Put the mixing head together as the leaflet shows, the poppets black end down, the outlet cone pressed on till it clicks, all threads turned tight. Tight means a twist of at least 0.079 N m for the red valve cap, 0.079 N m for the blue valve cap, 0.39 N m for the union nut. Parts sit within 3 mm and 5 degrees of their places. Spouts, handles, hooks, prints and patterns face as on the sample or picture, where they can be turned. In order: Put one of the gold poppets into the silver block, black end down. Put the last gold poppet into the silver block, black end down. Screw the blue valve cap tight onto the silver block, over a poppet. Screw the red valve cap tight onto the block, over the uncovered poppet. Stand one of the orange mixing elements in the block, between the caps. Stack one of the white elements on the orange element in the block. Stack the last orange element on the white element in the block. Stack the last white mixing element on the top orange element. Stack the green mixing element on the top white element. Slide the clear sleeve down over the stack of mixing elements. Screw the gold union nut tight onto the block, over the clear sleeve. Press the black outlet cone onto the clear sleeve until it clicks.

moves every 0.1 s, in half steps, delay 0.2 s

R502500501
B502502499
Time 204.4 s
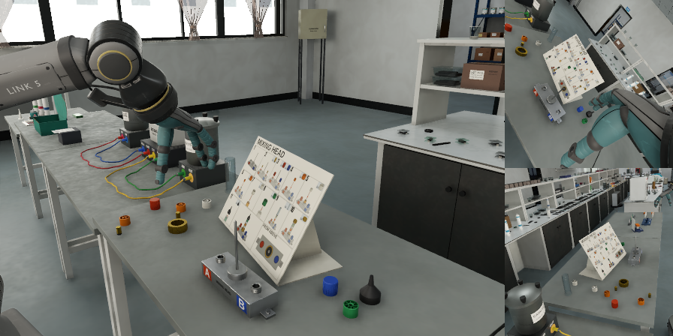C519 R472552404500600500564500577081t513490603i518589604m503590605e384531374

B508508495
B516517489
B524525484
B531532480
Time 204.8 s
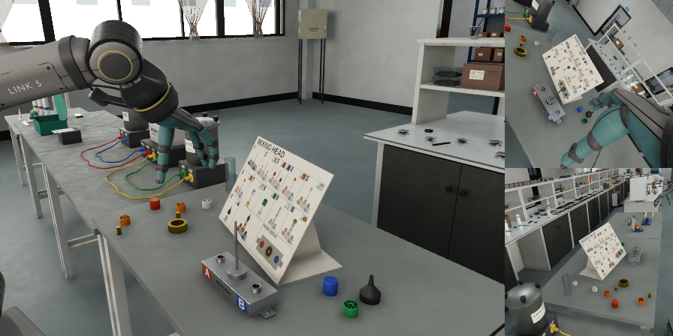C519 R473552406500600500565500576081t513490603i518589604m503590605e384531379

B538537476
B543542473
B546545470
B547547469
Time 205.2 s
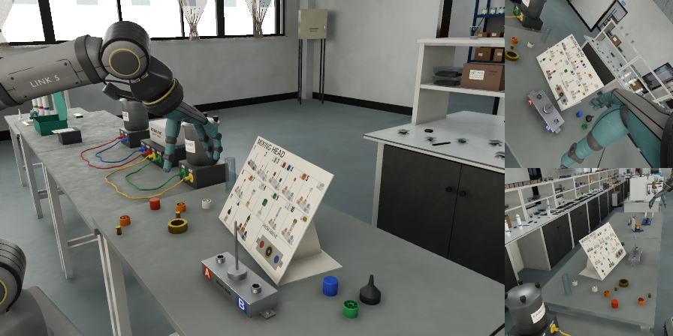C519 R474552424500600500571500570081t513490603i518589604m503590605e383531400

R500500500 B547547469
B546546470
B544543472
B539539475
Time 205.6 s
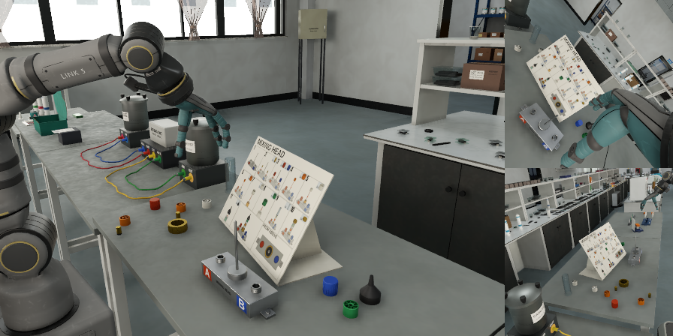C519 R476552442500600500577500564081t513490603i518589604m503590605e384531428

B533534478
B527528482
B520520487
B511511493
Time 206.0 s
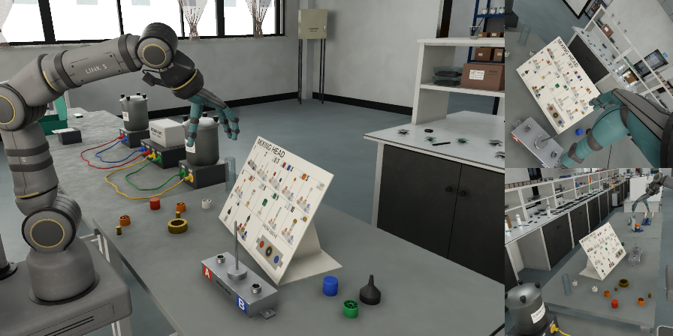C519 R479552456500600500581500559081t513490603i518589604m503590605e386531448

hold
hold
hold
hold
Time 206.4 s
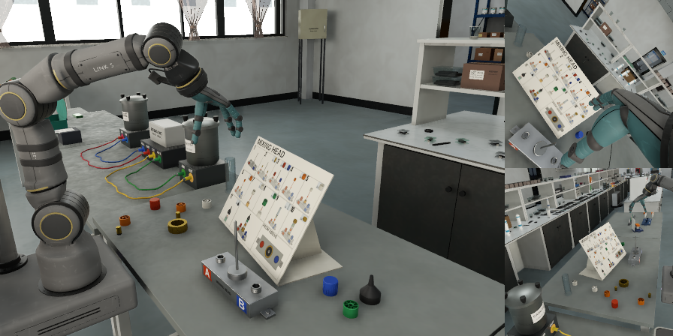C519 R480552458500600500581500558081t513490603i518589604m503590605e387531452

hold
hold
R492508508500494502500t500501501i500499501m500498500
R478518518500486502500t500507501i500493501m500493500
R459534533499474504500t500511501i500488501m500488500
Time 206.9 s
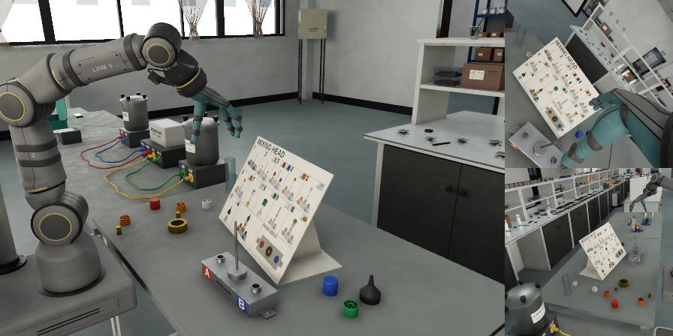C519 R479552458500600500581500558081t513490603i518589604m503590605e387531452

R444544546500464506500t500515501i500490500m500488500
R433554554500456508500t500512500i500494499m500488500
R427560560500452508500t500512500i500493499m500488500
R423562563500450508500t500505500i500490500m500489500
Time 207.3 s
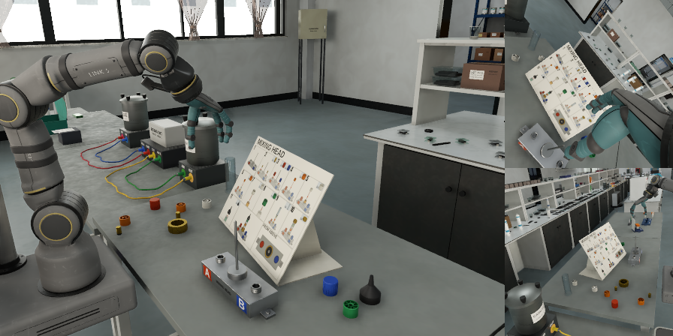C519 R473558463498600500572502569061t513503605i518576606m503577605e382532450

R421562564500450508500t500506500i500490500m500495500
R421562564501448510500t500504500i500495500m500496500
R421564564501448510500t500499500i500499500m500499500
R421564564501448510500t500504499i500497499m500497499
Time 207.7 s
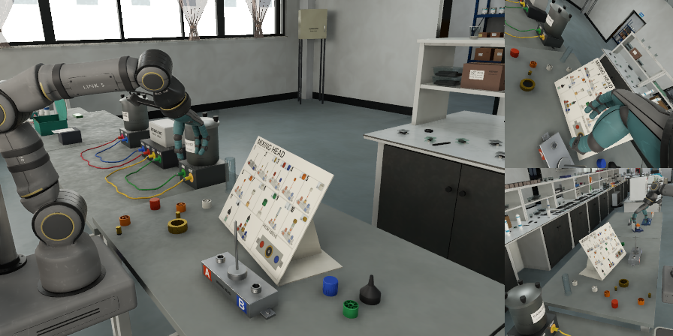C519 R460567473494600498551505586042t513511605i518566606m503566605e375533447

R421564564501450510500t500501500i500499500m500499500
R421562564501450510500t500503500i500497500m500499500
R423564563501450510500t500501500i500501500m500501500
R423562563501450510500
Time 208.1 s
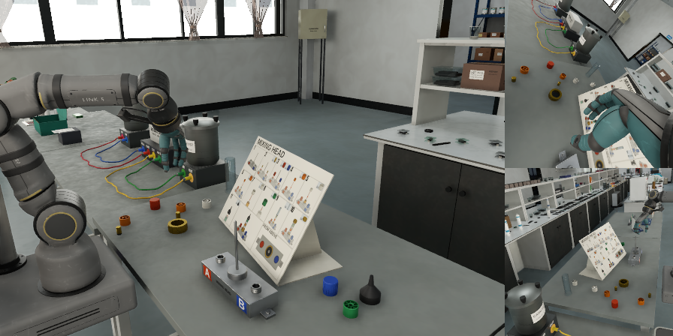C519 R446579485489599496521507598038t513514604i518564605m504564605e372534444

R421562564502450508500
R421564564500450508500t500499500
R421564564500448508500
R421564564501448510500
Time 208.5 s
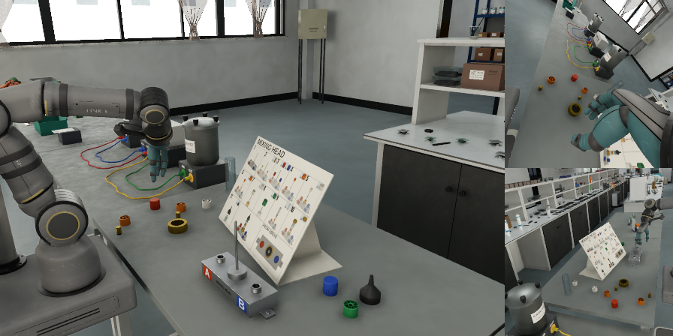C519 R435588494486599493497507600037t513515604i518565605m504565605e373535442

R421562564501450510500
R419564564501450510500
R421562564502450510500
R421562564502450510500
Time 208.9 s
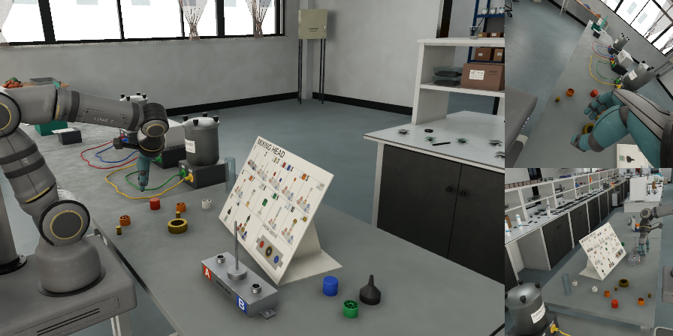C519 R422598504484598488469506595038t513514604i518565605m503565605e379533444

R425560561502452508500
R433554552500452508500
R443548544500454508500
R456542536502456508500
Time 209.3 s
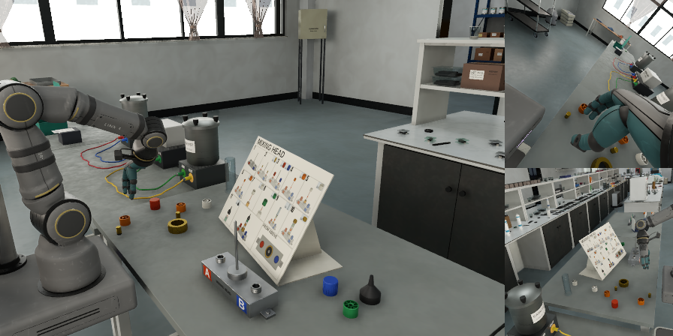C519 R410608514483597484444504583038t513514604i518565605m503565605e387531450

R461544533502462508500
R463558532501474506500
R460574531
R469574524
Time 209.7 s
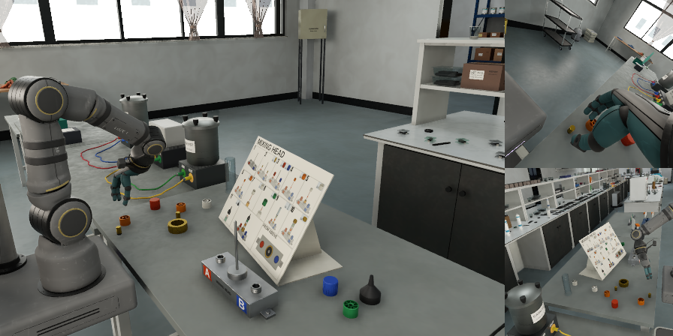C519 R401616521483597480425500566038t513514604i518565605m503565605e394531460

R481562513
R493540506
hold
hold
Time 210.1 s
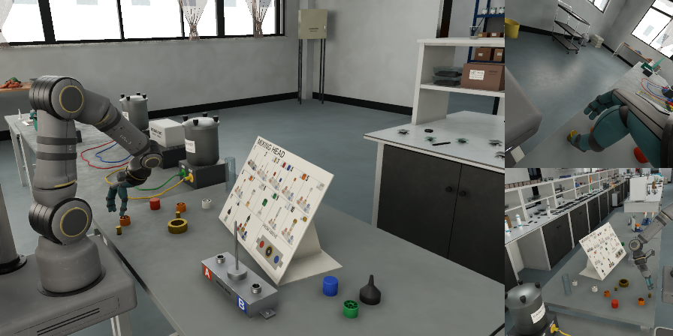C519 R397626524483596480423500564038t513514604i518565605m503565605e398532467

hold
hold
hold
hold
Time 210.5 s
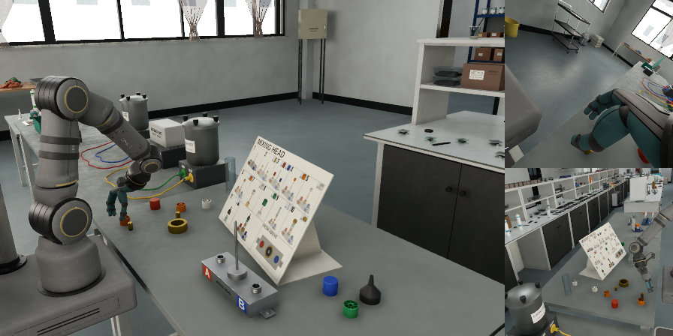C519 R397628524483597480423500564038t513514604i518565605m503565605e399532467

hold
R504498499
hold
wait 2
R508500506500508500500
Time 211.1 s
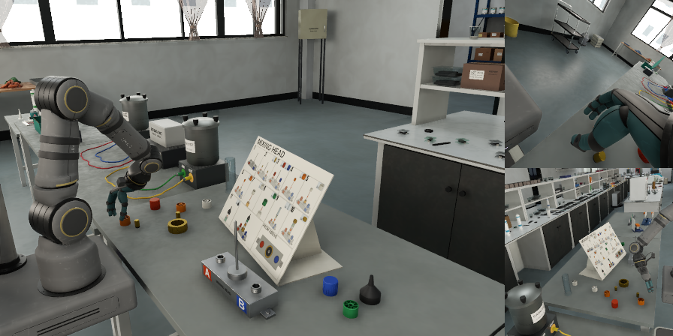C519 R397628524483597480423500564038t513514604i518565605m503565605e399532467

R514502513500518500500
R521504519500530500500
R529506525500538500500
R532508529500542500500
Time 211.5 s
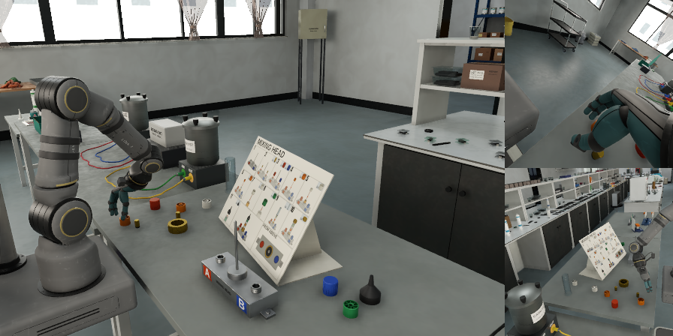C519 R399628526481597482430500572038t513514604i518565605m503565605e399532467

R535508530500544500500
R533508531500544500500
R532506529502544500500
R529506525501540498500
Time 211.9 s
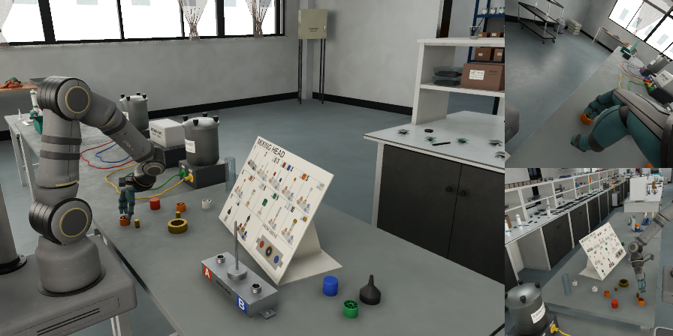C519 R403629531478596486447500585038t513514604i518565605m503565605e400532468

R524504523501532498500
R518502514500522500500
hold
hold
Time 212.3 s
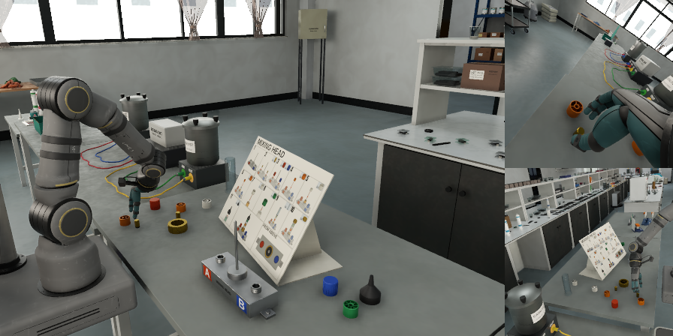C519 R407630534476597491464500593038t513514604i518565605m503565605e400532467

hold
hold
R500512500t500505500i500495500m500495500
R499526502t500511500i500489500m500489500
R499538502t500512500i500488500m500489500
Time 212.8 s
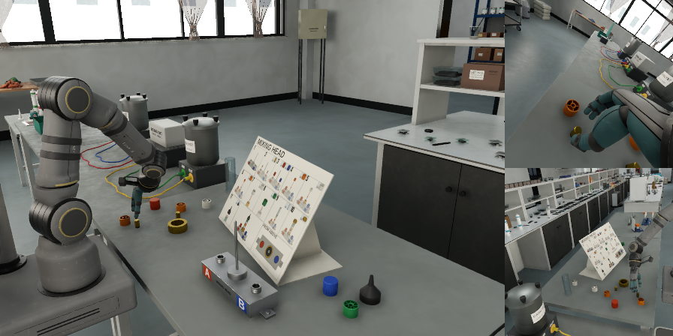C519 R408630535476597491466500594038t513514604i518565605m503565605e400532468

R500540502t500511500i500489500m500489500
R502532500t500502500i500498500m500499500
R502522500t500506498i500496498m500498499
Rt500502500i500498500m500497500
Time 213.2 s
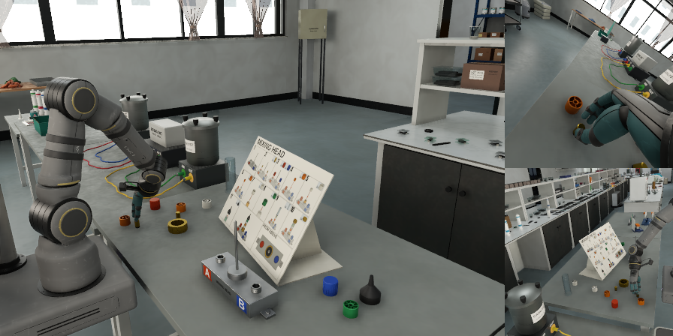C519 R407636535476597491466500594013t513526604i518552605m504552605e403534472

Rt500502500i500498500m500499500
Rt500504499i500496499m500498500
hold
Rt500505498
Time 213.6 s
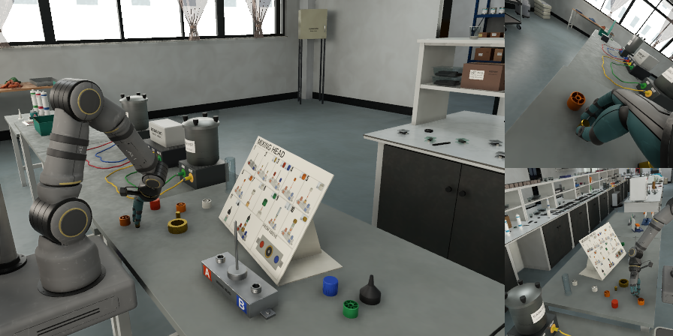C519 R408638535476597491466500594010t513528604i518550605m503551605e404534473

hold
R501492498t501506498i500496499m500498499
R501480498
R510468491500504500500
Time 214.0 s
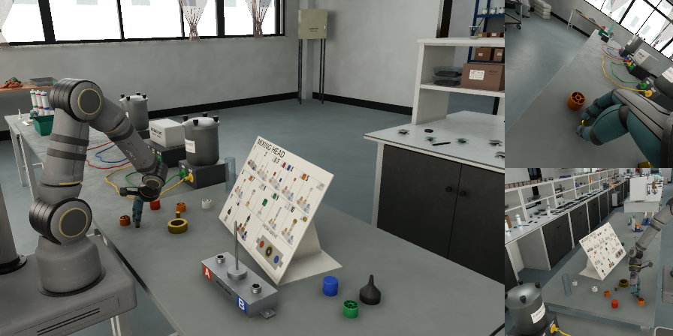C519 R408638535476597491466500594008t513529603i518549605m503551605e404534472

R524462479500512500500
R545456459500522500500
R566452437500532500500t501506499i499495499
R583448423500540500500
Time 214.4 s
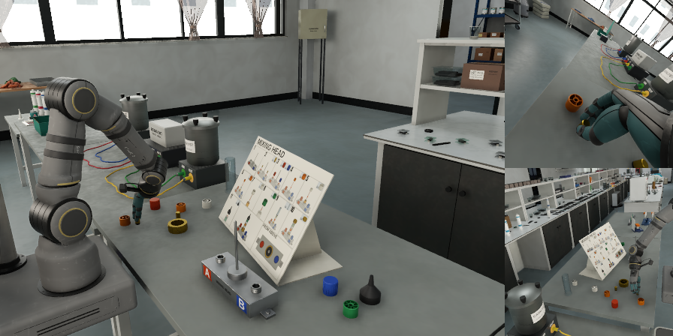C519 R409633533476597492469500595008t513529603i518549605m503551605e401532467

R593448414500544500500t501507498m500498499
R595450411500546500500t501508497i499494498m500497499
R595454411500546500500
R595458411498548500500t501509497i500493497
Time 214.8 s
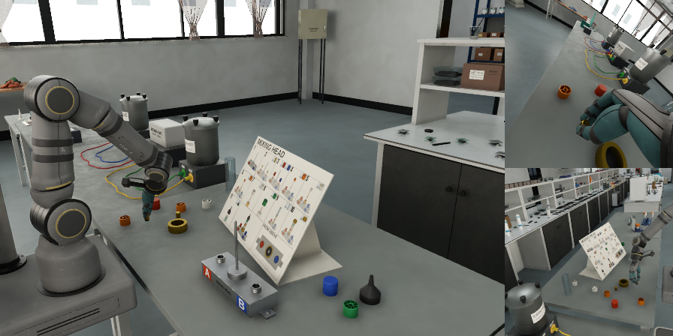C519 R422625522475597498490500599008t513529604i518549605m503550605e394531456

R595460411498548500500
R595462411498548500500
R597466411500548500500
R595474411500548500500
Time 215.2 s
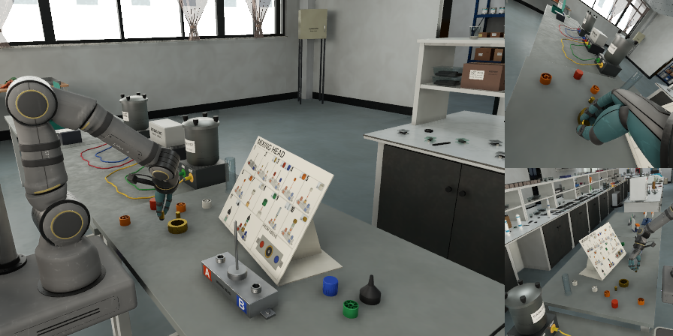C519 R439618506475597505519500598007t513530603i518548604m503550605e388531451

R593482412500548500500
R593492412498548500500
R596502409498548499500
R600512408498546499500
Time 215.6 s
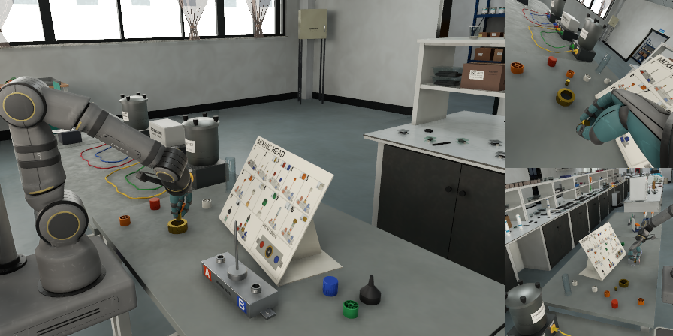C519 R451614494476596511541499591007t513530603i518548604m503550605e389531451

R602522406498546499500
R595528411500546500500
R585532420500544500500
R566532437500534500500
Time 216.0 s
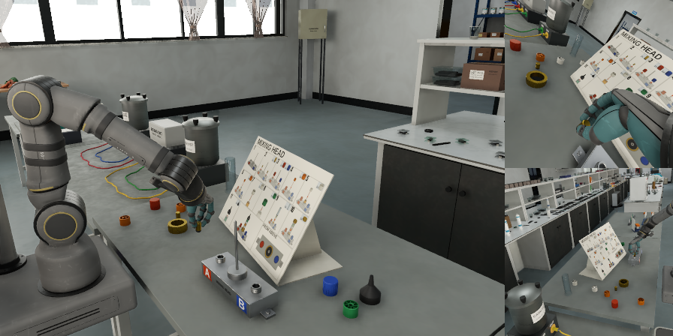C519 R469617478480597517566500575007t513530603i518548604m503550605e397531454

R543534458498522499500
R525528477
hold
hold
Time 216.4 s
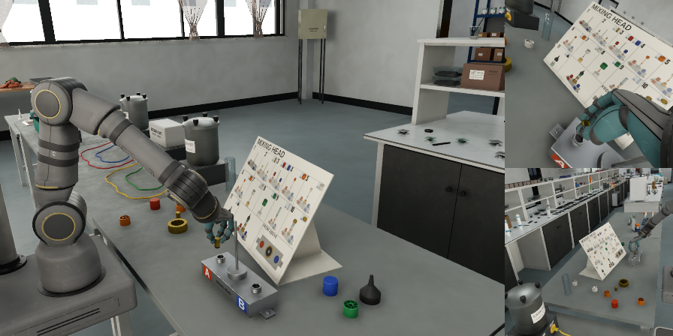C519 R477622470483597520576500565007t513530603i518548604m503550605e405532456

R502502500
hold
hold
hold
hold
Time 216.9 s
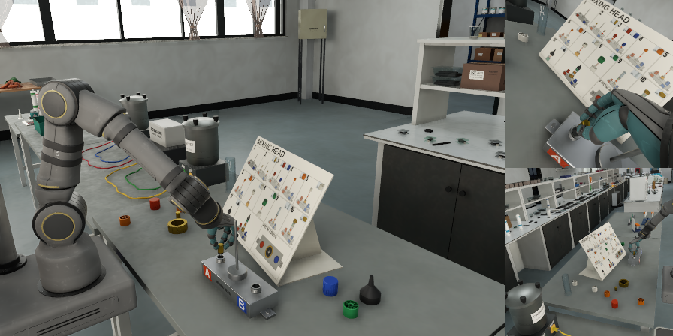C519 R478623469484597519577500564007t513530603i518548604m503550605e406532456

R500500502
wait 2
R497504503497500497500
R495510503494500491500
R495518503494500491500
R498522500
R500524500
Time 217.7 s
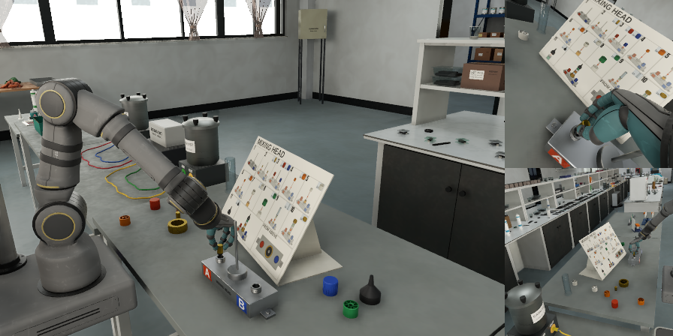C519 R477625470487598517577499564007t513530603i518548604m503550605e405532456

R502522500
R500516500
hold
hold
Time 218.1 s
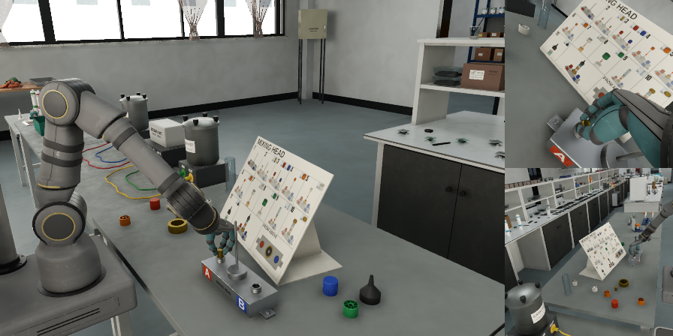C519 R477628470488598516577499564007t513530603i518548604m503550605e407532456

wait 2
Rt501504499i499497499m500498500
R500500500t500501500i500500501m500500501
R500498500t500499500i500501500m500501500
Rt500498500i500501500m500502500
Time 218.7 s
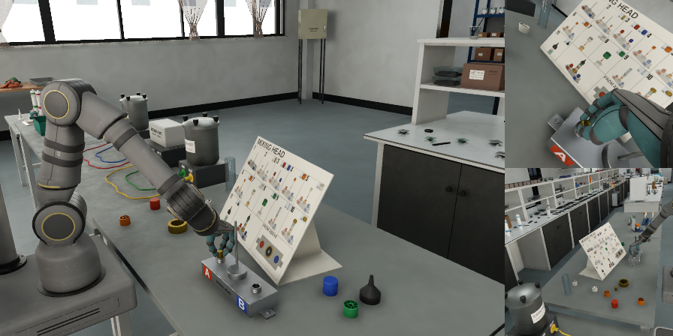C519 R477628470488598516577499564007t513529604i518548605m503550605e407532456

R502496500t500498500i500502499m500503500
R502492500t500497500i500503500m500503500
R502486500t500491500i500510500m500509500
R499480504500498500500t500488500i500513500m500511500
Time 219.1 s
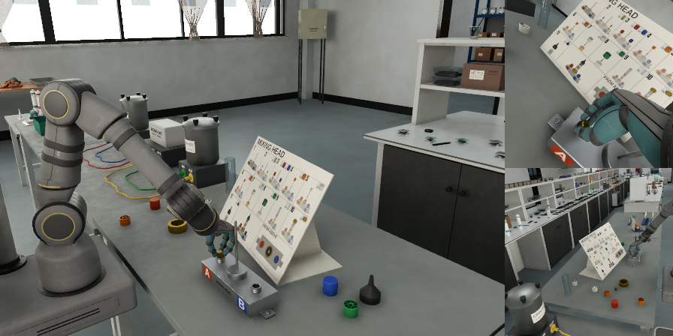C519 R477628470488598516577499564012t513527604i518550605m503553605e407532456

R492474517500492498500i500511500
R484470535500482498500
R471472557499472496500
R462478578499462494500
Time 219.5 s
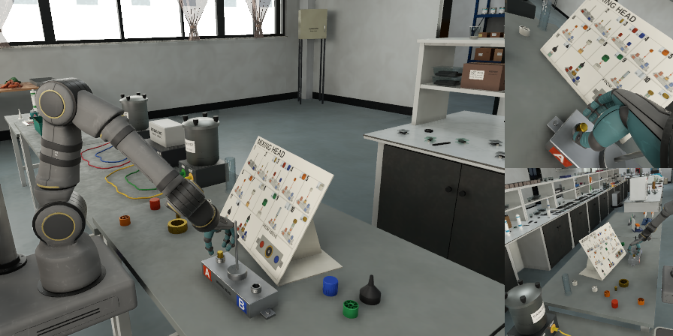C519 R476625471488598516575499566034t513516604i518563605m503563605e403532455

R453484591499456494500t500499501
R449490598499452494500
R449494598499452494500
R449496598498452492500
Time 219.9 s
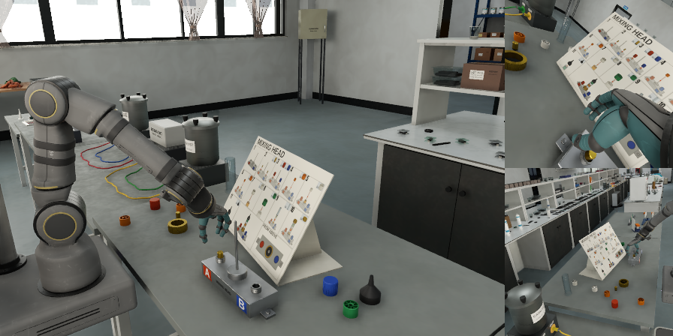C519 R471621483488598512561497579037t512514604i518564605m503564605e399531455

R452500593500452492500
R453502591500452492500
R455506590500452494500
R455508590499452494500
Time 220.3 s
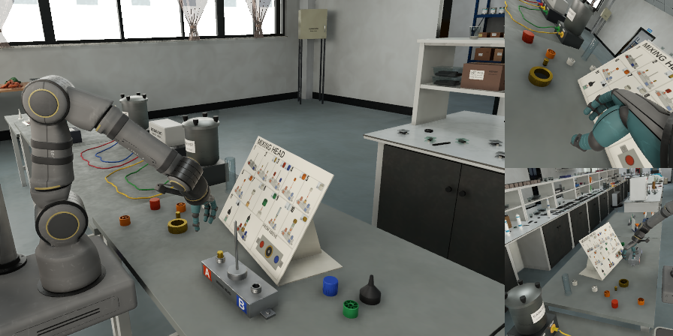C519 R463621498489599508537496593037t512514605i518564605m503564605e398531456

R453510591499452494500
R453512589499452494500
R453514589500452494500
R455514588500452492500
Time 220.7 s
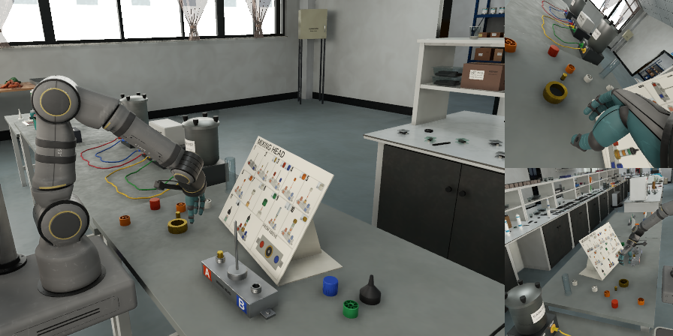C519 R455622512491600505511496599037t512514605i518564605m503564605e401531460

R453514591500452492500
R450514595500452492500
R447514598499452494500
R447514598499452494500
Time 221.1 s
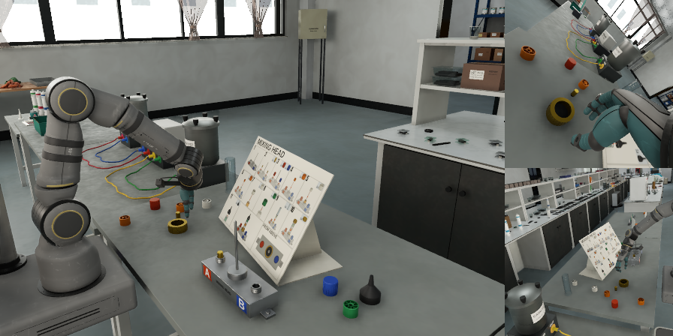C519 R447625528495600502481497598037t512514605i518564605m503564605e405533466

R451514591499454494500
R457514581500458494500
R470520559501470496500
R481524538501482498500
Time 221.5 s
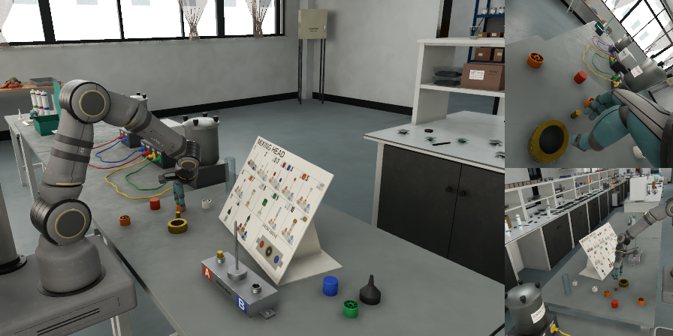C519 R440627542498600500460500591037t512514605i518564605m503564605e410536475

hold
R496510507
hold
hold
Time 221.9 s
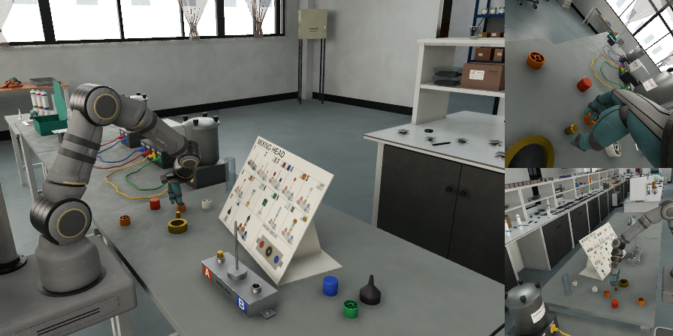C519 R437630548499600500450500587037t512514605i518564605m503564605e412538478

hold
R501500498
R501506498t500507500i500496501m500495501
R503518497t500512500i500490501m500489501
R503530495t500513500i500489500m500488500
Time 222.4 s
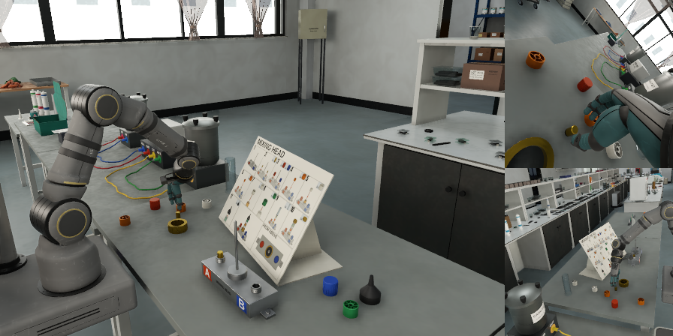C519 R437631548500600500450500587032t513517605i518562605m503562606e412538479

R503538495t500504499i500494499m500496499
R501534498t501506499i499495499m501497499
R502526500t500502500i500498500m500497500
R502516500t500503500i500496500m500496500
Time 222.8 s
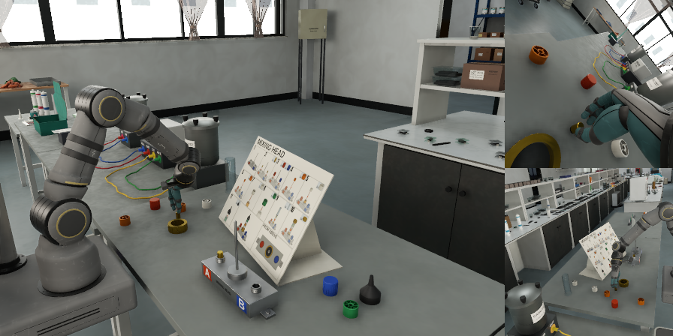C519 R437636548499600500450500587015t513526604i518553605m503554605e414539480

Rt500501500i500499500m500499500
Rt500506498i500496499m500498499
Rt501510497i499494498m500497499
Rt500507498i500496499m500498499
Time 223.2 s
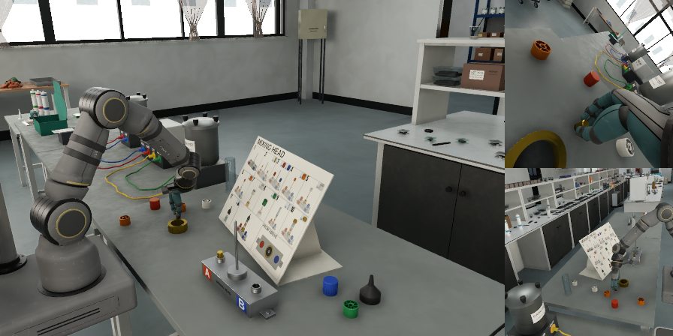C519 R437638548500600500450500587010t513528604i518551605m503551605e415540481

hold
Ri500496499m501498499
hold
R501500498m500497499
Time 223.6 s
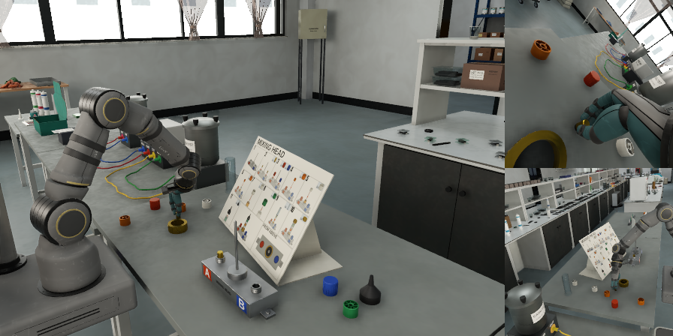C519 R437638548500600500450500587008t513530604i518550605m504551605e415540481

Rt501506498i499496499
Rt501507498
Ri499495498
hold
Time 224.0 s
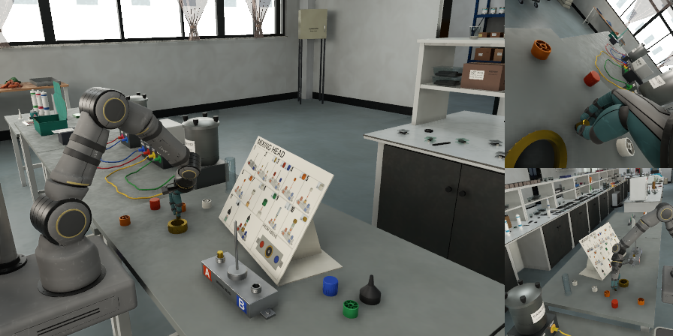C519 R437638548500600500450500587008t513530604i518550605m503550605e415540481

hold
R502486500t501508498
R507472496
R532464490500508500500
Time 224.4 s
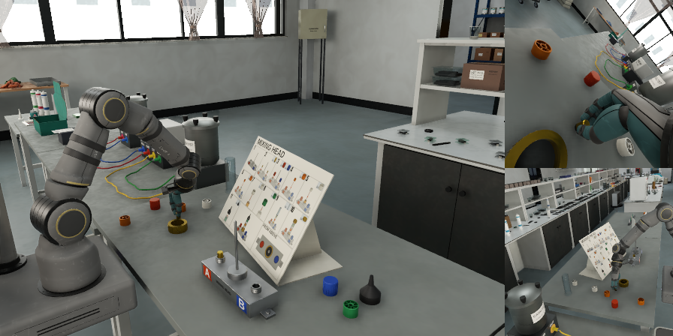C519 R437638548499600500450500587007t513530604i517549605m503550605e415540481

R562462478500516500500
R593464460500524500500
R608464445500526500500
R609462433500526500500t500508497m501497499
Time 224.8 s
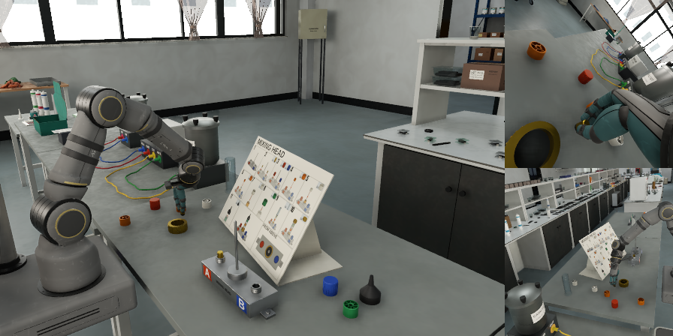C519 R447631544500600500458500591007t513530604i517550605m503550605e415539478

R596462426500526500500
R585460420500532500500i500494498
R575460415500540500500
R571456405500542500500
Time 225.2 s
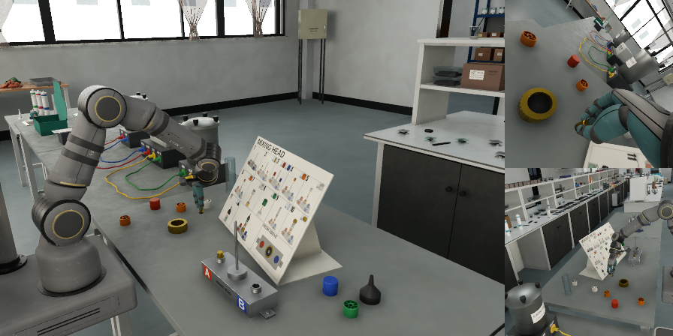C519 R461626534500600500470500595007t513530604i517550605m504550605e416538474

R570452393500542500500
R569448385498540500500
R568446381498538500500
R570446381498538500500
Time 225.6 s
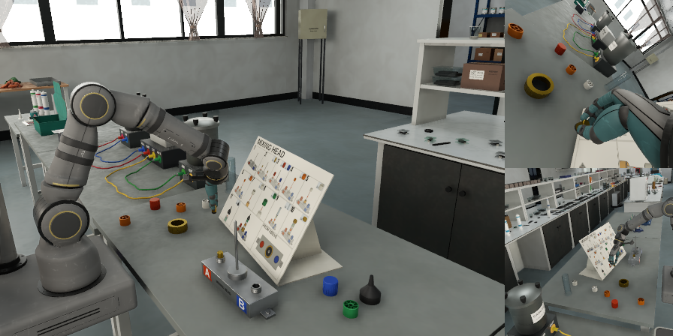C519 R472619518500600501492499600007t512530604i518549605m504550605e413535467

R570446381500538500500
R570446381500538500500
R570446381500538500500
R570446381500536500500
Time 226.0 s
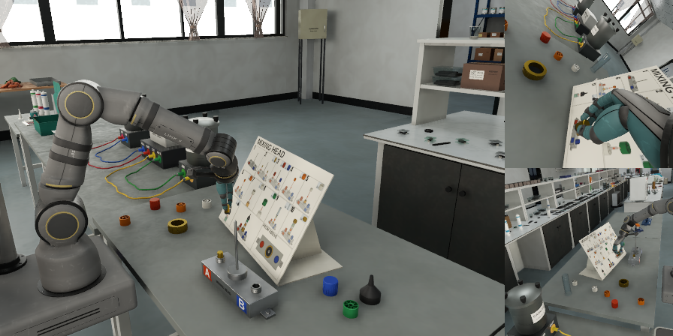C519 R484609496500600501516499599007t512530604i518549605m504550605e411534462

R570446381498538500500
R566452380498540500500
R563458383500542500500
R554474389500542500500
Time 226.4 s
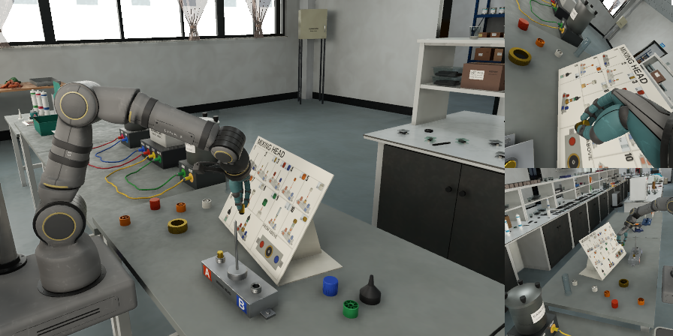C519 R493602480499600500534500594007t512530604i518549605m504550605e413534459

R545490395500540498500
R534518392498540499500
R522544387498538499500t502508497m500496498
R508572388500538500500
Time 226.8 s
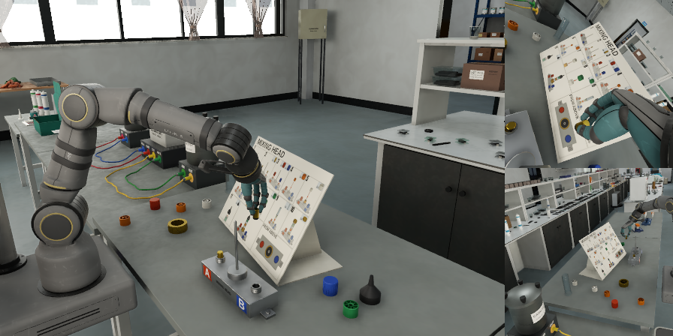C519 R501599462500600500554500584007t512530604i518549605m504550605e416535457

R496592396500536500500
R488596412500534500500e523510492
R485592427498532500500
R489574449
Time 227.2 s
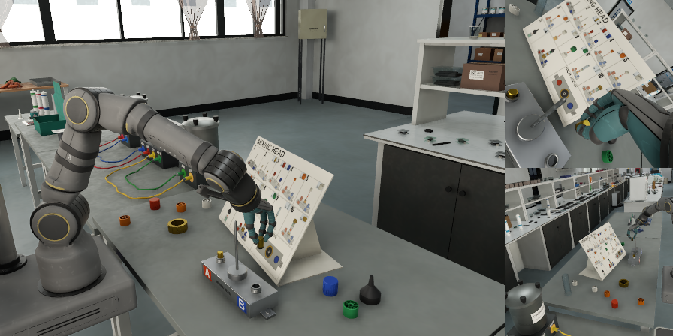C519 R501612445500600501570500572007t513530604i518549605m504550604e419537455

R492558469498514500500
R497536486
R499518496500502500500
hold
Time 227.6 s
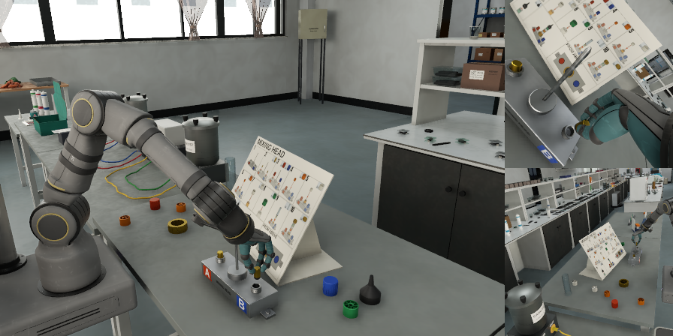C519 R500623439500600500577500564007t513530604i518549605m504550604e422538454

hold
hold
R498506500501500496500
R494512501502500493500
R494518501
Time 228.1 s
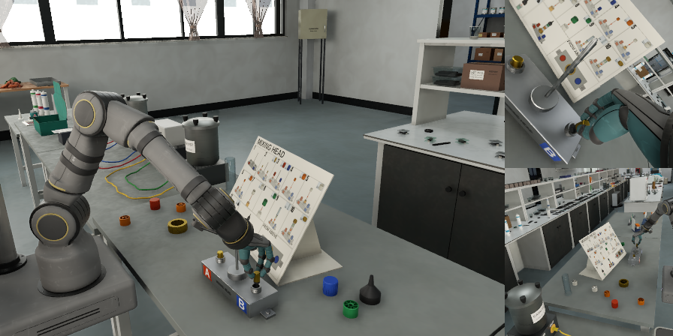C519 R500623439500600500577500564007t513530604i518549605m504550604e423538454

R496520501
R500522500
R500520500t500508498
R500516500
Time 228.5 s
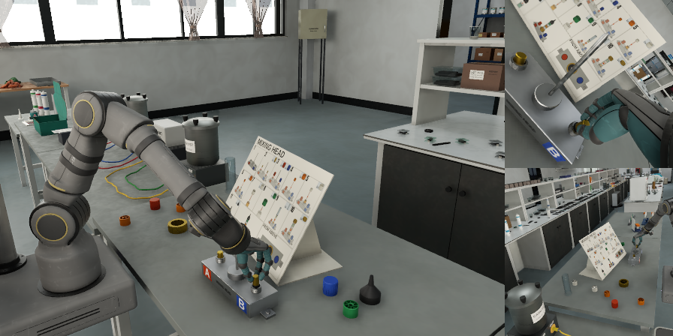C519 R499627439503600501577497564007t513530604i518549605m504550604e423538453

hold
hold
hold
hold
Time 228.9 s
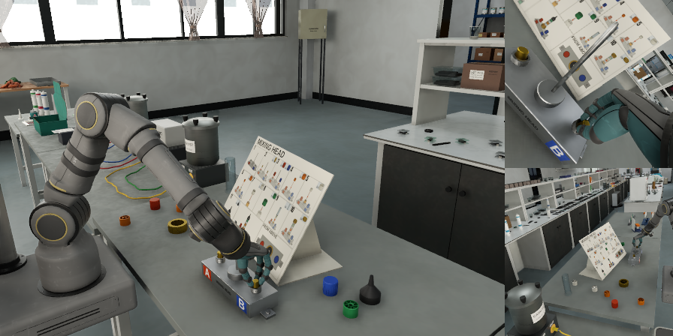C519 R499628439503600501577497564007t513530604i518549605m504550604e424539453

R500498502t500504499i500498500m500498500
Rt501500500i500499500m500499500
R500496502t500499500i500501500m500501500
R500496500t500498500i500502500m500502500
R500494500t500498500i500503500m500503500
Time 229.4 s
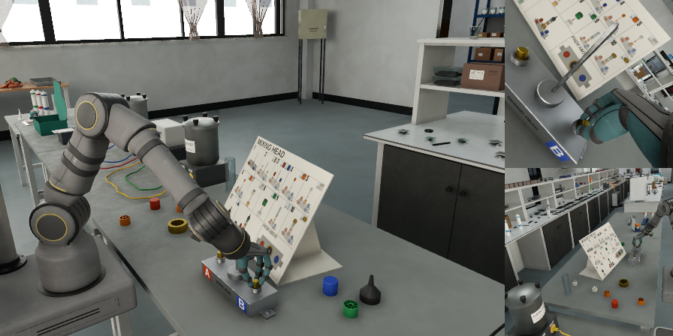C519 R499628439503600501577497564009t513529604i518550605m503550605e424539453

R502492500t500497500i500503500m500503500
R502484500t500491500i500509500m500508500
R507476502t500486500i500514500m500514500
R534464510500502500500t500482500i500518500m500518500
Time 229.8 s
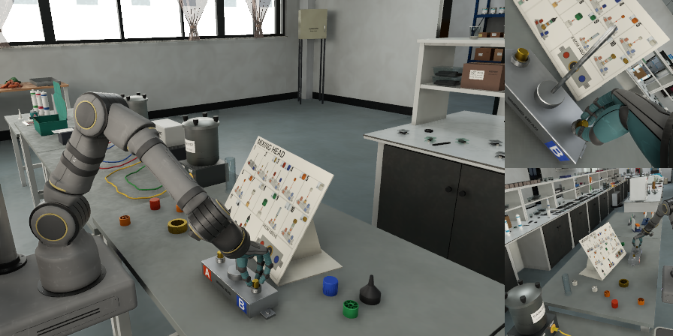C519 R499627439503600501577497564015t513526604i518553605m503554605e423539453

R569460517500506500500t500484500i500515500m500515500
R604470527500510502500
R629486535499516502500
R640504538499518502500
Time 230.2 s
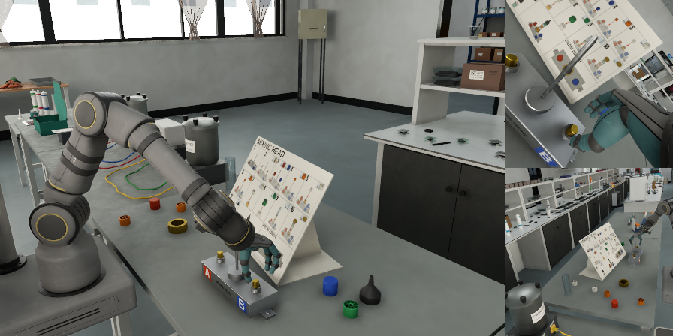C519 R505622440503600501578497563052t513507605i518572605m503572605e426540454

R644514539499520502500
R642526538498518500500
R631534536498514500500
R596540527500510500500
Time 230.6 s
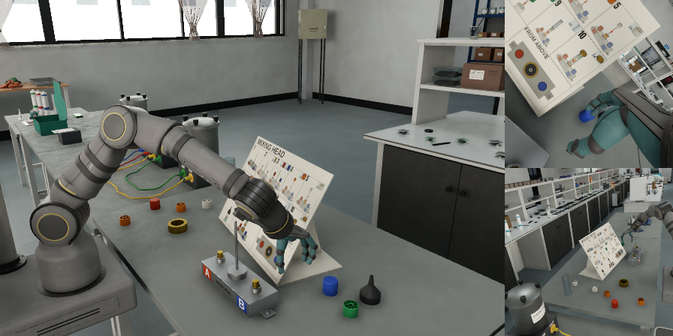C519 R529623446500600500584500554057t513504604i518574605m503574605e440552457

R558542518
R527530508
hold
R504506501
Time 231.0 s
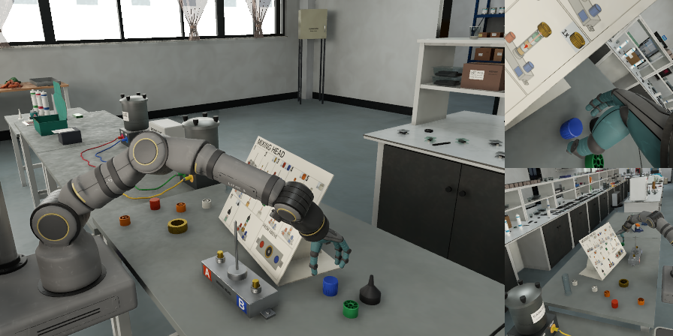C519 R541628449499600500586501551058t513504604i518574605m503574605e448563457

hold
hold
hold
R500514500t500506500i500494500m500495500
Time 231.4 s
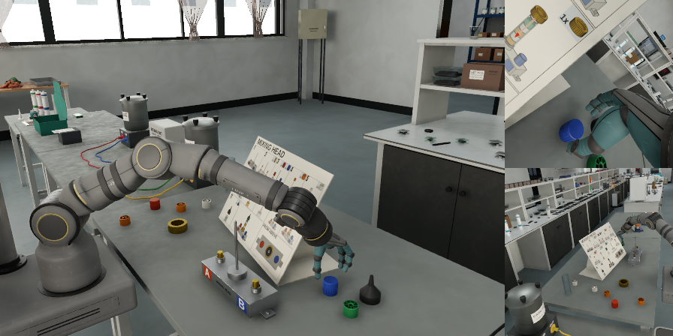C519 R542630450500600500586500550058t513504604i518574605m503574605e449564457

R500528500
R500538500m500495500
R500540500t500505500i500495500m500495500
R500532500t500504500i500495500m500495500
R500524500t500504500i500495500m500495500
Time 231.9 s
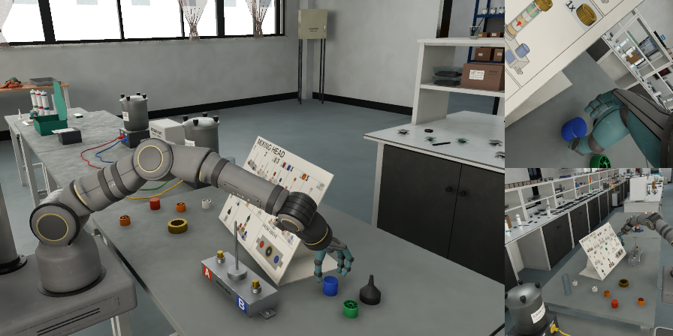C519 R542634449500600500586500550047t513509604i518569605m503569605e450565456

Rt500504500i500495500m500495500e502506508
Rt500504500i500495500m500495500
Rt500504500i500495500m500495500
Rt500504500i500495500m500495500
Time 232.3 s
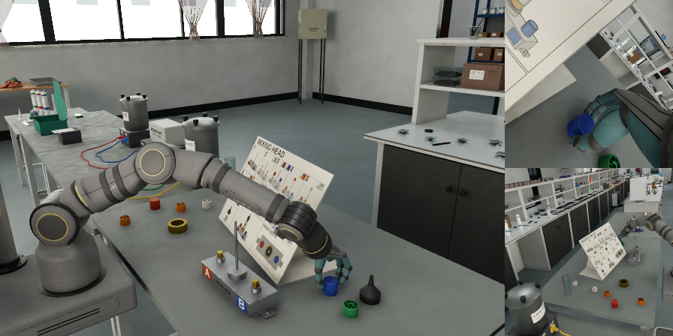C519 R542637449500600500586500550036t513514604i518562605m503563605e450567457

R500500500t500504500i500495500m500495500
Rt500499500i500501500m500495500
R500492500t500504499i500498499m500499499
R500478500t500512498i499493498m500498499
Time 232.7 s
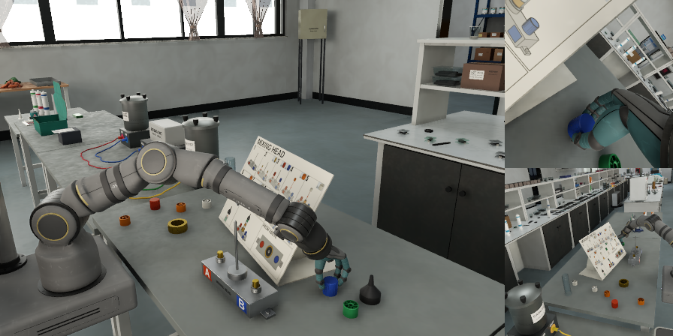C519 R542638449500600500586500550029t513516605i518558606m503558605e450567457

R483460496500498500500t501516497i499491498m500497499
R453444487500490500500m500496499
R427438482500480500500i500491498m500495498
R412440477500470500500i500490498
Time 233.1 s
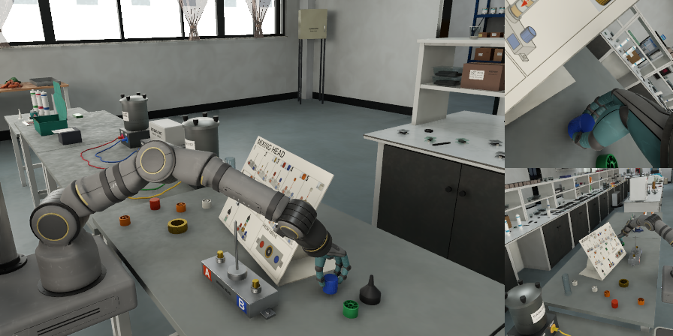C519 R541634449500600500586500551027t513518604i518558605m503558605e448563457

R403444475500462500500t501515496i500489497m501494498
R392444472500458500500t501518495i499488497
R387446471500454500500t501519495i499488496m501494498
R390452473500450502500
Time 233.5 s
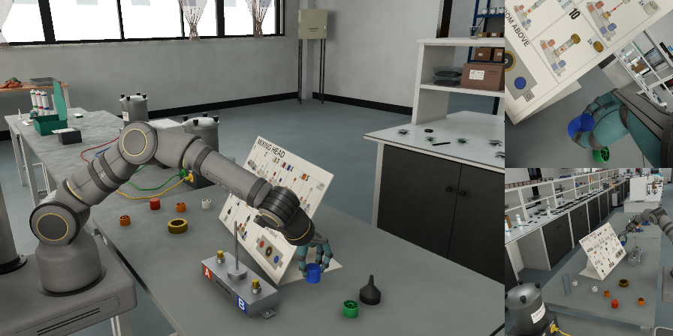C519 R527625446501600500577500564026t513518604i518557605m503557605e440551455

R394464474500454502500
R394478474500462502500
R409494476500474502500
R434512484500482502500
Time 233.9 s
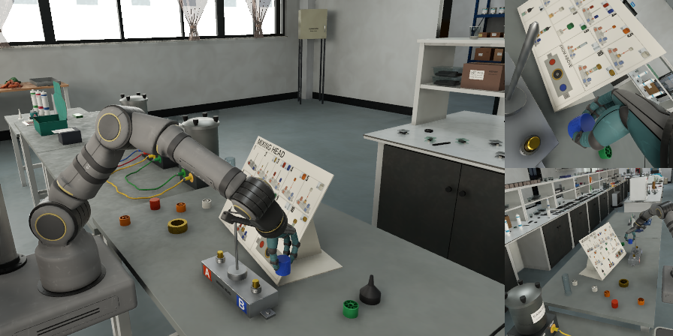C519 R510618441501600500559499581026t513518604i518557605m504558605e431543452

R463522491
hold
hold
hold
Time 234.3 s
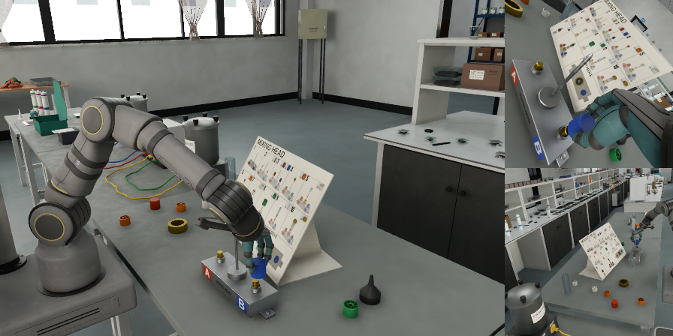C519 R500619439501600500550499586026t513518604i518557605m504558605e427541451

hold
hold
R502508501500500498500
R502518501
R502528501
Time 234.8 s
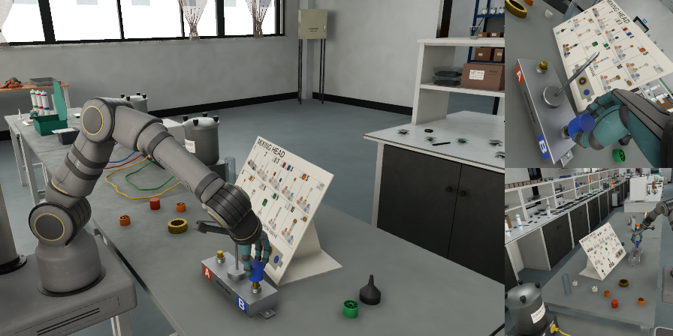C519 R499620439500600500550499587026t513518604i518557605m504558605e428541451

R500534502500500498500
R500534502
R500530502
hold
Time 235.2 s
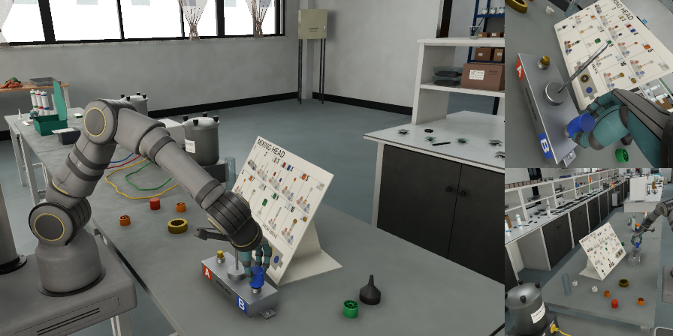C519 R500625439501600500550499587026t513518604i518557605m504558605e429542451

hold
hold
hold
R502502500500516500500t501510498i499494499m500497499
R502502501500532500500t500501500i500500501m500500501
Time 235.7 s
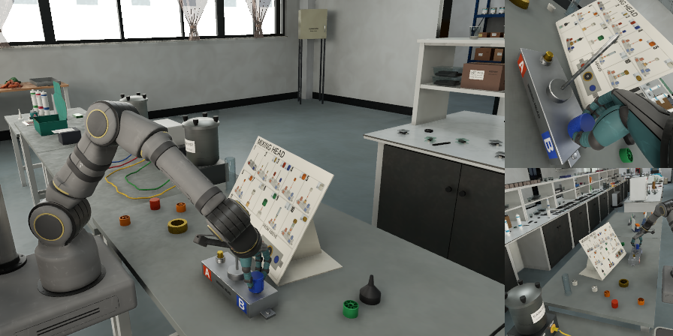C519 R499627439502600500550499587026t513518604i518557605m504557605e430543450

R502502501500546500500t500499500i500501500m500501500
R501502504500546500500t500499500i500501500m500502500
R497502521500520502500t500498500i500502500m500503500e480488520
R488502534499490502500t500498500i500503500m500503500
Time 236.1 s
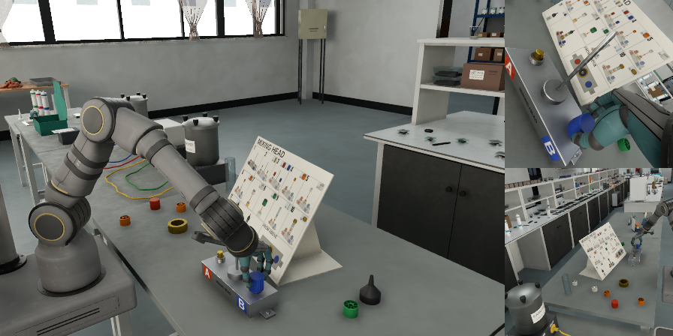C519 R500627439502600500566499575030t513516605i518559605m504559605e426540452

R466502511499464502500t500496500i500506500m500505500
R448500476499456502500m500505500
R464500464500464502500t500499500
R497500472t500501500
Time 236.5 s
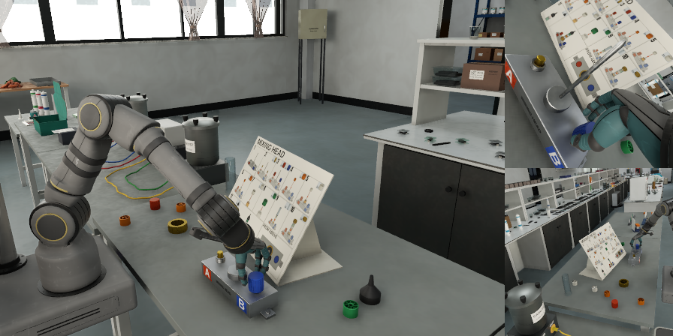C519 R494627440501600499555500583040t513512605i518564605m504565605e425540453

R535500476
R556500469
R554500461m499494499
R542500464m499493499
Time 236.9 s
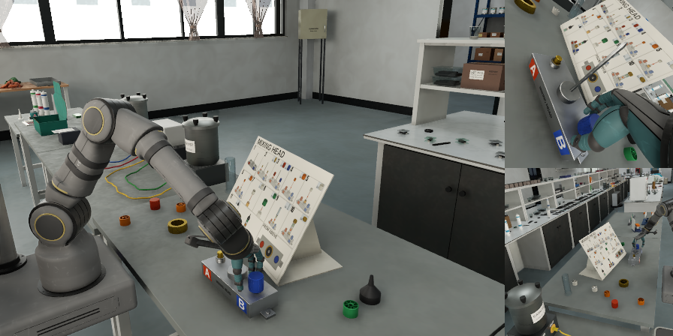C519 R497627437500600500549500587043t513513605i519567606m504570606e430543450

R536500503i499494500
R530500544i499492499m500499500
R509500558m500501500
R483500546i500499500
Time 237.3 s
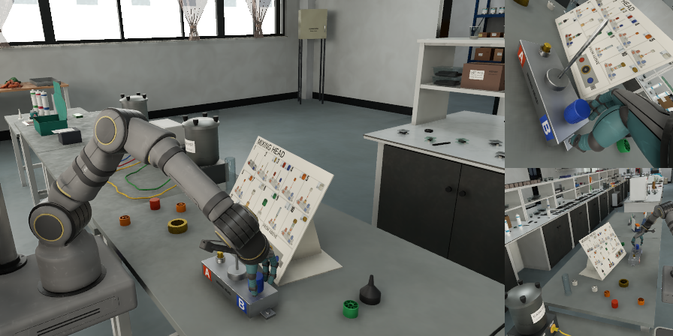C519 R504627436500600500550500587039t513513605i518565605m503564605e434547450

R466500536i500501500
R459498531i500502500m500501500
R446498506t503505500i500501500
R439500472t503508499
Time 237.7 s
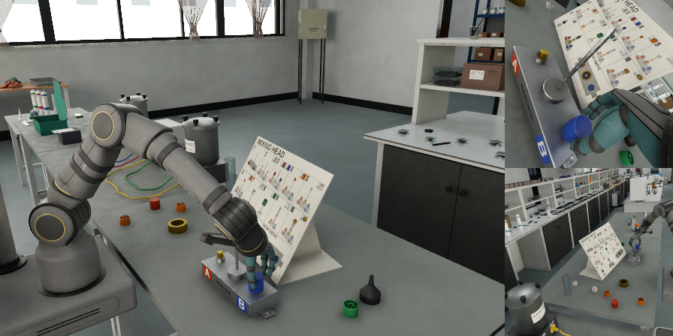C519 R500627442500600500550500587045t511507605i518564605m503565605e430543452

R461500462
R494500470t500501500
R535500476
R556500469m500497500
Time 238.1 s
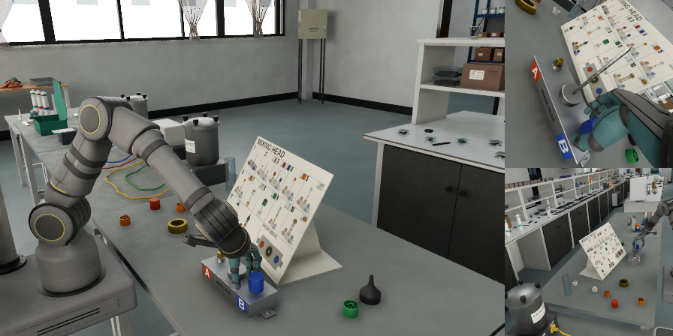C519 R493627439500600500550500587039t514515604i518565605m504568605e427541451

R555500459m500495499
R542500464m500493499
R536500503m500497500
R530500546i500493500m500500501
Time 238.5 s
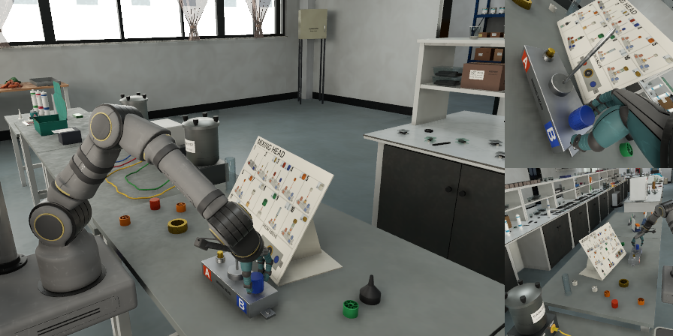C519 R501627434500600500550500587042t513513604i518571605m504565605e433546449

R509500558i500495500m500501500
R483500546i500499500
R463500534i500501500
R457500532
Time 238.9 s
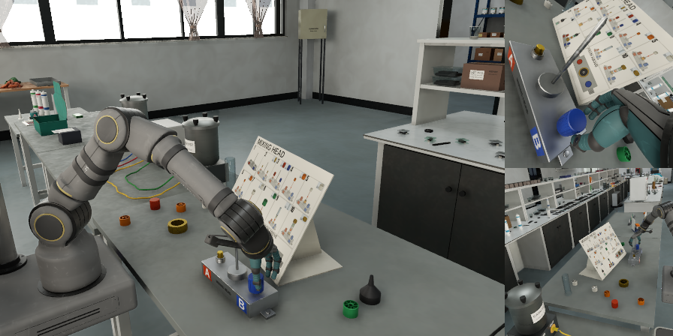C519 R503627440500600500550500587042t510510604i518564605m504565605e433545451

R446500506t503505500e465476509
R442500474t503508500
R461500462
R494498470t500501500
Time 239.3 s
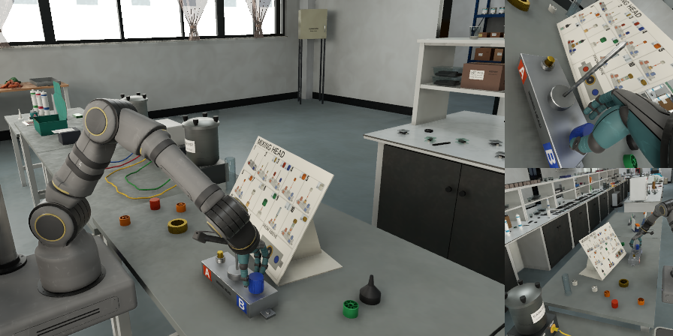C519 R496627441500600500550500587040t513513605i518565605m504565605e427541452

R533500475
R556500469
R556500461m499495500
R542500464m499493499
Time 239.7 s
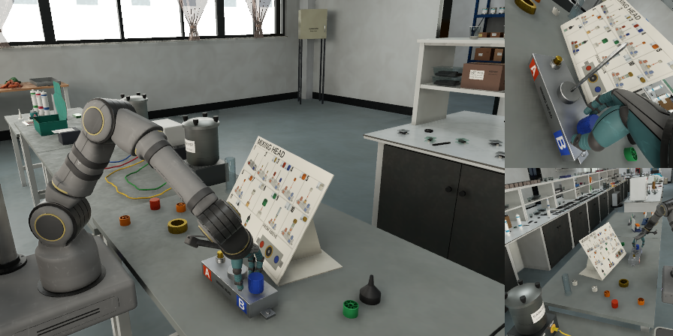C519 R497627437500600500549500587042t513514605i518567605m504570606e430543451

R536500503i499494500
R530500546i500492500m500499500
R509500558m500501500
R484500543i500499500
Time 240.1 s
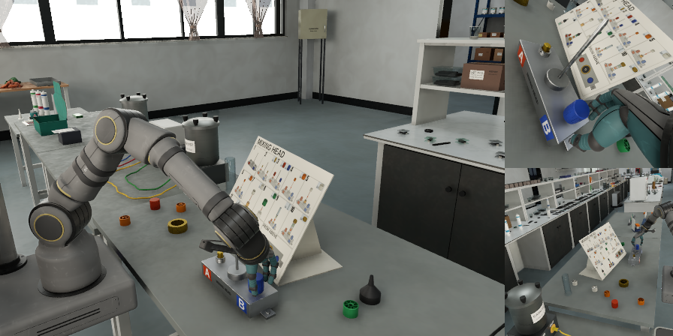C519 R504627436500600500550500587038t513514605i518565605m503564605e434547450

R476500521i500501500m500501500
R482500511i500502500
Rt503504500
Rt503505500
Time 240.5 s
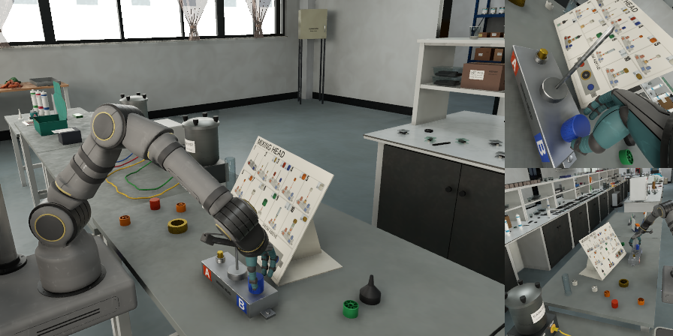C519 R502627440500600500550500587043t510509605i518565605m503565605e432544452

Rt503506500
Rt503507500
Rt503508499
Rt503509499
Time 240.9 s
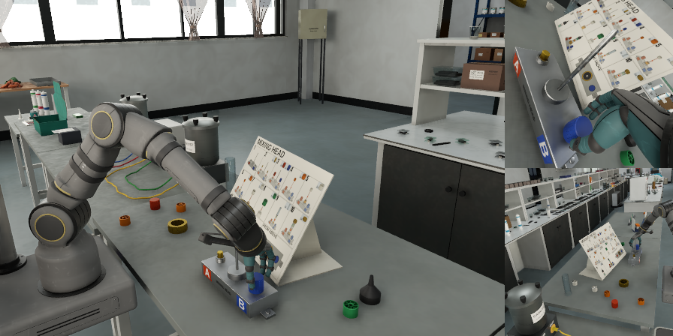C519 R501627441500600499550500587043t512509605i518565605m503565605e431544452

hold
Rt502510499
R500498506
R492498517t501511499
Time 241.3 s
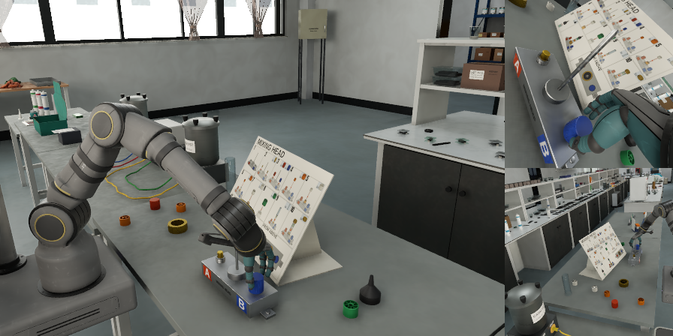C519 R501628440500600499550500587043t513510604i518565605m503565605e431544452

R480498528
R458498507t501512499
R444500475
R459500463t499510499
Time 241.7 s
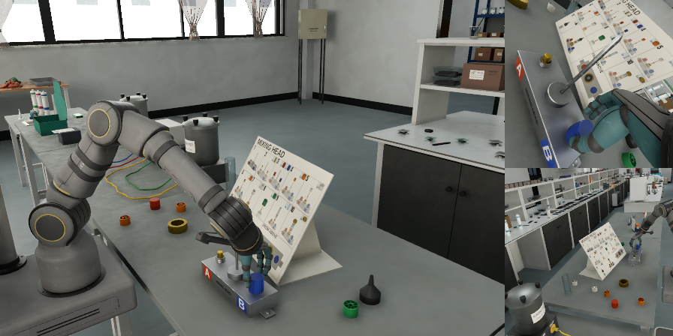C519 R498627443500600500550500587039t515513604i518565605m503565605e429542452

R493500471t499498500
R531500477t498493501
R556500469
R556500461t499495501m500495500
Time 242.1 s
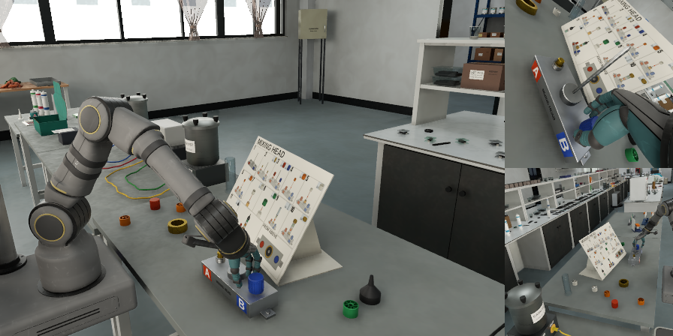C519 R495627438500600500550500587036t514519604i518565605m504569606e428542451

R542500462m500494499
R535500499i499494500
R532500543i500493500m499500500
R511500559i500494499m500501500
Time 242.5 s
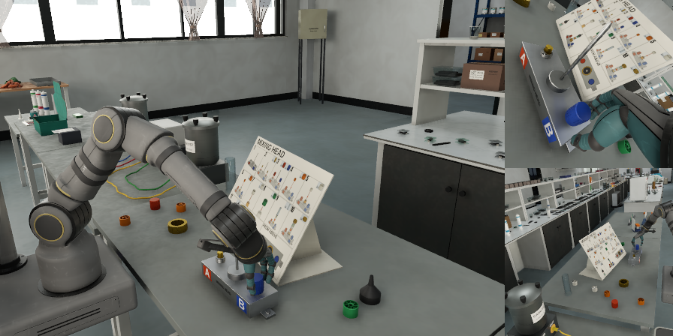C519 R502627433500600500550500587040t513514605i518569606m504564605e434546449

R485500547i500499500
R466500536i500501500
R459500531e468474519
R446500508t504505499
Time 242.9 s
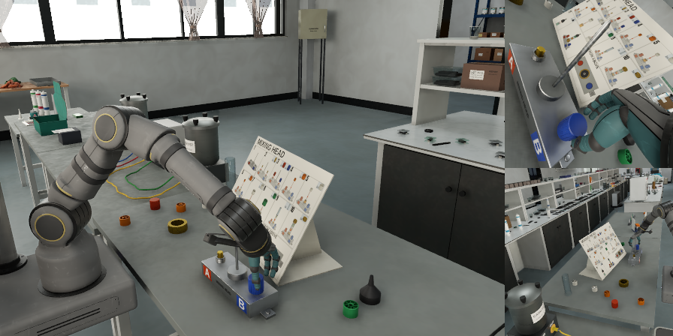C519 R502627440500600499550500587043t510509605i518564605m504565605e432544451

R440500474t504508499
R459500463t502507499
R493498471t500501500
R529500478
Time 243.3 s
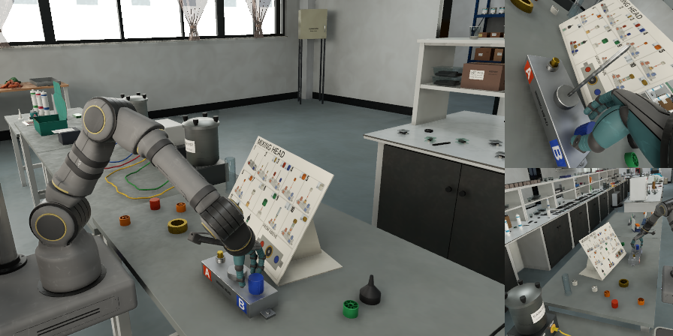C519 R494627439500600500550500587038t513514604i518565605m504565605e427541452

R554500470
R554500461m499496500
R544500462m499494500
R535500499
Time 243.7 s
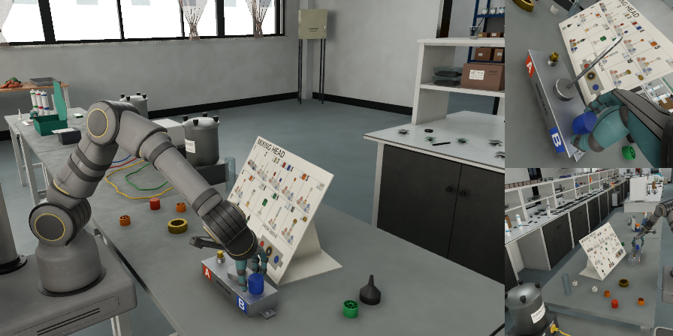C519 R499627436500600500549500587042t513514604i518570606m504568605e432544450

R532500543i500493500m500499500
R513500557i500494500m500501500
R485500547i500499500
R465500534
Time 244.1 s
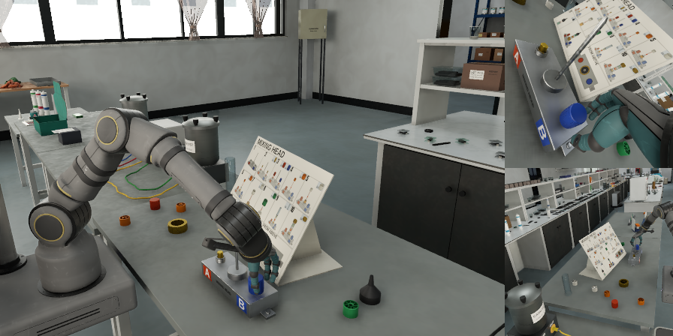C519 R504627438500600500550500587038t513514604i518564605m503565605e434546451

R457500534
R447500510i500501500
R438498477t506507501
R458498463t505508501
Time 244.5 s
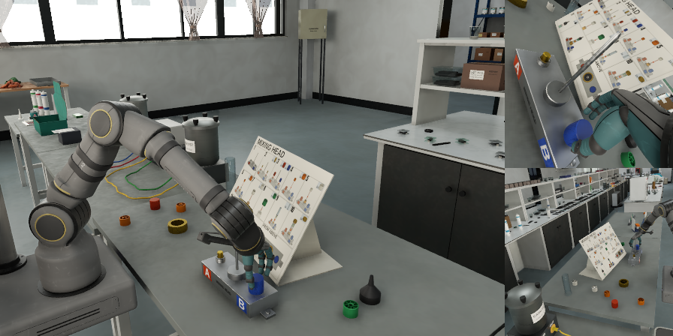C519 R498628442500600500550500587044t510508604i518565605m503565606e429542452

R490498470t501502500
R531500476
R553502474m500497499
R546502488t499499500m499495499
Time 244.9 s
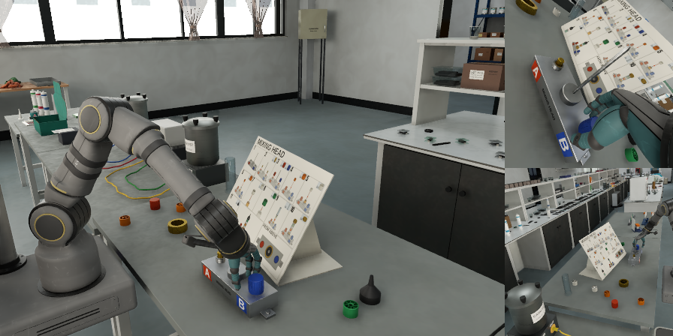C519 R495627438500600500549500587040t513514605i518565605m504570606e428541451

R523504509m499493499
R505504519
Ri499497500m500499500
Rm500501500
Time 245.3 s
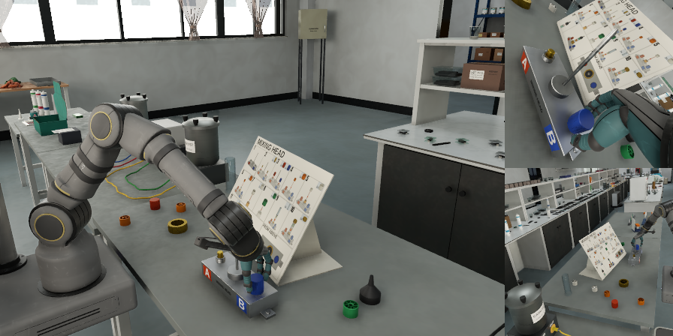C519 R500628438500600500550500587039t513513605i518566606m503564605e431544451

hold
Ri500501500
Ri500501500m500501500
hold
Rt500502500i500497500m500498500
Rt500505500i500494500m500495500
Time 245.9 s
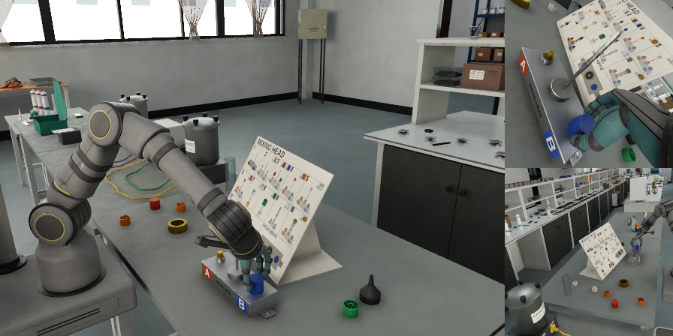C519 R499628439500600500550500587039t513514605i518565606m503565605e431543451

R500502500t500505500
Rt500505500i500494500m500495500
R500504500t500505500i500494500m500495500
R502502501500502500500t500499500i500499500m500495500
R502502501500508500500t500508498i500494498m500498499
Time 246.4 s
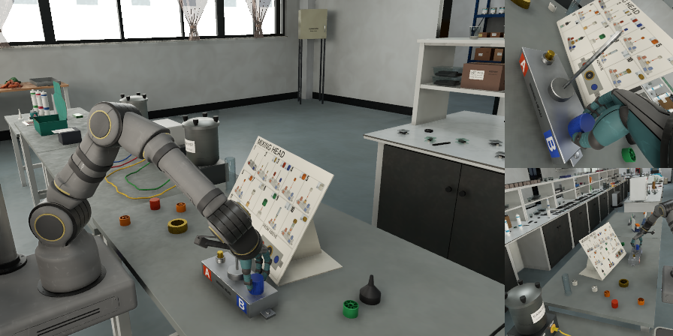C519 R499628439500600500550500587029t513518605i518559606m503560605e431544451

R502502500500528500500t501517495i500489496m500496498
R500502500500550500500t502526492i499484495m500494498
R500500502500570500500m500494498
R502500501500578500500t504525492m500493497
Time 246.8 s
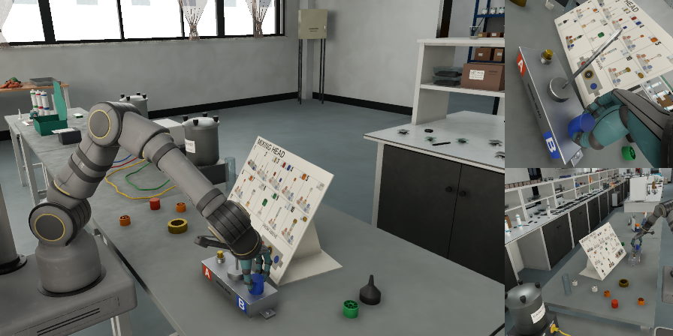C519 R499628439500600500556500583026t512519604i518557605m503558605e429542452

R504500499500562500500t507525492
Rt510525493
Rt513525492m500492498
R505500495
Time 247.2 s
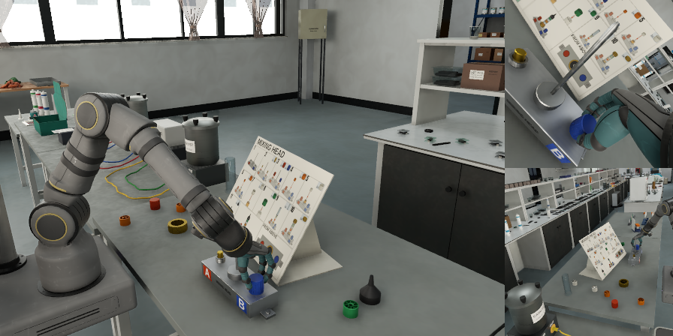C519 R499628440500600500582500558025t505519604i518555605m503559605e423538454

Rt514526492
hold
Rt508514497i499493498m500495499
R505498495t499501500i500499500m500499500
Rt498499500i500501500m500501500
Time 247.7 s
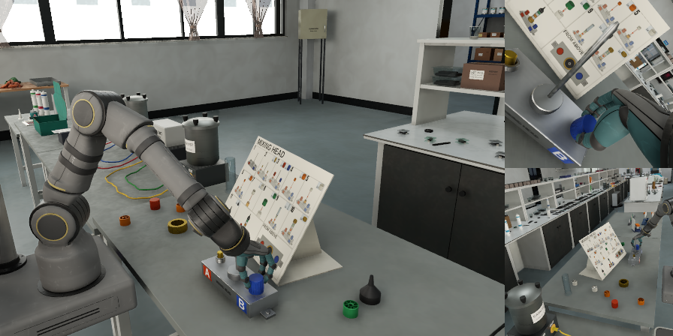C519 R499628440500600500584500554026t508519604i519555605m503560605e422538454

R505496495t499499500i500502500m500502500
Rt500499500i499502500m500502500
R501494498t500498500i499502500m500503500
R502488500t502492500i499508500m500508500
R500480500t504488500i499516500m500513500
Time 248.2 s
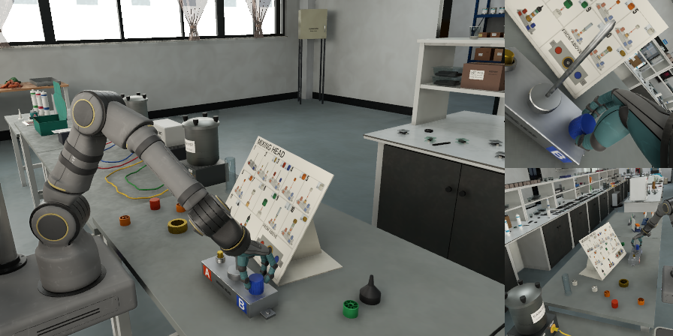C519 R500628439500600500584500554031t507517604i519559605m503562605e422538454

R498466507500498500500t504489500i499515500m500512500
R491446515500492500500t504493500i500509500m500506500
R481424530500482500500i500502500
R471402547500472500500
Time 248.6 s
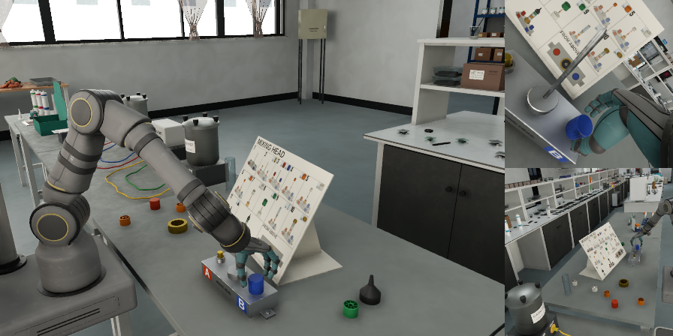C519 R499624439500600500584500554056t510506604i518574606m503574605e419537454

R460390562500466500500
R449390575500462500500
R441404585500462500500
R437426593500464502500
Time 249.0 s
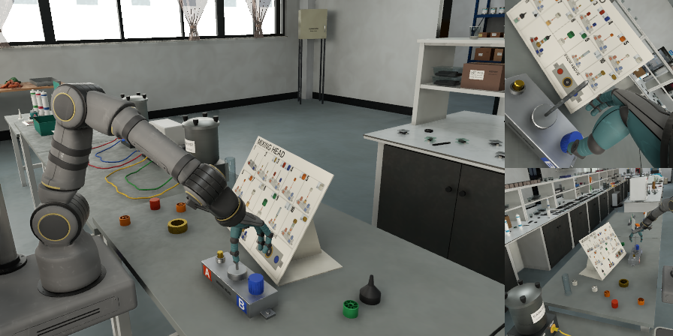C519 R495609447501600500576500566058t512504604i518575606m503575605e408532454

R438450595500462502500
R439474592500458502500
R438494595500454500500
R432514604500454500500
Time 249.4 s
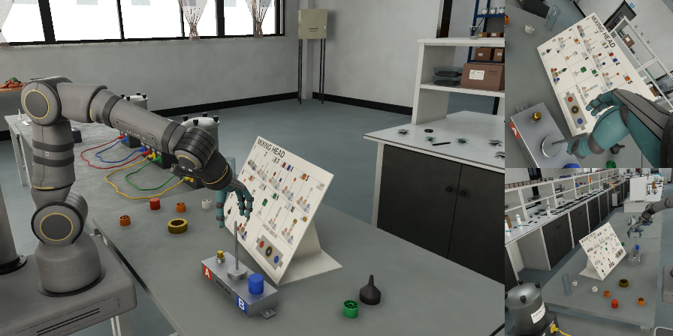C519 R485598461501600500561500580058t512504604i518575606m503575605e396531453

R426526612500456500500
R421534619500456502500
R419536620500458502500
R420538622500458502500
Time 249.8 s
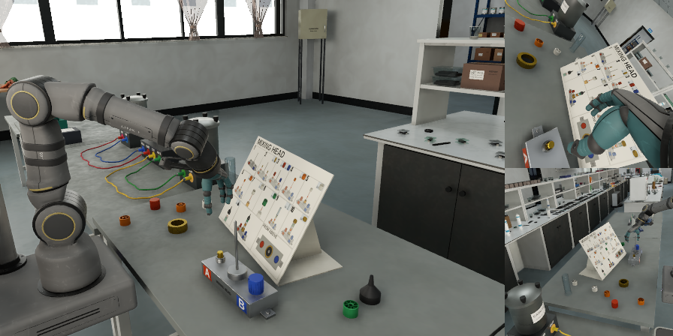C519 R474600478501600499539500592058t512504604i518575606m503575605e391531452

R420538622500458502500
R418538622500458502500
R417538620500458500500
R419538620502458500500
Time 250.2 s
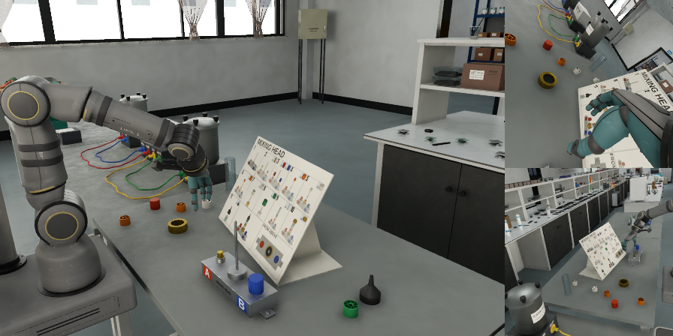C519 R460606500500600499514501599058t512504604i518575606m503575605e390531452

R419538620502458500500
R420536622502458501500
R420536622500458502500
R418536622500458502500
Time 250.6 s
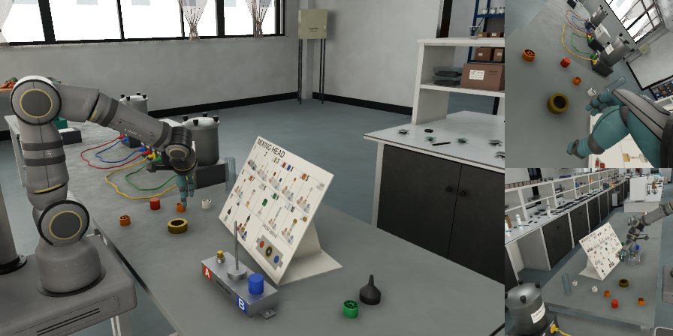C519 R449612517501600499493501600058t512504604i518575606m503575605e393531456

R420536616500458500500
R427534608502456500500
R434530598502456500500
R441526590502460501500
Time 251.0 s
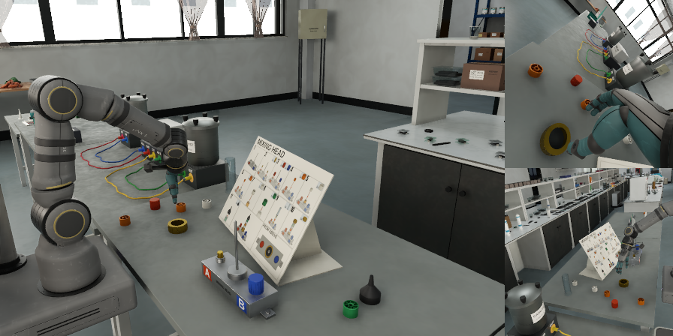C519 R434618538501600499468501595058t512504604i518575606m503575605e400532465

R439526592502464501500
R433528600502470501500
R429528607502472500500e519534580
R429528607500474500500
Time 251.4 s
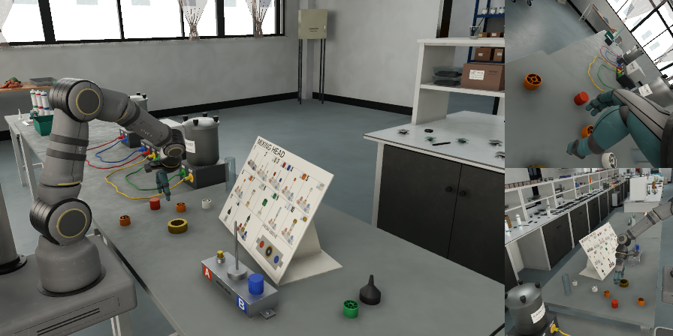C519 R426622551500600500450501587058t512504604i518575606m503575605e406535475

R439528590500476500500
R458530562502482500500
R476526535
hold
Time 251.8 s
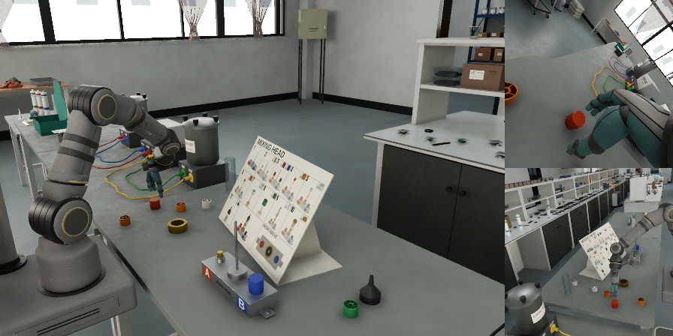C519 R414628569500600499437501578058t512504604i518575606m503575605e409541487

hold
hold
R502500500
hold
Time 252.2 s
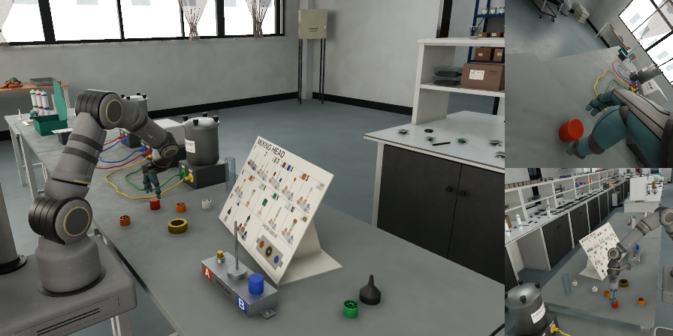C519 R413630571501600500436500577058t512504604i518575606m503575605e409542489

R502502500t500503500i500499500m500498500
R501512498t500505500i500496500m500495500
R503526495t500505500
R503536495t500505500i500496500m500495500
R503538497t500505500i500496500m500495500
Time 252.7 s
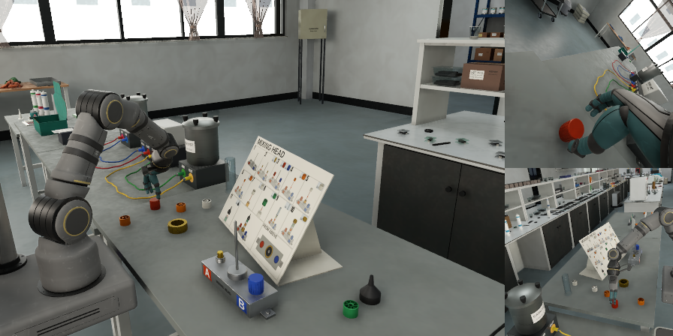C519 R413631571501600500436500577051t512508604i518572606m503571605e410543490

R504532499i500495500m500495500
R501524498t500504500i500495500m500495500
R502514500t500504500i500495500m500495500
Rt500504500i500495500m500495500
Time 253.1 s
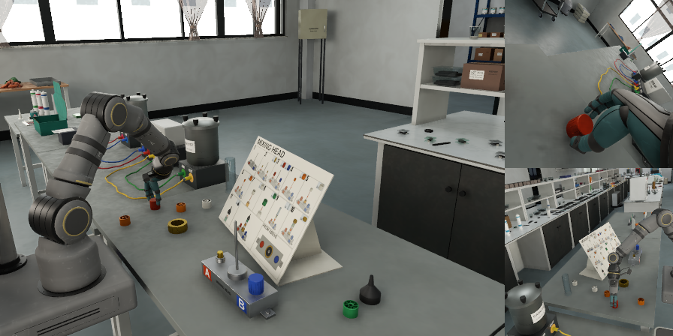C519 R413637570501600500436500577041t513512604i518566606m503565605e411545492

Rt500504500i500494500m500495500
Rt500504500i500494500m500495500
Rt500504500i500494500m500494500
Rt500499500i500494500m500494500
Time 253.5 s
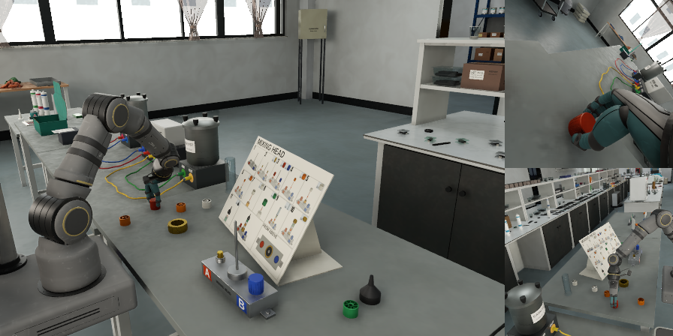C519 R413638571501600500436500577030t513517605i518559606m503559606e412545492

R501498498t500506499i500496499m500498499
Rt501514497i500493498m500498498
R501490498t502523494i499490496m500496497
R501478498t502520495
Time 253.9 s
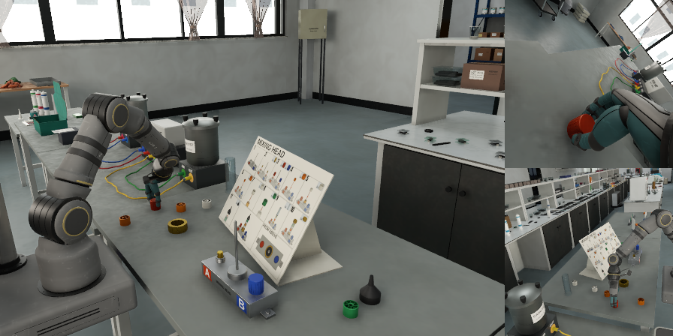C519 R413638570501600500436500577028t512517604i518557606m503557605e412545492

R509468487500504500500t502520495i499487496m501493498
R525464462500510500500t502519495
R543464435500518500500
R559464410500522500500
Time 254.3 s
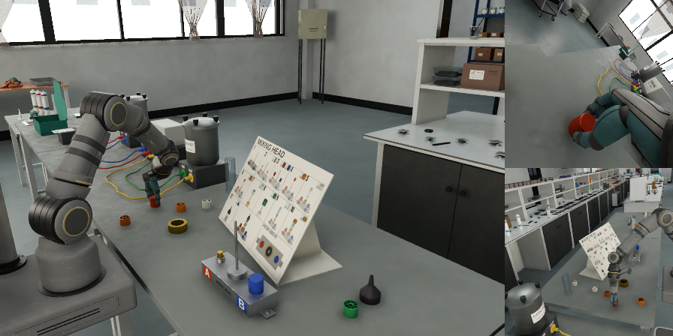C519 R415633568501600500438500579026t513519604i518557605m503557605e411543489

R567468398498524500500
R563474401498528500500
R559478408498532500500
R558480411500538500500
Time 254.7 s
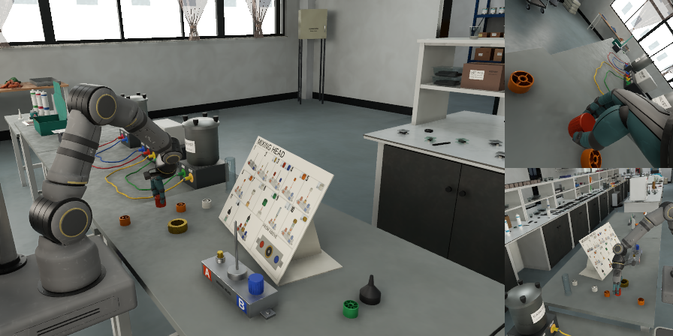C519 R425628552501600500450500586026t513518604i518557605m504557605e408537478

R564478405500542500500
R570476393500544500500
R576476385500544500500
R578476379498544500500
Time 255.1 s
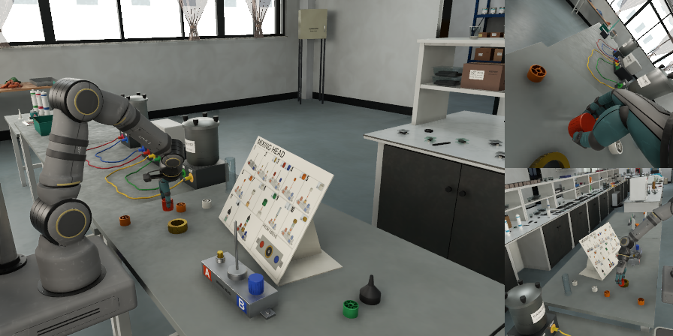C519 R433625539501600500468500595026t513518604i518557605m504557605e403533467

R578476379498542500500
R578474379498542500500
R580474378500542500500
R580474378500542500500
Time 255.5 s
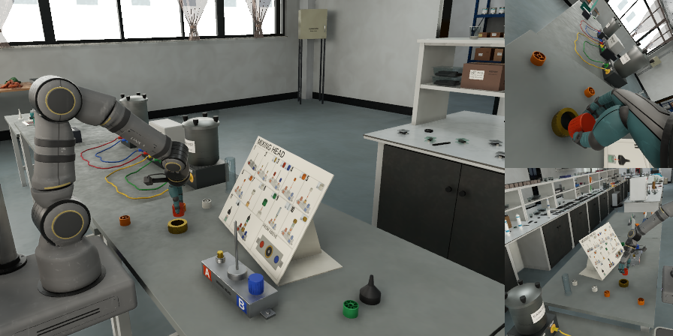C519 R445622520501600500491500600026t513518604i518557605m504557605e397531459

R579476381500544500500
R576476385498544500500
R570480393498544500500
R560484406498544500500
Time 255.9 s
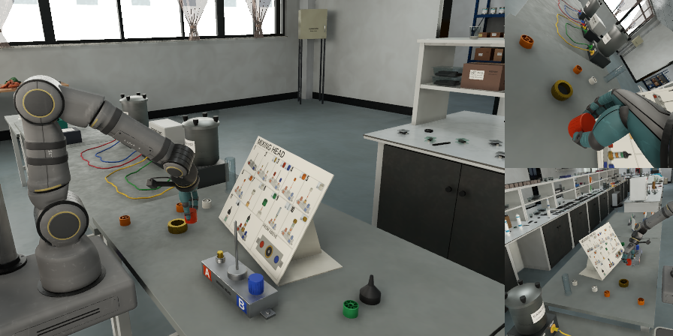C519 R458618501501600501515499599026t513518604i518557605m504557605e393531454

R558490411500540500500
R560494406500534500500
R567500400500528500500
R569508398498526500500
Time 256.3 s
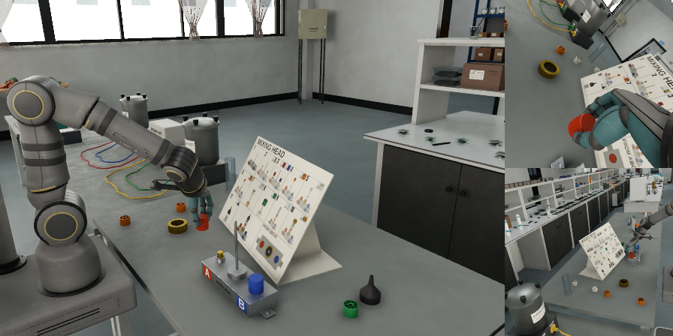C519 R467616486500600500536500593026t513518604i518557605m504557605e393531453

R560516412498522500500
R540524438498516500500
R522526465
R510518483500506498500
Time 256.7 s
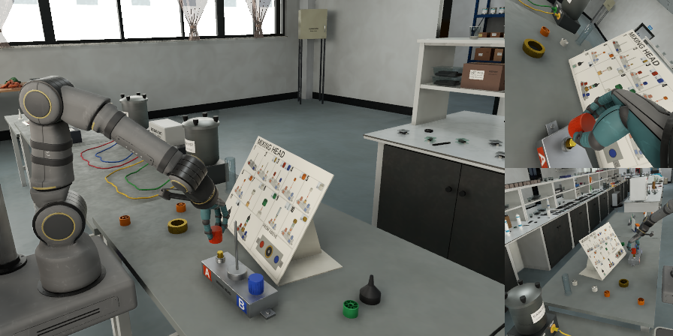C519 R476618471500600500548500588026t513518604i518557605m504557605e400531454

R505510495
hold
hold
hold
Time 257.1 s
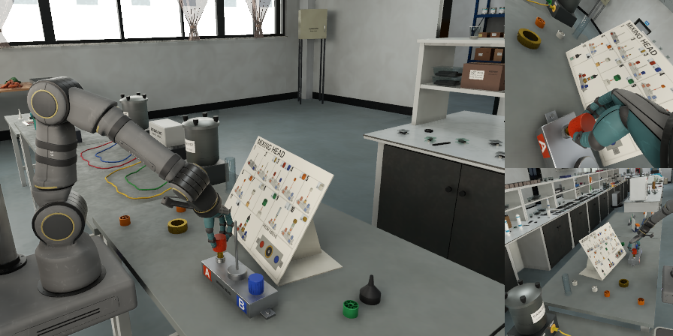C519 R478620469501600500550500587026t513518604i518557605m504557605e402531455

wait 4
R502500501
hold
hold
R500508502496500501500
R500516502
R500526502496500501500
R500532500
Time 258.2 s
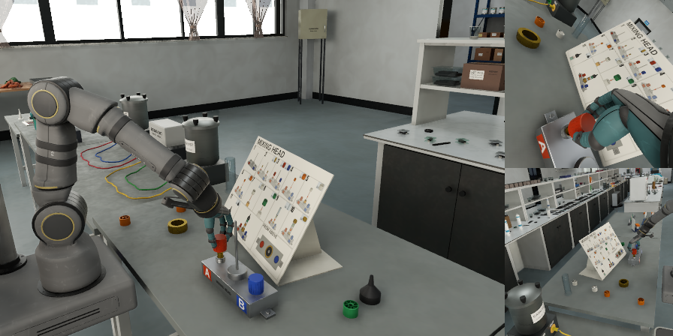C519 R478621470500600499550501587026t513518604i518557605m504557605e402531455

R500532500
R500528500498500500500
R500518502
hold
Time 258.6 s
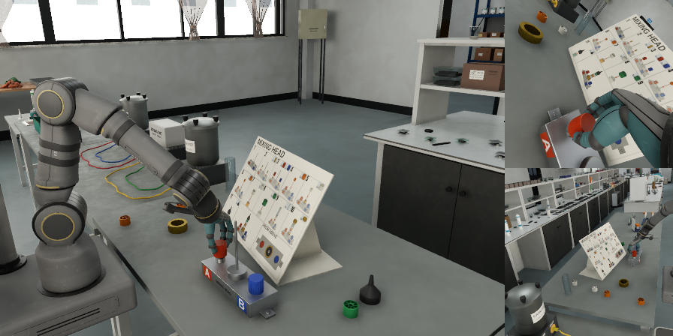C519 R478625470500600498550502586026t513518604i518557605m504557605e405532456

R500504500
hold
hold
hold
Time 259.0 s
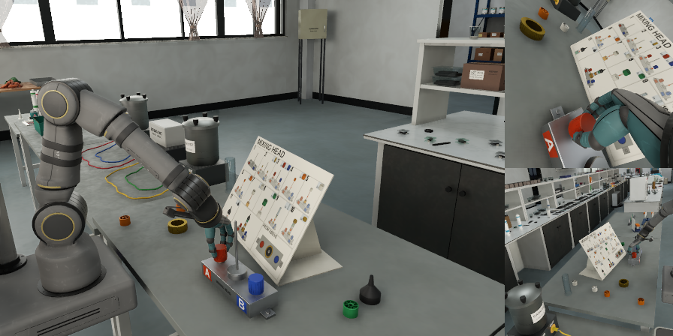C519 R478627470500600497550502587026t512519604i518557605m503558605e406532456

R500500500500516500500t502515497i500490498m500494499
R500500500500532500500t501505499i500497499m500498499
R500500500500546500500t500499500i500501500m500501500
R501500504500546500500t500499500
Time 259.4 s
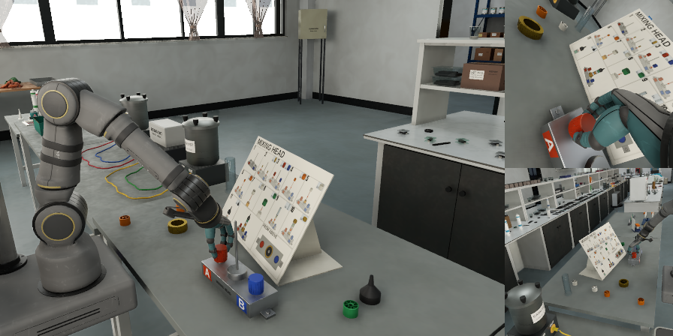C519 R478627470500600497556502583027t512518604i518558605m503558606e404532456

R498500523502520500500t500498500i500502500m500502500
R489500536502488501500t500498500i500502500m500502500
R468500512504464501500t501496500i500506500m500506500
R452500475504454501500t501497500
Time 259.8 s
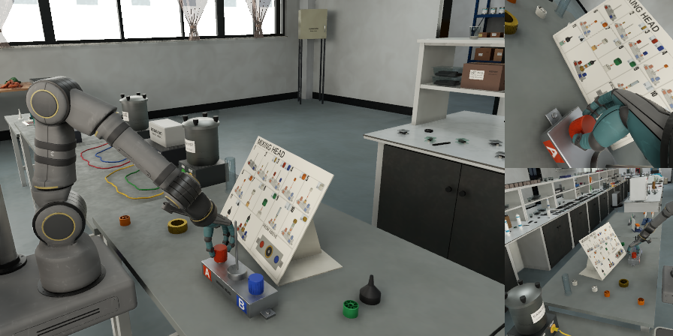C519 R477627473500600498565502576034t512514604i518560605m503561605e401531455

R466500463504464499500t501498500
R497498472t501500500
R535500476t500501500
R558500469m500497499
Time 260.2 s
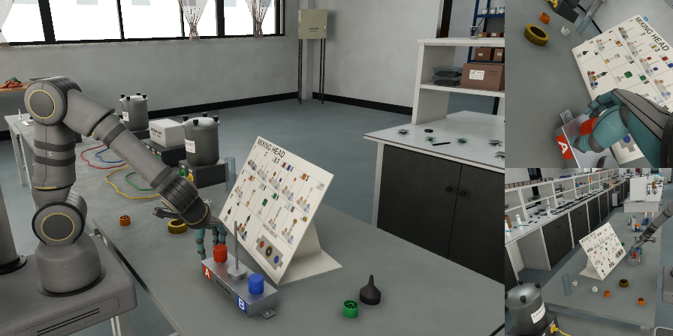C519 R472627469500600500550500586042t513512604i518565605m504568606e401531455

R556500461m500495499
R542500464m500494499
R536500503
R532500545i499493500m500499500
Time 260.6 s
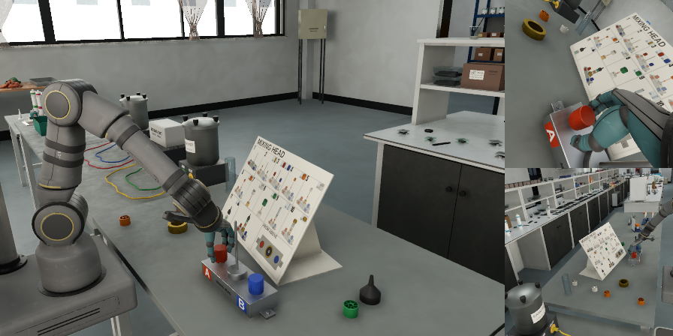C519 R480627464500600500549500587042t513513604i518570605m504565605e409533456

R511500557i499494500m500501500
R483500546i500499500
R465500534
R457500532
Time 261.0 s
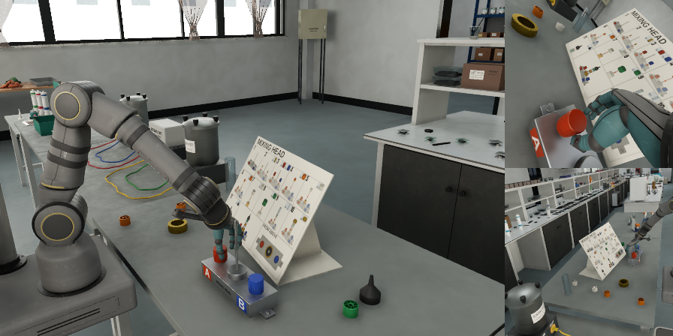C519 R481627471500600500550500587042t510510604i517564605m504565605e410533457

R446500506t504506500i500501500
R439500472t504509500
R461500462t502507500
R494500470t500502500
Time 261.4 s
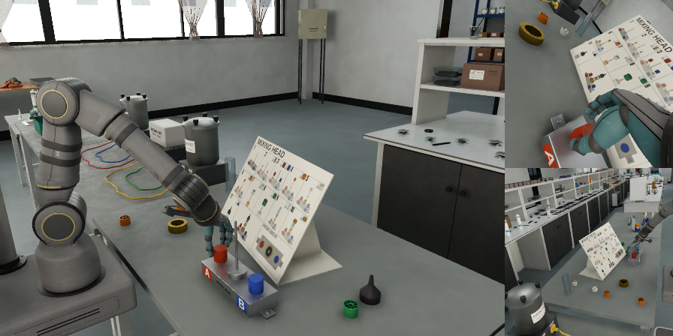C519 R474627472500600500550500587040t513512604i518565605m504565605e403532455

R535500476t499499500
R558500469
R556500461m499495500
R542500464m499494499
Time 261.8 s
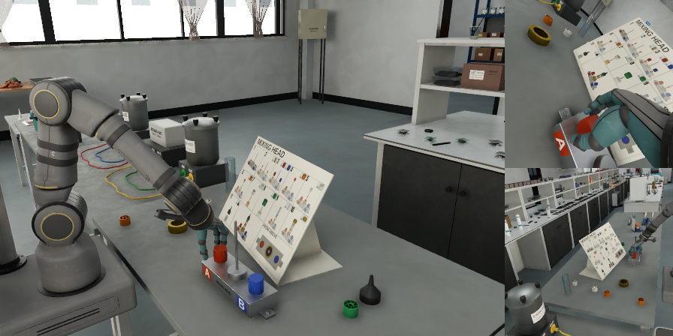C519 R475627468500600500549500587042t513514605i518567606m504570606e405532456

R536500505i500494500
R530500546i500493500m500500499
R511500557m500501500
R483502546i500499500
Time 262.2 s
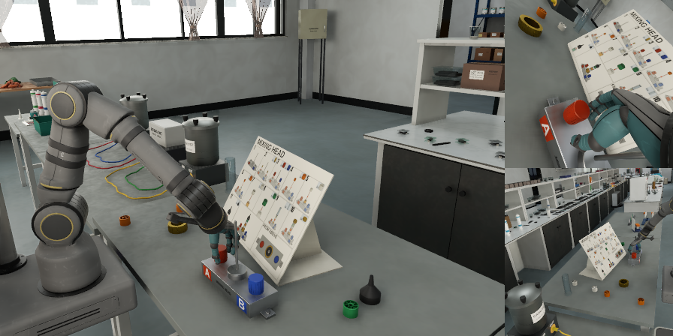C519 R482627466500600500550500587039t513513605i518565606m503564605e411533457

R465500534i500501500
R457500532
R446500506t504506500
R439500472t504510500
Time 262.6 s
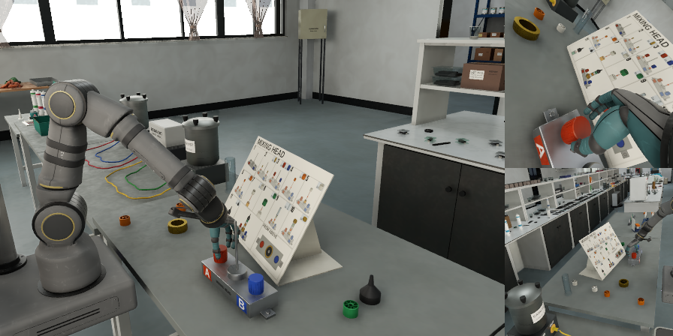C519 R479627473500600500550500587046t510506604i518565606m503565605e407532457

R461500462
R494500470t500502500
R535500476t499499500
R558500469m500498500
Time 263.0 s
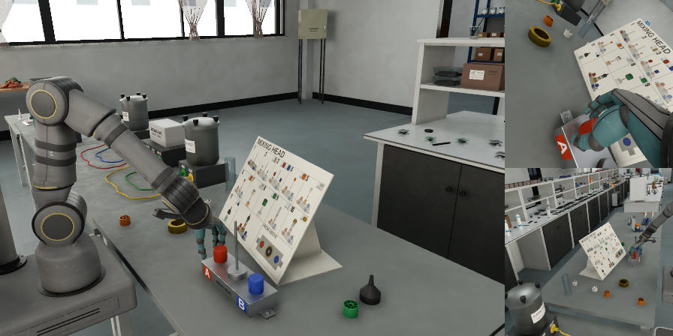C519 R472627469500600500550500587039t514515604i518565606m503567605e401531455

R556500461m500495500
R542500464
R536500505i499494499
R530500546i500493499m500500499
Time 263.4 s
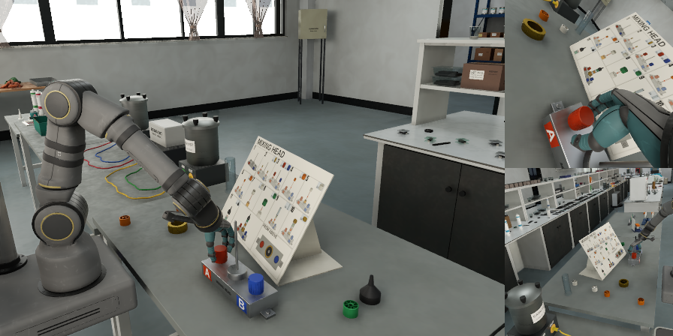C519 R480627464500600500550500587041t513514604i518570606m504565605e409533456

R511500557m500501500
R484502543i500499500
R476500519i500501500
hold
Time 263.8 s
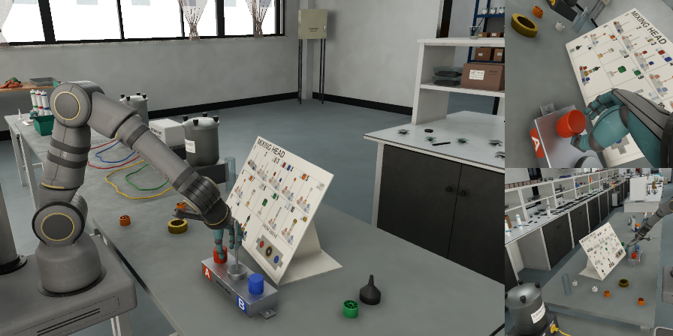C519 R481627471500600500550500587042t510510604i518564605m504565605e410533458

R491500506t504505500
Rt504506500
Rt504507500
Rt504508500
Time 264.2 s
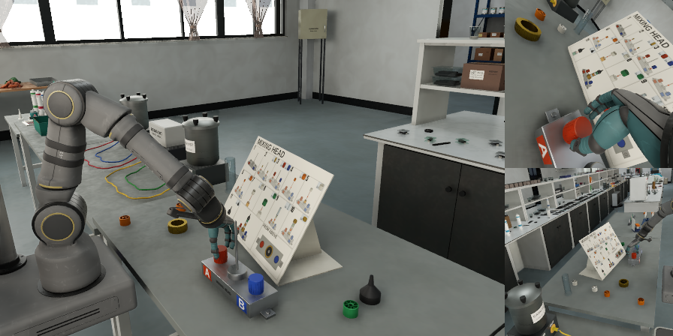C519 R479627471500600500550500587044t512508605i518565605m504566605e408533457

Rt503509500
Rt502510500
Rt501511499
R501500506t501512499
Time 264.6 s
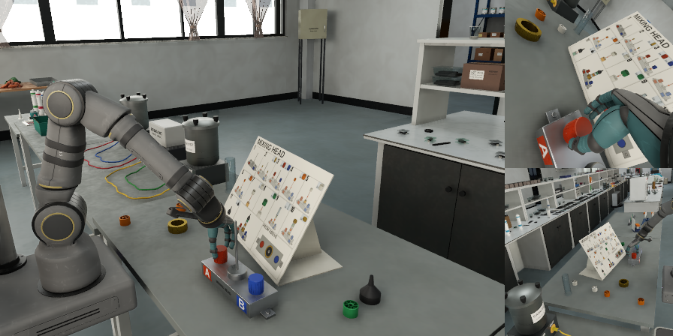C519 R479627471500600500550500587044t514509605i518565605m504566605e408533457

R494500516t501512499
R482500527t501513499
R461500510
R445500477t499515498
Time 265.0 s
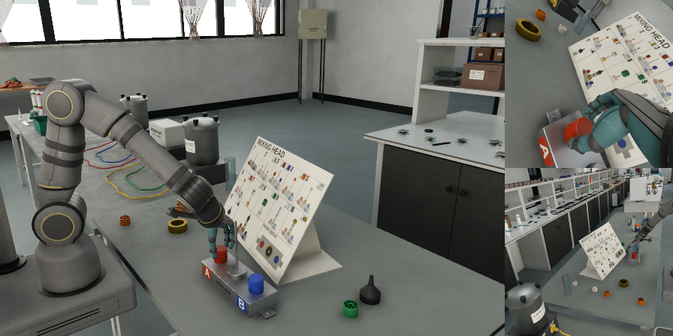C519 R478627473500600500550500587044t515509605i518565605m504566605e407532457

R459500461
R488498470t498498500
R527500477t498492501
R555500471t499491501
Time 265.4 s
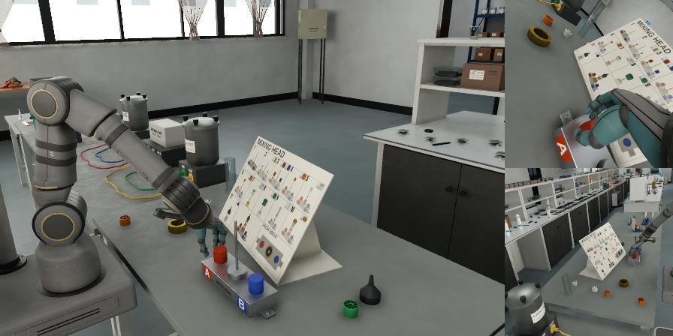C519 R472627470500600500550500587031t514522603i518565605m504567606e401531455

R556500463m499496499
R546500461
R538500494m500496499
R535500539i500493500m500499500
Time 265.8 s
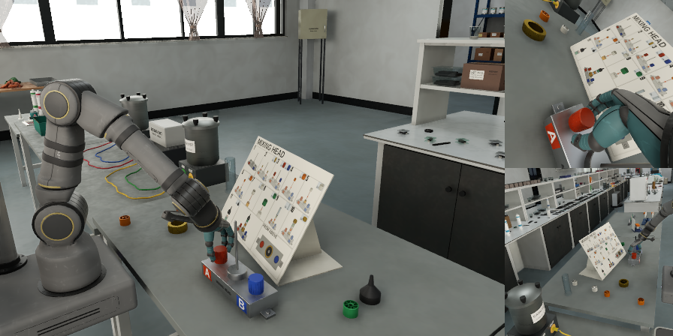C519 R479627465500600500550500587041t513514604i518570605m503565605e409533456

R514500556m500501500
R488500549i500499500
R468500535
R457500534
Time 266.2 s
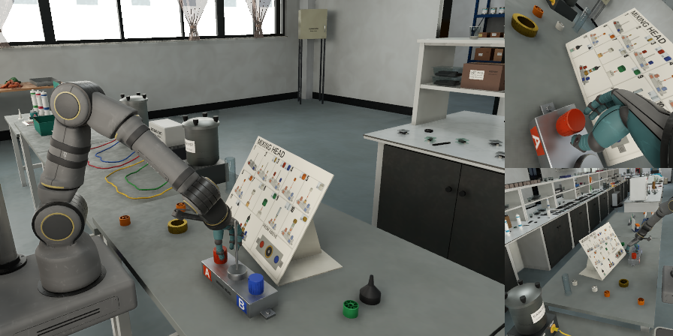C519 R482627470500600500550500587040t511511604i518564605m503565605e410533458

R447500512t504506500
R439500479t504509500
R457500462t502508500
R488500470t500502500
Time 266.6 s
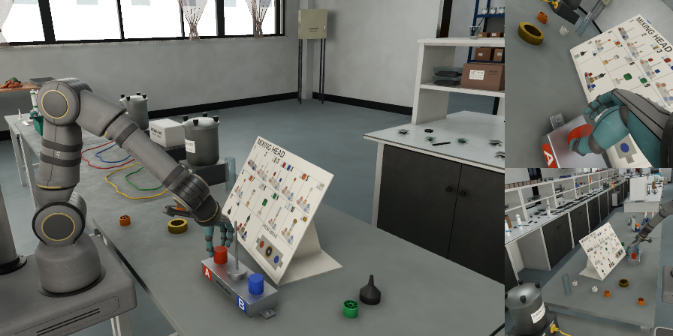C519 R474627473500600500550500587040t513512604i518565605m503566605e403532456

R527500477t499499500
R555500471m500498500
R556500463m500496500
R546500461m500494499
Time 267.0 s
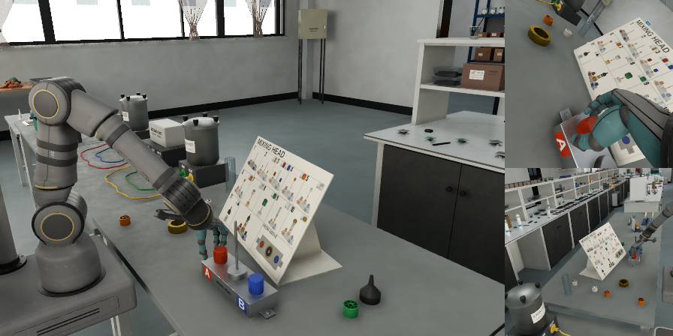C519 R475627468500600500549500587041t513514604i518565605m504570606e405532455

R538500494
R535500539i499493500m500499500
R514500556i499494500m500501500
R488500549i500499500
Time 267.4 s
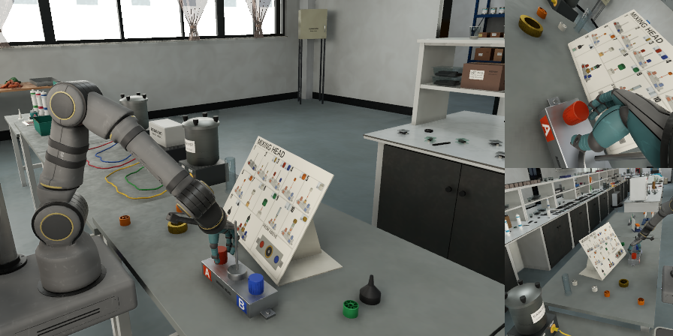C519 R482627466500600500550500587039t513513604i518566605m504564605e411533457

R466500536m500501500
R457500534
R445500512t506504500i500501500
R435500480t510508501
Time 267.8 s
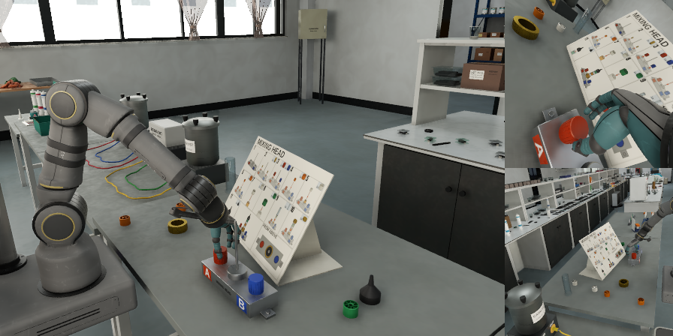C519 R478627473500600500550500587046t505506604i518565605m504565605e407532457

R454500466t509510500
R488500470t502503500
R527500477t499500500
R555500473t498498500
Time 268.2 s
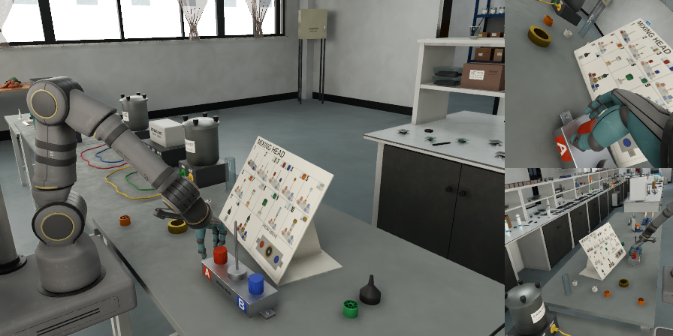C519 R472627470500600500550500587038t515515604i518565605m504567605e401531455

R548502486m499497500
R527504508
R507502519m499495500
Rm500499500
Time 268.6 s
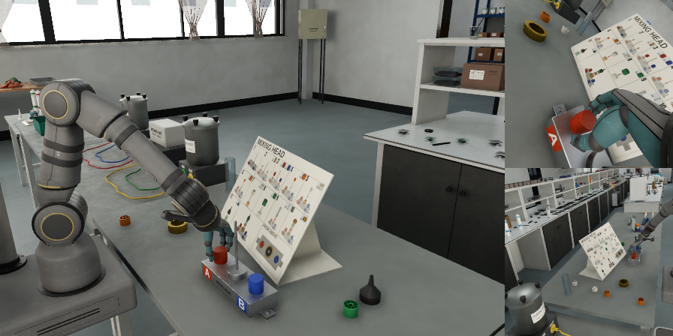C519 R478627468500600500549500587040t513513604i518567605m503566605e407532456

hold
hold
Rm500501500
hold
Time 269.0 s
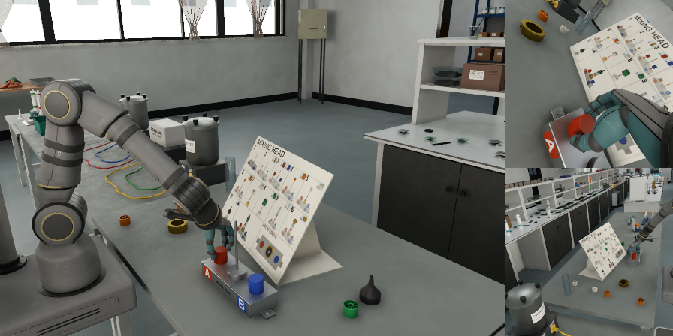C519 R478628470500600500550500587039t513513604i518566605m503565605e407532456

Rt500504500i500496500m500495500
R502502500t500505500i500495500
R502504500m500495500
Rt500504500i500496500m500495500
R502504501t499499500i500496500m500495500
R500502502500504500500i500496500m500495500
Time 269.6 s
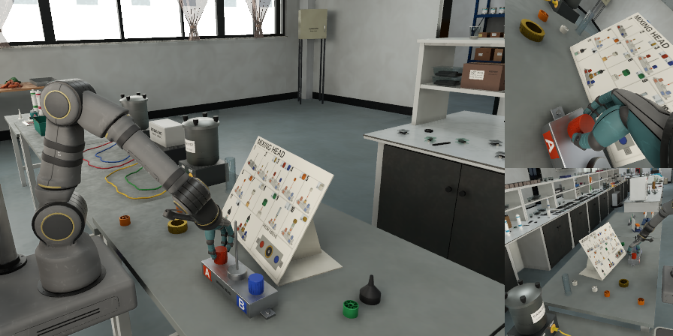C519 R478628470500600500550500587030t513517604i518560605m503559605e407532456

R500502502500514500500i500495500m500500499
R500502500500536500500t500509499i500497499m500498499
R502502500500558502500t502519496i500492498m500495498
R502500500500574502500t503526492i499487495m500491497
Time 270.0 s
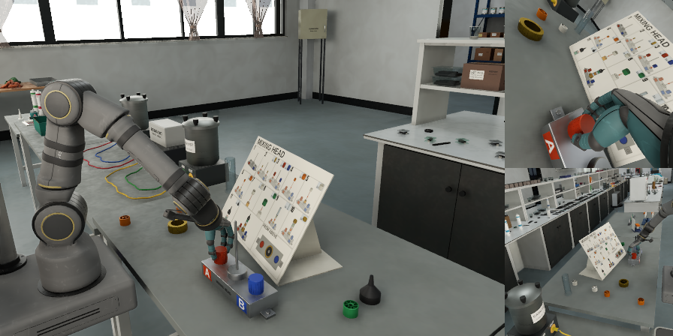C519 R478628470500600500553500585030t512515604i518557605m503558605e406532456

R502500500500574500500t503521495i499490497m500492498
R502500501500552500500t505522494i499488496m501491497
R504498499t508523493
R503500497500512500500t511523493m500490496
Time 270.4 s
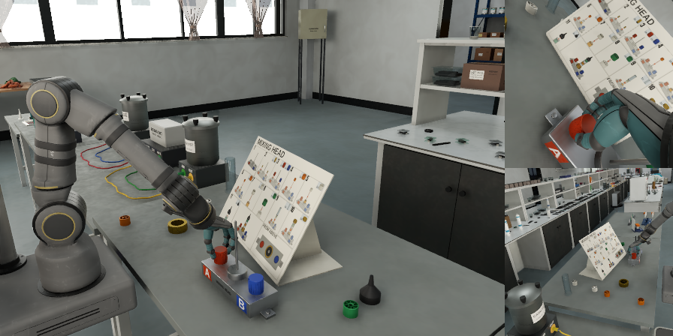C519 R477628470499600500580500560026t507519604i518556605m503558605e398531455

Rt512523493
hold
Rt512520495i498491497m500491497
R504498499t505508499i499496499m500496499
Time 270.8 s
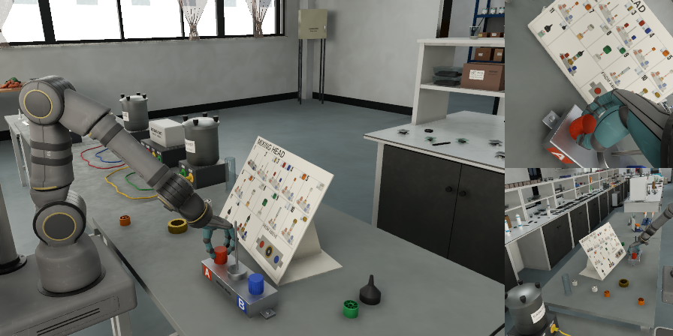C519 R477628470500600500584500554025t506519604i519555604m504559605e398531454

Rt500499500i500501500m501500500
R503496497t500499500i500501500m500501500
R503496497t501499500i500502500m500502500
R502494500t501498500i500502500m500502500
R502494500t501496500i500504500m500504500
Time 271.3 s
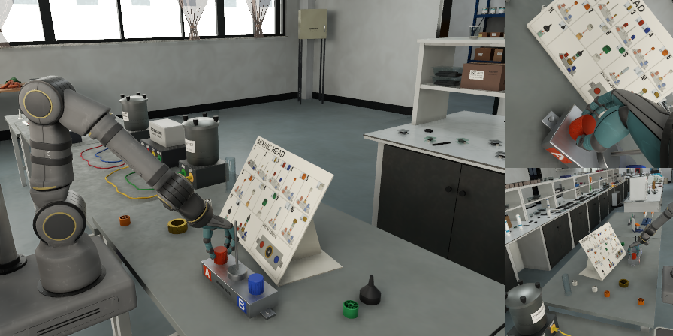C519 R478628470500600500585500553029t505517604i519557605m504560605e397531454

R502488500t503491500i499512500m500509500
R500482502t505489501i499514501m499512500
R496474516500496502500
R486470535503490505500t503496500
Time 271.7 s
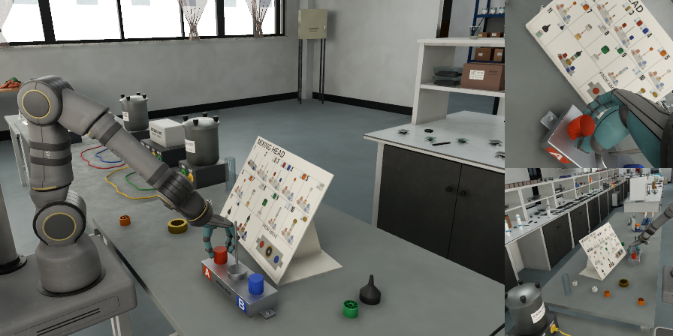C519 R478627470500600500585500553042t508511604i519566605m504567606e396531454

R473472563504480509500t502499500
R463478590507472513500
R454484611508468516500
R449490623509466518500t501500500
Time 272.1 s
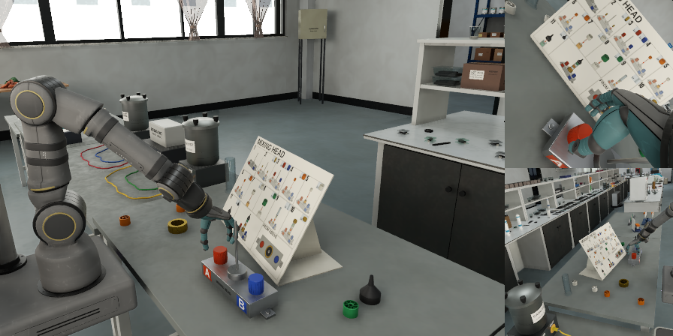C519 R474622478496600502580502560056t512505605i518573606m503574605e393531453

R446494627509464518500
R446498627511462518500
R446504627511460520500
R447508629511458520500
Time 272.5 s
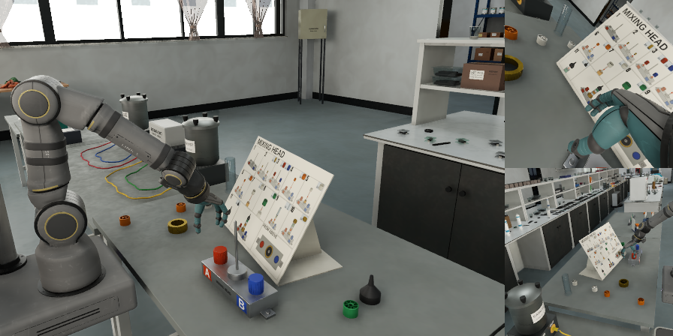C519 R467621495487599504568506573056t513505605i518573606m503574605e395531455

R447514629512458522500
R447518629512460522500
R447520629514460521500
R446520627513460519500
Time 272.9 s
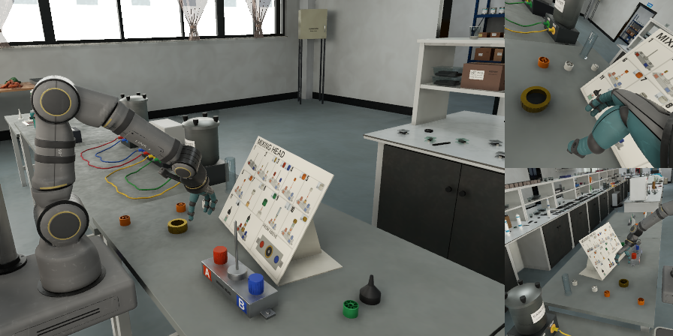C519 R458622516475597506549508587056t513505605i518573606m503574605e403532462

R446518627513460519500e553530571
R446518627511462518500
R445520630511464518500
R447520629511464518500
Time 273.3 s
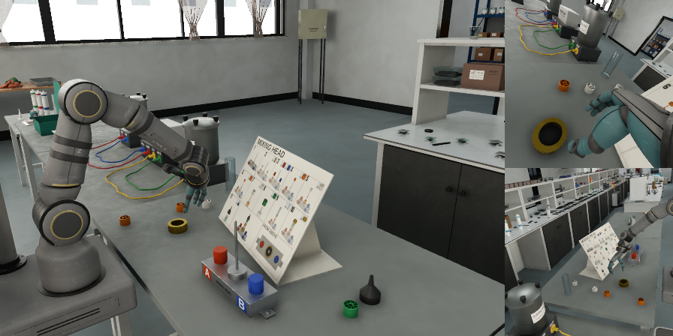C519 R448625539462592505526506596056t513505605i518573606m503574605e412536472

R449518621511466518500
R455516607510468516500
R467518579507476513500
R480522549
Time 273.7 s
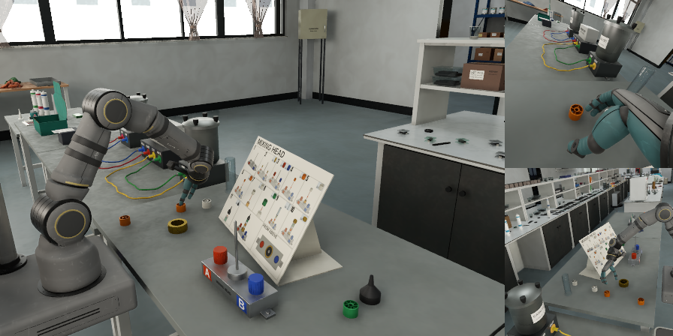C519 R440628559453588501506502600056t513505605i518573606m503574605e419544484

R490520525
hold
hold
hold
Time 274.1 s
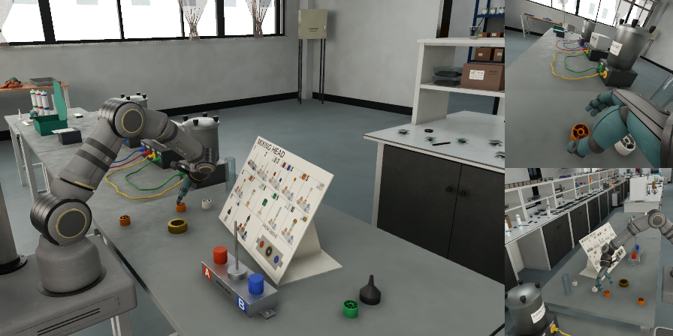C519 R437632565450587499500501600056t513505605i518573606m503574605e422549489

hold
hold
hold
R501498496
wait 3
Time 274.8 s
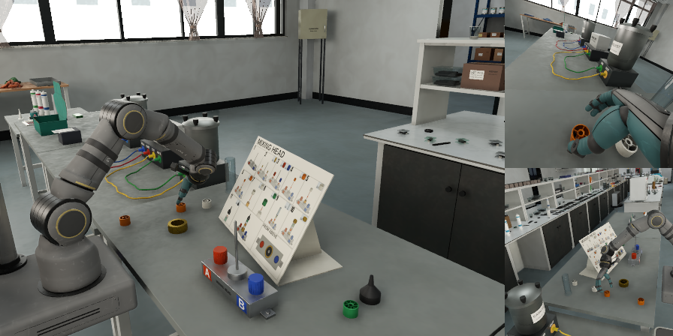C519 R437632565450587499500500600056t513505605i518573606m503574605e422549489

R501512498t500501500m500498500
R501526498t500505500i500497500m500495500
R501536498
R502538500t500505500i500497500m500495500
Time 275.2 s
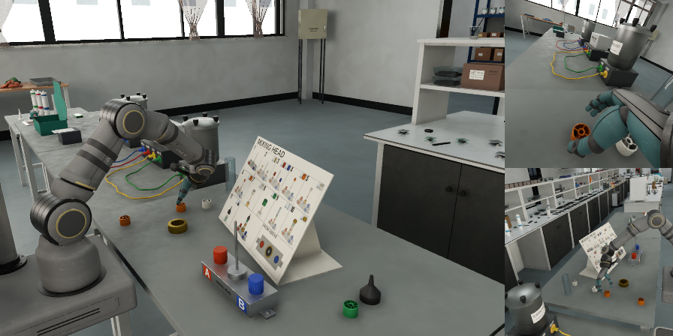C519 R437633565450587500500500600053t513506605i518573606m503572605e423549489

R502530500t500504500i500496500m500495500
R502520500t500504500m500495500
Rt500504500i500496500m500495500
R500504498t500504500i500495500m500494500
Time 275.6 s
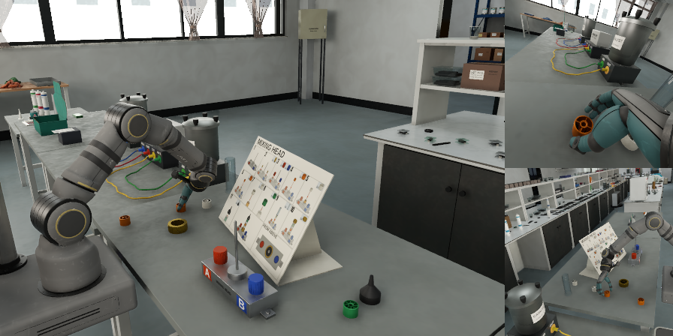C519 R437638565450587499500501600042t513512605i518568606m503566606e425551490

Rt500504500i500494500m500494500
Rt500504500i500494500m500494500
R502500500t500504500i500494500m500494500
Rt500504500i500493500m500494500
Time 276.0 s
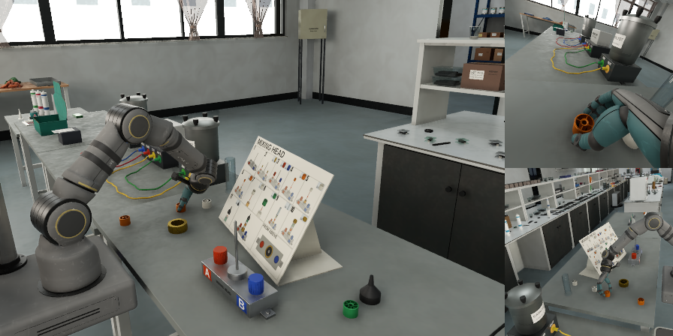C519 R437639565450587500500500600032t513516605i518562606m503559606e425552491

Rt500499500i500493500m500500499
R502498500i500493500
R500496498t500506499i500497499m500497499
Rt501512498i500496498m500495499
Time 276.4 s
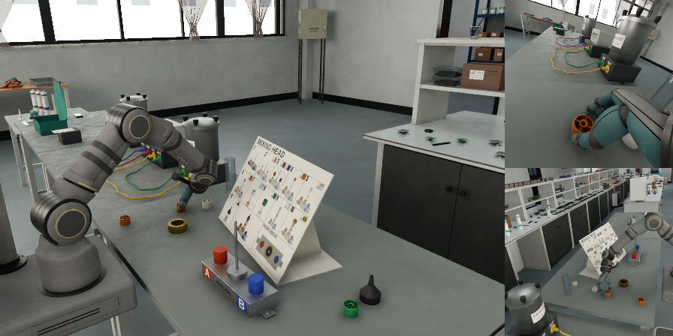C519 R437639565450587500500500600029t513515605i518556606m503557605e425552491

R500490498t501513498
R502480500t501509499i499497499
R510470483500502500500t500509499i499495499
R523460453500508500500
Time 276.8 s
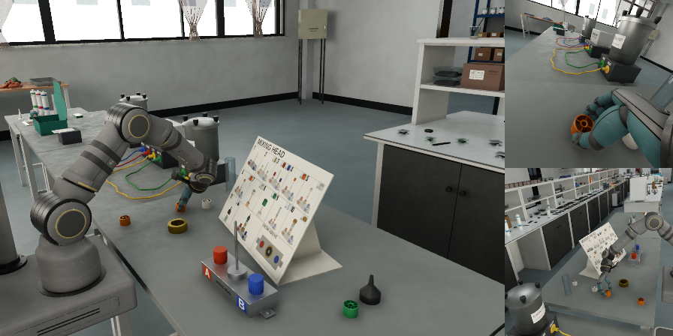C519 R437638565450587499500500600027t513517605i518556605m503556605e425551490

R539456420500512500500t500510498
R549452394500516500500
R555450385500518500500
R553450385500524500500t501511498i500493498m501495499
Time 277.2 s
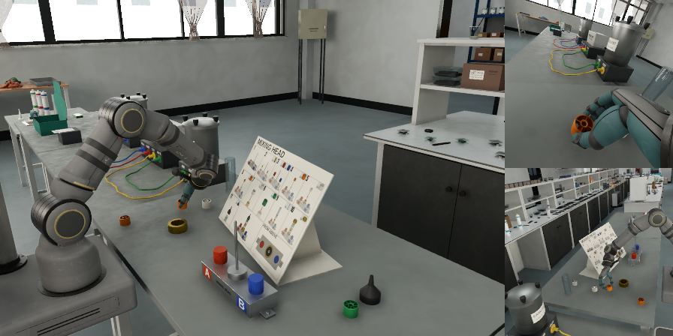C519 R442631555450587502505500600026t513517605i518556606m503556605e422545483

R553448385500528502500t501512498
R553444385500532502500m501494498
R554440383500530500500
R556438380500530500500
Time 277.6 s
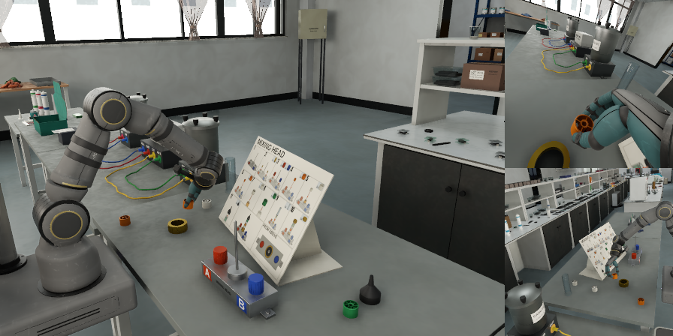C519 R451622535451587511522500598026t513517605i518556605m504556606e417538472

R556438380498528500500
R556438380498528500500
R556438382498526500500
R556438380500526500500
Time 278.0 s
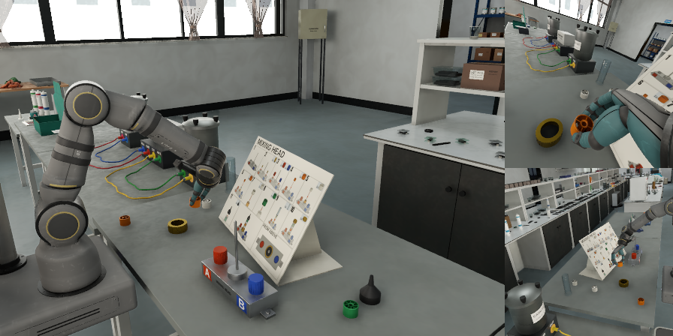C519 R459613518454587518535500593026t513517605i518556605m504556606e410534464

R556438380500526500500
R556438380500526502500
R556438382500526502500
R556438382500528500500
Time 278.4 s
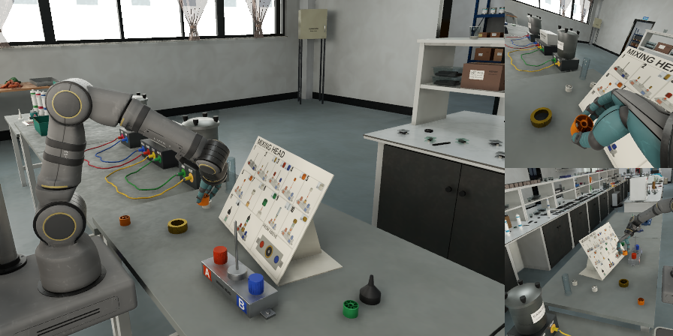C519 R468603500457587525549500587026t513517605i518556605m504556605e407532458

R554442383500530500500
R552446383498534500500
R553454385498534500500
R554464383500528500500
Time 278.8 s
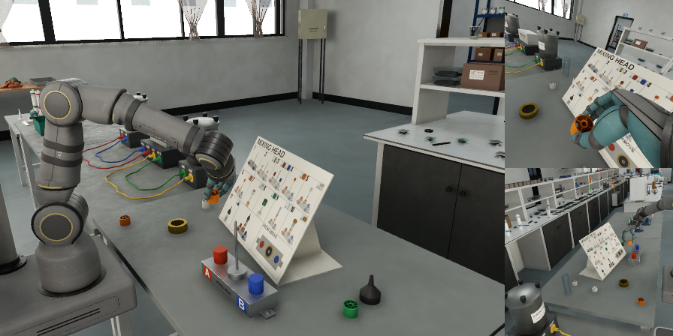C519 R476594481461587532562499578026t513517605i518556605m504556605e407532456

R554476383500522500500
R554490383500518500500
R547506401500516500500
R532520432
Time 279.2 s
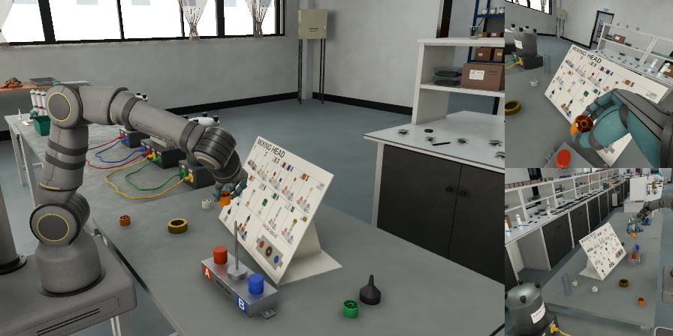C519 R485589463466586537573500569026t513517605i518556605m504556605e413534454

R519524462500506500500
hold
hold
hold
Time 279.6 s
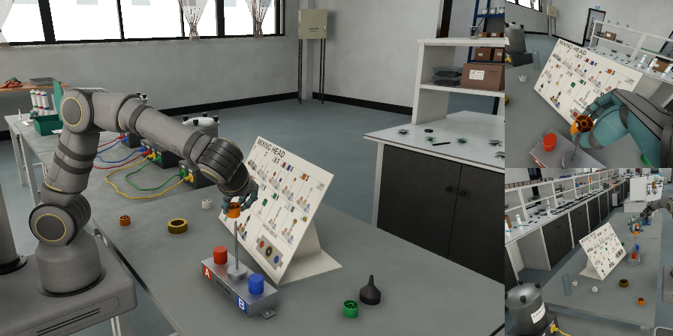C519 R489592454468586539576500565026t513517605i518556605m504556605e419536452

hold
R500500502
hold
hold
R499500504
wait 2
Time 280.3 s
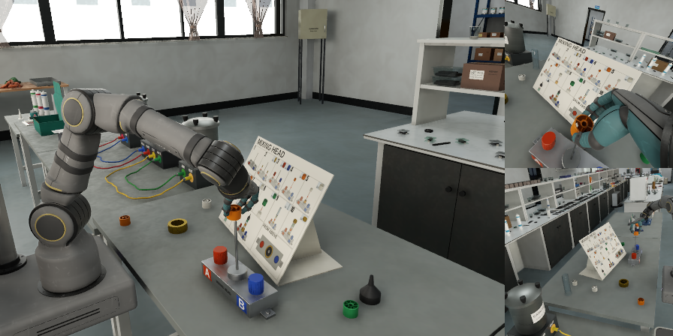C519 R489593454468586539576500565026t513517605i518556605m504556605e419536452

hold
hold
R502502501492500494500t502512498
R503506503484500486500
R503510503481500484500
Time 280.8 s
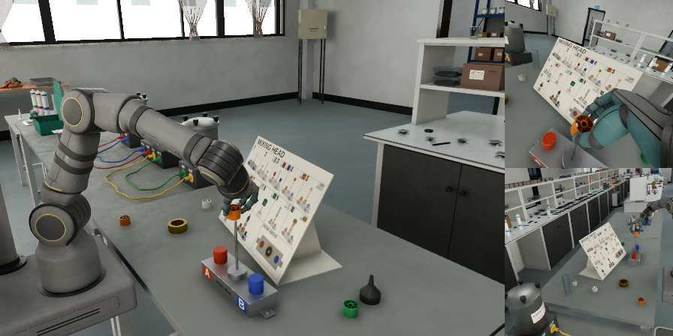C519 R489593454469588537576500565026t514517605i518556605m504555605e418536452

R501516504484500486500
R500528502
R502540501495500495500
R502562501
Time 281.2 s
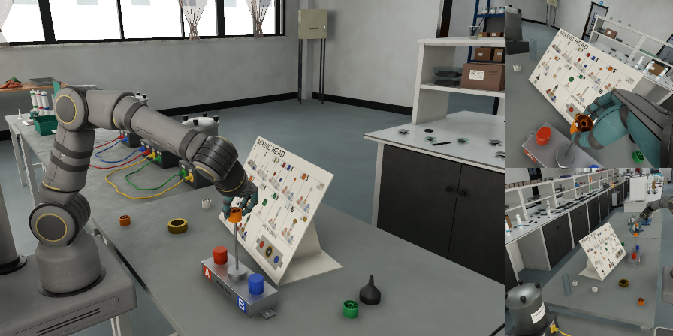C519 R489595454475592530576499565026t514517605i518556605m504555605e414535453

R502584501e527510508
R500600500e537514507
R500606500
R500604500
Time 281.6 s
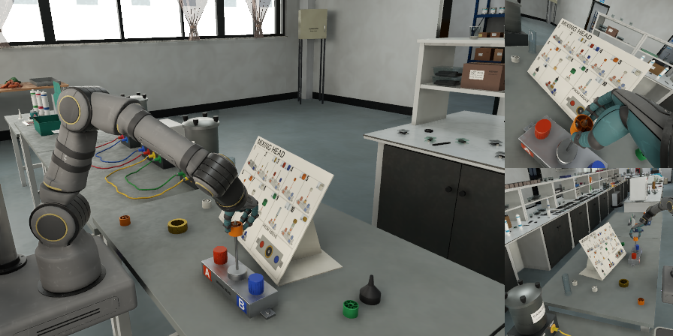C519 R490607454476593529576499565026t514517605i518556605m504555605e418536454

R500596500
R500576500
R500554500
R500530500t500513497i499495498m500494497
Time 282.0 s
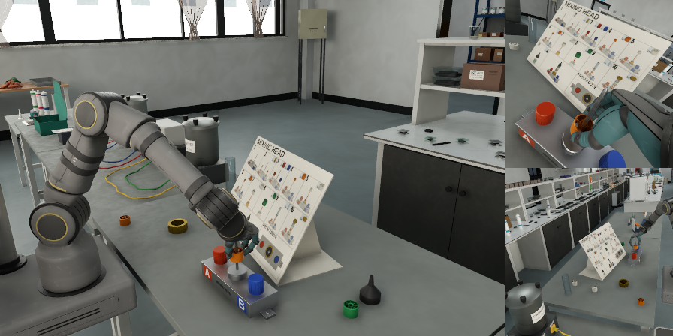C519 R490623454476593529576499565026t514517605i518556605m504555605e425539454

hold
hold
hold
R500500502t499509499i500495500m500496499
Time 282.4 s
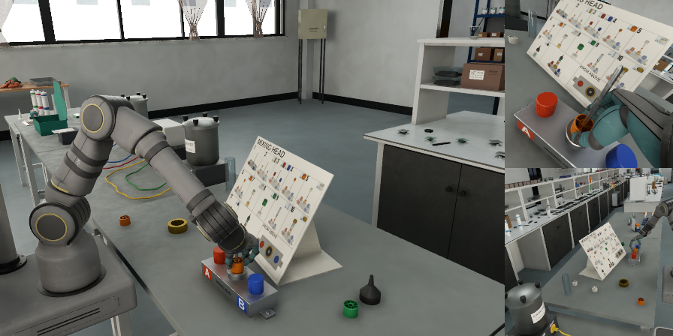C519 R490626454476593529576499565026t514517605i518556605m504555605e426540453

R500498502t500503500i500498500m500498500
Rt500499500i500501500m500501500
R502496501t500499500m500501500
R502496500t500499500i500502500m500502500
R504492499t500498500i500503500m500502500
R508492492t500495500i500507500m500507500
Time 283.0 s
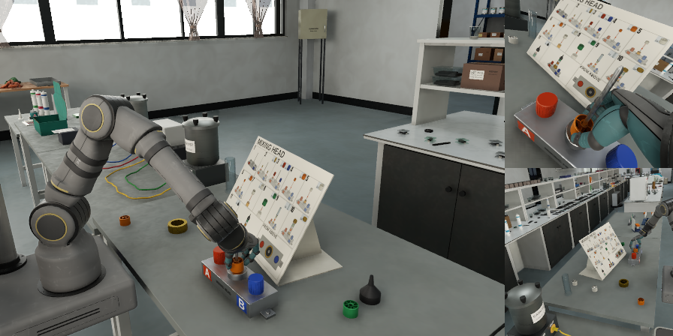C519 R490626454476593529576499565029t514515605i518558605m503557605e426540453

R516484483t499490500i500512500m500513500
R519456487500498500500t499490500i500513500m500514500
R517422496500494502500t499494500m500510500
R506390517500490502500
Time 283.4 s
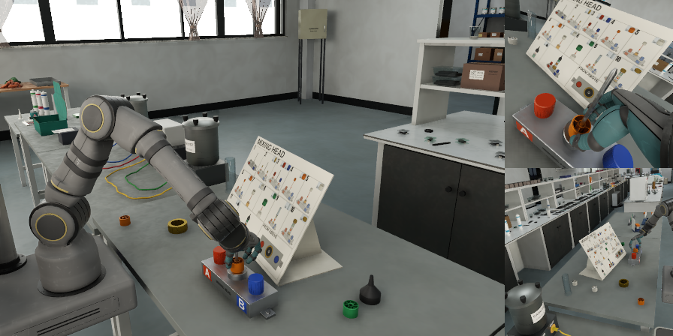C519 R491624453476593529576499565045t514509605i518567605m503566605e427541453

R497372536501488504500
R486368557503486503500
R480374573503486503500
R473396596503486503500
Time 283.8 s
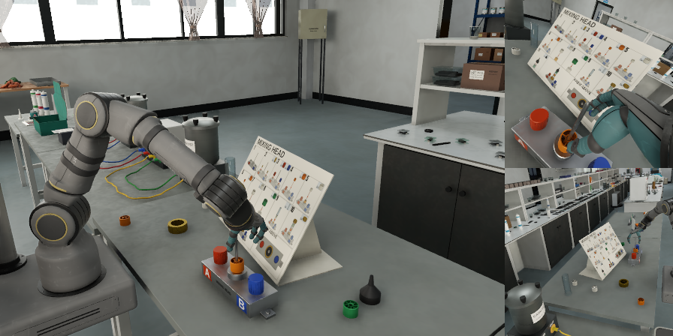C519 R492607455474592528573500569056t513505605i518573605m503573605e420537454

R467424614503484503500
R463464627503482505500
R461498636503482505500
R459526639503482505500
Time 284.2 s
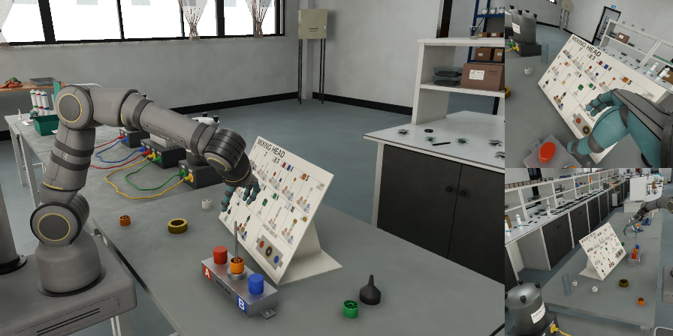C519 R488592470470591527567500574056t513505605i518574605m503573605e412534456

R459544639503484503500
R459552637503486503500
R461554636503486503500
R461554636503486503500
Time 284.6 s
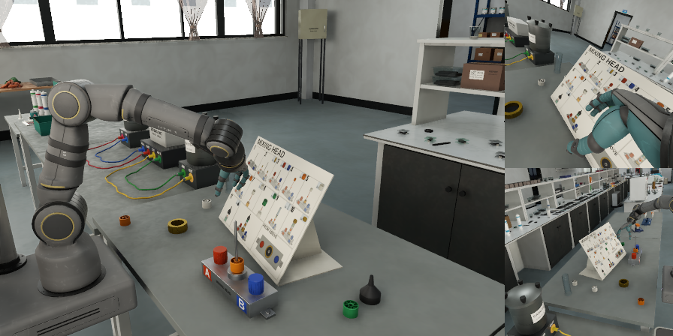C519 R481595492465590525559501581056t513505605i518574605m503573605e409533459

R461554636503486503500
R461556636502486501500
R459556637502486501500
R459554637503486503500
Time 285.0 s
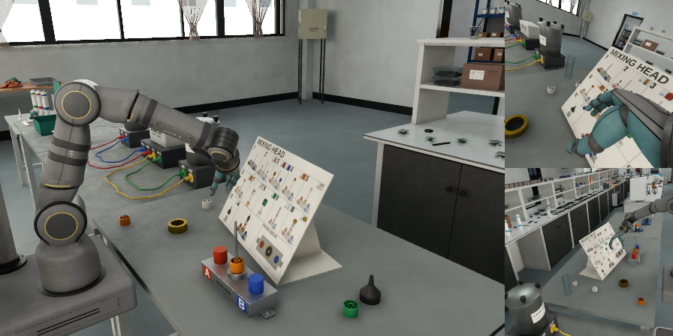C519 R475604514461589523553501585056t513505605i518574605m503573605e412534464

R461554636503486503500
R461554636503484503500
R460556634503482503500e538540569
R460558634503484503500
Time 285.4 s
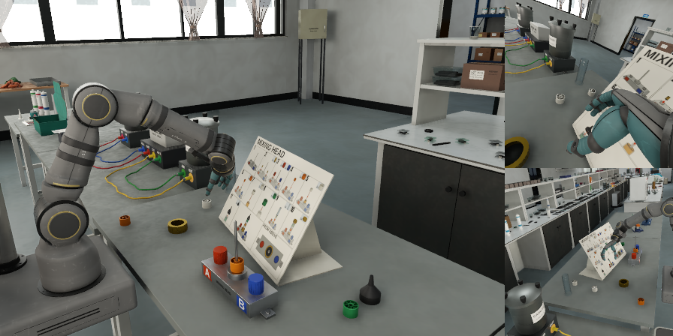C519 R469613536458588521546501589056t513505605i518574605m503573605e417538472

R460560632503488503500
R463560627502490501500
R466560618502492501500
R473554589
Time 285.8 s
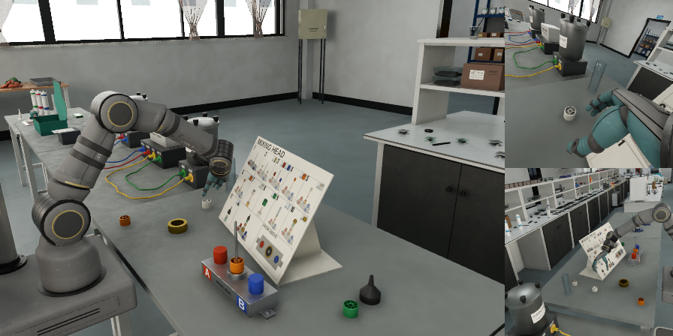C519 R462622557454587518538501593056t513505605i518574605m503573605e423545483

R483546556502496501500
R492530527
hold
hold
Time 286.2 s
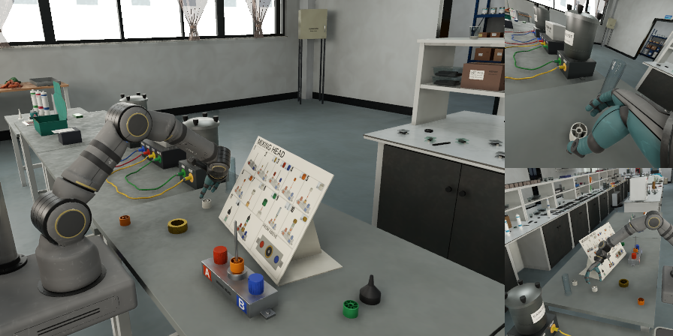C519 R458631571453587517534501594056t513505605i518574605m503573605e426552490

hold
hold
hold
hold
R501498498
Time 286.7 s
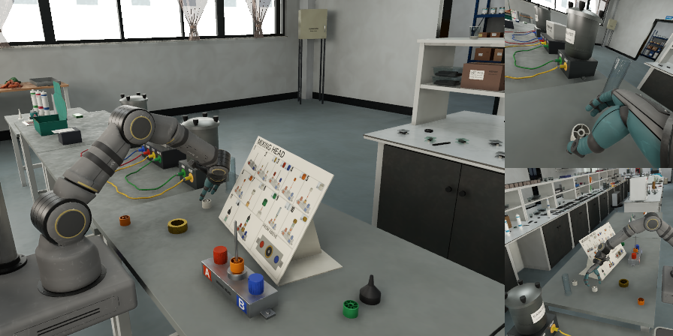C519 R458632572453587517534500594056t513505605i518574605m503573605e427553490

R501498496
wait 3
R502512500t500501500i500497500m500497500
R502524500t500503500i500495500m500495500
R500534500i500495500m500495500
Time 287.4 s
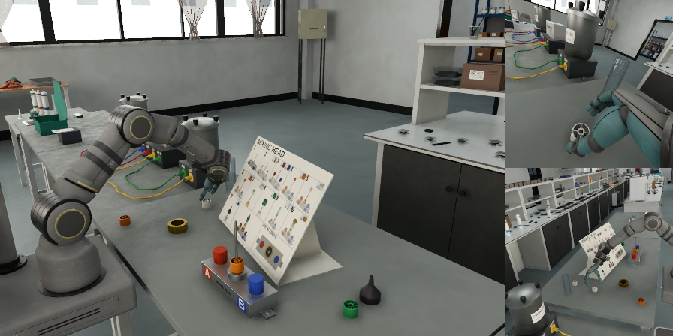C519 R458632571453587517534500594056t513505605i518573605m503573605e427553490

R500536500t500503500i500495500m500495500
R500530498t500503500i500495500m500495500
R501522498t500503500i500495500m500495500
R501512498t500503500i500495500m500495500
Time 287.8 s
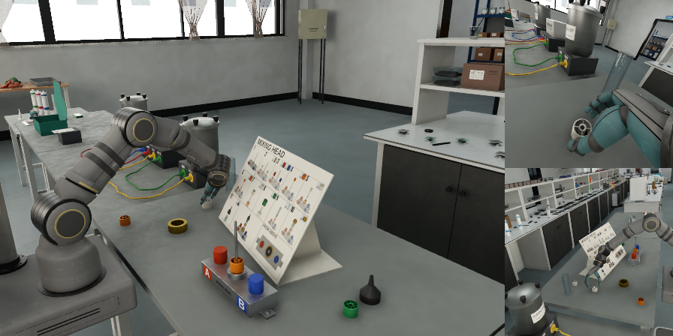C519 R458637572453587517534500594047t513507605i518567605m503567605e429555491

Rt500504500i500495500m500495500
Ri500495500m500495500
Rt500504500i500495500m500495500
Rt500505500i500495500m500495500
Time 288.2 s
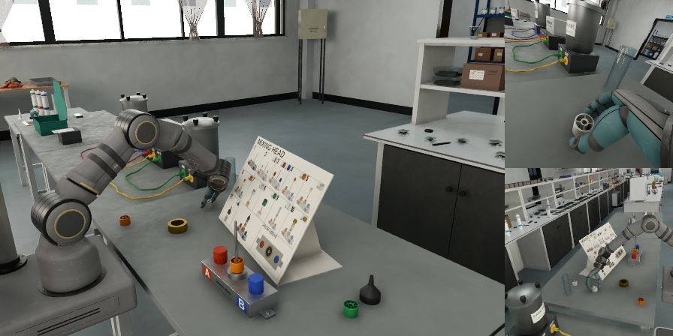C519 R458639571453587517534500594036t513512605i518561605m503560605e429556491

Rt500505500i500495500m500495500
Rt500506500i500495500m500495500
Rt500503500i500499500m500499500
R500498500t500507499i500497499m500499499
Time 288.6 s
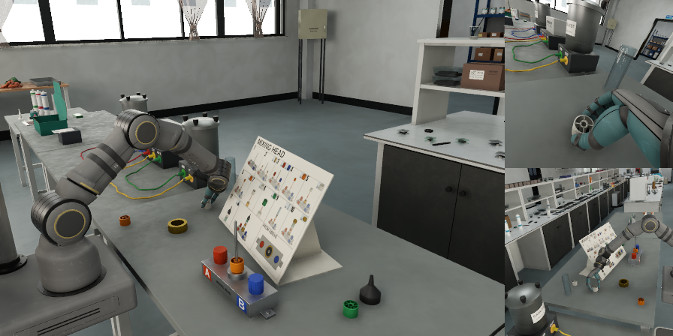C519 R458639571453587517534500594029t513515605i518556606m503556606e429556491

R500496500t500512497i500495498m500498498
Rt500513497i499493498m500496498
R501488498
R501478498t501508499
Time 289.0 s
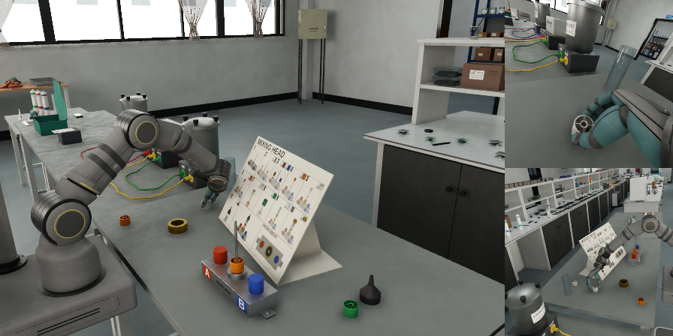C519 R458639572453587517534500594027t513517605i518556605m503556605e429555491

R507466478500502500500
R516460442500506500500
R527454406500510500500t500509498
R533450380500510500500
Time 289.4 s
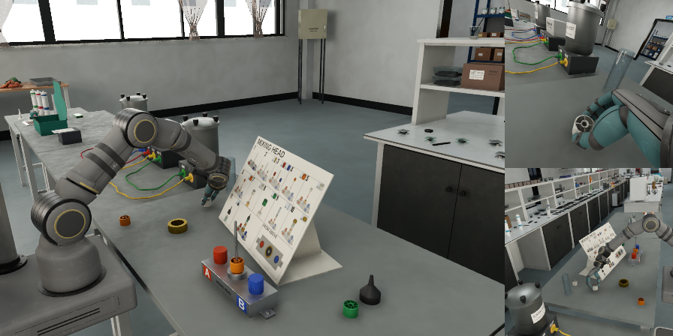C519 R458636570453587517535500594027t513516605i517555605m503556605e428552489

R536444369500512500500
R535442365500516500500t501511498
R535438365498520500500t501513498i500493498m501495499
R535436365498520500500i500492498
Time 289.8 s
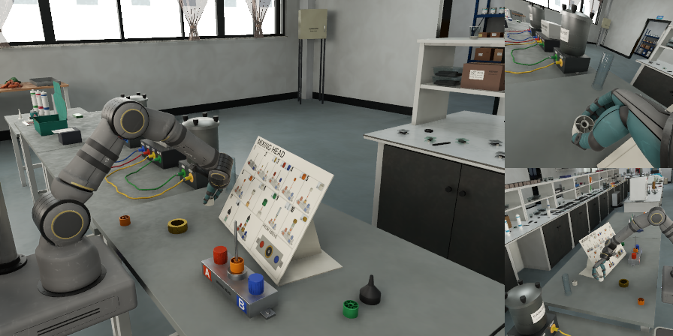C519 R464626549455587521542499591027t513516604i517555605m503556605e424543478

R535434365498520500500
R535434365500518502500
R535434365500516502500
R534434367500516502500
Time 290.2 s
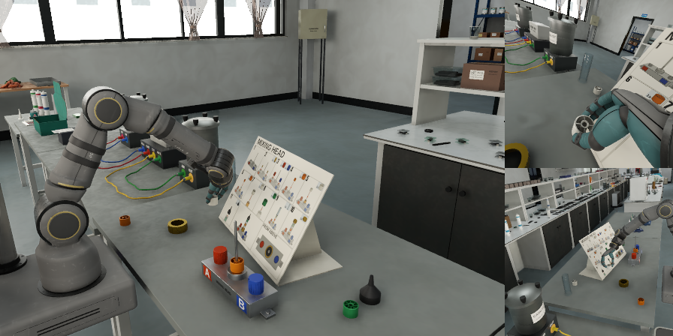C519 R469618531457587525551500586026t513516605i518555605m504555605e416536467

R534434367498516500500
R534434367498518500500
R536434367498516500500
R536436367500516500500
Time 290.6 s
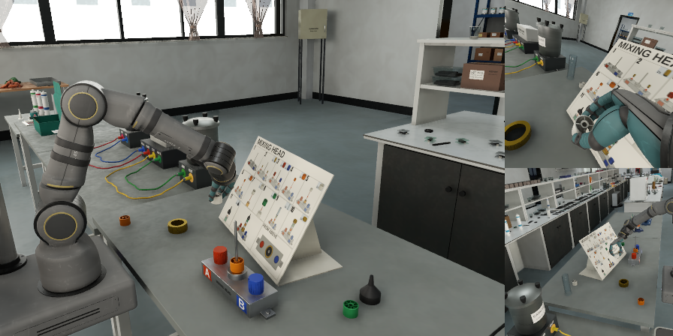C519 R474607510460587529558500581026t513516605i518555605m504555605e410533461

R536436367500518500500
R536438367500522502500
R537444364500522500500
R536454361500520500500
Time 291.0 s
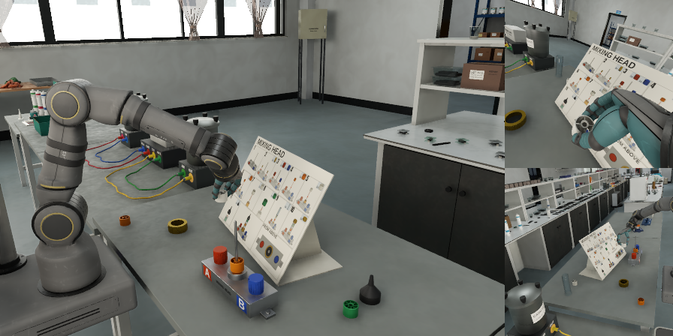C519 R480597489463587533566499575026t513516605i518555605m504555605e408533457

R536468361498516500500
R537484362498514500500
R530502385
R523518420500506500500
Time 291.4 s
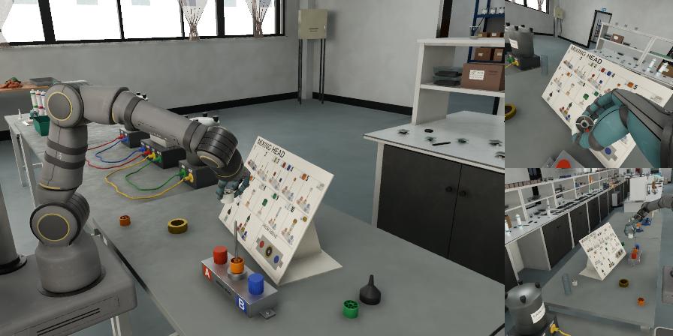C519 R486590467467587537574500567026t513516605i518555605m504555605e413534454

R513522455500504500500
hold
R502508493
hold
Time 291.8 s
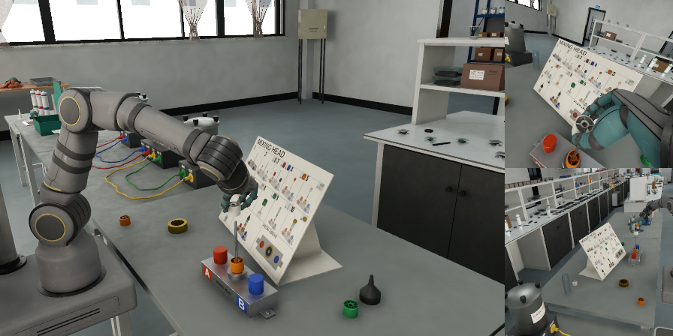C519 R489592454468587538576500565026t513516605i518555605m504555605e418536452

hold
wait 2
Rt502513498
R500500502
R501502504
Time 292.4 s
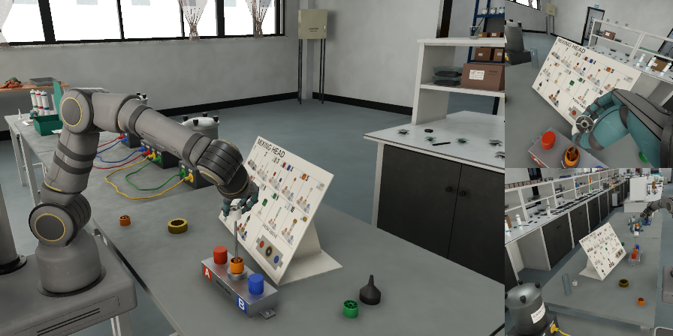C519 R489592453468587538577500564026t513516605i518555605m504555605e418536452

hold
hold
Rt501509499i500495499m499496499
hold
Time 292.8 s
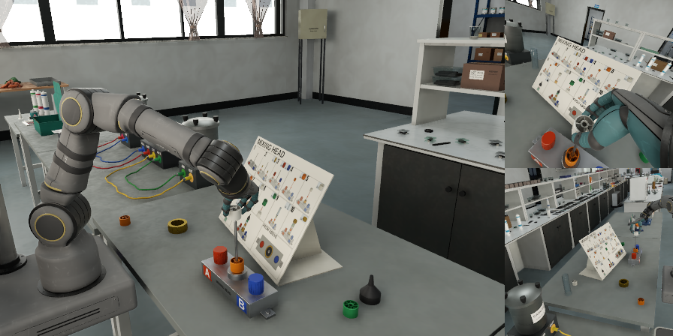C519 R489593454468587538577500564026t514516605i518555605m504555605e418536452

hold
R500504502497500497500
R501510504496500493500
R501518506
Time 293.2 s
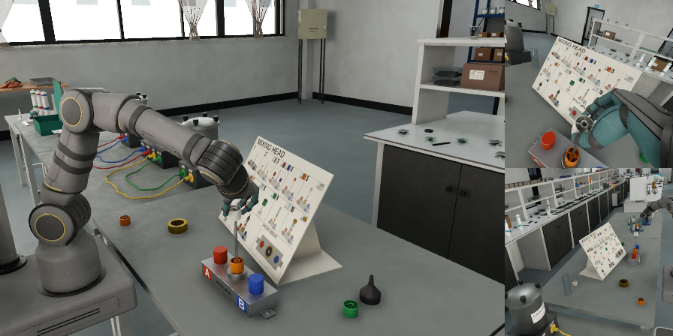C519 R489593454469587538577500564026t514516605i518555606m503555606e418536452

R503526503
R502544501t499509498e512504507
R502564500e520508507
R500582500
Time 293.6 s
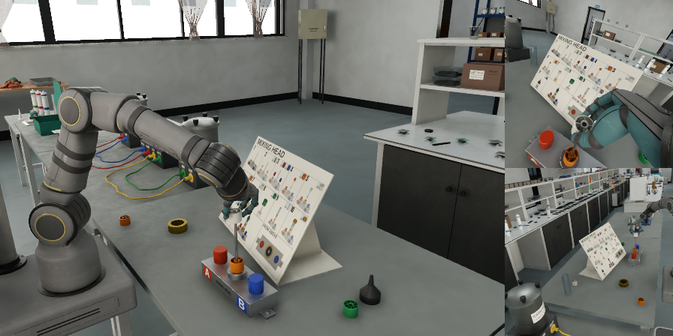C519 R489597454471588537577498564026t514516605i518555606m503555606e418536452

R500594500
R500594500
R500588500
R500568500
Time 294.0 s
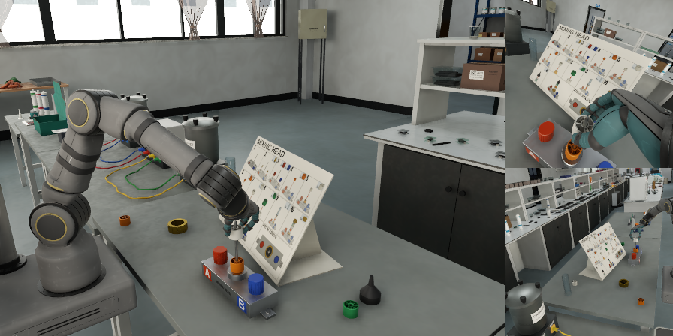C519 R489609454471588537577498564026t513516605i518555606m503555606e423538453

R500548500
hold
hold
R500504502
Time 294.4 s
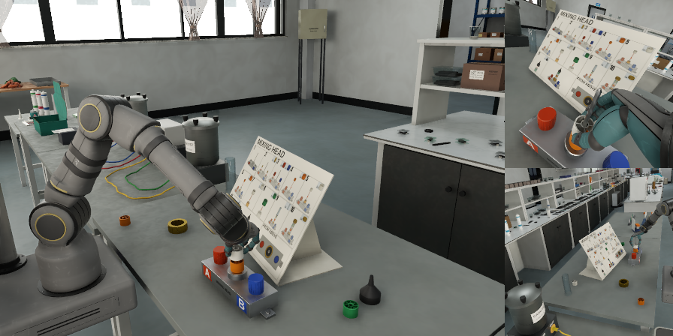C519 R489620454471588537577498564026t513516605i518555606m503555606e427541452

hold
hold
R500500500t500507499i500496499m501497499
R502498500t500502500i500499500m500499500
Rt500499500i500501500m500501500
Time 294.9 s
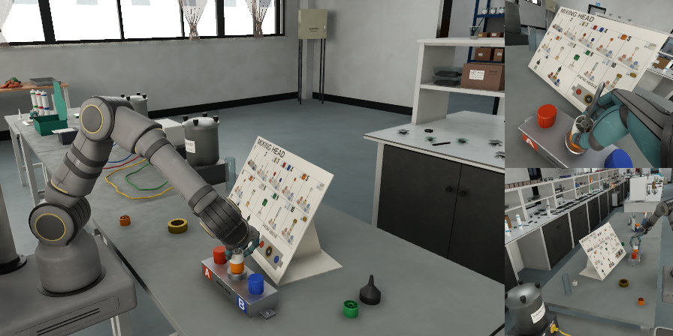C519 R489620454471588537577498564027t513516605i518555606m503555606e427541452

R500496500t500499500i500502500m500501500
R500494502t500498500i500502500m500502500
R502492500t500498500i500503500m500503500
R508492492t500495500i500507500m500507500
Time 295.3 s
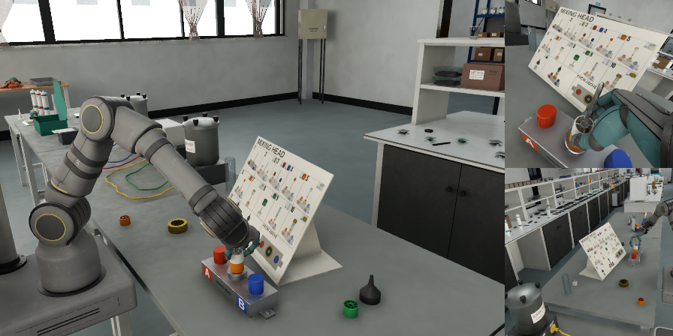C519 R489620454471588537577498564030t513514605i518557606m503557606e427541452

R516488483t500491500i500513500m500513500
R514470482498494500500t500489500i500514500m500514500
R506448490498488500500t500494499m501510499
R483422515500480500500t500499499
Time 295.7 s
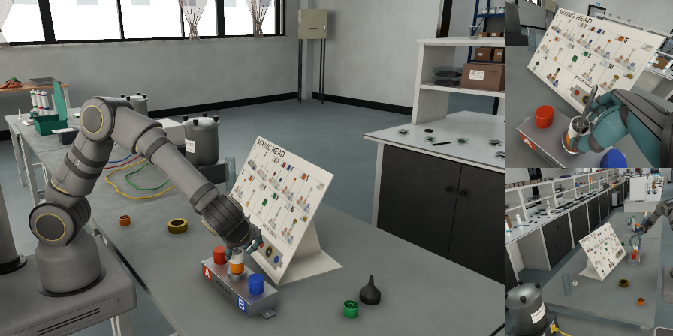C519 R491618452471588536576499565050t513506605i518569606m503569606e427541452

R461408539500472500500t500501500
R436408564500468500500
R421420576500466502500
R417446579500464502500
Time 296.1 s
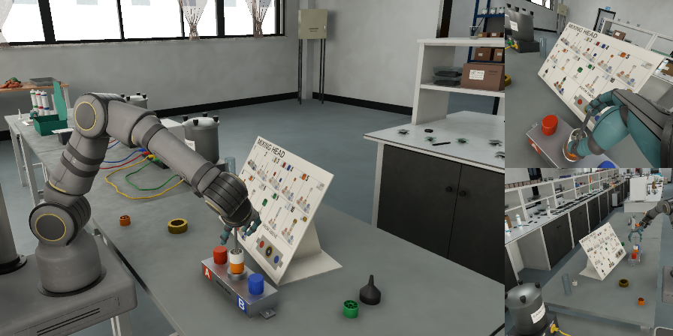C519 R486605457467589532567499574056t513505604i518574606m504574605e421537453

R421470576500462502500
R421494578500458502500
R416512584501456504500
R409526589499456504500
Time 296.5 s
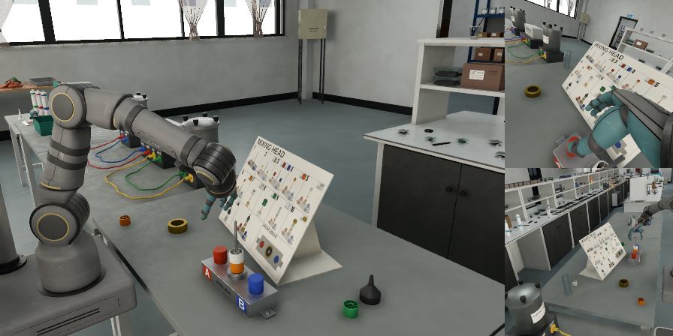C519 R473598469460589524551499586056t513505605i518574606m504574605e410533455

R403536595499458502500
R399542598500458502500
R397546599500460502500
R397546599500460502500
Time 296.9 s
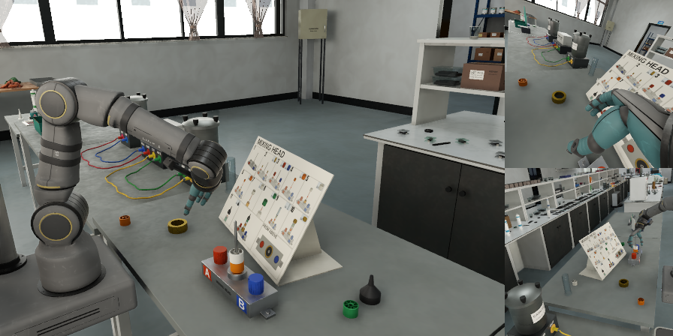C519 R458603483455588514529500596056t513505605i518574606m504574605e403531456

R397546599500460502500
R397546597500460502500
R397546597500460502500
R397544599500462502500
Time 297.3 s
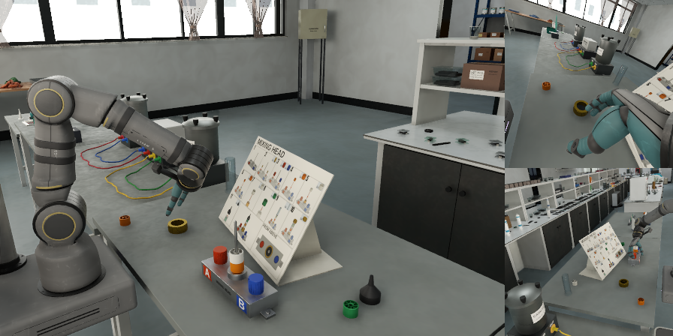C519 R442611499452588503507500600056t513505605i518574606m504574605e400531457

R397544599500462502500
R400542594500460502500
R405540589500458502500
R415536580500458502500
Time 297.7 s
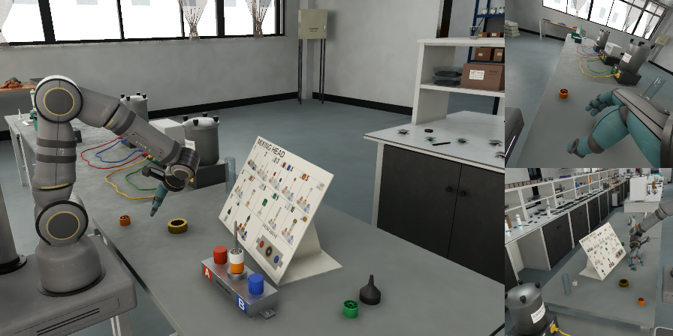C519 R425618514452587492485500599056t513505605i518574606m504574605e401531461

R422532574500462502500
R421532576500468502500
R414534582500474502500
R410534585500476502500
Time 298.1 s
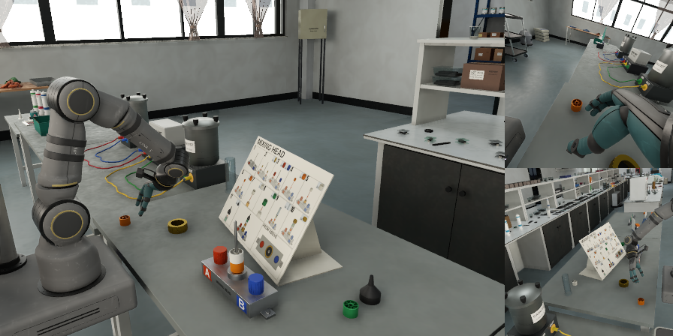C519 R411624528454587481462501593056t513505605i518574606m504574605e406533468

R413532580500478500500
R435530560502482500500
R458530538
R482522517502494501500
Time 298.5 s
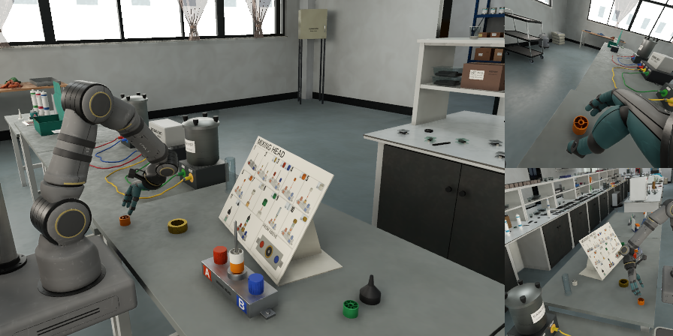C519 R399629539456586475452501588056t513505605i518574606m504574605e409537477

hold
R500504502
R500500500500500500500
hold
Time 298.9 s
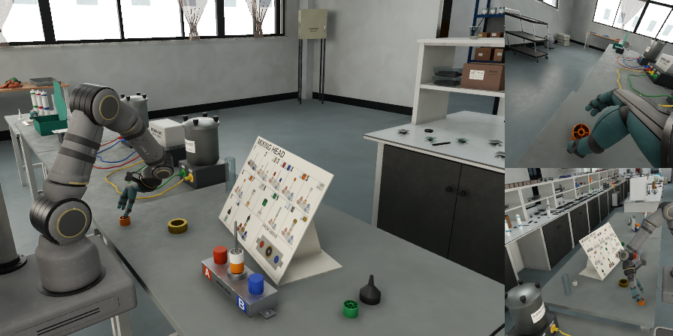C519 R396632542457586475450500587056t513505605i518574606m504574605e411538480

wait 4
R503500497
hold
hold
hold
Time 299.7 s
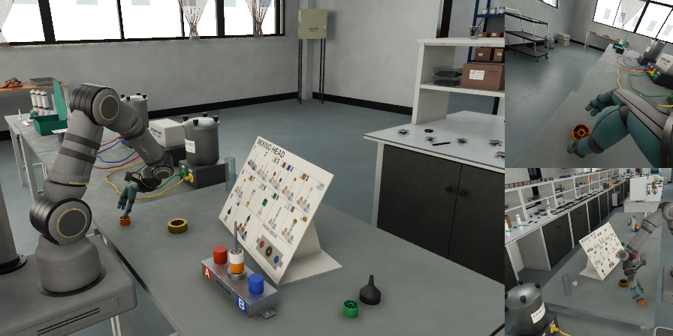C519 R396632542457587475450500587056t513505605i518574606m504574605e411538480

R502498500
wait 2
R502512500t500504500i500497500m500495500
R502524500
R502534500t500504500i500497500m500495500
R502536500t500504500i500496500m500495500
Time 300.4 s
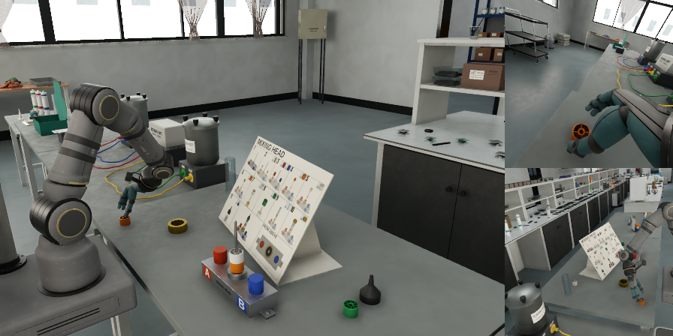C519 R397633542457587475450500587053t513506605i518572606m504571605e411539481

R500530498t500504500m500495500
R500522500t500504500i500496500m500495500
Rt500504500i500495500m500495500
Rt500504500i500495500m500495500
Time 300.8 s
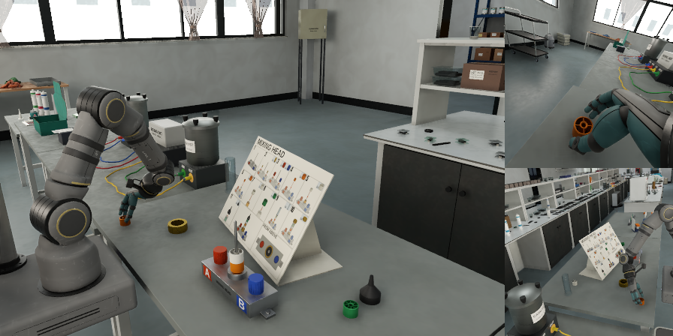C519 R397638542457586475450500587043t513511605i518568606m504565605e414541483

Rt500504500i500494500m500495500
Rt500504500i500493500m500495500
Rt500504500i500493500m500495500
Rt499505500i500493500m500495500
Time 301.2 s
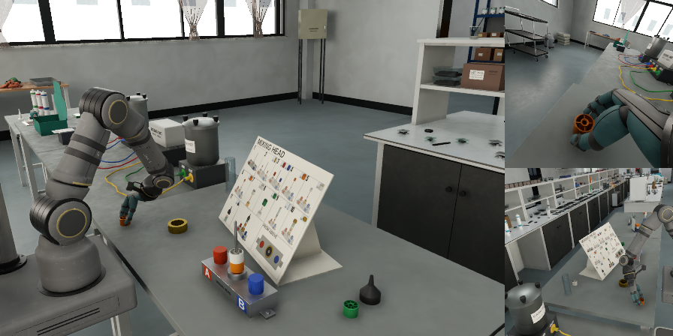C519 R396639542457587475450500587033t513515605i518562606m504559605e414541484

R501498498t499500500i500493500m500501500
Rt500503499i500497499m500499499
R501490498t501508498i499496498m500498499
R502478500t501513498i499494498m500496499
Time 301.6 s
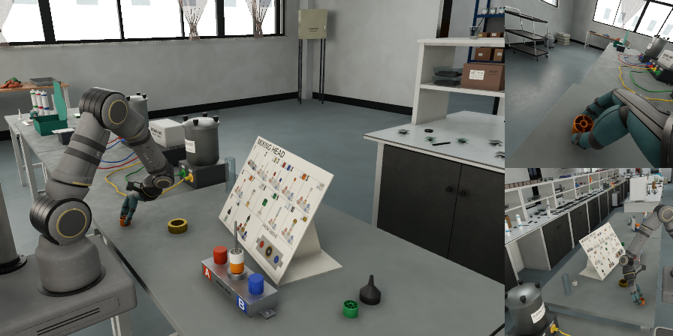C519 R396639542457587475450500587029t513515605i518556606m504557606e414541484

R513468488500504500500t501510498i499495498m500497499
R533462469500514500500
R558460446500522500500
R580458426500526500500i500494499
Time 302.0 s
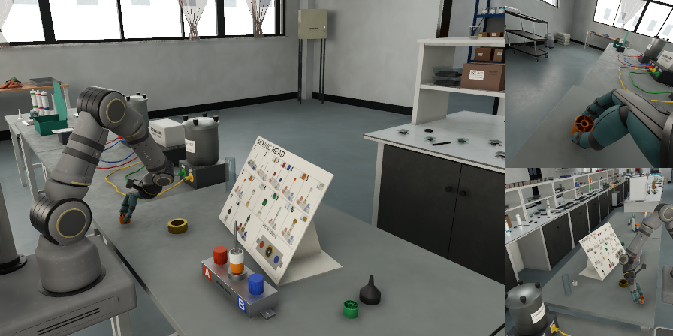C519 R398635540456587476452500588027t513517604i517556605m504557605e412539481

R587458420500526500500
R579460424500526500500i500493499
R570464434500528502500t501511498m500496499
R561466441500534502500t501512498i500492498
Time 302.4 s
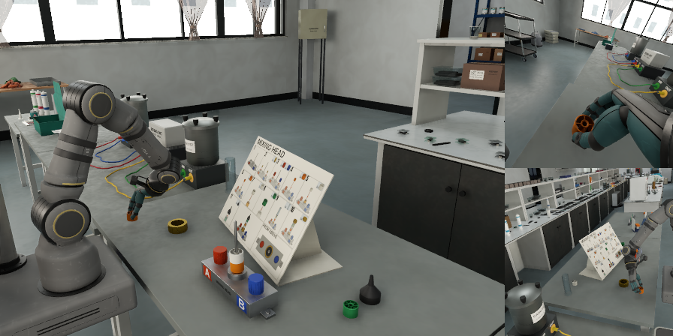C519 R410629529453587483465500594027t513517604i518556606m504557605e408534471

R563464438498542500500
R573456430498546500500
R583448421498548500500
R591442412500548500500
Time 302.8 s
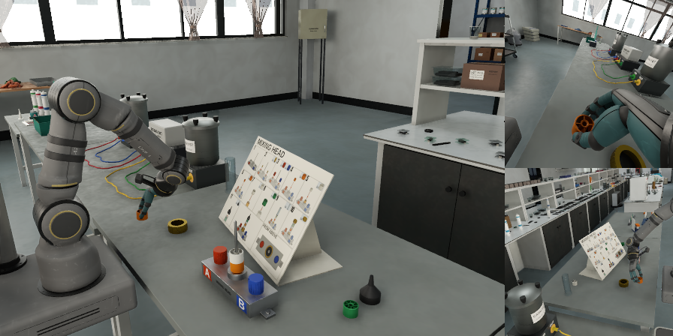C519 R420623519450587493486500599026t513518604i518556606m504557605e402532463

R596440407500548500500
R599438404500548500500
R599438402500548500500
R601438404498548500500
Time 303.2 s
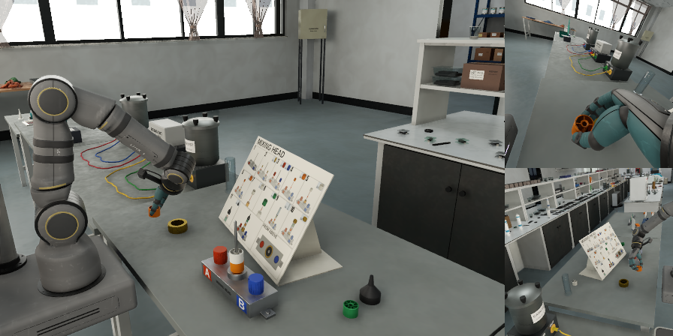C519 R435613505450587507513500599026t513518604i518556606m504557605e396531456

R599438404498548500500
R599438404498548500500
R597438405500548500500
R597440405500548500500
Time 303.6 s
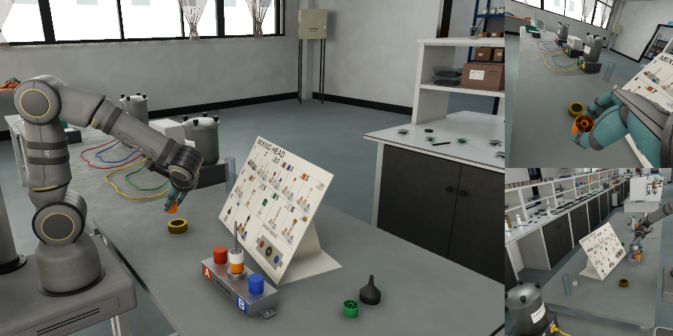C519 R449605492453586518535500594026t513518604i518556606m504557605e395530454

R591444411500548500500
R579452422500548500500
R567462433500548500500
R557470442500544500500
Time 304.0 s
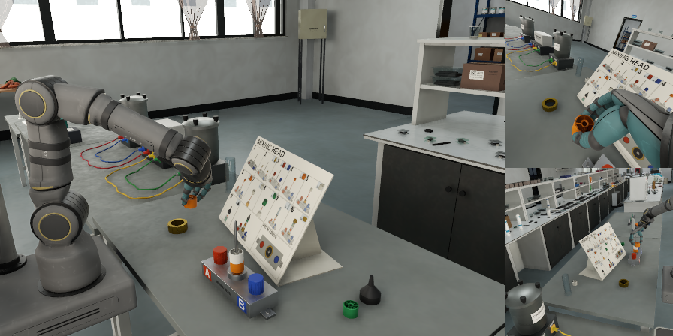C519 R465594476460586531561500579026t513518604i518556606m504557605e397531453

R561476441500538500500
R573478432500530500500
R583486423500528500500
R586496418500528500500
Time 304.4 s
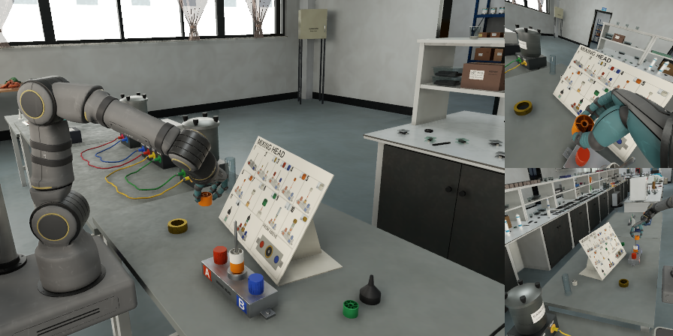C519 R474590468467586539576500565026t513518604i518556606m504557605e400531453

R573508430498526500500
R552520452498520499500
R528524474
R513518488500506498500
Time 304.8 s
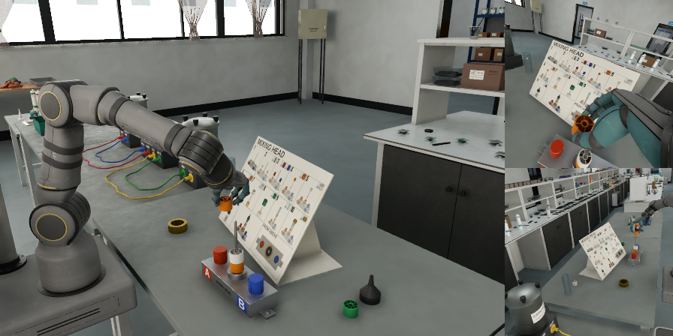C519 R487590456473586543585500553026t513518604i518556606m504557605e411533452

hold
hold
hold
hold
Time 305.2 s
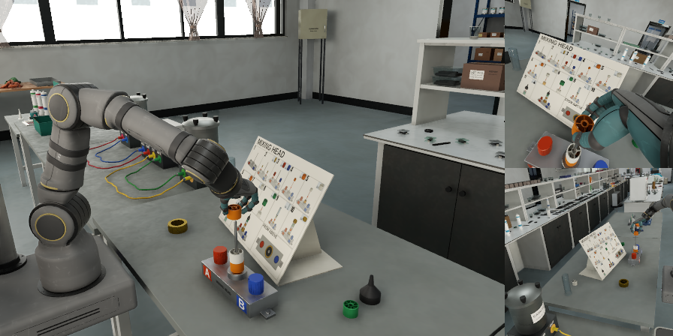C519 R489592453475587543587500550026t513518604i518556606m504557605e412534452

hold
hold
R500500502
R501500504
hold
R500500502
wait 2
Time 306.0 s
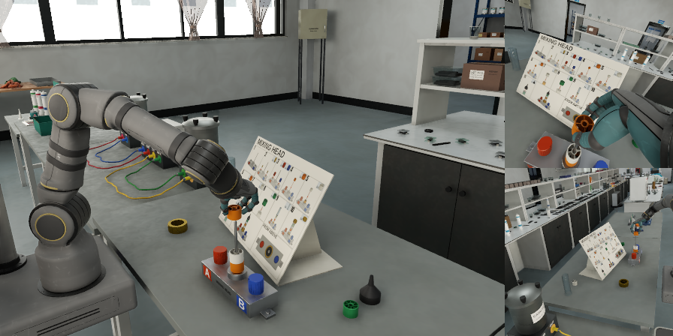C519 R489593454475587543587500550026t513518604i518556606m504557605e412534452

R500506502495500495500
R501512504492500492500
R501520504492500492500
R502528501
R502548500
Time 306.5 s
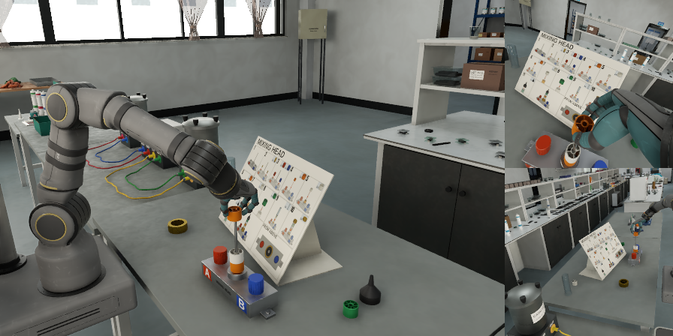C519 R489594454478589541587499550026t513518604i518556606m504557605e410533452

R502570500
R500586500
R500590500
R500576502
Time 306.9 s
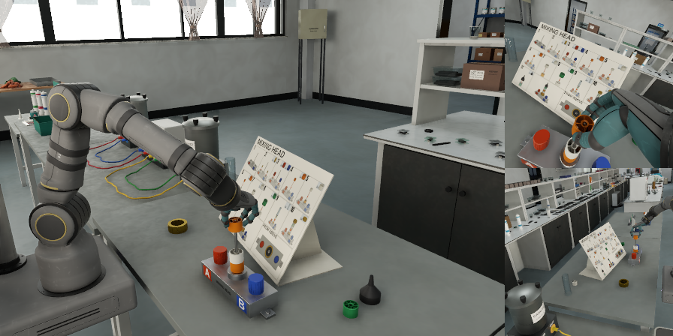C519 R489604454479589540587498550026t513518604i518556606m504557605e413534452

R500556502
Rt502511498m500495498
R500514500
hold
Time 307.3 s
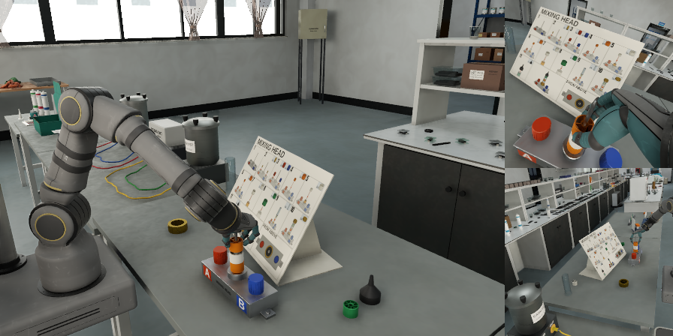C519 R489614454479589540587498550026t513518604i518556606m503557605e418536452

hold
hold
Rt500506499i499496499m500498499
R502498500t499500500i500499500m500500501
Rt500499500i500501500m500501500
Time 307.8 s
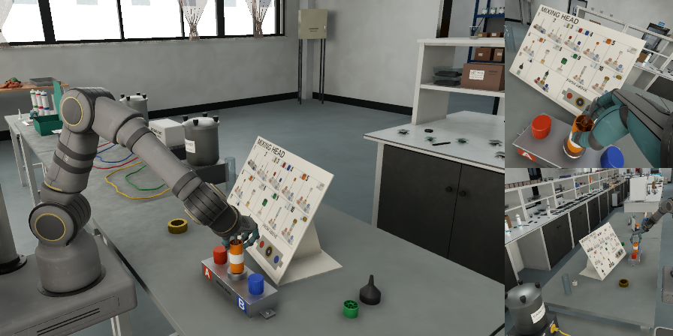C519 R489614454479589540587498550026t514517604i518556606m503556605e418536452

R502496500t500498500i500502500m500502500
R500496502t500498500i500502500m500502500
R502492500t500497500i500503500m500503500
R506492490t500493500i500511500m500509500
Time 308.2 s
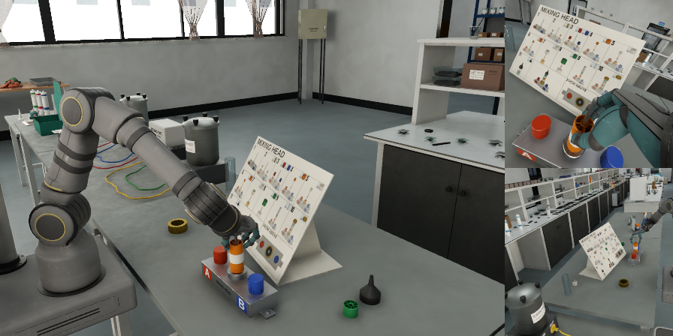C519 R489614454479589540587498550031t514515605i518558606m503558605e418536452

R510488483t499488500i500515499m500514500
R495474497t499491500m500512500
R477456522498500499500t499496500
R454446561
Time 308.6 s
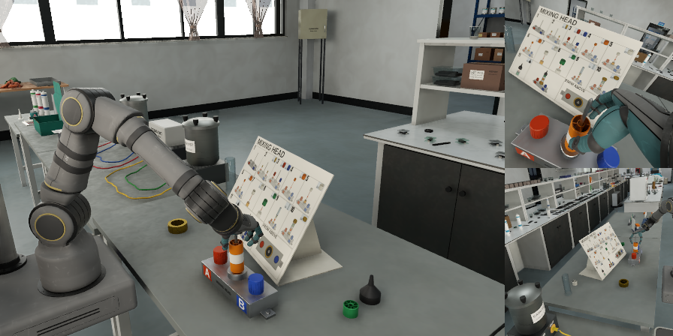C519 R490612452479589540587498550053t513505605i518572605m503571605e418536452

R442446594495500497500
R442454618m500501500
R449460631496500499500
R462468640496500499500
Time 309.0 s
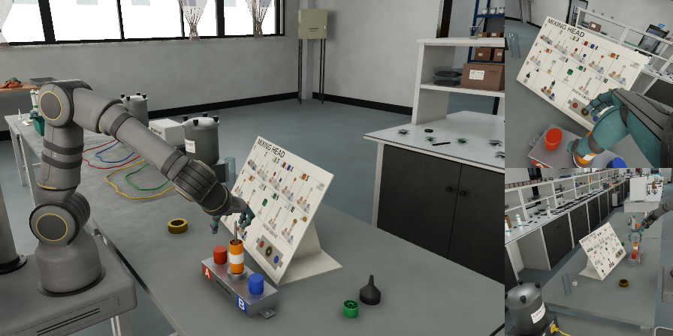C519 R482604464480590538587498550056t513505605i518574605m503573605e403531453

R473474645495500497500
R485480649495500497500
R491484649495498497500
R495486650
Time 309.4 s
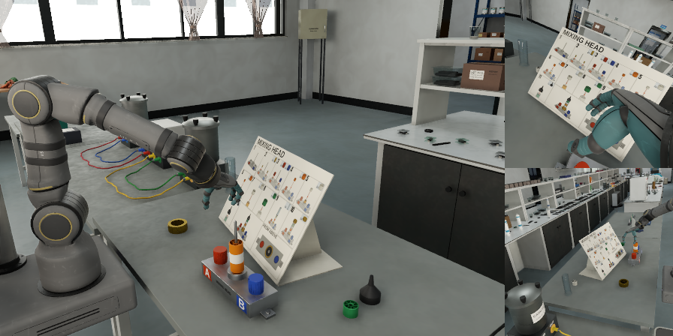C519 R477599487481592535587499550056t513505605i518574605m503574605e392530453

R498486651497500497500
R498486651497500497500
R496486652497500497500
R496486652497500497500
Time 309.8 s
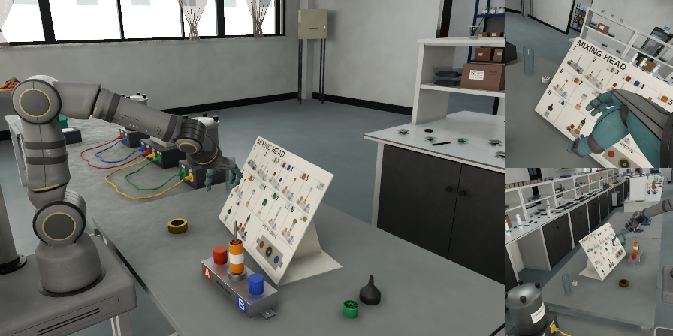C519 R477597514482593532586500550056t513505605i518574605m503574605e394530456

R496486652497500497500
R496486652
R498488651498500499500
R500492651498502499500
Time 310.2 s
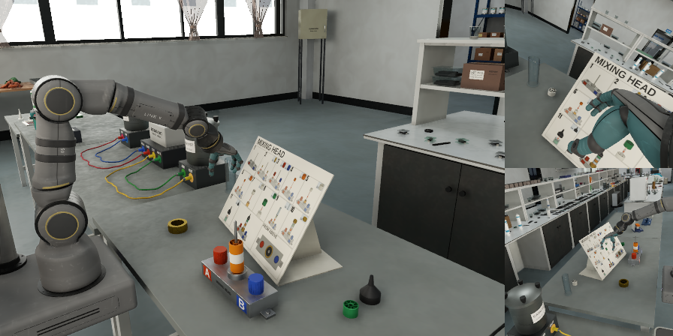C519 R476595534483594530586499551056t513505605i518574605m503574605e401531462

R504502650495502497500
R511522646
R519542638495500497500
R530570623497500497500
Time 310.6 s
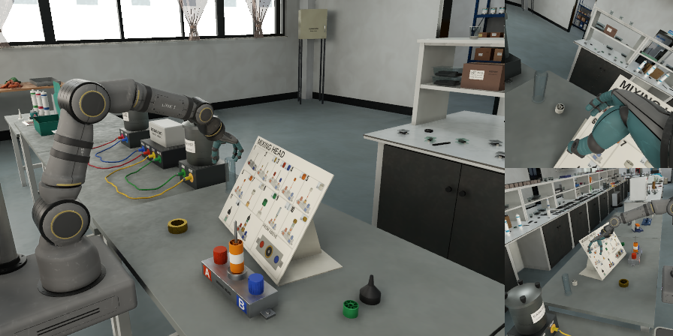C519 R477595558484595527586500550056t513505605i518574605m503574605e411536473

R538590606495500497500
R545610587497502497500
R550620572497502497500
R548622560497500497500
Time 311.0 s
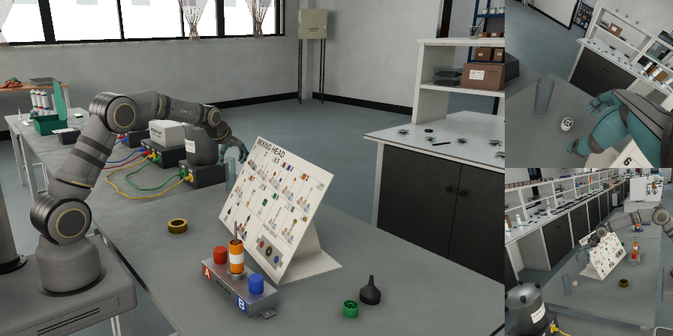C519 R483610578485596524586500550056t513505605i518574605m503574605e421547489

R548618552497500497500
R536598536
R524574521
R512542507
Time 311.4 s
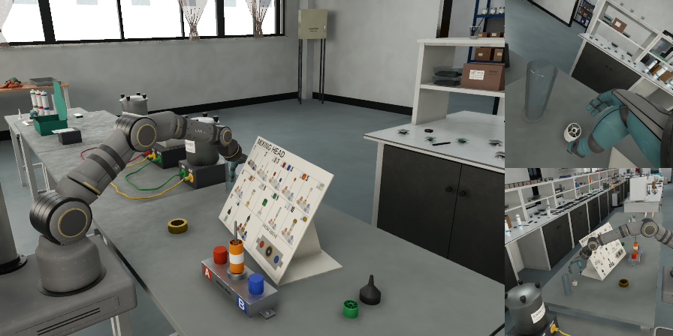C519 R489626586486596523586500550056t513505605i518574605m503574605e428563499

R506520500
hold
hold
hold
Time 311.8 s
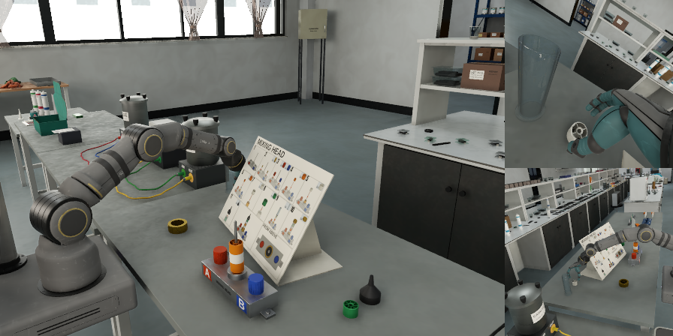C519 R491632587487596523586500550056t513505605i518574605m503574605e429567501

hold
hold
R501498498
R501498496
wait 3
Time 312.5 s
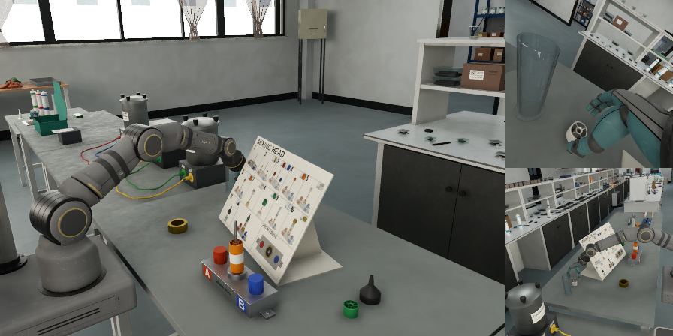C519 R491632587487596523587500550056t513505605i518574605m503574605e429566501

R501512498t500502500i500496500m500497500
R501524498t500504500i500494500m500495500
R501534498t500504500i500494500
R502536500t500504500i500494500m500495500
R502530500t500504500i500495500m500495500
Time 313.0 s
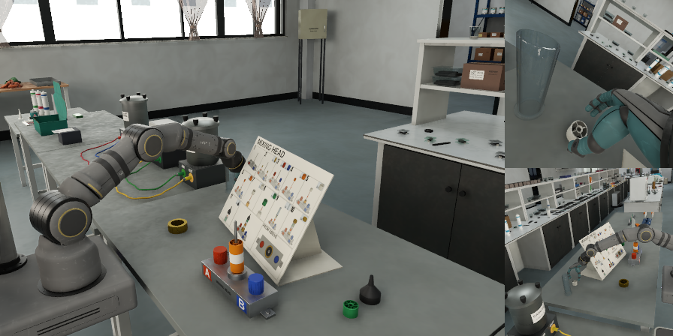C519 R491634587487596523586500550050t513507605i518570605m503570605e429567501

R502522500t500504500i500495500m500495500
Rt500504500i500495500m500495500
Rt500504500i500496500m500495500
Rt500504500i500496500m500495500
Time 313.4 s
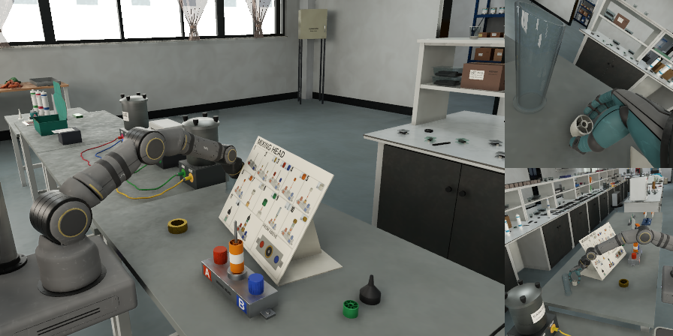C519 R491639587487596523586500550040t513512605i518564605m503565605e430569502

R500500498t500504500i500496500m500495500
Rt500505500i500496500m500495500
Rt500505500i500496500m500495500
Rt500501500i500498500m500495500
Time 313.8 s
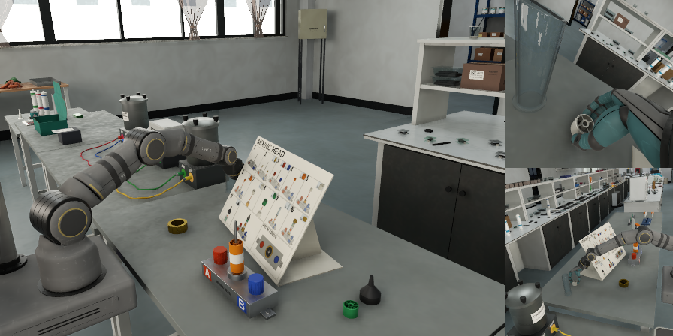C519 R491639587487596523587500550030t513516605i518558605m503559605e430569502

Rt500504499i500499500m500499500
Rt500508498i499497499m500499499
R500490498t501513497i499495498m500498498
R500478498i499494498
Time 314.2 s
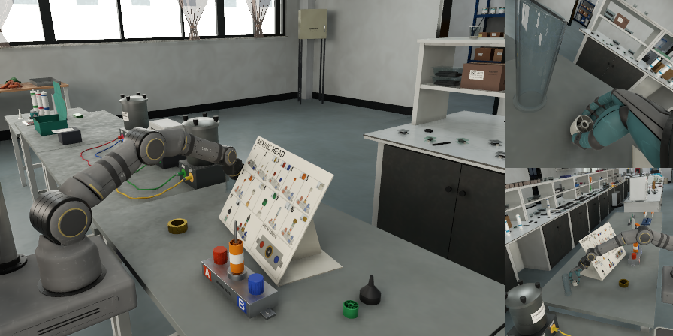C519 R491639587487596523586500550028t513517605i518557605m503557606e430569502

R483464490i500493499m501495499
R455454477i500493499
R422448460500498500500t500510498
R398446448498496500500m500495498
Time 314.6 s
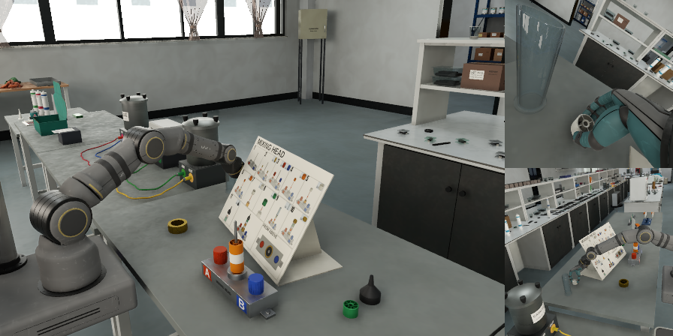C519 R490636586487596523587500550026t513519604i518557605m503557605e428565501

R388446436
R389444423498496500500
R400444410
R413444396500496502500
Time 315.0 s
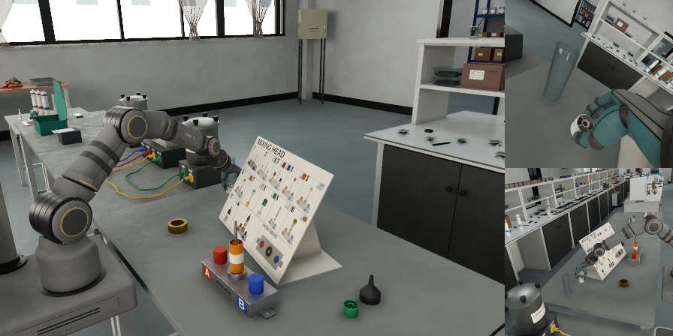C519 R472626577487597522586499552026t513519604i518557605m503557605e416548493

R433444385500496502500
R453446374499494502500
R472448367498494500500
R485450363498494500500
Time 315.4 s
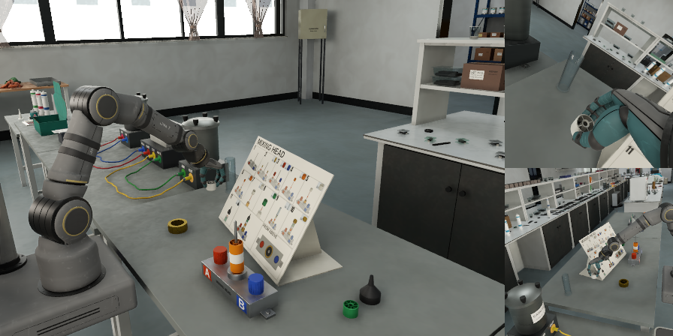C519 R461618562487596523585499553026t513518604i518557605m503557605e406536477

R493452361
R497452360498496500500
R497452360498496500500
R499452362499494502500
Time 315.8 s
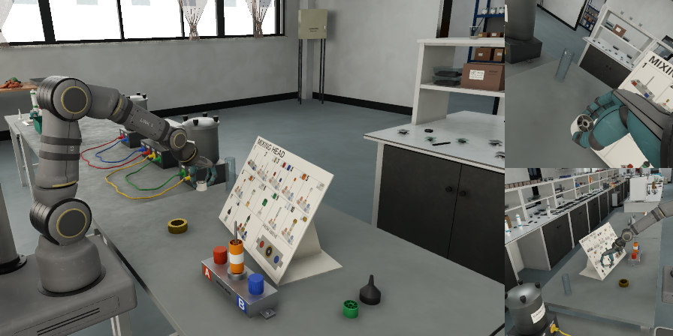C519 R458611541486597522583499555026t513518604i518557605m503557605e396531460

R499450362
R501450361500494502500e433518416
R499452362
R499452362500494500500
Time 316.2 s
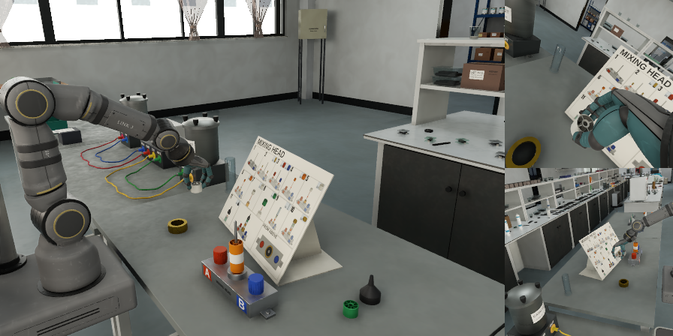C519 R457602516485597521582500557026t513518604i518557605m503557605e384532447

R501452361
R503452359498496500500
R514454360498496500500
R526460361498494500500
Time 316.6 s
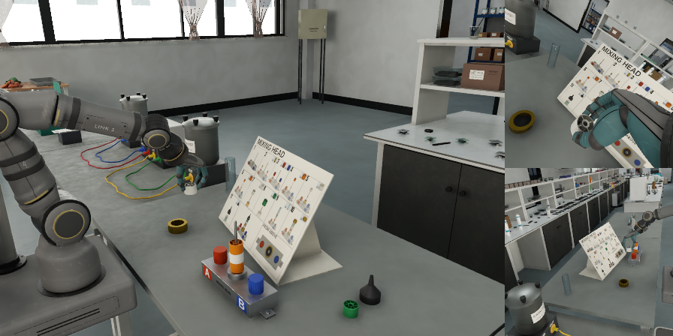C519 R457595497485596522581499559026t513518604i518557605m503557605e374536436

R546466366498494500500
R568476373
R590486386498496500500
R608498400499496502500
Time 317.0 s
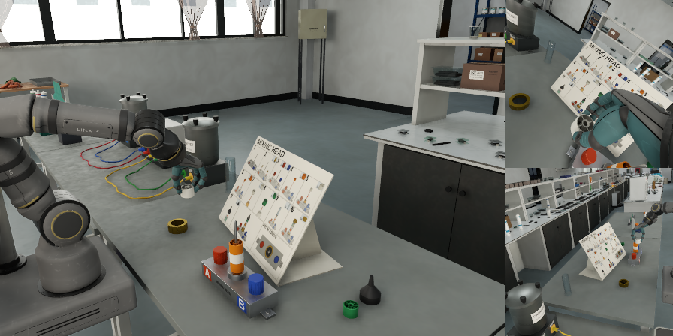C519 R461589476485596521579499561026t513518604i518557605m503557605e374537434

R611506420
R603508436496498501500
R592504449495498497500e641494654
R575508462497498495500
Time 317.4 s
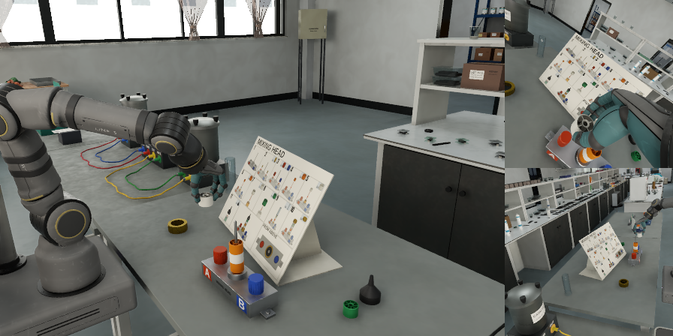C519 R476589460482596522578500563026t513519604i518557605m503557605e393532445

R555518473
R533524483
R516518492
hold
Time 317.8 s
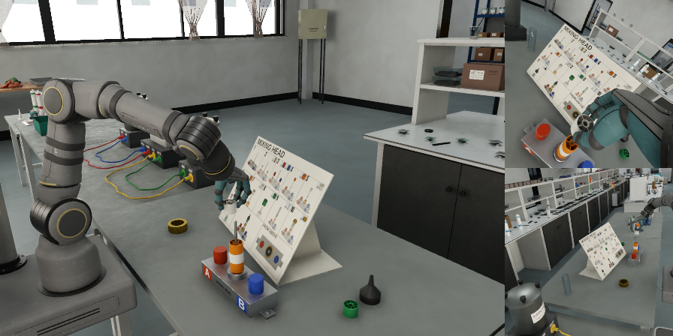C519 R488591454483597520577500564026t513519604i518557605m503557605e410533462

hold
hold
hold
hold
hold
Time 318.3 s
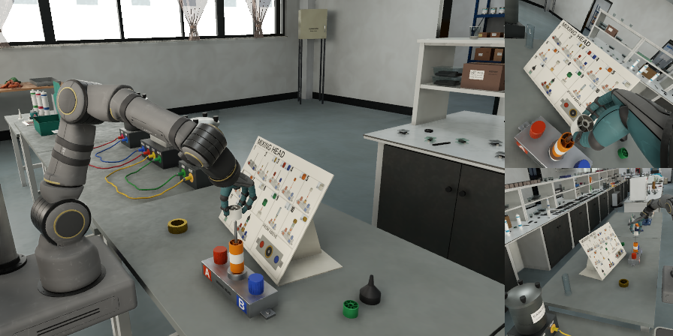C519 R489592454484597520577500564026t513519604i518557605m503557605e412534463

R500500502
R501500504
hold
R500500502
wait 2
R500506500501500498500
R502514501503500495500
R502520501
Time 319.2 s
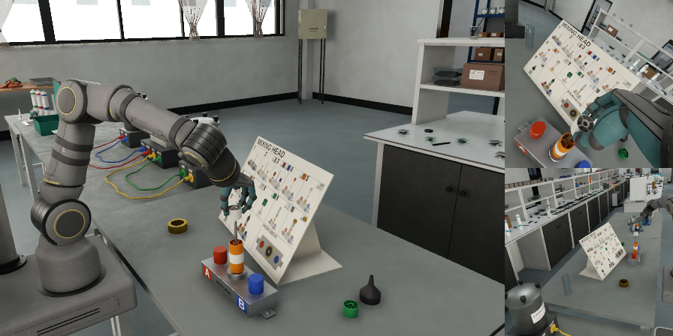C519 R489593454484597520577500564026t513519604i518557605m503557605e411534463

R502524500501500496500
R500536500
R500550500
R500562502
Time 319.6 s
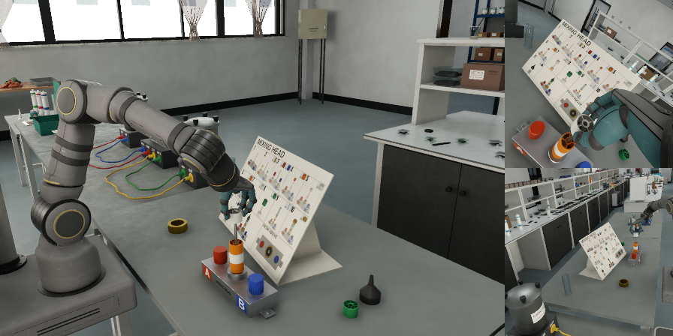C519 R489596454486597521577497564026t513519604i518557605m503557605e412534463

R502564500
R502552501
R502538500
R500522500
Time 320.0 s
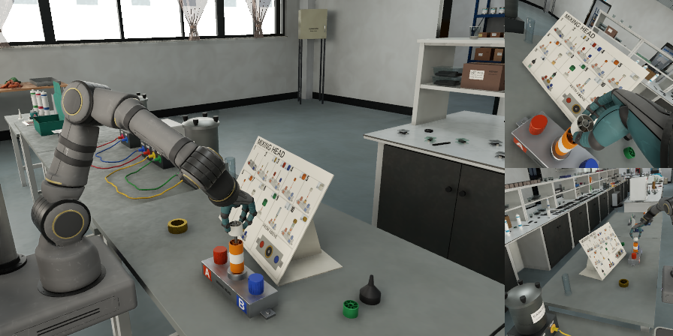C519 R489605454486597521577497564026t513519604i518557605m503557605e415535464

R500510500
hold
hold
Rt499508499i500494499m500497499
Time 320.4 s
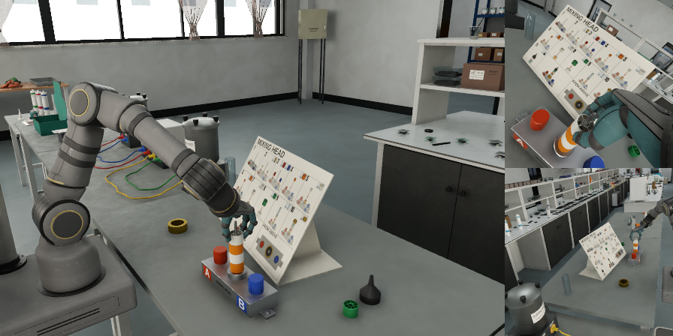C519 R489608454487597521577497564026t513519604i518557605m503557605e416536465

R500500500t500503500i500498500m500499500
R500498500t500499500i500501500m500501500
Rt500499500i500502500
R500496500t500498500i500502500m500502500
R502494500t500498500i500503500m500503500
R510492491t500495500i500507500m500507500
R518486483t500490500i500512500m500512500
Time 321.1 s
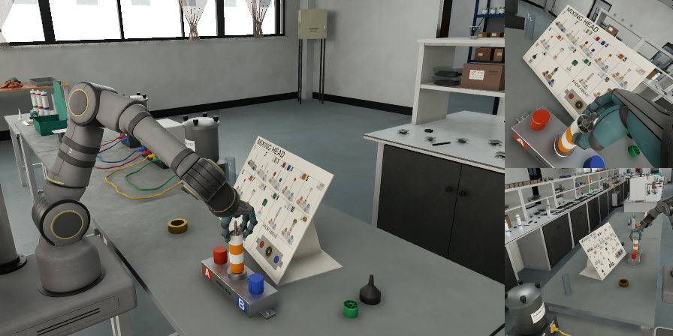C519 R489608454486597521577497564030t513516605i518559606m503559605e416536465

R523458476t500490500i500512500m500513500e522510505
R524424473
R517390479
R510370489
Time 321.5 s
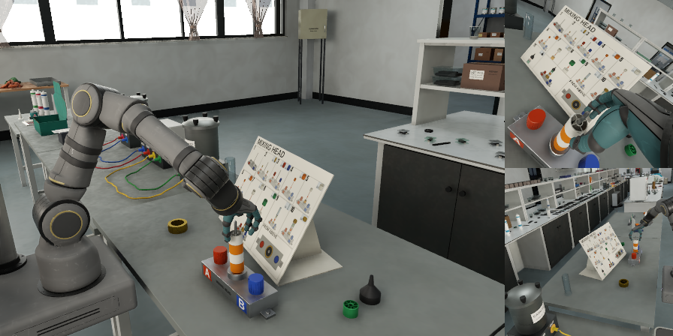C519 R491604451486597521577497564052t513507605i518571606m503571605e419537465

R503358495
R500354500
R500358500
R500368500e511504493
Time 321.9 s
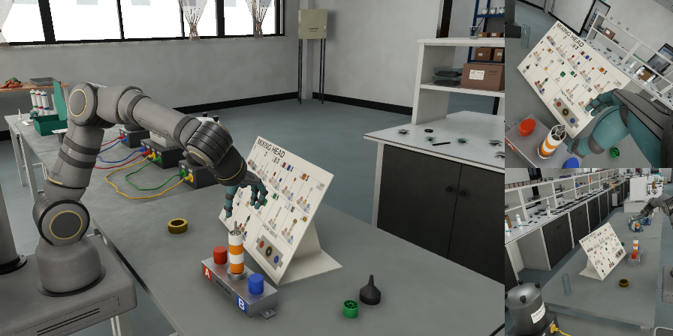C519 R493584449487597521577497564056t513505605i518573606m503574605e415535462

R500394500
R500424502
R500456502
hold
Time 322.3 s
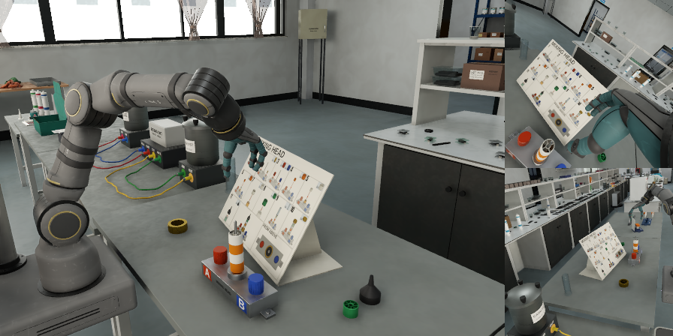C519 R493564449487597521577497564056t513505605i518573606m503574605e417536461

hold
hold
hold
R502500500
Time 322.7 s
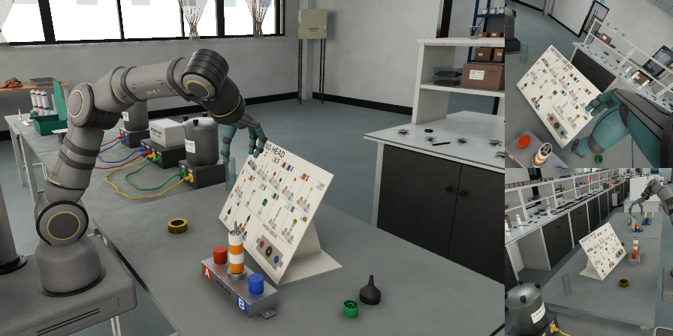C519 R493560449486597521577497564056t513505605i518573606m503574605e418536461

R508506500498502500500
R525518502497506503500
R550542502493512506500e532514502
R581570500490520509500e548524500
R607602497488528509500e562534492
R628632490488536511500e575546485
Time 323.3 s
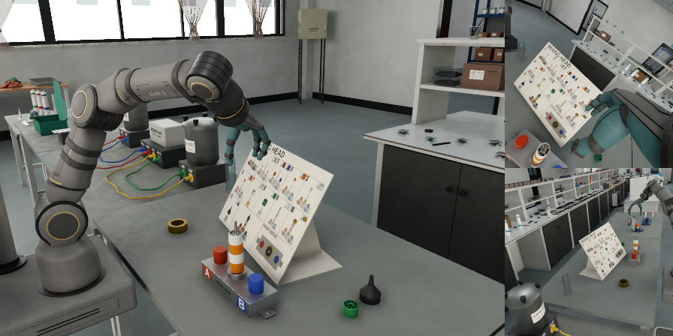C519 R499565449485597519580501560056t513505605i518573606m503574605e422538461

R640660481492542510500e584560474
R643680471498548509500e587570459
R639692462507554504500e583578444
R629690454516558500500e575584431
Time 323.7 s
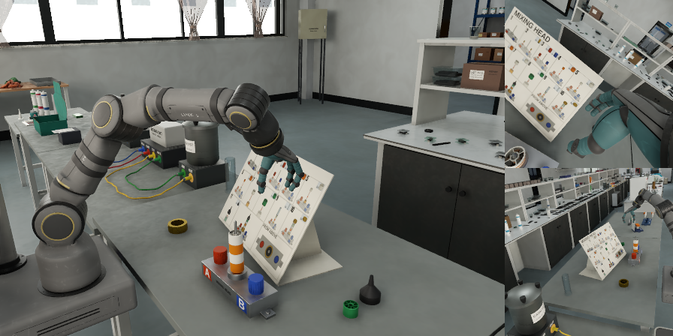C519 R517584447482597517589509545056t513505605i518573606m503574605e435547458

R614678446526560495500e562586422
R600656441530560490500e547584420
R583628439532558488500e533576421
R567600441532554488500e521566429
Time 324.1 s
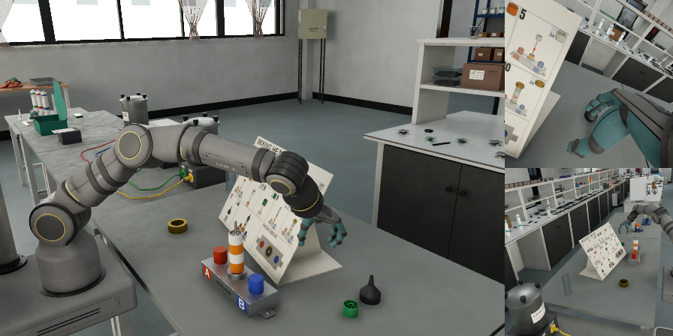C519 R537614441487595530598508517056t513505605i518573606m503574605e446561446

R551570448526546489500e512552441
R535546458520534491500e506538457
R520524474513522493500e501520473
hold
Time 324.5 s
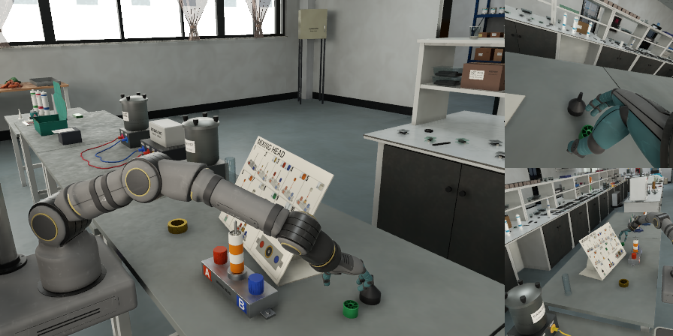C519 R548629432503589546599502489056t513505605i518573606m503574605e449570436

hold
hold
hold
R500502500t500501500m500499500
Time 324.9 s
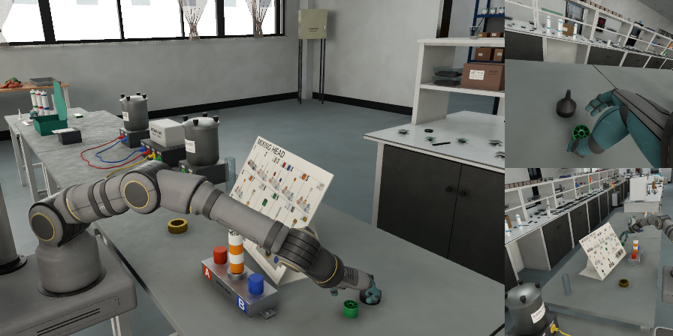C519 R550632430509586550598500483056t513505605i518573606m503574605e449571435

R500514500t500505500i500496500m500495500
R498526500
R499536502t500505500i500496500m500495500
R499538502t500504500i500495500m500495500
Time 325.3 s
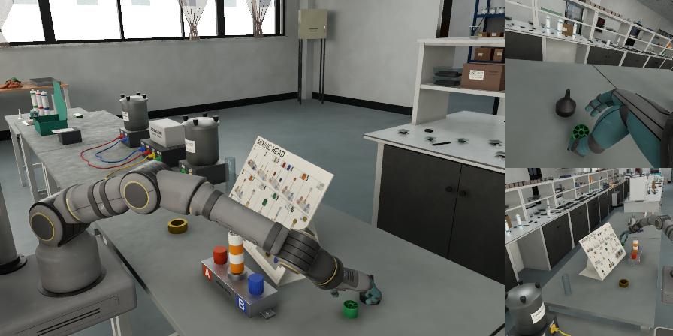C519 R550633430509586549598500483050t513508605i518571606m503570605e449572434

R500530502t500504500m500495500
R500522500t500504500i500495500m500495500
Rt500504500i500495500m500495500
Rt500504500i500494500m500495500
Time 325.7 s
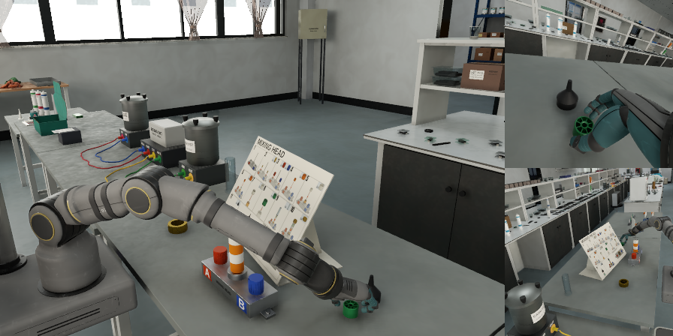C519 R550639430509586549598500483040t513513605i518566606m503565605e449574434

Rt500504500i500494500m500495500
Rt500504500i500494500m500495500
Rt500504500i500494500m500495500
Rt499500500i500494500m500495500
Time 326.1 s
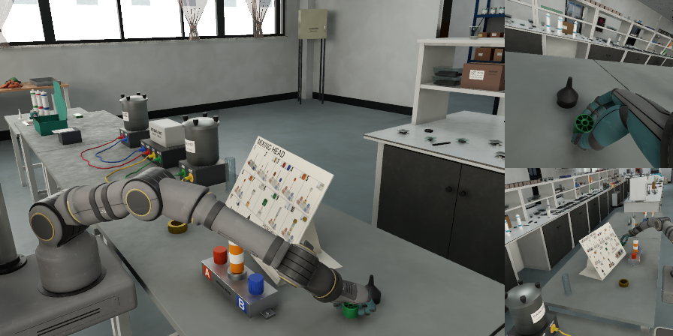C519 R550639430509586549598500483029t513517605i518559606m503559605e450574434

Rt500504499i499498499m500499499
R500498502t500509498i499496498m500499499
R500492502t501514497i499495498m500499499
R500480502t501512498m500497499
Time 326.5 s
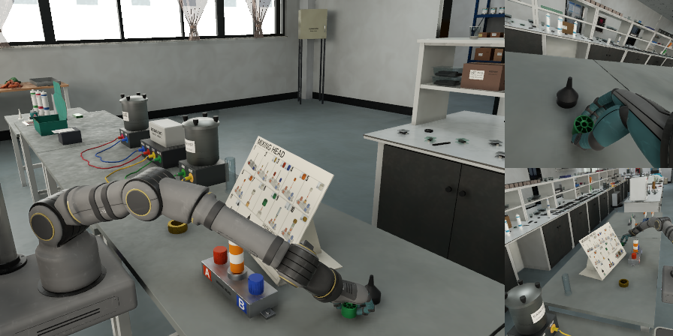C519 R550639430509586549598500483028t513517604i518557605m503557605e450574434

R485464506500496500500i500493499m500496499
R459446517500492500500i500492498
R434434525500486500500
R419428531500482502500
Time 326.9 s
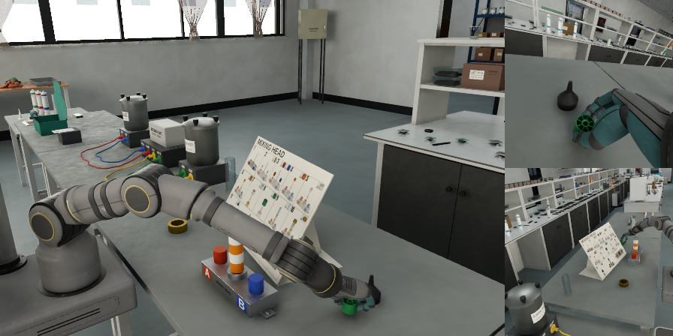C519 R548635431508586550599500484026t513518604i518557606m503558605e448570434

R414424535500474502500
R412422535499466502500
R410416536498460500500
R406412537500460500500
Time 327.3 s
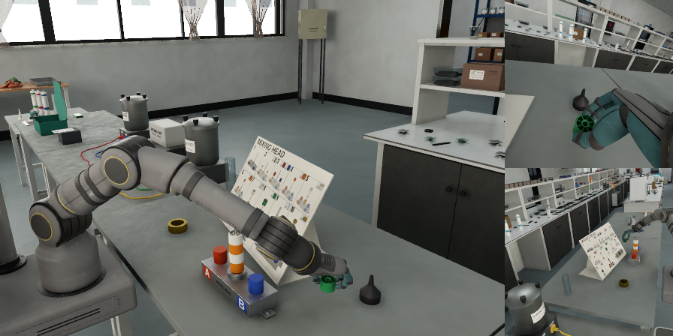C519 R535623436502587550600500496026t513518604i518556605m503557605e439555435

R405406539500462502500
R403404540500464502500
R403404540500462502500
R403408540500460502500
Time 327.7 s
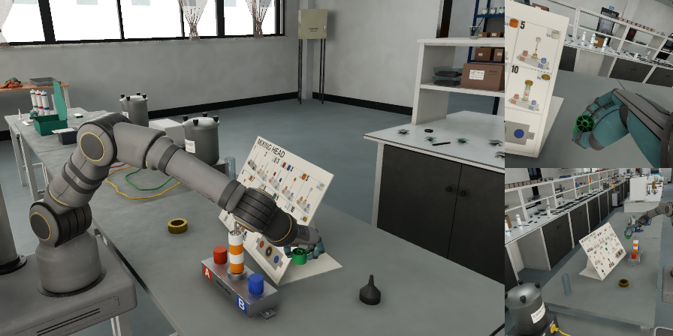C519 R518607442491587549598500519026t513518604i518556605m503557605e428545437

R407416539500460502500
R412426537500462502500
R412442537500466502500
R406458537500470502500
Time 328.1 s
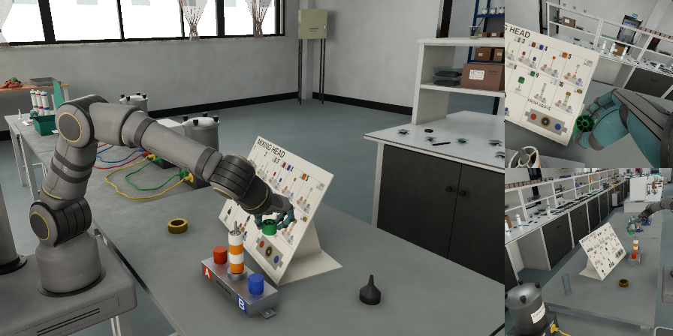C519 R504595448482587546593500537026t513518604i518556605m503557605e418538442

R413480533500478502500
R438502524500486502500
R467516515500492502500
hold
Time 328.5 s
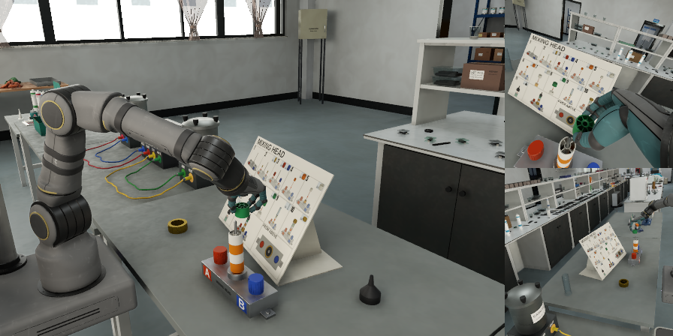C519 R491591453476587543587500548026t513518604i518556605m503557605e410534446

R497508503
hold
hold
hold
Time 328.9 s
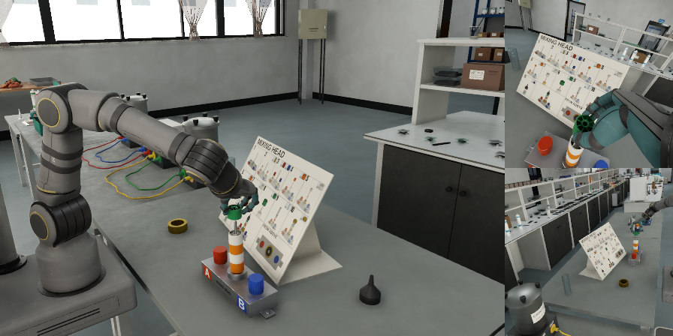C519 R489593454475587543587500550026t513518604i518556605m503557605e409534446

R502506501497500497500
R503514503494500493500
R501520504
R501524504
R500534502
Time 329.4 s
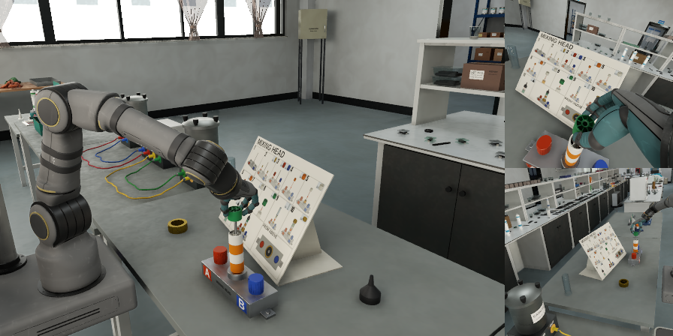C519 R489594454477588541587499550026t513518604i518556605m503557605e409533447

R502544501
R502542501
R500534500
R500520500
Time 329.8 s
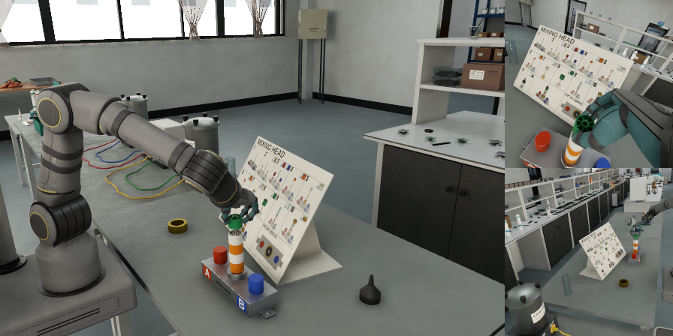C519 R489600454477588541587499550026t513518604i518556605m503557605e410534446

hold
hold
hold
R502500501t500506499i500497499m500498499
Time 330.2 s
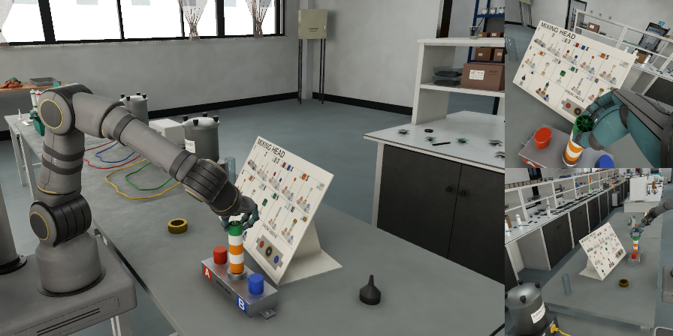C519 R489603454477588541587499550026t513518604i518556605m503557605e411534446

Rt499500500i500500501m500500501
R502498501t500499500i500501500m500501500
Rt500498500i500501500m500502500
R500496500t500498500i500502500m500502500
R502494500t500497500i500503500m500503500
R508492490t500493500i500510500m500509500
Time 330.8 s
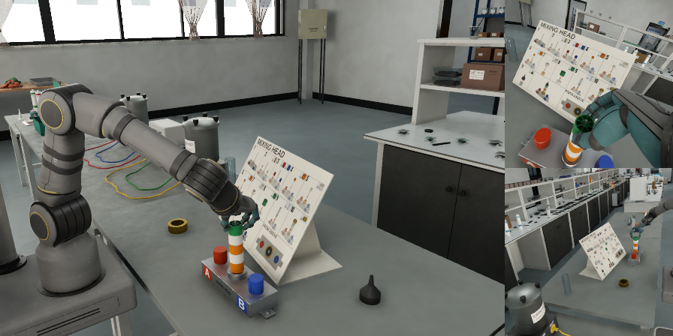C519 R489602454477588541587499550030t513516605i518558606m503559606e411534446

R511488485t500488500i500515500m500514500
R503476503t500487500i500515500m500515500
R490462534500502500500t500492500
R472452575
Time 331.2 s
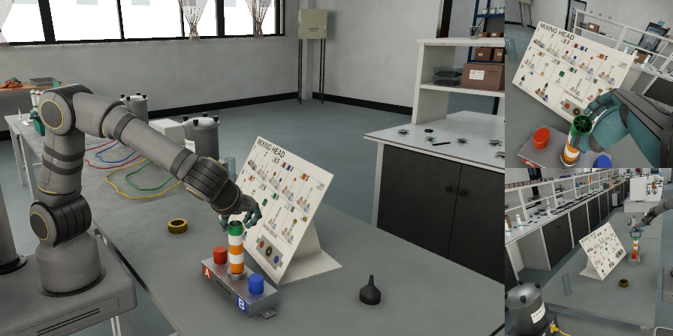C519 R490601453477588541587499550050t513507605i518570606m503570606e411534445

R457452604500504500500
R449454623500504500500m501501500
R445456630500504502500
R446460634502504501500
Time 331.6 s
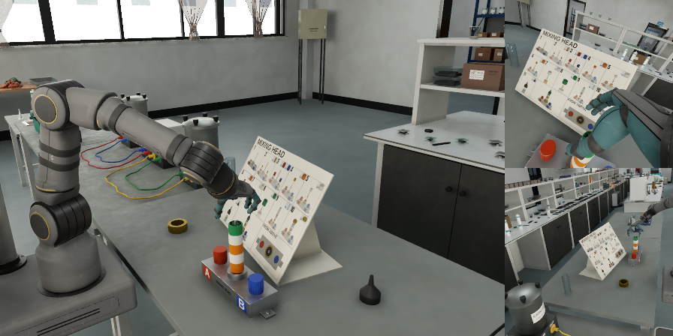C519 R486594464478588541587499549063t513501605i518576606m503577606e401531453

R448466635502504501500
R453474638502504501500
R458482641500504502500
R465490643502504501500e458506523
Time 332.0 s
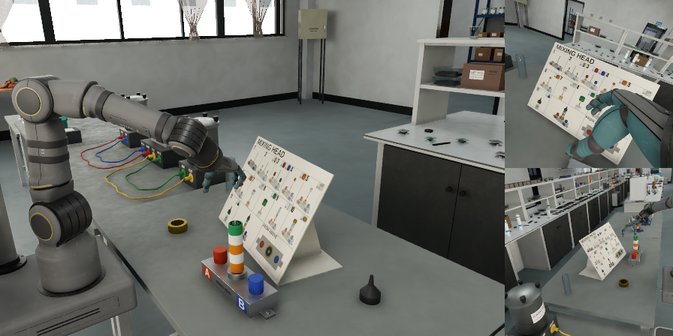C519 R477588485478588542588499547063t513501605i518576606m504577606e389531459

R470498646502506500500
R476506647
R480514648502504500500
R484518647502504501500
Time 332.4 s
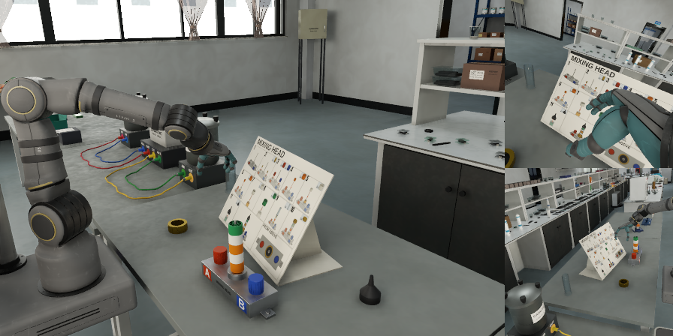C519 R472586508479588543590500544063t513501605i518576606m504577606e383532463

R486520646502504501500
R487522648500506502500
R488520648
R495516650504504499500
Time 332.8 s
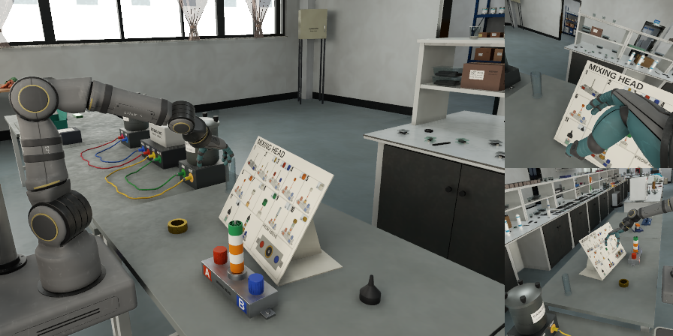C519 R469590534479588543591501542063t513501605i518577606m504577606e391531462

R502514650506504499500
R508518653506504499500
R514526651504504499500
R520532650502506500500
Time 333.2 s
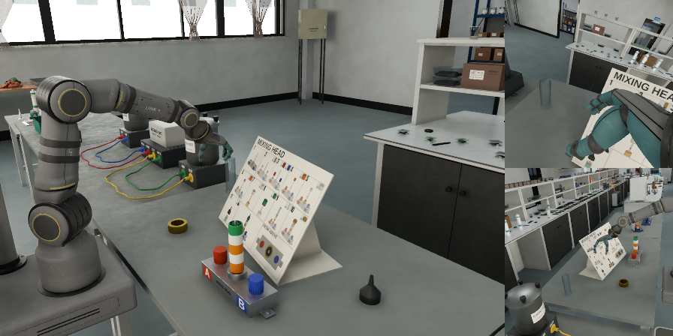C519 R468592555480587544592501540063t513501605i518577606m504577606e410534463

R525536646
R529536645501506498500
R533536642500506498500
R532534639500506498500
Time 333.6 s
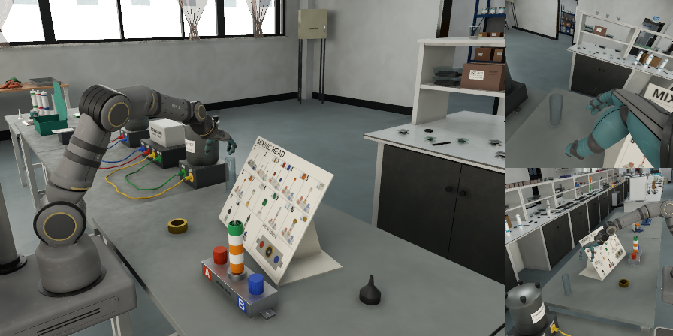C519 R471596579480587546592501538063t513501605i518577606m504577606e423543479

R531534626500506498500
R524536595
R517538560
R511528528
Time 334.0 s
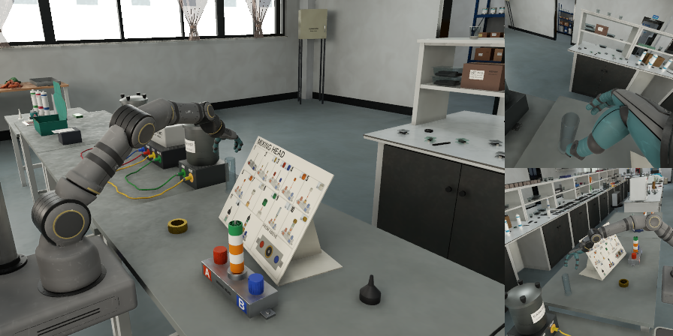C519 R475601601481586547593501536063t513501605i518577606m504577606e428561498

hold
hold
hold
hold
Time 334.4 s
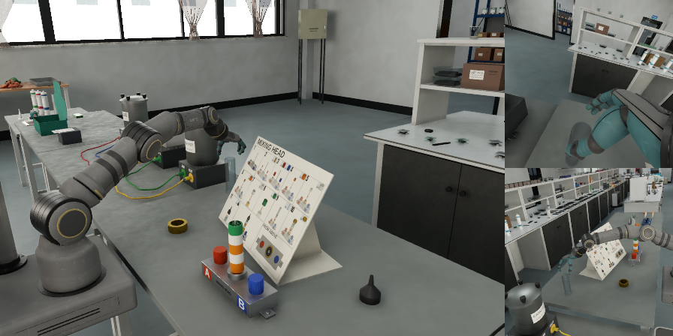C519 R477605606482587547594500535063t513501605i518577606m504577606e427567502

R501500498
hold
R501508498t500504500i500497500m500496500
R503522495
R503534495t500504500m500495500
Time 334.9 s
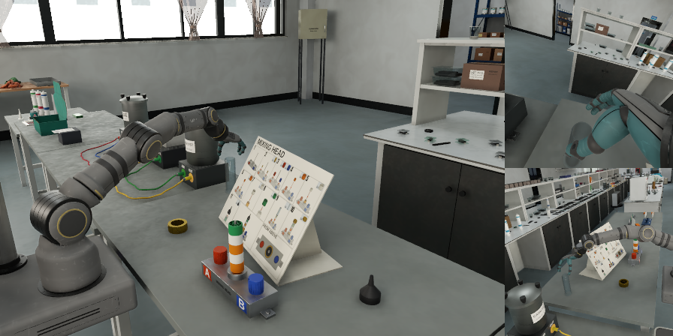C519 R477606606483587547594500535062t513502605i518576606m504577606e428567502

R503542495t500504500i500497500m500495500
R501538498t500504500i500497500m500495500
R501530498t500504500i500497500m500495500
R500518498t500504500i500497500m500495500
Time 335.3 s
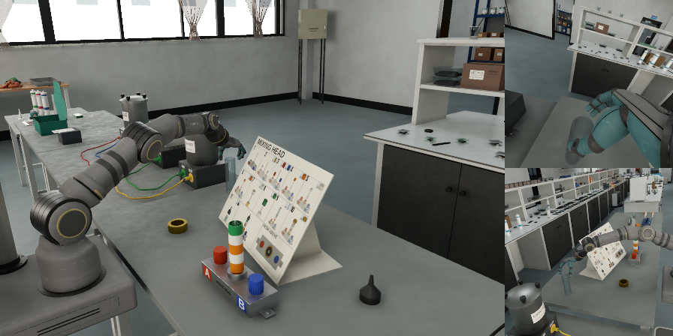C519 R477612606483587547594500535050t513508605i518572606m504570606e428567502

Rt500504500i500496500m500494500
Rt500504500m500494500
Rt500504500i500496500m500494500
Rt500504500i500495500m500494500
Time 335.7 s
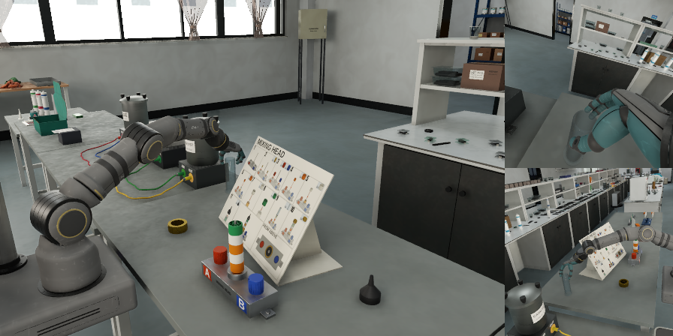C519 R477614606483587547594500535042t513511605i518568606m504564606e428567502

Rt500504500i500495500m500494500
Rt500499500i500494500m500499500
Ri500494500m500500499
R501498498i500493500
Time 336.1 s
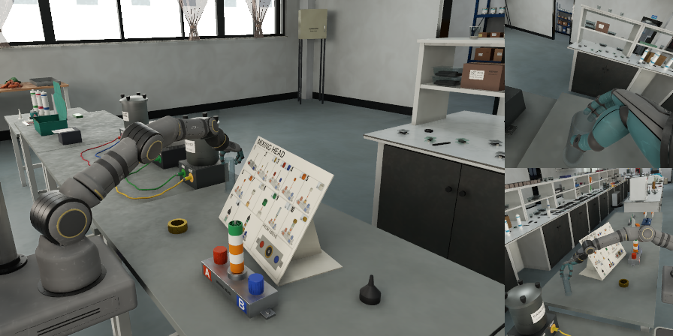C519 R477614606483587547594500535036t513512605i518562606m504560606e428567502

Rt500501499i500498499m500498499
R501498496t500507499i500497499m500497499
Rt501512499i500495499m500496499
R501498498t501513499i500493499m500496499
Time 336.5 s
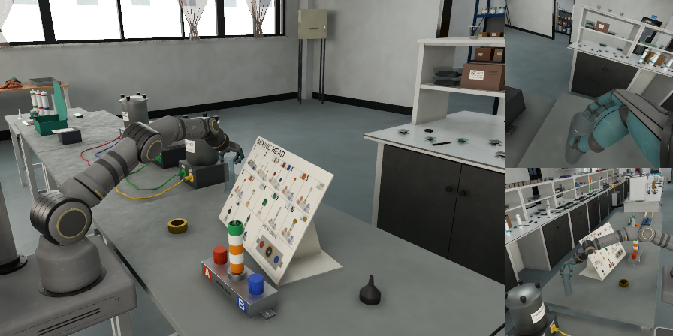C519 R477614606483587547594500535035t513511604i518559605m504559605e428567502

Ri499493498m500495499
Rt501512498i499492498m500494499
R501496498
R501484498
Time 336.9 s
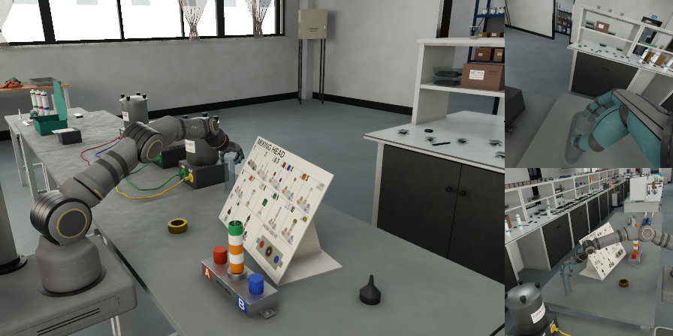C519 R477614606483587547594500535033t513513605i518559605m504558605e428567502

R500468492
R493450465
R484438430
R478430398
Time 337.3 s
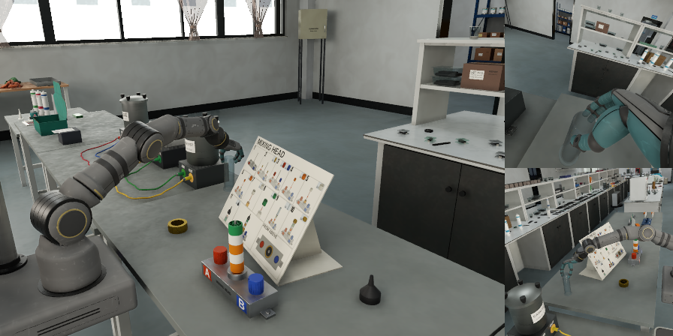C519 R477610605483587547594500535033t513513604i518559605m503558606e428564500

R473428379
R471430371
R470430367
R471430365
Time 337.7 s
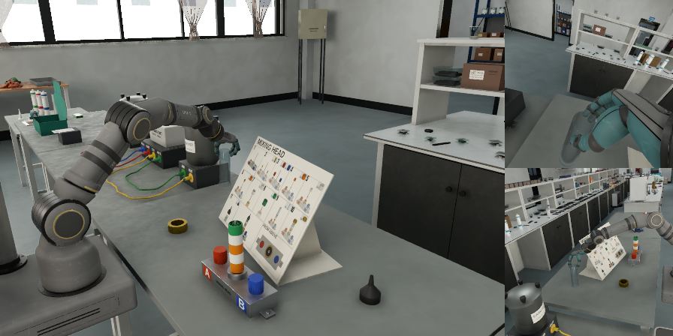C519 R473598585483586547594500535033t513513604i518559605m503558606e423547485

R473430364
R479434363498500500500
R483436364
R491440362
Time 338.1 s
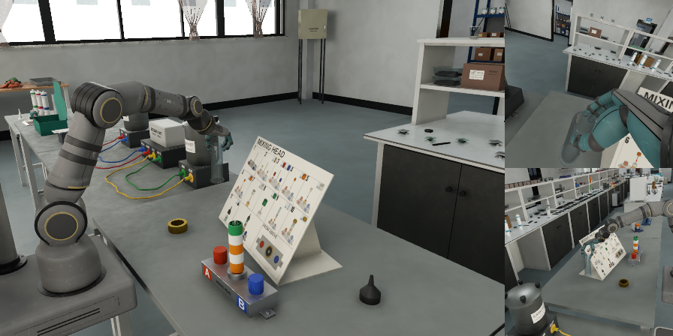C519 R468587564483586547594499534033t513513604i518559605m503558606e411535468

R496442363498500500500t499512498m500495498
R502444363
R506442362
R508442362
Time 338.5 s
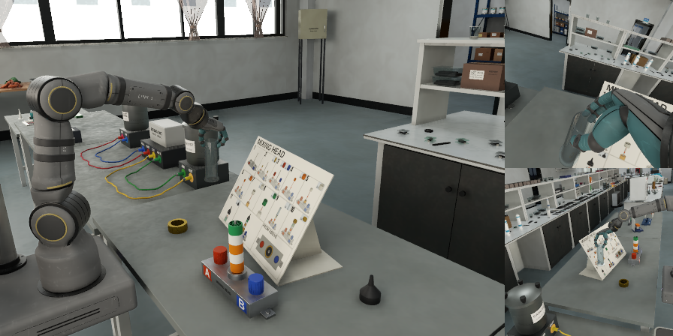C519 R468579545484587547594500534033t513513604i518559605m503558605e392531461

R511442359
R513444358
R517448357
R521454356
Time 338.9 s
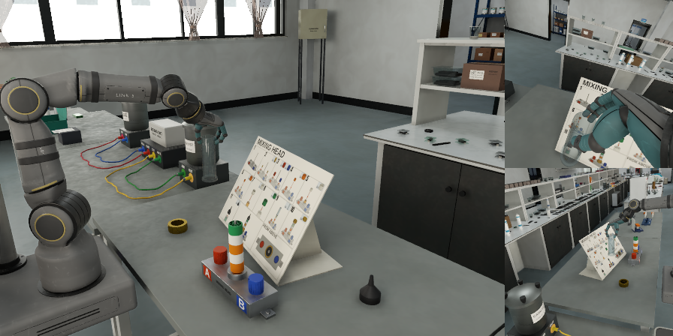C519 R469570520483587547594500534033t512513604i518558605m503558605e381532459

R525460355
R533468355
R539478356
R546490356
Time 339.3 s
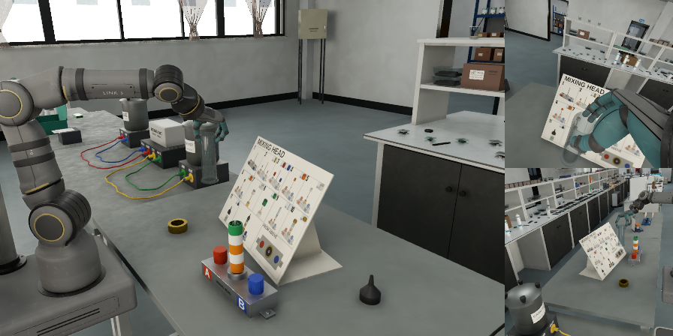C519 R472564500483587547594500534033t512513604i518558605m503558605e379532458

R552498357
R555504360t502512498
R557508361
R556510366
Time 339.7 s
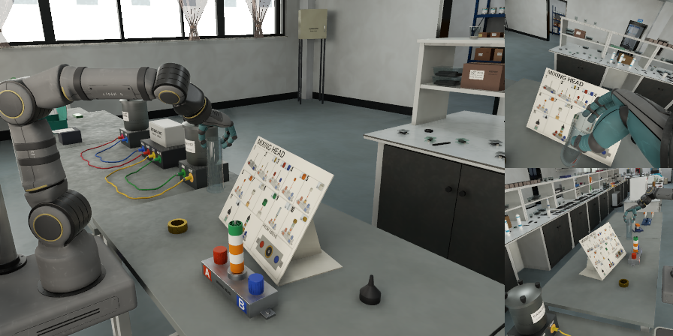C519 R480563474483587547594500534033t513513604i518558605m503558605e387531456

R555512376
R541518405
R528524439
R513520470
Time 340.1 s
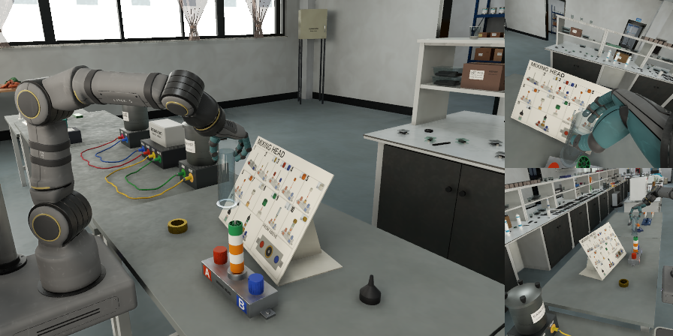C519 R487565457483587547594500534033t513513604i518558605m503558605e399531453

hold
hold
Rt500512498
hold
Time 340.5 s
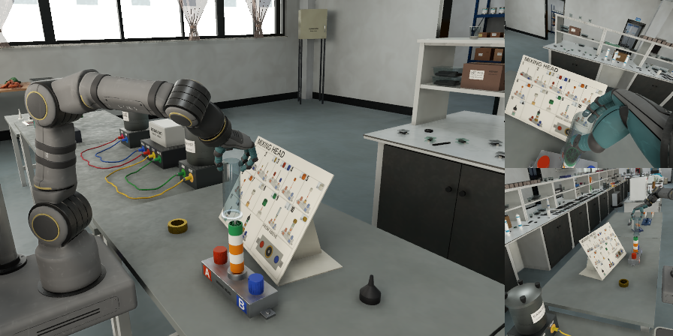C519 R489567453483587547594500534033t513513604i518558605m503558605e402532452

hold
hold
R502500501
R503500503
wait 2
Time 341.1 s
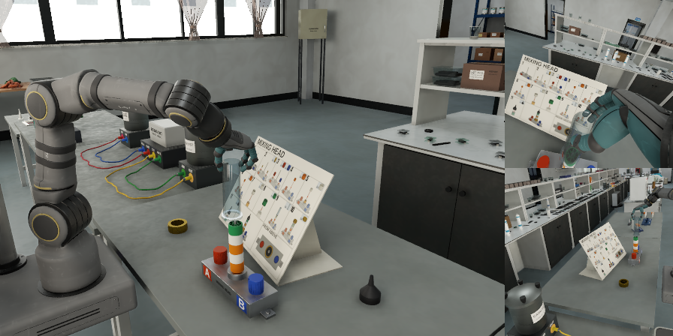C519 R489567453483587547594500534033t513513604i518558605m503558605e402532452

hold
R503506503495500497500
R503512505492500494500
R503522505492500494500
R501530504t499512498
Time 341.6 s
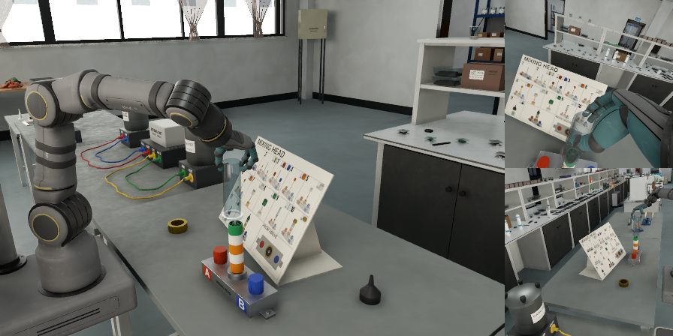C519 R489568454484587546594500534033t513513604i518558605m503558605e401531452

R502544501
R502556500
R502572500
R502584500
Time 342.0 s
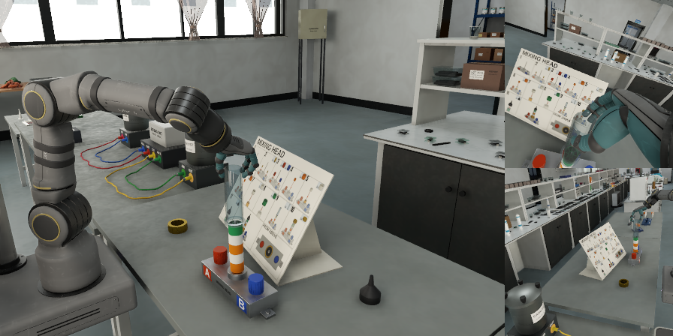C519 R490574454486589543594498534033t512513604i518558605m503558605e401531452

R500594502
R500596500
R500590500
R500582500
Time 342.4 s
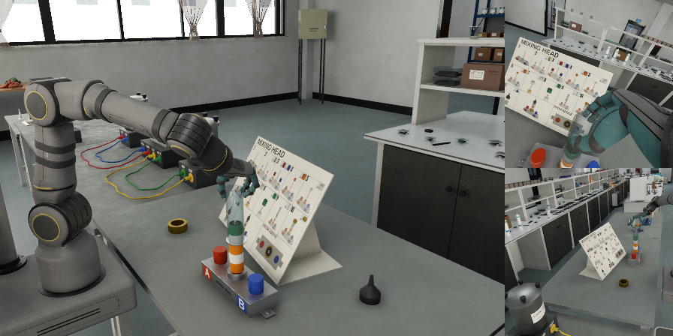C519 R490588454486589544594498534033t512513604i518558605m503558605e402532452

R500562500
R500544500
hold
Rt501512499m501494498
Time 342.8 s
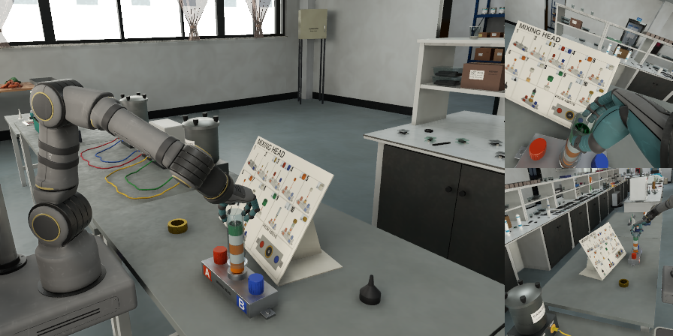C519 R489599454486589544594498534033t512513604i518558605m503558605e405532451

hold
hold
Rt500506499i500497499m500497499
R502498501t499500500i500500501m499500500
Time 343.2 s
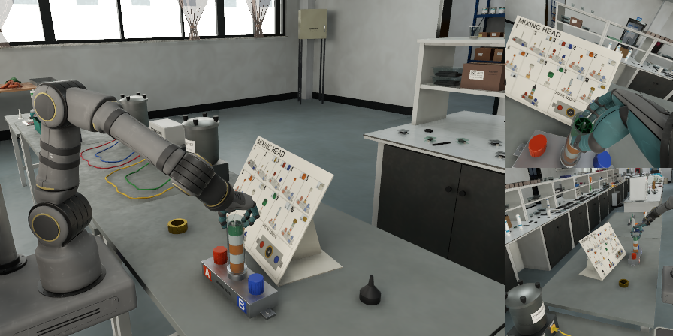C519 R489601454486589543594498534033t512512604i518558605m504558605e406532451

Rt499499500i500501500m500501500
R502496501t500499500i500502500m500502500
R500496500t500498500i500502500m500502500
R500492500t500498500i500503500m500503500
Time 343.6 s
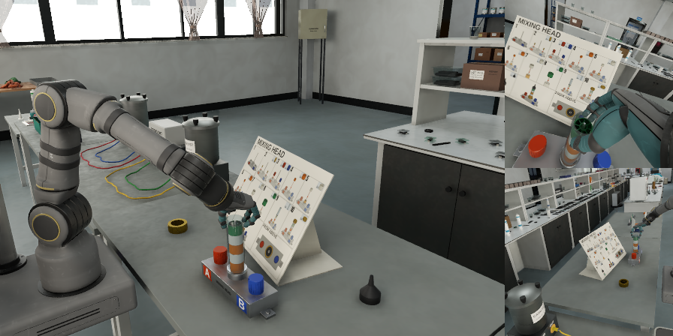C519 R490601454486589543594499534037t512510604i518560606m504560605e406532451

R500484500t500493500i500511500m500511500
R497476505t500488500i500516500m500516500
R485470529500492502500t501485500i500519500m500519500
R468470554500486502500t501485499i500514500m500517500
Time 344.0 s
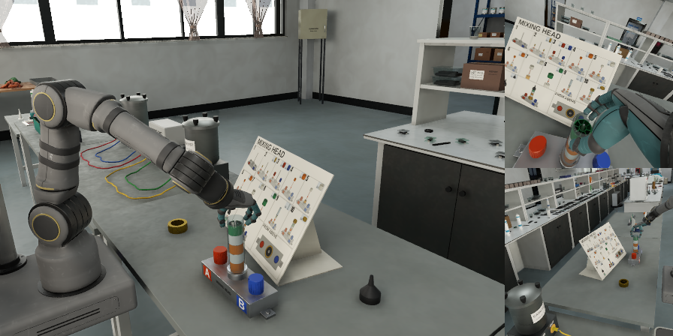C519 R489598454486589543594498534053t512504605i518570606m503570605e405532451

R454484578503480503500t501492499i500510499
R444500589503480503500t500498500
R446516586503472505500
R451526581504464507500
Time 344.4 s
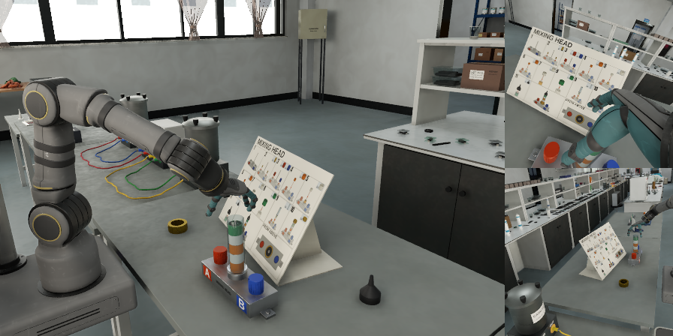C519 R482596466480588543590499544081t513491604i518586605m503586605e399531453

R451536583506456509500
R447546590507454511500
R439556600507452511500
R433562608507452511500
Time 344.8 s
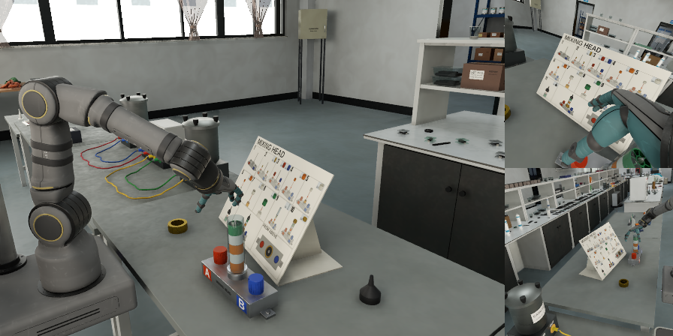C519 R473601480467586539578502563081t513492604i518586605m503586605e399531454

R430566613506454509500
R429566615506454509500
R430566613506454509500
R433564610506454509500
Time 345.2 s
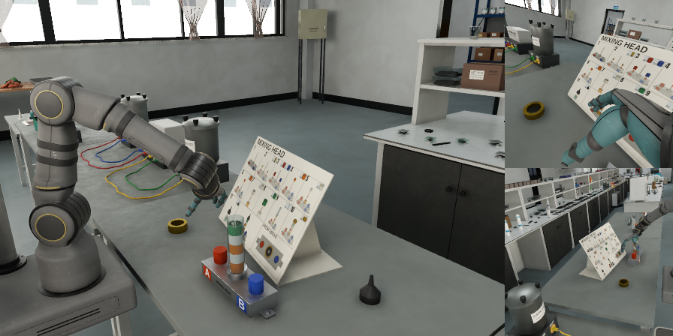C519 R463610495455583532561503579081t513492604i518586605m503586605e404532456

R441556598506452509500e567518518
R446550588506454509500
R451544581506462509500
R449544581506470507500
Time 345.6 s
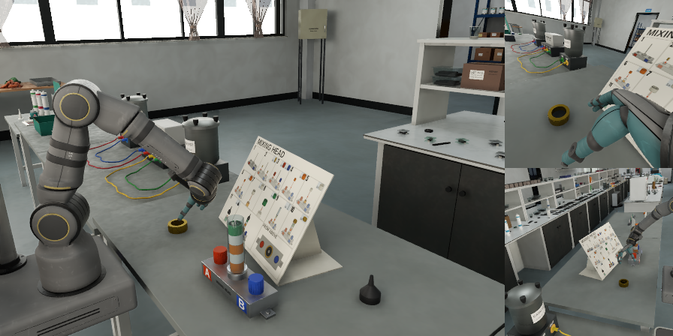C519 R452621513442579520536502593081t513492604i518586605m503586605e413534459

R444544587505474505500
R444544589505478503500
R456542569503482503500
R471538547503488503500
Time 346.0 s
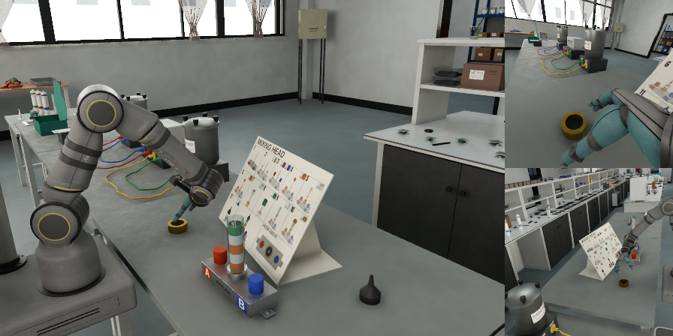C519 R444627524438577514523501597081t513492604i518586605m503586605e421538463

R487526522
hold
hold
hold
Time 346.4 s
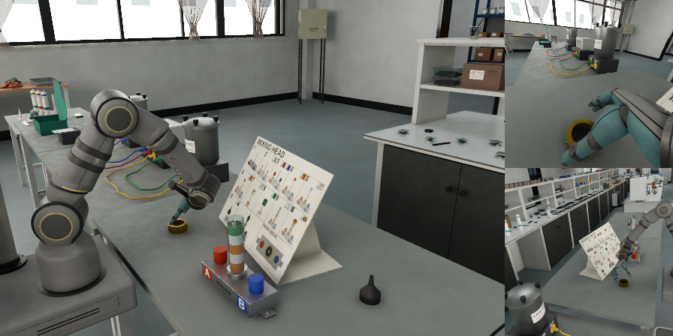C519 R441632530436576512518500598081t513492604i518586605m503586605e426541466

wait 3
R501500498
hold
hold
R500508498t500507501i500496500m500496500
R500516498
R500526498i500496500m500496500
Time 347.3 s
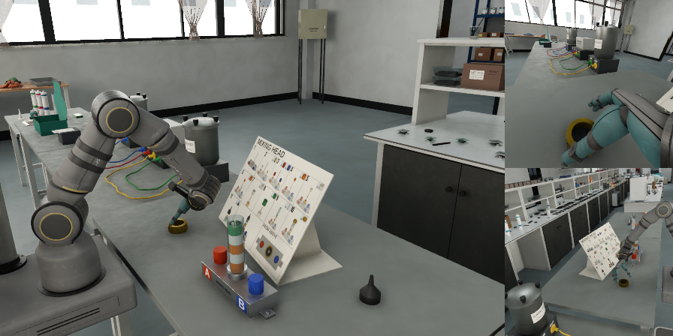C519 R441632530436576512518500598081t513492604i518586605m503586605e426541466

R500530500t500503500i500496500m500495500
R500530500t500502500i500495500
R502526500t500502500m500495500
R502518500t500503500i500496500m500495500
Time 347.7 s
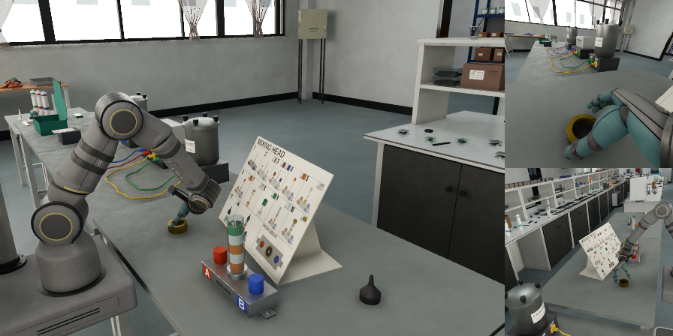C519 R440637530436576512518500598067t513500605i518579606m503580605e429543467

R502512500i500496500m500495500
Ri500495500m500495500
Rt500502500i500496500m500495500
Ri500495500m500495500
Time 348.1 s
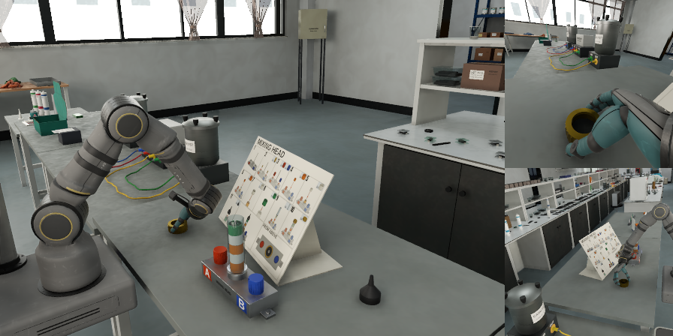C519 R441639530436576512518500598060t513502605i518575605m503575605e431544467

Rt500502500i500495500m500495500
Rt500497500i500495500m500500499
Rt500504500i500498500m500499500
Rt500512500i500495500m500497500
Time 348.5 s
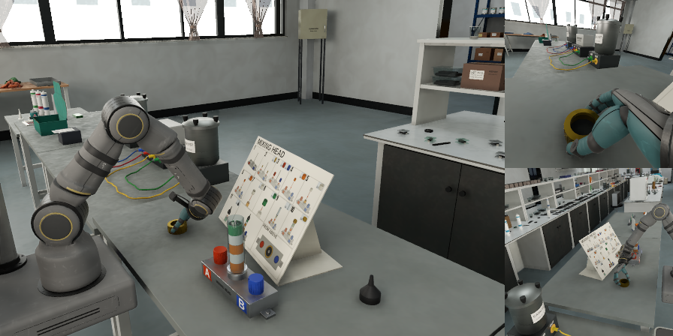C519 R441639530436576512518500598055t513502605i518570605m504570605e431544467

R500498500t501519499i500492499m500495499
Rt501516499
R500496500t501516499i499489499m500493499
R500490500t501516499m500492499
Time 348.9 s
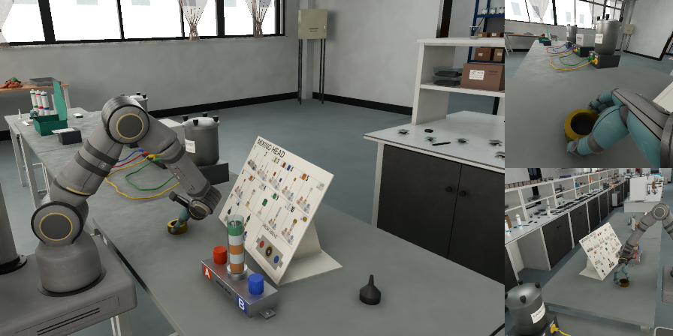C519 R441639530436576512518500598052t513505605i518570605m503570605e431544467

R501478498
R512466482500502500500i500489499
R530454455500506500500
R547442426500510500500
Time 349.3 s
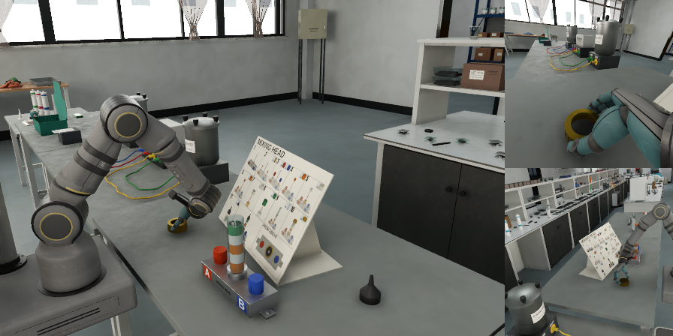C519 R441636529437576512518500598051t513505605i518569605m503569605e429543467

R560434406500512500500
R566428396500516500500
R568424394498522500500
R567422392498524500500
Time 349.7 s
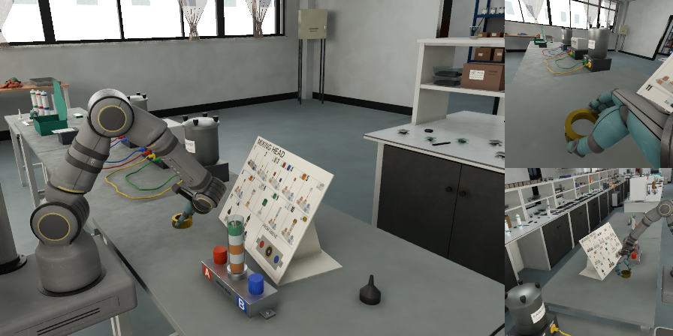C519 R450626515438577517526499597051t513505605i518569605m503569605e423539461

R567420392498524500500
R568418394500522500500
R566418396500522502500
R566418396500522502500
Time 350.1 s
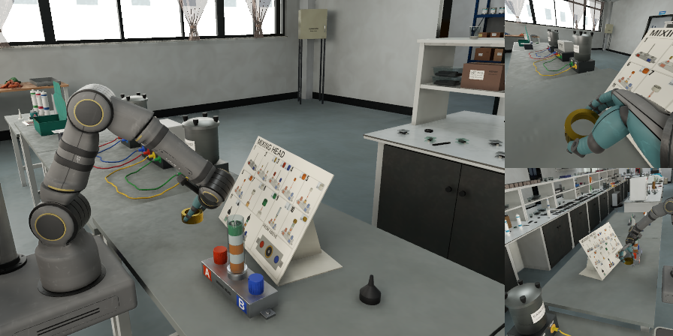C519 R460615500440577524537500593051t513505605i518569605m503569605e417535456

R566418394500520500500
R566418394500522500500
R566420394500522500500
R567424392500524500500
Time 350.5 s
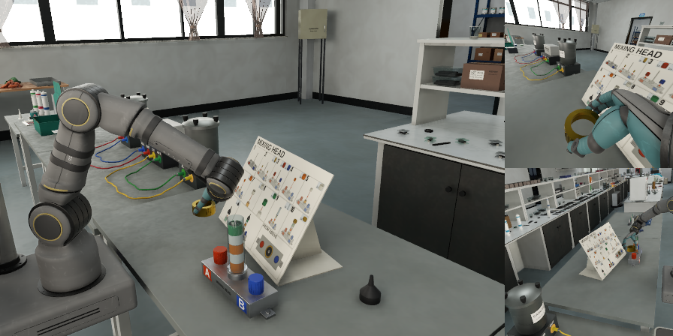C519 R470602483444577531548500588051t513505605i518569605m503569605e416535453

R569432389500524500500
R570448389500522500500
R570466389500520502500
R560490406500514502500
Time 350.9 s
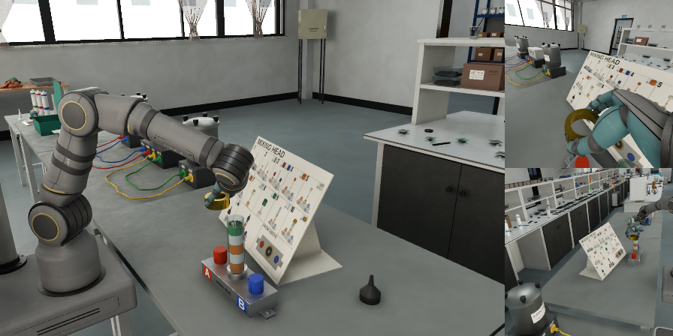C519 R481591466448577538559500581051t513505605i518569605m503569605e420537448

R541510436498510500500
R522520465
hold
R503508495
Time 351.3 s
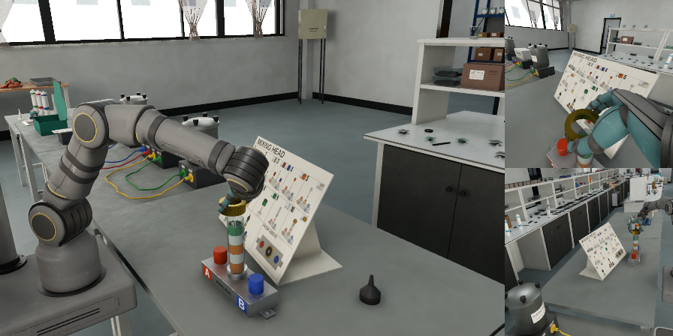C519 R489590454450576541564500577051t513505605i518569605m503569605e427542444

R502502500500500500500
hold
hold
hold
hold
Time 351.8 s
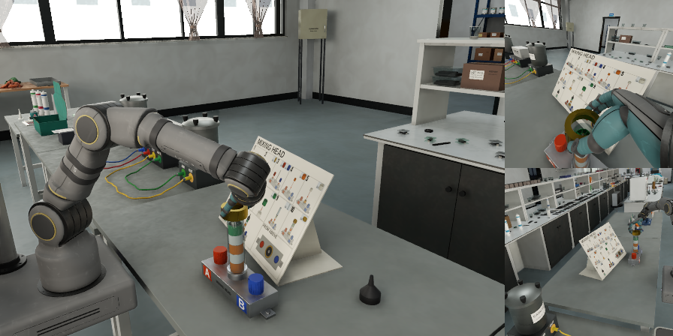C519 R489592453450577541564500577051t513505605i518569605m503569605e427542443

hold
hold
R500500502
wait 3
R501506504502500500500
R501514506505500497500
R501524504
R500534502
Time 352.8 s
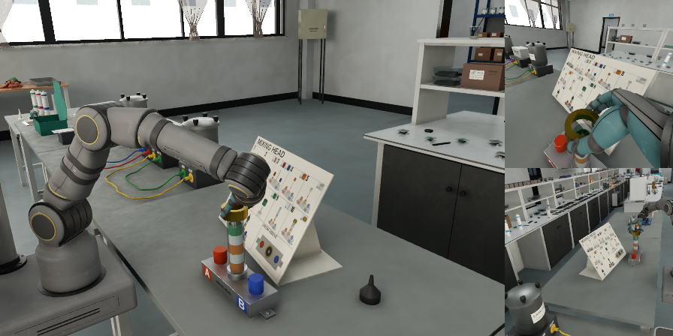C519 R489593454451576542564499577051t513505605i518569605m503569605e427542443

R500556502
R500578502
R500596500
R500606500
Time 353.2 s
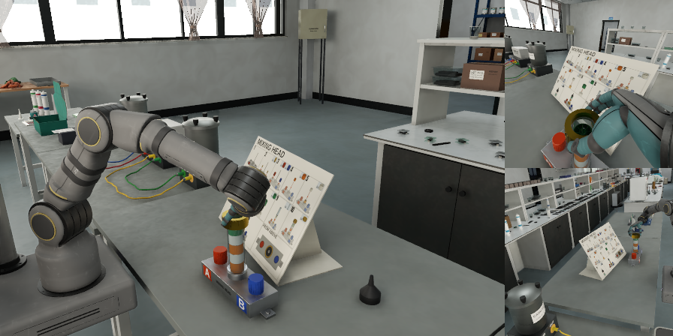C519 R489600454452576543564498577051t513505605i518569605m503569605e429544443

R500608500
R500604500
R500586500
R500566500
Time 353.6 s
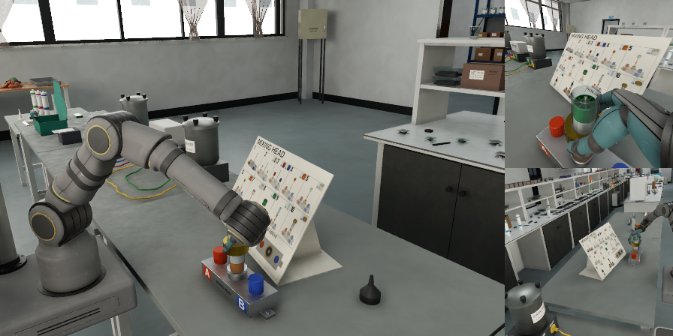C519 R489617454451576543564497577051t513505605i518569605m503569605e434548441

R500546502
R500532502
hold
R500508500
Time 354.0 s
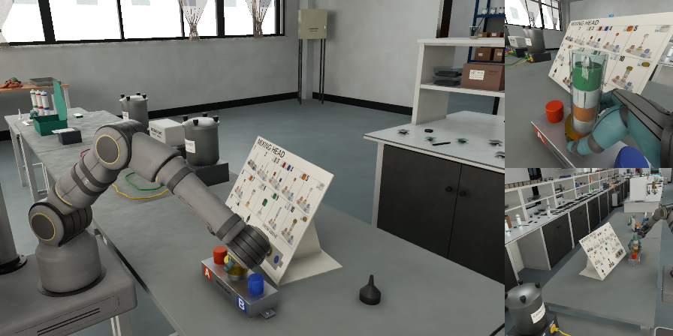C519 R489627454451576543564498577051t513505605i518569605m503569605e437551440

hold
hold
R500502500500516500500t500512499i499492499m501495499
R498502499500534500500t500504500i500497500m500498500
R497502497500546500500t500499500i500501500m500501500
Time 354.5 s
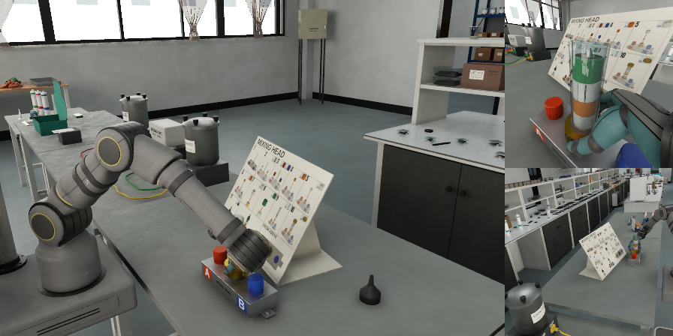C519 R489628454452576543565498576052t513505605i518569605m503569605e437552439

R495502495500546500500i500502500m499502500
R484500488498520500500t500499500i500502500m500502500
R479500481498490500500t500498500i500502500m500502500
R493500473497464503500t500495500i500506500m500506500
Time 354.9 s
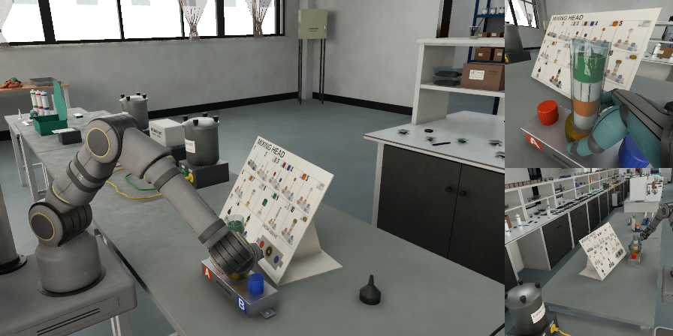C519 R489628454463576553580498560056t513503605i518572605m503572605e432547440

R512500468497456503500t500497500i499505500m500504500
R522500459497464503500t500499500
R523500453i499497501
R512500449i499495501
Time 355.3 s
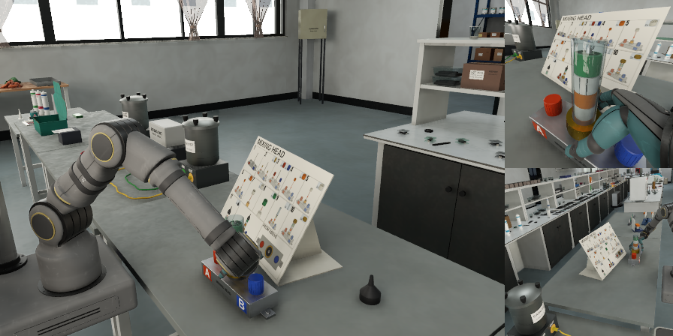C519 R490628449452577543566500575070t513500605i518585604m503581605e437552438

R505500455i499492501m500498500
R518500491500498500500i499490501
R541500533i500490501
R558500572i500492501
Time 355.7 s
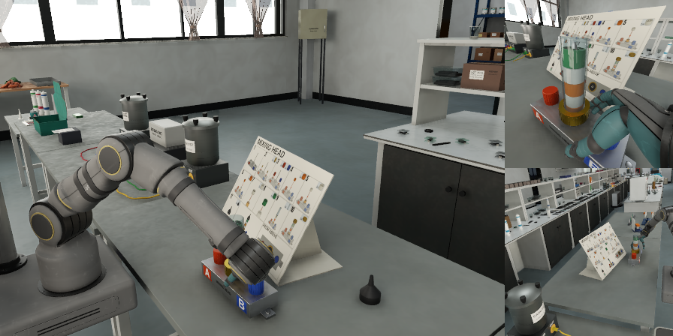C519 R491628443451577542565500576068t513500605i517582605m503579605e439556435

R559500586i500498501
R532500562i500502500
R500498531i501503500
R473498507t500501500
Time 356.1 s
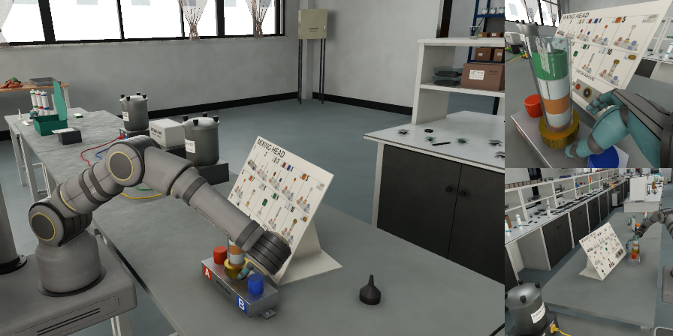C519 R500628454451577541564500577065t513499604i517576606m503579605e443559439

R458500507
R454500514t504503501i500501500
R451500517t506504501
R446500499t508506502
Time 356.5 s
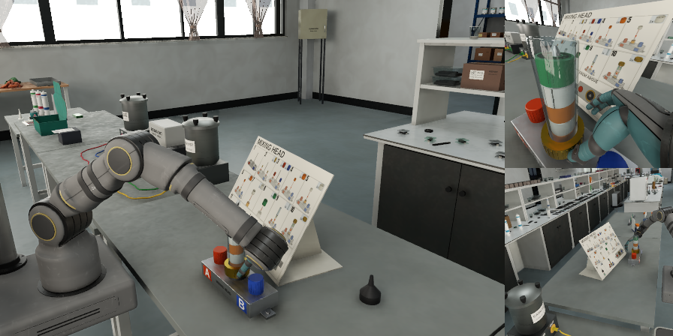C519 R495628454451577541564500577069t508496603i518578606m503579605e440555439

R448500476t508509502
R473500459t507509501
R503500454t501503500
R520500456t498498500
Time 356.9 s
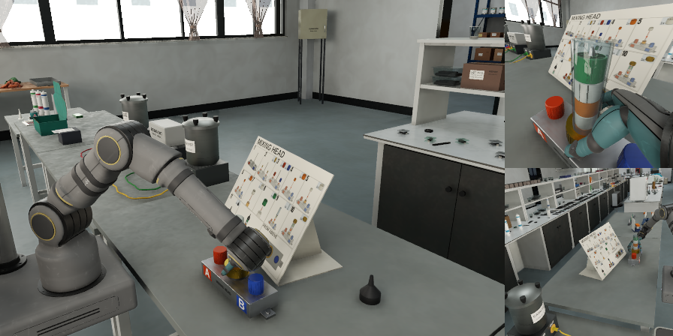C519 R488628453451577541564500577064t515502605i518579606m503579605e436551439

R522500449
R511500448i499494501m500496500
R505500453i499491501
R520500489i499489501m500499500
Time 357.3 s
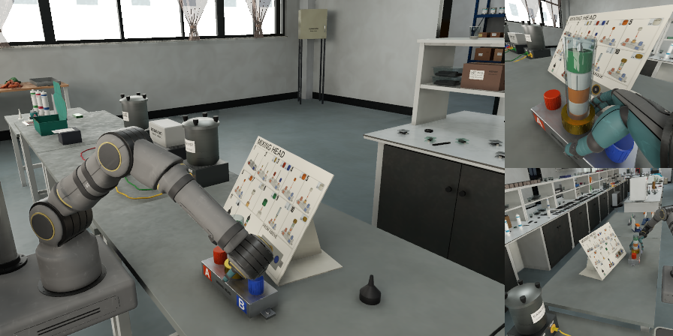C519 R491628446451577541564500577069t514500605i518585604m503579605e439555436

R541500531i500489501m500501500
R557500570i501491501
R559498586t499500499i501499500
R532498562i500503500
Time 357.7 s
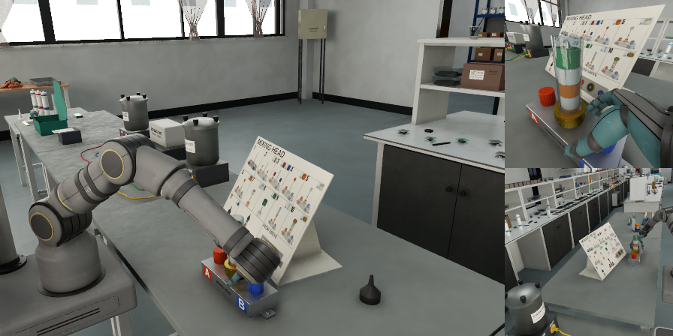C519 R496628447451577541564500577063t514500605i517574605m503578605e441558436

R499498529i500505500
R473500509
R458500507t502502501e480470511
R452502514
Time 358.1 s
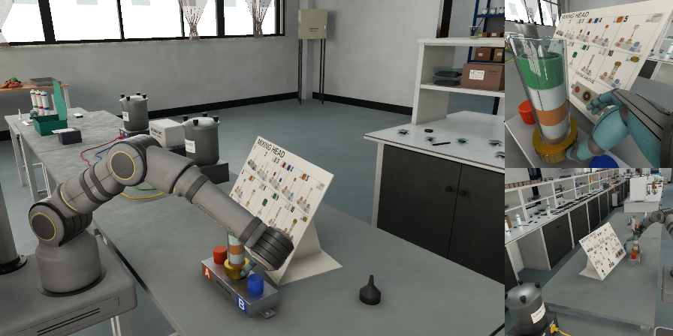C519 R499628454451577541564500577066t509499604i518578606m503578605e442557439

R451502519t506503501
R449502501t507506502
R448500476t507508502
R471500460t506509501
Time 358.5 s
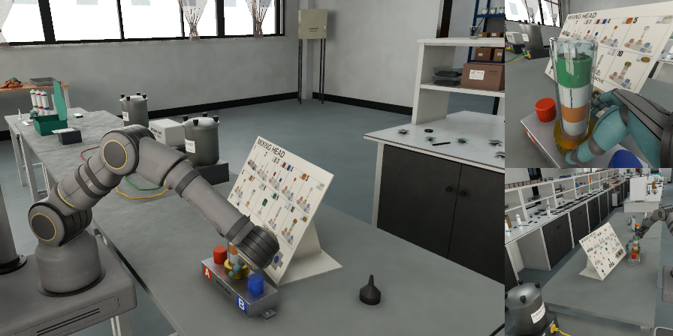C519 R491628455451577541564500577070t511495604i518578606m503578605e438552440

R501498454t501503500
R521500453t498499500
R524500448m500496500
R513500447t498498500i499494501m500496500
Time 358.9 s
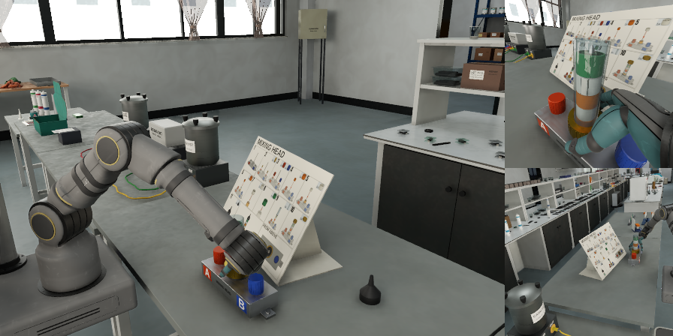C519 R489628450451577541564500577067t515502605i518583605m503581605e438553438

R502500450i500491501
R497500464i500490501
R495500479i500489501m500501500
Ri501489501m500501500
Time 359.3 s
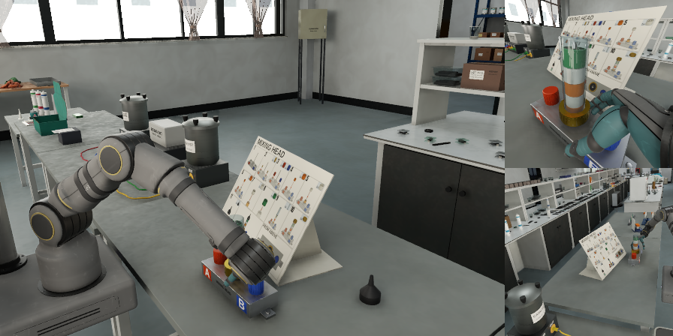C519 R491628442451577542564500576067t513501605i517583604m503578605e439556435

Ri501490501
hold
Ri502491501
hold
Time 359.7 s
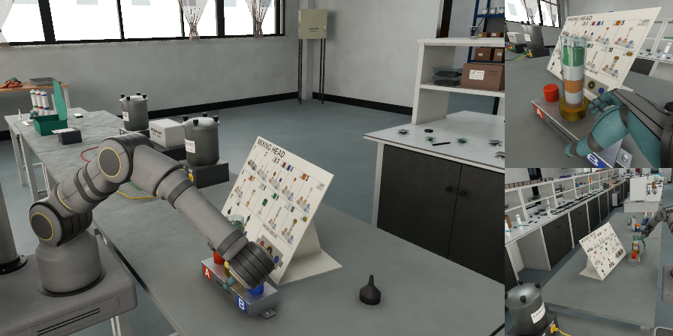C519 R491628441451577542565500576066t513501605i516579605m503578605e439556435

R496500501
hold
R502500508i503492502
R522500529
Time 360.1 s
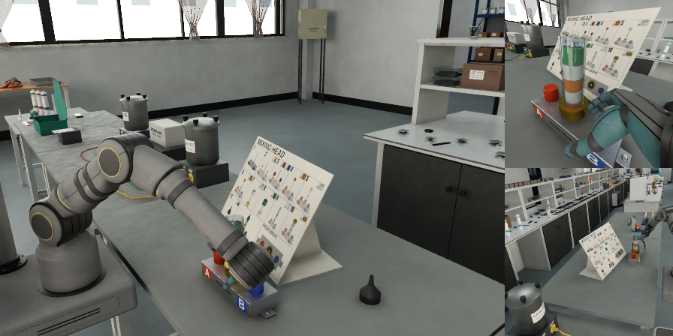C519 R491628441451577542565500576065t513501605i517578605m503578605e439556435

R544500557
R557500584
R556500589i501500500
R528500561i499506499
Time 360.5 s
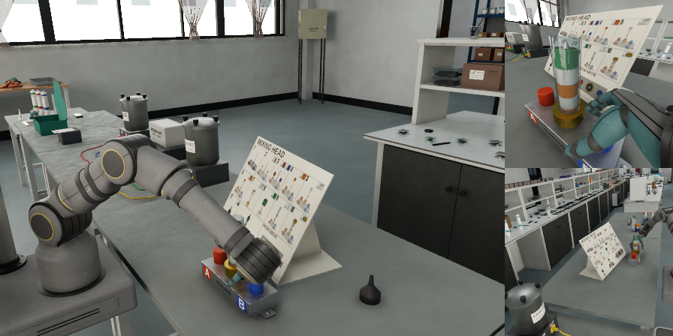C519 R496628447451577541564500576061t513501605i519571607m503579605e442558437

R497500528i499507499
R471500507t500501500i499506499
R458500507t502503500i499503499
R455500516t504503500
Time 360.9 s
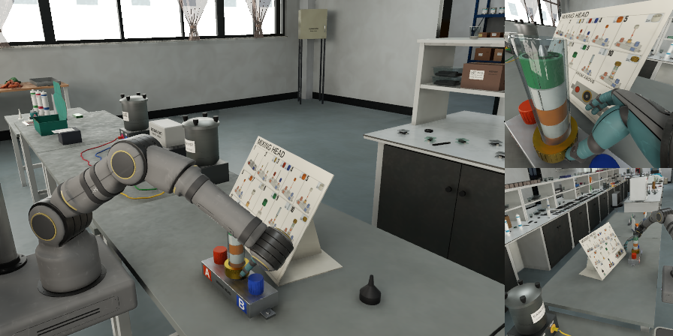C519 R498628454451577541564500577067t508498604i518577606m503579605e442557439

R451500517t506504501
R448500497t507506501
R450500476t508508501
R475500459t506508501
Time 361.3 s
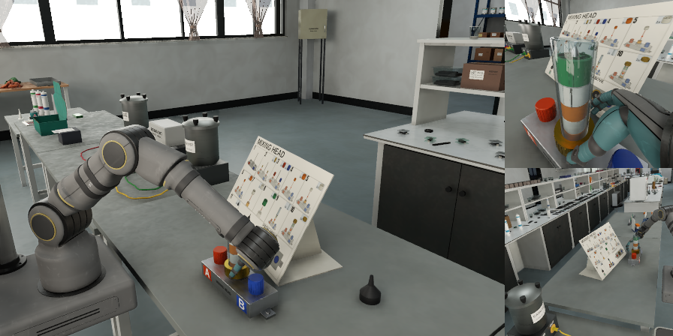C519 R491628455451577541564500577069t510496604i518578605m503579605e438552440

R503498456t501502500
R521500455t498498500
R522500449m500496500
R511500446t498498500i499494501
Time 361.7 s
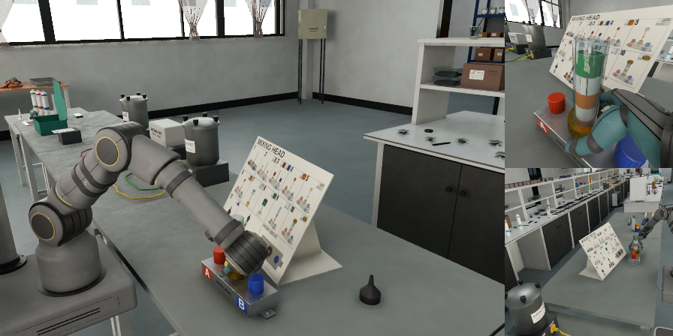C519 R490628449451577541564500577068t514502604i518584604m503580605e438553438

R505500455i499492502
R521500493i500490502
R542500537i501489502
R560500573i501491501m500501500
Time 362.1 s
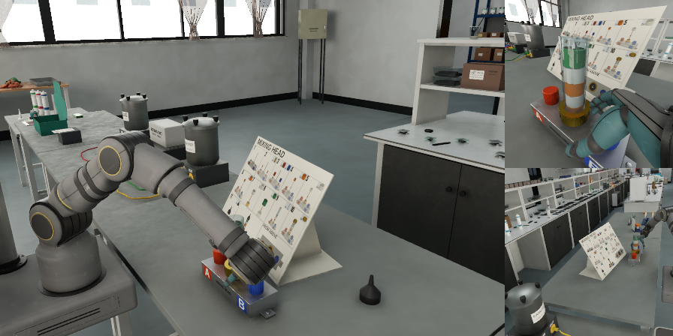C519 R491628443451577542564500576067t513500604i517582605m503578605e440556435

R559500584i500498500
R530500558i500503499
R497498528i500505499
R471498507
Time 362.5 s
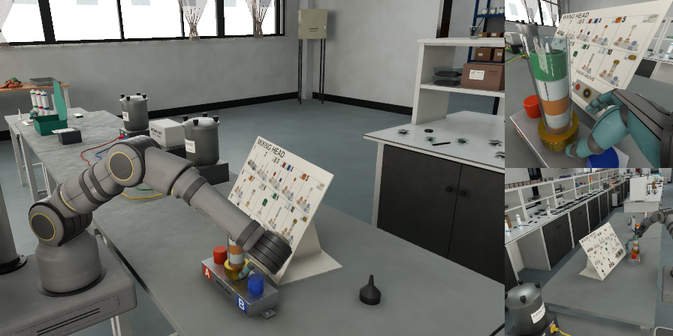C519 R500628454451577541564500577067t512498604i518576605m503579605e443559439

R458500507i500502500
R452500514t505503501
R451500517t507504501
R446500497t508506501
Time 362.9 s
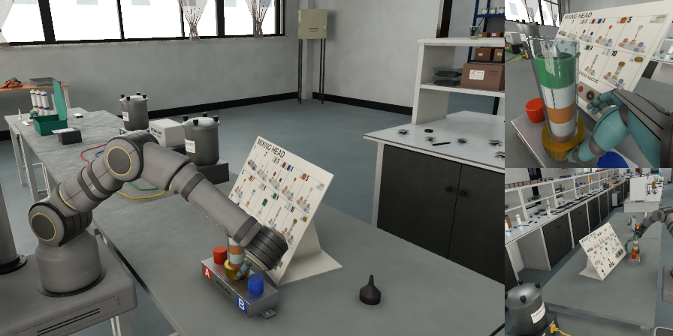C519 R495628454451577541564500577070t507496603i518579605m503579605e440555439

R450500474t509508502
R475500459t507508501
R505500455t501502500
R521500455t497499500
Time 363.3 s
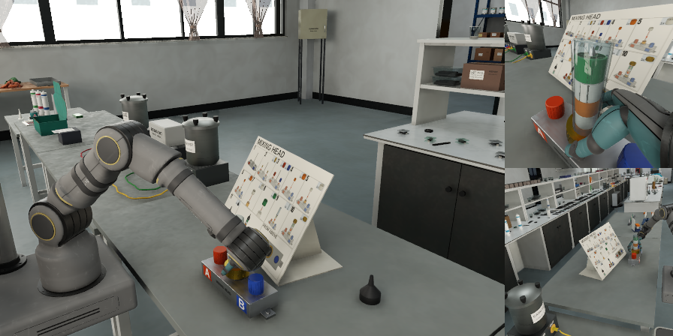C519 R488628453451577541564500577065t516502605i518579605m503580605e436551439

R522500449i500496501m500496500
R511500448t498498500i499494501m500496500e515524486
R506500457t499499500i499491501m500498500
R521500495i499490502
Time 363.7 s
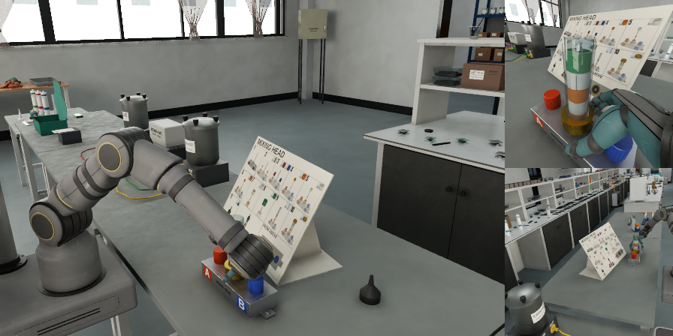C519 R491628446451577541564500577068t513501605i518585604m503578605e439555436

R542500537i500489502m500501500
R558500572
R556500583i501499500
R530498558i501503499
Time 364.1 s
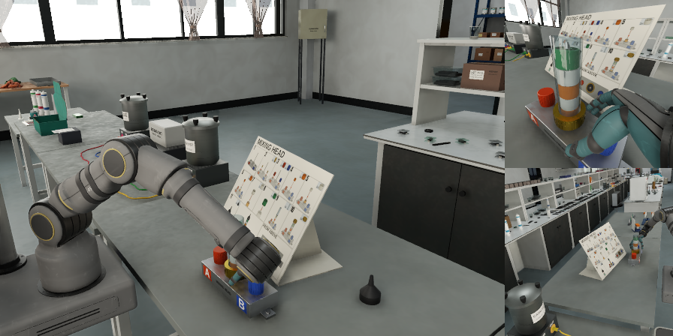C519 R496628448451577541564500577063t513500605i517574606m503578605e442558437

R496500526i500504499
R471498507
R458500507i500502500
R452500514t504503500
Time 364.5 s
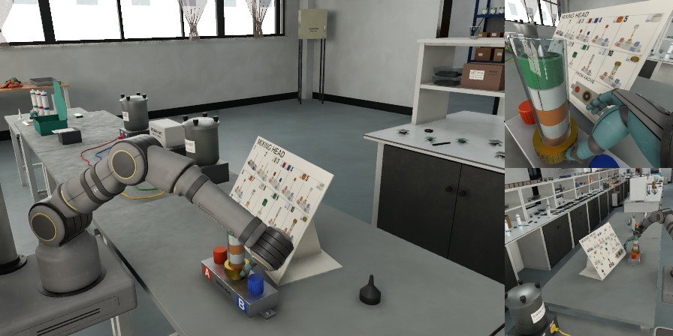C519 R498628454451577541564500577067t508498604i518577605m503578605e442557439

R451500517t506504501
R446500497t508507501
R447500479t509508501
R460500471t507508501
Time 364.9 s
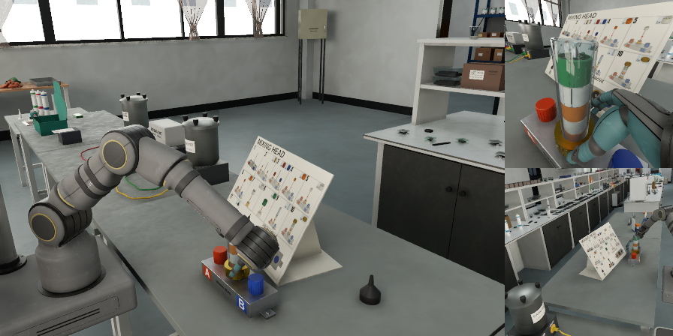C519 R491628455451577541564500577069t510496604i518579605m503578605e438552440

Rt501502500
Rt498498500
Rt497497500m500495500
Ri500495500m500494500
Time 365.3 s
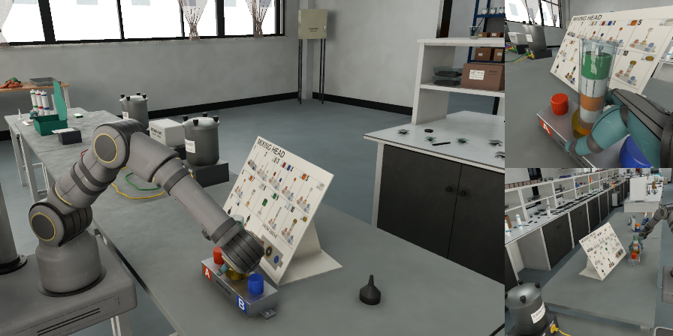C519 R486628452451577541564500577067t515503604i518582605m503583605e436550440

Ri500494501m500493500
R505500488t499500500i500493501m500491500
R519500479
R528500464i499492501m501490500
R529500453i499491501m500490500
R517500446m500491500
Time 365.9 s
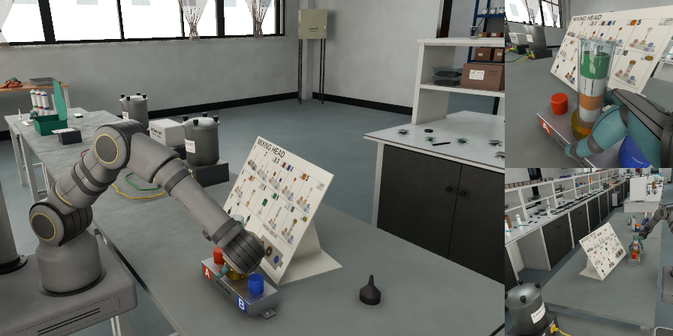C519 R489628451451577541564500577069t513500604i518582605m503581605e438552439

R503500446i500489501
R510500473i500488501
R531500515m500504500
R550500557i501489501m500506500
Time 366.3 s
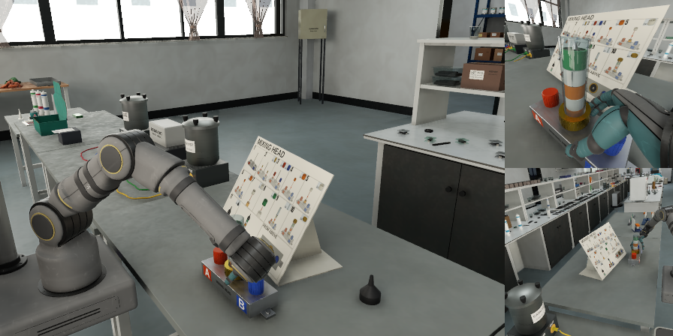C519 R491628443451577542565500576063t513500604i517580605m504572605e439556435

R563500585
R544500575i500504500
R513498542i500508500
R481498515
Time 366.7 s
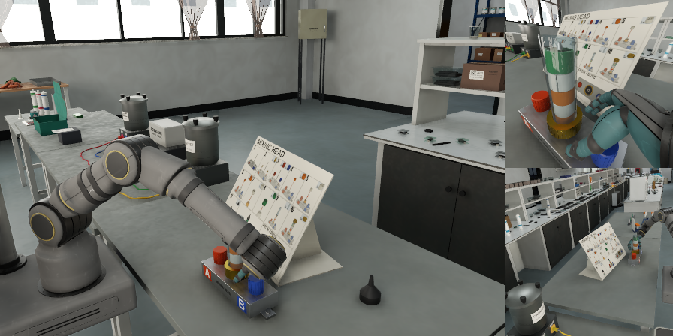C519 R498628451451577541564500577061t513500604i518570606m503577605e443559438

R464498505
R455500510t504502501
R451502519t506503501
R449502509t507505501
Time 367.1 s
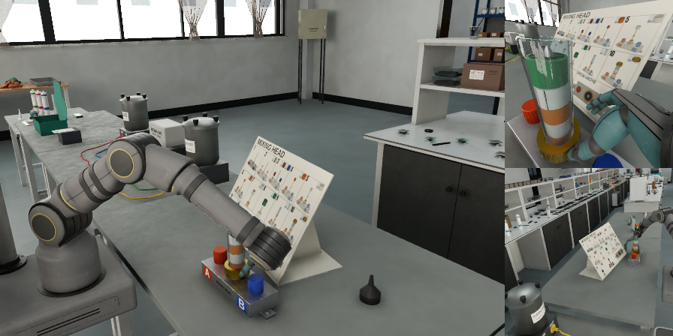C519 R497628454451577541564500577068t508498604i518578606m503578605e441556439

R445500485t508507501
R462500466t507509501
R490500455t504506501
R515500455t499500500
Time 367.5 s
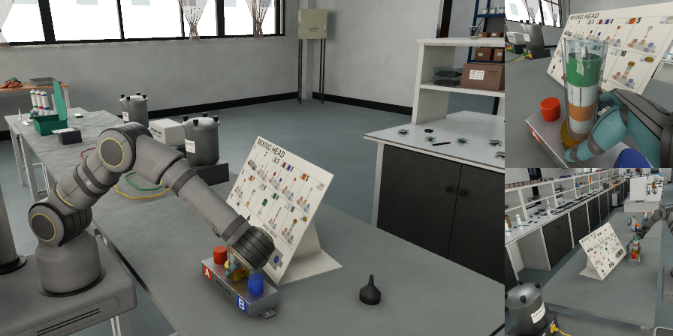C519 R489628454451577541564500577066t514500604i518578606m503578605e437551440

R524500450t497498500i500498500
R517500446
R505500447i499493501m500497501
R512500474t499499500i499491501m500499500
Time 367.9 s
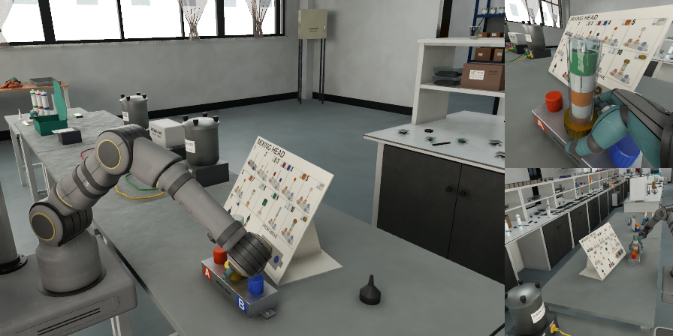C519 R490628448451577541564500577068t514502605i518584604m504579605e439555437

R533500514i500490501
R552500557i500490501m500501500
R563498585i500496501
R544500573i500502500
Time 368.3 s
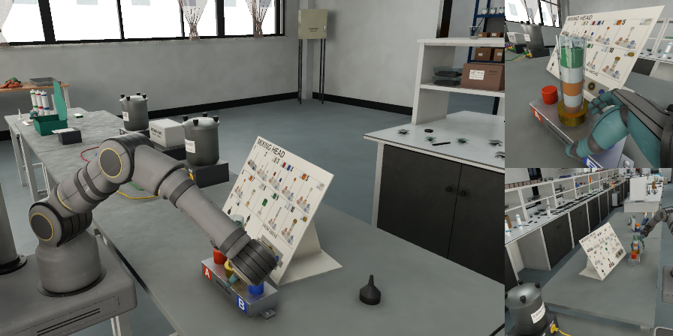C519 R495628446451577541564500577064t513500605i517575605m504578605e441557436

R513498542i500504500
R481500513
R464500505
R455500510t503503501
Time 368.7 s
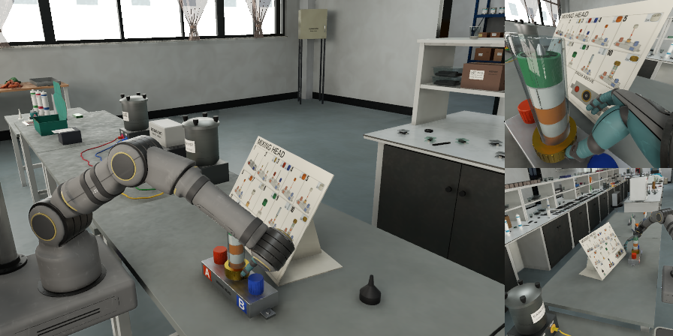C519 R499628454451577541564500577068t510498604i517578606m504579605e442558439

R453500518t506503501e475466517
R449500509t508506501
R445500485t509508502
R460500465t508509502
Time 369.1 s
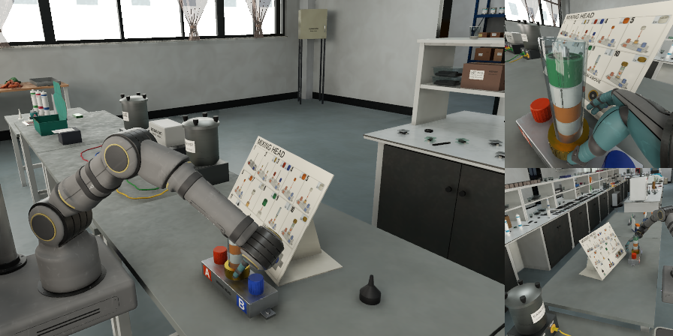C519 R493628455451577541564500577071t508494603i517578606m504579605e439553440

R490500455t504507501
R515500455t499500500
R525500452t497498499i500498500m500497500
R518500448i500495501
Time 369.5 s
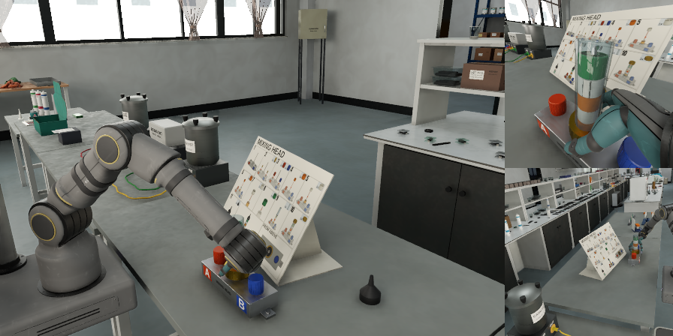C519 R489628451451577541564500577066t516503605i518582605m504581605e438552439

R505498447i500493501m500497500
R512500474t499499500i500491501m500499500
R533500514i500490501
R551500555i500490501
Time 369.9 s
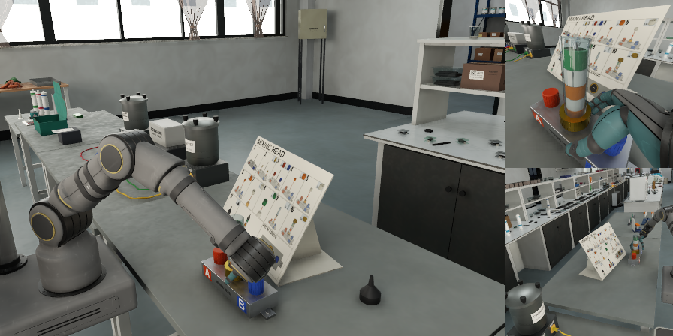C519 R491628444451577541564500577067t513501604i518584604m504578605e440556436

R563500583i500495501
R544500575i500502500
R513498542i500504500
R491498513
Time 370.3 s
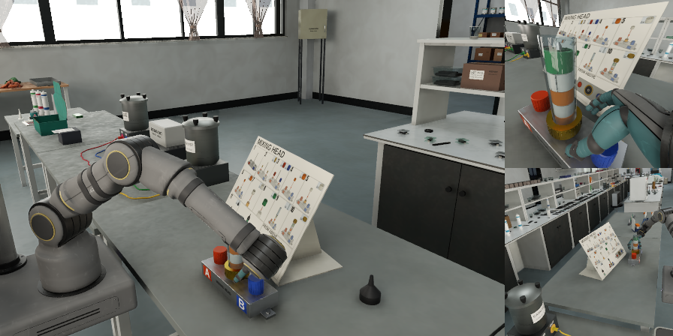C519 R498628451451577541564500577063t513500604i518574606m504578605e443559439

Ri500502500
Rt503503501
hold
Rt505503501
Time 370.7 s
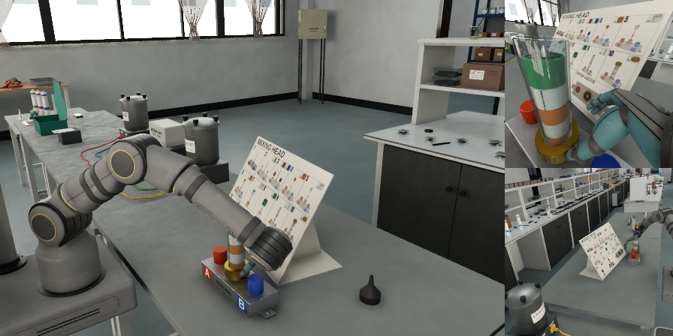C519 R499628454451577541564500577066t509499604i518578606m504578605e442558439

Rt506503501
R493502504
R481502505t507503501
R465500509t508504501
R457500517
R451500519t509506501
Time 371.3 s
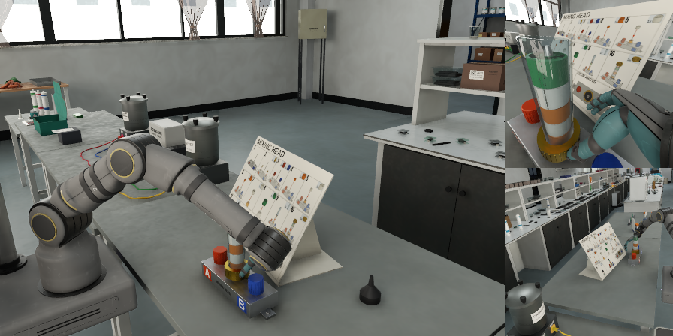C519 R498628454451577541564500577067t509498604i518578606m504578605e441556440

R446500499t510509501
R450500476t509511501
R475498459t507511501
R505500455t499502500
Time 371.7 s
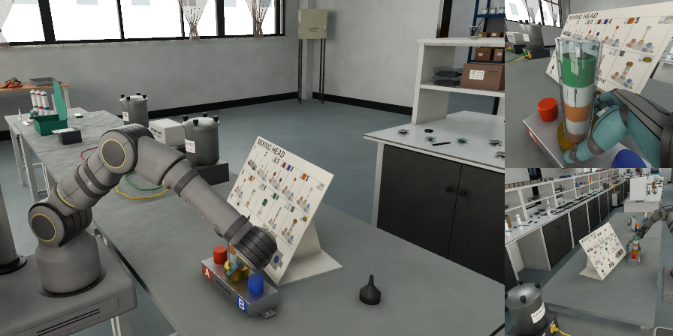C519 R489628454451577541564500577064t517501605i518578606m504578605e437551440

R521500455t495497500m500499500
R522500449t494495500
R511500446i500494501m500497500
R505500455
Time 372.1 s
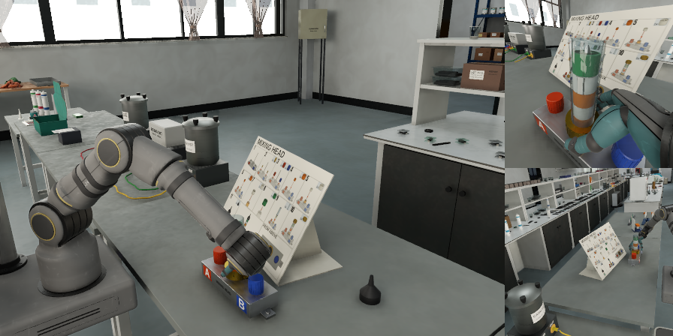C519 R490628448451577541564500577067t515502605i518584605m504579605e439554437

R521500493i500491501m499500500
R542500537i500490501m500501500
R560500573i500491501
R557500584i500499500
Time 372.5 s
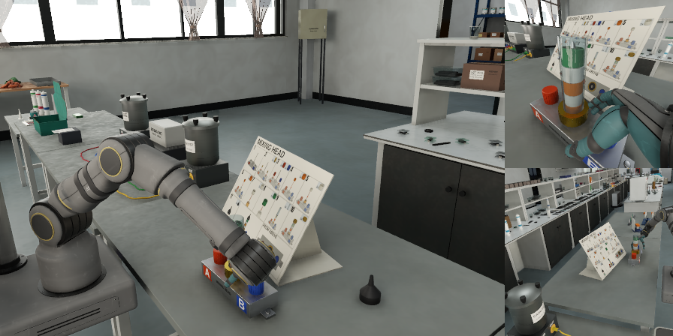C519 R493628445451577541564500577065t513500605i518577605m503578605e440557436

R530500558i500503500
R497498528
R471498507i500503500
R458500507t502503500
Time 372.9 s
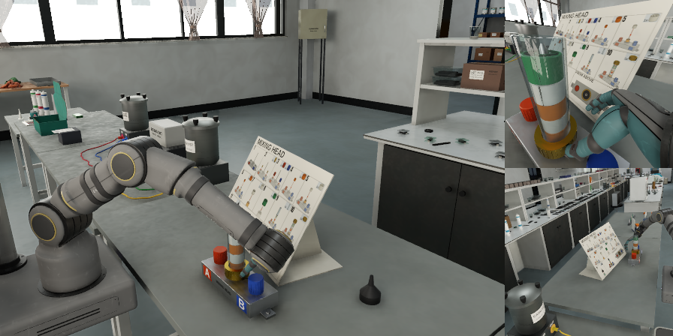C519 R500628454451577541564500577067t512498604i518576606m504579605e443559439

R452500514t504504501
R451500517t507505501
R446500497t508507501
R450500474t509509502
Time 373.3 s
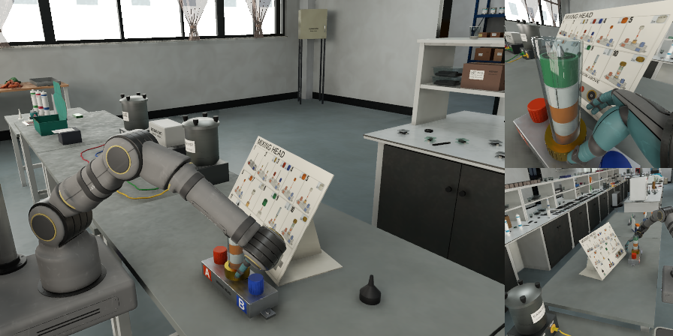C519 R494628455451577541564500577071t507495603i518578606m504579605e439554440

R475500459t508509501
R505500455t501502501
R521500455t498498500m500499500
R524500448t497497500
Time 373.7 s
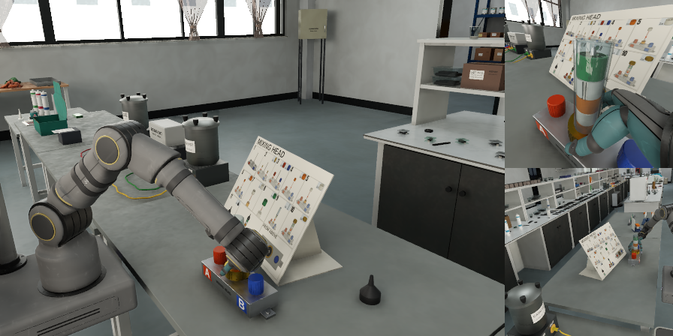C519 R488628451451577541564499577065t516503605i519582605m504581605e437552439

R511500448i499494501m500497500
R506500457i499492501
R521500495i499490501
R531500533500496500500t499499500i500490501e521516517
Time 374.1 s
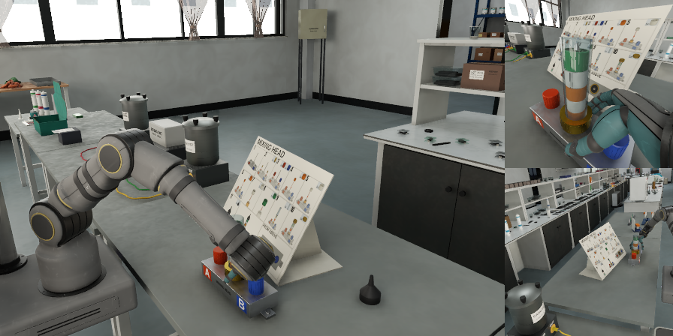C519 R491628445451577541564500577068t514501605i518584604m504578605e439556435

R508504564500482500500
R475506571500470500500i501500500
R464506553500472500500i500503500
R475502529i500504500
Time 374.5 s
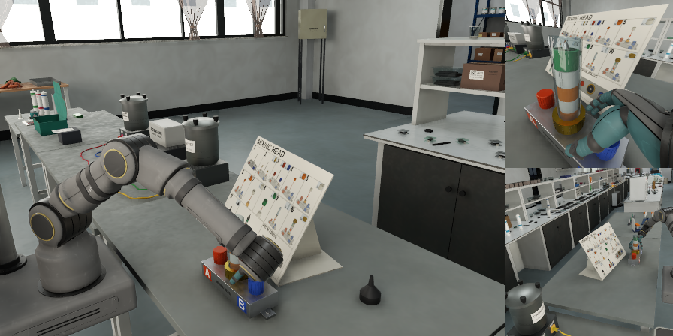C519 R494628449449577539561500580064t513500605i517574606m504578605e441557439

hold
hold
hold
R500500500500498500500t500499500
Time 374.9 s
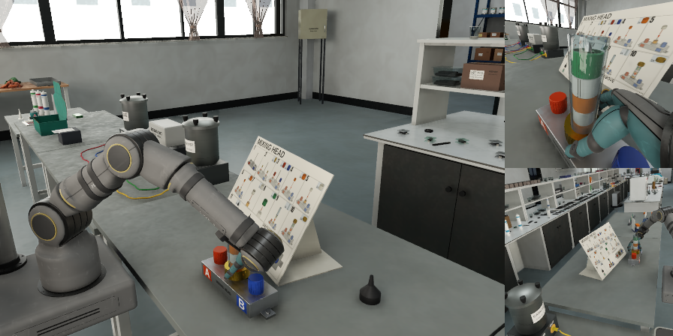C519 R489629454445577534552500585066t513500605i517578606m504578605e441555440

R502502501500484500500t500503500i500496500m500495500
R503502503500470500500
R503504505500464500500i500496500m500495500
R501504504500470500500t500503500i500496500m500495500
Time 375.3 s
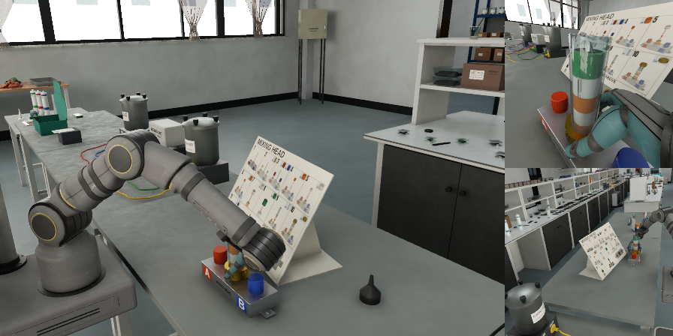C519 R489629454443577530547500589061t513502605i517575606m504575605e442557440

R500502500500494500500i500496500m500495500
R500500498500520500500t500502500i500496500m500495500
R497500497500540500500t500498500i500496500m499500500
R497500495500550500500t500506500i500496500m500497499
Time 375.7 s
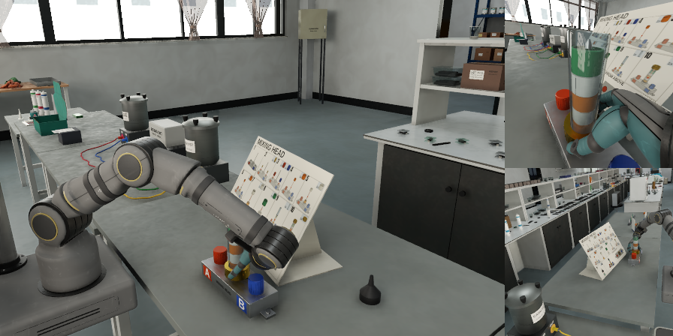C519 R490630454441577526539500592055t513504605i518571606m504571606e444559441

R497500495500552500500t501525497i500485498m500491498
R499500494500554500500t503541491i499475495m500485497
R499498494500554500500t504543488i499472493m500483496
R499498494500554500500t505544487i499470492m500481495
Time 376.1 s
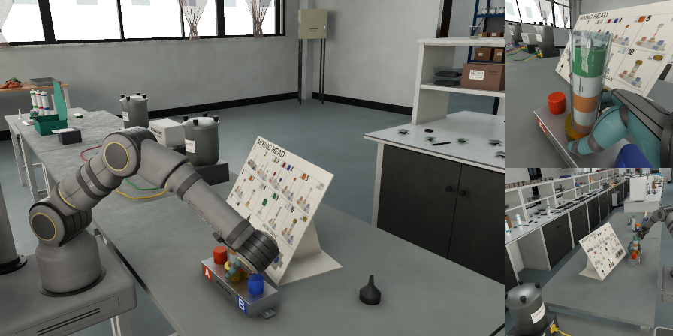C519 R489630454450577540562499578051t512506605i518570605m504570605e439553440

R499498494500554500500
R497498497500552500500
R497498497500538500500
hold
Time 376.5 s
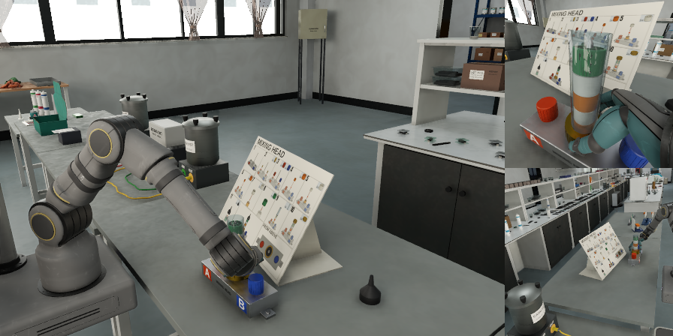C519 R489630454465577554584500555050t511507605i519569606m503570605e432547440

R500500498500510500500
R501500498500506500500
Rt508543487m500480495
hold
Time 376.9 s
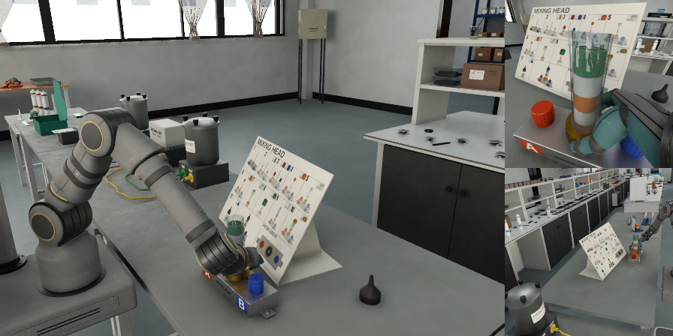C519 R489630454468577556587500550050t510507605i519569606m504570605e430545441

Rt509543487
R500500498501510498500
R500500498501526498500
R497498497500532500500
R499498496500528500500t510544487
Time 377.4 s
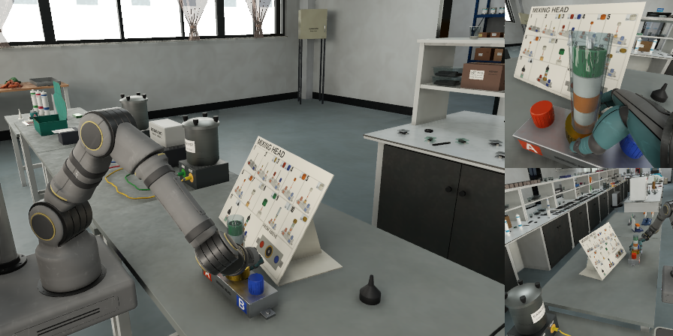C519 R489630454469577556588500548050t510507605i519569606m504570606e429544441

R500500498
R500500498
hold
Rt512544486i497470491
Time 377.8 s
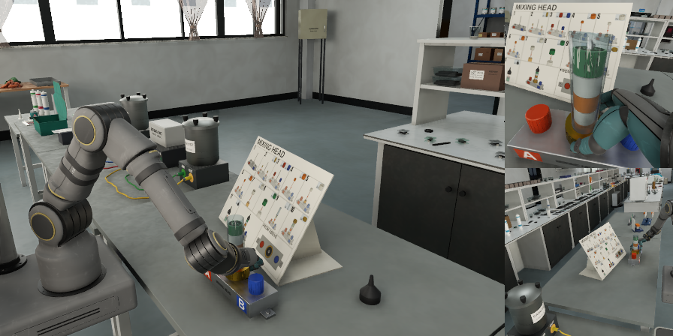C519 R489630454476577559593501537050t509507605i520569606m504570606e427542442

R500500500502506500500
R500500498501520498500
R498500499501534498500t513544486
R498500499500532498500
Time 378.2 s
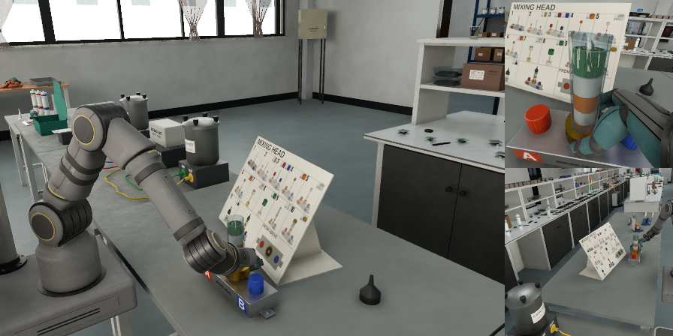C519 R489630454477577560594501535050t509507604i519569606m503570606e426542442

R498500499500522500500
Rt515544486
hold
hold
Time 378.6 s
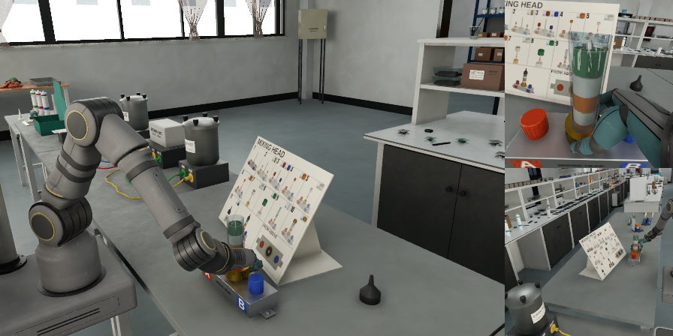C519 R489629454484577562597500524050t509507604i519569606m504570606e423540443

Rt513534493i498476495m500485497
R500498500t505512499i499492499m500495499
Rt500499500i500501500m500501500
R500496502t500499500i500501500m500501500
R500494502t501498500i500501500m500501500
R500490500t501498500i500502500m500502500
R501486496t502495500i499505500m500505500
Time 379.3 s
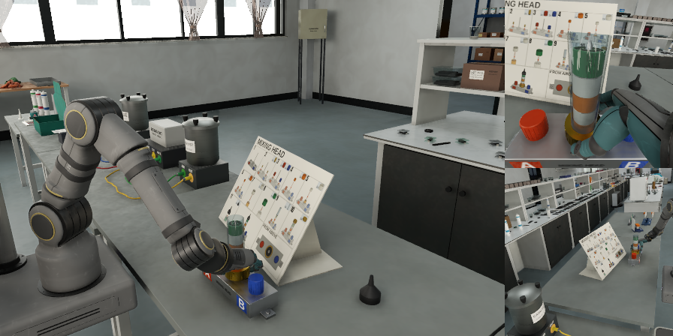C519 R489629454485577562597500522055t508504604i519572606m504572606e423540443

R504478484t503491500i499511500m500510500
R512456468500502500500t503490500i499511500m500512499
R527436452500504500500t503494500m500507499
R550436438498514500500i499501499
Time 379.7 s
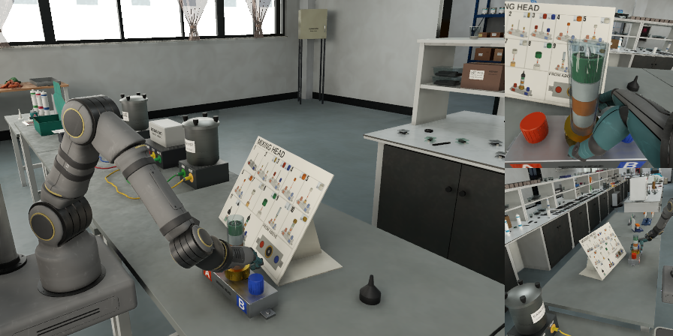C519 R490626451486577563598500521073t510496604i518582606m504582606e421539443

R576450427494524501500t501501501
R600468425492532502500
R616480429492536500500i500501500
R627488438490538501500
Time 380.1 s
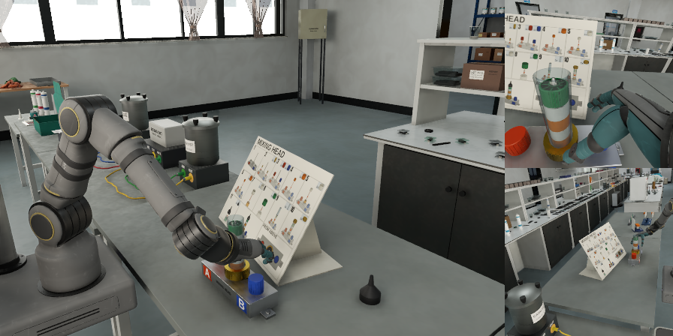C519 R498618442491578562599501514077t512494604i518583605m504584605e423540442

R632494450490540501500
R638502466490540501500
R641510484490542501500
R642514507489542499500
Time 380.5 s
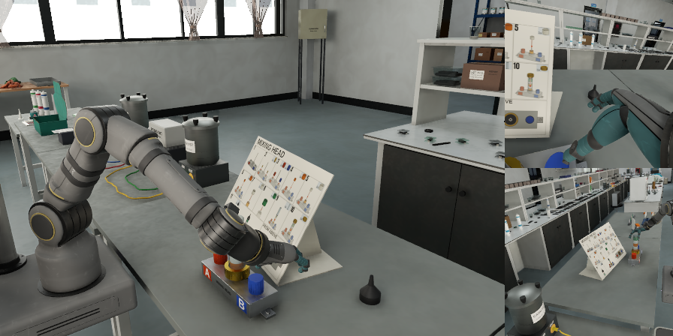C519 R517616432502581559600502493077t512495605i518584605m504584605e432546441

R640516524489540499500
R639518541489540499500
R633520552491540498500
R623518559491536498500
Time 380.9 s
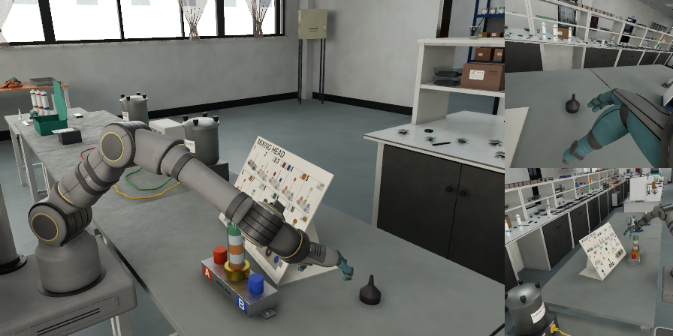C519 R540618432513584553596502472077t512495605i518584605m504584605e442556445

R607518561491532498500
R577522550493522498500
R548526535496514499500
R523520519
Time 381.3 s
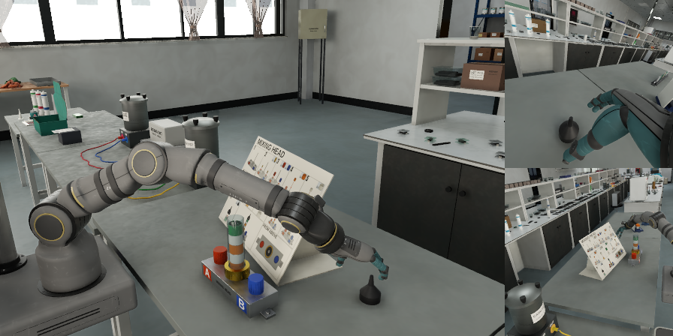C519 R559621439522586545589501454077t512495605i518584605m504584605e451569452

hold
R503504503
hold
hold
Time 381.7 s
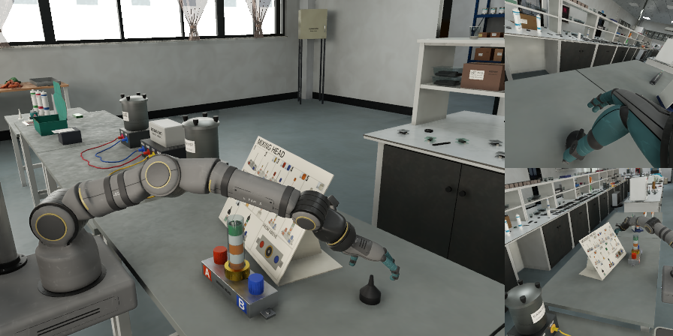C519 R563624442524587543587500450077t512495605i518584605m504584605e453573454

hold
R500514500t500504500i500495500m500495500
R500530500
R500548498i500495500m500495500
R500556498t500502499i500495500m500495500
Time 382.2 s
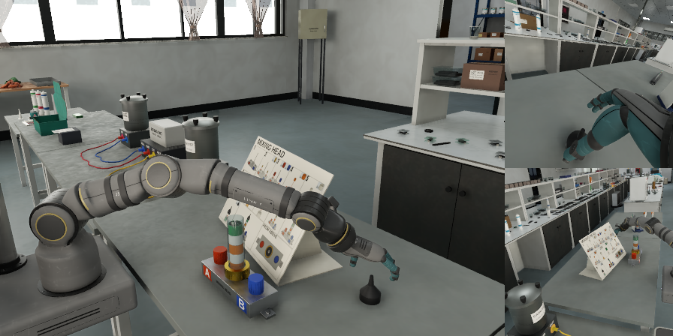C519 R564626443525587543587500450070t512498605i518580605m504581605e453573454

R498558500t500503500i500495500m500495500
R498554500t500504500i500495500m500495500
R498544500t500505500i500495500m500495500
R500534500i500495500m500495500
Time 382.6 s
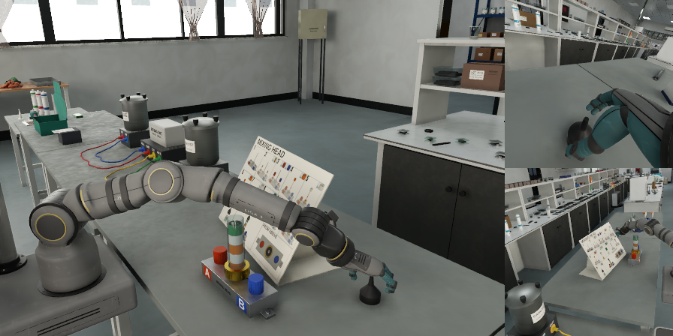C519 R563635442525587543587500450061t512501605i517574605m504575605e454576453

R500522500t500504500i500495500m500495500
R500514500t500504500i500495500m500495500
R500508500t500504500i500495500m500495500
Rt500504500i500495500m500495500
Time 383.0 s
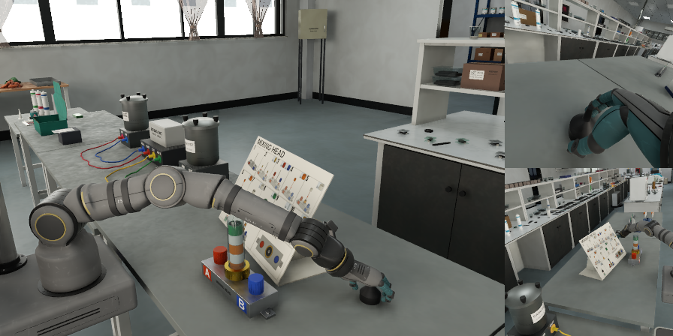C519 R563639442525587543587500450049t512507605i517567605m504568605e455578452

Rt500504500i500495500m500495500
Rt500504500i500495500m500495500
Rt500499500i501500500m500498500
Rt501510499i500494499m500498499
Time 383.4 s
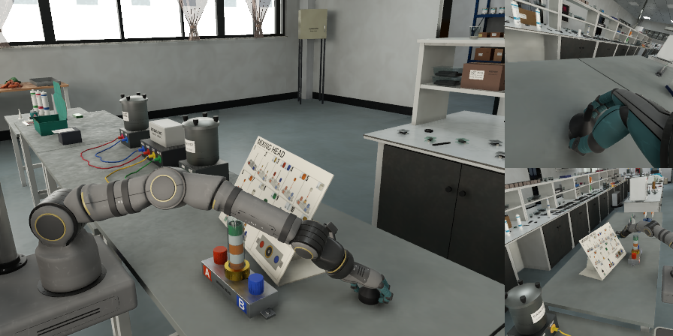C519 R563640442525587543587500450042t512508605i517563606m504564605e455579452

R500492500t501521496i500488497m500495498
R498478500t502530494i499483496m500492498
R484462502500496500500t502527494m500491498
R458450505500488500500t502528493i499481495m500489497e472426505
R432442509500484500500
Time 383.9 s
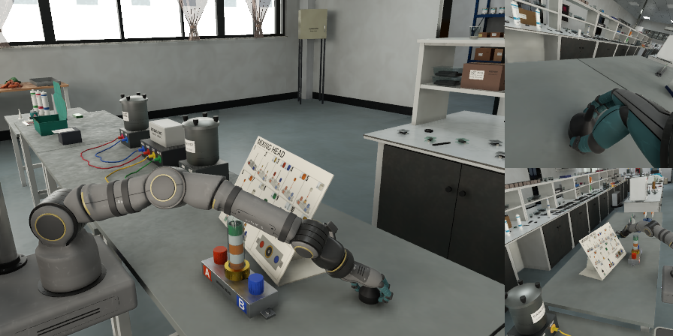C519 R563638442525587543587500450039t513511604i518563605m504564605e454577453

R417438513500482500500
R415440514500478500500
R421444514500468500500
R425444513500460500500
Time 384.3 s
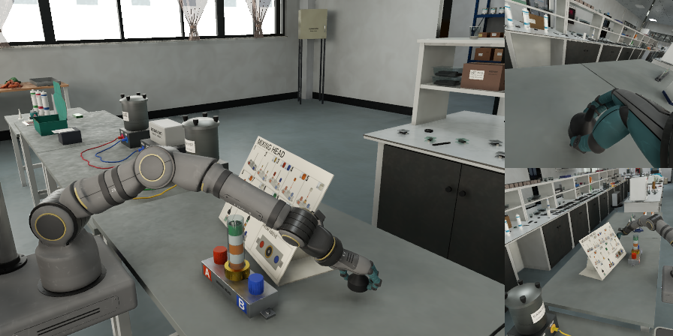C519 R553629444522587545590500457039t513511604i518562605m503563605e447561453

R422440512500454502500
R414428512500452502500
R403420515500450502500
R394412515500450500500
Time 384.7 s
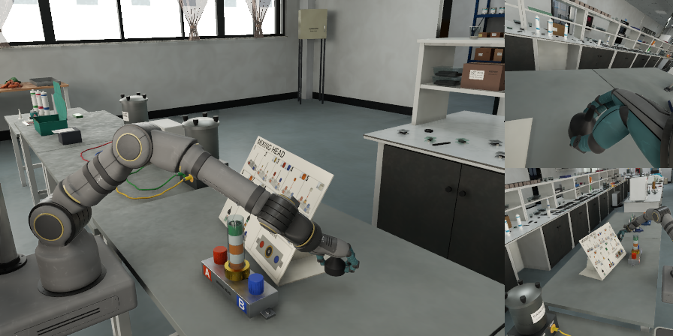C519 R541620446512587548597500477039t513511604i518562605m503563605e439551449

R390410516500450500500
R390410516500452502500
R394412515500452502500
R403422515500452502500
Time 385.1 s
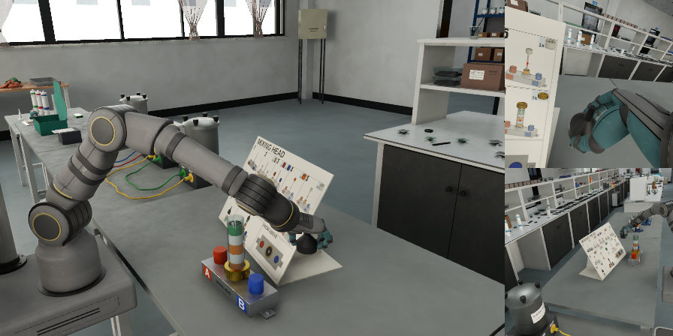C519 R524607448499587550600499503039t513511604i518562605m503563605e427541448

R414434512500450502500
R424446511500454502500
R426454511500462502500
R421464512500470502500
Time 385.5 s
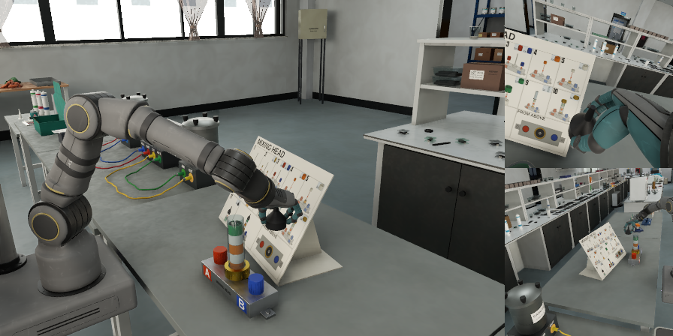C519 R507594451485587547595499532039t513511604i518562605m503563605e420537448

R408476513500474502500
R417492513500476502500
R438510510
R467518507500490500500
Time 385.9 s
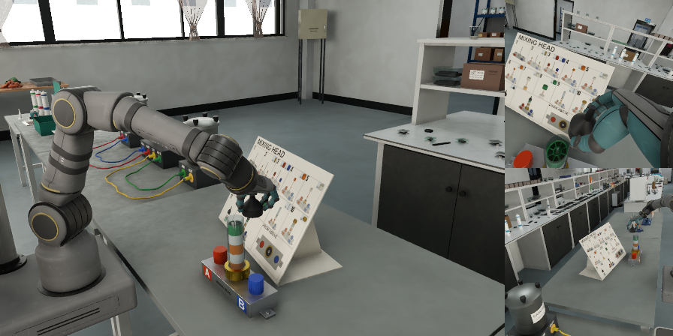C519 R495589453478587545590499545039t513511604i518562605m503563605e412534449

R486516503
hold
R500504500
hold
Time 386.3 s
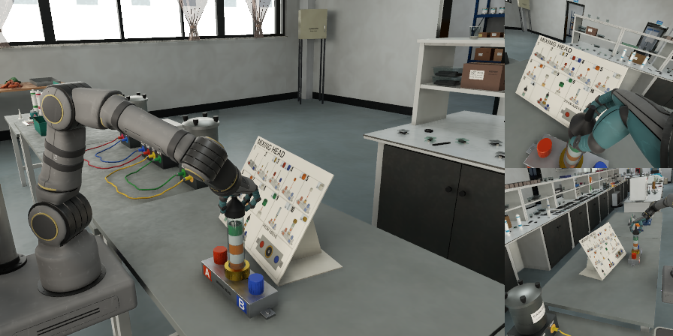C519 R489592454476587544587499550039t513511604i518562605m503563605e410533449

hold
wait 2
R503504503495500497500t503539487i499473491m501485495
R503510505491500496500t504542484i499471489m501484495
R503516505491500496500t504544482i499469488m501482494
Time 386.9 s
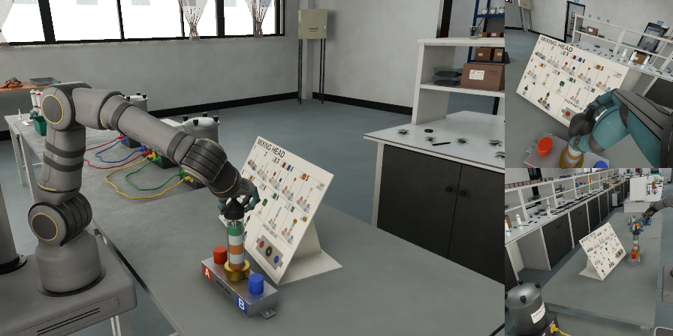C519 R489592454476587543587499550038t512511604i518562605m503563605e410533450

R503520503t505545482
R502522501t506545482
R500520500i501471489
R500516500
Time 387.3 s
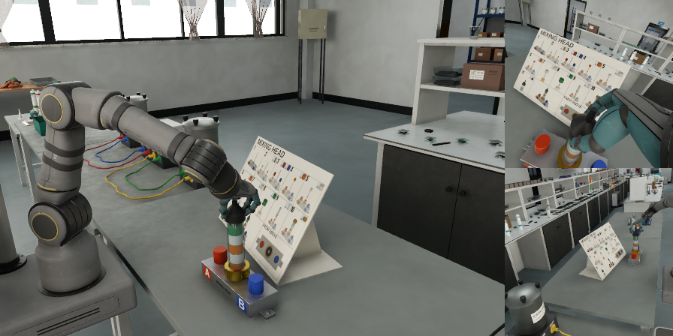C519 R489595454477589540587500550038t513511605i514561605m503562605e410533450

Rt503543483i501473490m501484495
Rt504542484
Rt506543484i494474490
Rt507545482i494472489m500483494
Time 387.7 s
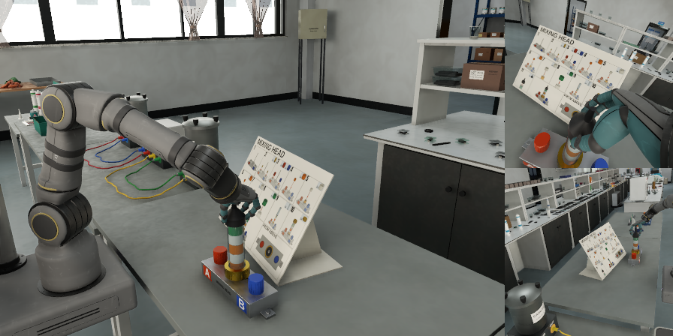C519 R489597454478589540587500550038t511511604i522560605m504563605e410533450

Ri496471488
R500504500
R500508500
R500512500
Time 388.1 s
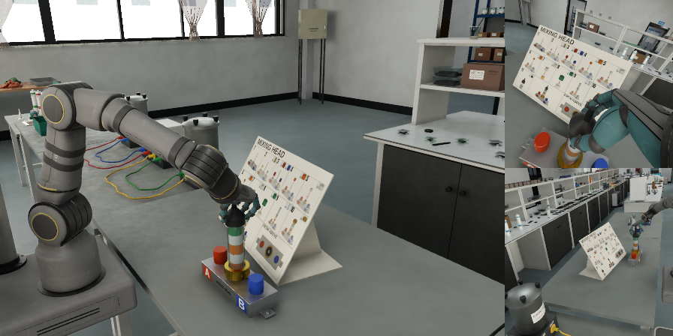C519 R489597454477589540587500550038t512511605i521560605m505562605e410533450

R500516500
R500518500
R500520500
R500522500
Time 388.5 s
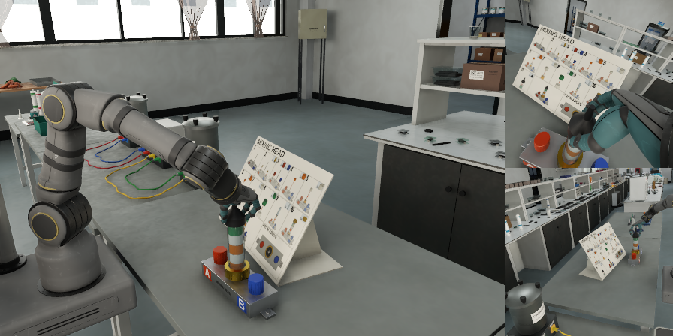C519 R489597454478589540587499550038t514511605i521561605m505562605e410533450

R500524502
R500524502
R499524502
hold
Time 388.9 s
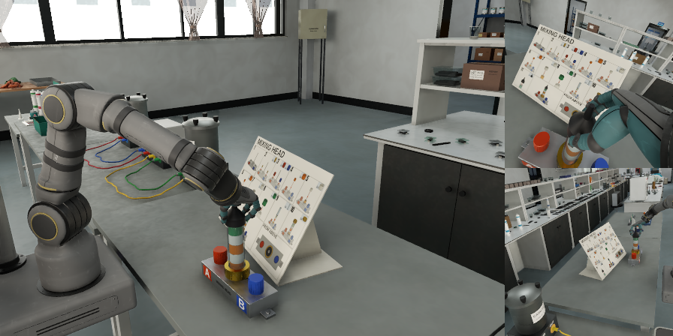C519 R490598454478589540587499550038t515511605i521561605m505562605e411533450

hold
hold
R499510502
R499502502
R499498502
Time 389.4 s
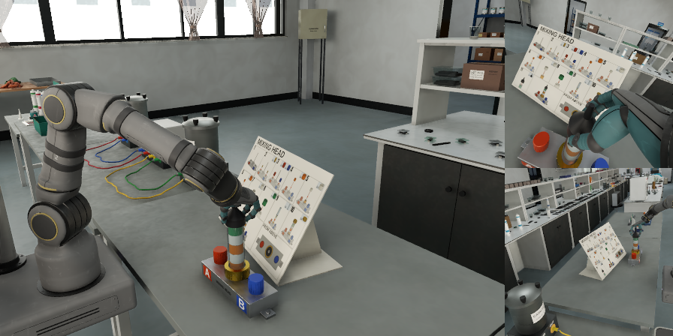C519 R490598454478589540587499550037t516511605i521561605m505562604e411533450

R499496502
hold
hold
R498498500
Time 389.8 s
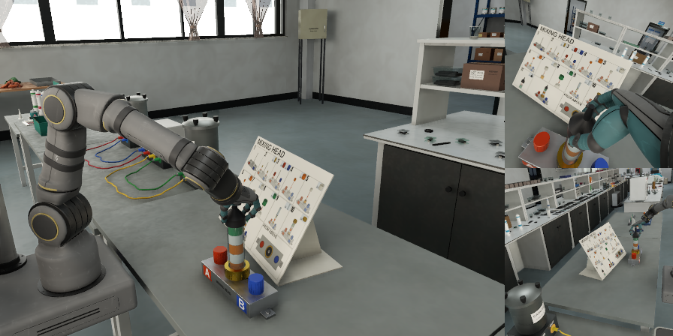C519 R490597454477589540587500550038t514511605i520561605m504562605e410533450

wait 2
Rt501525495i498485496m500491498
R498500500t501500500i500499500m500499500
R498502500t500499500i500501500m500501500
Rt500499500i500501500m500501500
Rt500499500i500501500m500501500
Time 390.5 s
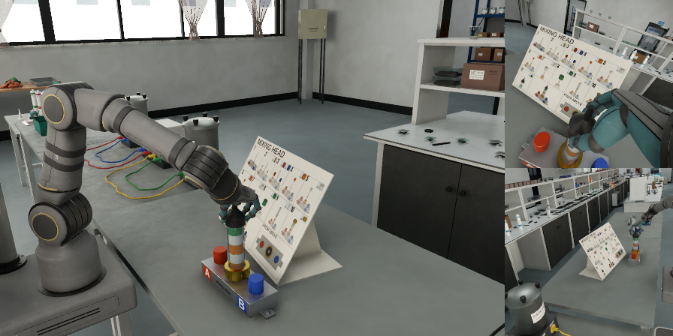C519 R490597454478589540587500550042t514509605i520563606m504564605e410533450

R500498502t500498500i500501500m500502500
R500488502t500494500i499507500m500508500
R500472502t499492499i499514499m500516499
R500444500t499489499i498517499m499518499
R500416500t499492500i498511500m499510500
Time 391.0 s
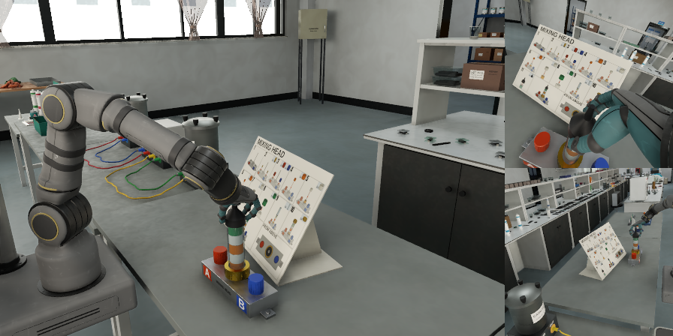C519 R489596454477589540587500550055t514504605i520571606m504572605e410533450

R487396499
R473390499t499499500m500499500
R443408496m500499500
R424436495
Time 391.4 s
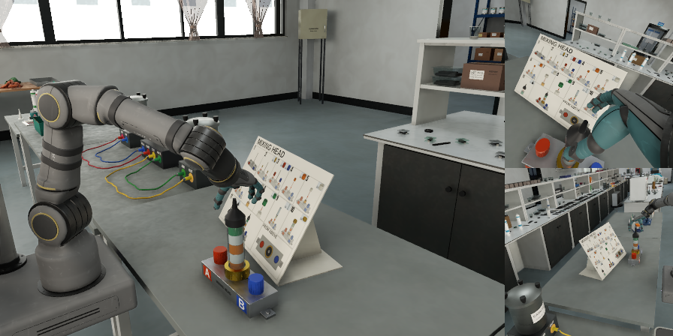C519 R488584454478589540587500550074t513496604i518582605m503583605e406532451

R424462495
R441478497
R465490499
R483496498500498500500
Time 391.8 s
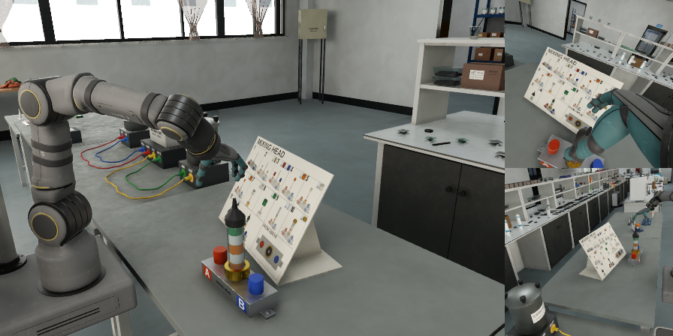C519 R477573453478589540587499549072t513497604i518582606m503582605e395530453

R496500499
R500500500
hold
hold
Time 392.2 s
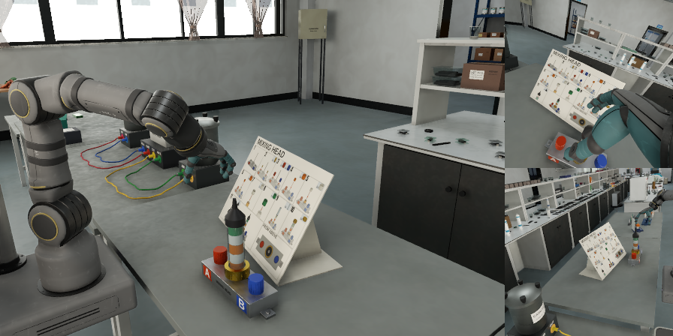C519 R474572453478589540587499550072t513497604i518582606m503582605e393530453

hold
hold
hold
hold
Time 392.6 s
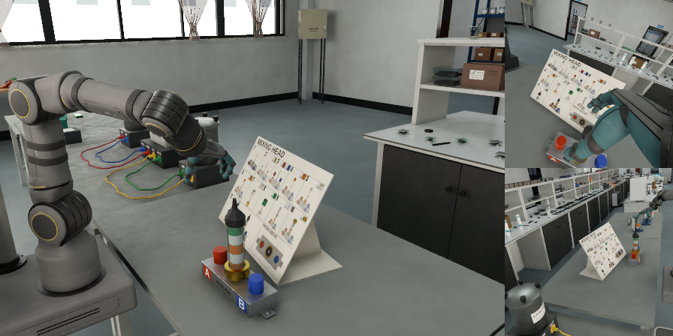C519 R474572453478589540586499550072t513497604i518582606m503582605e393530453

hold
hold
hold
hold
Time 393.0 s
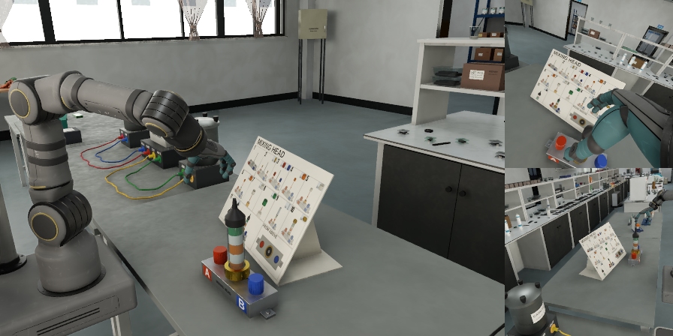C519 R474572453478589540586499550072t513497604i518582606m503582605e393530453

done
